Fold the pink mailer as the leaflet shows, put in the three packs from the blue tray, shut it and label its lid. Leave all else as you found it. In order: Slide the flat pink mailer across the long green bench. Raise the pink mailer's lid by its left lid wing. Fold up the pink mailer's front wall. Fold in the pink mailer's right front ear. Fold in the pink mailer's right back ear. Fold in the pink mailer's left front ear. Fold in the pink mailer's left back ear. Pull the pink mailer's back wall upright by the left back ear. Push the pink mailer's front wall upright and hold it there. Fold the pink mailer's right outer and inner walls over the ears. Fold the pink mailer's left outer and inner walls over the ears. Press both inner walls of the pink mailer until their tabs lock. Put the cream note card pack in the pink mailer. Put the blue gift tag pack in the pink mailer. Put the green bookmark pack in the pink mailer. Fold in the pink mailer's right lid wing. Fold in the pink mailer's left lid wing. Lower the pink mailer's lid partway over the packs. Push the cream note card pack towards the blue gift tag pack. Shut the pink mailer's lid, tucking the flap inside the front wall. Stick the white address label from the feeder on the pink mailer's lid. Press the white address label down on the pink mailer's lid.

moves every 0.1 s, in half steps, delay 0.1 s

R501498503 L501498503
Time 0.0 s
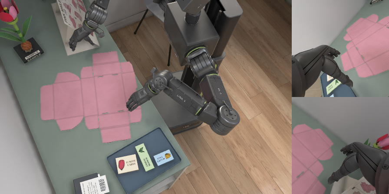C564 R437785454500600500405500468081t513490603i518589604m503590605r489590602l476588586e480737536 L506793384500600500595500533081t513510603i518411604m503410605r489410602l476412586e591758349

B499500506
B497501521
B495503539
B494503550
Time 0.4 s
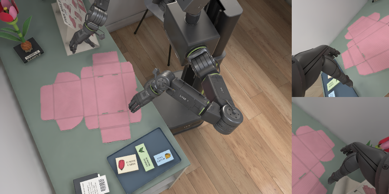C564 R439785449500600500407500464081t513490603i518589604m503590605r489590602l476588586e479737533 L510793381500600500593500536081t513510603i518411604m503410605r489410602l476412586e594758349

R505498498 B494503550
B496503540
B498502522
hold
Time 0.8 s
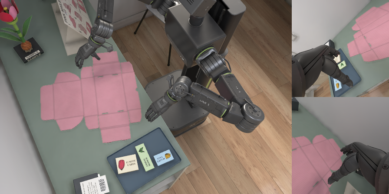C564 R447785430500600500412500452081t513490603i518589604m503590605r489590602l476588586e475737518 L527793372500600500588500548081t513510603i518411604m503410605r489410602l476412586e615758352

hold
hold
hold
hold
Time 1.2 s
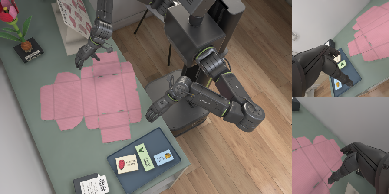C564 R447785430500600500413500452081t513490603i518589604m503590605r489590602l476588586e475737517 L527793372500600500587500549081t513510603i518411604m503410605r489410602l476412586e616758353

hold
hold
R500508512 L481506500491500499500
R499518521 L460516501481502500500e448460497
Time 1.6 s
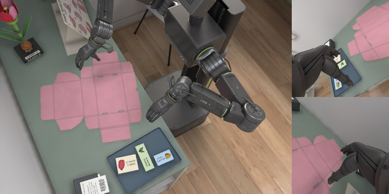C564 R447785430500600500413500452081t513490603i518589604m503590605r489590602l476588586e475737517 L527793372500600500587500549081t513510603i518411604m503410605r489410602l476412586e616758353

R498530534499502497500 L429532502472502497500e406436497
R495540544 L407546507468502495500e372424502
R494552552500504496500 L391556511471500494500e343426513
R494560560500504496500 L386560515475500492500e331440524
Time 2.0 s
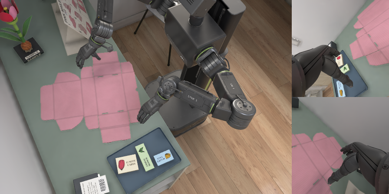C564 R446790435501600500412501452081t513490603i518589604m503590605r489590602l476588586e474739521 L515798371503599485588505548081t513510603i518411604m503410605r489410602l476412586e604748352

R498564562498504496500 L382562518482498491500e329462532
R499566563498506496500 L381560519490498489500e335484541
R501566561498508496500 L378558520498496487500e347502545
R502568559500508496500 L378554517504496486500e360518546
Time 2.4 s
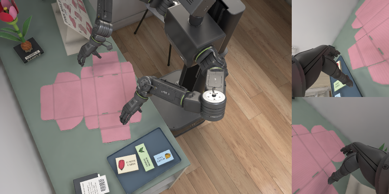C564 R446802445503600499411502455081t513490603i518589604m503590605r489590602l476588586e473743530 L495809374510597476587503548081t513510603i518411604m503410605r489410602l476412586e576740357

R504570556501510494500 L375546513511498486500e374532546
R505570557503514495500 L375540509520502486500e391544542
R505570557503516495500 L382536499528508489500e413556532
R506570555503518495500 L394532485532514494500e435566519
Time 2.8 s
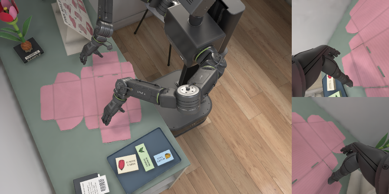C564 R446814455506600499408505461081t513490603i518589604m503590605r489590602l476588586e472749537 L474817376520597483587491549081t513510603i518411604m503410605r489410602l476412586e554744365

R507570554504520493500 L423536470533522499500e466570498
R508568552506522494500 L456540457529528506500e496566479
R509562547506522494500 L493552446523532512500
R508552540505520496500 L518558443517534515500
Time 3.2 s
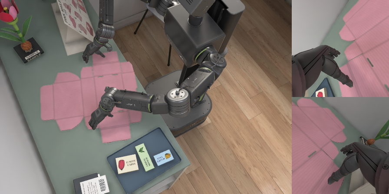C564 R447826464509600500404509472081t513490603i518589604m503590605r489590602l476588586e472755542 L462824372520598498592482535081t513510603i518411604m503410605r489410602l476412586e546755366

R506542532505518496500 L530554450512530514500
R504530524504514498500 L529542464507522511500
R503518514 L520526479
hold
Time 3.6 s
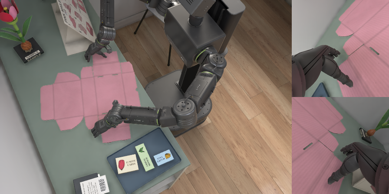C564 R448833469512599502402512482081t513490603i518589604m503590605r489590602l476588586e472758544 L465832364513599502597487518081t513510603i518411604m503410605r489410602l476412586e553763359

hold
L504498500499500502500
hold
hold
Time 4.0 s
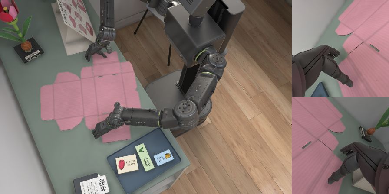C564 R448833470512599502402512483081t513490603i518589604m503590605r489590602l476588586e472759544 L466833364512599502598488517081t513510603i518411604m503410605r489410602l476412586e555765357

R502498501 L502498501
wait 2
R503498502
L503498502
hold
R502498501
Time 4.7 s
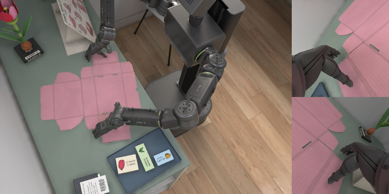C564 R448833470512599502402512483081t513490603i518589604m503590605r489590602l476588586e472759544 L466833364512599502598488517081t513510603i518411604m503410605r489410602l476412586e555764357

L502498501
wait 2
R504510498 L504510505
R507520497 L506520509
R509528496 L508528510
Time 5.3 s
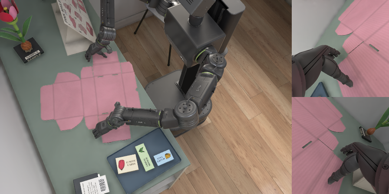C564 R448834470512599502402512483081t513490603i518589604m503590605r489590602l476588586e472759544 L466834364512599502598488517081t513510603i518411604m503410605r489410602l476412586e555764357

R509528496 L508528510
R508520498 L508520507
hold
L503506502
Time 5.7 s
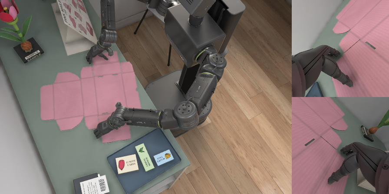C564 R449838469511599502402511483081t513490603i518589604m503591605r489590602l476588586e471761542 L467838365511599502598488517081t513510603i518411604m503409605r489410602l476412586e555766357

hold
Rm501498501 Lm501502501
hold
R508504498 L506502506
R519500493 L511500516m501502501e502490501
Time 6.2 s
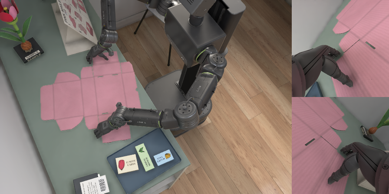C564 R449838469510599502402511483081t513490603i518589604m503591604r489590602l476588586e471761542 L467838365511599501598489517081t513510603i518411604m503409605r489410602l476412586e555766357

R534498495500494496500m502497502 L522498522e508484498
R546498505500482496500 L534498525501498498500
R559498515499470497500m502495502 L547496523501494498500m502504501
R568500522501462498500m501494501e517522550 L558498523501490498500m501503501
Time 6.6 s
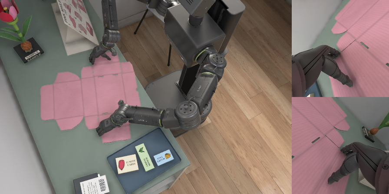C564 R454837469511599503403511478081t513490603i518589604m504592605r489590602l476588586e471761542 L471838369511599502598489518081t513510603i518411604m503410605r489410602l476412586e557764356

R570500524501458498500m500495501e519528554 L565498523501488498500
R568500520501460498500 L568498522501486498500
R554500514499468497500 L570500524501486498500
L570500524501486498500
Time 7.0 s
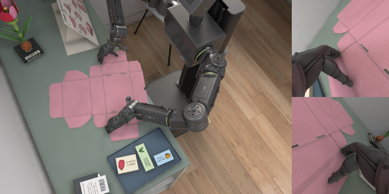C564 R465837472510599505411511457081t513490603i518589604m504588606r489590602l476588586e474764551 L481837372511599503596488525081t513510603i518411604m504411606r489410602l476412586e564762354

Rm500498500 L568500522501486498500
L568500522501486498500m499500500e542494488
Rm500499500 L570500524500486500500
L569500525500486500500
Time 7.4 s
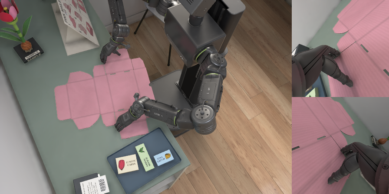C564 R468837473510599505413512452081t513490603i518589604m504588606r489590602l476588586e475765553 L493837376511599504594488533081t513510603i518411604m504411606r489410602l476412586e572762351

Rm500499500 L569500525501486498500m499500499e542520488
L569500525501486498500e545524487
Rm500499500 L569500525501488498500
L568498527500488500500
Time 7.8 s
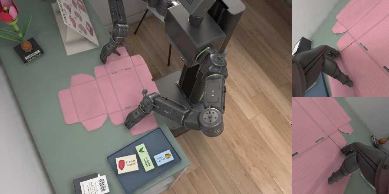C564 R468837473511599505413512452081t513489603i518589604m504589605r489590602l476588586e475765553 L504837380511599505591488541081t513510603i518411604m503410605r489410602l476412586e580764349

L563500527501488498500
Rm499500500 L556500524501488498500
R502500501 L542500516m501501501
L524500510
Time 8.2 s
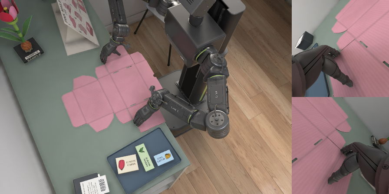C564 R468837473511599505413512452081t513489603i518589604m503589605r489590602l476588586e475765553 L514837385510599506588488547081t513510603i518411604m503409604r489410602l476412586e586766348

hold
Lm499503501
Rm501500500
L502502501500498500500
Lm499504501
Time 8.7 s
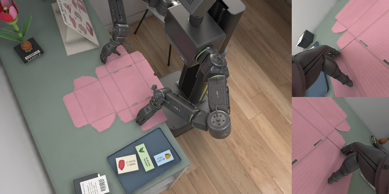C564 R468837473511599506413512452081t513489603i518589604m503589605r489590602l476588586e475765553 L516837385510599506587488548081t513510603i518411604m504409605r489410602l476412586e588767347

hold
hold
L502500501
R502492501e499490497 L502494501e496488500
R502478501e499478497 L502480501m499504501e496474500
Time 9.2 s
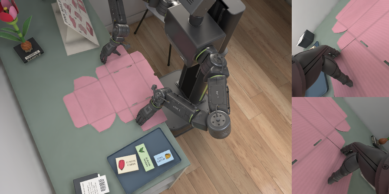C564 R468837473511599506413512452081t513489603i518589604m504589605r489590602l476588586e475765553 L516837385510599506587489548081t513510603i518411604m504410605r489410602l476412586e588767347

R502462501e499460497 L502462501e497458501
R502446501e500450500 L502444501m500499500e500450500
R502436501e500444500 L502434501m500497499e502444501
R502434501e500442500 L500434500e500442500
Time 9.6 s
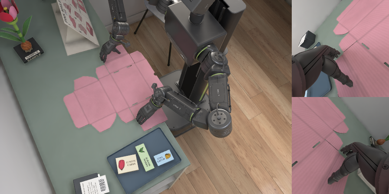C564 R468832473511599506413512452081t513489603i518589604m504589605r489590602l476588586e475760553 L516832385510599506587488548081t513510603i518411604m503413606r489410602l476412586e588761347

R502436501e498440499 L500438500e497440501
R502440501e499440497 L502442501e497440501
R502442501e499442497 L502442501e497442501
R502444501e499444497 L502444501e498444499
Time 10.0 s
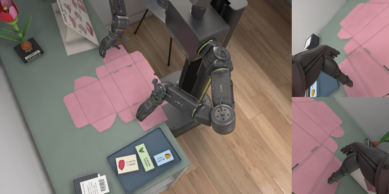C564 R468821473511599506413512452081t513489603i518589604m504589605r489590602l476588586e475750553 L516821385510599506587488548081t513511603i518411604m503410605r489410602l476412586e588751347

R502442501e499444497 L502442501e498444499
R502444501e498444496 L502444501e497442501
R502450501e496446495 L502450501e496444500
R502464501e497458493 L502464501e496456500
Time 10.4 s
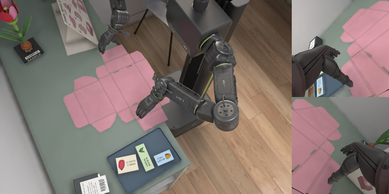C564 R468812473511599506413512452081t513489603i518589604m504589605r489590602l476588586e475740553 L516812385510599506587488548081t513511603i518411604m503410605r489410602l476412586e588742347

hold
hold
hold
hold
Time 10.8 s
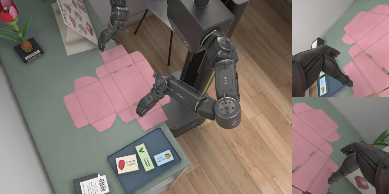C564 R468807473511599506413512452081t513489603i518589604m504589605r489590602l476588586e475735553 L516807385510599506587488548081t513511603i518411604m503410605r489410602l476412586e587736347

B494500499
B481500498
B465501497
B454501497
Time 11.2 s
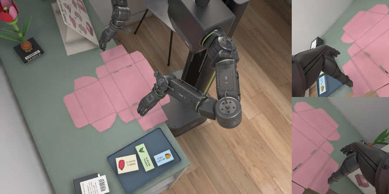C564 R471808475512599506413513452081t513489603i518589604m504589605r489590602l476588586e478735555 L519808387511599506587487548081t513511603i518411604m503410605r489410602l476412586e590736349

B449501496
B453501496
B465501497
L491504495 B482500498
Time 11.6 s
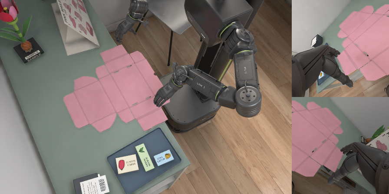C564 R492807487510599505412512453081t513489603i518589604m504589605r489590602l476588586e497735566 L539806399510599506587489547081t513511603i518411604m503410605r489410602l476412586e607736358

hold
R491504495
hold
hold
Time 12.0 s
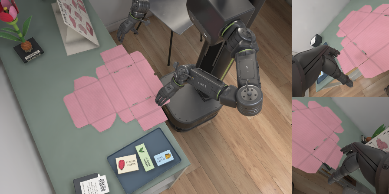C564 R492808488511599506412513453081t513489603i518589604m504589605r489590602l476588586e501735568 L539808399511599506588488547081t513511603i518411604m503410605r489410602l476412586e610736361

hold
hold
hold
hold
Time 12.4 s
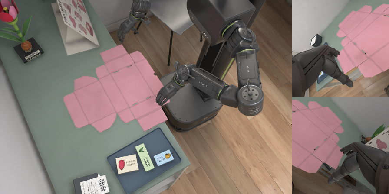C564 R493807488511599505412512453081t513489603i518589604m504589605r489590602l476588586e501735568 L540807400510599506588488547081t513511603i518411604m503410605r489410602l476412586e610736360

hold
hold
R502498501498498499500 L502498501502500501500
R497502494492492491500e506514513 L491500492509496505500
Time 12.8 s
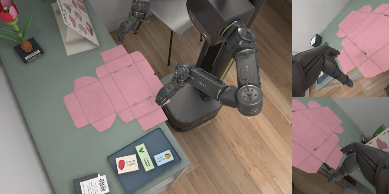C564 R493807488511599505412512453081t513489603i518589604m504589605r489590602l476588586e501735568 L540807400510599506588488547081t513511603i518411604m503410605r489410602l476412586e610736360

R491506488483484481500 L479500485517492507500
R486508480478478474500 L469500477524488510500
R484508479473476471500 L462500473530488513500
R486510476470476471500 L457502470531486514500
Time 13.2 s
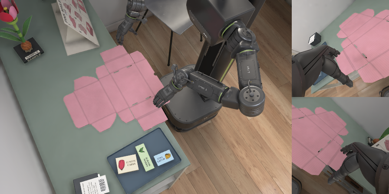C564 R491808485522598499419517444081t513489603i518589604m504589605r489590602l476588586e503737571 L536807397506598516586486549081t513511603i518411604m503410605r489410602l476412586e612737360

R487510474468476472500 L455502467530486515500
R487514471467478474500 L451504465530486515500
R489514468464482474500 L446504462530486515500
R492518463463486476500 L441506459531486514500e481504501
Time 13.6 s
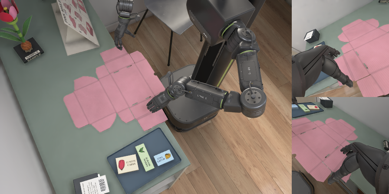C564 R490810480539591486431519430081t513489603i518589604m504589605r489590602l476588586e503739572 L527808392497594534583484553081t513511603i518411604m503410605r489410602l476412586e614739360

R495522458460488477500 L437506457530486513500
R501526450458492480500 L436508456530486513500
R511532442456496484500 L435510457529486514500
R524538431455504490500 L435510457530486515500
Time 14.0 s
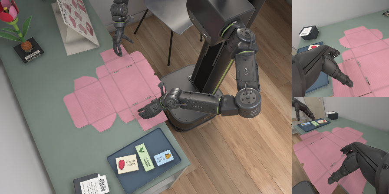C564 R489814472552580469438511422081t513489603i518589604m504589605r489590602l476588586e501746569 L516809386487586550580479556081t513511603i518411604m503410605r489410602l476412586e610741360

R536546422456512496500 L436512458530486515500
R551552412460520505500 L439514462531486514500
R566556406463526511500e473544422 L441514466530486515500
R573554410475528515500e463520396 L446514469530486515500
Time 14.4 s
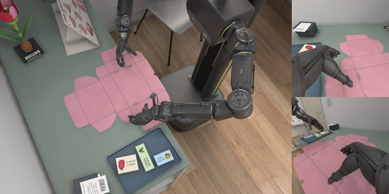C564 R494822458550569448433493426081t513489603i518589604m504589605r489590602l476588586e500758564 L504811379476574563577475558081t513511603i518411604m503410605r489410602l476412586e604745361

R566554425487528518500e464510387 L450516471530486515500
R547552451500522516500 L455516474531486514500
R528546475507516511500 L459514479531488514500
R514540492 L462512482531488514500
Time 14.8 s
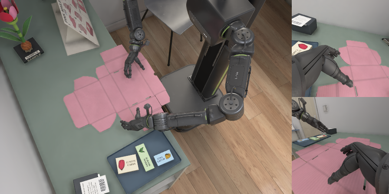C564 R504831445535568436424481437081t513489603i518589604m504589605r489590602l476588586e494761548 L495813374466559573575470559081t513511603i518411604m503410605r489410602l476412586e599754362

R507536500501504505500 L465512484530488515500
R507524504493500517500 L470514485530486515500
R509512505486500529500 L471512486531486514500
R512504507481500537500 L472512488531488514500
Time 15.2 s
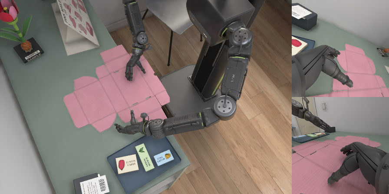C564 R505836445530570435424476439081t513489603i518589604m504589605r489590602l476588586e494765543 L489815371456542580574466558081t513511603i518411604m503410605r489410602l476412586e596765366

R512504507477500540500 L472510488531488514500
R512504507476500542500 L474512489530488515500e469560538
R512502507477500540500t498500500 L478510490529488514500e471556539
R511500504483500529500 L487508495520492509500e480540530
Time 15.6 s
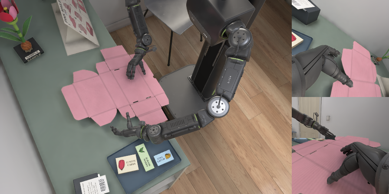C564 R506837445513567427432453444081t514489603i518589604m504589605r489590602l476588586e497772545 L484816369448523583573461556081t513511603i518411604m503410605r489410602l476412586e591775371

Rt497500500
hold
R502500501t497500500
hold
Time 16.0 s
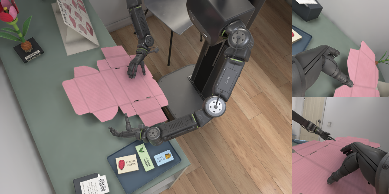C564 R507837446507564423437443447081t513489603i518589604m504589605r489590602l476588586e498775545 L482817368446516582573459556081t513511603i518411604m503410605r489410602l476412586e589780374

hold
L496504507t500495501i500505501m500506500r500506500l500504502
L490512517t500489501i500511501m500512500r500511500l500508504
L479514532t500488501i500512501m500513500r500512500l500508504e481518521
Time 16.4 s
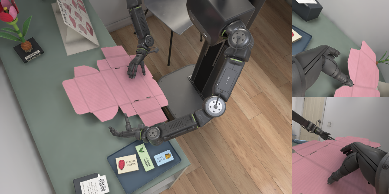C564 R507837445507564423437443447081t513489603i518589604m504589605r489590602l476588586e498775545 L482818369446516582573460556081t513508604i518414605m503413605r490413602l476414587e589780374

L472512544t500494500i500504500m501500500r500506500
Rt497500500 L467510553t500489500i500505500m500502500r500506500l501505502
R500500500501500498500 L467508557t500498500i500502500m500503500r500502500l500499500
R500498500507500488500 L469506554t500497500i500504500r500503500l500503501
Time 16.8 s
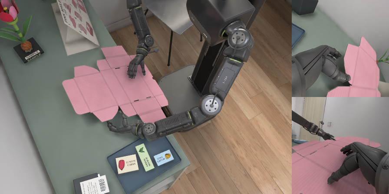C564 R507837446507564423437443447081t513489603i518589604m504589605r489590602l476588586e498775545 L477820376446516583573459556061t513495605i518424605m503420605r490424602l477422591e586783377

R497498498515500474500 L474506545t500499500i500500499m500501500
R494500499521500464500 L483504529t500486499i500506500m500502500
R493502496525500461500 Lt499500500i500501500m500502500r500501500
R493500496526500459500t499500500 Lt500503500
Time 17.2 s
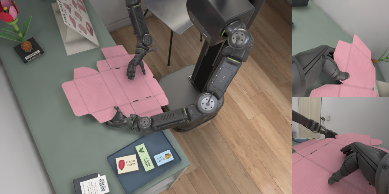C564 R506837445517568429430458443081t511489603i518589604m504589605r490590602l476588586e497772545 L473821383446516582573459556050t513489604i517427605m503424605r490425602l477424591e583784380

R493502496526500459500t501500500
R493504496527500458500 Lm500501500
R494506494524500458500
R496506495518500469500t501500500r497496502
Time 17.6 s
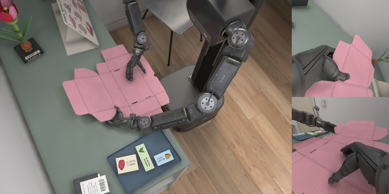C564 R505837445533572439423484439081t512490603i518589604m504589605r493593601l477588586e494765543 L473821383446516582573459556056t513494605i517426605m503426605r490426602l477424591e582784380

Rm499500500r497495502 Li501501500
Rr496494502
Rr495493503
Rr494492503
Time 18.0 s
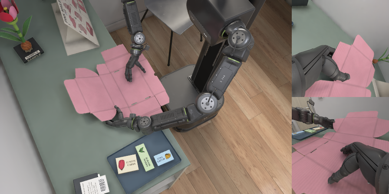C564 R504837445540572443421494438081t512490603i518589604m504589605r494594601l477588585e493761541 L472821383446516582572459556056t513495605i517425605m503426605r490426602l477424591e582784380

Rl498499501 Li502502501
Rr493491503 L506488506497504501500i502503501
Rr493490503 L512472516493510500500
Rr492490503 L524454523487516502500
Rr492489504 L538442527484518504500
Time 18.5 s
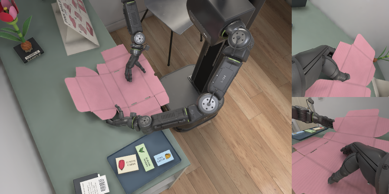C564 R504837445539572443421494438081t512490603i518589604m504589605r493593601l476588586e493761541 L474819384448518584574461554056t513495605i518425606m503426605r490426602l477424591e583783379

L552436530478518506500i500504500
Rr492488504 L563438532474520508500
Rr491488503 L569442533470522512500e565456457
Rr491487503 L571450532468524516500
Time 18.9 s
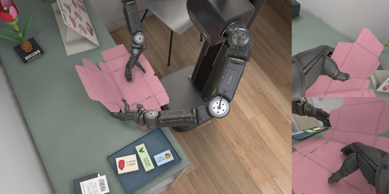C564 R504837445539572443422494438081t512490603i518589604m504589605r493593601l476588586e493761541 L482809389456527586581470551056t513495605i518426606m503426605r490426602l477424591e592777371

L575464534467526518500
Rr491486503 L577478535467526520500i500503500
L581490535468524523500
Rr490485504 L585500538470524524500i499503499
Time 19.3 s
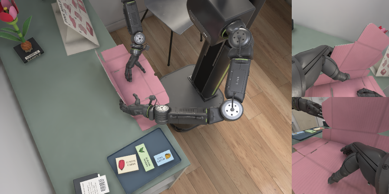C564 R504837444539572443422493438081t513490603i518589604m503589605r492592601l476588586e493761541 L495804394464540585589488543056t513495605i518426606m503426605r490426602l477424591e604772366

Rl501500500 L586506539472522525500
Rr490485504 L585510540473522526500
L584516539474520529500
Rr490484503 L580522537477520531500e572528516
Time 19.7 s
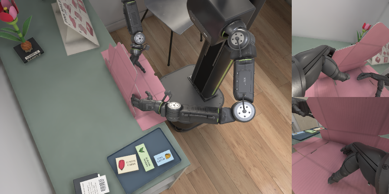C564 R504837444539572443422493438081t513490603i518589604m503589605r491592602l476588586e493761541 L510805400468549581594509532055t513495605i517427605m503426605r490426602l477424591e617773365

L575532534478518534500i500501501
Rr489483503 L569546533480518535500
L562554529483516534500
L555558525486512531500
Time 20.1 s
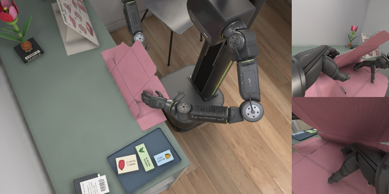C564 R504837444539572443422493438081t513490603i518589604m503589605r490591602l477588586e493761541 L522811406466553578593531519055t513495605i517428605m503426605r490426602l477424591e629779369

Rr490483503 L540548519490508524500i501500500
L525532512i500499500
Li500498500
Rr490482503 L504506505499502502500m500502500r500502500
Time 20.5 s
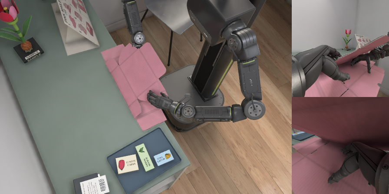C564 R504837444539572443422492438081t513490603i518589604m503589605r490591602l477588586e493761541 L529818408463552577589544513056t513495605i518427606m503425605r490424602l477424591e636789377

L496498500499500497500
L489488496500498493500r500503500
L474470489501496487500
Rr490481503 L455452481503492479500m500502500
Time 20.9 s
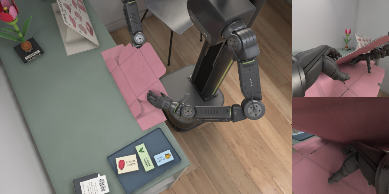C564 R504837444539572442422492438081t513490603i518589604m503589605r490591602l477588586e493762541 L528818408463553576590542514056t513495605i518426606m503426605r490426602l477424591e636789377

L440440472504490472500m500501500
L432440465505488471500m500499500
L427452458505488471500r500499500
L422464455504490470500e419446469
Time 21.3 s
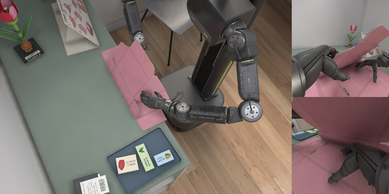C564 R504836444539572443422492438081t513490603i518589604m503589605r490591602l477588586e493761541 L518809403468556576594528519056t513495605i517426606m503426605r490427602l477424591e628779369

L417476447502492469500e413456479
Rr490481503 L415482439498492471500
L424486435493492475500
L439490434488494481500
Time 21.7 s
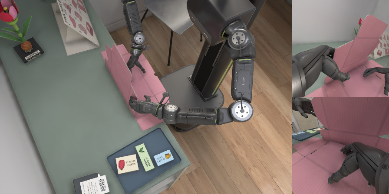C564 R504836444539572443422492438081t513490603i518589604m503589605r490591602l477588586e493761541 L505805394474560576596511524056t513495605i518426606m503426605r490426602l477424591e613772365

L462494430485496487500
Rr490481503 L485500422480496491500
L501504422480496495500
L511506433480498498500
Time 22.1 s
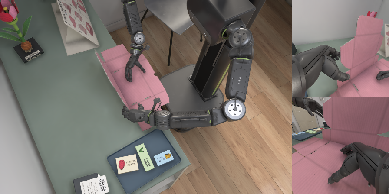C564 R504836444539572443422492438081t513490603i518589604m503589605r490591602l477588586e493761541 L499805381478568569597505526056t513495605i517426606m503426605r490426602l477424591e604769365

Rr490480503 L514506452484498500500
hold
hold
hold
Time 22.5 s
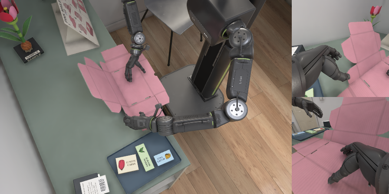C564 R504836444539572443422492438081t513490603i518589604m503589605r489591602l477588586e493761541 L500806373477574563596507526056t513495605i517426606m503426605r490426602l477424591e605768364

hold
hold
Rr491480504
hold
L498500503
Rr491480503
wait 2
R508500507 L507500504495510504500t500504500i500497500m500497500r500497500l500498499
R511484509502500492500 L515502506491518508500t500509500i500491500m500491500r500491500l500493497
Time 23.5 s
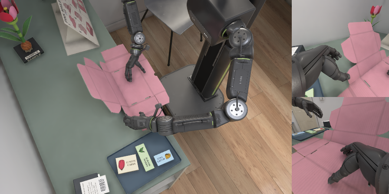C564 R504836444539572442422492438081t513490603i518589604m503589605r489590603l477588586e493761541 L500806373477574563596507526056t513495605i517426606m503426605r490426602l477424591e605768364

R514472508493500492500 L522504510487524511500t500514499i500490500m500486500r500489500l500489495
R517466507482498492500r495486501 L524506514484526512500t500512499i500488499m500488500r500488500l500490495
R518462506469496494500r498495500l502501499 L527506518484528512500r500492500l500495497e509504501
R517462507460496498500r504507500 L526508522484528512500t500503499m500497500l500498499e509502501
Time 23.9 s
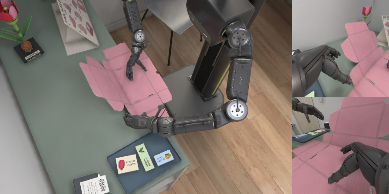C564 R506833445541569440422492438081t513490603i518589604m503589605r482573605l474587587e493761544 L503807374481577561598514514081t513508604i518414605m503413605r489415602l477414587e607769365

R518468508455496502500r506514498 L526508527484526512500
R520476509453496505500r505514497 L524510530484526512500
R529486510452498511500r503510497l501502499 L525512533482526511500
R540494511453500517500r502506498 L523512536482526511500
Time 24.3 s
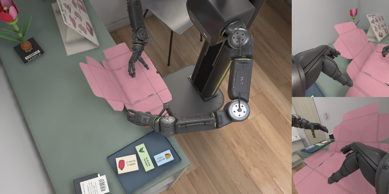C564 R509826445543553427424478439081t513490603i518589604m503589605r488584604l476585587e501774556 L507809378484581556598521497081t513510603i518412605m503411605r489410602l476412586e609770364

R554502515457502522500 L523512541481526510500
R565508519461504528500 L521514547481524510500
R574516527468508532500r500501500e532548500 L519516550481524510500
R580524533473512538500e536548502 L516516556481524510500
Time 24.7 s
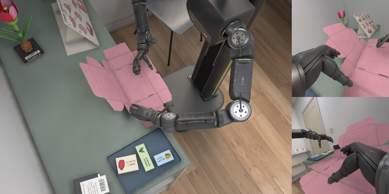C564 R516826447537538415428455448081t513490603i518589604m503589605r490590602l476587586e508784559 L511811384487587548595525480081t513510603i518412605m503410605r489410602l476412586e611770365

R581532540481516540500 L512516560479524509500
R579538543489518540500 L508518567477524508500
R575542546498522540500 L501518570477524508500
R568544546503524539500 L496518574475522507500
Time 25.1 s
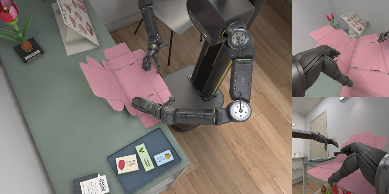C564 R529830453522534408437434460081t513490603i518589604m503589605r490590602l476587586e515792561 L513814394489591539589527464081t513510603i518412605m503410605r489410602l476412586e611771365

R560544544508528537500 L490520577475522504500
R552546542512528535500 L482520580475522504500e451502509
R541548537516530532500 L474524580476522502500
R531548534519530532500 L467526580474520501500
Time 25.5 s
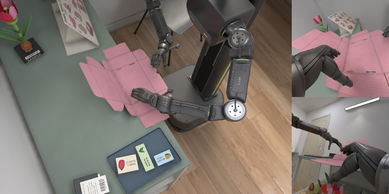C564 R539838460499539408447422467081t513490603i518589604m503589605r489590602l476587586e525799564 L512818406490596527583523449081t513510603i518412605m503410605r489410602l476412586e606772366

R522548529521532528500e545530498 L461530579474520501500
R514550524523534525500e546530497 L456532576472520500500
R504550516525534521500e557532498 L452538571473520498500
R496550511526534520500e569534501 L453542565476520498500
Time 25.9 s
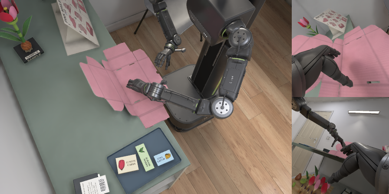C564 R542847465475547415455417467081t513490603i518589604m503589605r489590602l476587586e533804564 L505823418493599513576514436081t513510603i518412605m503410605r489410602l476412586e593774370

R490548506525532517500e572532500 L460544553478516499500
R486542504524530514500 L470542540482514499500
R488528500516522509500 L483538525488510500500
L493536512
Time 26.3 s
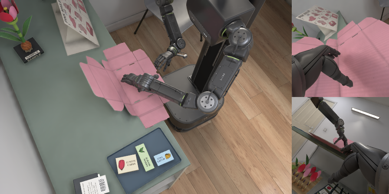C564 R540855467455555429457417463081t513490603i518589604m503589605r489590602l476587586e544809564 L498831428495600501569504427081t513510603i518412605m503410605r489410602l476412586e580777377

R498504499503504502500 L500536504497502501500
L502534501
L502534501
L502530501
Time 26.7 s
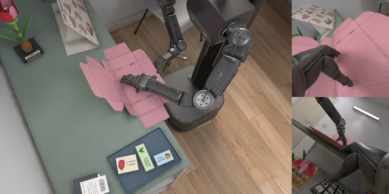C564 R539857467450556434457418462081t513490603i518589604m503589605r489590602l476587586e546811563 L497837429495600498567502426081t513510603i518412605m503410605r489410602l476412586e578779380

L502522501
hold
hold
hold
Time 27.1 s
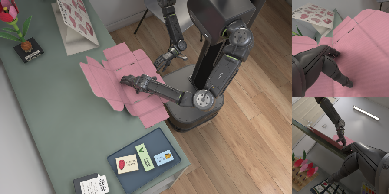C564 R539857467450556434457418462081t513490603i518589604m503589605r489590602l476587586e546811563 L497839429494600498567503426081t512512603i518412605m503411605r489410602l476412586e578780381

Lt501498501
Lm500498501
R497500498 Lt501497501
hold
Lt502497501
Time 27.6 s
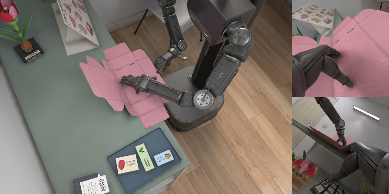C564 R539857467450556434457418462081t513490603i518589604m503589605r489590602l476587586e546811563 L497839429493600498567503426081t512512603i518412605m503411605r489410602l476412586e578781381

Lm501498502
hold
Lt502496501m501497502
Lm500497501
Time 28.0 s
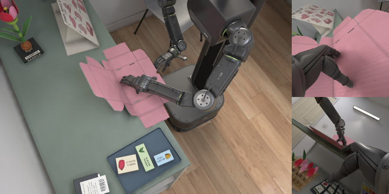C564 R539857467450556434457418462081t513490603i518589604m503589605r489590602l476587586e546811563 L497839429493600499567504426081t512511603i518412605m504411606r489410602l476412586e579781380

hold
R498502503 Lt502496501m500497500
R494502506500498500500 Lt502495501
R485500498
R473494487 Lt502495501
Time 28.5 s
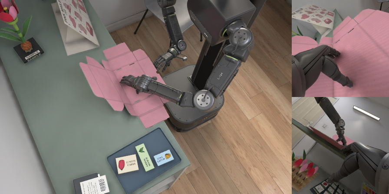C564 R539857467450556434457418462081t513490603i518589604m503589605r489590602l476587586e546810563 L497839429493600498567503426081t512511603i518412605m504410606r489410602l476412586e579780380

R473474482
R476454486
R483436490502500497500 Lt502496500
R483428493504500493500
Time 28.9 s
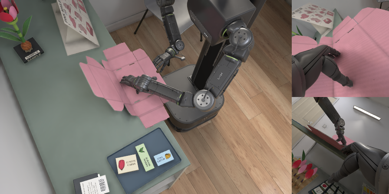C564 R535854465451557434457418462081t513490603i518589604m503588606r489590602l476587586e544810564 L497839429494600498567503426081t513510603i518412605m504410605r489410602l476412586e578780380

R477426489505498491500m500505499e474476524 Lm500499500
R470428485508498491500e471476518
R456438479511500488500m501507499e466478510
R446448473512500486500m501507498
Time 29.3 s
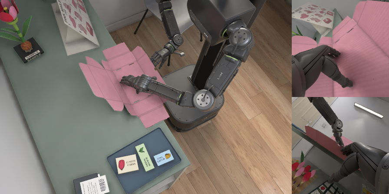C564 R532842464454561435454421459081t513490603i518589604m503586606r489588603l476587586e540806568 L497839429494600498567502426081t512510602i518412605m503409605r489410602l476412586e578780380

R437462468514500483500m501507498r500504499 Lm501500501
R432474465517500482500m500505498
R436492467517498482500m500504499r500507498 Lm502501501
R444504470515498481500r500508498 Lt503497501
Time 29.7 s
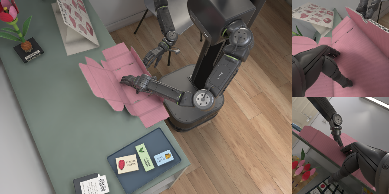C564 R523835459460570441447430453081t513490603i518589604m504591605r490585603l476587586e534803567 L497839429494600497567502426081t512510602i517412605m502409605r489410602l476412586e578780381

R461510480512500486500m500499501r499509498 Li501498499
R477508489507500492500m500497501r499509498 Lm503502501
Rm500496501
R496504500 Lt503496501i500497499m503502502
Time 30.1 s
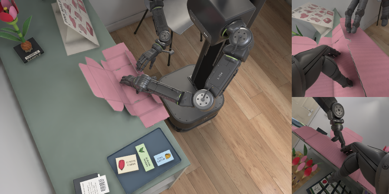C564 R516836455466577446442438448081t513490603i518589604m504592605r490591602l476587586e530802564 L496839429494600498567502426081t513510602i518413605m502409605r489410602l476412586e578780381

R508498507499500502500r498505498 Li500496499
R524492514494500506500
R546492524492500509500 Li500499500
R562494533492502509500 Lm503503501
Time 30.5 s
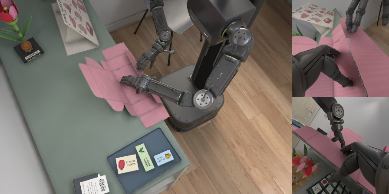C564 R517835456465576445442437448081t513490603i518589604m504590605r490592602l476587586e530802565 L496839429494600498567503426081t513510602i518411604m503409605r489410602l476412586e578780381

R572502539493502508500r498502499
R576506544494500506500r498500500
R561502550r499499501
R541494556500500500500r500497501
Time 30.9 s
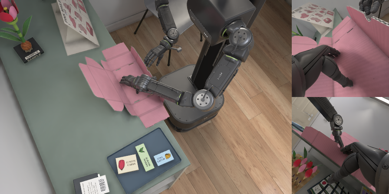C564 R528834462461572442446432451081t513490603i518589604m504590605r488594601l476587586e537803570 L496839429494600498567502426081t513510602i518410604m503409605r489410602l476412586e578780381

R518488557502500497500r501496501 Lt502496501m503504501
R505486551503500495500
R501490535
R499494518 Lm503504502
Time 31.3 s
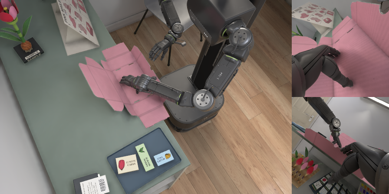C564 R533833471462572443445432451081t513490603i518589604m504590605r489591602l476587586e539798577 L496839429494600498567502426081t513511602i518410604m503409605r489410602l476412586e578780381

hold
Lm503504502
Lt501496501
Lm503505502
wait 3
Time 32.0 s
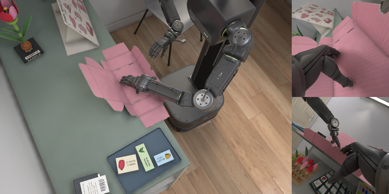C564 R533832474462573443445433451081t513490603i518589604m504590605r489590602l476587586e538796579 L496839429494600498567503426081t513511602i518410604m503410605r489410602l476412586e578780381

hold
hold
hold
hold
Lm503505501
hold
hold
hold
Lm503506502
Lt501496501
hold
hold
hold
Lt500496501
hold
hold
Lt500495501
hold
hold
hold
Lm503507502
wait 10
Lm504508501
hold
hold
Lm503507502
Lm502506502
hold
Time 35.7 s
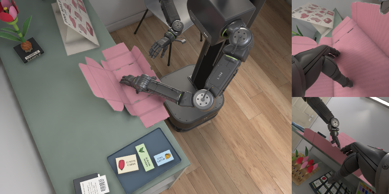C564 R533832474462573443445433451081t513490603i518589604m504590605r489590602l476587586e538796579 L496839429494600498567503426081t512511602i518410604m505412605r489410602l476412586e578780381

Lm501505502
Lm500505502
hold
Lm500504502
Lm500504502
hold
Lm500503502
Lm499503502
Lt502495501
R489508515500496504500
R477520535498490508500 Lm499502502
R458534561495482513500e467438537
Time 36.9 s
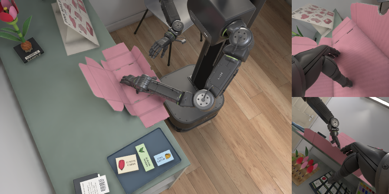C564 R533832474462573443445432451081t513490603i518589604m504590605r489590602l476587586e538795579 L497839429493600498567503426081t512510602i518410604m504411606r489410602l476412586e578780380

R439546580490476517500 L503520499
R431552592489474519500 Lt503496501m499502501
R430550593489474519500
R440540576492478514500
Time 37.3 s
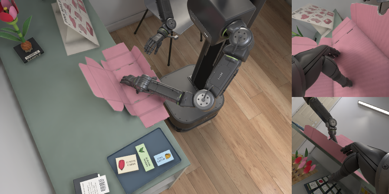C564 R524839486463566435458425448081t513490603i518589604m504590605r489590602l476587586e533785585 L497839429493600498567503426081t512510602i518410604m504411606r489410602l476412586e579780380

R448524551494484510500 Lm499501501
R446508517495490504500 Lt504496501
R440496493
R432488474496498500500
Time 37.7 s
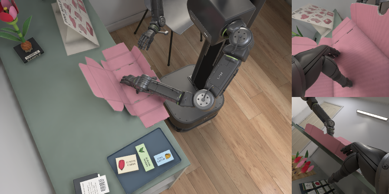C564 R515844496466560428469420448081t513490603i518589604m504590605r489590602l476587586e530780587 L497839429493600498567503425081t512510602i518410604m504411606r489410602l476412586e579780380

R431484464497498498500 Lm499500501
R434482455495492497500
R442480445495488497500 Lt505496501
R458476436502480492500r500501500
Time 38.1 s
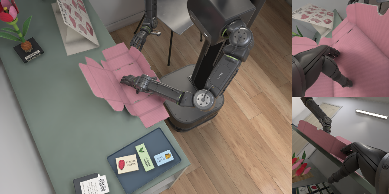C564 R503841491468559426470419449081t513490603i518589604m504590605r489590602l476587586e527780585 L497839429493600498566503425081t512510602i518410604m504411606r489410602l476412586e578780380

R476474433511474488500 Lm498499500
R496476435517466487500
R510482443517462487500
R523490453514460487500
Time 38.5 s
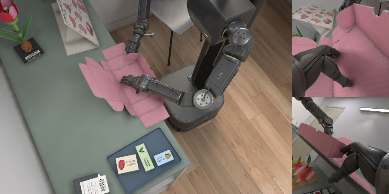C564 R499837480482563424474423442081t513490603i517588605m504589605r489591602l476587586e521779581 L497839429494600498566503425081t512510602i518410604m504411605r489410602l476412586e578780380

R531498462511458485500i501502499 Lt505496501
R538502474513460482500 Lt506496501
R543506486517462480500 Lm498498501
R548512498520468477500
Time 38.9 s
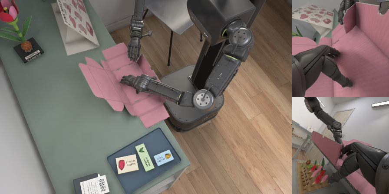C564 R504837473505569427483429432081t513490603i517589604m504589605r489591602l476587586e515777576 L497839429494600498566502425081t512510602i518410604m504411605r489410602l476412586e578780380

R547516507520472477500i501501500
R536514509516482481500
R520510505509490489500i501499500
R502502501497498498500e496500495
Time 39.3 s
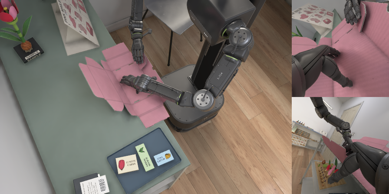C564 R512839474525574438486439422081t513490603i518591603m504589605r489591602l476587586e510773573 L497839429494600498566503425081t512510602i518410604m504411605r489410602l476412586e578780380

R486496496483506509500i501498501e505512499 Lt506496501m498497501
R474492497473514514500i500498501
R466490499468520519500
R457486514466524515500
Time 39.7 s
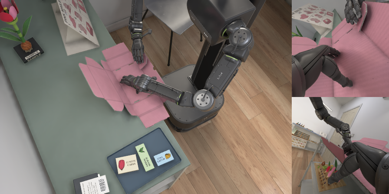C564 R511838473523570433487434426081t513490603i518590604m504589605r489591602l476587586e511774573 L497839429494600498566503425081t512510602i518410604m504411605r489410602l476412586e578780380

R452484530466526510500i500498500 Lm497497501
R455478550476530502500
R462476561490532497500i500501500
R475474564504528489500 Lt505496501
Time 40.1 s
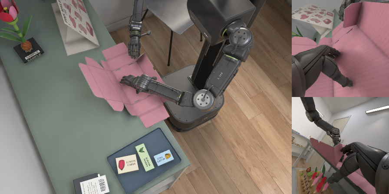C564 R503835477507558419482420442081t513490603i518588604m504589605r489591602l476587586e515777576 L497839429494600498566503425081t512510602i518410604m504411606r489410602l476412586e578780380

R484476560513520485500 Lm497496500
R492482542512512486500
R499492522509506492500
R500498507
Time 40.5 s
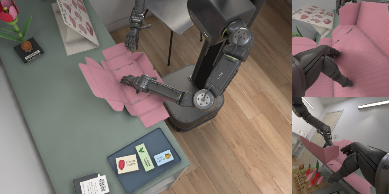C564 R500831487501561421469425442081t513490603i518590604m504589605r489591602l476587586e519770584 L497839429494600498566503425081t512510602i518410604m503410605r489410602l476412586e578780380

hold
Lm499498500
hold
hold
Lt505496501
Lm499499501
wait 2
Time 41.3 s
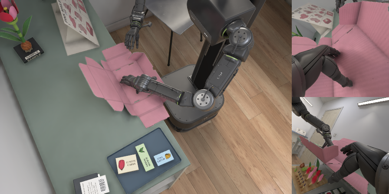C564 R500831488501562422467426441081t513490603i518589604m504589605r489591602l476587586e519769585 L497839429494600498566502425081t512510602i518410604m503409605r489410602l476412586e578780381

R481490484507500495500t500510501i500495501m500495500r500494500l500496502 Lt504496501
R461480468515502490500t500515501i500489501m500489500r500489500l500492504
R432470449525506485500i500488501m500488500r500488500l500492504
R412466440532512484500t500505500i500490500m500489500r500489500l501494503 Lm500500501
R395470446535522488500t500502500i500495500m499495500r500495500l501498501
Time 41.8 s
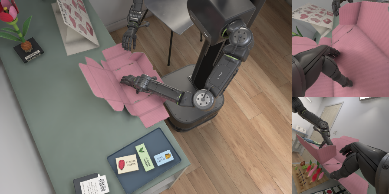C564 R495829484503568426463432436064t513503604i518579605m504580605r489581602l476581589e518768584 L497839429494600498566503425081t512510602i518410604m503409605r489410602l476412586e578780380

R390478455533528491500t500504500i500499500m499500500r500497500l500496501
R403486472527530493500t500501500i500499500m500499500l500497501
R420490486521528491500r500499500
R428496500517528491500t500499500
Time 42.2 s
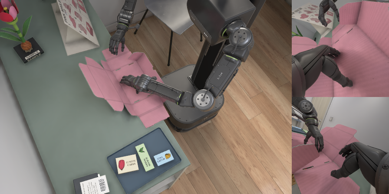C564 R477825476499580440450448431057t513506604i518575605m503576605r489575602l477576591e514770579 L497839429494600498567503425081t513510602i518410604m503409605r489410602l476412586e578780380

R427500506515530486500m500499500 Lm499501501
R425502505517534480500
R431502504519532472500
R440502500519530467500
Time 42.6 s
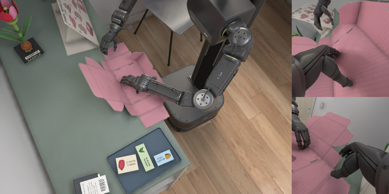C564 R465824476497586449435459436056t513505604i518574605m504574605r489574602l477575591e519782576 L497839429494600498567503425081t512510602i518410604m503410605r489410602l476412586e578780380

R452502495518524464500
R460504493518522462500
R468504491519518460500 Lm499501501
R475506488518514457500 Lm499502501
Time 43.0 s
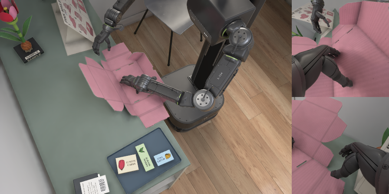C564 R457825476508590458420481444056t513505604i518574605m503574605r489574602l477575591e515785568 L497839429494600498567503425081t512510602i518410604m503410605r489410602l476412586e578780380

R480508486518512457500
R484512484518510457500
R487512483520508458500
R490514481520506458500
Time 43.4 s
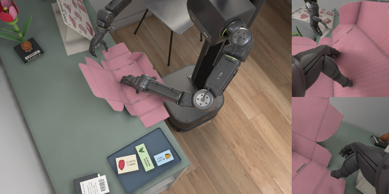C564 R453827474528590466414508450056t513505604i518574605m503574605r489574602l477575591e509785559 L497839429494600498567502425081t512510602i518410604m503410605r489410602l476412586e578780380

R501514470515504467500
R514514460509500477500
R524512454503496483500
R531506458500494488500
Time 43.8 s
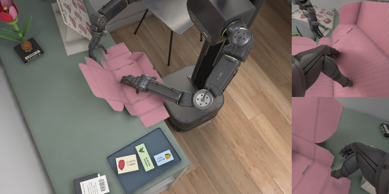C564 R454829470546585473417530453056t513505604i518574605m503574605r489574602l477575591e504784548 L497839429494600498566502425081t512510602i518410604m503410605r489410602l476412586e578780380

R544494479495490497500 Lm500503501
R556484503492488509500
R563482518485486521500e535520571
R565484519480486530500
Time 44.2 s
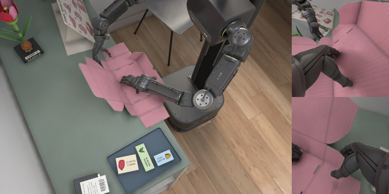C564 R461829465549583474420532449056t513505604i518574605m503574605r489574602l477575591e505786548 L496839429494600498567502425081t513510602i518410604m504410605r489410602l476412586e578780381

R566488510478486534500 Lm499503502
R565490496475486534500i500498500
R563492474479486532500
R561494455486488531500
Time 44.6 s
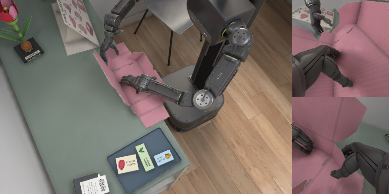C564 R471826467535588467420510440057t513505604i517575605m503574605r489574602l477575591e512789560 L497839429494600498567502425081t512510602i518410604m503410605r489410602l476412586e578780380

R548500438494496534500i501498500
R533506427502506536500
R514512425509516536500 Lm500503502
R499518430515524534500
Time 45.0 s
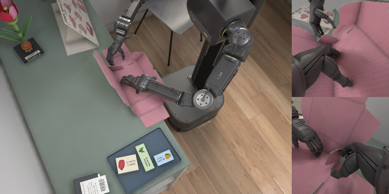C564 R479826459519591464422491438055t513505604i517572605m503574605r489574602l477575591e516794559 L497839429494600498566503425081t512510602i518410604m503410605r489410602l476412586e578780380

R487526439519530532500
R481530445521532528500i501501500 Lm500504501
R480532454519530523500
R482530464518526517500i501502500
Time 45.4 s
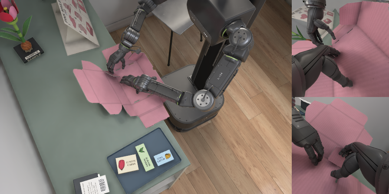C564 R477830448496596471416481448055t513505604i518572605m503574605r489574602l477575591e519803545 L497839429494600498567503425081t512510602i518410604m503410605r489410602l476412586e578780380

hold
R494508494502504504500i500503500
R497492510492490493500
R497480521483478486500
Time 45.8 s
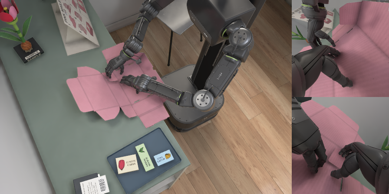C564 R475833444487597479413479456055t513505604i519573605m503574605r489574602l477575591e521806536 L497839429494600498567502425081t512510602i518410604m503410605r489410602l476412586e578780380

R493468528478472478500i499501500
R492460530477468475500
R482450531484470472500
R470440531491472472500 Lm500505502
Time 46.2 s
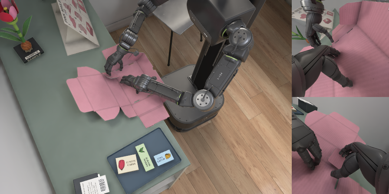C564 R474829447500595468418482446056t513505604i518574605m503574605r489574602l477575591e517801545 L497839429494600498567502425081t512510602i518410604m503410605r489410602l476412586e578780380

R461440524499478474500i500499500
R458448517504484477500
R470466508505492484500
R484482504
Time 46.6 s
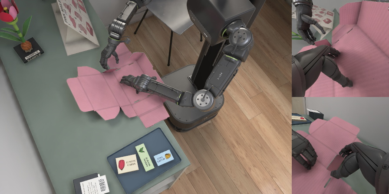C564 R469820451519592467424492435056t513505604i517574605m503574605r489574602l477575591e510792549 L497839429494600498567503425081t513510602i518410604m503410605r489410602l476412586e578780380

R495494501 Lm499505502
hold
hold
hold
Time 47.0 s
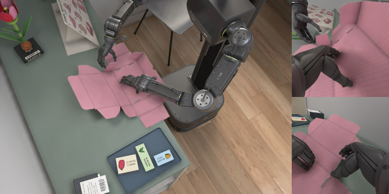C564 R467817452523592468425496434056t513505604i517574605m503574605r489574602l477575591e508790548 L497839429494600498567503425081t512510602i518410604m503410605r489410602l476412586e578780380

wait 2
R500502500
R502502501
Lm500506501
hold
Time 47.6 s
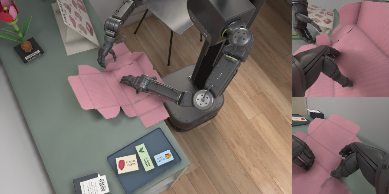C564 R468818452523592468425496434056t513505604i517574605m503574605r489574602l477575591e508790548 L497839429494600498566503425081t512510602i518410604m503410605r489410602l476412586e578780380

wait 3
Lm500506502
hold
hold
R497492501494490503500t500499500i500501500m500501500r500501500l500502500 L505502499
R494486503484480507500t500493500i500507500m500507500r500507500l500506498 L505484499501498498500
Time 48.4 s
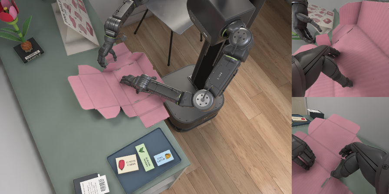C564 R468818452523592468425496434056t513505604i517574605m503574605r489574602l477575591e508790548 L496839429494600498567503425081t513511602i518410604m503410605r489410602l476412586e578780380

R496482507477472512500t500488500i500510501m500513500r500509500l500509496 L510468499502492504500
R502480508475472515500t500486499i500511500m500514500r500511500l500509496 L518454497506486510500t501499500
R511482509475474520500i500507499l500507497 L531452495510478519500t498503500m500497499
R518486508474476522500i500505499r500506500l500505497 L539458488513472526500t497504500m500495499
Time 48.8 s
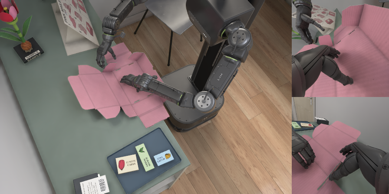C564 R467815453522590462435485426078t513494604i518584606m503585605r489583602l477583588e509789552 L497835429492600499569504428081t516506603i518410604m503416607r489410602l476412586e581779378

R524490507474478524500r500504500 L545464482513468529500
R529494505476480525500 L551466476515466530500
R536498505477482528500l499502499 L557468470515466530500
R541500505477486531500 L563472463517466531500
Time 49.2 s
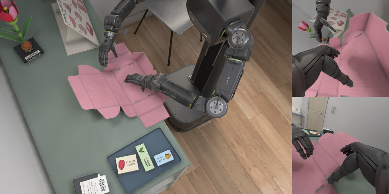C564 R470813453516586452449466421081t513490603i518589604m503589605r489590602l477586587e512791557 L504828426477597503579521442081t513511603i518410604m503411606r489410602l476412586e595781373

R546504504480488535500 L573478450517466531500
R551508500482490536500 L584486438517468531500
R556512495485492538500 L599496425516470528500
R561514491490496538500 L609504420516476523500
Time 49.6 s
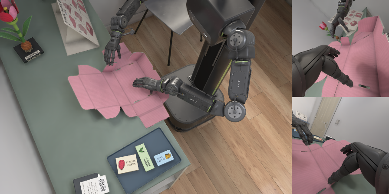C564 R476814454504582442463447423081t513490603i518589604m503589605r489590602l476588586e518793562 L514824419459591506583540461081t513510603i518410604m503411606r489410602l476412586e617785371

R566518485496498539500 L617514418515482518500i500501500
R568520479501500538500 L621522422513488514500
R564524473512502535500 L623530431511494509500
R557528466522502529500 L625536443509498505500
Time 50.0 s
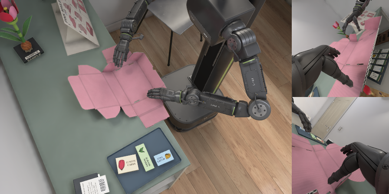C564 R486816451487578439478438425081t513490603i518589604m503589605r489590602l476588586e525799564 L533825405447585509581553476081t513510603i518411604m503411606r489410602l476412586e643780373

R543528465532504521500 L623540460509500505500
R531530467538502510500 L615544477507500504500
R521528473538502501500 L598544499506498506500
R513528478540498495500 L580546518505496507500
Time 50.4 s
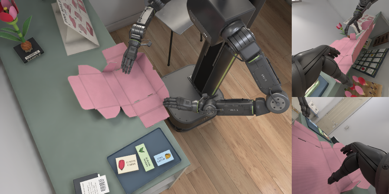C564 R494822446475584452485448416081t513490603i518589604m503589605r489590602l476588586e533809555 L553831398444582514579558479081t513510603i518411604m503411606r489410602l476412586e660774380

R508528479540496491500 L557546538503494511500
R504526481540496486500 L536548553503490515500
R502526485539494485500 L511552569504486521500
R502526489536494482500 L493552577504484525500
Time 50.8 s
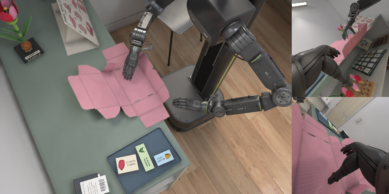C564 R496827442480594473485469406081t513490603i518589604m503589605r489590602l476588586e529810545 L563838403439578514576563483081t513510603i518411604m503411606r489410602l476412586e669779391

R501526491534494481500 L480546574503484523500
R498526492533494480500 L477536560502486520500
R499526495524494486500 L482522538
R499528497514496492500
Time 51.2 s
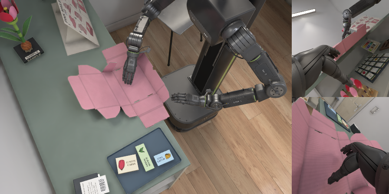C564 R496832441491599493486491401081t513490603i518589604m503589605r489590602l476588586e523807536 L561846414428569509568573491081t513510603i518411604m503411606r489410602l476412586e670794410

R502530501
R501532503
R501534503
R501534503
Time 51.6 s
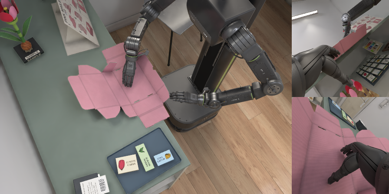C564 R496837441495600499487498401081t513490603i518589604m503589605r489590602l476588586e522807534 L559847416426567508566575493081t513510603i518411604m503411606r489410602l476412586e669796413

R502524501
Rm500501501
hold
hold
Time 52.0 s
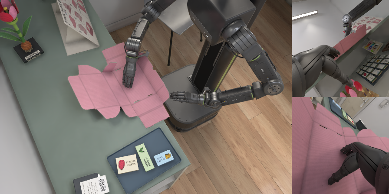C564 R496839440494600498487497401081t511488603i518589604m503589604r489590602l476588586e523807534 L560847417426567508566575492081t513510603i518411604m503411606r489410602l476412586e669796413

Rt502502501
hold
hold
Rt503503501m502502502 L497500498
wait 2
R501522503504500498500m502503501
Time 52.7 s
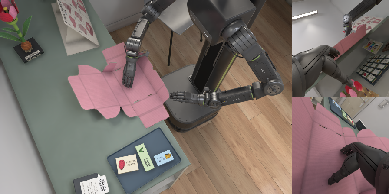C564 R496839441493600497487496401081t512488603i518589604m503589605r489590602l476588586e523807534 L560847416426567508566575492081t513510603i518411604m503411606r489410602l476412586e669796413

Rt503503501
Rt503504501
hold
hold
Rt504504502
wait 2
Rt504504501 L483492490
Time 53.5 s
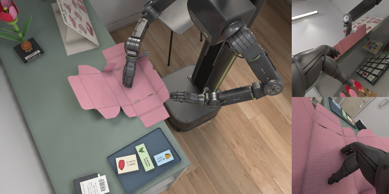C564 R496839441493600497487497401081t512489603i518589604m503590605r489590602l476588586e523807534 L560847416426567508566575492081t513510603i518411604m503411606r489410602l476412586e669796413

L467482481
L450472471
Rm501502501 L440464468
L434458471499502497500
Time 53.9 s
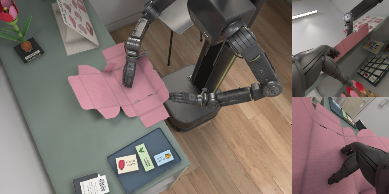C564 R496839441493600498487497401081t512489603i518589604m504590605r489590602l476588586e523807534 L556845414426567508566574492081t513510603i518411604m503411606r489410602l476412586e666797410

L429456482500506493500
Rt505505501 L430456501500510488500
Rt505506501 L433458524498514483500
L446464545498518476500m500499499
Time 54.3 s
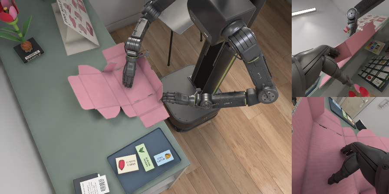C564 R496839441493600497487497401081t512489603i518589604m503590605r489590602l476588586e523807534 L544838411429569510569572490081t513510603i518412604m503412606r490411602l476412586e659798401

L460474558497518468500
Rt505504501 L478486561500516461500i501496499
L492494558502514457500
L505504551505512455500i501497499
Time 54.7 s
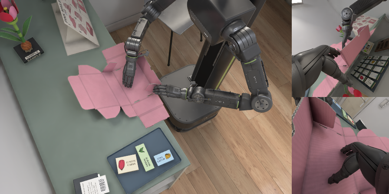C564 R496839441494600498487497401081t512490603i518589604m504591605r489590602l476588586e523807534 L537833420442580516578560483081t513510603i517412604m503411605r490410602l476412586e649794388

L515510546507510456500
L518514536509506461500
Rm500501500 L518512524507502472500
L508508509505500487500i501502501
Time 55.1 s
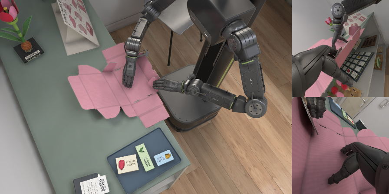C564 R496839441494600498487497401081t513489603i518589604m504590605r489590602l476588586e523807534 L540835428465591521590539480081t513510603i517409603m503411605r490410602l476412586e640790379

L498502499502500501500i501504501
Rt505504501 L487496483496500519500i501506502
L480490467493498533500i500506502
L485484445494494538500i500506502
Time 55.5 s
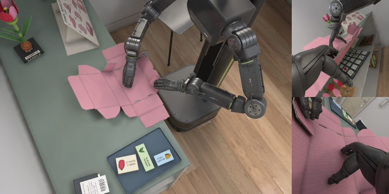C564 R496839441494600498487497401081t513489603i518589604m503590605r489590602l476588586e523807534 L540835429467592523591537481081t513510603i518411604m503411605r490410602l476412586e640790379

L498480432499492538500i500505501
L517478422505488528500i500504501
Rm500501502 L532476421509484517500i500497500
L536478433511486502500i500494499
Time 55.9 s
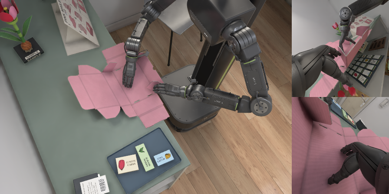C564 R496839441494600498487497401081t513489603i518589604m503590605r489590602l476588586e523807534 L539832419448583520582555484081t513510603i518418606m503411605r490410602l476412586e648789382

L535482448511490493500i500494498
L522488471509494492500
hold
hold
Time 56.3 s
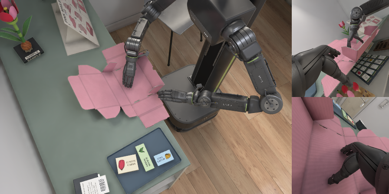C564 R496839441494600498487497401081t512489603i518589604m503590605r489590602l476588586e523807534 L545828409447582521583556492081t513511603i518413605m503411605r490410602l476412586e655782381

L499502497
hold
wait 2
Rt506504500
hold
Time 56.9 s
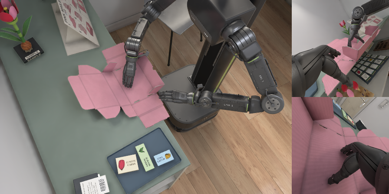C564 R496839441494600498487497401081t512489603i518589604m503590605r489590602l476588586e523807534 L545828409447582522583555493081t513511603i518414605m503411605r490410602l476412586e655781381

hold
Rt507504501 L473502494501496491500t500498501i500501500m500504500r500502500l500502501
Rt506504501m501500500 L446502485501490482500t500492501i500506500m500509500r500508500l500506503
Rt505504501 L416504465505486471500t500488501i500509499m500513500r500511500l500508504
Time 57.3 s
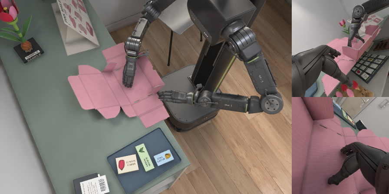C564 R496839441494600498487497401081t512489602i518589604m503590605r489590602l476588586e523807534 L544828408449583521585553495081t513510604i518416606m503413605r490412602l477414587e655781381

L400506445509482464500t500488501i500507499m500512500r500511500
L396506424512484459500i500501499m500506500r500504500l500506503
L399502407515484458500i500503500m500503500r500504500l500505502
Rt504505501m500500502 L406496399518488457500t500505499i500504500r500503500
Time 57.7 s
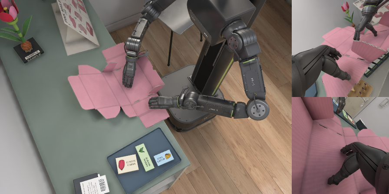C564 R496839441494600498487497401081t513489602i518589604m504590604r489590602l476588586e523807534 L528830399465591522594534505059t513496606i518424605m503425605r490423602l476422591e637781372

L410492399520488458500t500491501i500511500m500505500
L414486409520490458500t500498499i500501500m500501500
L419484421520490458500t500501499i500498500
L426486436520488458500t500504498
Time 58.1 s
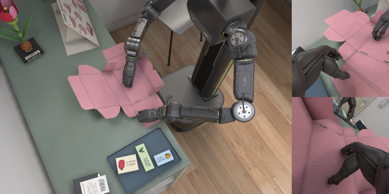C564 R496839441494600498487497401081t513489602i518589604m503590605r489590602l476588586e523807534 L514830383487594531599509514051t513493605i518430605m503428605r490425602l476424592e618777367

L433488452518486457500t500501499
L442492469513484457500
L449496480509482457500
L458502492507480456500
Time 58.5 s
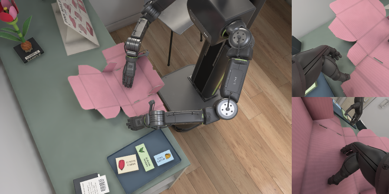C564 R496839441494600498487497401081t513489602i518589604m504590605r489590602l476588586e523807534 L504828375508591540596482521056t513495604i518427605m503427605r490425602l476424592e599776369

Rm500499502 L466506503506478457500
Rt503504501 L472514516505480464500
L476520530502484473500
L481524545500490484500
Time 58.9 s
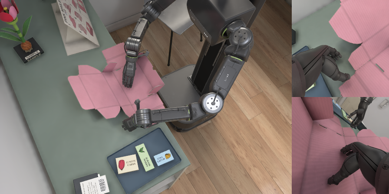C564 R496839441494600498487497401081t513489602i518589604m504590605r489590602l476588586e523807534 L499829376524585546586459531056t513495604i518427605m503427605r490425602l476424592e583774374

L488524556501496494500
L509508552502502508500e528510488
L530490543506504522500
Rm499500501 L546478536506508534500
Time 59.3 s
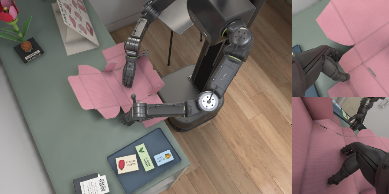C564 R496839441494600497487497401081t513489602i518589604m504590605r489590602l476588586e523807534 L498831385525585547584457533056t513495604i518427605m503427605r490425602l476424592e580775376

L550476534506510541500
L545478531506512545500
L536484530505512547500
L526486538502510545500
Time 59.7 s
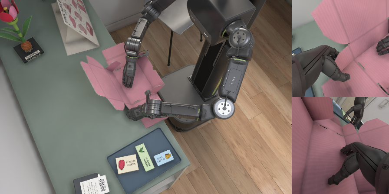C564 R496839441494600497487497401081t512489602i518589604m503590605r489590602l476588586e523807534 L505828390507587549594478527056t513495604i518426605m503427605r490425602l476424592e596777370

L516486548495508541500
L500488564487504534500
Rm500500501 L481494572480500526500
L462502570473494519500i501503500
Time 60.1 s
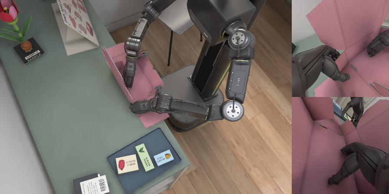C564 R496839441494600498487497401081t513488602i518589604m501589605r489590602l476588586e523807534 L507826398489589544597501524057t513495604i516424605m503427605r490425602l476424592e607779369

R503522502m502500501 L445508567467488513500
Rm503500501 L443516555464480507500
L445524547464474502500i503503501
Rm506500501 L453528537463470497500
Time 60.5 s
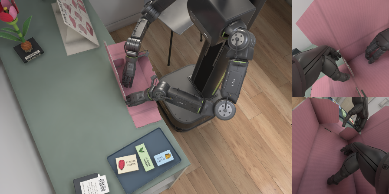C564 R496839441493600498486497401081t514488602i518589604m499590605r489590602l476588586e523807534 L499828407479594527594512531056t513495604i515426605m502427605r490425602l476424592e602786374

L461532528464468495500i503501501
L468528519469468494500i503500500
Rm506499502 L480522511475472495500i502499500
L489512503489484496500
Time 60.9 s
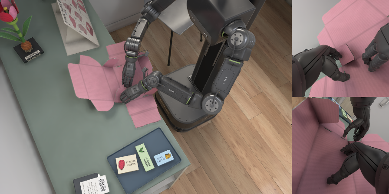C564 R496839441494600498486498401081t515488602i518589604m501591605r489590602l476588586e523807534 L492832411478598505588517544055t513495604i519428606m503427605r490425602l476424592e591794384

Rm506498502 L496504495500500500500i501499500
Rm506497501 L502492485514514504500i500498500e518480473
Rt501505500 L506482478524526507500
Rm504495501 L509472473531532506500
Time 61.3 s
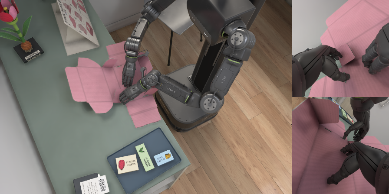C564 R496839441494600498486497401081t515488602i518589604m504592605r489590602l476588586e523807534 L492832410478597506588517544055t513495604i519428606m503427605r490425602l476424592e589795385

Rt500505501m503495502 L509466468532534505500i499498500
Rm502494502 L507456460531532499500
L499450453525530493500i499500500
Rt501507502m501494503 L491452451519524490500
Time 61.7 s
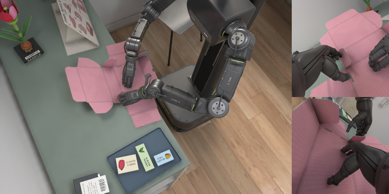C564 R496839441494600498487497401081t514488601i518589604m506592604r489590602l476588586e523807534 L493827406480594527595512529056t513495604i518426606m503427605r490426602l476424592e595788377

Rm501493503 L485458454514518487500
Rm500493503 L487472467
Rm500492502
hold
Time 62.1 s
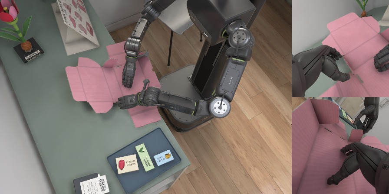C564 R496839441494600498487497401081t514488602i518589604m505592605r489590602l476588586e523807534 L491820399489593535598504520056t513495604i518426606m503427605r490425602l476424592e593779372

Rt501507502m499492502
Rm499491502
hold
hold
Rm499491502
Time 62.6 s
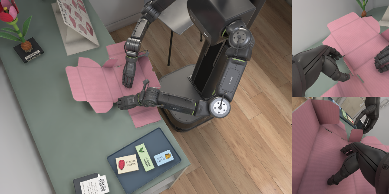C564 R496839440494600498487497401081t513487602i518589604m504591605r489590602l476588586e523807534 L491820398489593536598504520056t513495604i518426606m503427605r490425602l476424592e592779372

L499502502
Rm499490502
hold
Rt501507501
Rm499489503
hold
Rt502506501
hold
Rm500488503
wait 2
Rm499488502
hold
L498500499
R500526504 L486496485505506499500
R500530504m499487502 L471494467513512501500
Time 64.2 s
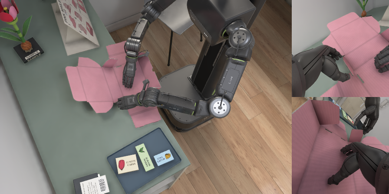C564 R496839440494600498487497401081t513489602i518589604m503591605r489590602l476588586e523807534 L491820398489593536598504520056t513495604i518426606m503427605r490425602l476424592e592779372

Rt502505501 L467502458518518508500
L473516459521520515500
Rt502505501 L496528475516516516500
L521536496509510512500
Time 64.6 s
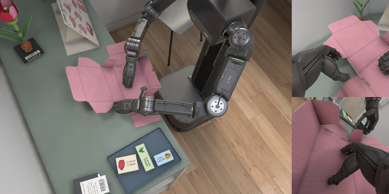C564 R496839440494600498488497401081t513488602i518589604m503590605r489590602l476588586e523807534 L487820393490589545599506512056t513495604i518426606m503427605r490425602l476424592e589779374

L541536517503506506500
L548530533
L548516544496502495500
R499530506t502506501 L542500555493500489500
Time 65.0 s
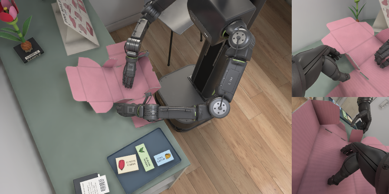C564 R496839440494600498488497401081t513488602i518589604m503590605r489590602l476588586e523807534 L492825394487586549599511507056t513495604i518426606m503427605r490425602l476424592e594783374

L521494559488498489500e505482487
L498496559483496493500
Rm500487502 L475506559477492503500
L461514556473486510500
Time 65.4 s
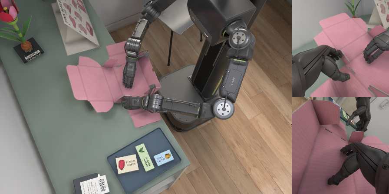C564 R496839440494600498488497401081t512488602i518589604m503590605r489590602l476588586e523807534 L497826403491590543599506508056t513495604i518427606m503427605r490425602l476424592e597781372

L456520548468478511500
Rt503506502m500487503 L455524541467472509500
Rt503507502 L459528534466468506500i500499499
L465530528467466502500i500498499
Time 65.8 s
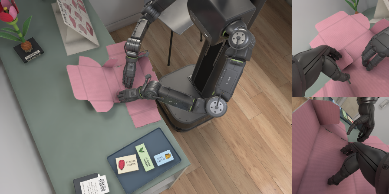C564 R496839440494600498487497401081t513488602i518589604m503590605r489590602l476588586e523807534 L491829411483595526598513517055t513495604i518428606m503427605r490425602l476424592e591786377

L472526521470468499500
L479522516476472498500
L487514506487484499500
L494504499498498499500
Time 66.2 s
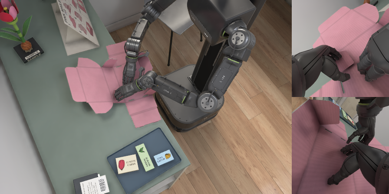C564 R496839440494600498487497401081t513488602i518589604m504590605r489590602l476588586e523807534 L486833414480598506593518532056t513495604i517427605m503427605r490425602l476424592e585793386

L500492488513514501500
L503482479524524502500i501499501
L503474471531532502500
L503468467532534500500
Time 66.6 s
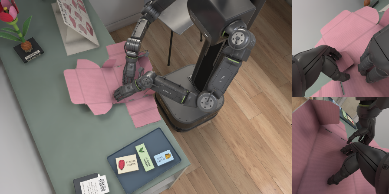C564 R496839440494600498487497401081t513488602i518589604m504590605r489590602l476588586e523807534 L486832414480597511594517529056t513495604i518426605m503427605r490425602l476424592e586792385

Rt503506501 L498458460531532495500
L492452454527530490500
L481452452519524488500i499500500
L475458455512518486500
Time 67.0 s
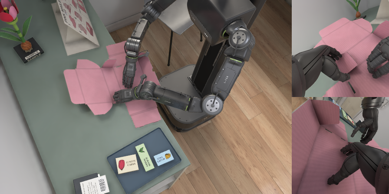C564 R496839440494600498487497401081t513488602i518589604m504590605r489590602l476588586e523807534 L486826408486594531599511513056t513495604i518426606m503427605r490426602l476424592e587783377

Rm499486503 L479472469506510490500
L486484485
Li500501500
hold
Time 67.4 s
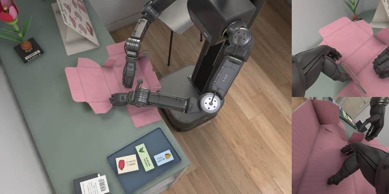C564 R496839440494600497488497401081t513488602i518589604m504590605r489590602l476588586e523807534 L483820402494593537600504505056t513495604i517426606m503427605r490426602l476424592e582778376

hold
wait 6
Rm499486502
L499500497t500503501i500497500m500497501r500498500l500497499
R499526506 L505498487495496497500t500508501i500492500m500491501r500492500l500493497
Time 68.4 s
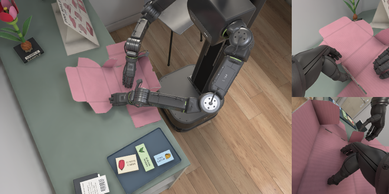C564 R496839440494600497488497401081t513488602i518589604m503590605r489590602l476588586e523807534 L483820402494593537600504505056t513495604i517426606m503427605r490426602l476424592e582778377

R500522507 L512494475491492492500t500513499i500487499m500486500r500488500l500491496
R500516507 L524496463484488488500t500512499i500489499m500487500r500487500l501493497
R500512504 L536498458480486486500i500492498m500492499l500494497e523474476
R500510504 L549504455479484485500i500497499l500495497
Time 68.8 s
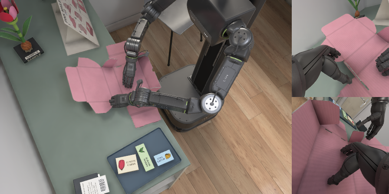C564 R496839440494600498488497401081t513488602i518589604m503590605r489590602l476588586e523807534 L485819399496595532600501509080t513507604i517414605m503414606r490414603l477417588e583776375

R500508504 L559510454477484484500
R501508505 L563514456477482484500
L563516460477482484500
Rt501502500 L556522468479482485500
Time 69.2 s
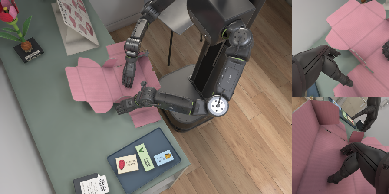C564 R496839440494600498488497401081t515491603i518589604m503587606r489590602l476588586e523807534 L494821390502598520598494519081t513510603i517414605m503411605r490410602l477413586e590773370

Rm500490501 L546530476480484483500
R500508504 L534538485483486486500
Rm501491501 L525544493486488488500
Rm501492501 L516548500491492492500
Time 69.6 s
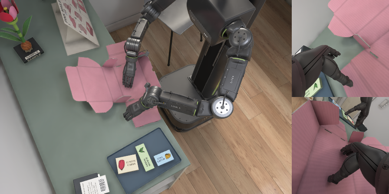C564 R496839440494600498487497401081t515492602i518589604m502587606r489590602l476588586e523807534 L503825385509599508595489530081t513510603i517414605m503410605r490410602l477413586e594773369

Rt500501500m501493501 L511546504
Rm500494501 L509546505
Rt499501500m500495501 L510542506
L517532507
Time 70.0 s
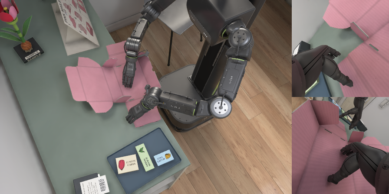C564 R496839440494600498487497401081t515492602i518589604m503586606r489590602l476588586e523807534 L505833385512599505593487534081t513510603i517414605m503410605r490410602l477413586e594776370

Rm500496501 L523520509
Rm500497501 L519508507
Rt498501500
Rm501498501
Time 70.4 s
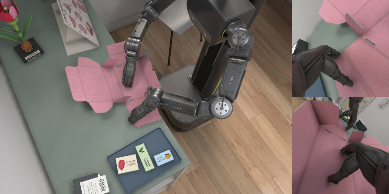C564 R496839440494600498487497401081t515492602i518589604m503586606r489590602l476588586e523807534 L508837385512599505593487534081t513510603i517414605m503410605r490410602l477413586e596777370

Li500497499m500501501
Rm501499501
hold
Rm500500501
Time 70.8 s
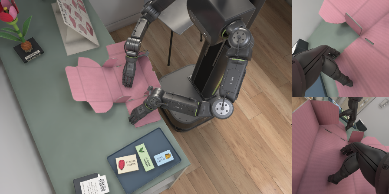C564 R496839440494600498487497401081t515493602i518589604m503587606r489590602l476588586e523807534 L509837386512599505593487534081t513510603i517411604m503409605r490410602l477413586e597777370

R497508501503492499500t498501500 L506502501501496498500m501502501
R494508499503484499500m500501500 L516502505501490498500i500501500
R490508497503476499500t498501500 L525502505501484498500m500503501e512498495
R490508494503472499500m501502500 L528502507501482498500e515498495
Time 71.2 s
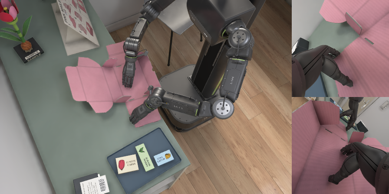C564 R495839440494600497492497400081t514493602i518589604m503586606r489590602l476588586e522806534 L510837386512599505592487536081t513510603i517411604m504408605r490410602l477413586e597777370

R491508495503478499500m501503500 L531502506501480498500m500505501
Rm501504500 L528502507501480498500i501497499
L521502508501486498500m500506500
Rm500504500 L513502505
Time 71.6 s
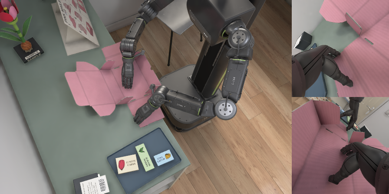C564 R494839439495600497503498400081t513493602i518589604m504588605r489590602l476588586e519804533 L514837387511599506588487547081t513510603i518413605m504408605r490410602l477413586e600777369

Rm499503500 Li500497499
Rm499504500 Li500498499m500505501
hold
Rm498504500 Lm499506502
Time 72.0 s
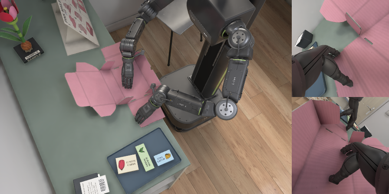C564 R494839439495600498504498400081t513494602i518589604m504589605r489590602l476588586e519804532 L515837387511599507587487548081t513510603i518410604m504409604r490410602l477413586e601778369

Li500501500
L500502500
R502512501 L493500496m499507502
R502516501 L488492493
R501520503 L489480491
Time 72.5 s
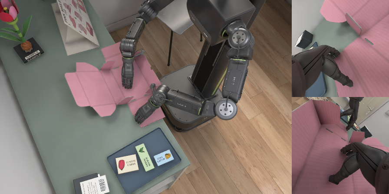C564 R494839439495600498504498400081t512494602i518589604m503590605r489590602l476588586e519804532 L515837387511599507587487548081t513510603i518411604m503412606r490410602l477413586e601777369

R501522503 L490470494
Rt501500500 L493464496m500498499
Rt501500501 L494466499m501495499
hold
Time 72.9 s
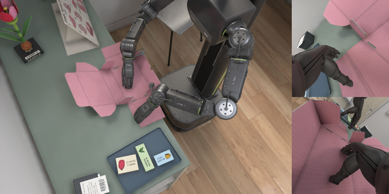C564 R494839439494600498504498400081t512493602i518589604m503590605r489590602l476588586e519804532 L513832386512599507587486548081t513510603i518411604m503415606r490410602l477413586e599776369

Rt502500501m500502501
L498496499
hold
R500524504
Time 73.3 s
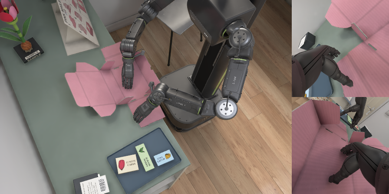C564 R494839439494600498504498400081t512493603i518589604m503589605r489590602l476588586e519804532 L513830386512599507587486548081t513510603i518411604m504411606r490410602l477413586e599775368

Rt502500500
hold
Rt502500500
Rt503500500
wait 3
Rm499503500 L482496508505496503500
L463490516511494504500
L440480528521490508500
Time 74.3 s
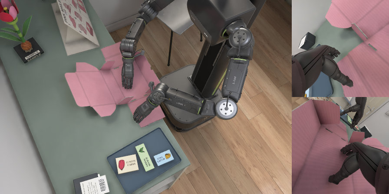C564 R494839439494600498504498400081t513493602i518589604m504589605r489590602l476588586e519804532 L513830386511599508586486548081t513510603i518411604m504411606r490410602l477413586e599775369

L426470536529488510500
Rt503500500 L417458544535488511500
L416450549540490511500e444496521
Rm499503501 L422448554540492511500
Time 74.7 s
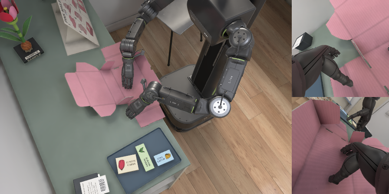C564 R494839439494600498504498400081t513493602i518589604m504590605r489590602l476588586e519804532 L501826392506597523584483552081t513510603i518411604m504411606r490410602l477413586e591776372

L431450559540494511500
L449462560540494514500
R502522504501500498500t503500501 L464476558540496514500
L483494550537498517500
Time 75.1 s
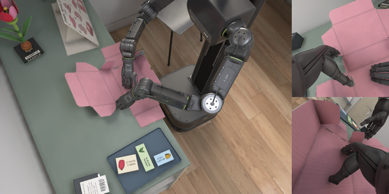C564 R494839439494600497504498400081t513493602i518589604m504590605r489590602l476588586e519804532 L489817402498589545583476550081t513510603i518411604m504411606r490410602l477413586e583776375

L498506540532498516500
L504508525522498513500
R500524504m499504500
hold
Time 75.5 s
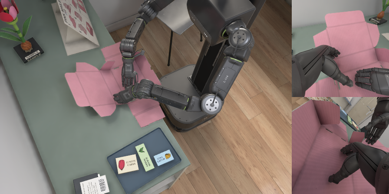C564 R494839439494600498504498400081t513493603i518589604m503589605r489590602l476588586e519804532 L487816410490579561585475547081t513510603i518411604m504411606r490410602l477413586e585781377

hold
L497502501
hold
Rt503500500
Lt500502499i500497499m500499499
Lt500508497i500491496m500494497r500497498
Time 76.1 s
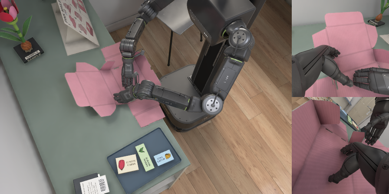C564 R494839439495600498504498400081t513493603i518589604m504589605r489590602l476588586e519804532 L487817411489577563585475546081t513510603i518411604m504411606r490410602l477413586e585782377

Rm498504500 Lt499515492i500484491m500489494r500490494l499495496
Lt498517489i500483489m500483489r500487492l498488490
Lt499513489i500489491m500487491r500486490l498485487
Lt501507492i500493493m500491492l498485486
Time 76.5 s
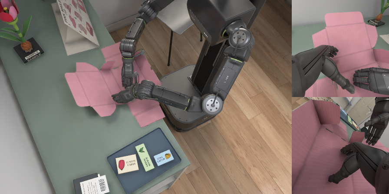C564 R494839439495600498504498400081t513493603i518589604m504590605r489590602l476588586e519804532 L487817411489577563585475546081t512524597i518397596m504400600r490402598l477409584e585782377

Lt501503496m500494495r500493494
Li500498498r500495496
Ll499498497
hold
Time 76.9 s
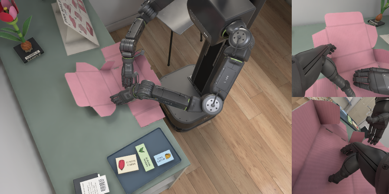C564 R494839439495600498504498400081t513493603i518589604m504590605r489590602l476588586e519804532 L487817411489577563585475546081t513531589i518390589m504390591r489391589l475396571e585782377

hold
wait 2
L510512506t500499501m500501500r500502501l500499499
L521522512t500496503i500502502m500502501
Rm498504500 L533524519t500499502m500502502r500501501
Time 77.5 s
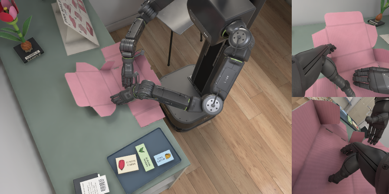C564 R494839439495600498504498400081t513493603i518589604m503591605r489590602l476588586e519804532 L488817411489577563585475546081t513530589i518390589m504390591r489390588l475396572e586782377

L540516523502500501500t500498502m500501500
L540506528506500506500t500495504i500503502m500502501
Rm499502500 L540500530509498512500t500501499i500501500m500500501
L539498532512496516500m500500501
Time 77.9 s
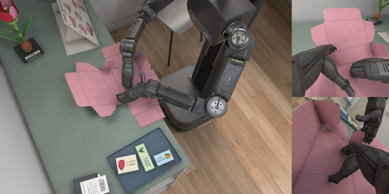C564 R494839439495600498504498400081t513493603i518589604m503591605r489590602l476588586e519804532 L494820415487576564585476546081t513526593i518393592m504392592r490390589l474396571e591784376

L540498530513496517500i500499499e553514492
Rm499501501 L539500529513496517500e552512493
L536502526513498514500r499501501
L530504520511498513500l500501501
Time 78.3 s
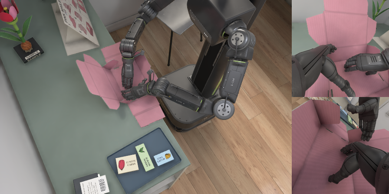C564 R494839439495600498504498400081t513493603i518589604m503591605r489590602l476588586e519804532 L501819420478570568586482547081t513529591i518392591m504392593r491390589l474395570e600787375

L525506517510498510500r498502501
Rm500500501 L520508514508498509500
L518510513508498509500r498501501l501501501
L516512512507498508500l501502502
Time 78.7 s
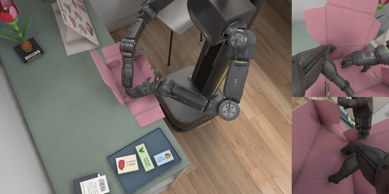C564 R494839439495600498504498400081t513493603i518589604m503591605r489590602l476588586e519804532 L505819423472565571587486547081t513529591i518392591m504392593r490392589l474396571e607789375

L516516509508498507500
L516518509508500507500r497500500l501502502
Rm500499501 L514522508508500507500l501501502
L511524509506500506500
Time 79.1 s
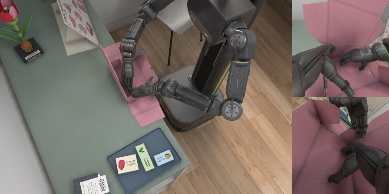C564 R494839439494600498504498400081t513493603i518589604m503591605r489590602l476588586e519804532 L508821425469561573587489547081t513529591i518392591m504392593r491392590l475396571e611791376

L509524508507498504500r495499500
L506520506
Rm500498501 Lr494499499
Rm501498501 Ll501501502
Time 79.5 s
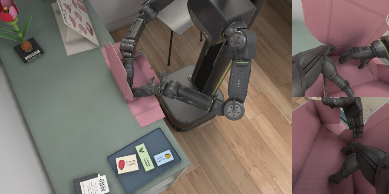C564 R494839439494600498504498400081t513493603i518589604m503591605r489590602l476588586e519804532 L510823426465558574587492548081t513529591i518392591m504391593r493391590l475396571e615793377

Lr493499499
L497510501
Rm501497501 Lr492499500
hold
Lr491499500
hold
Rm501496501 Lr490499500
hold
R501516505 Lr489499500
R502494508499506495500
R502468513495514493500 Lr488500500
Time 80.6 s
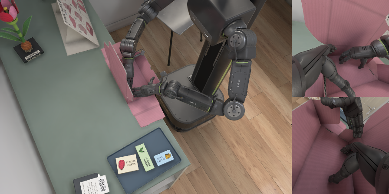C564 R494839439494600498504498400081t513493603i518589604m503591605r489590602l476588586e519804532 L510823426465559573588492548081t513529591i518392591m504391593r493391589l475395571e615793377

R500438521490524490500m502495501
R499418530485532489500t498497501m500499500 Lr487500499l501502502
R502418536483536490500m499502499 Lr487500499l501502502
R508428542478540490500t497497500 Lr486500499
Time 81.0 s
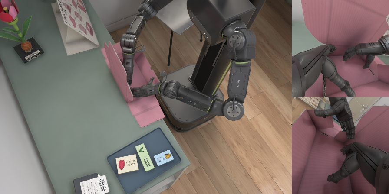C564 R494831442499600494492494400081t515492603i518589604m504587606r489590602l476588586e519804536 L509823426465559573587492548081t513529591i518392591m504391593r492391590l474396571e615793377

R522438543473538494500
R535448543470538499500m500501500 Lr485499499
R548456544467534504500
R555464541466528506500 Lr485499499
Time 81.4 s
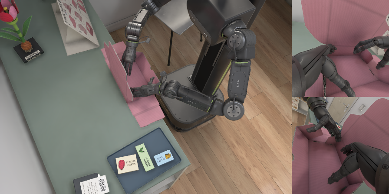C564 R497819449500598480470481407081t513490603i518589604m503589605r489590602l476588586e525807546 L509823426465559573588493548081t513529591i518392591m504391593r491392590l474396571e615793377

R554470531466510503500 Ll502502501
R551474520466492499500 Lr485500499
R548480509465480496500 Lr485500499l503501501
R548486505464474495500e523484555 Lr484500498
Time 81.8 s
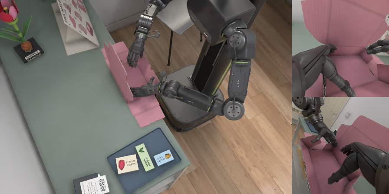C564 R506813454496592461462463415081t513489603i518589604m503590605r489590602l476588586e536809557 L509823426465559573588493548081t513529591i518392591m504391593r491391590l473396571e615793377

R555496502460474498500e523482555 Ll503501500
R561510498457476498500e526482554 Ll504501500
R571526497455482502500e529480554 Ll504501500
R579544495455492506500e527480548 Ll504501500
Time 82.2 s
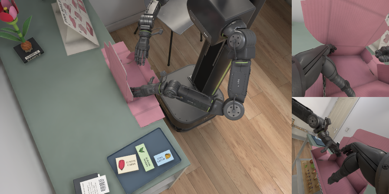C564 R515812454504581442474445421081t513489603i518589604m503590605r489590602l476588586e540807566 L509823426465559573588493548081t513529591i518392591m504391593r490391589l473395570e615793377

R585562494456502512500e525484537 Ll504501499
R589576494459512515500e521494519 Lr484500499
R586584495464522518500 Ll505500499
R585586494469528521500 Lr484500499
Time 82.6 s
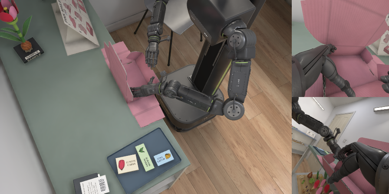C564 R529820452501564423479425437081t513489603i518589604m503590605r489590602l476588586e545804573 L509823426465559573588493548081t513529591i518392591m504391593r490391589l473395570e615793377

R579582488474532522500 Ll505500499
R572576484478536522500
R560570477482540519500 Ll505500499
R549564471486542517500
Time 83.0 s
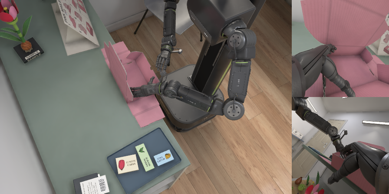C564 R542834450479549415480413455081t513489603i518589604m503590605r489590602l476588586e557810568 L509823426465559573588493548081t513529590i518392591m504391593r490390589l473395569e615793377

R535558460490544513500 Ll505500499
R520548449494544510500 Ll505500499
R502536437497542505500 Ll505500498
R491524432499536502500 Lr483501500l505500498
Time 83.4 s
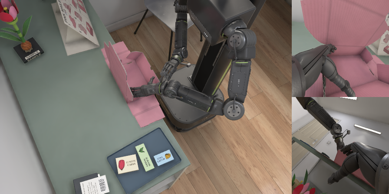C564 R548844444454539420478408467081t513489603i518589604m503590605r489590602l476588586e573817555 L509823426465559573588493548081t513530590i518392591m504391593r490390589l474394569e615793377

R482514439497524501500 Ll505500498
R478506450497512501500 Lr483502500l505500499
R476500458496504502500e480510454
R474494462496500502500e475508463 Ll505500498
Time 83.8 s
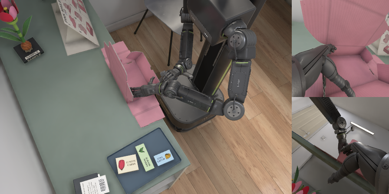C564 R545847434441537428475407473081t513489603i518589604m503590605r489590602l476588586e580820539 L510823426465559573588493548081t513530590i518392591m504391593r490390589l474394569e615793377

R471490467498500503500 Lr484503500l505500498
R468484472 Ll505500498
R466480478499500502500 Ll505500498
R467478481 Ll505500498
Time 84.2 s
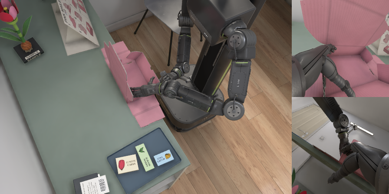C564 R541845428440534428476406475081t513489603i518589604m503590605r489590602l476588586e576821534 L509823426465559573588493548081t513530590i518392591m504391593r490391589l474394569e615793377

R464480482 Ll505500498
R465484484 L500512500506500497500l505500498
R476492490 L499516502502496504500l505500498
R487496495r500503499 L500520504497492512500l505500498
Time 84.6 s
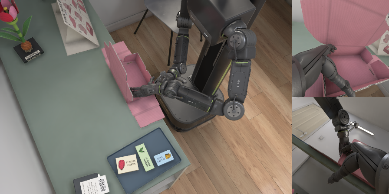C564 R535842425440534428477406475081t513489603i518589604m503590605r490588603l476588586e574821532 L509823426465559573588493548081t513530590i518392591m504391593r490391589l474394568e615793377

L502520508491490523500r484503501l505501499
Rr499504499 L506518510489492526500r484503501
L505514507493496519500
hold
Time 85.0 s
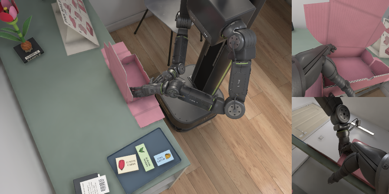C564 R534842424440534428477406475081t513489603i518589604m503590605r490589602l476588586e573821531 L509825426455558568586507551081t514530590i518392591m504391593r487391589l473394568e619799382

Lt498499501r487503501l506501500
L501508503503498499500r488503500l506501500
Lt497499501r489502500l506501500
Lt497499501r490502500l506501500
Lt497499501l506502500
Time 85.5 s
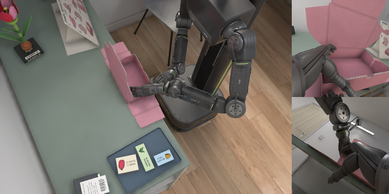C564 R533842424440534428477406475081t513489603i518589604m503590605r489591602l476588586e573821531 L509825427452558566585512551081t514530591i518392591m504391593r485391590l473393568e621801384

Rr500499500 Lt497499501r491502500
Lt496499501r492502500l506502501
R501498503
Lr493501500
Lr494501500l506502501
Lt496499500l506502501
Lr494501500l506502501
Lt496499499r495500500l506502501
Lt497499499l506502502
Lt497499500r496500501
Lr496500501l506503502
Lr497501501
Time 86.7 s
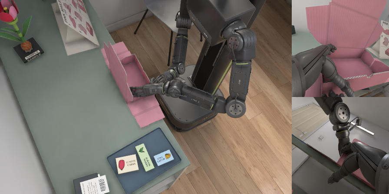C564 R534841424440534428477406475081t512489603i518589604m503590605r489590602l476588586e573821531 L510825426452557566585511551081t513530590i518392591m504391593r487390589l474394568e621801384

Lr498501500
Ll506502501
R505498507 Ll506502501
R517496522 Lt496498502r497500500l506502500
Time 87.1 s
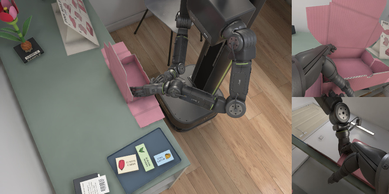C564 R534841424440534428477406475081t512489603i518589604m503590605r489590602l476588586e573821531 L510825426452557566585511551081t513530590i518392591m504391593r488391590l474395569e621801385

R527498534503500499500
R527504541507502495500 Lr497500500
R518516545517504491500 Lt496498501
R506530550527506486500 Lr498500500l505501500
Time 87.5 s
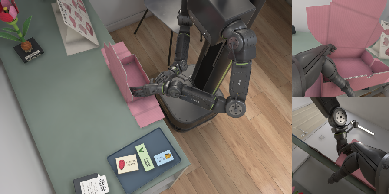C564 R537842430440537429475407473081t512489603i518589604m503590605r489590602l476588586e576821536 L510825426452557567585511552081t512529591i518392591m504391593r489391590l474395569e621801385

R494540554535506483500
R484548560542504480500 Ll505501500
R474550566543500478500 Lt497499500l505501499
R465550568543496478500
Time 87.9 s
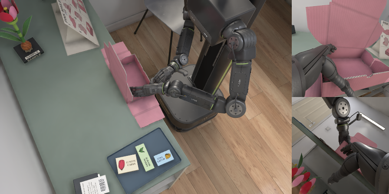C564 R536849439443557440465418455081t512489603i518589604m503590605r489590602l476588586e584818543 L510825427452557567585511551081t512529591i518392591m504391593r489391590l474395570e621801385

R456548572540490479500
R448546574537484480500 Ll505500499
R441546577535476479500
R436544578533472480500e491500511 Ll505500498
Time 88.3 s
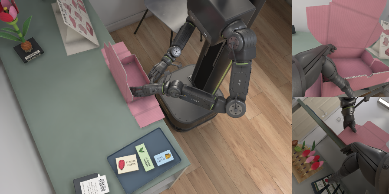C564 R529858451455575452460435435081t512489603i518589604m503590605r489590602l476588586e592815548 L510825427452557567585511551081t513530590i518392591m504391593r489391590l474395570e621801385

R430542582527466481500e439506541 Lt497498501l504500498
R424536588518462485500e373500588
R423526592507464488500e339482615 Ll504500498
R433514591496476495500e382474596 Ll504500498
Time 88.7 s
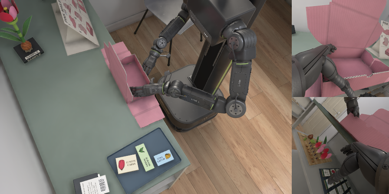C564 R518865465472586456469449420081t512489603i518589604m503590605r489590602l476588586e584815554 L510825427452557567585511551081t513529591i518392591m504391593r489391589l474395569e621801385

R448502585486488501500e460482549 Ll504500498
R461494579476498505500 Ll504500498
R472484576469510510500 Lr497501500l504500498
R478480578464520514500 Ll504500498
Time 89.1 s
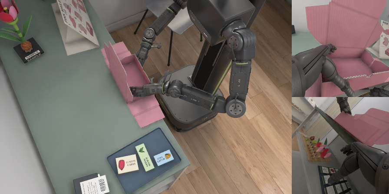C564 R509866479476582447475443422081t512489603i518589604m503590605r489590602l476588586e572812566 L510825427452557567585511551081t512530590i518392591m504391593r489391589l474394569e621801384

R484480576464526514500 Lt497499501l504499497
R488480576464530514500 Ll504499497
R490480573466534515500 Ll504500498
R492482569467536513500 Ll504500498
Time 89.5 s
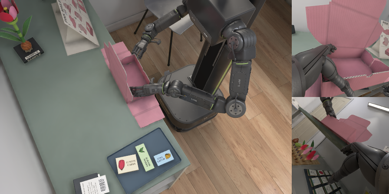C564 R506862492462567436471426440081t512489603i518589604m503590605r489590602l476588586e585814559 L510825427452557567585511551081t512530591i518392591m504391593r489391589l474394568e621801384

R493484568470536512500 Ll504500498
R488486556473534510500e527502458 Lr498500500l504500498
R479490525482524508500 Lt498499500l504500498
R466496494491514504500 Ll504500498
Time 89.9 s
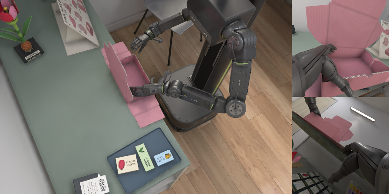C564 R503858502445552435466415460081t512489603i518589604m503590605r489590602l476588586e593814550 L510825427452557567585511551081t512530591i518392591m504391593r489391589l474394569e621801384

R454500471496508500500 Lt499499500l504500498
R450500462498506499500
R450498462
R455490469500504500500
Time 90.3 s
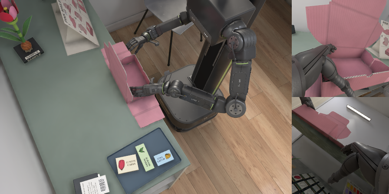C564 R496858498441550437465413464081t512489603i518589604m503590605r489590602l476588586e589816545 L510825427452557567585511551081t513530590i518392591m504391593r490391589l474394569e621801385

R467472485502506501500 Lr497500501
R480452498503506502500e509496517
R490438506506502501500e514490536 Lt497499501
R494432506506494501500
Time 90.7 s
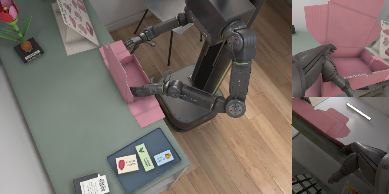C564 R490853496439550439465414464081t512489603i518589604m503589605r489590602l476588586e587818544 L510825427452557567585511551081t513530590i518392591m504391593r490390589l474394568e621801385

R492430502505482499500 Ll503500498
R490430501505470499500 Ll503500498
R488430497505462499500m500502500 Ll503500498
R489434496508456498500 Lr497502501l503500498
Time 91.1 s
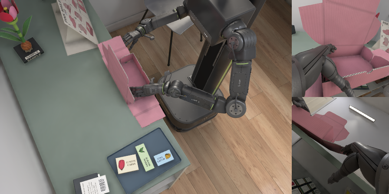C564 R489841496446553435468415457081t512489603i518589604m503588606r489590602l476588586e585815554 L510825427452557567585511551081t513530590i518392591m504391593r490390589l474394568e621801384

R489442491509454496500m500503499 Ll503500498
R489450487509454496500 Ll503500499
R489454482509452496500m501503499 Ll503500499
R491458479509452496500 Lr497501501
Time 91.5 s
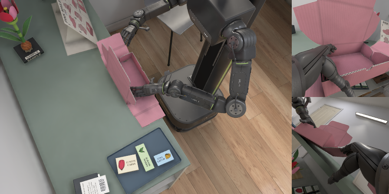C564 R488832494466558426479418446081t512489603i517588604m503590605r489590602l476588586e572810569 L510825427452557567585511551081t512530590i518392591m504391593r489391589l474394568e621801384

R492460474511452497500
R492462470514454496500m500499500 Ll503500499
R494462462515456497500i501503499 Ll503500499
R497464457517458498500 Ll503500499
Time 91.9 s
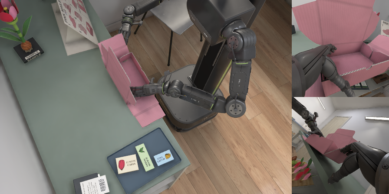C564 R487825489488563423494423437081t512489603i517587605m504591605r489590602l476588586e555805575 L510825427452557566585511552081t512530590i518392591m504391593r489391590l474394568e621801385

R499468453519462499500 Ll503500499
R502474457518468501500i501504498 Ll503500499
R503484471512480500500 Ll503500499
Ri501505498 Ll503500499
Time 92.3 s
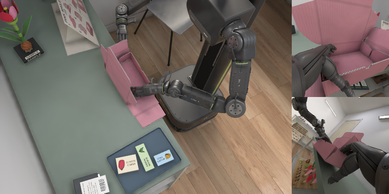C564 R487821482505571430509430429081t512489603i518587604m504590605r489590602l476588586e539801574 L509825427452557566585511552081t512530590i518392591m504391593r490391590l474394568e621801385

Ll503500499
Ri500503499 Lt499499500l503500499
Ri500501500 Ll503500499
Ri500499500 Ll503500499
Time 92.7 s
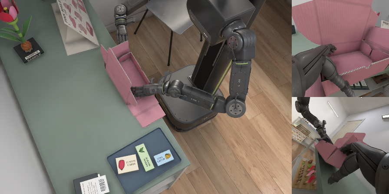C564 R487820481506572431510431429081t512489603i518588604m504590605r489590602l476588586e537800573 L510825427452557566585511552081t512530590i518392591m504391593r489391590l474394569e621801385

Ri499498500 Ll503500499
Ri499498500 Lr497500500l503500499
Ri500498501 Ll503500499
Ri500498501 Ll503500499
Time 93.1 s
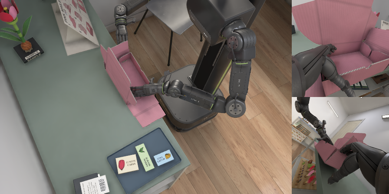C564 R487820481506572431510430429081t512489603i517583605m504590605r489590602l476588586e537800573 L509825427452557566585511552081t513530590i518392591m504391593r489391589l474394569e621801385

Ri500498501 Ll503500499
Ll503500499
Ri500499500
hold
Lt497500500
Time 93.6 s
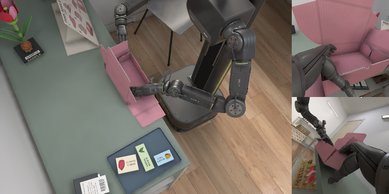C564 R487820481506572431510430429081t512489603i517580606m503589605r489590602l476588586e537800573 L509825427452557566585511552081t513530590i518392591m504391593r489391589l474394569e621801385

Rm500501500
Ri500507499
Ri500509498m500502500
Ri500510498 Lt498500500
Ri500508498
Ri501507497m500499500 Lr498501500
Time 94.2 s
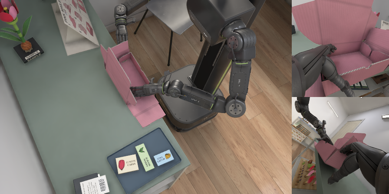C564 R487820481506572431510430429081t513489603i517585605m503590605r489590602l476588586e537800573 L509825427452557566585511552081t512530590i518392591m504391593r489391589l474394569e621801385

Rm500499500 Lt499500500
Ri501505498 Ll503500499
R503502499
R508510502i500507497 Lt500500499
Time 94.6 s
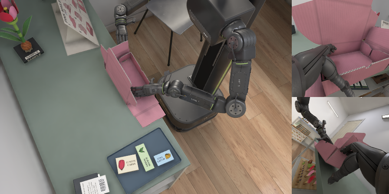C564 R487820481506572431510430429081t512489603i518587605m503590605r489590602l476588586e537800573 L510825427452557567585511552081t512530590i518392591m504391593r490391589l474394569e621801385

R513518505 Lr497500501
R516524509 Ll502500498
R518526508i501506497 Ll502500498
R518526508e513502505 Lt499499501l502500498
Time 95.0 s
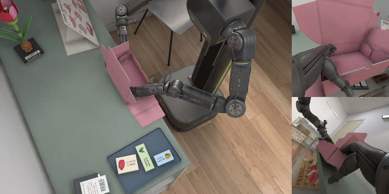C564 R489823482506572431510430429081t512489603i517589604m503590605r489590602l476588586e539801574 L510825427452557567585511552081t513531589i518392591m504391593r490391590l474394569e621801385

R519528507 Ll502500498
R519528507i502506498 Lt499499501l502500498
R519526507500502500500 Lr497500500l502500498
R519522511500510500500 Ll502500498
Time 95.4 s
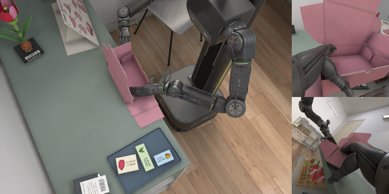C564 R491828484506572431510430429081t512489603i517590604m503590605r489590602l476588586e541801574 L509825427452557567585511551081t512530589i518392591m504391593r490391590l474394569e621801385

R517518514497518498500i501502499 Ll502500498
R512516519491528499500 Ll502500498
R508516523486536501500i501500500 Lr497499499l502500498
R507516525485542503500i501500500 Ll502500498
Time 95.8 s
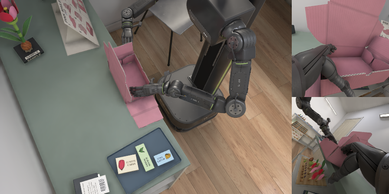C564 R494831486501570429503429430081t512489603i518592603m503590605r489590602l476588586e548803576 L510825427452557567585511551081t512530590i518392591m504391593r490392590l474394569e621801385

R507518525486544504500i500499500 Ll502500498
R507522520486546504500e593524480 Ll502500498
R506524517488546505500i499499500e594524469 Ll502500498
R506526517490546506500i499499500 Ll502500498
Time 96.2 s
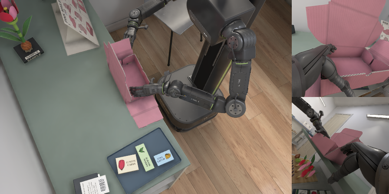C564 R494834489481564425487423438081t512489603i519590603m503590605r489590602l476588586e564807574 L510826427452557567585511551081t512530590i518392591m504391593r490391590l474394568e621801385

R502524520493544505500i499497501 Ll502500499
R492518526494538506500i500496502 Lr497499499l502500499
R478512529497532505500 Ll502500499
R464502530498522503500i500501500 Ll502500499
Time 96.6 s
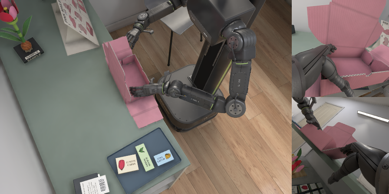C564 R493838493461559429475419447081t512489603i518588604m503590605r489590602l476588586e578811567 L510826427452557567585511551081t512530590i518392591m504391593r489391589l474394568e621801385

R458494524499514502500 Ll502500499
R453486517 Lt500500501l502500499
R452480511499504502500 Ll502500499
R455478506i500501500e459500511 Ll502500499
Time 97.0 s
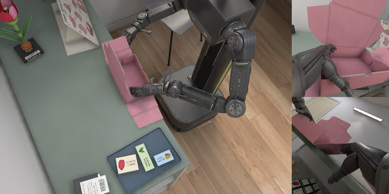C564 R486838497453557433471418450081t512489603i518588604m503590605r489590602l476588586e578812564 L509826427452557567585511551081t512530590i518392591m504391593r489391589l474394568e621801385

R461478503 Ll502501499
R476486502 Lt499500500
Lt498500500l502501499
Lr497498499l502501499
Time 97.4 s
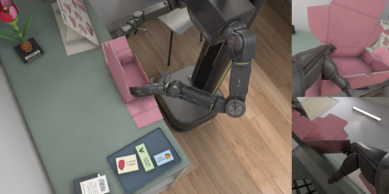C564 R479834498452557433471418451081t512489603i518589604m503590605r489590602l476588586e572812566 L509826427452557567585511551081t512530590i518392591m504391593r490391589l474394568e621801385

Ll502501499
Ll502501500
Lt500499499l502501500
Ll502501500
Ll502501500
R503498499 Lt500499500r497499500l502501500
Ll502501499
Lr497500500l502501499
R503500499 Lt500501500i500499500
Lt500498502i499500500m500501500r499506504l502505507
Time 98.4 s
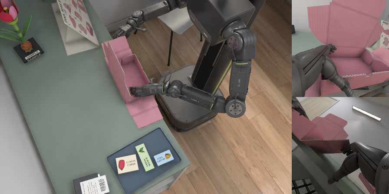C564 R479834498452557433471418451081t512489603i518589604m503590605r489590602l476588586e572812566 L509826427452557567585511551081t513530589i518392591m504391593r489390590l474394569e621801385

Lt500496504i500502501m500502501r500506504l502506507
Lt500495504
hold
Lt499497502i500501501m500501501r498501501l501503504
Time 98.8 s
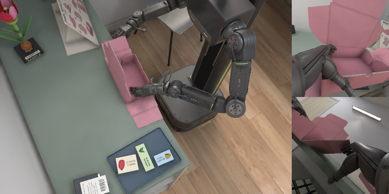C564 R479834498452557433471418451081t512489603i518589604m503590605r489590602l476588586e572812566 L510826427452557567585511551081t513528592i518394592m504393594r491396593l475398573e621801385

hold
L500504500t499500500r498501501
L502508501i500499500
R503494499501498498500 L502512501t499501499
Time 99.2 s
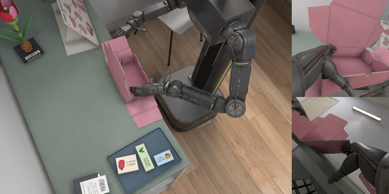C564 R479834498452557433471418451081t512489603i518589604m503590605r489590602l476588586e572812566 L509826427452557567585511552081t514527592i518394593m504394594r492398594l475399575e621801385

R508482493503494499500 Lt499501499i500499499
R511470485504486498500 Li500499499
R511462477505476496500 Lm500499500
R506458469505466496500 Lt498501500
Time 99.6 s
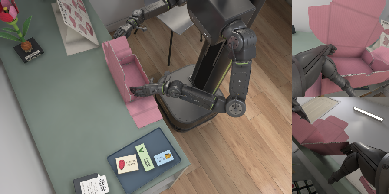C564 R481831496456558432472419448081t512489603i518589604m503589605r489590602l476588586e571811568 L510826427452557566585512551081t514529591i518393592m504394594r493397594l475399575e621801385

R505460464507460495500
R503462463507456495500
R502466460510454494500e402462526
R505470456513454494500e400462516
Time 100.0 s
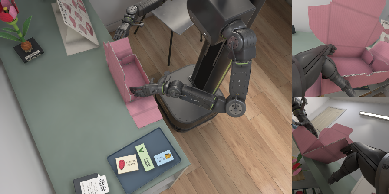C564 R482825490474562426483422440081t512489603i517589604m503589605r489590602l476588586e559806575 L510826427452558566585512551081t514530591i518392592m504393594r493397594l476399575e621801385

R504472454515456495500e400462505
R505476452516458496500e406468494
R504480454517460498500i501501500e412472484
R505486459514466499500
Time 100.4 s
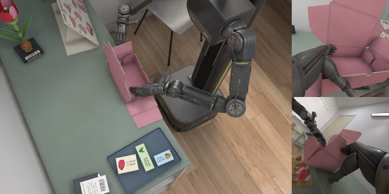C564 R483821482495569428497428431081t512489603i517589604m503589605r489590602l476588586e542800576 L510826427452558566585512551081t514530591i518392592m504393594r493397594l476399575e621801385

R503490474510480499500
hold
Ri501502499
hold
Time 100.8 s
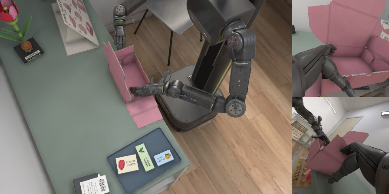C564 R484819478504573432505432427081t512489603i518588605m503589605r489590602l476588586e533798574 L510826427452558566585512551081t514530591i518392592m504393594r493398594l476400575e621801385

Ri501503499
R501500498500498500500t500502501i501500500m500498500r500498500l500499501
R505492484503492502500t500507501i500494500m500492500r500492500l500495503
R506480466509482505500t500512501i500488500m500488500r500487500l501491504
R510478450516476509500t500512501i500488500m500488500r500488500l501491504
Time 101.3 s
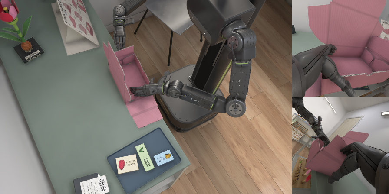C564 R484819478504573432506432427081t512491604i518586605m503587605r489587602l476586587e532797573 L510826427452558566585512551081t514530591i518392592m504393594r493398594l476400575e621801385

R513482445520472514500i500495500m500495500r500495500l500493503
R515494446525474521500t500504499i500498500m500495500r500496500l500496502
R514502452525478528500t500495499i500498500m500499500
R515516458529484530500t500508501i501495500m500494500
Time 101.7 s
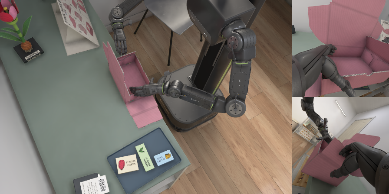C564 R486817470508580441522440423058t513504605i517571605m503576605r489577602l477577591e523795568 L510826427452558566585512551081t514530591i518392592m504393594r493397594l476400575e621801385

R516528461534490529500t501521499i501491500m500492499
R515538470538496527500t501525498i500491500m500492499
R511542481541500526500t501515498i500493500m500496500
R507542492541502526500t500487499i501508500m500504501r500498500l500499500
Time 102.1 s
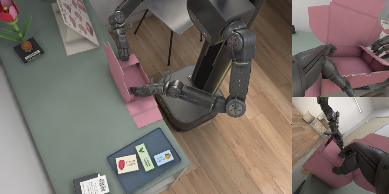C564 R488821464498590457536461416036t513518605i517565605m504568604r489575602l477576592e517793563 L510826427452557566585512551081t514530591i518392592m504393594r493397594l476400575e621801385

R506544494539504525500t500483499i501511500m500507501r500499500l500501500 L500508500
R504538498538504527500t500481499i501512500l500501500
R500532500540502528500t500493500i501507500r500501500
R494528503539502529500t500500501
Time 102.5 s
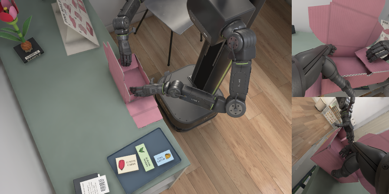C564 R488828463484596479539486409058t512504604i517576605m503574605r489573602l477576591e514791560 L510826427452557566585512551081t514530591i518392592m504393594r493397594l476400576e621801385

R486526501540502528500i501500500
R483524497535502527500t500503500i500498500
R482522492531500523500i500497500m500498500
R486524488524498519500i500497500
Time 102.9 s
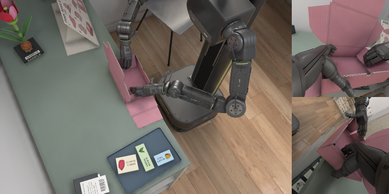C564 R486832464468595500538513408060t512504605i518578605m503575605r489574602l477576592e511791554 L510826427452557566585512551081t514530591i518392592m504393594r493397594l476400576e621801385

R490526485519498516500i500496500
R495520488512498511500i500496500
hold
Ri499498500
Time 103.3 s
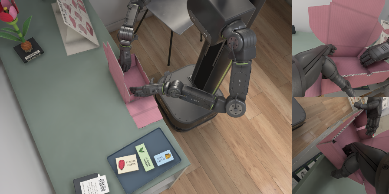C564 R484835462459591511537527411058t512504604i518575605m503574605r489574602l477576592e509792548 L510826427452557566585512551081t514530591i518392592m504393594r493397594l475400576e621801385

Rm500498500
hold
Rt501503501
R497510498503498502500t501504501i500498501 L499508502503498499500
R495510497503490502500 L504508505503494499500
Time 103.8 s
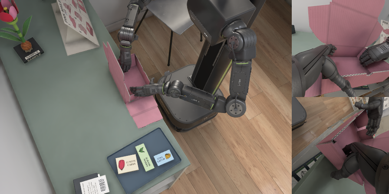C564 R484835462459590511538528412059t512502604i517574605m503574605r489574602l477576592e509792548 L510826427452557566585512551081t514530591i518392592m504393594r493397594l475400576e621801385

R493512496503486502500t501505501 L507508508503490499500
R494512499t501505500 L510506510503488499500
Rt500505500m500499500 L508506509501488498500
R497512501502498501500t500505500i501499500 Lm500499498r498493495l499496495
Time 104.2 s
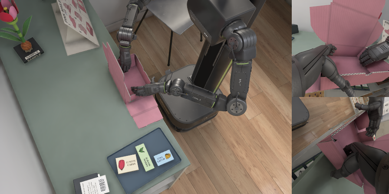C564 R483835461458590508543528414056t514505604i517573605m503573605r489574602l477576592e508791547 L511827428449557564582511556081t513530591i518392592m504393594r492398594l475400576e623804388

Lr498498499l500499499
Rt499503500i502499500 Lr498496497l499495495
Rt498503501i502499501 Lr498496496
Rt498502501 Lm500499500r498495495
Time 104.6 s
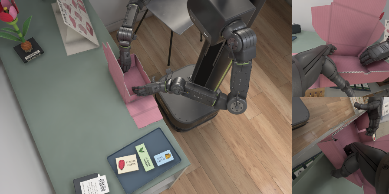C564 R483835461457590508544528415054t514506604i517574605m503573605r489574602l477576592e508791547 L512827429448557563581511558081t512530591i518392592m504392593r491394592l475398573e625806391

Ri502499501 Lr498496496l500498497
Rm500500501 Lr498496497l500498497
R500500500500500500500t499502500i503499500m500500501 Lr497497498
Rm501500500 Ll500498497
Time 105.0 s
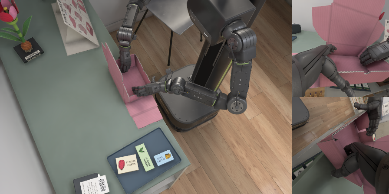C564 R483835461457590507544528415055t513506605i517574606m503573606r489574602l477576592e508791547 L512827429447557563581511558081t512530591i518392592m504391593r491391588l474395571e625806391

Rt499501500m500500499 L500500500r497498499
Lr497499500
Ll501499499
Lr497500501
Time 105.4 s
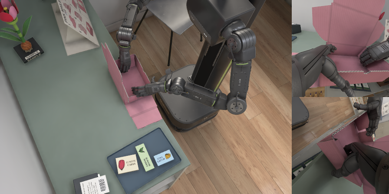C564 R483835461457590507544528415055t512506605i519574606m503574605r489574602l477576592e508791547 L511827428448557563581511558081t512530591i518392592m504391593r490389588l474395569e625806391

R501510503503500499500t500500499i500498500 Lr497501501l501500500
R500516504504500500500t500499499 Ll501502502
hold
Rt501499500 Lr499501501l502502503
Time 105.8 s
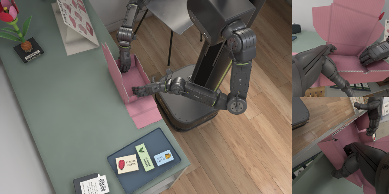C564 R483835461457590508544528415055t512506604i518574605m503574605r489574602l477576592e508791547 L512827428448557563581511558081t512530591i518392592m504391593r489390589l474394569e625806391

hold
Ll502502503
hold
R497514505 Lt500500499r499500500
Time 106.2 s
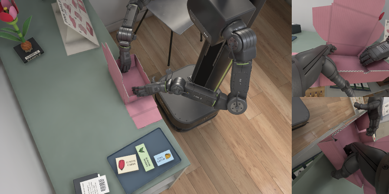C564 R483835461458590508544528415057t512504604i518573605m503574605r489574602l477576592e508791547 L512827428448557563581511558081t512529591i518392592m504391593r489391590l474395571e625806391

Rt501502501 L499498502t500499501i500501501m500502502r499503502l501503503
L502484501t500493505i500506505m500508506r500508506l502507507
R497512505 L502462501t500489509i500511509m500512509r500513509l502510510
R497510505 L503442499t500490507i500512508m500513508r500513508
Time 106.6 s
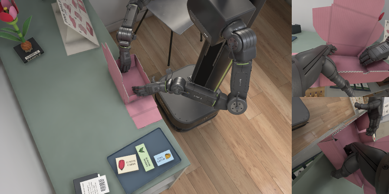C564 R483835461458590508544528415057t513504605i518574605m503574605r489574602l477576592e508791547 L512826428448557563581511558081t512526594i518395594m504396596r489396594l476400575e625806391

L502428497500502500500t500493504i500513508m500513507r500511507l500509508
Ri501498501 L499434486495506497500t500494502i500508504m500506503r500505503l500504503
Rt500501500 L499446469491512492500t500496502i500506503m500504503r500504502l500504503
L499470442485518487500t500495503l500503502
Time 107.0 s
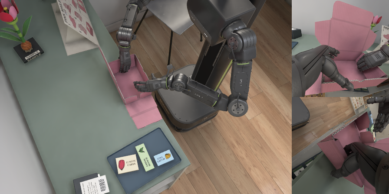C564 R483835461458590508544528415056t513505605i518574605m503574605r489574602l477576592e508791547 L512815427449559563582511556081t512516600i518409604m504409604r489408602l476409584e624803387

L503490411480520479500t500499500i500502500m500501500
L501506387477520473500t500503499i500498500m500501500
Rt499501500 L496516375473518471500t500497501
L489518380470516469500
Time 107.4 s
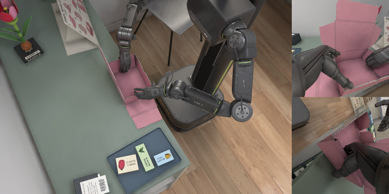C564 R483835461458590508544528415056t513505605i518574605m503574605r489574602l477576592e508791547 L513814412465571560589506545081t512515601i518413605m504410605r489410602l476411585e621788373

L480520391468512468500
L477518408465510468500
L474520425463508467500
Rt500501499 L474520441462506469500
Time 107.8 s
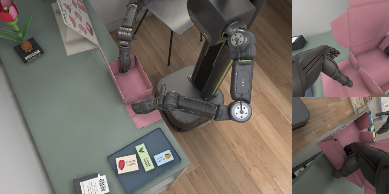C564 R483835461458590508544528415056t512505605i518574606m503574605r489574602l477576592e508791547 L510818393483586548592497539081t512511603i518411604m504410605r489410602l476412585e614778367

L476524454460504470500
L480528467459502471500
Rt500499500i501498500 L483532478458500473500
L487536490459498474500
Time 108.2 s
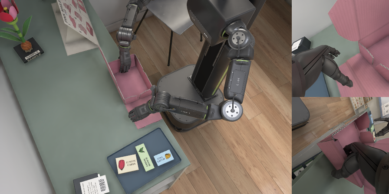C564 R483835461458590508544528415055t512506604i518573606m503574605r489574602l477576592e508791547 L507823385500596527592489538081t512510603i518411604m504410605r489410602l476412585e604777368

L492540498460498477500e450504515
L499542502471498483500
Rt500501501 L502544504
L505546503
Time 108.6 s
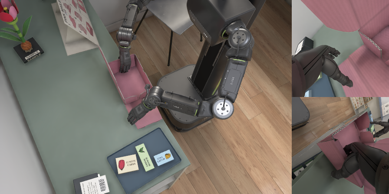C564 R483835461458590508544528415057t512505604i518574605m503574605r489574602l477576592e508791547 L507830383512599507590486541081t512510603i518411604m504410605r489410602l476412585e596777370

L507546504
L514536508
Rt501501500 L521522512
Ri500497501 L519510511
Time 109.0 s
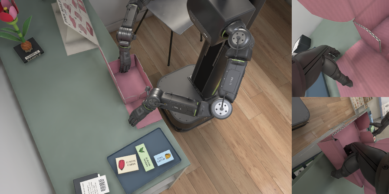C564 R483835461458590508544528415057t512504605i518574605m503574605r489574602l477576592e508791547 L508837384513599506590486542081t512510603i518411604m504410605r489410602l476412585e596780372

hold
Rt500501500m500500501
hold
Lm499503501
hold
R495512504503498502500i501497500m500500499 L505500503500498500500
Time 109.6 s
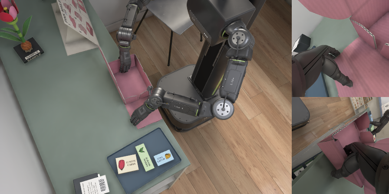C564 R483835461458590508544528415056t513505605i517574606m503574606r489574602l477576592e508791547 L510837385512599506590486542081t512510603i518411604m504409605r489410602l476412585e598781371

R492512502503486502500 L513502505500494500500
R490512501503478502500t500501500 L523502509500490500500m500503501
R492510502502482501500 L528502512501488498500
R494510503502490501500 L531500514501488498500m500504500
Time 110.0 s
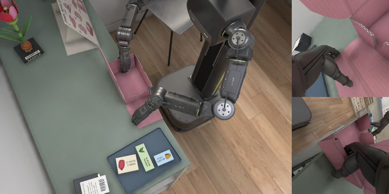C564 R482835461457590506549529418056t513505605i517573605m503574605r489574602l477576592e508790547 L512837385512599506589487544081t512510603i518410604m503409605r489410602l476412585e599781371

L531502514501488498500
L528502512501488498500i500501500
Lm500503501
Ri501499500
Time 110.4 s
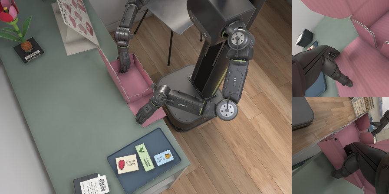C564 R482835461457590503553528420056t513505604i518573605m503574605r489574602l477576592e507790547 L517837387511599507586487550081t512510603i518410604m503410605r489410602l476412585e603782371

hold
Ri501499501 Li500502501
hold
Lm499504501
R499514502 L495498497i500503500
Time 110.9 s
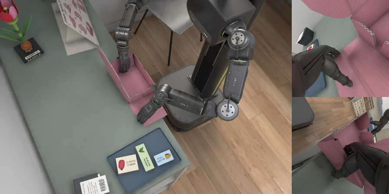C564 R482835461457590503553528420056t512505604i518573606m503574605r489574602l477576592e507790547 L518837388511599507585487551081t512510603i518411604m504409605r489410602l476412585e603782371

R499518502t500502500 L488494493i500504501m499505502
L484482491i500504501
R498518503 L486472492i500499501m500503501
Ri501501500 L490464497i500497499m500498499
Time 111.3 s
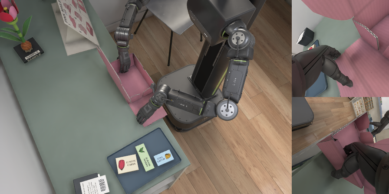C564 R482835460457590503554528420056t512505604i518572606m503574605r489574602l477576592e507790546 L516836387512599508585486552081t512510603i518415605m503414607r489410602l476412585e602781371

Rt501502501 L494464499i500496499m501497499
L497472498m500497499
Lm500498499
Ri501501500
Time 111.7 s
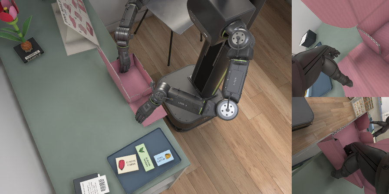C564 R482835461458591503554528420056t512504605i518573605m503574605r489574602l477576592e507790547 L515830386512599508585486551081t512510603i518411604m503411606r489410602l476412585e601779370

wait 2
Rt501503500i501501501
hold
Rt501503500 L502492504507510500500
Ri501502501 L506480506518522501500e518476485
L511472509526530503500
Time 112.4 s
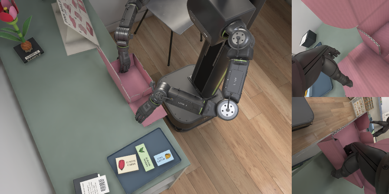C564 R482835461458591503554528420055t513505604i518573605m503574605r489574602l477576592e507790546 L515830386512599508585485550081t512510603i518411604m503410605r489410602l476412585e602779370

L514468512531534506500
L518470517533534507500
Ri501503500 L522472522533536507500
L525476528532534509500
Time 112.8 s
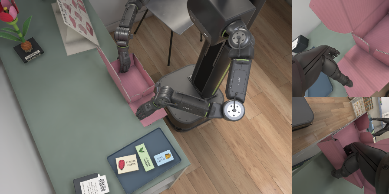C564 R482835461458591503554528420055t513506604i518572606m503574605r489574602l477576592e507790546 L518825389512597522593481531081t512510603i518411604m503410605r489410602l476412585e607774367

Ri501504500 L528478535531534514500
Rt500501500 L532482540532532516500
L537484547530532520500
Ri501504500 L541488554530530524500
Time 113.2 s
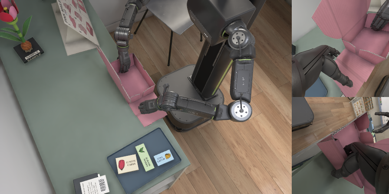C564 R482835461458591503554528420055t513506604i517573605m503574605r489574602l477576592e507790546 L522821395512592536598484508081t512510603i518411604m503410605r489410602l476412585e613773365

L545490558529528526500
Ri501505500 L549494563529524530500
L551496564524520535500
Rt501501501 L552498562521516540500
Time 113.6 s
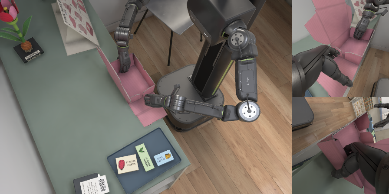C564 R482835461458591503554528420055t512505604i517573605m503574605r489574602l477576592e507790546 L529819405505586550599500490081t512510603i518411604m503410605r489410602l476412585e622773365

L551500560517510542500
Ri502505500 L548502553513504545500
Ri502505500 L544504544508498546500
Ri501500500m500499500r500496500l500497500 L538506534503494546500
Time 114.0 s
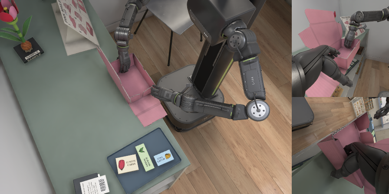C564 R482835461458591503554528420057t513504605i517573605m503574605r489574602l477576592e507790546 L538818415489580559595525484081t512510603i518411604m503410605r489410602l476412585e634772367

Rt500507500i500496500m500498500r500494500l500494500 L534508522499490546500
L528510512496486544500
L525512501491482543500
L520518489489478542500
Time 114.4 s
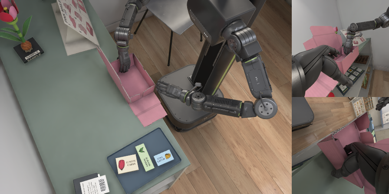C564 R482835461458591503554528420054t512507605i517573605m503573605r489569602l477569592e507790546 L543819420465573558586550488081t512510603i518411604m503410605r489410602l476412585e646778374

Rt501502500 L520522482488474541500
Rt501500500i500498500 L518528473485472538500
Rt501499500m500500501 L517534471483470534500
Rt501499500 L516544468482470531500e527570645
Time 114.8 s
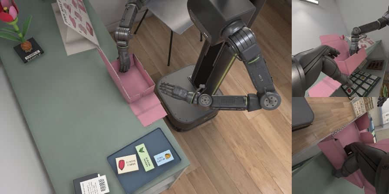C564 R482836461458591503554528420053t512507604i517573605m503573605r489568602l477570592e507790546 L546821417441565547572569495081t512510603i518411604m503410605r489410602l476412585e659793394

Rt501499500i501499501m500501500 L516552465480468530500e511564645
L519564463479466527500
L521574464480462523500
Rt501500501 L526592467478460517500
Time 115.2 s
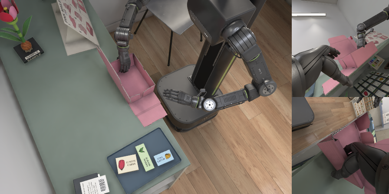C564 R482836461457590503554528420056t512504604i517572605m503574605r489568602l477570592e507790546 L548829410423557528559581499081t512510603i518411604m503410605r489410602l476412585e662804418

Ri501500500 L531606470478460515500
L536614477480462511500e447532603
Rt501503500 L537614484483464506500e445526579
Rt501507500i501497501m500499500 L521590487489472503500
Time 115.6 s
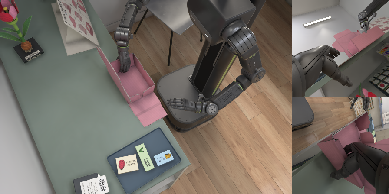C564 R482836461458590503554528420059t512502604i517573605m503574605r489568602l477570592e507790546 L553845404413550503550587501081t512510603i518411604m503410605r489410602l476412585e654812440

Rt501509500i501496501m500498500 L501560487493480500500
L476532481497488498500
Rt501503501i501497501m500499500 L456514477499492497500
Rt501500501i501498501 L443504471501494498500
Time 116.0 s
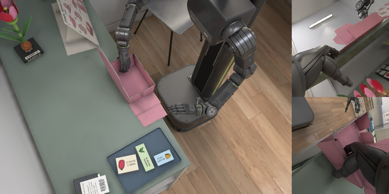C564 R482835461458590503554528420053t512507604i517573605m503573605r489568602l477570592e507790546 L555857401413548488548588503081t512510603i518411604m503410605r489410602l476412585e646815447

Rt501499500i501499500 L439500469501494498500
Rt501499500m500501500 L452486472499494497500
L470470480498494496500e501500491
L485452487498494496500
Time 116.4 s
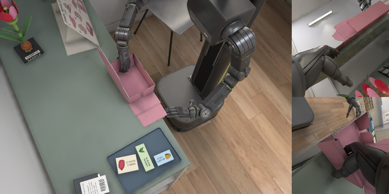C564 R482836461458591503554528420056t512505604i517573605m503573605r489568602l477570592e507790546 L546857396414549485549587505081t512510603i518411604m503410605r489410602l476412585e639818444

L493440492498496496500
Rt501500500i501500501 L490434490499500495500
L483434490499506495500
L473436487500514493500m501499500
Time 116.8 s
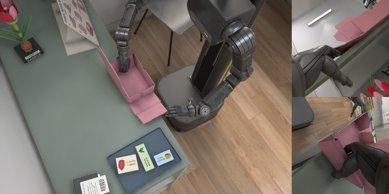C564 R482836461457590503554528420057t512503604i517573605m503574605r489568602l477570592e507790546 L544848394416551482551586505081t512510603i518411604m503411605r489410602l476412585e644816443

Rt500501500 L468438488500522493500e529486406
L467438490500530493500
Ri501501500 L465438496499536490500m500499500
L468442503499542490500
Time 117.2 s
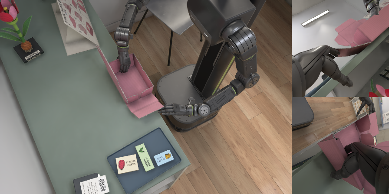C564 R482836461457590503553528420057t512502604i516571605m503574605r489568602l477570592e507790546 L539838392417554491555584499081t512510603i518411604m504411605r489410602l476412585e649814430

L469446510500546488500
L470452515502546489500
L468456519502546489500
L469462521500546488500e460456394
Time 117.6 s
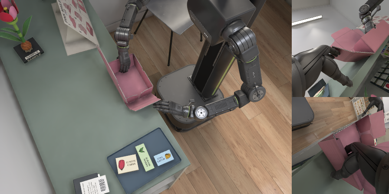C564 R482836461457590504553529420057t512503604i516572605m503574605r489568602l477570592e507790546 L534829394420559512558580484081t512510603i517412605m504410605r489410602l476412585e649808407

L465466524498548487500i501498499e449458401
L463470527496548486500i501497499e438460411
L459472531495546485500
L459476534493542484500
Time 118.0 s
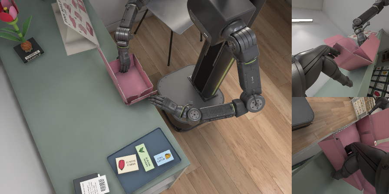C564 R482836461457590504553529420057t512503604i516572605m503574605r489568602l477570592e507790546 L528823399431565532556576468081t512510603i518412604m504410605r489410602l476412585e641801390

L461480535491536483500
L472486525494524487500i500499499
hold
hold
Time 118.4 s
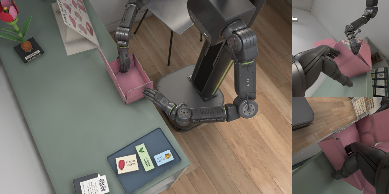C564 R482836461457590504553529420057t512503604i516572605m503574605r489568602l477570592e507790546 L523820404445572543554569453081t512510603i518410604m504410605r489410602l476412585e630796382

L498500503500502500500i499501500
Li499502501
L499500502i500504501
Li500505502
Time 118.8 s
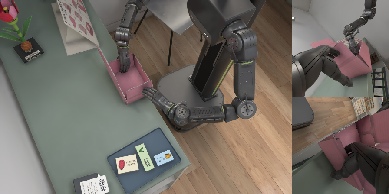C564 R482836461457590504553529420057t512503604i516572605m503574605r489568602l477570592e507790546 L522819405447572544554569452081t512510603i517411604m504410605r489410602l476412585e628796381

L494498503499504497500t500491501i500502501m500505500r500504500l500503502
L476490509496514495500t500485501i500504501m500510500r500510500l500507504
L458482520492522493500t500489501i500508500m500512500r500512500l500508504
L447480532487528490500t500494500i501510500m500512500r500511500l501508504
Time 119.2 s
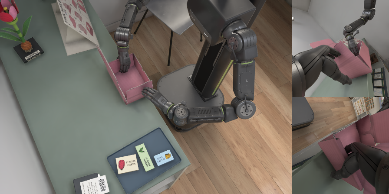C564 R482836461457590504553529420057t512503604i516572605m503574605r489568602l477570592e507790546 L521819405449573545553568450075t513503604i517416605m504415605r489415602l476414587e626796380

L447482539481528489500t500495500i500501500m500501500r500505500
L457492538471524495500t501484500i500504501m500503500r500503500l500505502
L467504537464520498500t500499500i500500499m499502500l500503501
L473520535458516496500i500500499
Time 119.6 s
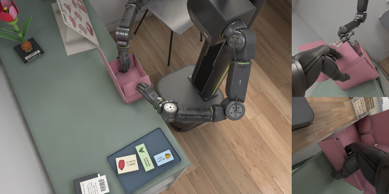C564 R482836461457590504553529420057t512503604i516572605m503574605r489568602l477570592e507790546 L513816411460580545547560435056t513493604i517426606m504423605r489424602l477423591e613794378

L478532534455512490500m500502500r500501500e454476487
L485538526452506486500t500503500
L490540517453502485500i500498500
L494542510453500485500i501498500
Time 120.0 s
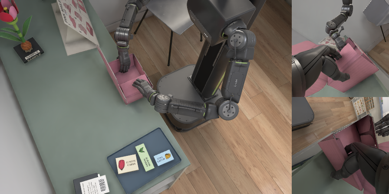C564 R482836461457590504553529420057t512503604i516572605m503574605r489568602l477570592e507790546 L510821415466590526544540419055t512495604i517428605m503426605r489426602l477424591e605791376

L497540505453500485500
L499538502452498486500
L499534497452500486500
L494528494452500486500
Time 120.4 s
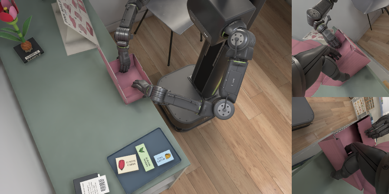C564 R482836461457590504553529420058t512503604i516572605m503574605r489568602l477570592e507790546 L509828416475597501546513412057t513495604i518425605m504426605r489426602l477424591e600788375

L490526490454500487500i500502501
L485526489457500491500
L482526494462498494500i500503501
L481528501468498495500i500504500
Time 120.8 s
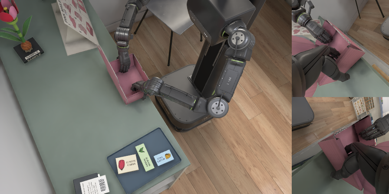C564 R482836461457590504553529420058t512503604i516572605m503574605r489568602l477570592e507790546 L508833414482595475546486412058t513495604i518424605m504426605r489426602l477424591e593786376

L484526504476498498500
L489518503484498500500i500504500
hold
Li499502500
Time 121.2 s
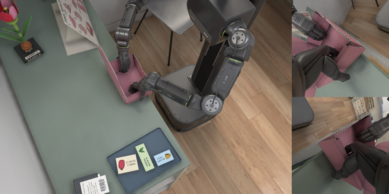C564 R482836461457590504553529420058t512503604i516572605m503574605r489568602l477570592e507790546 L506835414483590461546472416057t512496604i518427605m504426605r489426602l477424591e588787379

Lt500498500
hold
Rt501502501i502500501 L498510499498500499500i500502500m500502500r500501500l500502500
R494512503492502507500t501509501i502497501m500498500 L497508494498502511500t500499500m500505500r500505500l500506500
R486508504479504513500 L491504488501502526500i500501500
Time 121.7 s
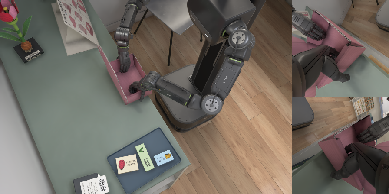C564 R482836461457590504553529420058t512502604i516572605m503574605r489568602l477570592e507790546 L505836414483590460547472416057t512496604i518427605m504427605r489426602l477426592e588787379

R480504502468508519500 L489500482502504536500m500505500r500505500l500505500
R476500502462508522500t501504500i500496500 L489498480503506543500m500505500r500505500l500506500
R474496501459508523500t500501500i500495500 L487496479503506546500t500493501i500504501m500501500l500502500
R477490500459508523500t500505499i499490499m500496499r500498500l500498500 L489494480503506546500t501489501i500506501
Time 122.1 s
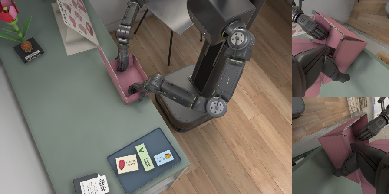C564 R478836460449585490548519414049t513510605i518572606m503572605r489568602l477570592e510791552 L503835411464585462549482415054t512496604i518427605m504432605r489433602l477434592e594788377

R481488501463508520500t500506499i500490499m500495499r500495500l500496500 L493492484504506541500t501490500i500506500m500501499r500502500l499500500
R486488501470506515500t500508499m500495500r500495500l500495500 L496490486502504533500i500507500m500502500r500502500l500501500
R492492502481504510500t501508499i500492499m500495500r500494500l500495500 L498492492501502522500t500495499i500507499m500504499r500503500l500503500
R496496502490502506500t501509499i500492499m500495500r500495500l500495500 Lt500495500i500507500m500504500r500504500l500504500
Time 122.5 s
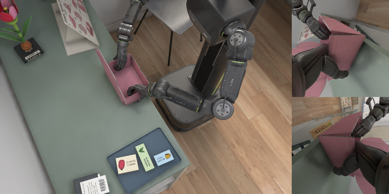C564 R475834460440576476543506410037t513517604i518565605m503567605r489564602l477565592e515793559 L501833409445576465549495413041t513486604i518431605m504433605r490436602l477434591e602790376

R499498502t501509499i500491500m500494500r500495500l500495500 Lt500495500i500507500m500504500r500504500l500504500
Rt500508498i500491499m500494499r500496500l500496500 Lt500494499i500508499m500504500r500504500l500504500
Rt500508498i499490498m500494499r500496500l500496500 Lt500493499i500509499m500505500r500504500l500504500
Rt500508498i499489498m500494499r500495500l500496500 L502498501t500492498i500510498m500505499r500504500l500504500
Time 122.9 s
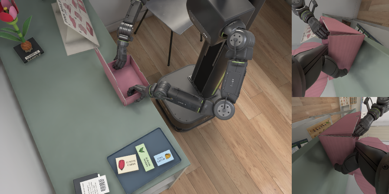C564 R474833460438575474542504409020t514527602i518560605m503560604r489558602l477560592e516793560 L500833408443575465549496413031t513480604i518435605m504438605r490440602l477439591e603790376

R503498499t500507498i499490498l500496500 Lt500492499i500510499m500505500r500503500
Rt501507498i500490498m500496500r500496500l500496500 Lt500492498i499510498m500505499r500503500l500503500
Rt501508498i500491498m500496500r500496500l500496500 Lt501493498i499509498m500505499r500503500l500503500
Rt501508498m500496500 Lt501490497i499509498m500505499r500504500l500504500
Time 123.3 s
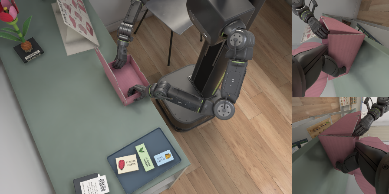C564 R474833460438575475542504409007t514533601i517552604m503554604r489553602l477555592e516793560 L500833408443574465549496413019t513474603i518441605m504443605r490444602l477443592e603790376

Rt501510496i500492498m500496499r500497499l500498500 Lt501489497i500510499
Rt501511495r500496499 Lt501488496i500510498
Rt501514494i499489497m500495499l500497500 Lt501486495i500511498m500505499r500502500l500502500
Rt501515493i499488496 Lt502484495i500512497m500506499
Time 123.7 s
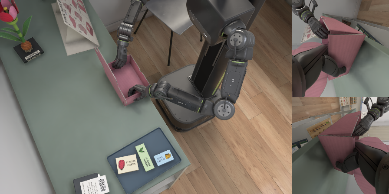C564 R474833460438575474542504410005t514534601i518551604m503552604r489552602l476552592e516793560 L500833408443575465549496413018t513473603i518442605m504444605r490447603l477446591e603790376

R502498501t502517493i499488496m501494499 Lt502483494i500513497r500504499
Rt502519491i500487495m501494498r501496499 Lt502481493i499514496m500507498l500502500
Rt502521490i500486495m501493498l501498500 Lt502480492i499514496m500507498r500504498
Rt503522489i500485494
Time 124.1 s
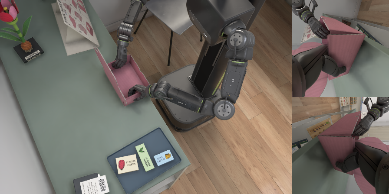C564 R474833460439575474543504410004t514533602i517550605m504551604r489551603l476551592e516793560 L500833408443575465549496413015t513472603i518444605m504446605r489449602l477448592e603790376

Rt503523488i499485494m500492497r500496498 Lt502479491i500513496m500507498l500501500
Rt503525487i499484494r500496498 Lt502478490i500513496m500507498
Rt503526486l500498499 Lt502477490
Rt503527485 Lt503476489i499513496m500507498r501503499l500502500
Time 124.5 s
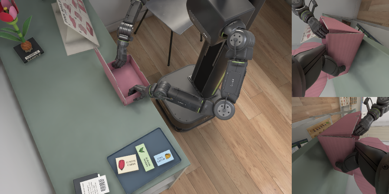C564 R474833460438575474543504410004t514533602i519549605m504550605r489550602l477550592e516793560 L500833408443575465549496413008t513469602i518449604m503449605r489450601l477449591e604790376

Lt503476488i499513495m500507497
Lt503475487i499512495m500508497r501503499l500503500
R503500495t503528484i497485493r500498500l501500500 L498498499501502503500t503474486i499513495m501508497
R498500480 L495498485t503473485l500502500
R493500464497502501500 L490498469
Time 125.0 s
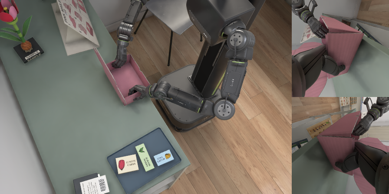C564 R474833460438575474542504410004t514532602i519548605m504549604r489550602l477549591e516793560 L500833408443575465549496413004t513468602i518451604m503451604r490451601l477452592e604790376

R490498450 L486498457500502500500
R490498446500504500500r501496499 L484498452t504472485l501502499
R489498443 L482496451500504500500
R489498443500504500500 L482498451
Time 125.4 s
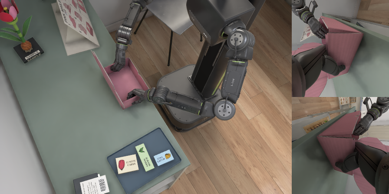C564 R472833453438574475542504409004t514532602i518548605m504549604r489550602l477550592e514795554 L498833402443574466548496412004t513468603i517452604m504452605r490451601l477452592e603786374

R490498441 L482496451
R490498441t504529483l499500500 L482496451501502503500l500501500
R492498442498502499500 L481496452
R492498442498504499500 L481496452501502503500
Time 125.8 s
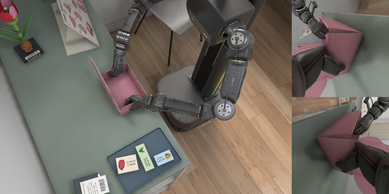C564 R469833444438574476540504408004t514532603i518548605m504549604r490550602l477550592e513797544 L495833393442575466546496412004t513468603i517452604m504452605r490452601l477453591e601783372

R490498441l500498500 L482498455499504502500
R490498441 L482496455
R490498441499502502500 L480496454t503471484r500501500
R491498439 L479496456502502501500
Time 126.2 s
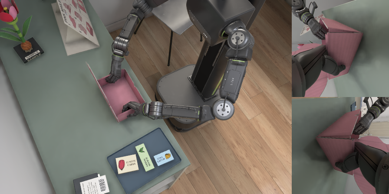C564 R467833435438575477538504408004t514531603i518547605m504549604r490550602l476549592e511797534 L492833384442574467545496411004t513468603i517452604m504452604r490452601l477453592e599781371

R493498440499504502500 L481498457502504501500
R493498440t505529483l501498500 L481498457
R493498440498504499500i499487494 L481496457
R492498438r500498499 L481496457499504502500t503472485
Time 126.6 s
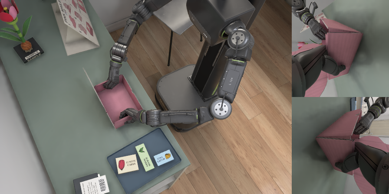C564 R464833426436574478537504407004t514531603i518547604m504548604r490549602l477549592e511797525 L489833375441575468544496410004t513469603i517452604m504452604r490452601l477453592e595781373

R491498439l500498499 L480498458t504471484
R493498440498502499500 L478498457m500507497r500502499l500501500
R493498445t505531483 L480498458t503471484
R496498451 L479498460502504501500i500511496m500506497
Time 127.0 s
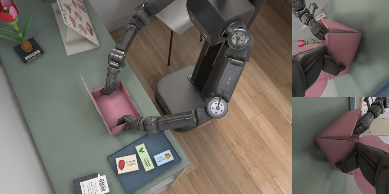C564 R462833417437574479536504407004t514530603i518546604m504548604r490549602l477548592e511794515 L486833366441574469543496410004t513469603i517453604m504453604r490452601l477453591e591782375

R499498465l501499500 L482498464i500510496r500501500l500501500
R504498481500502500500 L485498470t503470483
Rt505532482 L489498482
Rr500499500
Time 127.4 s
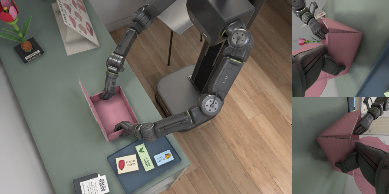C564 R461833411437574479535504406004t514531603i518547604m504548604r490549602l477548592e511792508 L483833358440574470541497409004t513469603i518452604m504452605r490452601l477453592e583781378

Lr500503499l501502499
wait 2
R503504499t504526485i498487494 L502502504500500500500t503475487i499510496
R502510501t503521490i498490497m500496499l500499500 L502508504t502481492i499506498m500505498r500502500
R502514501t502517493i499493498m500498499r500499500 L502512504t501485494i499503499m500503498r500501500l500501500
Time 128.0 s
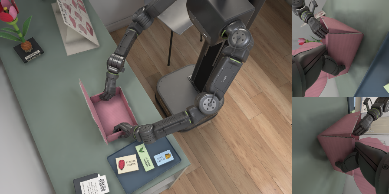C564 R461833411436574480535504406004t514532603i518548605m504549604r490550603l477549592e511792507 L483833357440574470541497409004t513468603i518452605m504452605r490452601l477453592e582780378

R502518501t502514494i500495498 L501516503t501488496i499502500m500502499
R500522500t502511496i500495498m500498499 L501520503t501490497i500501500
R500526500t503509497i500496499m500499500 L499524502t502492498i500501500
R500528500t503508498i500497499 L499526502t503493498m500501500
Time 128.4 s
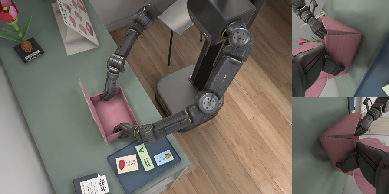C564 R461834411436574479535504406005t512532603i517549605m503550604r489550603l476549592e512792507 L483834357440574470541497409006t511469603i518451605m503451605r489452602l476453592e580781379

R500528500500500500500t503507498 L500528500t503494498i500503499m500501500
R499528502t502505499i501497499r500497499l500498499 L500528500
Li500502499
Lt503494498
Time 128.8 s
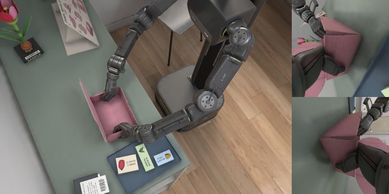C564 R462835410437575480534503406007t512529604i517548605m503549605r489549603l477548592e512792505 L483835358441575471542497409007t511471604i518452605m503452605r490452602l477453592e578780381

R496524502t502506498
Rt502506498l501500500
Lt502494499
hold
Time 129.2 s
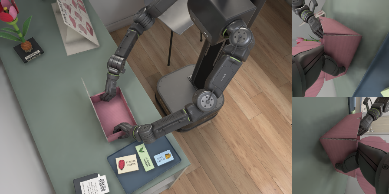C564 R462835410438576480534503406007t511529604i518547605m503549605r489548602l476548592e512792505 L483835358442576470542497409007t511472603i518453604m504452605r490453602l477454592e578780381

hold
R496526502t502505499 L499524497
R496528502 L499526497
R496532502 L499530497
Li499500500
R495532501 L499530497
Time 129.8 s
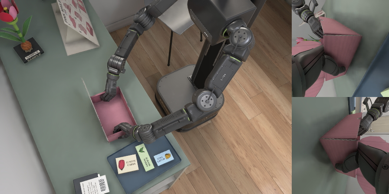C564 R462835410438576480534503406007t511528604i518547605m503549605r489548602l477548592e512792505 L483835358442576471542497409007t511472604i518453604m504452605r490453602l477454592e578780381

R495532501
hold
hold
hold
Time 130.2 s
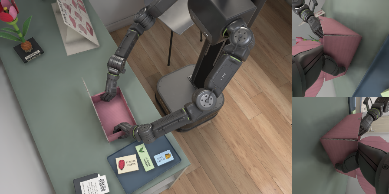C564 R462836410438576480534503406007t511528604i518547605m503549605r489548602l477547592e512792504 L483836358443576470542496409007t511472604i517453604m504452605r490453602l477454592e577780381

hold
R494524503t502505499i500499500 L500526496t502494498r500499500
R494520503t501502500 L500522496t502503501i501491502m500491502r499491503l498491502
R492514502t500499500i500501500r500501500 L500518496t502523502i501472503m500475503r499476504l497475500
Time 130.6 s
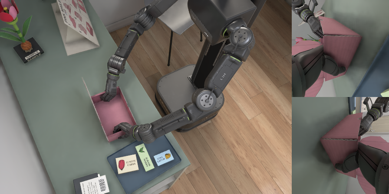C564 R462836410438576480534504406007t511528604i518547605m503549605r489548602l477547592e512792505 L483836358443576470542496409007t511472604i517453604m504453605r490452601l477454592e577780381

R495510501m500502500l500502500 L500514496t501536499i500467501m500463501r500465501l499463495
R495504501t500498500i500502500m500503500r500502500l500503500 L500510496t501533498i500467497m500465498r501466497
R496500502t500497500i500503500m500504500r500503500l500503500 L500508496t500522496l502485495
R496494502t500494500i500507500m500506500r500507500l500506500 L502504497i500490497r500489497l502491495
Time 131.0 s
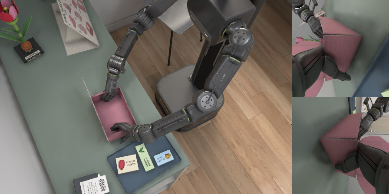C564 R462835410438576480534504406010t511527604i518548605m503550605r489549602l477549592e512792505 L483836358443576470542496409072t512503605i517419606m503418607r489419604l475419589e578780380

R498488503t501488500i500512501m500511501r500510500l500511501 L502502497m500497499
R504472505496496495500t501485500i500517500m500514500r500514500l500517500 L504498498
R510456506496494486500t501487500i500515500m500514500r500516500l499516500 L503494499l500498499
R517440507500494479500r500511500l500511499 L504492500
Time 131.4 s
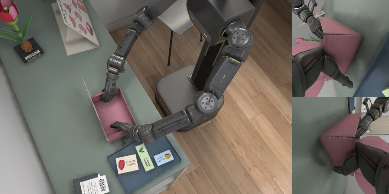C564 R461834411437575480535503406032t512516604i518561605m503561605r489559602l477561592e511792507 L482835357441575470541497409081t512513602i517412604m503408605r489408601l477411585e580781380

R517432510505496475500r500506500l500506500 L506488501501500503500
R517428510508498474500r500502500 L509478505504498500500
R518430513507500476500 L512466507509494496500e516482481
R516446528504504481500i500501500 L517456507510494490500
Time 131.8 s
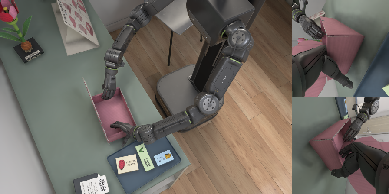C564 R464823411448583479537500407049t512508604i518570605m503570605r489570602l477573592e508788509 L483833357441575471542498409081t512513602i517412605m503408605r489408601l476410584e582781378

R517462551501508487500 L518452508511496485500
R516476583495516488500 L517450510509500484500
R519484611494522487500 L516450509507500483500
R520486629489528487500 L515450511507500483500
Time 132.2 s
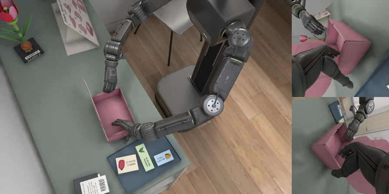C564 R467816418455588482533498406050t512508604i518571605m503570605r489571602l477572592e505788515 L486826358447581474544500410081t512513602i517412605m503408605r489408601l476410584e585776374

R519488638488530484500 L517452507507500483500
R517486642488532484500 L518462501508498491500
R517484642487534483500 L521470491504496498500
R515482641487534483500 L532478477502492504500
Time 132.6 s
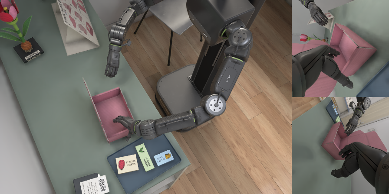C564 R470813441460590483517489402050t512508604i518571605m503570605r489571602l477572592e508793537 L488819359454586477544500410081t512513602i517412605m503408605r489408601l476410584e586771372

R514480642485534482500 L542480464502488508500
R513478641486534480500 L553480452503482511500
R513478641486532480500 L560480445502480513500
R515480638487530479500e556448627 L560482445502482513500
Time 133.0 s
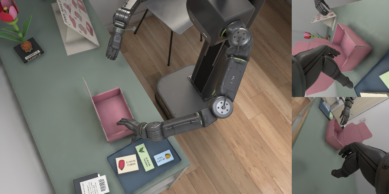C564 R473810464466592483495480402050t512508604i518571605m503570605r489571602l477572592e515792561 L494815354453585476550503413081t512513602i517412605m503408605r489408601l476410584e594771368

R514482631489528480500 L554486450500486512500
R514488608491524483500 L545490462500490507500
R509492579494516487500 L533492471500494504500
R505496547 L521496484
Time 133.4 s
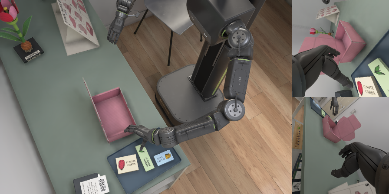C564 R475807486473595481477475406050t512508604i518571605m503570605r489571602l477572592e524782582 L503812345450582472557507418081t512513602i517412605m503408605r489408601l476410584e604771365

L509498492
R502500508501502498500
hold
hold
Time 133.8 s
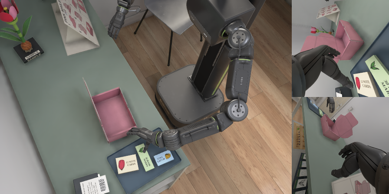C564 R476806492476595480473474407050t512508604i518571605m503570605r489571602l477572592e527776587 L506812343449581471558508419081t512513602i517412605m503408605r489408601l476410584e607771365

hold
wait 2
L503498502
Le499494497
hold
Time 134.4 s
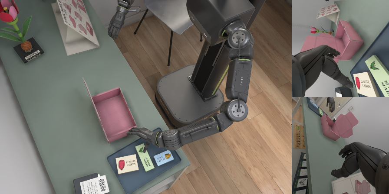C564 R476807492476595481472475407050t512508604i518571605m503570605r489571602l477572592e527776587 L506812343450581471558507419081t512513602i517412605m503408605r489408601l476410584e607771365

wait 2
L502498501
hold
B502503499
B507511497
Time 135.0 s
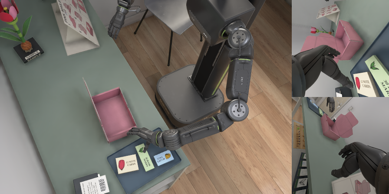C564 R476806492476595481472475407050t512508604i518571605m503570605r489571602l477572592e527776587 L506812343449581471558507419081t512513602i517412605m503408605r489408601l476410584e607770365

B514523495
B521535492
L503506490502500501500 B527544490
B531549488
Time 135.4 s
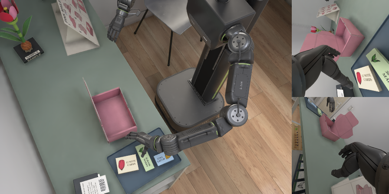C564 R475807484476595481471474408050t512508604i518571605m503570605r489571602l477572592e528777577 L503811335449581472557507418081t512513602i517412605m503408605r489408601l476410584e604770354

B532551488
B531550488
B528545489
B523537491
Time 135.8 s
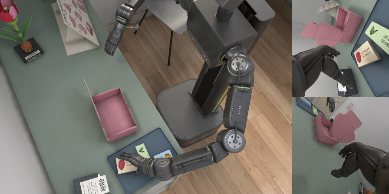C564 R473807462475595482468475409050t512508604i518571605m503570605r489571602l477572592e529776555 L496812312448581474554508416081t512513602i517412605m503408605r489408601l476410584e598770329

B517527494
B510516497
hold
hold
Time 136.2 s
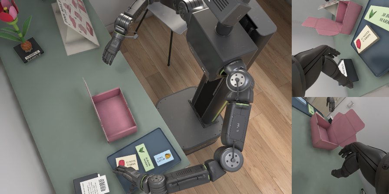C564 R471806450475595483466475409050t512508604i518571605m503570605r489571602l477572592e529776542 L491812299447581475552508415081t512513602i517412605m503408605r489408601l476410584e594770315

hold
hold
hold
hold
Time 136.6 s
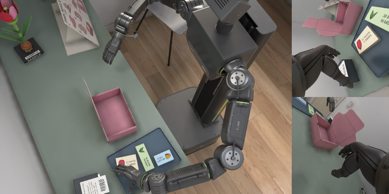C564 R472806451475595483466474410050t512508604i518571605m503570605r489571602l477572592e529776542 L491811300447581475552508415081t512513602i517412605m503408605r489408601l476410584e594770315

hold
hold
hold
hold
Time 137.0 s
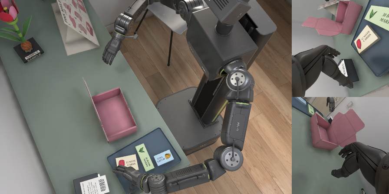C564 R471806451475595483466475410050t512508604i518571605m503570605r489571602l477572592e529776542 L491812300447581475552508415081t512513602i517412605m503408605r489408601l476410584e594770315

hold
L504510520501508494500
L507522541502518487500
L508536562503526479500
L509544573503532475500
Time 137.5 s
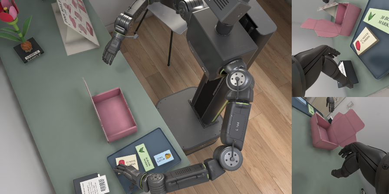C564 R471806451475595483466475410050t512508604i518571605m503570605r489571602l477572592e529776542 L492813302449583477549507413081t512513602i517412605m503408605r489408601l476410584e593770315

L508548580504534473500
L508548580504534473500
L508542571503530475500
L508534557503526479500
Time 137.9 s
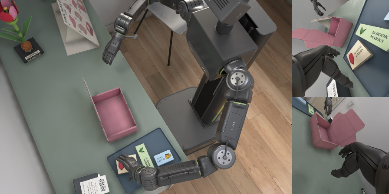C564 R471807451475595483466475410050t512508604i518571605m503570605r489571602l477572592e529776542 L493822315458590488533503405081t512513602i517412605m503408605r489408601l476410584e587772317

L506520538503518486500
hold
hold
L502500501
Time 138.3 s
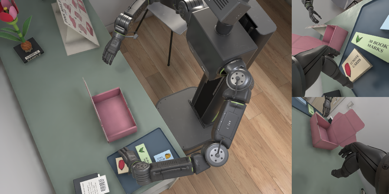C564 R471807451475595483466475410050t512508604i518571605m503570605r489571602l477572592e529776542 L494826323466594494521501402081t512513602i517412605m503408605r489408601l476410584e582774320

hold
hold
L502516501
L500534500500498500500
L503544499
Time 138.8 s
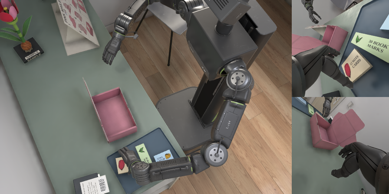C564 R471807451475595483466475410050t512508604i518571605m503570605r489571602l477572592e529776542 L494827323466594494521501402081t512513602i517412605m503408605r489408601l476410584e581774320

L503544499
L502540501
L502536501
L502524501
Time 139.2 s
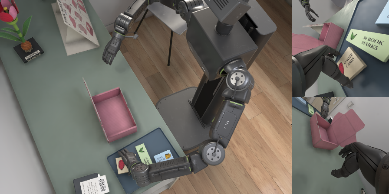C564 R471807451475595483466475410050t512508604i518571605m503570605r489571602l477572592e529776542 L494835323467594494522502402081t512513602i517412605m503408605r489408601l476410584e580777322

hold
hold
hold
Lt500496502i500503501m500504501r500503501l500504502
Lt500494502i500505501m500506501r500505501l500505503
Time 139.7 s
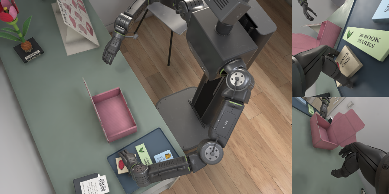C564 R471807451475595483466475410050t512508604i518571605m503570605r489571602l477572592e529776542 L494838323467594494522501402081t512513602i517412605m503408605r489408601l476410584e579778323

Li500505501r500505501
Lt500495501i500502500m500505500r500506500l500501501
Lt500502500i501495499m500505500r500505500
Lr500505500
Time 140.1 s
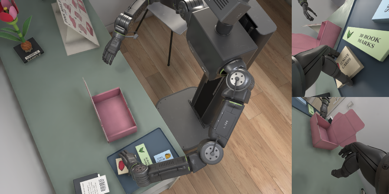C564 R471807451475595483466475410050t512508604i518571605m503570605r489571602l477572592e529776542 L494838323467594494522501402080t512509604i517418606m503414605r489414602l476415587e579778323

Lm500505500r500505500l500503502
Li500497499m500505500r500505500
Lm500505500r500505500l500503502
Lm500505500r500505500l500503501
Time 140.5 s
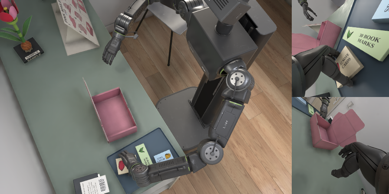C564 R471807451475595483466475410050t512508604i518571605m503570605r489571602l477572592e529776542 L494838323467594494522501402081t513511603i518414605m503420605r489420602l476417588e579778323

Lm500505500r500505500l500503501
Lt500493502i500499500m500500499r500499500l500503501
Lt500486503i500502501m500500499r500498500
Lt500481503i500505501m500501500
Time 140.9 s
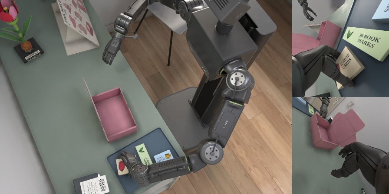C564 R471807451475595483466475410050t512508604i518571605m503570605r489571602l477572592e529776542 L494838323467594494522501402079t513511603i518414605m503424605r489425602l477423591e579778323

Lt500483502i500506501m500506500
Lt500487502m500510500
hold
hold
L502482501t500486502e499488493
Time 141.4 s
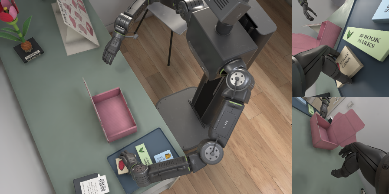C564 R471807451475595483466475410050t512508604i518571605m503570605r489571602l477572592e529776542 L494838323467594494522501402074t513506604i517418606m503421605r489423602l477425591e579778323

L501464503e508480488
L502440519499496502500e519474478
L502424541502490501500e530472475
L500416569502488501500
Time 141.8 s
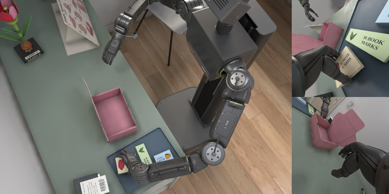C564 R471807451475595483466475410050t512508604i518571605m503570605r489571602l477572592e529776542 L494833324467594494522501402073t513506604i517418606m503422605r489423602l477424591e580776321

L495418593501486498500
L488428612499486497500
L480436622499488497500
L473452627501488498500
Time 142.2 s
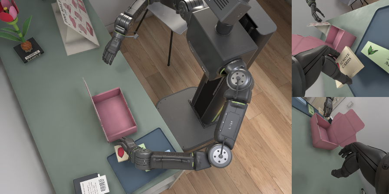C564 R471806451475595483466475410050t512508604i518571605m503570605r489571602l477572592e529776542 L492820337468594491530501405073t513506604i517418606m503422605r489423602l477424591e584771318

L468462629501486498500
L461476630501486498500e435498528
L454486631501486498500e426500537
L450496629502486501500
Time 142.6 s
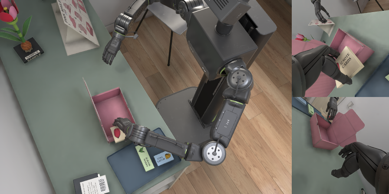C564 R471807451475595483466475410050t512508604i518571605m503570605r489571602l477572592e529776542 L487813359470595487537500407073t513506604i517418606m503422605r489423602l477424591e577770320

L450504629501484503500
L453508624500482504500
L458508618500484504500
L470508599502486505500
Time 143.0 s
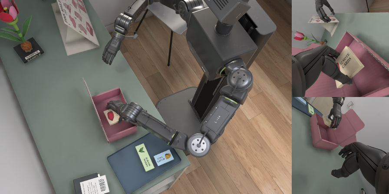C564 R471807451475595483466475410050t512508604i518571605m503570605r489571602l477572592e529776542 L478813380471595485546500411073t513506604i517418606m503422605r489423602l477423591e564772329

L480504573502490505500
L491502542
L497500519
hold
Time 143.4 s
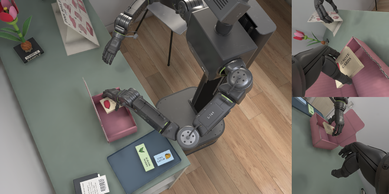C564 R471807451475595483466475410050t512508604i518571605m503570605r489571602l477572592e529776542 L473814394470594483552501414073t513506604i517418606m503422605r489423602l477423591e557774337

hold
Lt499486502i500501500
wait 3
L504498495
hold
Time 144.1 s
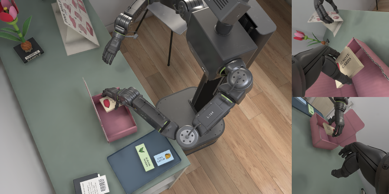C564 R471807451475595483466474410050t512508604i518571605m503570605r489571602l477572592e529776542 L473814395470594483552502414073t512506604i517418606m503421605r489423602l477423591e556775337

hold
hold
hold
L502514501500498500500
L499532502
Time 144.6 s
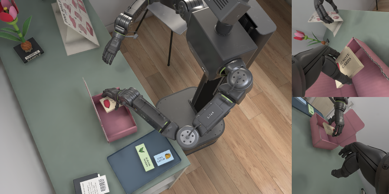C564 R471807451475595483466474410050t512508604i518571605m503570605r489571602l477572592e529776542 L473814394470594483552502414073t512506604i517418606m503421605r489423602l477423591e557775337

L499554502
L500568500500498500500
L502574501
L503572499
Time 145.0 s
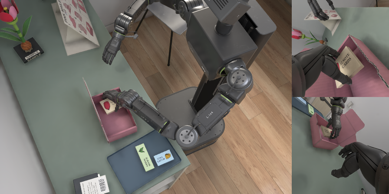C564 R471807451475595483466474410050t512508604i518571605m503570605r489571602l477572592e529776542 L473822395470594483552501415073t512506604i517418606m503421605r489423602l477423591e557778339

L503558499
L504542500
L503524499
hold
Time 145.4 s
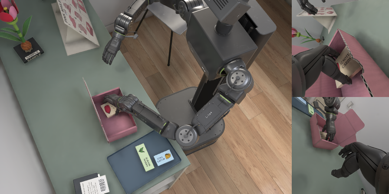C564 R471807451475595483466474410050t512508604i518571605m503570605r489571602l477572592e529776542 L473833395470594483553501415073t512506604i517418606m503421605r489423602l477423591e558783341

hold
hold
hold
L503504499e497496501
L503510499
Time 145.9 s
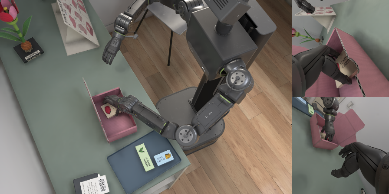C564 R471807451475595483466474410050t512508604i518571605m503570605r489571602l477572592e529776542 L473834395470594483553501415073t512506604i517418606m503421605r489423602l477423591e558783342

L503514499
L503516499t500487502m500508500
L503512499
hold
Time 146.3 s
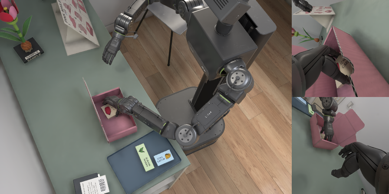C564 R471807451475595483466474410050t512508604i518571605m503570605r489571602l477572592e529776542 L473837395470594483553501415073t512506604i517418606m503421605r489423602l477423591e558784342

hold
hold
Lt500490502m500506500
Lt500497501i500501500m500502500l500499500
Lt500501500i500499500m500499500r500499500
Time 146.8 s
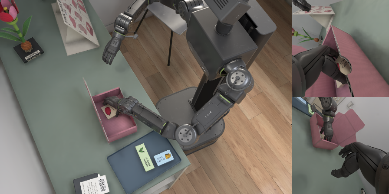C564 R471807451475595483466474410050t512508604i518571605m503570605r489571602l477572592e529776542 L473838395470594483553501415074t512506604i517418606m503421606r489423602l477423591e558784342

Lt500501500i500498500r500498500
Lt500501500i500497499m500498500r500497500l500498499
Lt500501500i500496499m500497500r500497500l500497499
Lt500503499i500492497m500493500r500494500l500494498
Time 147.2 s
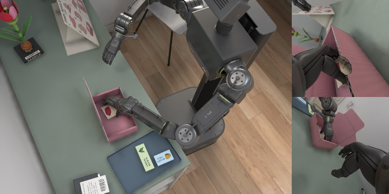C564 R471807451475595483466474410050t512508604i518571605m503570605r489571602l477572592e529776542 L473838395470594483553501415078t512509604i517418606m503420606r489421602l477421590e558784342

Li500490496m500491500r500489500l500492496
Lt500501499i500493497r500491500l500493496
Lt501500500i500496498
Li501499499
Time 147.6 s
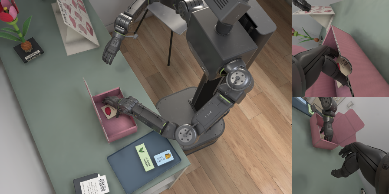C564 R471807451475595483466474410050t512508604i518571605m503570605r489571602l477572592e529776542 L473838395470594483553501415081t512511603i517412604m503411606r489410602l477415587e558784342

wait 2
Li500497499
L503496499
L503484499
L503468499
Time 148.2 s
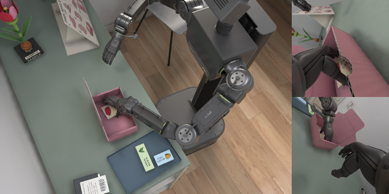C564 R471807451475595483466474410050t512508604i518571605m503570605r489571602l477572592e529776542 L473837395470594483553501415081t513511603i518412605m503410606r489410602l477414587e558784342

L503448499
L503432499
L504428495502502496500
L510430489503504495500
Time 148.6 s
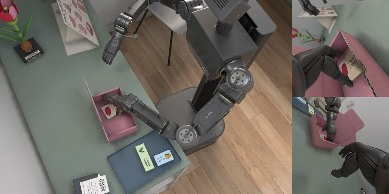C564 R471807451475595483466474410050t512508604i518571605m503570605r489571602l477572592e529776542 L473829395470594483553502415081t513511603i518412604m503410606r489410602l477414587e558781340

L527442471503506490500
L548452448503508488500
L568464424507510486500
L583472412507510486500
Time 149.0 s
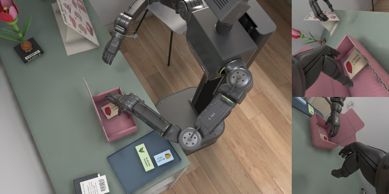C564 R471807451475595483466474410050t512508604i518571605m503570605r489571602l477572592e529776542 L478819389475596486550500413081t513511603i518412604m503410606r489410602l477414587e560776335

L593478405507508486500e584474428
L597484403507506486500e591474433
L598488403507506486500e597474438
L600492404508506488500
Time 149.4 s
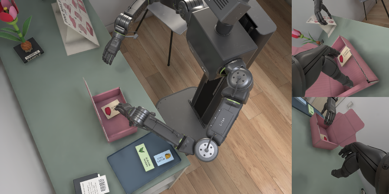C564 R471807451475595483466474410050t512508604i518571605m503570605r489571602l477572592e529776542 L493816374481598491546500411081t513511603i518412604m503410606r489410602l477414587e573772323

L600498404508506488500
L602504405506506487500
L602510405507504486500
L601518407507504486500
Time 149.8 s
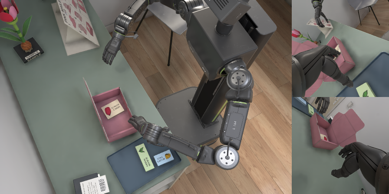C564 R471807451475595483466474410050t512508604i518571605m503570605r489571602l477572592e529776542 L510816358487599495543501410081t513511603i518412604m503410606r489410602l477414587e590768315

L600526409504504487500
L599532411504504487500
L596538413503502488500
L586540420503502490500
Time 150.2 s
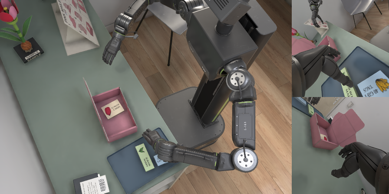C564 R471807451475595483466474410050t512508604i518571605m503570605r489571602l477572592e529776542 L526820343495600499541501409081t513511603i518412604m503410606r489410602l477414587e606765312

L569536436502502492500
L552528452501502494500
L531516473
hold
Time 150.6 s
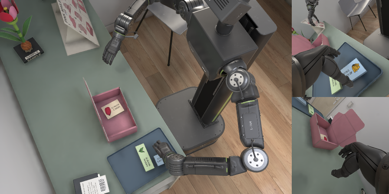C564 R471806451475595483466475410050t512508604i518571605m503570605r489571602l477572592e529776542 L538826332499600500540501408081t513511603i518412604m503410606r489410602l477414587e615762311

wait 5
L501500503
hold
hold
L501498503
hold
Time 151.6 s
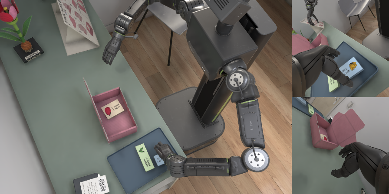C564 R471807451475595483466475410050t512508604i518571605m503570605r489571602l477572592e529776542 L539826332500600500540500408081t513511603i518412604m503410606r489410602l477414587e616762311

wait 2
L502502501t500495502i500505501m500505500r500505500l500505503
L502506501t500490502i500505501
L503510499i500504500
L503512499t500496500i500500499m500504499r500504500
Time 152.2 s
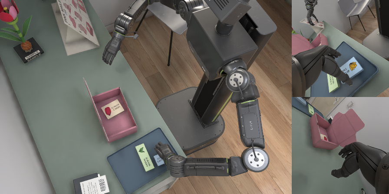C564 R471807451475595483466475410050t512508604i518571605m503570605r489571602l477572592e529776542 L539827332500600500540500408076t513506604i517419607m503414606r489414602l477419589e616762311

L503512499i500498499m500504500r500504500
L503514499t500500499i500497498m500504500r500504500e494498499
L501514498t500499499i500497498m500503500
L500516500i500496498
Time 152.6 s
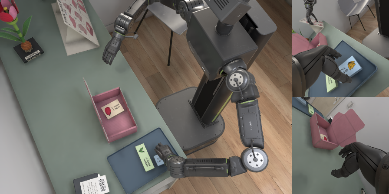C564 R471806451475595483466475410050t512508604i518571605m503570605r489571602l477572592e529776542 L539829332500600500540500408070t513502605i517421607m503419605r489419602l477420590e616763311

L502524501t500497500i500494498r500501500
L502530501t500492501i500497499m500502500
L502536501t499500500i501497498m500500501
L502534501i501498499m500499500
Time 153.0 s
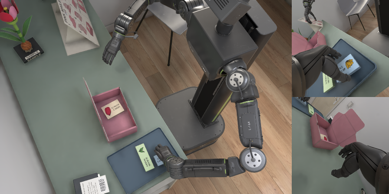C564 R471807451475595483466475410050t512508604i518571605m503570605r489571602l477572592e529776542 L539834331500600500540500408064t513497605i517420607m503421605r489420602l477420590e615763312

L502524501i500497498m500499500
Li500496498
Lt500501500i500496498
Li500496498
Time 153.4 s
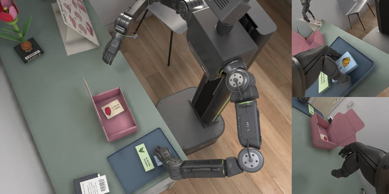C564 R471807451475595483466475410050t512508604i518571605m503570605r489571602l477572592e529776542 L539838331500600500540500408067t512500605i517421607m503420605r489420602l477420590e614766312

Lt500496501i500494499m500501500
Lt501490501i500497499m500503500
Lt500496500i500498499m500505500r500505500l500505502
Li500501499m500505500
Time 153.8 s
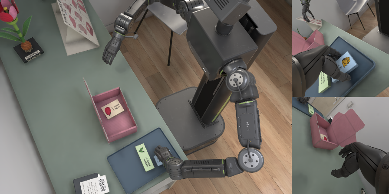C564 R471807451475595483466475410050t512508604i518571605m503570605r489571602l477572592e529776542 L539838331500600500540500408063t513495605i517418606m503422605r489420602l477420590e614766312

Lt500500499i500502499m500505500r500505500l500505502
Lt500498500i500503500m500505500r500505500l500505501
Lt500497500i500504500m500505500r500505500l500505500
Lt500496500i500504500m500505500r500505500
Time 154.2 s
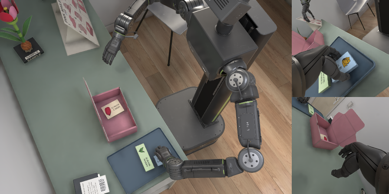C564 R471807451475595483466475410050t512508604i518571605m503570605r489571602l477572592e529776542 L539838331500600500540500408057t513494605i517421606m503428605r489427602l477427592e614766312

Li500503500m500505500r500505500l500503500
Lt500502500i500504500m500501500r500505500l500505500
Li500504500r500505500
Lm500499500r500499500l500504500
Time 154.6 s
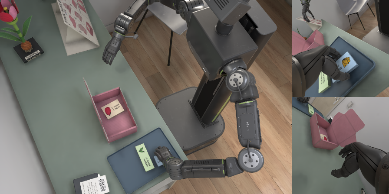C564 R471807451475595483466475410050t512508604i518571605m503570605r489571602l477572592e529776542 L539838331500600500540500408053t513494605i517425606m503431606r489432602l477433592e614766312

Li500504500l500504500
Lt500501500i500504500r500498500l500504500
Li500504500l500504500
Li500504500l500504500
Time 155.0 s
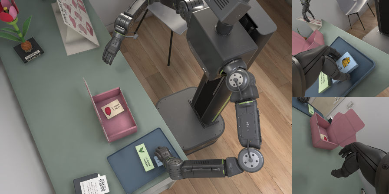C564 R471807451475595483466475410050t512508604i518571605m503570605r489571602l477572592e529776542 L539838331500600500540500408053t513496605i517430606m503430606r489431602l477438592e614766312

Li500504500l500504500
Lt500501500i500505500l500505500
Li500502500l500505500
Lt500495500m500502499r500501500l500494500
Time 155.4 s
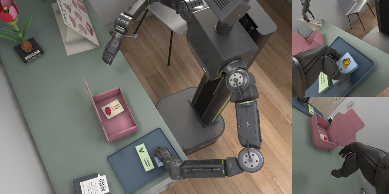C564 R471807451475595483466475410050t512508604i518571605m503570605r489571602l477572592e529776542 L539838331500600500540500408053t513497605i517434606m503430606r489431602l477443592e614766312

Lt500488500i500503499m500503499l500492500
Lt501484499i500506499m500504499r500502500
Lt501487500i500508499
Lt501487499i500511499m500505500r500502500l500501500
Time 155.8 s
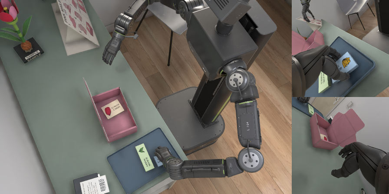C564 R471807451475595483466475410050t512508604i518571605m503570605r489571602l477572592e529776542 L539838331500600500540500408048t513493605i517433605m503432605r489432602l477436592e614766312

Li500512499
hold
Lt501486499i500510498r500502500
hold
L502496501
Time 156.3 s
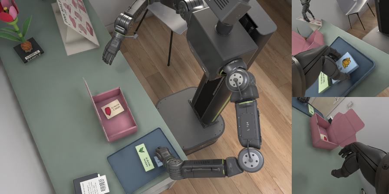C564 R471807451475595483466475410050t512508604i518571605m503570605r489571602l477572592e529776542 L539838331500600500540500408048t513494605i518434605m503434605r489433602l477437592e614766312

L502482501
L499466502
L489448508
L473438518501498498500
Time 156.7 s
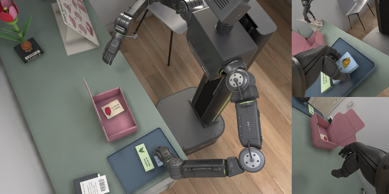C564 R471807451475595483466475410050t512508604i518571605m503570605r489571602l477572592e529776542 L539834331500600500540500408048t513494605i518434605m503434605r489434603l477437592e614765312

L448434534501496498500
L424438550
L407444563500496500500
L401452570
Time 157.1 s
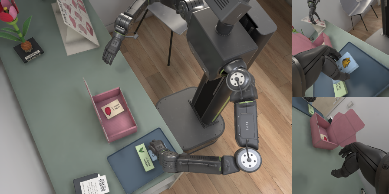C564 R471806451475595483466475410050t512508604i518571605m503570605r489571602l477572592e529776542 L529824337501600500541500409048t513494605i518434605m503434605r489434603l477437592e610764311

L399458575499496502500e402514514
L400464578
L401468580
L401472583502498501500
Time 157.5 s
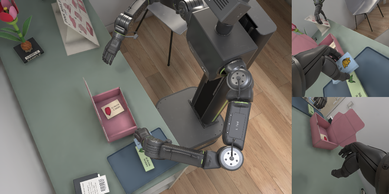C564 R471807451475595483466475410050t512508604i518571605m503570605r489571602l477572592e529776542 L512817350501600500543500410048t513494605i518434605m503434605r489434603l477437592e594767314

L402478586502496501500
L403484588
L408490588499496502500
L417496584e410500556
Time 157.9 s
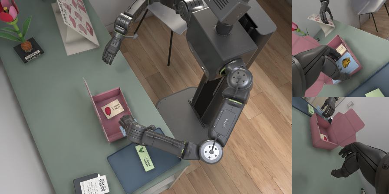C564 R471807451475595483466475410050t512508604i518571605m503570605r489571602l477572592e529776542 L495814364501600501544500410048t513494605i518434605m503434605r489434603l477437592e576769320

L433500569499496502500
L450504551
L473504529i499509499r500502499
hold
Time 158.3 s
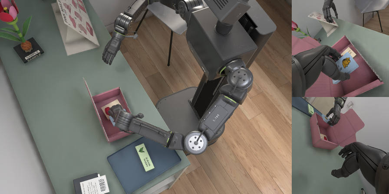C564 R471807451475595483466475410050t512508604i518571605m503570605r489571602l477572592e529776542 L483814375501600500546500411048t513494605i518434605m503434605r489434603l477437592e562769329

hold
hold
hold
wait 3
L504498497
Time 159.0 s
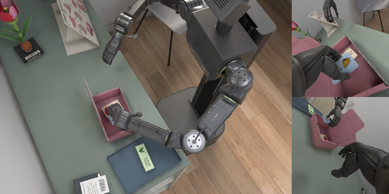C564 R471807451475595483466474410050t512508604i518571605m503570605r489571602l477572592e529776542 L482814376500600500546500411048t513494605i517434605m503434605r489434602l477437592e561769331

hold
hold
hold
L500516500499504502500
L499534502499508502500t499486499m500504499
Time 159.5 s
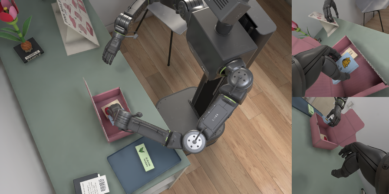C564 R471807451475595483466474410050t512508604i518571605m503570605r489571602l477572592e529776542 L482814376500600500546500411048t513494605i517434605m503434605r489434602l477437592e561769330

L499554502500508500500
L500562500
L500566500
L502568501
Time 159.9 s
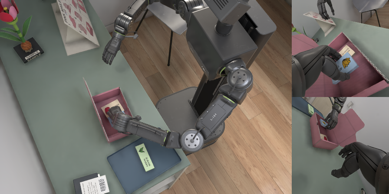C564 R471807451475595483466475410050t512508604i518571605m503570605r489571602l477572592e529776542 L482823376500600500543500410048t513494605i517434605m503434605r489434602l477437592e560773333

L503564499
L503558499
L503546499
L504534500
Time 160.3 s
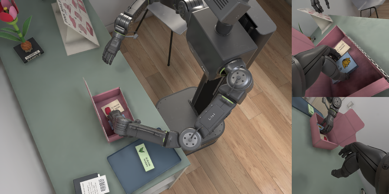C564 R471807451475595483466475410050t512508604i518571605m503570605r489571602l477572592e529776542 L482834376500600500542500409048t513494605i517434605m503434605r489434602l477437592e560778336

L503520499
hold
hold
hold
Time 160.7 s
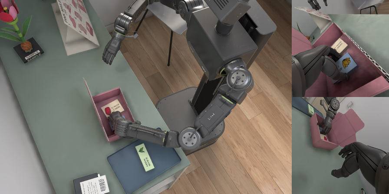C564 R471806451475595483466474410050t512508604i518571605m503570605r489571602l477572592e529776542 L482837376500600500542500409048t513495605i517434605m503434605r489434602l477437592e560780337

hold
Lt500492500i500504500m500502500r500501500
Lt500499500i500500501m500499500r500500501
Lt500501500i500499500r500499500l500499500
Lt500502500i500499500m500498500r500498500l500498500
Lt500502500i500498499m500497500r500497499l500497500
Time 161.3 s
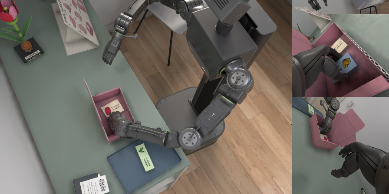C564 R471807451475595483466474410050t512508604i518571605m503570605r489571602l477572592e529776542 L482837376500600500542500409050t513496605i517433606m503434605r489434602l477437592e560780337

Lt500502500i500497500m500496500r500497500l500496500
Lt500506500i500489500m500487500r500489500l500488499
Lt500504500m500486500l500486498
Lt500501500i501493500m500487500
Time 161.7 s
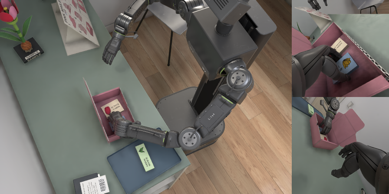C564 R471807451475595483466474410050t512508604i518571605m503570605r489571602l477572592e529776542 L482838376500600500543500409058t513499605i517429606m503429605r489429602l476431592e560780337

Lt500498500m500497500
Lm500502501
hold
Lm500503500
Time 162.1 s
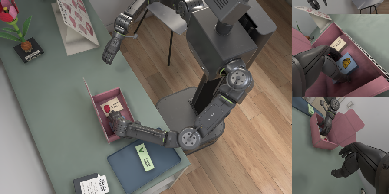C564 R471807451475595483466474410050t512508604i518571605m503570605r489571602l477572592e529776542 L482838376500600500543500409067t513500605i518422606m503419605r489421602l476421590e560780337

hold
L503490499
L503474499e498484490
L503452499e499474484
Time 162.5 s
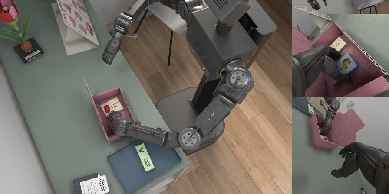C564 R471807451475595483466474410050t512508604i518571605m503570605r489571602l477572592e529776542 L482837376500600500543500410065t513500605i518422606m503422605r489421602l476421590e560780337

L503432499e501468480
L503426499500494500500e501468480
L503434499502484496500e503470479
L503446495501472494500
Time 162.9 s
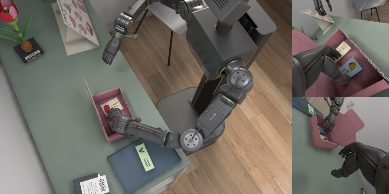C564 R471807451475595483466474410050t512508604i518571605m503570605r489571602l477572592e529776542 L482827376500600500544500410065t513500605i518422606m503422605r489421602l476421590e560775334

L505460489502462492500
L510468485500456491500
L515474478500454491500
L520476472499454493500
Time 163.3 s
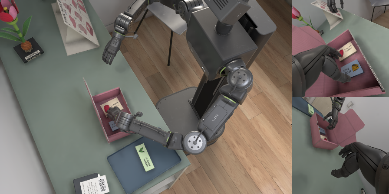C564 R471807451475595483466474410050t512508604i518571605m503570605r489571602l477572592e529776542 L483820374505600501563497422065t513500605i518422606m503422605r489421602l476421590e562771330

L524478465501454494500
L528482460500452496500
L531484455500452496500
L534488452498452495500
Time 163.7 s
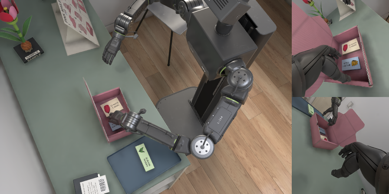C564 R471807451475595483466474410050t512508604i518571605m503570605r489571602l477572592e529776542 L486816369508600502581495442065t513500605i518422606m503422605r489421602l477421590e568769324

L539490448497454496500
L542494447497454496500
L543496443496452498500
L544500441496452500500
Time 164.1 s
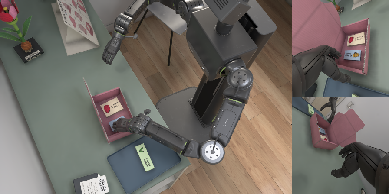C564 R471807451475595483466474410050t512508604i518571605m503570605r489571602l477572592e529776542 L493815360509600503594492467065t513500605i518422606m503422605r489421602l477421590e577767319

L545502440496452500500
L547508441496454503500
L547512441496454503500e555492483
L548518443496454505500
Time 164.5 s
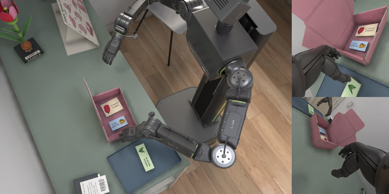C564 R471807451475595483466474410050t512508604i518571605m503570605r489571602l477572592e529776542 L500816350508600503600492494065t513500605i518422606m503422605r489421602l477421590e587766315

L548524443495454506500
L550532444495454506500
L550538442495454506500
L548538448495458506500
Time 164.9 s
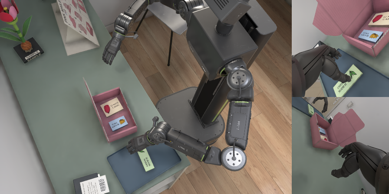C564 R471807451475595483466474410050t512508604i518571605m503570605r489571602l477572592e529776542 L508820340504600502598496521065t513500605i518422606m503422605r489421602l477421590e596766313

L542536456495468506500
L530526470496478505500
L517514484
hold
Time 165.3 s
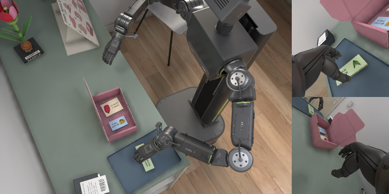C564 R471806451475595483466475410050t512508604i518571605m503570605r489571602l477572592e529776542 L514826333500600500592500539065t513500605i518422606m503422605r489421602l477421590e604767312

L503500499
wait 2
L502516501t500499500m500501500r500502500l500502501
L500534500t500494500i500502500m500502500
L500544500t500498500i500501500l500501500
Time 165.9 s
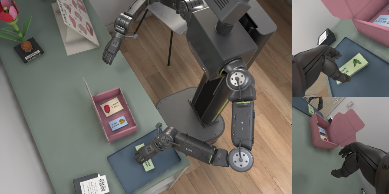C564 R471807451475595483466475410050t512508604i518571605m503570605r489571602l477572592e529776542 L514827332500600500592500540065t513500605i518422606m503422605r489422602l477421590e604767312

L500544500t500497500
L502540501t500501500i500501500
L504536500
L504524502
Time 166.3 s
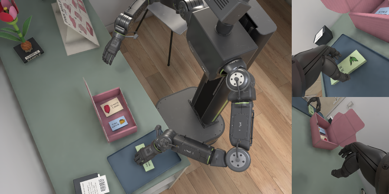C564 R471807451475595483466475410050t512508604i518571605m503570605r489571602l477572592e529776542 L514834332500600500592500540060t513496605i518423606m503424605r489423602l477424591e603770314

hold
hold
hold
hold
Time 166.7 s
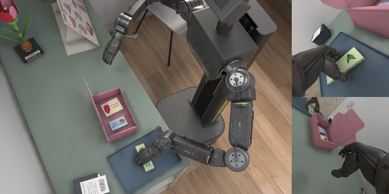C564 R471807451475595483466475410050t512508604i518571605m503570605r489571602l477572592e529776542 L514838332500600500592500540061t513497605i518424606m503424605r489423602l477425592e603772314

hold
hold
L500498500
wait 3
Lt500498500i500502500m500503500r500503500l500502500
Lt500496500i500504500m500505500r500506500l500505500
Lt500496500m500505500l500504500
Lt500496500i500504500m500505500r500505500l499500499
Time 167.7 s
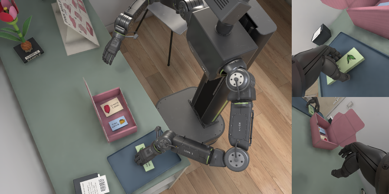C564 R471807451475595483466475410050t512508604i518571605m503570605r489571602l477572592e529776542 L514838332500600500592500540055t513495605i518426606m503427605r489427602l478430593e603772314

Lt500496500i500504500m500505500r500505500l499498498
Lt500496500i500504500m500505500r500505500
Lt500496500i500504500m500505500r500505500l499494498
Lt500496500i500504500m500505500r500505500
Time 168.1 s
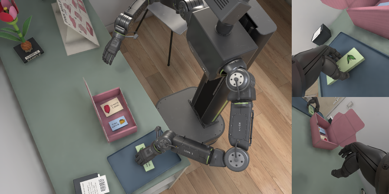C564 R471807451475595483466475410050t512508604i518571605m503570605r489571602l477572592e529776542 L514838332500600500592500540046t513490605i518431606m503433605r489433602l477430592e603772314

Lt500501500i500505500m500505500r500505500
Li500505500m500499500r501500500
Li500506500r500499500
Li500506500m500498500
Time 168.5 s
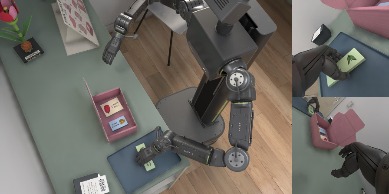C564 R471807451475595483466475410050t512508604i518571605m503570605r489571602l477572592e529776542 L514838332500600500592500540044t513492605i518436606m503435605r490436602l476425591e603772314

Lt500494500i500503500m500503500r500501500l501502500
Lt501488499i500504499m500505499
Lt501483498i500506498m500506499
Lt501485498m500504499r500502500l500502501
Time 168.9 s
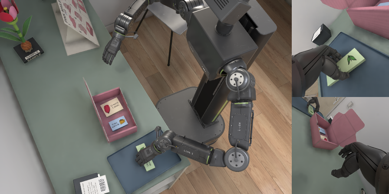C564 R471807451475595483466475410050t512508604i518571605m503570605r489571602l477572592e529776542 L514838332500600500592500540041t513491605i518437606m503436605r490436602l477427591e603772314

Lt501485498i499509498m500505499
hold
Ll500499500
hold
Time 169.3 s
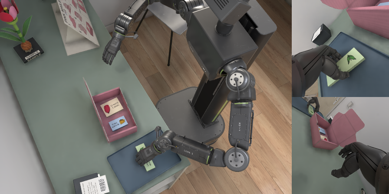C564 R471807451475595483466475410050t512508604i518571605m503570605r489571602l477572592e529776542 L514838332500600500592500540040t513490604i517437605m503437605r489437602l477428592e603772314

hold
L502480501
L500462504
L494442513502506501500e495474491
L485430526502514501500
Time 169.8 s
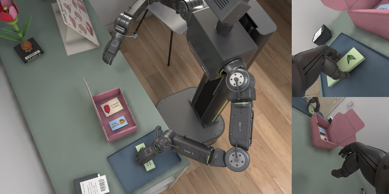C564 R471807451475595483466475410050t512508604i518571605m503570605r489571602l477572592e529776542 L514835332500600500592500540040t513490604i517437605m503437605r489437602l477427592e603771314

L470414543502524501500t499486498r500502500
L456406559502534501500
L438416577502540501500
L427436591502540501500
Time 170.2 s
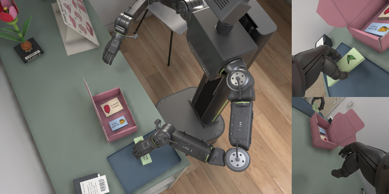C564 R471807451475595483466475410050t512508604i518571605m503570605r489571602l477572592e529776542 L510822338500600500596500529040t513490604i517437605m503437605r489437602l477427592e600767313

L419460603500538500500e396506527
L416478608500534500500e389510537
L415490614500532500500e389512546
L419496616500528500500e390514555
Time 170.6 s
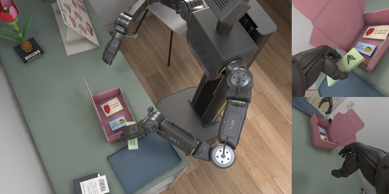C564 R471807451475595483466475410050t512508604i518571605m503570605r489571602l477572592e529776542 L496814355500600501600500507040t513490604i517437605m503437605r489437602l477427592e584767316

L423500616499526502500e396514563
L428504610499524502500e405512567
L442504592499520502500
L457502570499516502500
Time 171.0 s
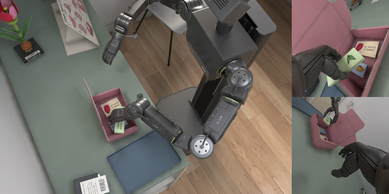C564 R471807451475595483466475410050t512508604i518571605m503570605r489571602l477572592e529776542 L482814374501600500600499490040t513490604i517437605m503437605r489437602l477427592e566769326

L477502542
hold
hold
hold
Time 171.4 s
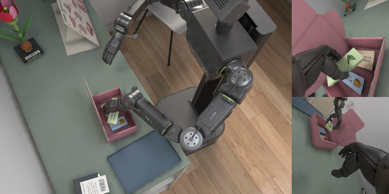C564 R471807451475595483466474410050t512508604i518571605m503570605r489571602l477572592e529776542 L476814383500600500599500483040t513490604i517437605m503437605r489437602l477427592e559770332

hold
hold
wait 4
L502518501500506500500
L499538502500510500500
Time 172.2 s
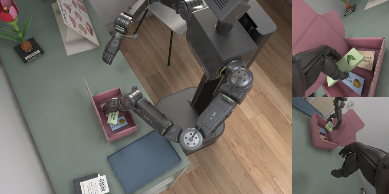C564 R471807451475595483466474410050t512508604i518571605m503570605r489571602l477572592e529776542 L476814383500600500599500483040t513490604i517437605m503437605r489437602l477427592e559770332

L499558502
L500568500
L502570501
L503568499
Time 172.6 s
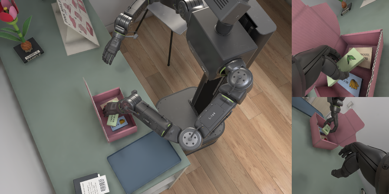C564 R471807451475595483466475410050t512508604i518571605m503570605r489571602l477572592e529776542 L476824384500600500598500479040t513490604i517437605m503437605r489437602l477427592e559774334

L503554499
L503540499
L504522500
hold
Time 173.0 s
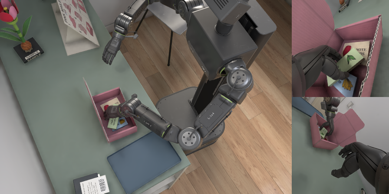C564 R471807451475595483466474410050t512508604i518571605m503570605r489571602l477572592e529776542 L476833384500600500598500479040t513490604i517437605m503437605r489437602l477427592e560778336

hold
hold
Lt499489499i501507499m501503499r500502499
Lt500496500i500502500m500501500r500501500
Lt500501500i500499500m500499500r500499500
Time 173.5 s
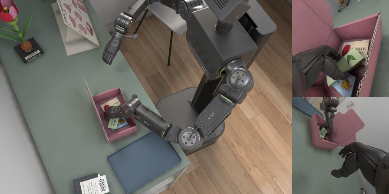C564 R471807451475595483466474410050t512508604i518571605m503570605r489571602l477572592e529776542 L476834384500600500598500479040t513490604i517437605m503437605r489437602l477427592e561779336

Lt500501500i499498500r500498500l500499500
Lt500501500i500498500m500498500r500498500l500498500
Lt500502500i500498500m500497500r500497500l500497499
Lt500505500i500493500m500493500r500493500l500495498
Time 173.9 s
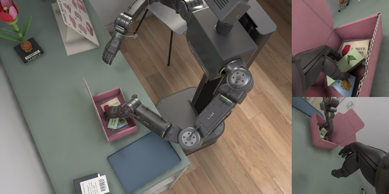C564 R471807451475595483466474410050t512508604i518571605m503570605r489571602l477572592e529776542 L476834384500600500598500479044t513492604i517435605m503435605r489435602l477425592e561779336

Lt500506500i500491500m500491500r500490500l500494498
Lt500503500
Ll500498499
Lt500499500l500501500
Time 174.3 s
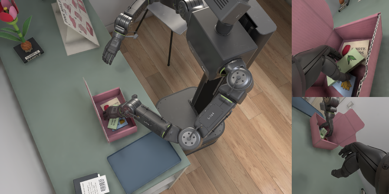C564 R471807451475595483466474410050t512508604i518571605m503570605r489571602l477572592e529776542 L476834384500600500598500479058t513497605i517427605m503427605r489426602l477421590e560779336

Ll500503501
hold
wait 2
L503488499l500501500
L503474499e495484493
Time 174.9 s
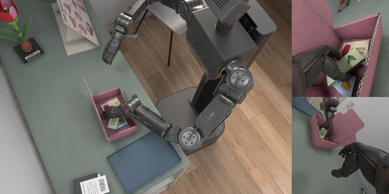C564 R471807451475595483466474410050t512508604i518571605m503570605r489571602l477572592e529776542 L476834384500600500598500479058t513496605i517426605m503426605r489425602l477423591e560779336

L501456498l500501501e495474488
L503440499
L504426495
L505420494l500499500
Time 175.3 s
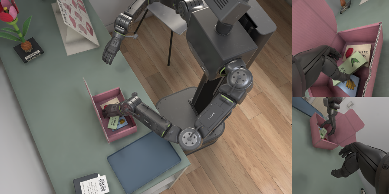C564 R471807451475595483466474410050t512508604i518571605m503570605r489571602l477572592e529776542 L476827383500600500598500479058t513496605i517426605m503426605r489425602l477424591e560776335

L505428494
L504444495
L504464497
hold
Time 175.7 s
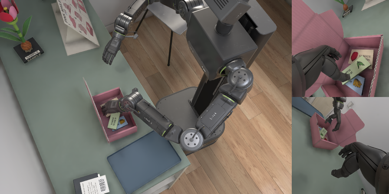C564 R471807451475595483466474410050t512508604i518571605m503570605r489571602l477572592e529776542 L476815383500600500598500479058t513496605i517426605m503425605r489425602l477423591e560771332

hold
hold
hold
R508494524492500498500t500503500i500498500r500498500l500498500 L501482498504498500500t500495500i500505500m500506500r500505500l500505501
R513488551484498497500t500508500i499496500m500498500 L502462496511498501500t500489500i500511500m500511500r500511500l500511501
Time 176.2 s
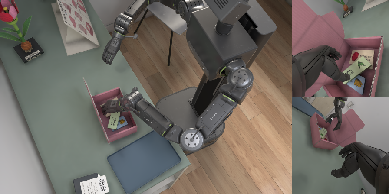C564 R471807451475595483466474410050t512508604i518571605m503570605r489571602l477572592e529776542 L477814383500600500598500479058t513496605i517426605m503425605r489425602l477423591e560770332

R506478570474498489500t500503500i500498500m500500501e540414555 L503434495520494501500t500488500i500512500m500512500r500512500l500512500
R491470573469498482500t500506500i500496500m500498500 L505414494524490501500t500499500i501500500m501500500r500506500l500505499
R470466557468500475500t500498500i500500501m500499500 L507400490528486502500t500495500i500502500m500501500r500505500l500504500e514468476
R453466537468500469500i500501500 L509394487531484504500t500499500i500503500m500503500l500502500e517466475
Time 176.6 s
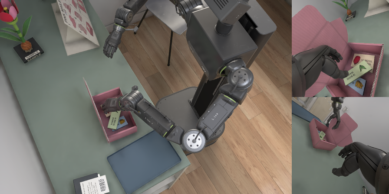C564 R472804460480594471465465413043t513513604i518568605m503570605r489569602l477570592e535765550 L477805382500600509598502482038t513486605i517436605m503436605r489436602l477435592e561767330

R439470506471502464500 L508390484531482504500t500496500
R431474482477506460500 L507388481531480504500i500501500m500501500
R425480457485508457500 L499388479529476505500t500492498i500504499m500501499
R422486437492512456500 L490390480527474504500t500499500i500502500m500501500
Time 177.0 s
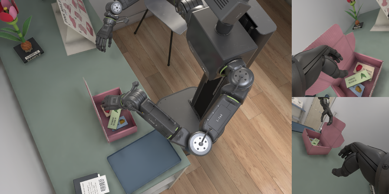C564 R463799463498589455456459420045t512511604i518568605m503568605r489569602l477570592e531769546 L477787381496596526600506493033t513484605i517438606m503438605r489439602l477437592e564762325

R421492417499514457500 L477394478525474503500t500495499i500504499m500503499
R424496400507518459500 L465402476521472502500t500502500i500499500m500501500
R431498391514522462500 L450416475520472501500t500501500
R440500386521526466500 L441434475517472497500
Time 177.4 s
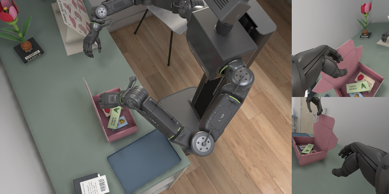C564 R450798451518586452441470425045t512511604i518568605m503568605r489569602l477570592e516776531 L473769377489592539599508510027t513480604i517441605m503440605r489439602l477437592e563756325

R450502389526528470500 L437462478512474495500
R460502396528528476500 L442486483508476493500e459476533
R470500412527526482500 L452508488506480492500
R481500430521522488500 L468518493504486493500
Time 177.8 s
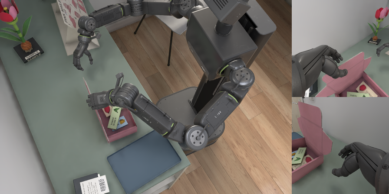C564 R440798433529587460427492432045t512511604i518568605m503568605r489569602l477570592e502776513 L463761374485589544597503526030t513482604i517439605m503440605r489439602l477437592e556752330

R491500455514516494500 L484514497
hold
L500502500
hold
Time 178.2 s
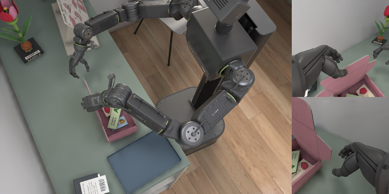C564 R437798424530589466421503439045t512511604i518568605m503568605r489569602l477570592e497774503 L458763373486588545595500531030t513482604i517439605m503440605r489439602l477437592e553751333

L503500499
hold
L502506501t500496500i500504500m500504500r500505500l500505500
L500520504
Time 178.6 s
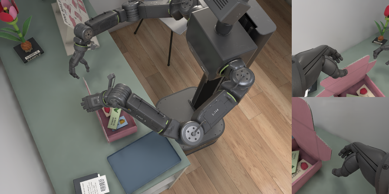C564 R437799424530589466421503439045t512511604i518568605m503568605r489569602l477570592e497774503 L458763373485588545595500531029t513482604i517439605m503440605r489439602l477438592e553751333

L500536509i500504500m500504500r500506500l500505500
L498544513t500497500i500504500m500504500r500506500l500505500
L498542513t500497500i500504500m500504500r500506500l500505500
L500532509i500504500m500504500r500506500l500505500
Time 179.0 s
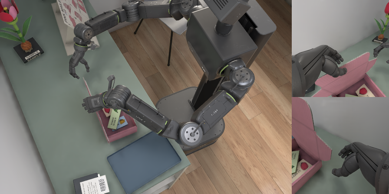C564 R437799424530589466421503439045t512511604i518568605m503568605r489569602l477570592e497774503 L457769374485588544595500531020t513477604i517445605m503445605r489447602l476444592e553754333

L501520507t500497500i500504500m500504500r500506500l500505500
L503510504t500497500i500504500m500504500r500506500l500505500
Lt500497500i500504500m500504500r500506500l501505500
Lt500496500i500504500m500504500r500505500l501506500
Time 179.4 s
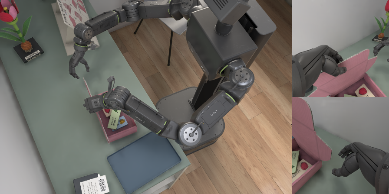C564 R437799424530589466421503439045t512511604i518568605m503568605r489569602l477570592e497774503 L457773375485588544595500531012t513474604i517450605m503450605r489454603l476451592e553756334

L503498499t500496500i500504500m500504500
Lt500496500i500505500m500505500l500503500
Lt500496500i500505500m500505500
Lt500496500i500505500m500504500
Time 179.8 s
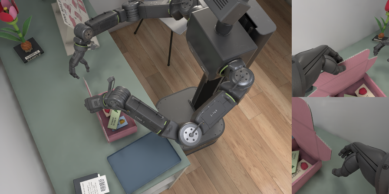C564 R437799424530589466421503439045t512511604i518568605m503568605r489569602l477570592e497774503 L457773375485588544595500531002t513470604i517455605m503455605r489457603l477456592e553756334

Lt500495499i500503499m500501500r500503499l500503500
Lt502482492i499509495m501503497
Lt504471484i499515491m501507495
Lt504468481i499517490m501508495r502505498
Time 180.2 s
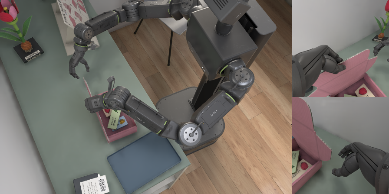C564 R437799424530589466421503439045t512511604i518568605m503568605r489569602l477570592e497774503 L457773375485588544595500531000t513468604i517457606m504457605r489459603l477458592e553756334

Lt504469483i499518491m500509496r502506497l500501500
L501504498t504471483i499519490
L497512496i499520490
L495516497r501504498
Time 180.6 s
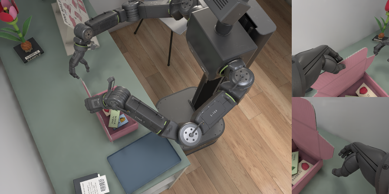C564 R438799424530589466421503439045t512511604i518568605m503568605r489569602l477570592e497774503 L457773375485588544595500531000t514466604i518456605m502458604r490460602l477459592e553756334

L496522498
hold
hold
hold
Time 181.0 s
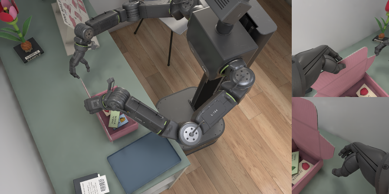C564 R438798424530589466421503439045t512511604i518568605m503568605r489569602l477570592e497774503 L456774375485588545595501531000t515465603i517456605m502458604r490460602l477460592e552757334

hold
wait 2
L501520503
L501524503
hold
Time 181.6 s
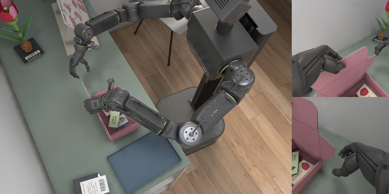C564 R438798424530589466421503439045t512511604i518568605m503568605r489569602l477570592e497774503 L456774375484588545595501531000t516465603i517455606m502458604r490460602l477460592e552757334

hold
hold
hold
hold
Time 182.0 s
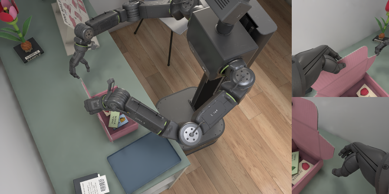C564 R438798424530589466421503439045t512511604i518568605m503568605r489569602l477570592e497774503 L456774374484588545595501531000t517464603i517455606m502458604r490460602l477460592e553757334

R494502484500490500500
R493504470500484500500
R503506457500484500500
R518506458
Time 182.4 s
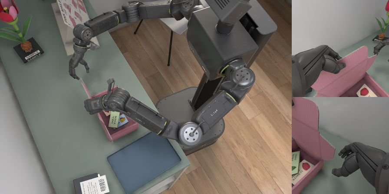C564 R437799422531589467423503436045t512511604i518568605m503568605r489569602l477570592e496773500 L456775374484588545595501531000t517464602i517455606m502458604r490460602l477460592e553757334

R532504476
R538500496
R538500510499502502500
R537498516
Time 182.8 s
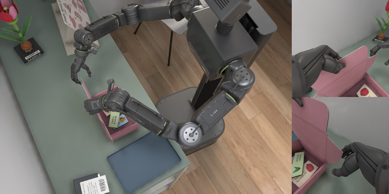C564 R441799417532589468426503433045t512511604i518569605m503568605r489569602l477570592e496775498 L456775374484588545595501531000t517464602i517455606m502458604r490460602l477460592e553757334

R538498514i500499500
R538498510499500502500
R540500504499500502500i500496500
R540498500498502504500i500495500
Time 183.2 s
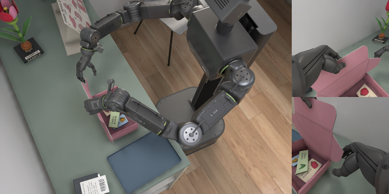C564 R447799419531589467425502434046t512511604i517572605m503568605r489569602l477570592e499776505 L456775374484588545595501531000t517463602i517455606m502458604r490460602l477460592e553757334

R542500492496502503500i501494500
R542500483496502505500
R547500467495504506500i501494500
R552500452494506513500i501494500
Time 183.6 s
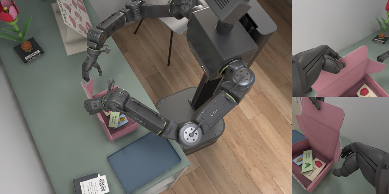C564 R454799418528590466424499435046t512511604i517570605m503568605r489569602l477570592e501778509 L456775374484588545595501531000t517463602i517455606m502458604r490460602l477460592e553757334

R547504436492508516500
R534506425490510520500e502526470
R515508420487512522500
R498508421487514522500i501500500
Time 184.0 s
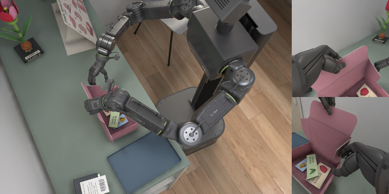C564 R461800409519590461421490439043t512511604i517564605m503568605r489569602l477570592e502781507 L456775374484588545595501531000t517463602i517454606m501458604r490460602l477460592e553757334

R488508438491510518500i501502500
R485506457495506511500i500504500
R492502480
R501500498501498503500m501503500
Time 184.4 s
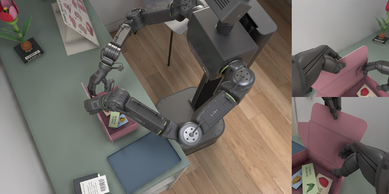C564 R460801398507589455419478445042t512511604i518565605m503566605r489569602l477570592e502785499 L456775374484588545595501531000t517463602i517454606m501457605r490459602l477460592e552757334

R514498522503488499500
R524496547504478495500i500501500m501504500
R530494570505470494500
R529494581508466493500
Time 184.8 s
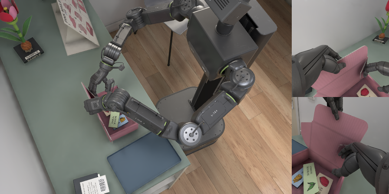C564 R462801401508589456422478442044t512511604i518567605m503568605r489569602l477570592e503785502 L456775374484588545595501531000t517463602i517454606m501457605r490459602l477460592e552757334

R524494574509466495500
R517494562510472498500m500499500
R509496540506482501500
hold
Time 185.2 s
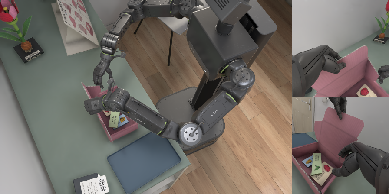C564 R467800413518591462433483427045t512511604i518568605m504569605r489569602l477570592e504779514 L456775374484588545595501531000t517463602i517454606m501457605r490460602l477460592e553758334

R501500507502496501500
hold
hold
hold
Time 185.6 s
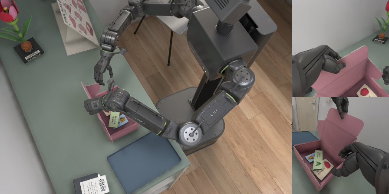C564 R467799416519592465436484424045t512511604i518568605m504569605r489569602l477570592e505778516 L456775374484588545595501531000t517463602i517454606m501457605r490460602l477460592e553758334

hold
hold
R498500499
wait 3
L500500500500500500500
hold
hold
R502500501
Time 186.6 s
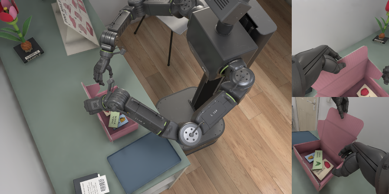C564 R467800416519592465436484424044t512511604i518568605m504568605r489569602l477570592e505778516 L456774374484588545595501531000t517464602i517454606m501457605r490460602l477460592e553757334

hold
hold
L502498501500500500500
hold
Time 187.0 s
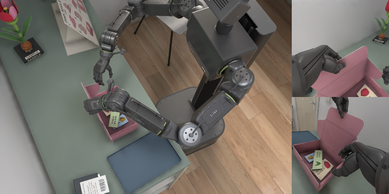C564 R467800416519592465436484424044t512511604i518568605m504568605r489569602l477570592e505778516 L456774374484588545595502531000t517464602i517454606m501457605r490460602l477460592e553757334

hold
hold
hold
R505500518488496501500t500503500i500496500m500497500r500497500l500498500 Lt500480490i499515493m502506496r500502499
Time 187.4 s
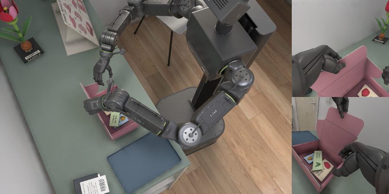C564 R467800416519592465436484424044t512511604i518568605m504568605r489569602l477570592e505778516 L455774374484588545595502531000t517464602i517454606m501458605r490460602l477460592e553757334

R507500535477494502500t500505500i500495500m500495500r500495500l500497500 Lt500494498i500504499m501502499r500501500
R510500552466492501500r500495500l500497500 Lt500501500i501499500m500499500r500499500l500499500
R509496555462490501500t500504500i500496500m500496500r500495500l500497500 L504498500t500501500i502498500m500499500r500498500l500498500
R506492556458490499500t500502500i500499500m499500500l500495500 L505496498499498497500t500501500i501498500m499498500r500498500l500497500
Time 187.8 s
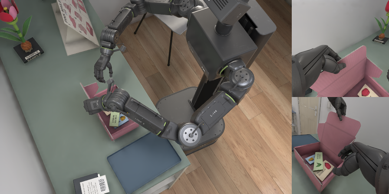C564 R468800420520588456439476425037t513515604i518564605m504564605r489565602l477568592e509778522 L456774374484588545595502531000t517465603i516453606m501457605r490459602l477459592e553757334

R501488552458492499500t500506499i500497500m500499500 L509492495t500502500i500498500m499498500r500497500l500497500
R498482546457492497500t500499500i500501500m500501500l500498500 L511476492t499507500i500493499m499493499r499490501l500494500
R495476538458492495500t500503500i500498500m500499500l500499500 L512460488497498501500t497514501i500490499m500488500r499483501l500482500
R490464524459492493500t500499500i500499500m500498500 L512446484492494512500t497518501i501486499m501484500r499482501l500480500
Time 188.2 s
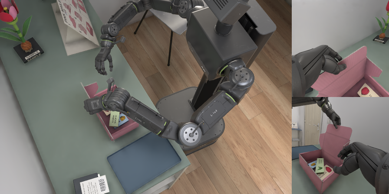C564 R468798428523574437443458429031t513519604i518561605m503563605r489562602l477563592e517779530 L456773374485588544595501532004t517468603i517450606m500453605r490456602l477456592e553757334

R486450511461492490500t500502500m500499500 L516438481484490523500t497518501i501485500m501487500r500485500l500483500
R481434489464494487500t501507499i500497500m500499500 L522442473480486532500t498511501m502490500r500493499l500489500
R477422469473498482500t500501500i499500500 L529450463479486539500i500495500m502493500r501493499l501493500
R475414446485502481500t500498500i500501500m500499500 L539466448480486541500
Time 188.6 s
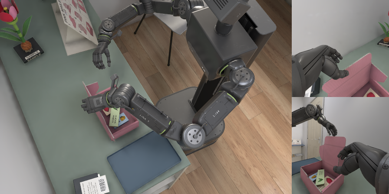C564 R466790431530557423443446438028t513520604i518560605m503562605r489562602l477563592e520786528 L458763370473589537592513536040t514488604i518433605m502436605r489437603l476434592e556754330

R475412428494504479500e437466456 L547482436483488543500
R478412413505506480500 L557504421486492542500r500498500
R479414407513508482500 L561524407491496540500e611544445
R480420399522512482500 L560546400498502532500e620540450
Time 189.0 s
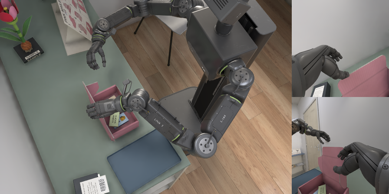C564 R461775420535548420436450442030t513519604i518561605m503561605r489562602l477563592e511783520 L464759360450583524583539540045t513489605i518432605m503432605r490432602l477430592e568758322

R482426395528514485500 L556566398502508523500e618530460
R485436395534514485500 L548584406506512505500
R488446398537516489500 L541594416512516490500
R489458403540516491500 L533594434512516475500
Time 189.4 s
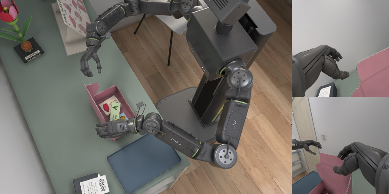C564 R458763403536556425428465440030t513518604i518561605m503561605r489562602l477563592e498769510 L473769343439575526578551537045t513489605i517432605m503432605r490431602l477430592e587763314

R491470409541516493500 L525584448514516467500
R494484417541516498500 L521572466511514459500
R496496422542514501500 L518564477510514456500
R497508429543514503500 L518558486509512455500
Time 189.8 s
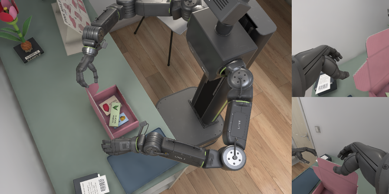C564 R456758387534570437422483439030t513518604i518561605m503561605r489562602l477563592e490757493 L478785333455581537588534533045t513489605i517432605m503432605r490431602l477430592e592759312

R497518438543514503500 L519554494507512454500
R498524450538512505500 L520550496506510456500
R500526460532510507500 L518542500506510461500
R500518478522506506500 L513528500503506475500
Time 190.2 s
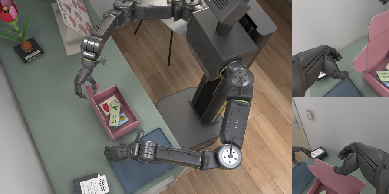C564 R455761376529584453418497443030t513518604i518561605m503561605r489562602l477563592e489748477 L482795331480588543596508528045t513489605i517432605m503432605r490431602l477430592e588758313

L507512504500504487500
R502502501
hold
L501498503
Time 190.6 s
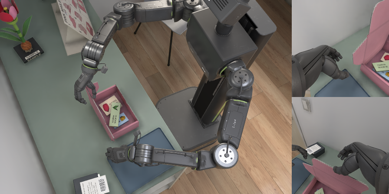C564 R455763373526588461417500445030t513518604i518561605m503561605r489562602l477563592e489746472 L483798331491589545597497525045t513489605i517432605m503432605r490431602l477430592e585758314

L501500503500500500500
hold
L501498503
R503498504
R505498504
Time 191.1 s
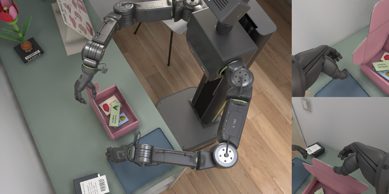C564 R455764373526588461417500445030t513518604i518561605m503561605r489562602l477563592e489746472 L483799331492589545597497525045t513489605i517432605m503432605r490431602l477430592e585758314

hold
hold
hold
R512506508500496500500t500502500i500498500m500498500r500497500l500499500
R522516511500492500500t500504500i500496500m500496500r500494500l500496500
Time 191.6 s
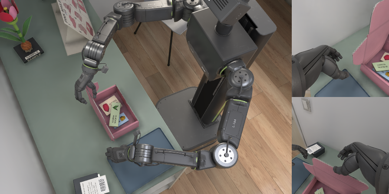C564 R455764373526588461417500445030t513518604i518561605m503561605r489562602l477563592e489746472 L483798331492589545597497525045t513489605i517432605m503432605r490431602l477430592e585758314

R524530510i500496500m500496500
R519540503i500496500m500496500r500494500l500496500
R513542495t500503500i500496500m500496500r500494500l500495500
R511538492i500496500m500496500r500494500l500495500
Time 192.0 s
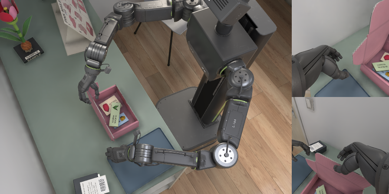C564 R458768374527589462418500442022t513522604i518557605m503557605r489555602l477559592e489749474 L483798331492589545597497525045t513489605i517432605m503432605r490431602l477430592e585758314

R507524495t500503500i500496500m500496500r500494500l500494500
Rt500503500i500496500m500496500r500494500l500494500
Rt500503500i500496500m500496500r500494500l500494500
Rt500503500i500495500m500496500r500494500l500494500
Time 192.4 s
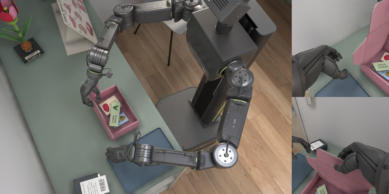C564 R459773373527588462419500442014t513525604i518552605m503552605r489548603l477552592e489751474 L483798331492589545597497525045t513489605i517432605m503432605r490431602l477430592e585758314

Rt500503500i500495500m500496500l500494499
Rt500504500i500495500m500496500
Ri500495500m500495500
Rt500504500i500495500m500495500l500499500
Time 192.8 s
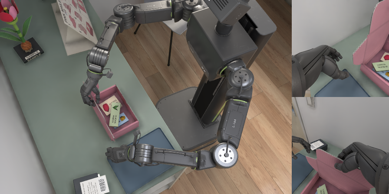C564 R459773373527588462419500442006t513528604i518546605m503547605r489542603l477545592e489751474 L483798331492589545597497525045t513489605i517432605m503432605r490431602l477430592e585758314

Rt500504500
Rt500505498i499496498m500499499r500497500l500497500
Rt502518492i499490495m500497497r500496500l500496500
Rt504529485i498484492m501494496
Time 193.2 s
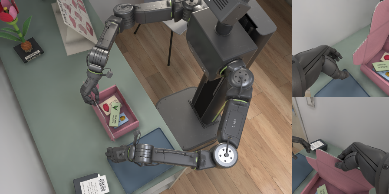C564 R459773373527588462419500442000t513530605i518543606m503543605r489542603l476543592e489751474 L483798331492589545597497525045t513489605i517432605m503432605r490431602l477430592e585758314

Rt504531483i498482491m501493496r502494497
Rr502493496
Ri498481490m500492496r502492496
Ri498481490r501494497
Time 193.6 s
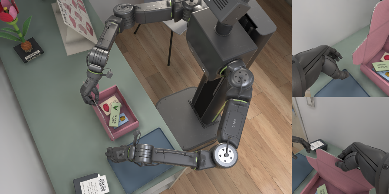C564 R459773373527588462419500442000t514533603i518543605m505542604r489540603l476540592e489751474 L483798331492589545597497525045t513489605i517432605m503432605r490431602l477430592e585758314

hold
hold
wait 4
R501504503t503530483m499494497r502494497
R501510503
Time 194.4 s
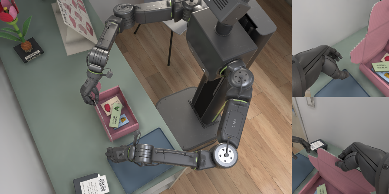C564 R459773373527588462419500442000t514533603i517543605m505542604r489539603l477540591e489751474 L483798331492589545597497525045t513489605i517432605m503432605r490431602l477430592e585758314

R501516503e500500500
R501522503e501504498 Le496494500
hold
hold
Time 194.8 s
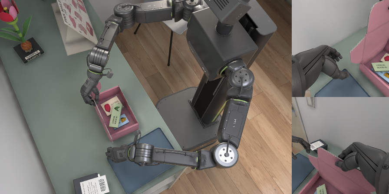C564 R459773373527588461419499442000t514533603i517543605m504542604r489539602l477540591e489751474 L484798331492589545597497525045t513489605i517432605m503432605r490431602l477430592e585758314

hold
hold
hold
hold
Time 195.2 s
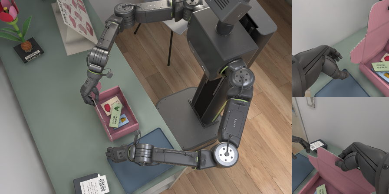C564 R459774373527588461419499442000t515533603i517543605m504542604r490539602l477540591e489751474 L484798331492589545597497525045t513489605i517432605m503432605r490431602l477430592e585757314

L489502522500504500500
L482506540500506500500
L488508552
L500506549
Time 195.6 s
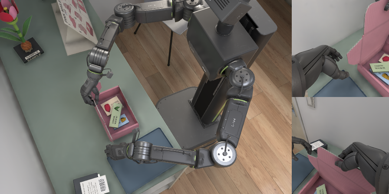C564 R459774373527588461419499442000t515533603i517543605m504542604r490539602l477540591e489751474 L482799335493589545597497523045t513489605i517432605m503432605r490431602l477430592e583758314

L516502539
L527498531499500502500
L534498526
L534498526499500502500
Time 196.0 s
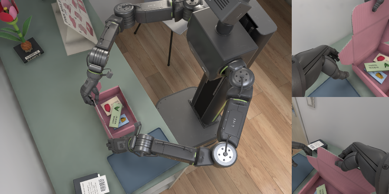C564 R459774373527588461419499442000t515534603i517543605m504542604r490539602l477540591e489751474 L485799342492589544597497522045t513489605i517431605m503432605r490431602l477430592e584758314

L531498528499500502500
L526498533499498502500
L520498537498498504500i501504500
L515498543498498504500
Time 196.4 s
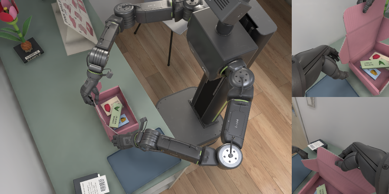C564 R459774373527588461419499442000t515534603i517543606m504542604r490538602l477540591e489751474 L490799346491590544597499523046t513489605i517429605m503432605r490431602l477430592e589758313

Rm500493496r501496498 L509498555498496508500i501505500
L500500569497494512500
L483502576493492514500
L465504576491490518500i502502500e453524519
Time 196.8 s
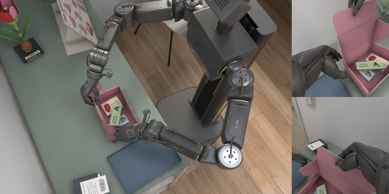C564 R459774373527588461419499442000t515534603i517543606m505542604r490538602l477540591e489751474 L491799355485590542596504526044t513489605i517433605m503432605r490431602l477430592e589759313

L448506566489488523500
L438508554488486525500
L440506535488488521500i501499500
L447506521491492513500i501497500
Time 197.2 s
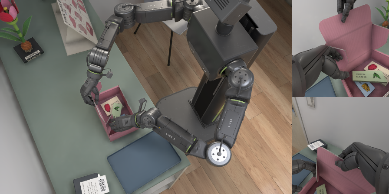C564 R459774373527588461419499442000t516534603i517543606m505542604r490539602l477540591e489751474 L482800365471590534593517532043t513489605i518435605m503433605r490431602l477430592e581764316

Li500497500
R502518501 L489502504499502502500i499498500m501497500
L522498500501510498500
L549496495500520496500m502496500
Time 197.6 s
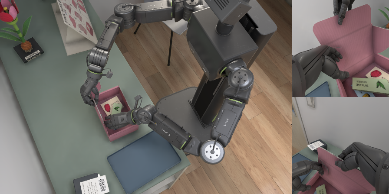C564 R459774373526588461419499442000t516534603i517543606m505542604r489540603l477540591e489751474 L478801367467589531591522534044t513489605i518432605m503434605r490431602l477430592e577767319

L571494486500528491500
L582494478501536489500
L579494476498534490500m500499500
L564494478495528491500m499501500
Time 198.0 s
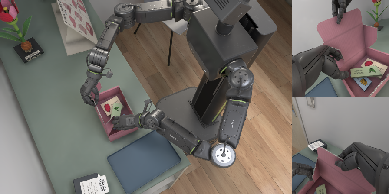C564 R459774373527588461419499442000t516534603i517543606m505542604r489539603l477540591e489751474 L489800365476590536597518519045t513489605i518432605m504431605r490431602l477430592e585763315

L540496486495518496500e531468486
L520498492497510496500e514482494
Le504490497
hold
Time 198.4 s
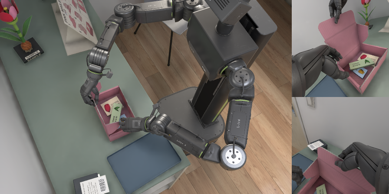C564 R459774373527588461419499442000t516534603i517543606m505542604r489539603l477540591e489751474 L496799363482591536598516508045t513489605i518432605m503431605r490431602l477430592e592758312

hold
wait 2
L499500502
L496502503
hold
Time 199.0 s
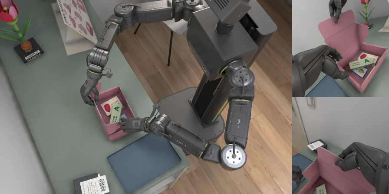C564 R459774373527588461419499442000t516534603i517543606m505542604r489539603l477540591e489751474 L496799362482591536598516508045t513489605i518432605m503431605r490431602l477430592e593757312

hold
hold
L509506495497514505500
L516514490497528512500
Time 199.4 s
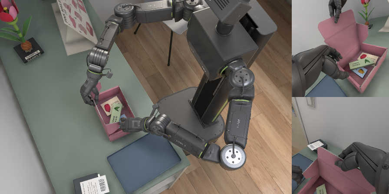C564 R459774373527588461419499442000t516534603i517543606m505542604r489539603l477540591e489751474 L496800362482591536598516508045t513489605i518432605m503432605r490431602l477430592e592757312

L522522486494538517500
L522528486493540519500
L520534490492540521500
L517536493490540520500
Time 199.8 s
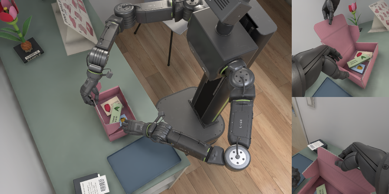C564 R459774373527588461419499442000t516534603i517543606m505542604r489539603l477540591e489751474 L500803360482591537596525486045t513489605i518432605m503432605r490431602l477430592e596757311

L515536496489538522500
L514534498489538522500
L513532502489538523500
L510530503489538523500
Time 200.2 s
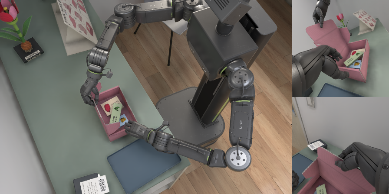C564 R459774373527588461419499442000t516534603i517543606m505542604r490539603l477540591e489751474 L502809360479591536587534464045t513489605i518432605m503432605r490431602l477430592e599760311

L506528501489540523500
L504528500489540523500
L502530501490540524500
L500532500490538524500
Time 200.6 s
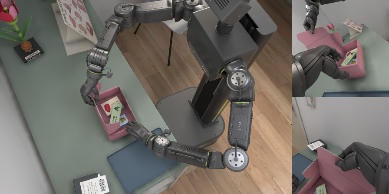C564 R459774373527588461419499442000t516534603i517543606m505542604r490539603l477540591e489751474 L503814360475590536571542443045t513489605i518432605m503432605r490431602l477430592e599768313

L497534501491536522500
L496534500492532521500e476532517
L496534500493524514500
L496534498496516509500
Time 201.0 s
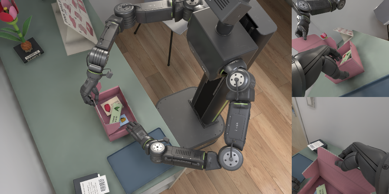C564 R459774373527588461419499442000t516534603i517543606m505542604r490539603l477540591e489751474 L503820359471588537552547429045t513489605i518432605m503432605r490431602l477430592e597775316

L496534498497512505500
L498532499498508504500
L500522500496506503500
hold
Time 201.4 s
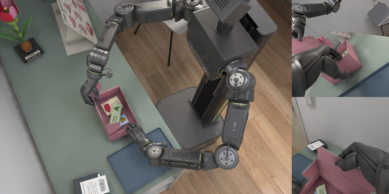C564 R459774373527588461419499442000t516534603i517543606m505542604r490539603l477540591e489751474 L503824359470587538545548425046t513489605i518431605m503430604r490431602l477430592e594778318

Lm500503501
hold
Li500503501m500505502
Li500504501
R502512501499502506500t501526486i498482491m499494497 L498514504m501506502
R505504503491504518500t501525487i499483492 Li500505500
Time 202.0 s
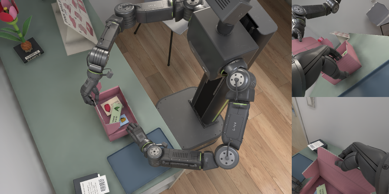C564 R459774373527588461419499442000t516534603i517543606m505542604r490539603l477540591e489751474 L503824359469587538543549424047t513489605i517430606m503429605r490431602l477430592e594779318

R509500504485506531500t501523489i498484493r501496498 Lm501507502
R513500506482504538500i498484493m499495498 Lm500507501
R516502508481502540500t500521490 Li500505499
R519502507480500541500t500520490 Lm500507501
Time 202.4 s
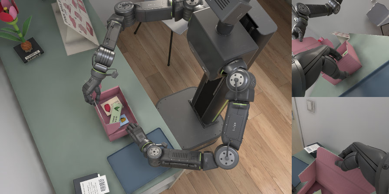C564 R460773373513588455418483445000t516534603i519544606m504542604r490539603l477540591e489753479 L502824359469587539543549424046t513489605i518431606m504430605r490431602l477430592e594779318

R519504507480500541500t500520491 Lm500507501
R519506507479498543500m501495497 Lm500507501
R519510507479498543500t500519491r500497499 Lm500507501
R519512507479498543500r500498499e516558526
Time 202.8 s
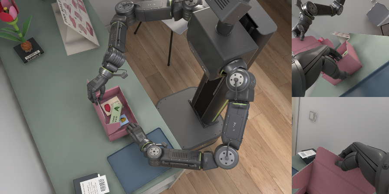C564 R462773374492583445425458448000t516534603i519545606m503542604r490538602l477540591e490760485 L502824359469587539543549424045t513489605i518432605m504431605r490431602l477430592e594779318

R519516507477500542500e522566524 Li500504500m500507501
R521520508477500542500
R522528509479500543500 Lm500508501
R522534509479500543500
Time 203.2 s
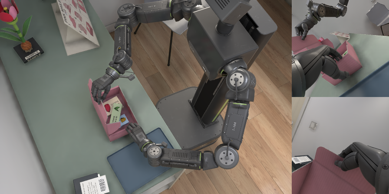C564 R464774376473571435439435455000t517534603i519545606m504541604r489537602l477540591e493770490 L502824359469587538543549424045t513489605i518432605m503431605r490431602l477430592e594779318

R521540508479500543500
R517546506479500543500t498518492
R516550503480500541500t499518492i497484493m500495497r501496498e569604500
R513554502480500541500e578604491
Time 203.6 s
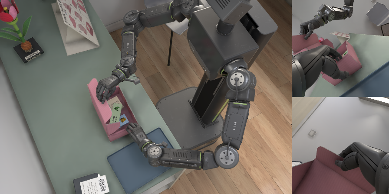C564 R468777378458554427458417464000t517535602i519546607m504543605r489540603l477540591e500785492 L502824359469587538543549424045t513489605i518432605m503431605r490431602l477430592e594779318

R509548500484500532500e572586489 Li500504500
R505536498i495486494m500495498
Lm501508501
hold
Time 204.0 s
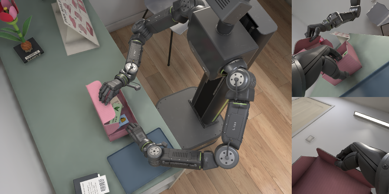C564 R469783378448537423475407472000t516532604i522543606m504543604r488541603l477540591e511799491 L502824359469587538543549424045t513489605i518432605m503431605r490431602l477430592e594779318

hold
Rt501522489i493489495m499496498
R498502499500500500500 Li500503501
Rt501523489m500496498r503493497 Li500503500
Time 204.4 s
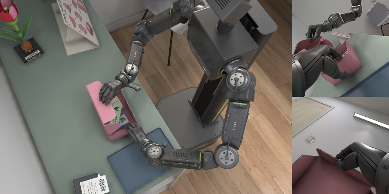C564 R469783378448536423476407473000t516532604i521543606m504543605r488541604l477540591e512799491 L502824359469587538543549424045t513489605i518432605m503431605r490431602l477430592e594779318

hold
Lm500509500
hold
R497500501500500500500
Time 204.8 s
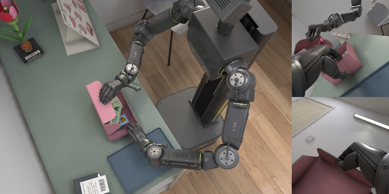C564 R470783378447535423477407473000t515533603i515544606m504544605r489542604l476540592e512799491 L502824359469587539543549424045t513489605i518432606m504431606r490431602l477430592e594779318

Lm500509500
R497502501
Lm500510500
hold
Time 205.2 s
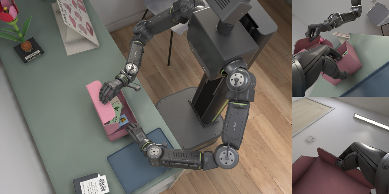C564 R469782378447535423478406473000t515534603i515544606m504544605r489542604l476540592e512799491 L502824359469587539543549424045t513489605i518432606m503431606r490431602l477430592e594779318

Rt501512495i501492497m500497499r501496498
Rt500501500i500499500m500499500r500499500
Rt500499500i500501500m500501500r500501500l500501500 Lm500510499
Rt500498500i500501500m500502500r500502500l499502500
Ri499504500m500502499r500503500l501502500
Rt500497500i499503500m500502500r500503500l500503500 Lm501510500
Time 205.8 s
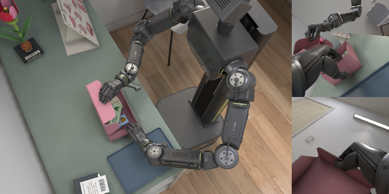C564 R469782378447535423477406473001t515532604i515546606m504546605r489544604l476542592e512799491 L502824359469587539543549424045t513489605i518432605m503431605r490431602l477430592e594779318

Rt499492500i500508498m500509499r501509499l500512501
Rt498486501i501514497m500513501r500514499l500519500
Rt498482501i502522496m500515501r500523499l499519500 Li500502500
Rt498480500i503525496m500516500r500520499l501517500
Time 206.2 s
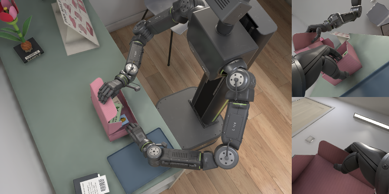C564 R469783378447535423477407473021t514522604i515556605m503556605r489555603l476556592e512799491 L502824359469587539543549424045t513489605i518432605m504431605r490431602l477430592e594779318

Rt499482500i502518500m500517500r501514499l498518499
R500500500t499490500i502508502r501509499l500516498
Rm500507500l501510498 Lm500511500
Rt500499500i501498502l503505498 Li500502499
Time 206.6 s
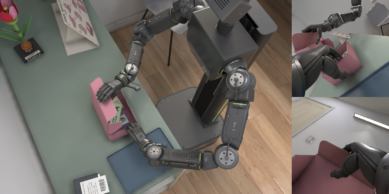C564 R469783378447535423477407473060t512503605i517577604m503574606r490574602l475578591e512799491 L502824359469587539543549424045t513489605i518432605m504431605r490431602l477430592e594779318

Rl502503498
Ri500499500 Lm500511500
hold
Rl500501499
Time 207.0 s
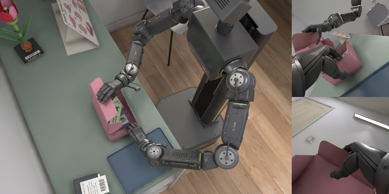C564 R469783378447535423477407473060t513503605i518575605m503575605r490576602l478579590e512799491 L502824359469587539543549424045t513489605i518432605m504431605r490431602l477430592e594779318

R502498501501500498500l499501499
R505496503502500492500 Li500502501
R513486504505500485500
R518474509510500476500l499500500 Lm500512500
R523464511515500469500 Li499502500
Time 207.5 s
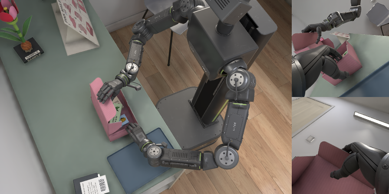C564 R470782379449538423474408472060t513503605i518576605m503575605r490576602l478578591e511798492 L502824359469587539543549424045t513489605i518432605m504431605r490431602l477430592e594779318

R529462514518500469500
R529462514518500469500
R523462511519498467500 Lm500512499
R513462504521494466500
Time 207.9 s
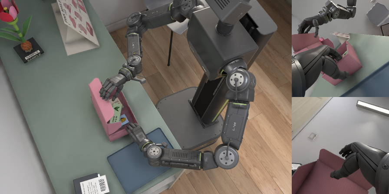C564 R475776381456553427458416465060t513503605i518576605m503575605r490576602l478576591e503787495 L502824359469587539543549424045t513489605i517432605m503431605r490431602l477430592e594779318

R502464496522488469500 Li500501500
R495468488523480471500
R488470483525476472500 Li501501500
R484472479527476473500e463396489
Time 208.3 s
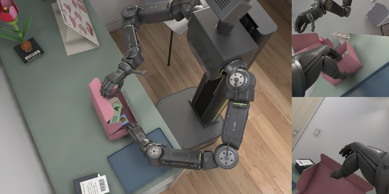C564 R477771381471568433446430452060t513503605i518576605m503575605r490576602l478576591e496775495 L502824359469587539543549424045t513489605i517432605m503432605r490431602l477430592e594779318

R480472477527478473500e469394482
R477472475527482473500
R473472473527490471500
R470476470529498472500
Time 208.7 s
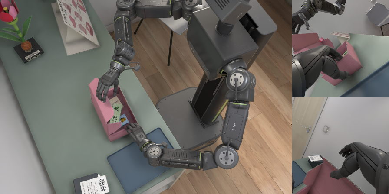C564 R474767377491581442444448436060t513503605i518576605m503575605r490576602l478576591e490758492 L502824359469587539543549424045t513489605i518432605m503432605r490431602l477430592e594779318

R467482468532502471500
R465490467532504471500
R464496469529504472500
R470500474523504476500
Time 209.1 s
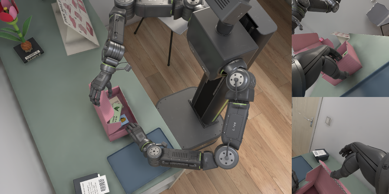C564 R469764372506590457438470428060t513503605i518576605m503575605r490576602l478576591e488746482 L502824359469587539543549424045t513489605i518432605m503432605r490431602l477430592e594779318

Li500501500
Li500500499
R497500501501500498500
hold
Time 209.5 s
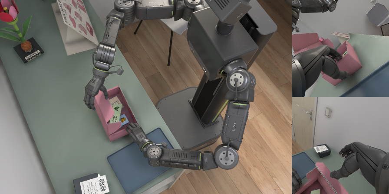C564 R466764369515593466434484427060t513503605i518576605m503575605r490576602l478576591e489743474 L502824359469587539543549424045t513489605i518432605m503431605r490431602l477430592e594779318

Li500500501
R500502500
R498516499504500497500
R498532499507500495500
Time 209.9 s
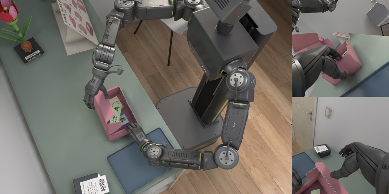C564 R466764369516593466434484426060t513503605i518576605m503575605r490576602l478576591e489743474 L502824359469587539543549424045t513489605i518432605m503431605r490431602l477430592e594779318

R499546502508500493500 Li500501500
R505548504e500514504
R517542511 Lm500513500
R531532518500500500500
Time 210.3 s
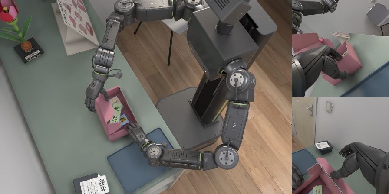C564 R466771370519593470434489426060t513503605i518576605m503575605r490576602l478576591e489745473 L502824359469587539543549424045t513489605i518432605m503431605r490431602l477430592e594779318

R543526521
R547522523
R548522524499500502500 Lm501513499
R548522526
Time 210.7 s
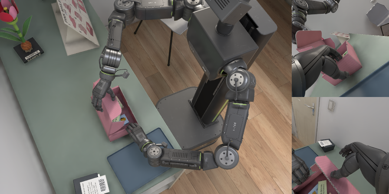C564 R473775373518593469434489426059t512504605i518576605m503575605r490576602l478576591e488747478 L502824359469587539543549424045t513489605i518432605m503431606r490431602l477430592e594779318

R548524526497500501500
R546526525
R545530522497498501500t500498500 Li499501500
R541534520496498503500t500497500
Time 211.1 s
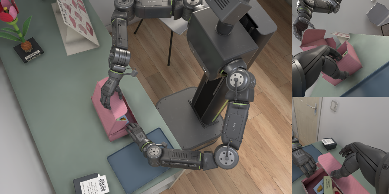C564 R481779377517593468434487426058t513505605i518576605m503575605r490576602l478576591e488749483 L502824359469587539543549424045t513489605i518432605m504431605r490431602l477430592e594779318

R540540519496500503500e503520526
R537542520496500505500
R532546516496500505500 Lm500513499
R525550512496500505500t500498499 Lm500513498
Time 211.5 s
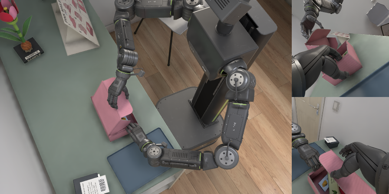C564 R487786380515593466434484427060t513503605i518576605m503575605r490576602l478576591e489753487 L502824359469587539543549424045t513489605i517432605m504431605r490431602l477430592e594779318

R515558510496500503500t500500499 Li501501499
R510564507496500503500t500501500
R501566503m498503501 Li501501500
R492568498499500502500m498505502 L500518500
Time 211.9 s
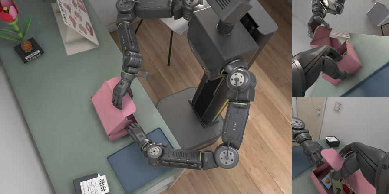C564 R491793382512592462435479427061t514500604i518576605m506571603r490576602l478576591e490759490 L502824359468587538543549424044t513489605i518432605m503432605r490431602l477430592e594779319

R478564491500500500500t499504501m498507503
R470550488t499504501m497509503
R474532489500502500500t500504500m497510502
Rt501504500m497511502
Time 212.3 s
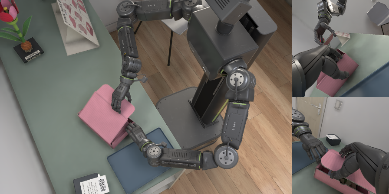C564 R489802381512591461436477427059t511501605i518576605m505571605r490576602l478576591e492765490 L502824359468587538543549424046t513489605i518432605m501429605r489431602l477430592e594779319

R491510496t501504500m496511501 Li500499500m503516498
Rt502504500m496511501 Lm503517498
Rm495511500r499500500 Lm503518498
Rm495512500 Lm503518497
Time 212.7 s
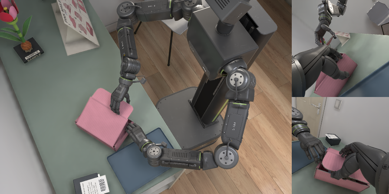C564 R488803381511591461435477427059t511503604i518576605m504573605r490576602l478576591e492766490 L502824359468587538544549424046t513489605i518432605m501429605r489431602l477430592e594779319

hold
Rm497512500r500499500 Lm503519497
Rt502502501 Lm504519497
Rm498512500 Lm504520497
R497502496 Lm504520496
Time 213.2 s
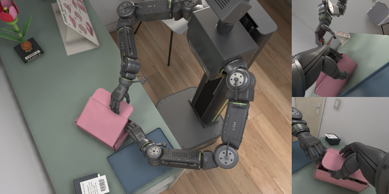C564 R488803381511591461435477428059t512504604i518576605m502574605r489577602l478577591e492766490 L502824359468587538544549424046t513489605i518432605m501429605r490431602l477430592e594779319

R509490504m499512500
R519476507504500497500r500497500e495480502 Lm503521496
R519454507504500495500e491464500 Lm501515498
R508438502505500494500t500499499m500507500r500494500
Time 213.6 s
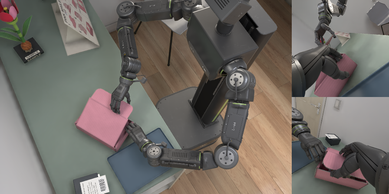C564 R489802381511592461435477427060t513505605i518576605m501579605r489580602l478577591e492765491 L502824359468587538543549424044t513489605i518432605m505434604r490431602l477430592e594779318

R496426498507500495500t499503500i500497500m502498500r500498500 Lm500513499
R486424493507500495500t499507500i500495500m503493500
R471428486508500493500t500509500i500494500m502492500 Lm500513499
R461436479508500493500t500496500i500503500m501492500r500501500 Lm500513499
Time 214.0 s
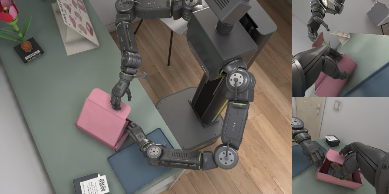C564 R489790381514593465434482427058t513507605i518573605m502583605r490575602l478577591e490757489 L502824359468587538543549424044t513489605i518432605m505434604r490431602l477430592e594779318

R451442474505500494500 Lm500512499
R444448473504500495500
R441458471 Lm500512499
R435464468503500499500e499474457
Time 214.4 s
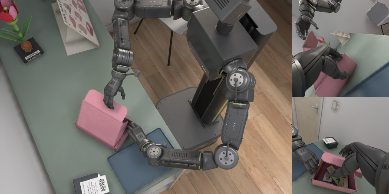C564 R482780377518593468434487426058t513505605i518575605m503576605r489576602l478577591e489750484 L502824359468587538543549424044t513489605i518432605m505433605r490431602l477430592e594779318

R434468467e500474455 Lm500512500
R434470467501500498500 Lm500511500
R444468473
R458464482
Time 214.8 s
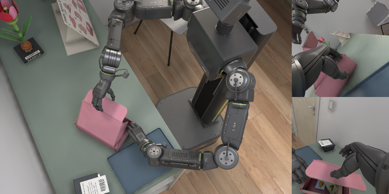C564 R471775372519593470434489426059t513504605i518576605m503575605r489576602l478577591e488746477 L502824359468587538543549424044t513489605i518432605m504433605r490431602l477430592e595779318

R478458491499502502500 Lm500511499
R492456498498502504500
R499466502498500504500
hold
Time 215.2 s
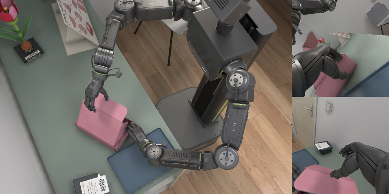C564 R466768369519593470434489426059t513504605i518576605m503575605r489576602l478577591e489743473 L502824359469587538543549424045t513489605i518432605m503433605r490431602l477430592e595779318

hold
Lm500510500
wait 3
Lm501510500
R498504499
hold
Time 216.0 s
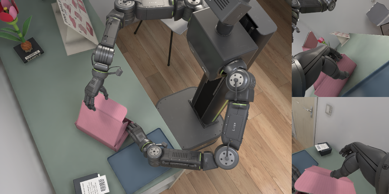C564 R466766370518593469434488426059t513504605i518576605m503575605r489576602l478577591e489742473 L502824359469587538543549424045t513489605i518432605m503432605r490431602l477430592e595779318

hold
Lm501509500
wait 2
R508508511489494508500t500502500i500495500m500496500r500495500l499496501
R516516521480488514500t500508500i500490500m500490500r500489500l499490501
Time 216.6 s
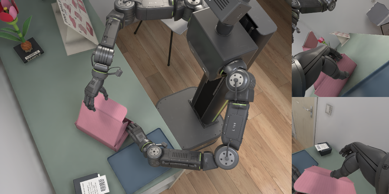C564 R465766369518593469434488426059t513504605i518576605m503575605r489576602l478577591e489742473 L502824359469587538543549424045t513489605i518432605m504432605r490431602l477430592e595779318

R527524531471486519500t500510500i500488500m500488500r500487500l500488500 Lm500509500
R535528533467486522500t500509500i500489500m500489500r500493500l500492499
R543532535466486524500t500508500i500495500m500495500r500495500l500500499
R548534534466486524500t500503500i500497500m500497500l500499500
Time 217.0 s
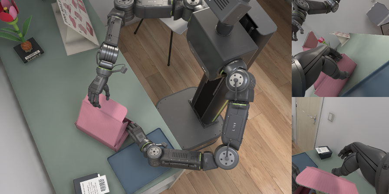C564 R469769373511590457441471425039t513512605i518564605m503564605r490564602l477564592e488748483 L502824359469587538543549424045t513489605i518432605m503432605r490431602l477430592e595779318

R549534537466486524500t500504500
R548532539467486522500t500504499i500496500m500498500l500498500
R541532540467484522500t500502500i500499500m500499500
R532532540468480520500
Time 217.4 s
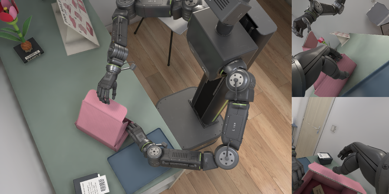C564 R476774378502581441453449428030t513518605i518560605m503561605r490562602l477563592e491760495 L502824359469587538543549424045t513489605i518432605m503432605r490431602l477430592e595779318

R521534539469476518500
R513532537471474519500i500501500 Lm501508500
R504532533472474517500
R498528528473476514500
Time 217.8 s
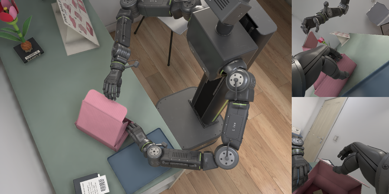C564 R481779384502569427468431434029t513518605i518560605m503560605r490561602l477563592e496768505 L502824359469587538543549424045t513489605i518432605m503432605r490431602l477430592e595779318

R497520519482482509500
hold
Lm500508501
hold
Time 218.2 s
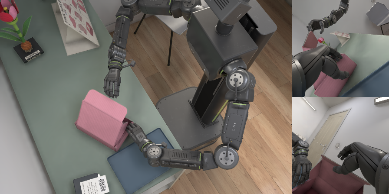C564 R481783388506560420481422440030t513518605i518561605m503560605r490561602l477563592e496766508 L502824359469587538543549424045t513489605i518432605m504432605r490431602l477430592e595779318

hold
Lm501508501
hold
hold
R500498500
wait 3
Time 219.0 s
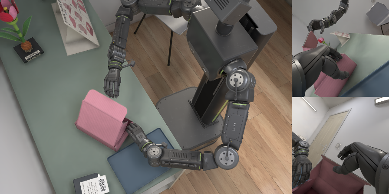C564 R481783388506560420481422440030t513518605i518561605m503560605r490561602l477563592e496766508 L502824359468587538543549424045t513489605i518432605m503432605r490431602l477430592e595779318

R493506488t500505500i500497500m500497500r500498500l500498500
R484512474t500507500i500495500m500495500r500495500l500495500 Lm500508500
R477518464i500495500m500495500
R477520460t500506500i500495500m500495500r500495500l500495500
R477520464t500506500i500495500m500495500r500495500l500495500 Lm501508500
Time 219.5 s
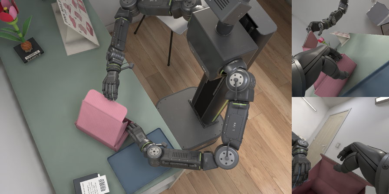C564 R479784384506560420481422440020t513524605i518556605m503556605r490558602l477559592e495766504 L502824359469587538543549424045t513489605i518432605m503432605r490431602l477430592e595779318

R481516471t500506500i500495500m500495500l500495500
R489510481t500506500i500494500m500495500r500495500l500495500
R495504491t500506500i500494500m500495500r500495500l500495500
Rt500506500i500494500m500495500r500495500l500495500
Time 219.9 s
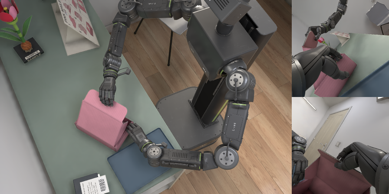C564 R475787379507560420481422440007t513530605i518551606m503550605r490552602l477553592e493766498 L502825359469587538543549424045t513489605i518432605m503432605r490431602l477430592e595779318

Rt500505499i500494500m500494500r500495500l500495500
Rt500506498i500496499m500498499r500493500l500493500
Rt501516493i499492496m500496497r500493500
Rt502524489i499489494m501494496r500495499
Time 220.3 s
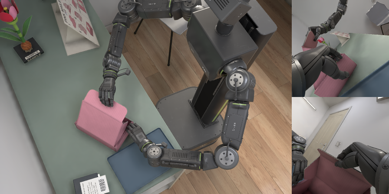C564 R475787379506560420481422440001t513533605i518546607m503547606r489546602l477547592e493767498 L502825359469587538543549424045t513489605i518432605m503432605r490431602l477430592e595779318

Rt503525488i499487494r501496498
Rr501495498
Rm500494497
Rt502523489 Lm500508501
Rr501495498
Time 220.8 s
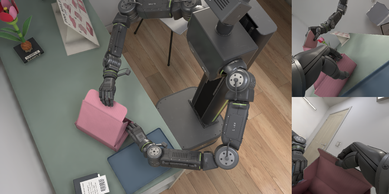C564 R475787379506560420481422440000t513535604i518546605m504546605r489545603l477543592e493767498 L502825359469587538543549424045t513489605i518432605m503432605r490431602l477430592e595779318

R496498494497500501500
R488492483491500505500
R483488472488500507500
R477488464485500508500
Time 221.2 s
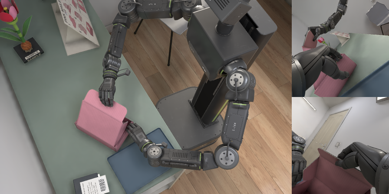C564 R475786378506558419482421442000t513535604i518546605m504546605r489544603l477543592e493767497 L502824359469587538543549424045t513489605i518432605m503431605r490431602l477430592e595779318

R475490461485500508500
R474494458484500510500 Lm501509500
R475498456484500510500
R475500456482502509500
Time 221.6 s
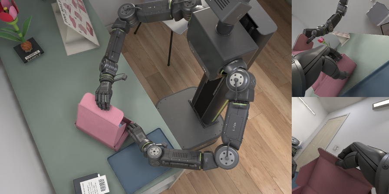C564 R471784371503551414487415449000t514535604i518546605m504546605r489544603l477543592e493770490 L502824359469587538543549424045t513489605i518432605m503431605r490431602l477430592e595779318

R473504456483502507500
R473508456485502508500 Lm502509501
R474512458487500509500
R476514462488500507500 L501514503498500495500
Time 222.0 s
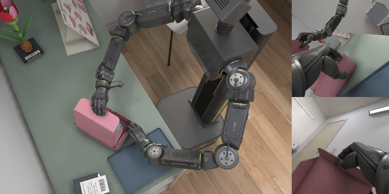C564 R467783364500542409491410458000t514536604i518546606m504546605r489544603l477543592e494773480 L502824359468587538543549424045t513489605i518432605m503432605r490431602l477430592e594779318

R481512471490500506500m500495498r501494497
R489510481 Lm501509500
hold
hold
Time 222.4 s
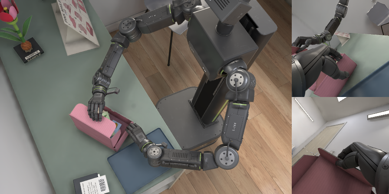C564 R464784359499536407496407464000t514536604i518546606m503546605r489545602l477543592e495775472 L502824359469587538543549424045t513489605i518432605m504432606r490431602l477430592e594779318

hold
R498504508501510498500 L500510504m500508500
R498504517501518498500 L500506504
R498502526501524498500 Lm500508499
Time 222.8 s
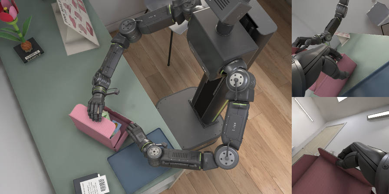C564 R463784359498536407495407464000t514536604i518546606m503546605r489545602l477543592e495775472 L502824359469587538543549424045t513489605i518432605m504432606r490431602l477430592e594779318

R496502531501526498500
R498502532501526498500t501521490i498486494m501494497
R500502531500526500500l500498499 Lm500501500
R506502529500526500500 Lm500494500
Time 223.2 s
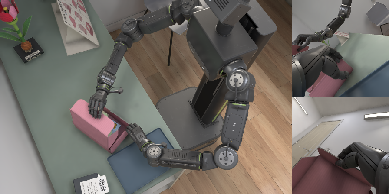C564 R463784363485536408490407465000t514536604i518546606m503546605r489545603l477543592e499783479 L502825359470588538544548424041t513489605i518432605m504439605r489430602l477430592e594779318

R507502530500526500500 Lr500502500
R507502530500526500500 Lm500495500
R507500530500526500500
R507498530498526499500
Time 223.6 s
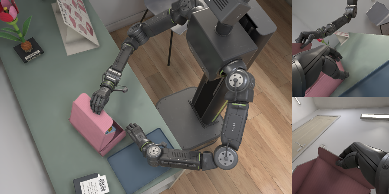C564 R463784367472537411485407466000t513536604i515546605m504546605r490543602l476542591e507795482 L502825359471588537544547424044t513489605i518432605m504433605r489431602l477430592e594779318

R509498531498526499500
R510500529498526499500
R512500530500526500500
R513500529500526500500
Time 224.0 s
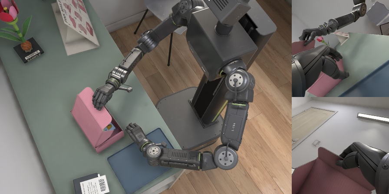C564 R464784372459537416480407469000t513536604i515547606m504546605r490543602l476542591e521808480 L502825359471588537544547424045t513489605i518432605m504432605r489432602l477430592e594779318

R511500528500524500500
R508500520499518502500
R505500513
hold
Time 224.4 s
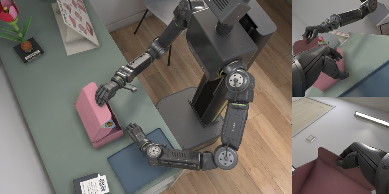C564 R466784376449537422476407472000t513536604i515547606m504546605r490543602l476542591e534815474 L502825359471588537544547424045t513489605i518432605m504432605r489432602l477430592e594779318

R501498503498502499500
R501498503
Rt500520490i501485493m500496498
hold
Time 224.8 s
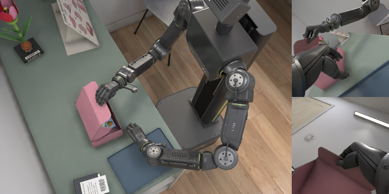C564 R466784377447536423476407473000t513536604i515547606m504546605r490543602l477542591e536815473 L502825359471588537544547424045t513489605i518432605m504432605r489432602l477430592e594779318

hold
hold
R504498506 L503498504
hold
Rt501520491i503484493m500496498 L503496504
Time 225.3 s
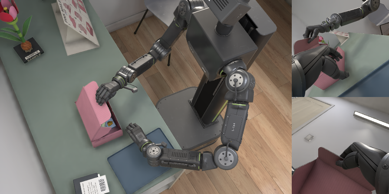C564 R466784377447536423475407473000t513536604i514546605m504546605r490543602l476542591e536816473 L502825359471588537544547424045t513489605i518432605m504432605r489432602l477430592e594779318

hold
hold
hold
L494488495
L486478487501502498500
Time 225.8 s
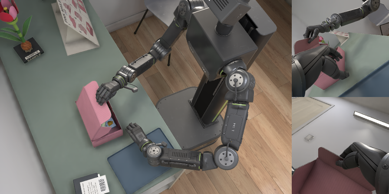C564 R466784377447536423475407473000t513536604i514546605m503545605r490543602l477542591e536816473 L502825359471588537544547424045t513489605i518432605m504432605r489432602l477430592e594779318

L474474481
L466478479501500498500
L458484482
L456490485
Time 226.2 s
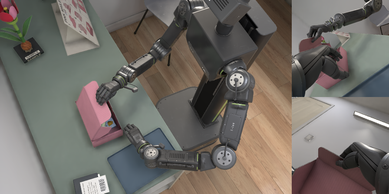C564 R466784377447536423475407473000t513536604i514546605m503545605r490543602l477542591e536816473 L499822356472588538544547424045t513489605i518432605m504432605r489432602l477430592e591778318

L454494484
L454496484
L453496486e446494520
L454496489
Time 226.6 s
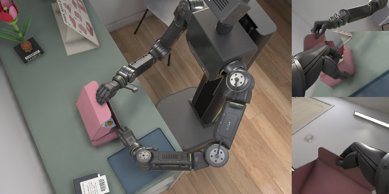C564 R466784377447536423475407473000t513536604i514546605m503545605r490543602l477542591e537816473 L491821353472588538544547424045t513489605i518432605m504432605r489432602l477430592e583778321

Rt500520491 L458506491499500502500
L466516492498502504500
L478528496
L489534499
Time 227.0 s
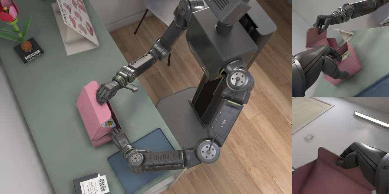C564 R466784377447536423475407473000t513536604i514546605m503545605r490543602l477542591e537815473 L484822351471588538544548424045t513489605i518432605m504432605r489432602l477430592e575778325

L497526501
L501516503
hold
Li500503500m500504501
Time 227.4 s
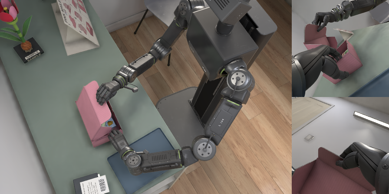C564 R466784378447536423476407473000t512536604i514546605m503545605r490543602l477542591e536815473 L482824350470587539542549424047t513489605i518430605m504429604r489432602l477430592e572780327

hold
Li500504500
L500516504m499505502
L500522504i500505501
L500524504m499506502
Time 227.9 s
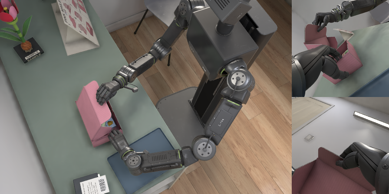C564 R466784378447536423476407473000t512536604i514546605m503545605r490543602l477542591e536815473 L482824350470587539542549424047t513489605i518430605m504429605r489432602l477430592e572780328

hold
Li500506500m499507502
Lm500508501
Li500507499
Lm500509501
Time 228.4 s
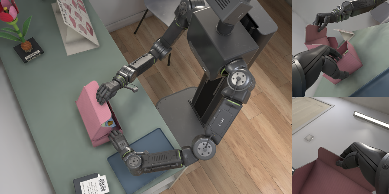C564 R466784378447536423476407473000t512536604i514546605m503545605r490542602l477542591e536815473 L482825350469586540542550424047t513489605i518430605m503429605r489432602l477430592e572780328

Li500507499
Re489498508 Li500507499m499509501
Re481494515 Li500508499m499510501
hold
Re477490520 Li500508500
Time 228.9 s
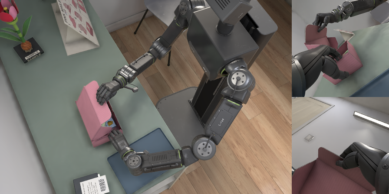C564 R466784378447536423475407473000t512536604i514546605m503545605r490542602l477542591e535815474 L482824350469586540542551424046t513489605i518431605m503430605r489432602l477430592e572780328

Re474490521 Lm500510501
Re471488524
Re473488523
Re472486522 Lm500511501
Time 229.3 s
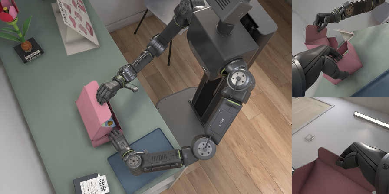C564 R466784378447536423476407473000t512536604i514546605m503545605r490542602l477542591e531813478 L482824350469586540542551424046t513489605i518431605m503431605r489432602l477430592e572780328

hold
hold
hold
hold
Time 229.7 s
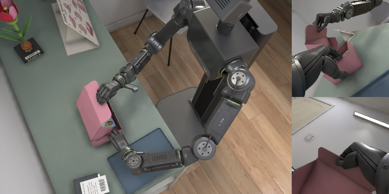C564 R466784378447536423476407473000t512536604i514546605m503545605r490542602l477542591e528812481 L482824350469586540542551424045t513489605i518432605m503431605r489432602l477430592e572780328

hold
Rt500513495i502488495m500498499r500498499 Lm500511501
Rt500503499i501498499m500499500r500499500 Li500508500
Rt500499500i500501500m500501500r500501500l500501500
Rt500499500i499501500m500502500r500502500l500502500 Lm500512501
Rt500498500i499502500m500502500r500502500l500503500 Lm500512500
Rt500498500i499502500m500503500r500503500l500503500
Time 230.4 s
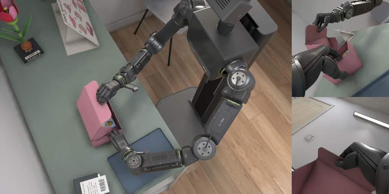C564 R466784378447536423476407473001t513534605i514548605m503547605r489544602l477543591e528811481 L482824350468586540542551424045t513489605i518432606m503431606r489432602l477430592e572780328

Rt500492500i500506500m500507500r500507500l499507500
Rt500487500i502511500m500510500r500511500l499514501 Li500507499
Rt500483500i502514500m500514500r500515500l499518501
Rt500481500i501516500m500516501r500517501l501518501
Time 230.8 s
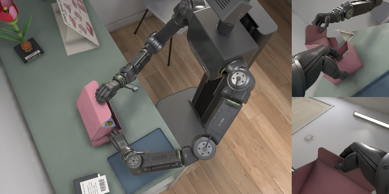C564 R466784378447536423476407473019t513524605i514556605m503555605r489553602l476553592e528812481 L482824350468586540542551424045t513489605i518433606m503431606r489432602l477430592e572780328

Rt500481500i502518500m500518501r500519501l500519500 Li499506499
Ri502512500m500513500r500513500l500514499 Lm499511499
Rr500509499l501508498
Ri501502500l501503499
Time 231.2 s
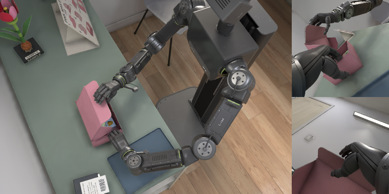C564 R466784378447536423476407473058t512504605i517575606m503574606r489573603l475575592e528812481 L482824351469586540541551424045t513489605i517433605m503432605r489432602l477430592e572780328

hold
Rr500501500l500502499 Li501505500
R500502500501500498500 Lm501511500
R508502506499502493500
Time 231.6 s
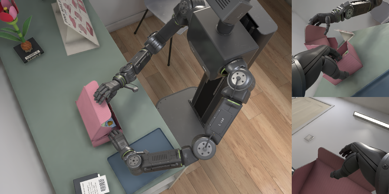C564 R466784378447536423476407473060t512503605i517576606m503575605r489576602l477577591e528812481 L482824351469586540541550424045t513489605i517433605m503431605r489432602l477430592e572780328

R521500512497502488500
R531502518500504482500l500499501
R539502521503504479500 Lm500512499
R542502523507502477500l500499500
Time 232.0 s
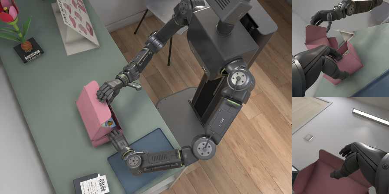C564 R470784380448540424468409474060t512503605i517576606m503575605r489576602l477577591e529812483 L482824350469586540542551424045t513489605i518432605m504431605r489432602l477430592e572780328

R543502521510500476500l500501500
R539500517514498471500
R531498510517494470500e448464533
R517494497520484472500
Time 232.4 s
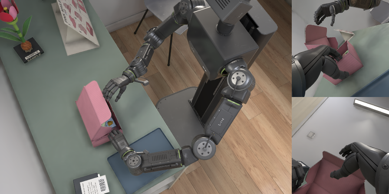C564 R478784383455551427455416469060t512503605i517576606m503576605r489576602l476578591e527811489 L482824350469586540542550424045t513489605i518432605m503431605r489432602l477430592e572780328

R506490487521474475500 Lm500513499
R496486480521468479500
R492482476523468480500 Li501505500
R490476471524474478500
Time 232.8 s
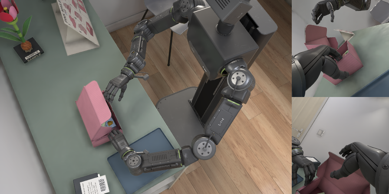C564 R480783381473565429450428453060t512503605i517576606m503576605r489576602l477578591e513800493 L482824350469586540542550424045t513489605i518432605m503431605r489432602l477430592e572780328

R488470465528482476500
R486466460528490476500 Li500504500
R481466457528496476500
R476472457527498477500
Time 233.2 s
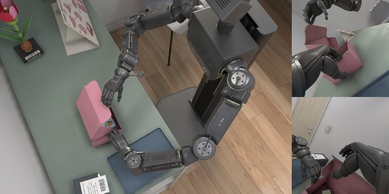C564 R479779376490578438446443438060t512503605i517576606m503576605r489576602l477578591e501785489 L482824350469586540542550424045t513489605i518432605m504431605r489432602l477430592e572780328

R472476457524498478500
R470482461519498480500
R473488469514500485500
R483494480
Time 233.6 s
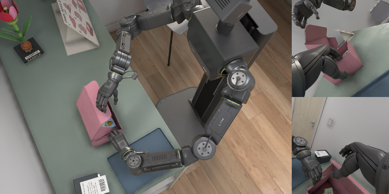C564 R475775369501586449441459431060t512503605i517576606m503576605r489576602l477578591e495775479 L482824350469586540542551424045t513489605i518432605m504431605r489432602l477430592e572780328

R491498491
hold
Lm500514499
hold
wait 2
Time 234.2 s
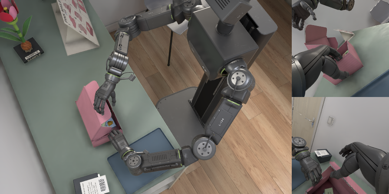C564 R473774367502587451440462430060t512503605i517576606m503576605r489576602l477578591e494772475 L482824350469586540542551424045t513489605i518432605m503431605r489432602l477430592e572780328

hold
R495504497
Li500503501
R495504497
hold
Li500504500
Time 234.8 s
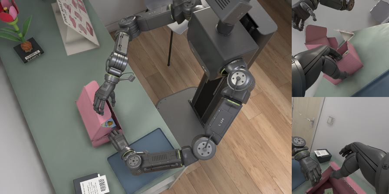C564 R473775367502587451440462430060t512503605i517576606m503576605r489576602l477578591e494772475 L482824350469586540542551424045t513489605i518432606m503431605r489432602l477430592e572780328

Lm499515498
Li500504499
R505502503
R522502513502500501500
R544506524504498502500 L500526500i501503500
R566510539505496503500e502510537 Lm500514499
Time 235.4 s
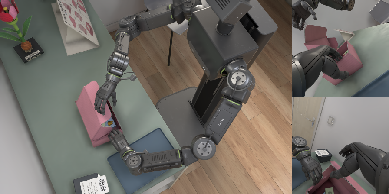C564 R475775368502587451440462430060t512503605i517576606m503576605r489576602l477578591e494773476 L482824351469586540541551424045t513489605i517432605m503432605r489432602l477430592e572780328

R574516545509496504500e502510541
R568524547511496505500
R555534542513494504500
R539552539519494503500
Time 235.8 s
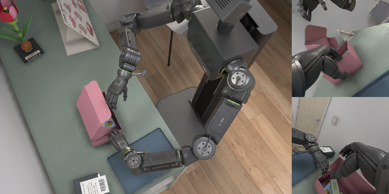C564 R486778376500589455442463427060t512503605i517576606m503576605r489576602l477578591e495775482 L482824351469586540541550424045t513489605i517432605m503431605r489432602l477430592e572780328

R526570533522494500500 Lm500515499
R514580527525494499500
R501586521527494500500
R487588514527492500500 Li501503500
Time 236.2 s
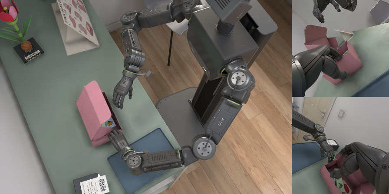C564 R491789382501594467445472421060t512503605i517576606m503576605r489576602l477578591e496777486 L482824351469586540541550424045t513489605i518432605m503431605r489432602l477430592e572780328

R473590505527492500500
R462592497529492501500
R457594492528494502500e498498472 Lm500515499
R459588489525494503500
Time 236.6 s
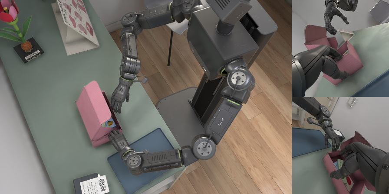C564 R487804383502598482449486415060t512503605i517576606m503576605r489576602l477578591e497779485 L482824351469586540541550424045t513489605i518432605m503431605r489432602l477430592e572780328

R463580489521496502500
R469572490517496502500
R476566490513498502500
R483566494508498502500
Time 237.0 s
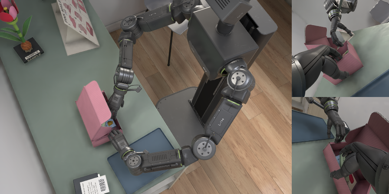C564 R481818382501600494452496413060t512503605i517576606m503576605r489576602l477578591e497779480 L482824350469586540541550424045t513489605i518432605m503431605r489432602l477430592e572780328

R488566497 Lm500516499
R495564497502500501500
R496558498
R498546499 Li500504500
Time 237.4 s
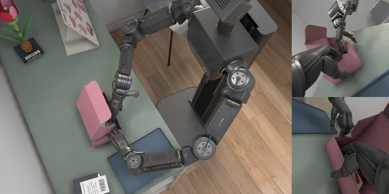C564 R479829381501600497452498412060t512503605i517576606m503576605r489576602l477578591e499783477 L482824350469586540541550424045t513489605i518432605m504431605r489432602l477430592e572780328

R498532499
R500526500
R500520500
hold
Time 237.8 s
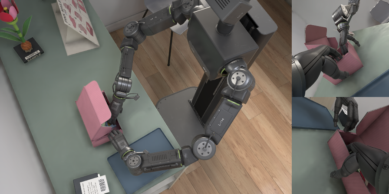C564 R479834381501600497452498412060t512503605i517576606m503576605r489576602l477578591e500785477 L482824350469586540541550424045t513489605i518432605m504431605r489432602l477430592e572780328

Li499504500
hold
hold
R490508497
R483508494
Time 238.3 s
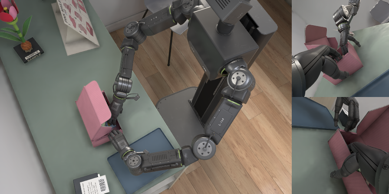C564 R479835381500600497452497412060t512503605i517576606m503575605r489576602l477578591e501786477 L482824350469586540541550424045t513489605i517432605m503431605r489432602l477430592e572780328

R478508491m500501501
R476508490 Lm501517498
R476508490
R479508492i501499500m500502502
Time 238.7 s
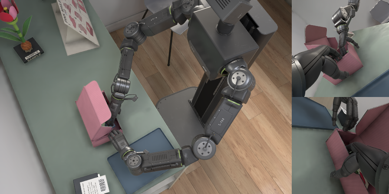C564 R477835380500600497452497412060t512503605i517576606m503574604r489576602l477578591e500785475 L482824351469586540541550424045t513489605i517432605m503431605r489432602l477430592e572780328

R487504496m500503502 Li500503499
R494496499
R496480507
R497464516
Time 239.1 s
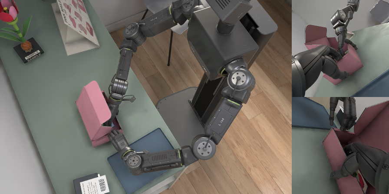C564 R474835379500600497452497412060t512503605i518575606m504575606r489576602l477578591e500785474 L482824350468586540542550424045t513489605i517433605m503432605r489432602l477430592e572780328

R495458533i499500500m500500499e483476534 Li500502500
R491464549m500499499
R485476562504500500500
R481488566506498501500 Li500502501
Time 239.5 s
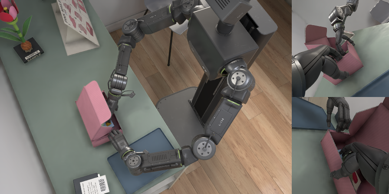C564 R474829383500600497452498412061t512503605i517575605m504577606r489576602l477578591e498782479 L482824350469586540541551424045t513489605i518433605m504432605r489432602l477430592e572780328

R477494569509496500500 Lm500516499
R477496569509494500500
R476498571509496500500
R477504569506496501500
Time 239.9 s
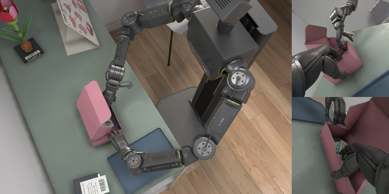C564 R470827395500600501454501411060t512503605i517575605m504576605r489576602l477578591e497779488 L482824350469586540542551424045t513489605i518432606m504431605r489432602l477430592e572780328

R480514559
R484522546 Lm499517498
R491520527
hold
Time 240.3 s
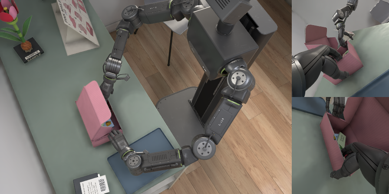C564 R467828406499600504455503411060t512503605i517575605m504576605r489576602l477578591e498778496 L482824350469586540542551424045t513489605i517432606m504431605r489432602l477430592e572780328

Lm500517498
hold
hold
R500510500 Li501502500
R500516500 Li501502499
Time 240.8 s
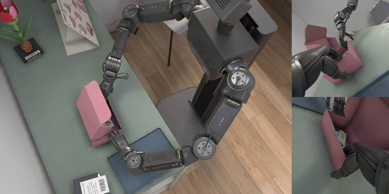C564 R467830407499600504455503411060t512503605i517575605m504576605r489576602l477578591e498778498 L482824351469586540541550424045t513489605i517432606m503431605r489432602l477430592e572780328

R500522500
R500524500
R500524500
R500524500
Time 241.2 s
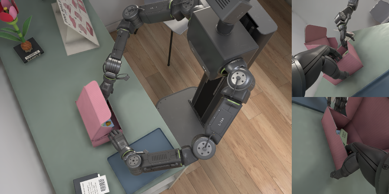C564 R467832408499600504455503411060t512503605i517575605m504576605r489576602l477578591e499779497 L482824351469586540541550424045t513489605i518432605m503432605r489432602l477430592e572780328

Li500501500
R500510500
R500510500i501501500
R500510500503500499500
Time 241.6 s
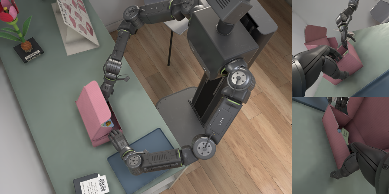C564 R467834408499600503455502411060t512503605i517575605m503576605r489576602l477578591e499780497 L482824351469586540541550424045t513489605i518433605m503432605r489432602l477430592e572780328

Li501500501
hold
R495510497m500499500 L500528500
R486510493 L500530500i500501500m501516498
R479510488 L500532500
R474510485
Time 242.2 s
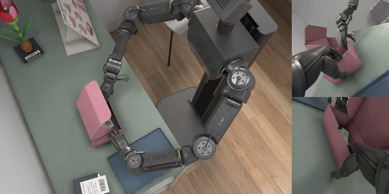C564 R467834407499600503455502411059t512503605i518574605m504575605r489576602l477578591e499780497 L482824351468586540541550424045t513489605i518432606m503432605r489432602l477430592e572780328

R473510487i500504500
R475510488i499505500 Lm501517499
R481506493i499506499 Li499502500
R488500497i499507499
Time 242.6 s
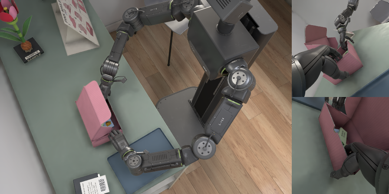C564 R463834405499600503455502411058t512503605i519572605m504575605r489576602l477578591e498780494 L482824350468586540541551424046t513489605i518431605m503431605r489432602l477430592e572780328

R500484500m500501500e492486503
R508460502i499502500 Li500503500m501518498
R518438504498502499500i500498501 L501530503
R522428504496502498500i500497501 Lm501519498
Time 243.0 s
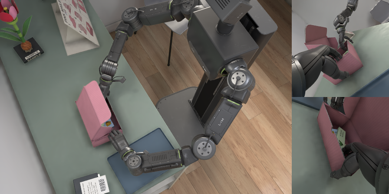C564 R463832405499600504455503411062t512503605i518579605m504576605r489576602l477578591e497778494 L482824350468586540541551424046t513489605i518431605m504430605r489432602l477430592e572781328

R527424504492502498500
R530420503488502497500 Li499503500m500519498
R539418501485504495500
R548412497480506495500
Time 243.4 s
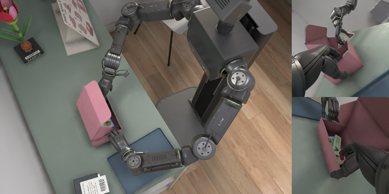C564 R467819406499600500454500411061t512503605i518576606m504576605r489576602l477578591e496775499 L482824350468586540541551425046t513489605i518431605m504431605r489432602l477430592e572781328

R559412489476508495500 Li499504500
R563410480471510495500 Lm501519498
R558414468471510495500e499492511 Li500504500
R549416459471510495500 Lm501520498
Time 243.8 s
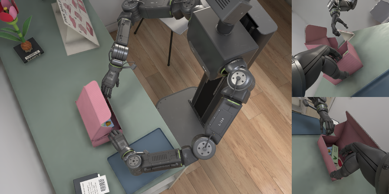C564 R477804404501599486450489414061t512503605i518576606m504576605r489576602l477578591e497773504 L482824350468586540541551424046t513489605i517431605m503431605r489432602l477430592e572781328

R538416445473508496500
R533414434473510496500
R526416424475510497500
R522422419478510496500
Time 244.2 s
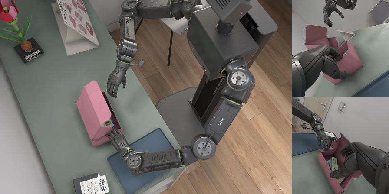C564 R484789395502596470445477420061t512503605i518576606m504576605r489576602l477578591e496772500 L482824350468586540541551425045t513489605i518432605m504431605r489432602l477430592e572781328

R509432418480508495500
R494448421485508495500 Lm500520498
R475460423489506495500
R456470423491506496500
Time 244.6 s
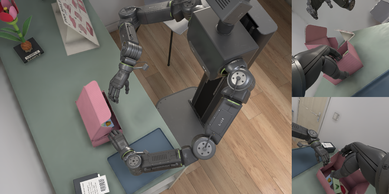C564 R487777382503591459440469426061t512503605i518576606m504576605r489576602l477578591e493771487 L482824350468586540541551425045t513489605i518432605m504431605r489432602l477430592e572781328

R437480420493506496500
R421488419495506497500e498476428
R419496429497504496500
R426500446499502497500
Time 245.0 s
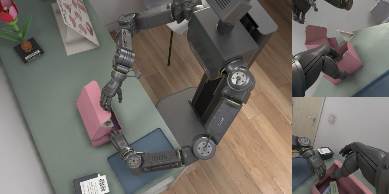C564 R478772368504590456437468429061t512503605i518576606m504576605r489576602l477578591e493768474 L482824350468586540541551424045t513489605i517432605m503431605r489432602l477430592e572781328

R445502466499502497500
R466504483
R483502494500502500500 Li500504499
Lm501521497
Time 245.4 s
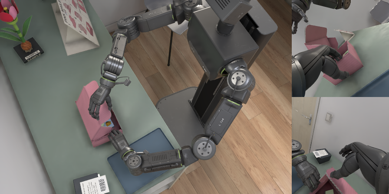C564 R469772361506589455435469430061t512503605i518576606m504576605r489576602l477578591e493765467 L482824350468586540541551424045t513489605i517432605m503431605r489432602l477430592e572781328

hold
hold
R517504511500498500500
R536504527502496501500 Li500503500
R555506551503490504500
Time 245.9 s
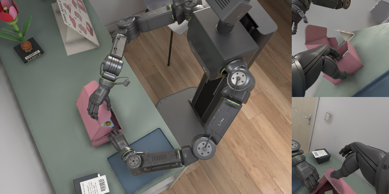C564 R469772361505589455435469430061t512503605i518576606m504576605r489576602l477578591e493765467 L482824350468586541541551425045t513489605i518432605m504431605r489432602l477430592e572781328

R568506571505484504500
R567512586508478506500 Lm500521497
R559516593513474506500e497500592 Li500503501
R544524597516470508500e500492596
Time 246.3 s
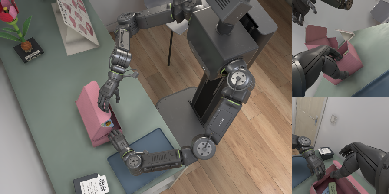C564 R479772372506590457442468425061t512503605i518576606m504576605r489576602l477578591e492768478 L482824350468586541541551425045t513489605i518432605m504431605r489432602l477430592e572781328

R530530597520468510500
R514536594523466511500
R500542587524466514500
R487550581526466515500 Li500503500
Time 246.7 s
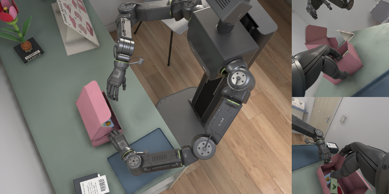C564 R486777388506594468457473414061t512503605i518576606m504576605r489576602l477578591e492767493 L482824350468586541541551425045t513489605i518432606m503431605r489432602l477430592e572781328

R481556575527466518500
R476560568529466519500
R473562560528466520500
R468564551527466522500
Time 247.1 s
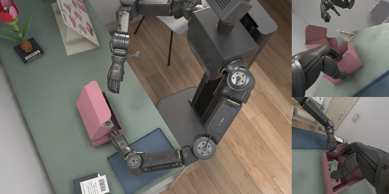C564 R483786402501599483478484404061t512503605i518576606m504576605r489576602l477578591e494765503 L482824350468586541541551425045t513489605i517432606m503431605r489432602l477430592e572781328

R463566544527466522500 Lm500522496
R455564533524466523500
R447564525524466523500
R442566518522466524500
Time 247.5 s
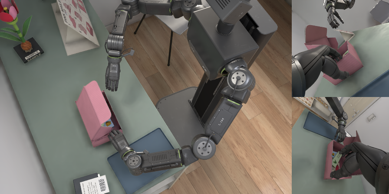C564 R477796411490599497499497400061t512503605i518576606m504576605r489576602l477578591e495765506 L482824351468586540541551424045t513489605i517432606m503432605r489432602l477430592e572781328

R438568512521466526500 Li501502499m501521496
R443568508517468524500
R448566506516470521500
R457562501514474518500
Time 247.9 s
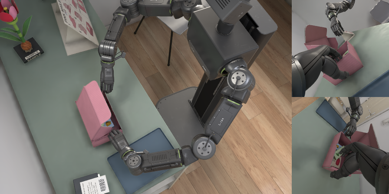C564 R467807414476597505518510402061t512503605i518576606m504576605r489576602l477578591e495767503 L482824351468586540541551424044t513489605i518433605m503432605r489432602l477430592e572781328

R462560499512478517500
R466558497511482514500 Li500501501
R468556498508484511500 Lm501520497
R471556499506488505500e499510479
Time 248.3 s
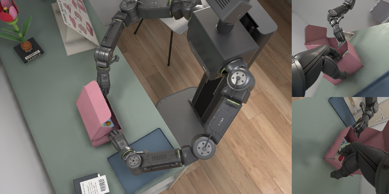C564 R460817414465593508530519407061t512503605i518576606m504576605r489576602l477578591e494770499 L482824351468586540541551424044t513489605i518433605m503432605r489432602l477430592e572781328

R473558500504494500500
R475556501504498493500
R478554500504500487500 Lm500520497
R482542500504502487500
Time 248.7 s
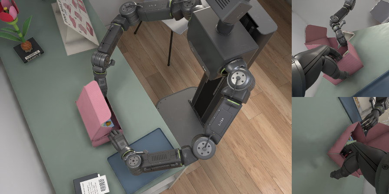C564 R455827415464593509535523409061t512503605i518576606m504576605r489576602l477578591e494772495 L482824351468586540541551424045t513489605i518432605m504432605r489432602l477430592e572781328

R487534500504502491500
R489526499 Li500501500
R493522496502500496500
R495516497
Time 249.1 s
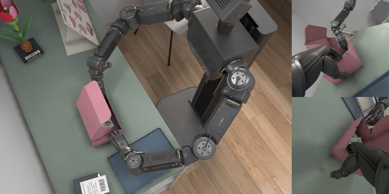C564 R453833415470595512535522409061t512503605i518576606m504576605r489576602l477578591e495774490 L482824351468586540541551424045t513489605i518432605m503432605r489432602l477430592e572781328

hold
hold
hold
R501504494498508504500 Lm501520498
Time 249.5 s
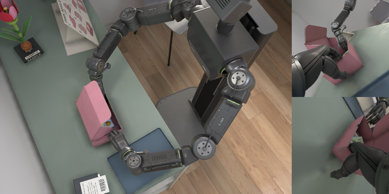C564 R453835415471595512536522409060t512503605i518576606m504575605r489576602l477578591e495775489 L482824351468586540541551424045t513489605i517432605m503432605r489432602l477430592e572781328

R502506487495512506500
R502506483491510509500m500501501
R500506482490506511500
R497506483487502509500
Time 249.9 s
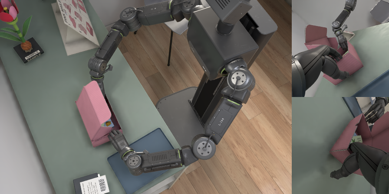C564 R453835413468594510530520407060t512503605i518576606m504575605r489576602l477578591e495776490 L482824350468586540541551425045t513489605i518432605m504431605r489432602l477430592e572781328

R495506482485500508500
R493506483484498506500 L502532501493500492500
R494506484484498506500 Lm500520497
R494506484482498505500
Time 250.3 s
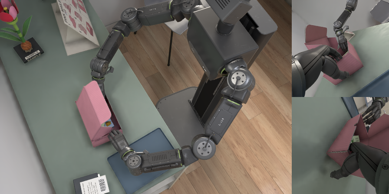C564 R452836410464593502529513405061t512503605i518576606m504576606r489576602l477578591e496777491 L482824350468586540541551424045t513489605i518432605m504431605r489432602l477430592e572781328

R494506484482500505500
R495506488487500505500
hold
hold
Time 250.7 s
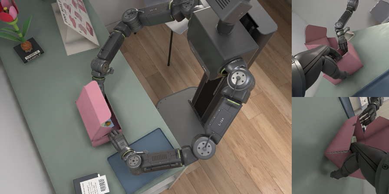C564 R451836408461592493529505405061t512503605i518576606m504576606r489576602l477578591e498780492 L482824350468586540541551424045t513489605i518432605m503431605r489432602l477430592e572780328

R499502497
hold
Lm501521497
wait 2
R499502497
Li500501500
Li500501499
R499502497
Ri500500499m500500499
hold
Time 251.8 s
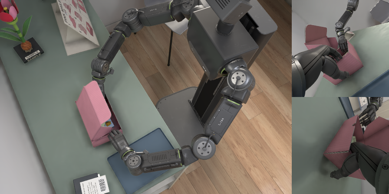C564 R452836407461592493529505405060t512503605i518575605m504576605r489576602l477578591e498780493 L482824350468586540541551424045t513489605i518432605m504431605r489432602l477430592e572780328

hold
R503486508505500498500 Lm500521497
R508468515509500495500t500501499 Li500500501
R513452520509502495500
R518444518507502495500i500500501
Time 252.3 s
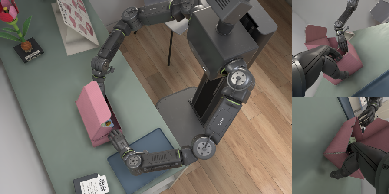C564 R453833409462592495530507405060t513503604i518576605m504576605r489576602l477578591e497779494 L482824350468586540541551424045t513489605i518432605m503431605r489432602l477430592e572780328

R522442513504504493500t500499500 Lm500521496
R525440512504504491500e491466527
R528438511503508490500 Li500501500
R532436511502510487500
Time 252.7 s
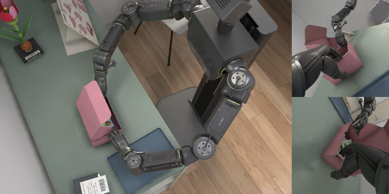C564 R457823412465594498528509404060t512503604i518576606m504576605r489576602l477578591e496774498 L482824351468586540541551424045t513489605i518432605m503431605r489432602l477430592e572780328

R545432509498518481500
R555428505494524477500
R561428499491530473500
R561428490488532470500 Lm501521497
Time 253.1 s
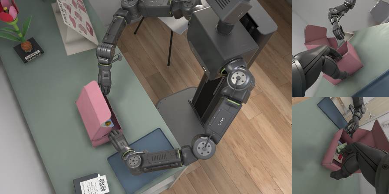C564 R465811413475597500518504402061t512503604i518576606m504576605r489576602l477578591e496769504 L482824351468586540541551424045t513489605i517432605m503431605r489432602l477430592e572780328

R556428481485534471500
R553428470484534470500
R548430461480534472500
R547432454480532472500
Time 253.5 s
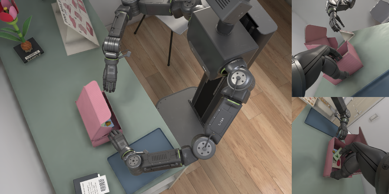C564 R475799410491599495498494400061t512503604i518576606m504576605r489576602l477578591e496767506 L482824351468586540541551424045t513489605i518432605m503431605r489432602l477430592e572780328

R545434449478534476500
R543436443478534476500
R533440436477534480500
R524444429477534480500e489500454
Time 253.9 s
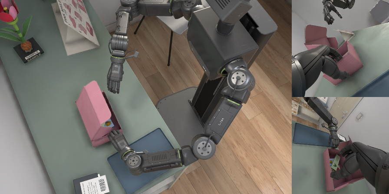C564 R484787401502598483477484404061t512503604i518576606m504576605r489576602l477578591e495766503 L482824351468586540541551424045t513489605i518432605m503431605r489432602l477430592e572780328

R513448419476536481500e488502443
R503450412477536484500
R492456407478536487500 Li500502500
R478460404478534489500
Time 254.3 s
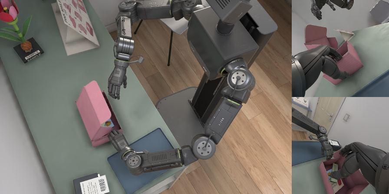C564 R486778388507595469456475414061t512503604i518576606m504576605r489576602l477578591e493767494 L482824351468586540541551424045t513489605i518432605m503431605r489432602l477430592e572780328

R461468403482532491500 Lm501522497
R445474404486528493500
R429484409489522495500
R420494418493516496500 Lm500522497
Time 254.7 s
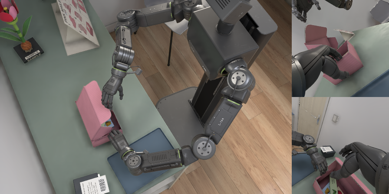C564 R480772371506591458440470426061t512503604i518576606m504576605r489576602l477578591e492767479 L482824350468586540541551424045t513489605i518432605m504431605r489432602l477430592e572780328

R423506435497510496500
R435520455
R455534474501502498500
R475544488 Lm500523496
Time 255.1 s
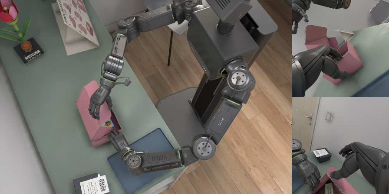C564 R468773361506590456435470430061t512503604i518576606m504576605r489576602l477578591e493765467 L482824350468586540541551424046t513489605i518432605m503431605r489432602l477430592e572780328

R497546501
R513544509499500502500e503524521
R526540515
R532536516496500503500
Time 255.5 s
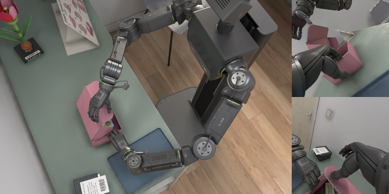C564 R468780361506590456435470430060t513503604i518576606m504576605r489576602l477578591e494768467 L482824350468586540541551424045t513489605i517432605m503431605r489432602l477430592e572780328

R534536517 Lm501523496
R532536516496500503500
R531540515 Li501502500
R529542514496500503500
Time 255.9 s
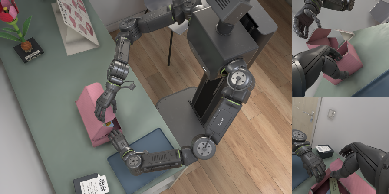C564 R474785364504589455436468431060t513503604i518576606m504576605r489576602l477578591e495773472 L482824350468586540541551424045t513489605i518432605m503431605r489432602l477430592e572781328

R528542511496500503500
R525544512496500503500
R523550511496500503500m500498501
R518550509496500503500
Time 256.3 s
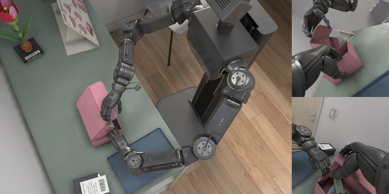C564 R479792366502588452436465432061t513503604i518576606m504576605r489576602l477578591e497779476 L482824350468586540541551424045t513489605i518432605m503431605r489432602l477430592e572781328

R511552505496500505500
R504554502496500505500
R496554500495500506500m499500500
R488554497496500505500m498502501
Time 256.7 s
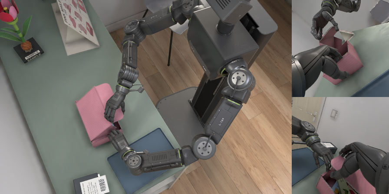C564 R482799367499586449438460433060t513502604i518576606m505573605r489576602l477578591e500785479 L482824350468586540542551424045t513489605i518432605m503431605r489432602l477430592e572781328

R487542496496500503500m498504501
Rt499503501 L499532502i500502500
Rt498504501m497507503
Rt498506501m495508503
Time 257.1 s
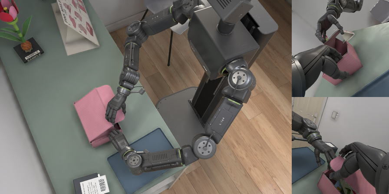C564 R482803367497584446440456434062t514499604i518576606m506570603r489576602l477578591e503789480 L482824351468586539542550424045t513489605i518432605m501432605r489432602l477430592e572781328

R483516494t498508501m495510503
Rt498509501m496511503
R490512497t498510501m495513503 Lm503522496
R505502504505500494500m495512502e493488505
R516486508508498493500t499507500m494513501
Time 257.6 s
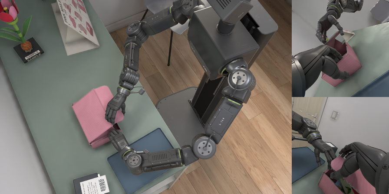C564 R482804368497584446439456434059t512502605i518575606m505572605r489576602l477578591e503790480 L482824351468586539542550424044t513489605i518432605m501432605r489432602l477430592e572781328

R518468509508498493500t500504500m494511500
R513452504508500493500t501498500 Lm503522496
R506442501508500493500t501495500m500501500
R495438496508500493500m503494500 Lm502522496
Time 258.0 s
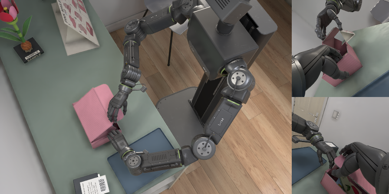C564 R485799369500586449439460432059t512508605i518575606m499584606r489577602l477578591e501786481 L481824350468586540542551425045t513489605i518432605m503432605r489432602l477430592e572780328

R487440491507500495500m504492500 Li499501500
R478442489505500494500m503494499
R473444487504500495500 Lm501521496
R469444485504500495500
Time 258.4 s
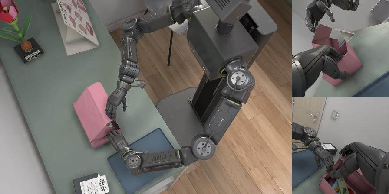C564 R484789368503588453437465431060t512504605i518575606m503577606r489576602l477578591e497780478 L481824350468586540542551425045t513489605i518432605m504432605r489432602l477430592e572780328

R468446484504500495500
R464448482504500495500
R463452480504500495500
R457458479506500496500 Li500501501
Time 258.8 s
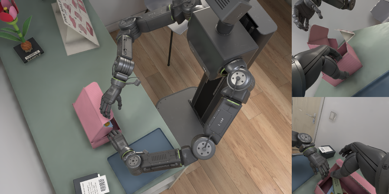C564 R479780366506589455436469430060t512504605i518575606m503576605r489576602l477578591e494773473 L481824350468586540542551425045t513489605i517432605m503432605r489432602l477430592e572780328

R451466476507500495500e491454464
R450476475507500495500e493458463
R451486476505500494500e497466465
R460494481 Li500502500
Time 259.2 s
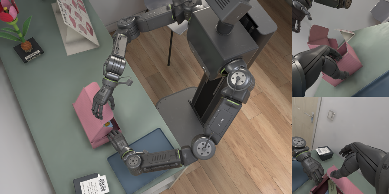C564 R471774362509591459435474428060t512504605i518575606m503576605r489576602l477578591e493765467 L481824350468586540542551425045t513489605i517431606m503431605r489432602l477430592e572780328

Lm502522497
Li501502499
hold
hold
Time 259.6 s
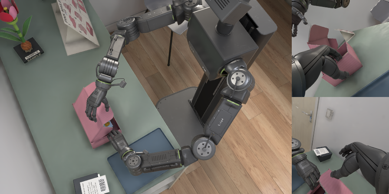C564 R466773360510591460435476428060t512504605i518575606m503576605r489576602l477578591e493763464 L481824350468586540542551425045t513489605i517431606m504431605r489432602l477430592e572780328

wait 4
R499500502 Li499502500m501522496
hold
hold
Lm501523496
hold
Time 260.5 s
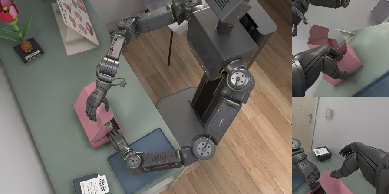C564 R466773360510591460435475428060t512504605i518575606m503576605r489576602l477578591e493763464 L481824350468586540542551425045t513489605i517432605m504431605r489432602l477430592e572780328

hold
R500516496498506504500 Li500502500
R504530493496512505500
R508540493495514506500
R511540496493512505500
R513536502495508506500 Lm501523496
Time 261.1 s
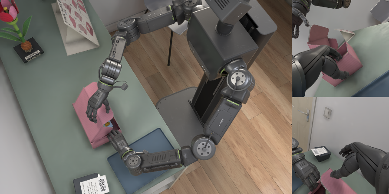C564 R467776359506590458432473432060t512504605i518575606m503576605r489576602l477578591e493766464 L481824350468586540542551425045t513489605i517432605m504431605r489432602l477430592e572780328

R517534506495504506500
R520530510495500506500
R522528513496500505500
R522528513496500505500
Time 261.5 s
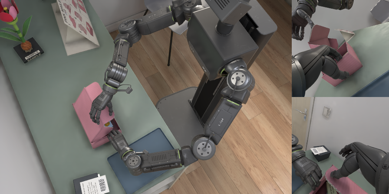C564 R469782360501589455431468435060t512504605i518575606m503576605r489576602l477578591e495771467 L481824350468586540542551425045t513489605i517432605m504431605r489432602l477430592e572780328

R522528513496500505500 Li501502500
R521530512495500506500t500499499
R520530510495500506500 Lm501523496
R520530510495500506500
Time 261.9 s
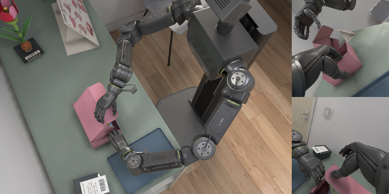C564 R473786362498588452432464436059t513504605i518575606m503576605r489576602l477578591e496776471 L481824350468586540542551425045t513489605i518432605m504431605r489432602l477430592e572780328

R517530511496500505500
R512520508496498503500t500499500
R505512503 Li500502500
hold
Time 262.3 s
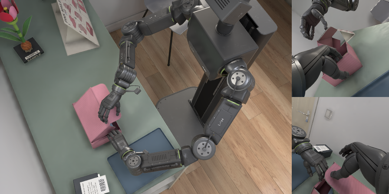C564 R476791364495586450433460437060t513503604i518575606m503576605r489576602l477578591e498781474 L481824350468586540542551425045t513489605i518432605m503432605r489432602l477430592e572780328

R500504500500500500500
R498502499
Rt500499501
R502506501497500501500
R509518504496500503500
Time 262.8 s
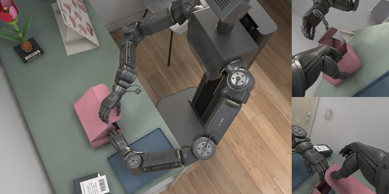C564 R477791364496586449433460437060t513503604i518575606m503576605r489576602l477578591e498781474 L481824350468586540542551425045t513489605i518432605m503432605r489432602l477430592e572780328

R513528506495500506500e512522517
R510534507494500508500
R508538506492500507500
R505540504491500509500 Lm501522497
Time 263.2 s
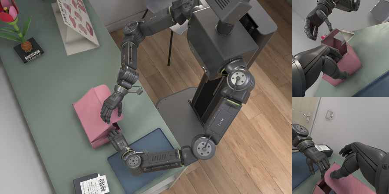C564 R478795365493585447435456438061t513502605i518575606m503576605r489576602l477578591e500784476 L481824350468586540542551425045t513489605i518432605m503432605r489432602l477430592e572780328

R502540501491500509500t500500499
R498540499491500509500t499501499 Li499502501
R496532498
R496522498t499503500
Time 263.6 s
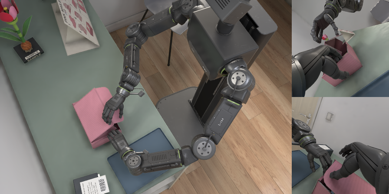C564 R479801365489581443437450441063t513501604i518575606m503576605r489576602l477578591e503790478 L482824350468586540542551425045t513489605i518432605m503431605r489432602l477430592e572780328

Lm502523496
Rt499504500
Li501503499
hold
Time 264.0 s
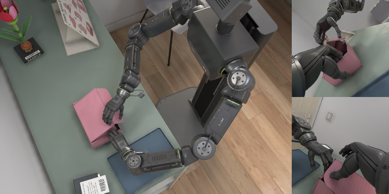C564 R479803365488581442438448441062t513501604i518575606m503576605r489576602l477578591e505792479 L482824350468586540542551425045t513489605i517431606m503431605r489432602l477430592e572780328

R496504498499500502500t498504501
R490510493496500503500
R481518489496500505500t498504501
R472522484496500505500t498505500
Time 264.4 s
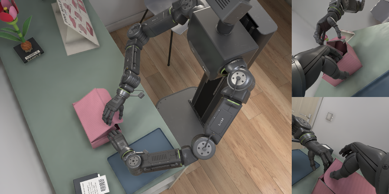C564 R478803365488580442438448441062t513501604i518575606m503576605r489576602l477578591e505792478 L481824350468586540542551425045t513489605i518432605m503431605r489432602l477430592e572780328

R469520485t498506500
R475514488t498507500
hold
hold
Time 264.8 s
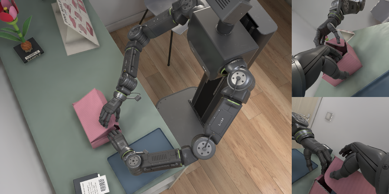C564 R474806363487579440439446442061t513502604i518575606m503576605r489576602l477578591e505792476 L481824350468586540542551425045t513489605i518432605m503431605r489432602l477430592e572780328

Rt497506500
hold
Lm501523496
hold
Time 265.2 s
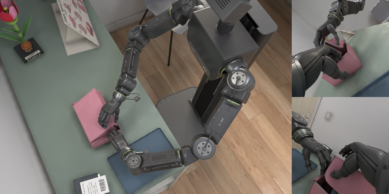C564 R474806363486579440439446442060t513503604i518575606m503576605r489576602l477578591e505792476 L481824350468586540542551425045t513489605i518432605m503431605r489432602l477430592e572780328

R497504496504500497500t497505500
R492512494512500488500 Li500502500
R489518490522500477500
R487524489527500473500e467446473
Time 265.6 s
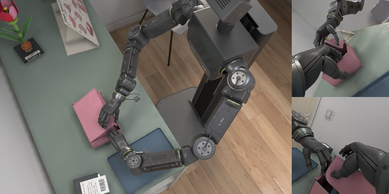C564 R474807362489582443437450440059t513504604i518575606m503576605r489576602l477578591e505791475 L482824350468586540542551425045t513489605i518432605m503432605r489432602l477430592e572780328

R488528492524500474500t497504501
R493532496515500483500 Lm502523496
R498536499504500495500t497504501
R506538505491500509500
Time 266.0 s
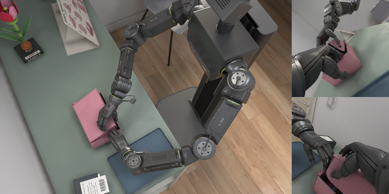C564 R473812362500588453432466435061t512503605i518575606m503576605r489576602l477578591e500784471 L482824350468586540542551425045t513489605i518432605m503431605r489432602l477430592e572780328

R510536507484500519500t497505500
R508524506486500515500t498502500i500501500 Lm502523495
Rt500506500i500497500m500497500r500495500l500495501
Rt501513500i500493500m500495500r500497500
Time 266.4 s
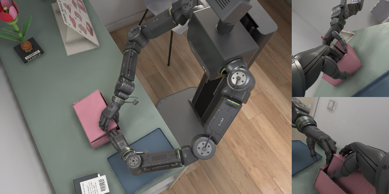C564 R474816362494585448434457438061t512502605i518576606m503577605r489576602l477577591e504790474 L481824350468586540542551425045t513489605i518432605m503432605r489432602l477430592e572780328

Rt501519499i500490500m500493500
Rt500512500i500496500m500496500
R500504500t499504500i500499500l500498500
R500504500500500500500
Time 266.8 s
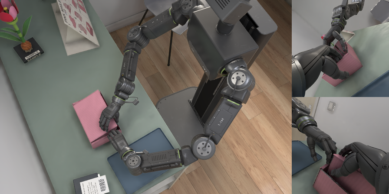C564 R474816362493584447435456438054t513508605i518572606m503576605r489575602l477572592e505791474 L481824350468586540542551425045t513489605i518432605m503432605r489432602l477430592e572780328

R500504500504502497500t499501500m500498500r500499500l500499500
R501502498514502489500t500502500i500499500m500499500r500499500l500501500
R501502498527504482500t500502500i500501500m500501500r500501500l500502500 Lm502523496
R502504496534504476500t500502500i500501500m500501500r500502500
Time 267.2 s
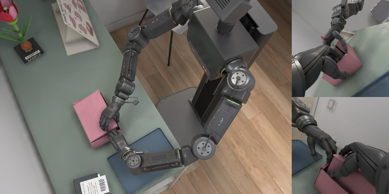C564 R474817363495586450433460437059t514503605i518573606m504577605r489575602l477572592e504791474 L481824350468586540542551425045t513489605i518432605m503432605r489432602l477430592e572780328

R502508496539502475500t499502500i500502500m500502500r500502500l500503500
R502512496539502475500t499501500i500503500m500502500r500502500l500503500e475446455
R502516496539502475500r500502500 L507530504
R502522496541502476500i500501500m499500501l500501500 L508524502i500501500
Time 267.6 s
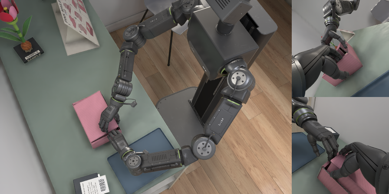C564 R475817363506595468428482433062t513503605i518575606m504580604r490579602l476575592e500783468 L481824350468586540542551425045t513489605i518432605m504431606r489432602l477430592e572780328

R500522496537500480500 L510514498
R501512498524500487500 L512498493
L514484489
Rm499500501 L516474486m500523494
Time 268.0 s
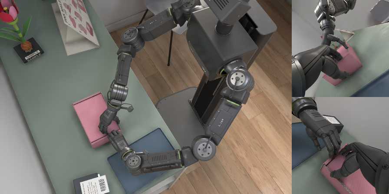C564 R475820363516598486427502432062t513503605i518576606m504580605r490579602l476576591e499777460 L482824349470587539543549424039t513489605i518432605m506442605r489432602l477430592e573780327

L510466489i500499500m499492501
Li500499500m499482504
L503488499m498482504
Lm499488502
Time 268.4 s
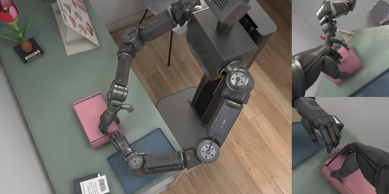C564 R475820362516598487427502432062t513503605i518576606m503580605r490579602l476576591e499776459 L484820347471588538543547423040t513489605i518432605m505440605r489432602l477430592e575778325

Lm499494500
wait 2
Lt500502500i500498501m500499500
Rm500499501 Lt499507500i500491501m500495501r500507498l500503500
Lt500515500i501487501m501487501r501524486l502520496
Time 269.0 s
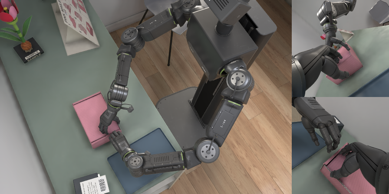C564 R475820362516598487427502432062t513503605i518576606m503580605r490579602l476576591e499776459 L484819347471588538543547423045t513489605i518431606m503432605r489432602l477430592e575777325

Rm500499502 Lt500518498i502483498m502482500r502534466l505535480
Lt500515498i502489498m502484499r502524461l505532463
Li501492498r501510468l503517465
Rm500499501
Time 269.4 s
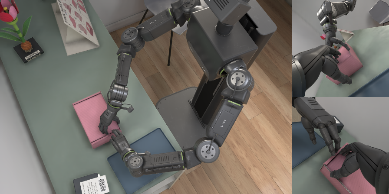C564 R475820362515598486427502432062t513503605i518576606m503580606r490579602l476576591e499776459 L484819347471588538543547423080t513507604i520414605m505414606r491465571l482465573e575777325

Ll500499492
hold
R503506504t499501500i500499500m500498500r500497500l501498500 L502498501500498500500t500498501i500503501m500502500l500499498
R503492504501498498500t499507500i500493500m500493500r500491500l501492500 L506488496503488499500t500492501i500508501m500508500e518492486
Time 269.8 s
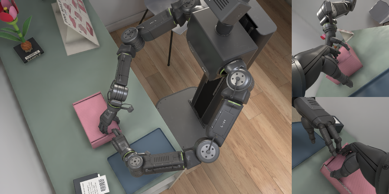C564 R475820362515598486427502432062t513503605i518576606m504580606r490579602l476576591e499776459 L484819347471588538543547423081t512511603i520410604m505411605r491466556l482468551e575777325

R501476507502498501500t500511500i500489500m500489500r500487500l500489500 L512474493505474498500t500488501i500512501m500512500
R493464519499492511500t500510500i500489500m500488500r500487500l500496500 L521462494507464499500t500488501i500512500m500512500
R487458536495486524500t500508500i500496500m500488500r500495500l500496500 L524460501508458502500i500511500m500512500
R483464554493480532500t500503500i500496500m500495500r500495500 L527462509507456504500i500512500m500512500
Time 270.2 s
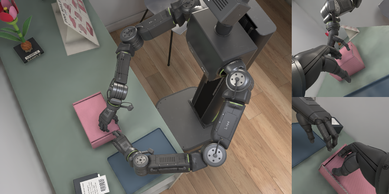C564 R474816364513598487429500430041t513513605i518565606m504569606r490566602l477567592e498775461 L485816346466587535554549432062t512498606i520424605m505423605r491466556l482467551e582776321

R478472567491476536500t500503500m500494500l500497500 L525470512506454505500t500497498i500512500m500512500
R477482580493470537500t500505499i500494499m500499499 L526476515506454510500t500492499i500510500m500510500
R474490590497468534500t500501500i500499500m500498500 L527484513505454512500t500490500i500505500m500505500
R472498602500464531500e490480611 L527486509505454513500t500488500i500503500m500503500
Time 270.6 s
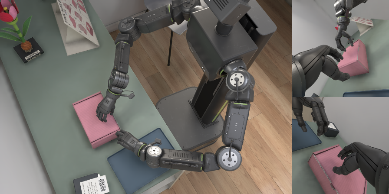C564 R470812375494598483441483421031t513518604i518560605m504563605r490563602l477564592e495774474 L489811347455585528569553450042t512492604i520438605m505437605r491466556l482467551e595773316

R468506611503462526500 L525490503506456516500t500493500i500505499m500504499r500500499l500500499
R459514616509458518500 L524494496506458519500t500500499i500501500m500501500r501500500
R449518618513456509500 L522500486505458522500t500498500
R436512609520456501500 L518506469506460525500t501489498i500504499m500504499r500500499e527504500
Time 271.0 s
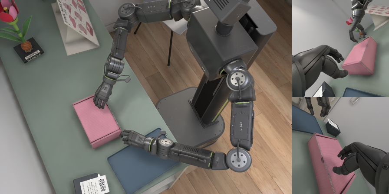C564 R464813393484597483464478409032t513517605i518562606m504562606r490562602l477564592e494771493 L493809346441579517574561471032t512485604i520441605m505440605r492466555l482467550e603767312

R424506601521458497500 L512512452507460526500t500499500i500499500m500499500r499500500e529532510
R416496586523460494500 L501518434508464529500t500500501m500499500e523550516
R414490576525462490500 L491524418511468532500t500504501r500500501e508554520
R414484562526462488500 L472530402514474536500e483554521
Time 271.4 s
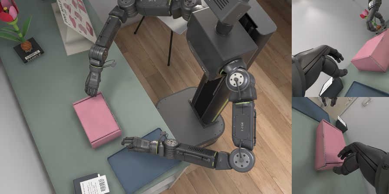C564 R451814410488599493487491401032t513517605i518562606m504562606r490562602l477564592e493762501 L494811338428569505568573490029t513482604i520440605m505440605r491466555l482467550e607769313

R415482554528462489500 L456536394516480537500e453550524
R428484543527466491500 L440538399519490534500
R444486533523474494500 L432538411519496529500
R468490520517484497500 L437530433515500523500
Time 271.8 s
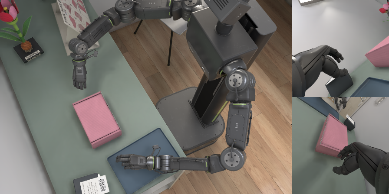C564 R437812419495600506507507400032t513517605i518562606m504562606r490562602l477564592e490759490 L485817320415552503552585504030t513482605i520440605m505439605r492466556l482467550e602777317

L448520457510502516500
L469510478
L485504490503500504500
hold
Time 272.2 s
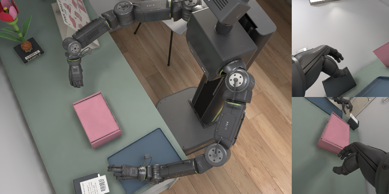C564 R434811421495599512512512401032t513517605i518562606m504562606r490562602l477564592e489757483 L477820313410544508544589509030t513482605i520440605m505439605r492466556l482467550e588782322

hold
hold
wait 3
R505496504
hold
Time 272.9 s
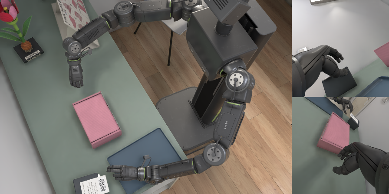C564 R434811421495599512512512402032t513517605i518562606m504562606r490562602l477564592e489757483 L477821312410544507544589510030t513482605i520440605m505439605r492466556l482467550e587782322

R505496504
hold
hold
hold
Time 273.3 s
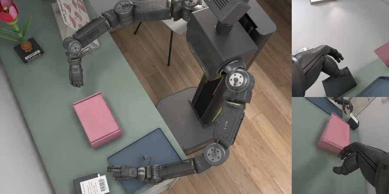C564 R434811422495599512512512402032t513517605i518562606m504562606r490562602l477564592e489757484 L477821312410544507544589510030t513482605i520440605m505439605r492466556l482467550e587782322

B504499507
B512498521
B520497532
B520497532
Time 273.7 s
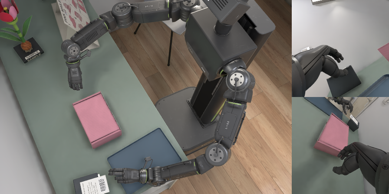C564 R432810415494599511516512402032t513517605i518562606m504562606r490562602l477564592e486757480 L479820307410544503544589511030t513482605i520440605m505439605r492466556l482467550e588783322

B512497519
hold
R513490510
hold
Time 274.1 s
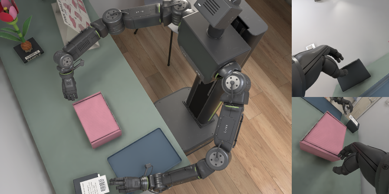C564 R428811405494599512521512403032t513517605i518562606m504562606r490562602l477564592e478757472 L481821300410544499543589513030t513482605i520440605m505439605r492466556l482467550e590782319

hold
hold
hold
L502496504
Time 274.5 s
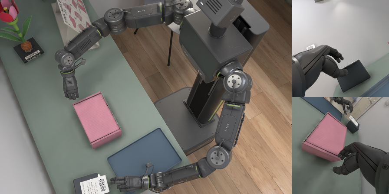C564 R429811405494599511521512403032t513517605i518562606m504562606r490562602l477564592e479757472 L481821300410544499543589513030t513482605i520440605m505439605r492466556l482467550e590783320

hold
hold
hold
hold
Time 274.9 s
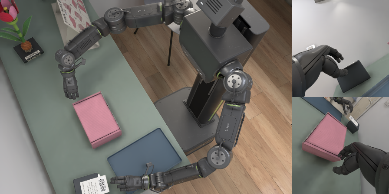C564 R429811405494599511521512403032t513517605i518562606m504562606r490562602l477564592e479757472 L481820300410544499543589513030t513482605i520440605m505439605r492466556l482467550e590782320

hold
L491504504
L480510506
L480510506
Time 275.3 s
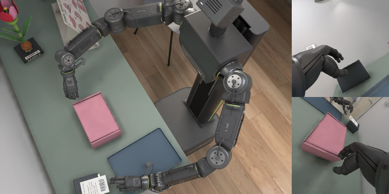C564 R429811405494599511521512403032t513517605i518562606m504562606r490562602l477564592e479757472 L480821300410544499543589513030t513482605i520440605m505439605r492466556l482467550e589783320

hold
hold
hold
hold
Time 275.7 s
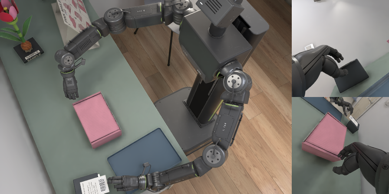C564 R429811405494599511521512403032t513517605i518562606m504562606r490562602l477564592e479757472 L478822301410544499543589513030t513482605i520440605m505439605r492466556l482467550e586784321

hold
L483498497t500496500i500502500m500502500
L467498489t500494500i500505500m500504500
L461498488
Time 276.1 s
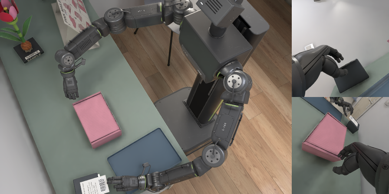C564 R429811405494599511521512403032t513517605i518562606m504562606r490562602l477564592e479757472 L477822300410544500543589513028t513481605i520440605m505440605r492466556l482467550e585784322

L467496489t500495500i500505500m500504500
L481496496t500496500i500505500m500504500
L491496499t500496500i500505500m500504500
Lt500496500i500505500m500504500
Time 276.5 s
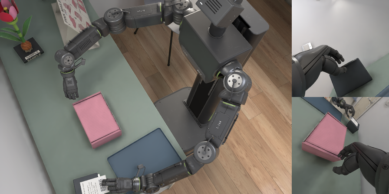C564 R429811405494599511521512403032t513517605i518562606m504562606r490562602l477564592e479757472 L471822298410544500543589513016t513474605i520447605m505445605r492466556l482467550e577784325

L502498501t499496500i500505500m500504500
Lt499495500i500505500m500504500
Lt500495500i500505500m500504500
Lt500495500i500506500m500504500
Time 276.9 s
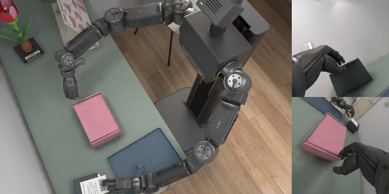C564 R429811405494599511521512403032t513517605i518562606m504562606r490562602l477564592e479757472 L471822298410544499543589513005t512470605i520453606m505450605r492466556l482467550e577784325

Lt500495500m500505500
Li500502499m500505500
Lt500500499m500503500
Lt501493497i499505498m500502498r500500499
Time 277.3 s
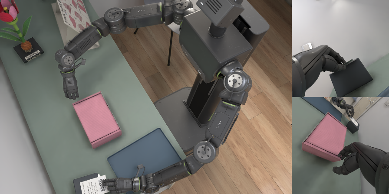C564 R429811405494599511521512403032t513517605i518562606m504562606r490562602l477564592e479757472 L471822298410544499543589513000t513467605i520455606m506454606r492466556l482467550e577784325

Lt501488495i498507498m499503497r500500498l501500498
Lt502484494i498508498m499505497r500500497
hold
Li498509497r500500498l501500498
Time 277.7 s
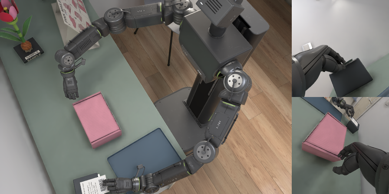C564 R429811405494599511521512403032t513517605i518562606m504562606r490562602l477564592e479757472 L471822298410544499543589513000t513466604i521456606m505454605r492466553l482467548e577784325

Lr500500498
L501494503501500498500r500500498l500500498
L499484502501500494500r500500498l500500498
L497476501502500492500r500500498
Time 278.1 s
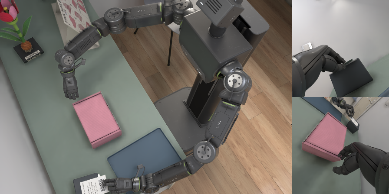C564 R429811405494599511521512403032t513517605i518562606m504562606r490562602l477564592e479757472 L471822298410544500543589514000t513465604i521457606m505455605r492466551l483467546e577784325

L495470501502500489500
L495468501502500489500t501486495r500500498l500499498
L495466501503500490500
L497462501
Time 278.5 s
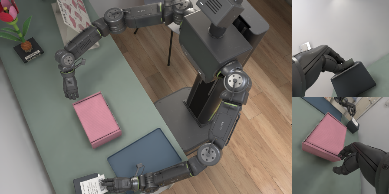C564 R429811405494599511521512403032t513517605i518562606m504562606r490562602l477564592e479757472 L470818298413549500549586515000t513465604i521458606m505456604r492467549l482466544e580781322

L497454501500500500500
L502444501496500507500i497507497r500499499l500499499
L507438504496500511500
L511434504495500516500
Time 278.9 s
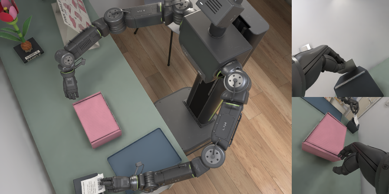C564 R429811405494599511521512403032t513517605i518562606m504562606r490562602l477564592e479757472 L469810298413549500548586515000t512465604i521459605m505455605r492466548l482466543e583778319

L514434508495500516500e520486486
L510442518494498513500i498504498r499499500
L503460537495496509500
L494480564496494507500
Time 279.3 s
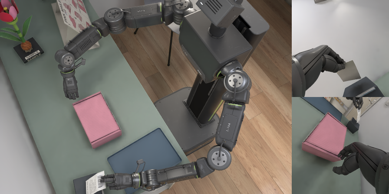C564 R429811405494599511521512403032t513517605i518562606m504562606r490562602l477564592e479757472 L471800299409542498541590513000t512465604i520459605m505455605r492465547l482465543e587776317

L484498596497492505500
L477506619498492503500m500506497r500499499e492560537
L474512632498492503500e483562544
L471512637498494503500
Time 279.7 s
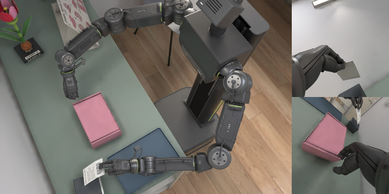C564 R429811405494599511521512403032t513517605i518562606m504562606r490562602l477564592e479757472 L468799315408540493539591513000t511465604i519459605m505455605r491464547l482465542e589783320

L470512639498494503500
L470508639499494502500
L472504640501494503500e457548560
L472500640
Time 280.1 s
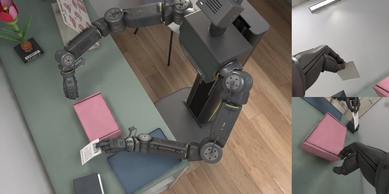C564 R429811405494599511521512403032t513517605i518562606m504562606r490562602l477564592e479757472 L462801338408538489536592514000t511465604i519459605m505455605r491464547l482465542e584793329

L472496640499496502500
L472492640499494502500
L473488638499494502500
L477486631501492503500
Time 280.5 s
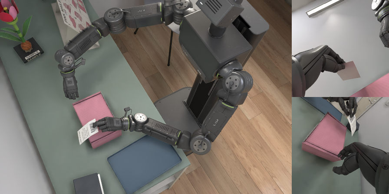C564 R429811405494599511521512403032t513517605i518562606m504562606r490562602l477564592e479757472 L457801361408537486535592515000t511465604i519459605m505455605r491464547l482465542e576800340

L482488620502492501500e451518578
L493498594502492501500
L506510564499494502500
L517524538498496503500
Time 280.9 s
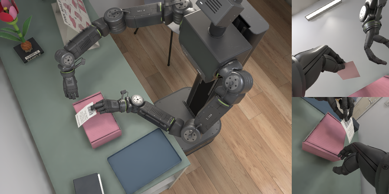C564 R429811405494599511521512403032t513517605i518562606m504562606r490562602l477564592e479757472 L454800380409536482533593517000t511465604i519459605m505455605r491464547l482465542e569804353

L522534522
L527540514499498502500t504486495i499504499
L528542512
L528542512
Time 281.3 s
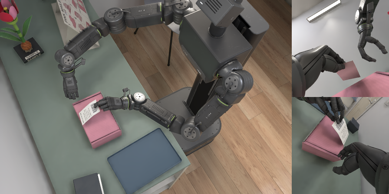C564 R429811405494599511521512403032t513517605i518562606m504562606r490562602l477564592e479757472 L457805384408535480532593517000t512465604i519458605m505455605r491464547l482465542e570807357

L525540513
L520530510i498507497
L513518506
hold
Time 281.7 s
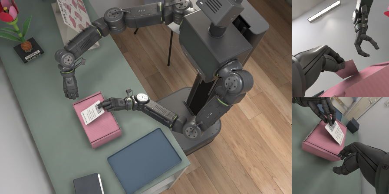C564 R429811405494599511521512403032t513517605i518562606m504562606r490562602l477564592e479757472 L461812386408535480532593517000t512464604i520457606m505455605r491464547l482465542e572809359

hold
hold
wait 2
L504498498
L503498495
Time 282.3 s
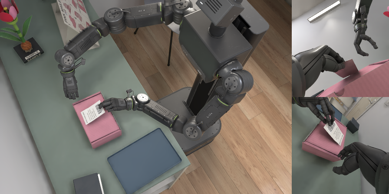C564 R429811405494599511521512403032t513517605i518562606m504562606r490562602l477564592e479757472 L461812386408535480532593517000t513464604i520457606m505455605r491464547l482465542e573809359

hold
hold
hold
hold
L505504503
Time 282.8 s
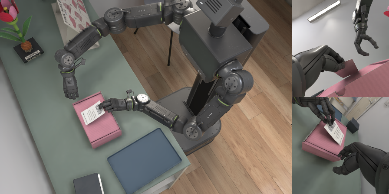C564 R429811405494599511521512403032t513517605i518562606m504562606r490562602l477564592e479757472 L461812386408535480532593517000t513464604i520457606m505455605r491464547l482465542e573809359

L507510504
L509516505t502488495m499506496
L510518506501498498500
L510520506
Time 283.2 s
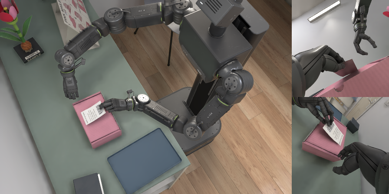C564 R429811405494599511521512403032t513517605i518562606m504562606r490562602l477564592e479757472 L462814386408535480532593517000t512464604i520457606m505455604r491464547l482465542e573810359

L509518505501498498500
L508512502
hold
hold
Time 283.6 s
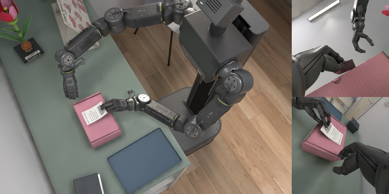C564 R429811405494599511521512403032t513517605i518562606m504562606r490562602l477564592e479757472 L463817387409536479533593518000t512464604i519457606m504455604r491464547l482465542e574810361

hold
R515502483
R525506466
R537508450
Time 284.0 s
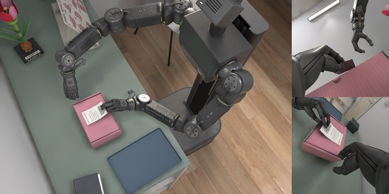C564 R430811404494599511521512403032t513517605i518562606m504562606r490562602l477564592e479757472 L463817387409536479533593518000t512464604i519457606m504455604r491464547l482465542e574811361

R542510441
R545510436
R545510436
R545512436
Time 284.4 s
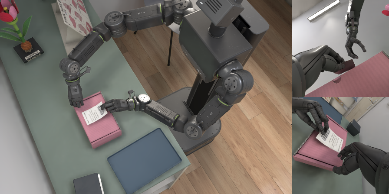C564 R436813394494599511521512403032t513517605i518562606m504562606r490562602l477564592e479759468 L463817387409536479533593518000t512464604i519457606m504455604r491464547l482465542e574811361

R543516440
R537522450
R527526463
R517526480
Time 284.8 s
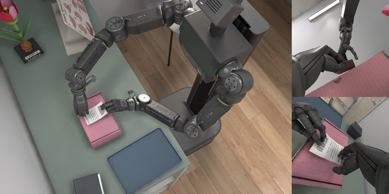C564 R442817385494599512521513403032t513517605i518562606m504562606r490562602l477564592e481760462 L463817387409536479533593518000t512464604i519457606m504455604r491464547l482465542e574811361

R511526490e507508485 Lt502488496i499508497m500505498
hold
R503510502
Ri500502500
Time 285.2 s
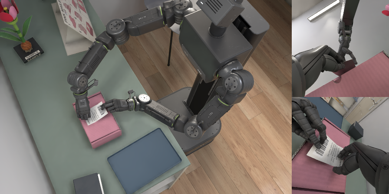C564 R444819382494599511521512403031t513517605i518560605m504561605r490562602l477564592e482762459 L464817387409536479533593518000t513464604i521456606m505455604r491464547l482465542e574810361

hold
Rm499501500
Ri500504501
Lt500494498i498504499m500502499
Lt500499500i499500500m500501500
Ri500505501 Lt500501500i500499500m500499500
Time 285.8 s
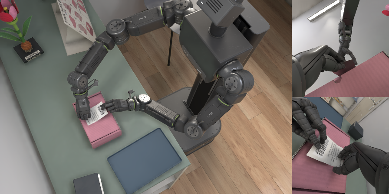C564 R444820382494599510521511403031t513517605i517560605m503561605r490562602l477564592e482762459 L464817387409536479533593518000t513464605i521456606m505455604r491464547l482465542e574810361

Rm500502500 L500500500t500502500i501498500m500498500
Ri500505501 Lt500502500i502494501m500497500
Rm500502501 Lt500502500i501496500m500496500
Ri501506502 Lt501509499i500488499m500491500r500500502l500501502
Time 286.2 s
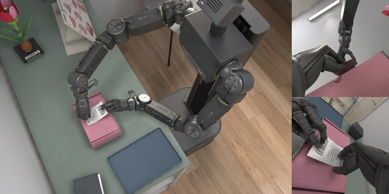C564 R444820382494599510521511403032t513517605i517560605m503562605r490562602l477564592e482762459 L464817387409536479533593518000t512467605i521456606m505453604r491464547l482465542e574810361

Rm501501501 Lt501510499i500490499m500493500r500501503l500502504
Lt501510499i499491500m500497501r500502506l500501503
Ri500507501 Lt501506499i499497500l501501505
Lr500500503
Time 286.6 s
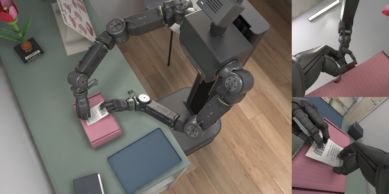C564 R444819382494599510521511403032t513517605i518560606m504562605r490562602l477564592e482762459 L463817387409536479533593518018t512476604i521446606m505446605r491465550l482467545e574810361

Ri500508501m499500500 Li500501499m501500500r500500503
Lt501502501r500500502
L502498501l500500501
Ri500509500 L503494502r500500501l500500501
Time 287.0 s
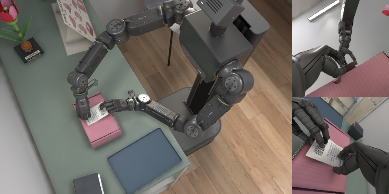C564 R444819382494599510521511403032t513517605i518560606m503562605r490562602l477564592e481762459 L463817387409536479532593518017t512476603i520446605m505447605r492466554l482467549e574810361

Rm501499500 L505492503e499498495
L516492508t501500501e507500492
Ri500509501 L534494518t502499500
R501508503 L556494524t502497500
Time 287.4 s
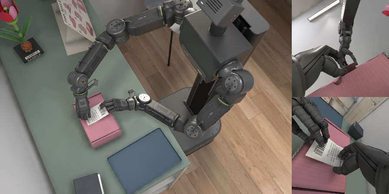C564 R444820382494599510521511403032t513517605i518560605m504562605r490562602l477564592e481762459 L464816387409536479533593518020t512479605i520446605m506446605r492466555l482467550e574810360

R501508503502500501500i500509501 L570490523t501497500
Ri500509501 L572488516t499497500
L570484507
Rm499501500 L570480500e550506474
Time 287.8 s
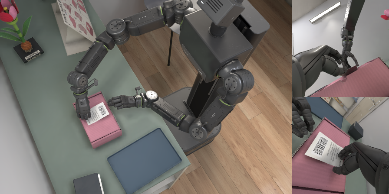C564 R444819383494599510521511403032t513517605i518562605m504561605r490562602l477564592e482762459 L474815391409536479533593518017t513476605i520446605m506446605r492466555l482467550e582813359

L571476494e552502468
L571476487
Ri500509502 L566474479
L562474470
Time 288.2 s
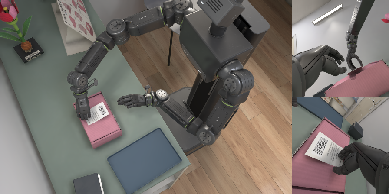C564 R444819383494599510521511403032t513517605i518562605m503562605r490562602l477564592e482762459 L486811391409536480533593518016t513475605i520446605m506446605r492466555l482467550e591814354

L558474462
L553476459
L546478462
L534484471
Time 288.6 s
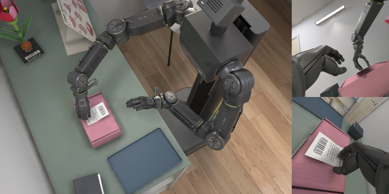C564 R444819383494599510521511403032t513517605i518561606m503562605r490562602l477564592e482762459 L496807385409536479533593518016t513475605i520446605m506446605r492466555l482467550e600812348

hold
Ri500510500 L507496492
hold
hold
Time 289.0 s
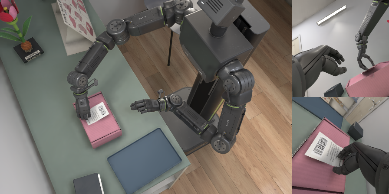C564 R444819382494599510521511403032t513517605i518561606m503562605r490562602l477564592e482762459 L501805382409536480533593518016t513475605i520446605m506446605r492466555l482467550e604810344

Ri500510501
hold
Rm501500500
L500502500
L498502499
hold
Ri499510501
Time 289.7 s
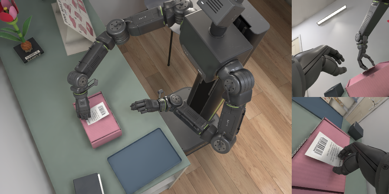C564 R444819383494599510521511403032t513517605i518561605m504562605r490562602l477564592e482762459 L501805382409536479533593518016t513475605i520446605m506446605r492466555l482467550e604810344

L500500500
hold
Ri500511501
R502506501
R507496504
R512484507
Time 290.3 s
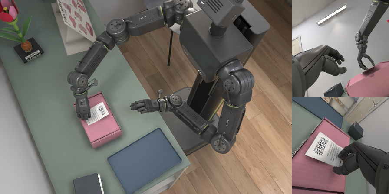C564 R444819383494599510521511403032t513517605i517562605m504562605r490562602l477564592e482762459 L500805382409536479533593518016t513475605i520446605m506446605r492466555l482467550e604810344

R526482515
R539484521i501500500
R543498526i500492500
R539512524i500491499
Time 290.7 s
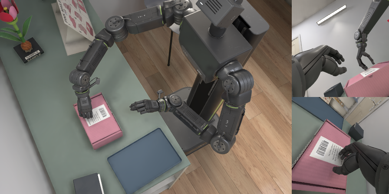C564 R447817384494599511521512403037t513517605i517572606m504562605r490562602l477564592e480761465 L500805381409536479533593518016t513475605i520446605m506446605r492466555l482467550e604810344

R526522515i500493499
R515522507
R506510501
R505498503i500499500
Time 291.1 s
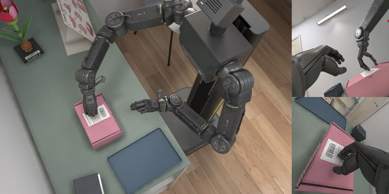C564 R452820387494599511521512403033t513517605i517562605m504562605r490562602l477564592e480762470 L500805381409536479533593518016t513475605i520446605m506446605r492466555l482467550e604810344

R509486512m499500500
R515478521
R525478532e494482541
R533488538
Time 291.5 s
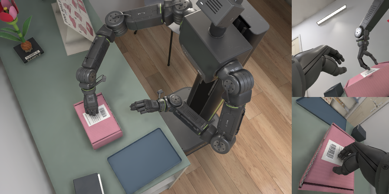C564 R453818388494599511521512403032t513517605i517561605m503562605r490562602l477564592e479761472 L500805381409536479533593518016t513475605i520446605m506446605r492466555l482467550e604810344

R533506538
R527518533
R515524521
R508520510
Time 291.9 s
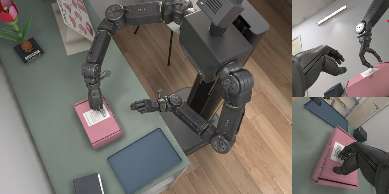C564 R458818394494599511521512403032t513517605i517561605m503562605r490562602l477564592e479760480 L500805382409536479533593518016t513475605i520446605m506446605r492466555l482467550e604810344

R504506505
R504490500
R508482491i501501501
R512476479
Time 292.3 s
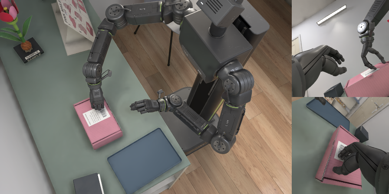C564 R459820396494599511521512403032t513517605i517561605m503562605r490562602l477564592e479761481 L500805381409536479533593518016t513475605i520446605m506446605r492466555l482467550e604810344

R521484466
R524496461
R521514466
R512526479
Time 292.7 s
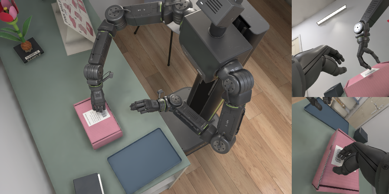C564 R461817391494599511521512403032t513517605i518562606m503562605r490562602l477564592e479760478 L500805381409536479533593518016t513475605i520446605m506446605r492466555l482467550e604810344

R508524491
hold
Ri499501500
hold
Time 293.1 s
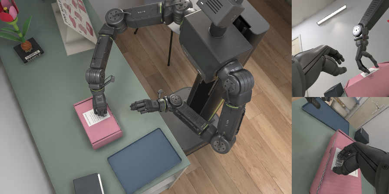C564 R463820388494599511521512403032t513517605i518560605m503562605r490562602l477564592e479762475 L500805381409536479533593518016t513475605i520446605m506446605r492466555l482467550e604810344

Ri500503500
hold
Rm501500501
Ri500504501
R501496503t500495500i500510501m501506501r500505500l500505500 Lt500505500i500495500m500495500
R500478504t500489499i500518500m501514500r500511500l500511500 Lt500511500i500489500m500489500
R494456510t500487500i501523499m500519500r500513500l500512499e495474509 Lt500516500i500485500m500484500
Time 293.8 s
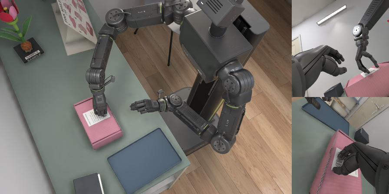C564 R463820388494599511521512403036t513515605i517563605m504563605r490565602l477567592e479762475 L500805381409536479533593518020t512477605i520444605m506444605r492466555l482467550e604810344

R486436520i500514499m500512500e492462516 Li500488500
R478432533t500495500i500502500m499503500l500503499
R470440545i500495501
R464450556m500498500
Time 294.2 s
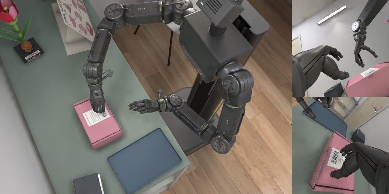C564 R460810391494599511521512403063t513503605i518580605m504578605r490576602l477576591e478757478 L500805381409536479533593518048t512491605i520430605m506430605r492466555l482467550e604810344

R458460566 Lt500501500
R456468574m500499500
R455472578
R457476579
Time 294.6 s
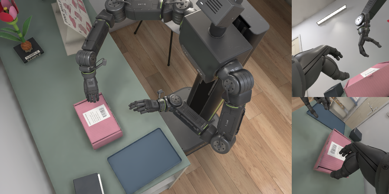C564 R453804402494599511521512403060t513503605i518576605m504576605r490576602l477577591e479754486 L500805381409536479533593518050t512492605i520430605m506430605r492466555l482467550e604810344

R457478579
R457482579e507486542
R459486580
R463490573
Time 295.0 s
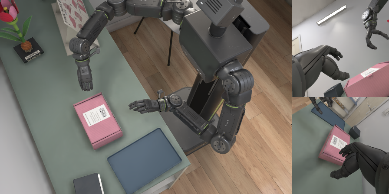C564 R445801416494599511521512403060t513503605i518576605m503576605r490576602l477577591e480753495 L500805382409536479533593518050t512492605i520430605m506430605r492466555l482467550e604810344

R471494560
R482496541
hold
R498498508
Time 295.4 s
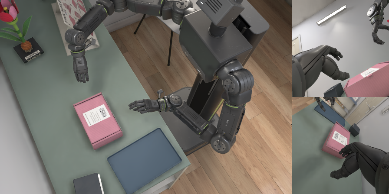C564 R440800426494599511521512403060t513503605i518576605m503576605r490576602l477577591e481752500 L500805382409536479533593518050t512492605i520430605m506430605r492466555l482467550e604810344

hold
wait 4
R504498498 L504498500
hold
hold
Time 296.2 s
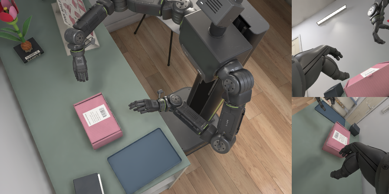C564 R440800426494599511521512403060t513503605i518576605m503576605r490576602l477577591e482752500 L500805382409536479533593518050t512492605i520430605m506430605r492466555l482467550e604810344

hold
R509502477t500503500i500498500m500497500r500497500l500497501
R513506454t500508500i500492500m500492500r500491500l500492501
R516510430t500512500i500488500m500488500r500487500l500488501
R515514418t500511500i500489500m500489500l500490500
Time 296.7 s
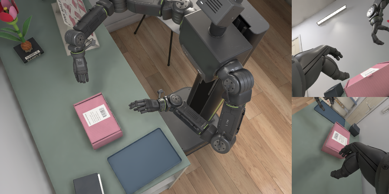C564 R441800423494599511521512403055t513506605i518573605m503573605r490573602l477574592e481752498 L500805382409536479533593518050t512492605i520430605m506430605r492466555l482467550e605810344

R513518412t500504500i500498500m500499500r500496500l500496499
R511522411t501515497i500493499m500496499r500498500l500498500
R511524411t500502500i500498500m500498500e492508420
R513526412t500508499i500494499m500495499l500499500
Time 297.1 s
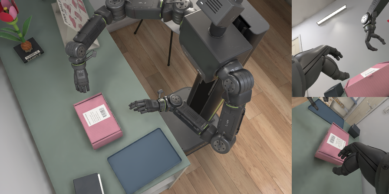C564 R442803409494599511521512403035t513517604i518564605m503565605r490563602l477565592e479754487 L500805382409536479533593518050t512492605i520430605m506430605r492466555l482467550e605810344

R513528412t500495501i500501500m500499500
R515532413i500501500
R514538415
R515542420t500498500
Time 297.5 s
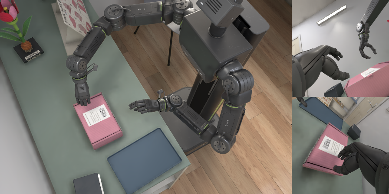C564 R444808394494599512521512403029t513519604i518561605m503561605r490563602l477563592e478756473 L500805382409536479533593518050t512492605i520430605m506430605r492466555l482467550e605810344

R515544437
R514546453
R509542473
R506534490
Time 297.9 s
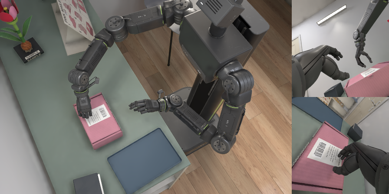C564 R446816382494599511521512403032t513517604i518562605m503561605r490563602l477564592e481760461 L500805381409536479533593518050t512492605i520430605m506430605r492466555l482467550e605810344

R504522498
hold
R502500504
R506490506
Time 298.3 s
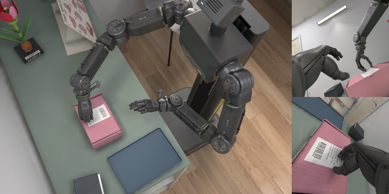C564 R447820380494599511521512403031t513517604i518560605m503561605r490562602l477564592e482762459 L501805382409536479533593518050t512492605i520430605m506430605r492466555l482467550e605810344

R516482512i500502501e491484523
R531480519
R543488526
R545502527i500499500
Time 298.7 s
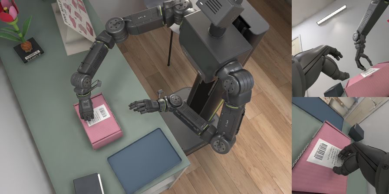C564 R449818381494599511521512403032t513517604i518562605m503561605r490562602l477564592e481761462 L500805381409536479533593518050t512492605i520430605m506430605r492466555l482467550e605810344

R534518521
R521526512
R511520504
hold
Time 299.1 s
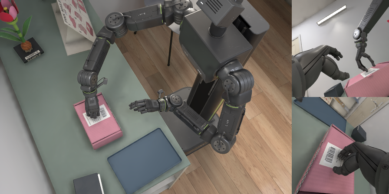C564 R455820385494599511521512403032t513517604i517561605m503561605r490562602l477564592e480761469 L500805382409536479533593518050t512492605i520430605m506430605r492466555l482467550e605810344

R506498506
R509486508i501502500
R521480515
R535478519
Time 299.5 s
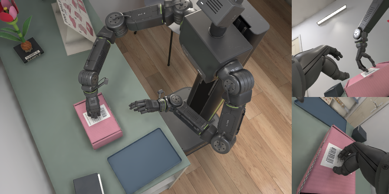C564 R456820385494599511521512403031t513517604i517561605m503561605r490562602l477564592e480761470 L500805381409536479533593518050t512492605i520430605m506430605r492466555l482467550e605810344

R544492524
R544508524
R531522519e500504519
R515528509
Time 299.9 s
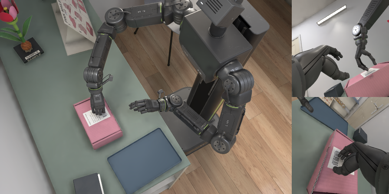C564 R462818388494599511521512403032t513517604i518562605m503561605r490562602l477564592e479760476 L501805382409536479533593518050t512492605i520430605m506430605r492466555l482467550e605810344

R505522503
hold
hold
Ri500501501
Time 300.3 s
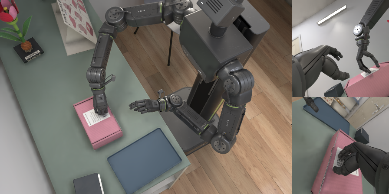C564 R463820389494599510521511403031t513517604i517561604m503561605r490562602l477564592e479761477 L501805382409536479533593518050t512492605i520430605m506430605r492466555l482467550e605810344

R502510504
Ri500502502m500502501
hold
Ri501503502m500502501
R500500504t500494500i501510501m500508501r500505500l500505500
R500482504t500488500i502518500m500514500r500511500l500512500
R497458505t500487500i502523499m500517500r500513500
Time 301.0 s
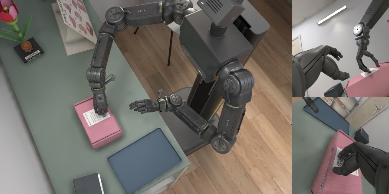C564 R463820389494599510521511403036t513515604i517562606m503565606r490565602l477566592e479761477 L501805382409536479533593518050t512492605i520430605m506430605r492466555l482467550e605810344

R490434508i501518498m500513499
R484428518t500495500i499502499m500503499l500503499
R476438532i499495500m500498500
R468452546i499494501
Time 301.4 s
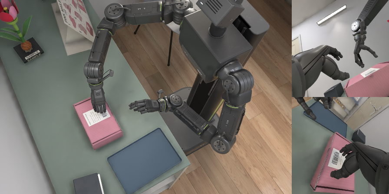C564 R461810391494599511521512403063t513503604i518580605m503578605r490576602l477576591e478757479 L500805381409536479533593518050t512492605i520430605m506430605r492466555l482467550e605810344

R459460557m500498500e501482540
R454466568e503482546
R453470574i500499500e505484550
R455476578e506488548
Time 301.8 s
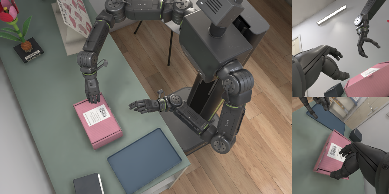C564 R454804401494599511521512403061t513503604i518576606m503576605r490576602l477576591e478754485 L500805382409536479533593518050t512492605i520430605m506430605r492466555l482467550e605810344

R457480579e507492546
R459484580e508494545
R459486580e509492543
R464488572e509494536
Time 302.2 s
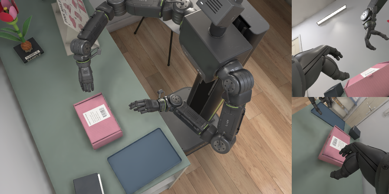C564 R447801414494599511521512403060t513503604i518575605m503576605r490576602l477576591e480752494 L500805382409536479533593518050t512492605i520430605m506430605r492466555l482467550e605810344

R471492560
R481496540
hold
hold
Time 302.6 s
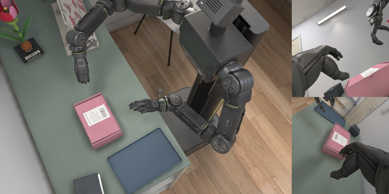C564 R441800424494599511521512403060t513503604i518575605m503576605r490576602l477576591e481751500 L500805382409536479533593518050t512492605i520430605m506430605r492466555l482467550e605810344

R502498501
hold
hold
hold
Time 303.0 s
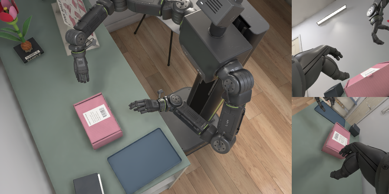C564 R441800424494599511521512403060t513503604i518575605m503576605r490576602l477576591e481751500 L500805382409536479533593518050t512492605i520430605m506430605r492466555l482467550e605810344

hold
hold
hold
hold
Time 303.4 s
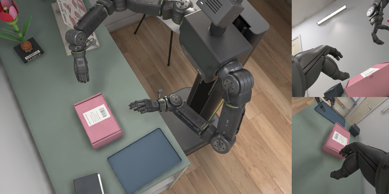C564 R441800424494599511521512403060t513503604i518575605m503576605r490576602l477576591e481751500 L500805382409536479533593518050t512492605i520430605m506430605r492466555l482467550e605810344

done
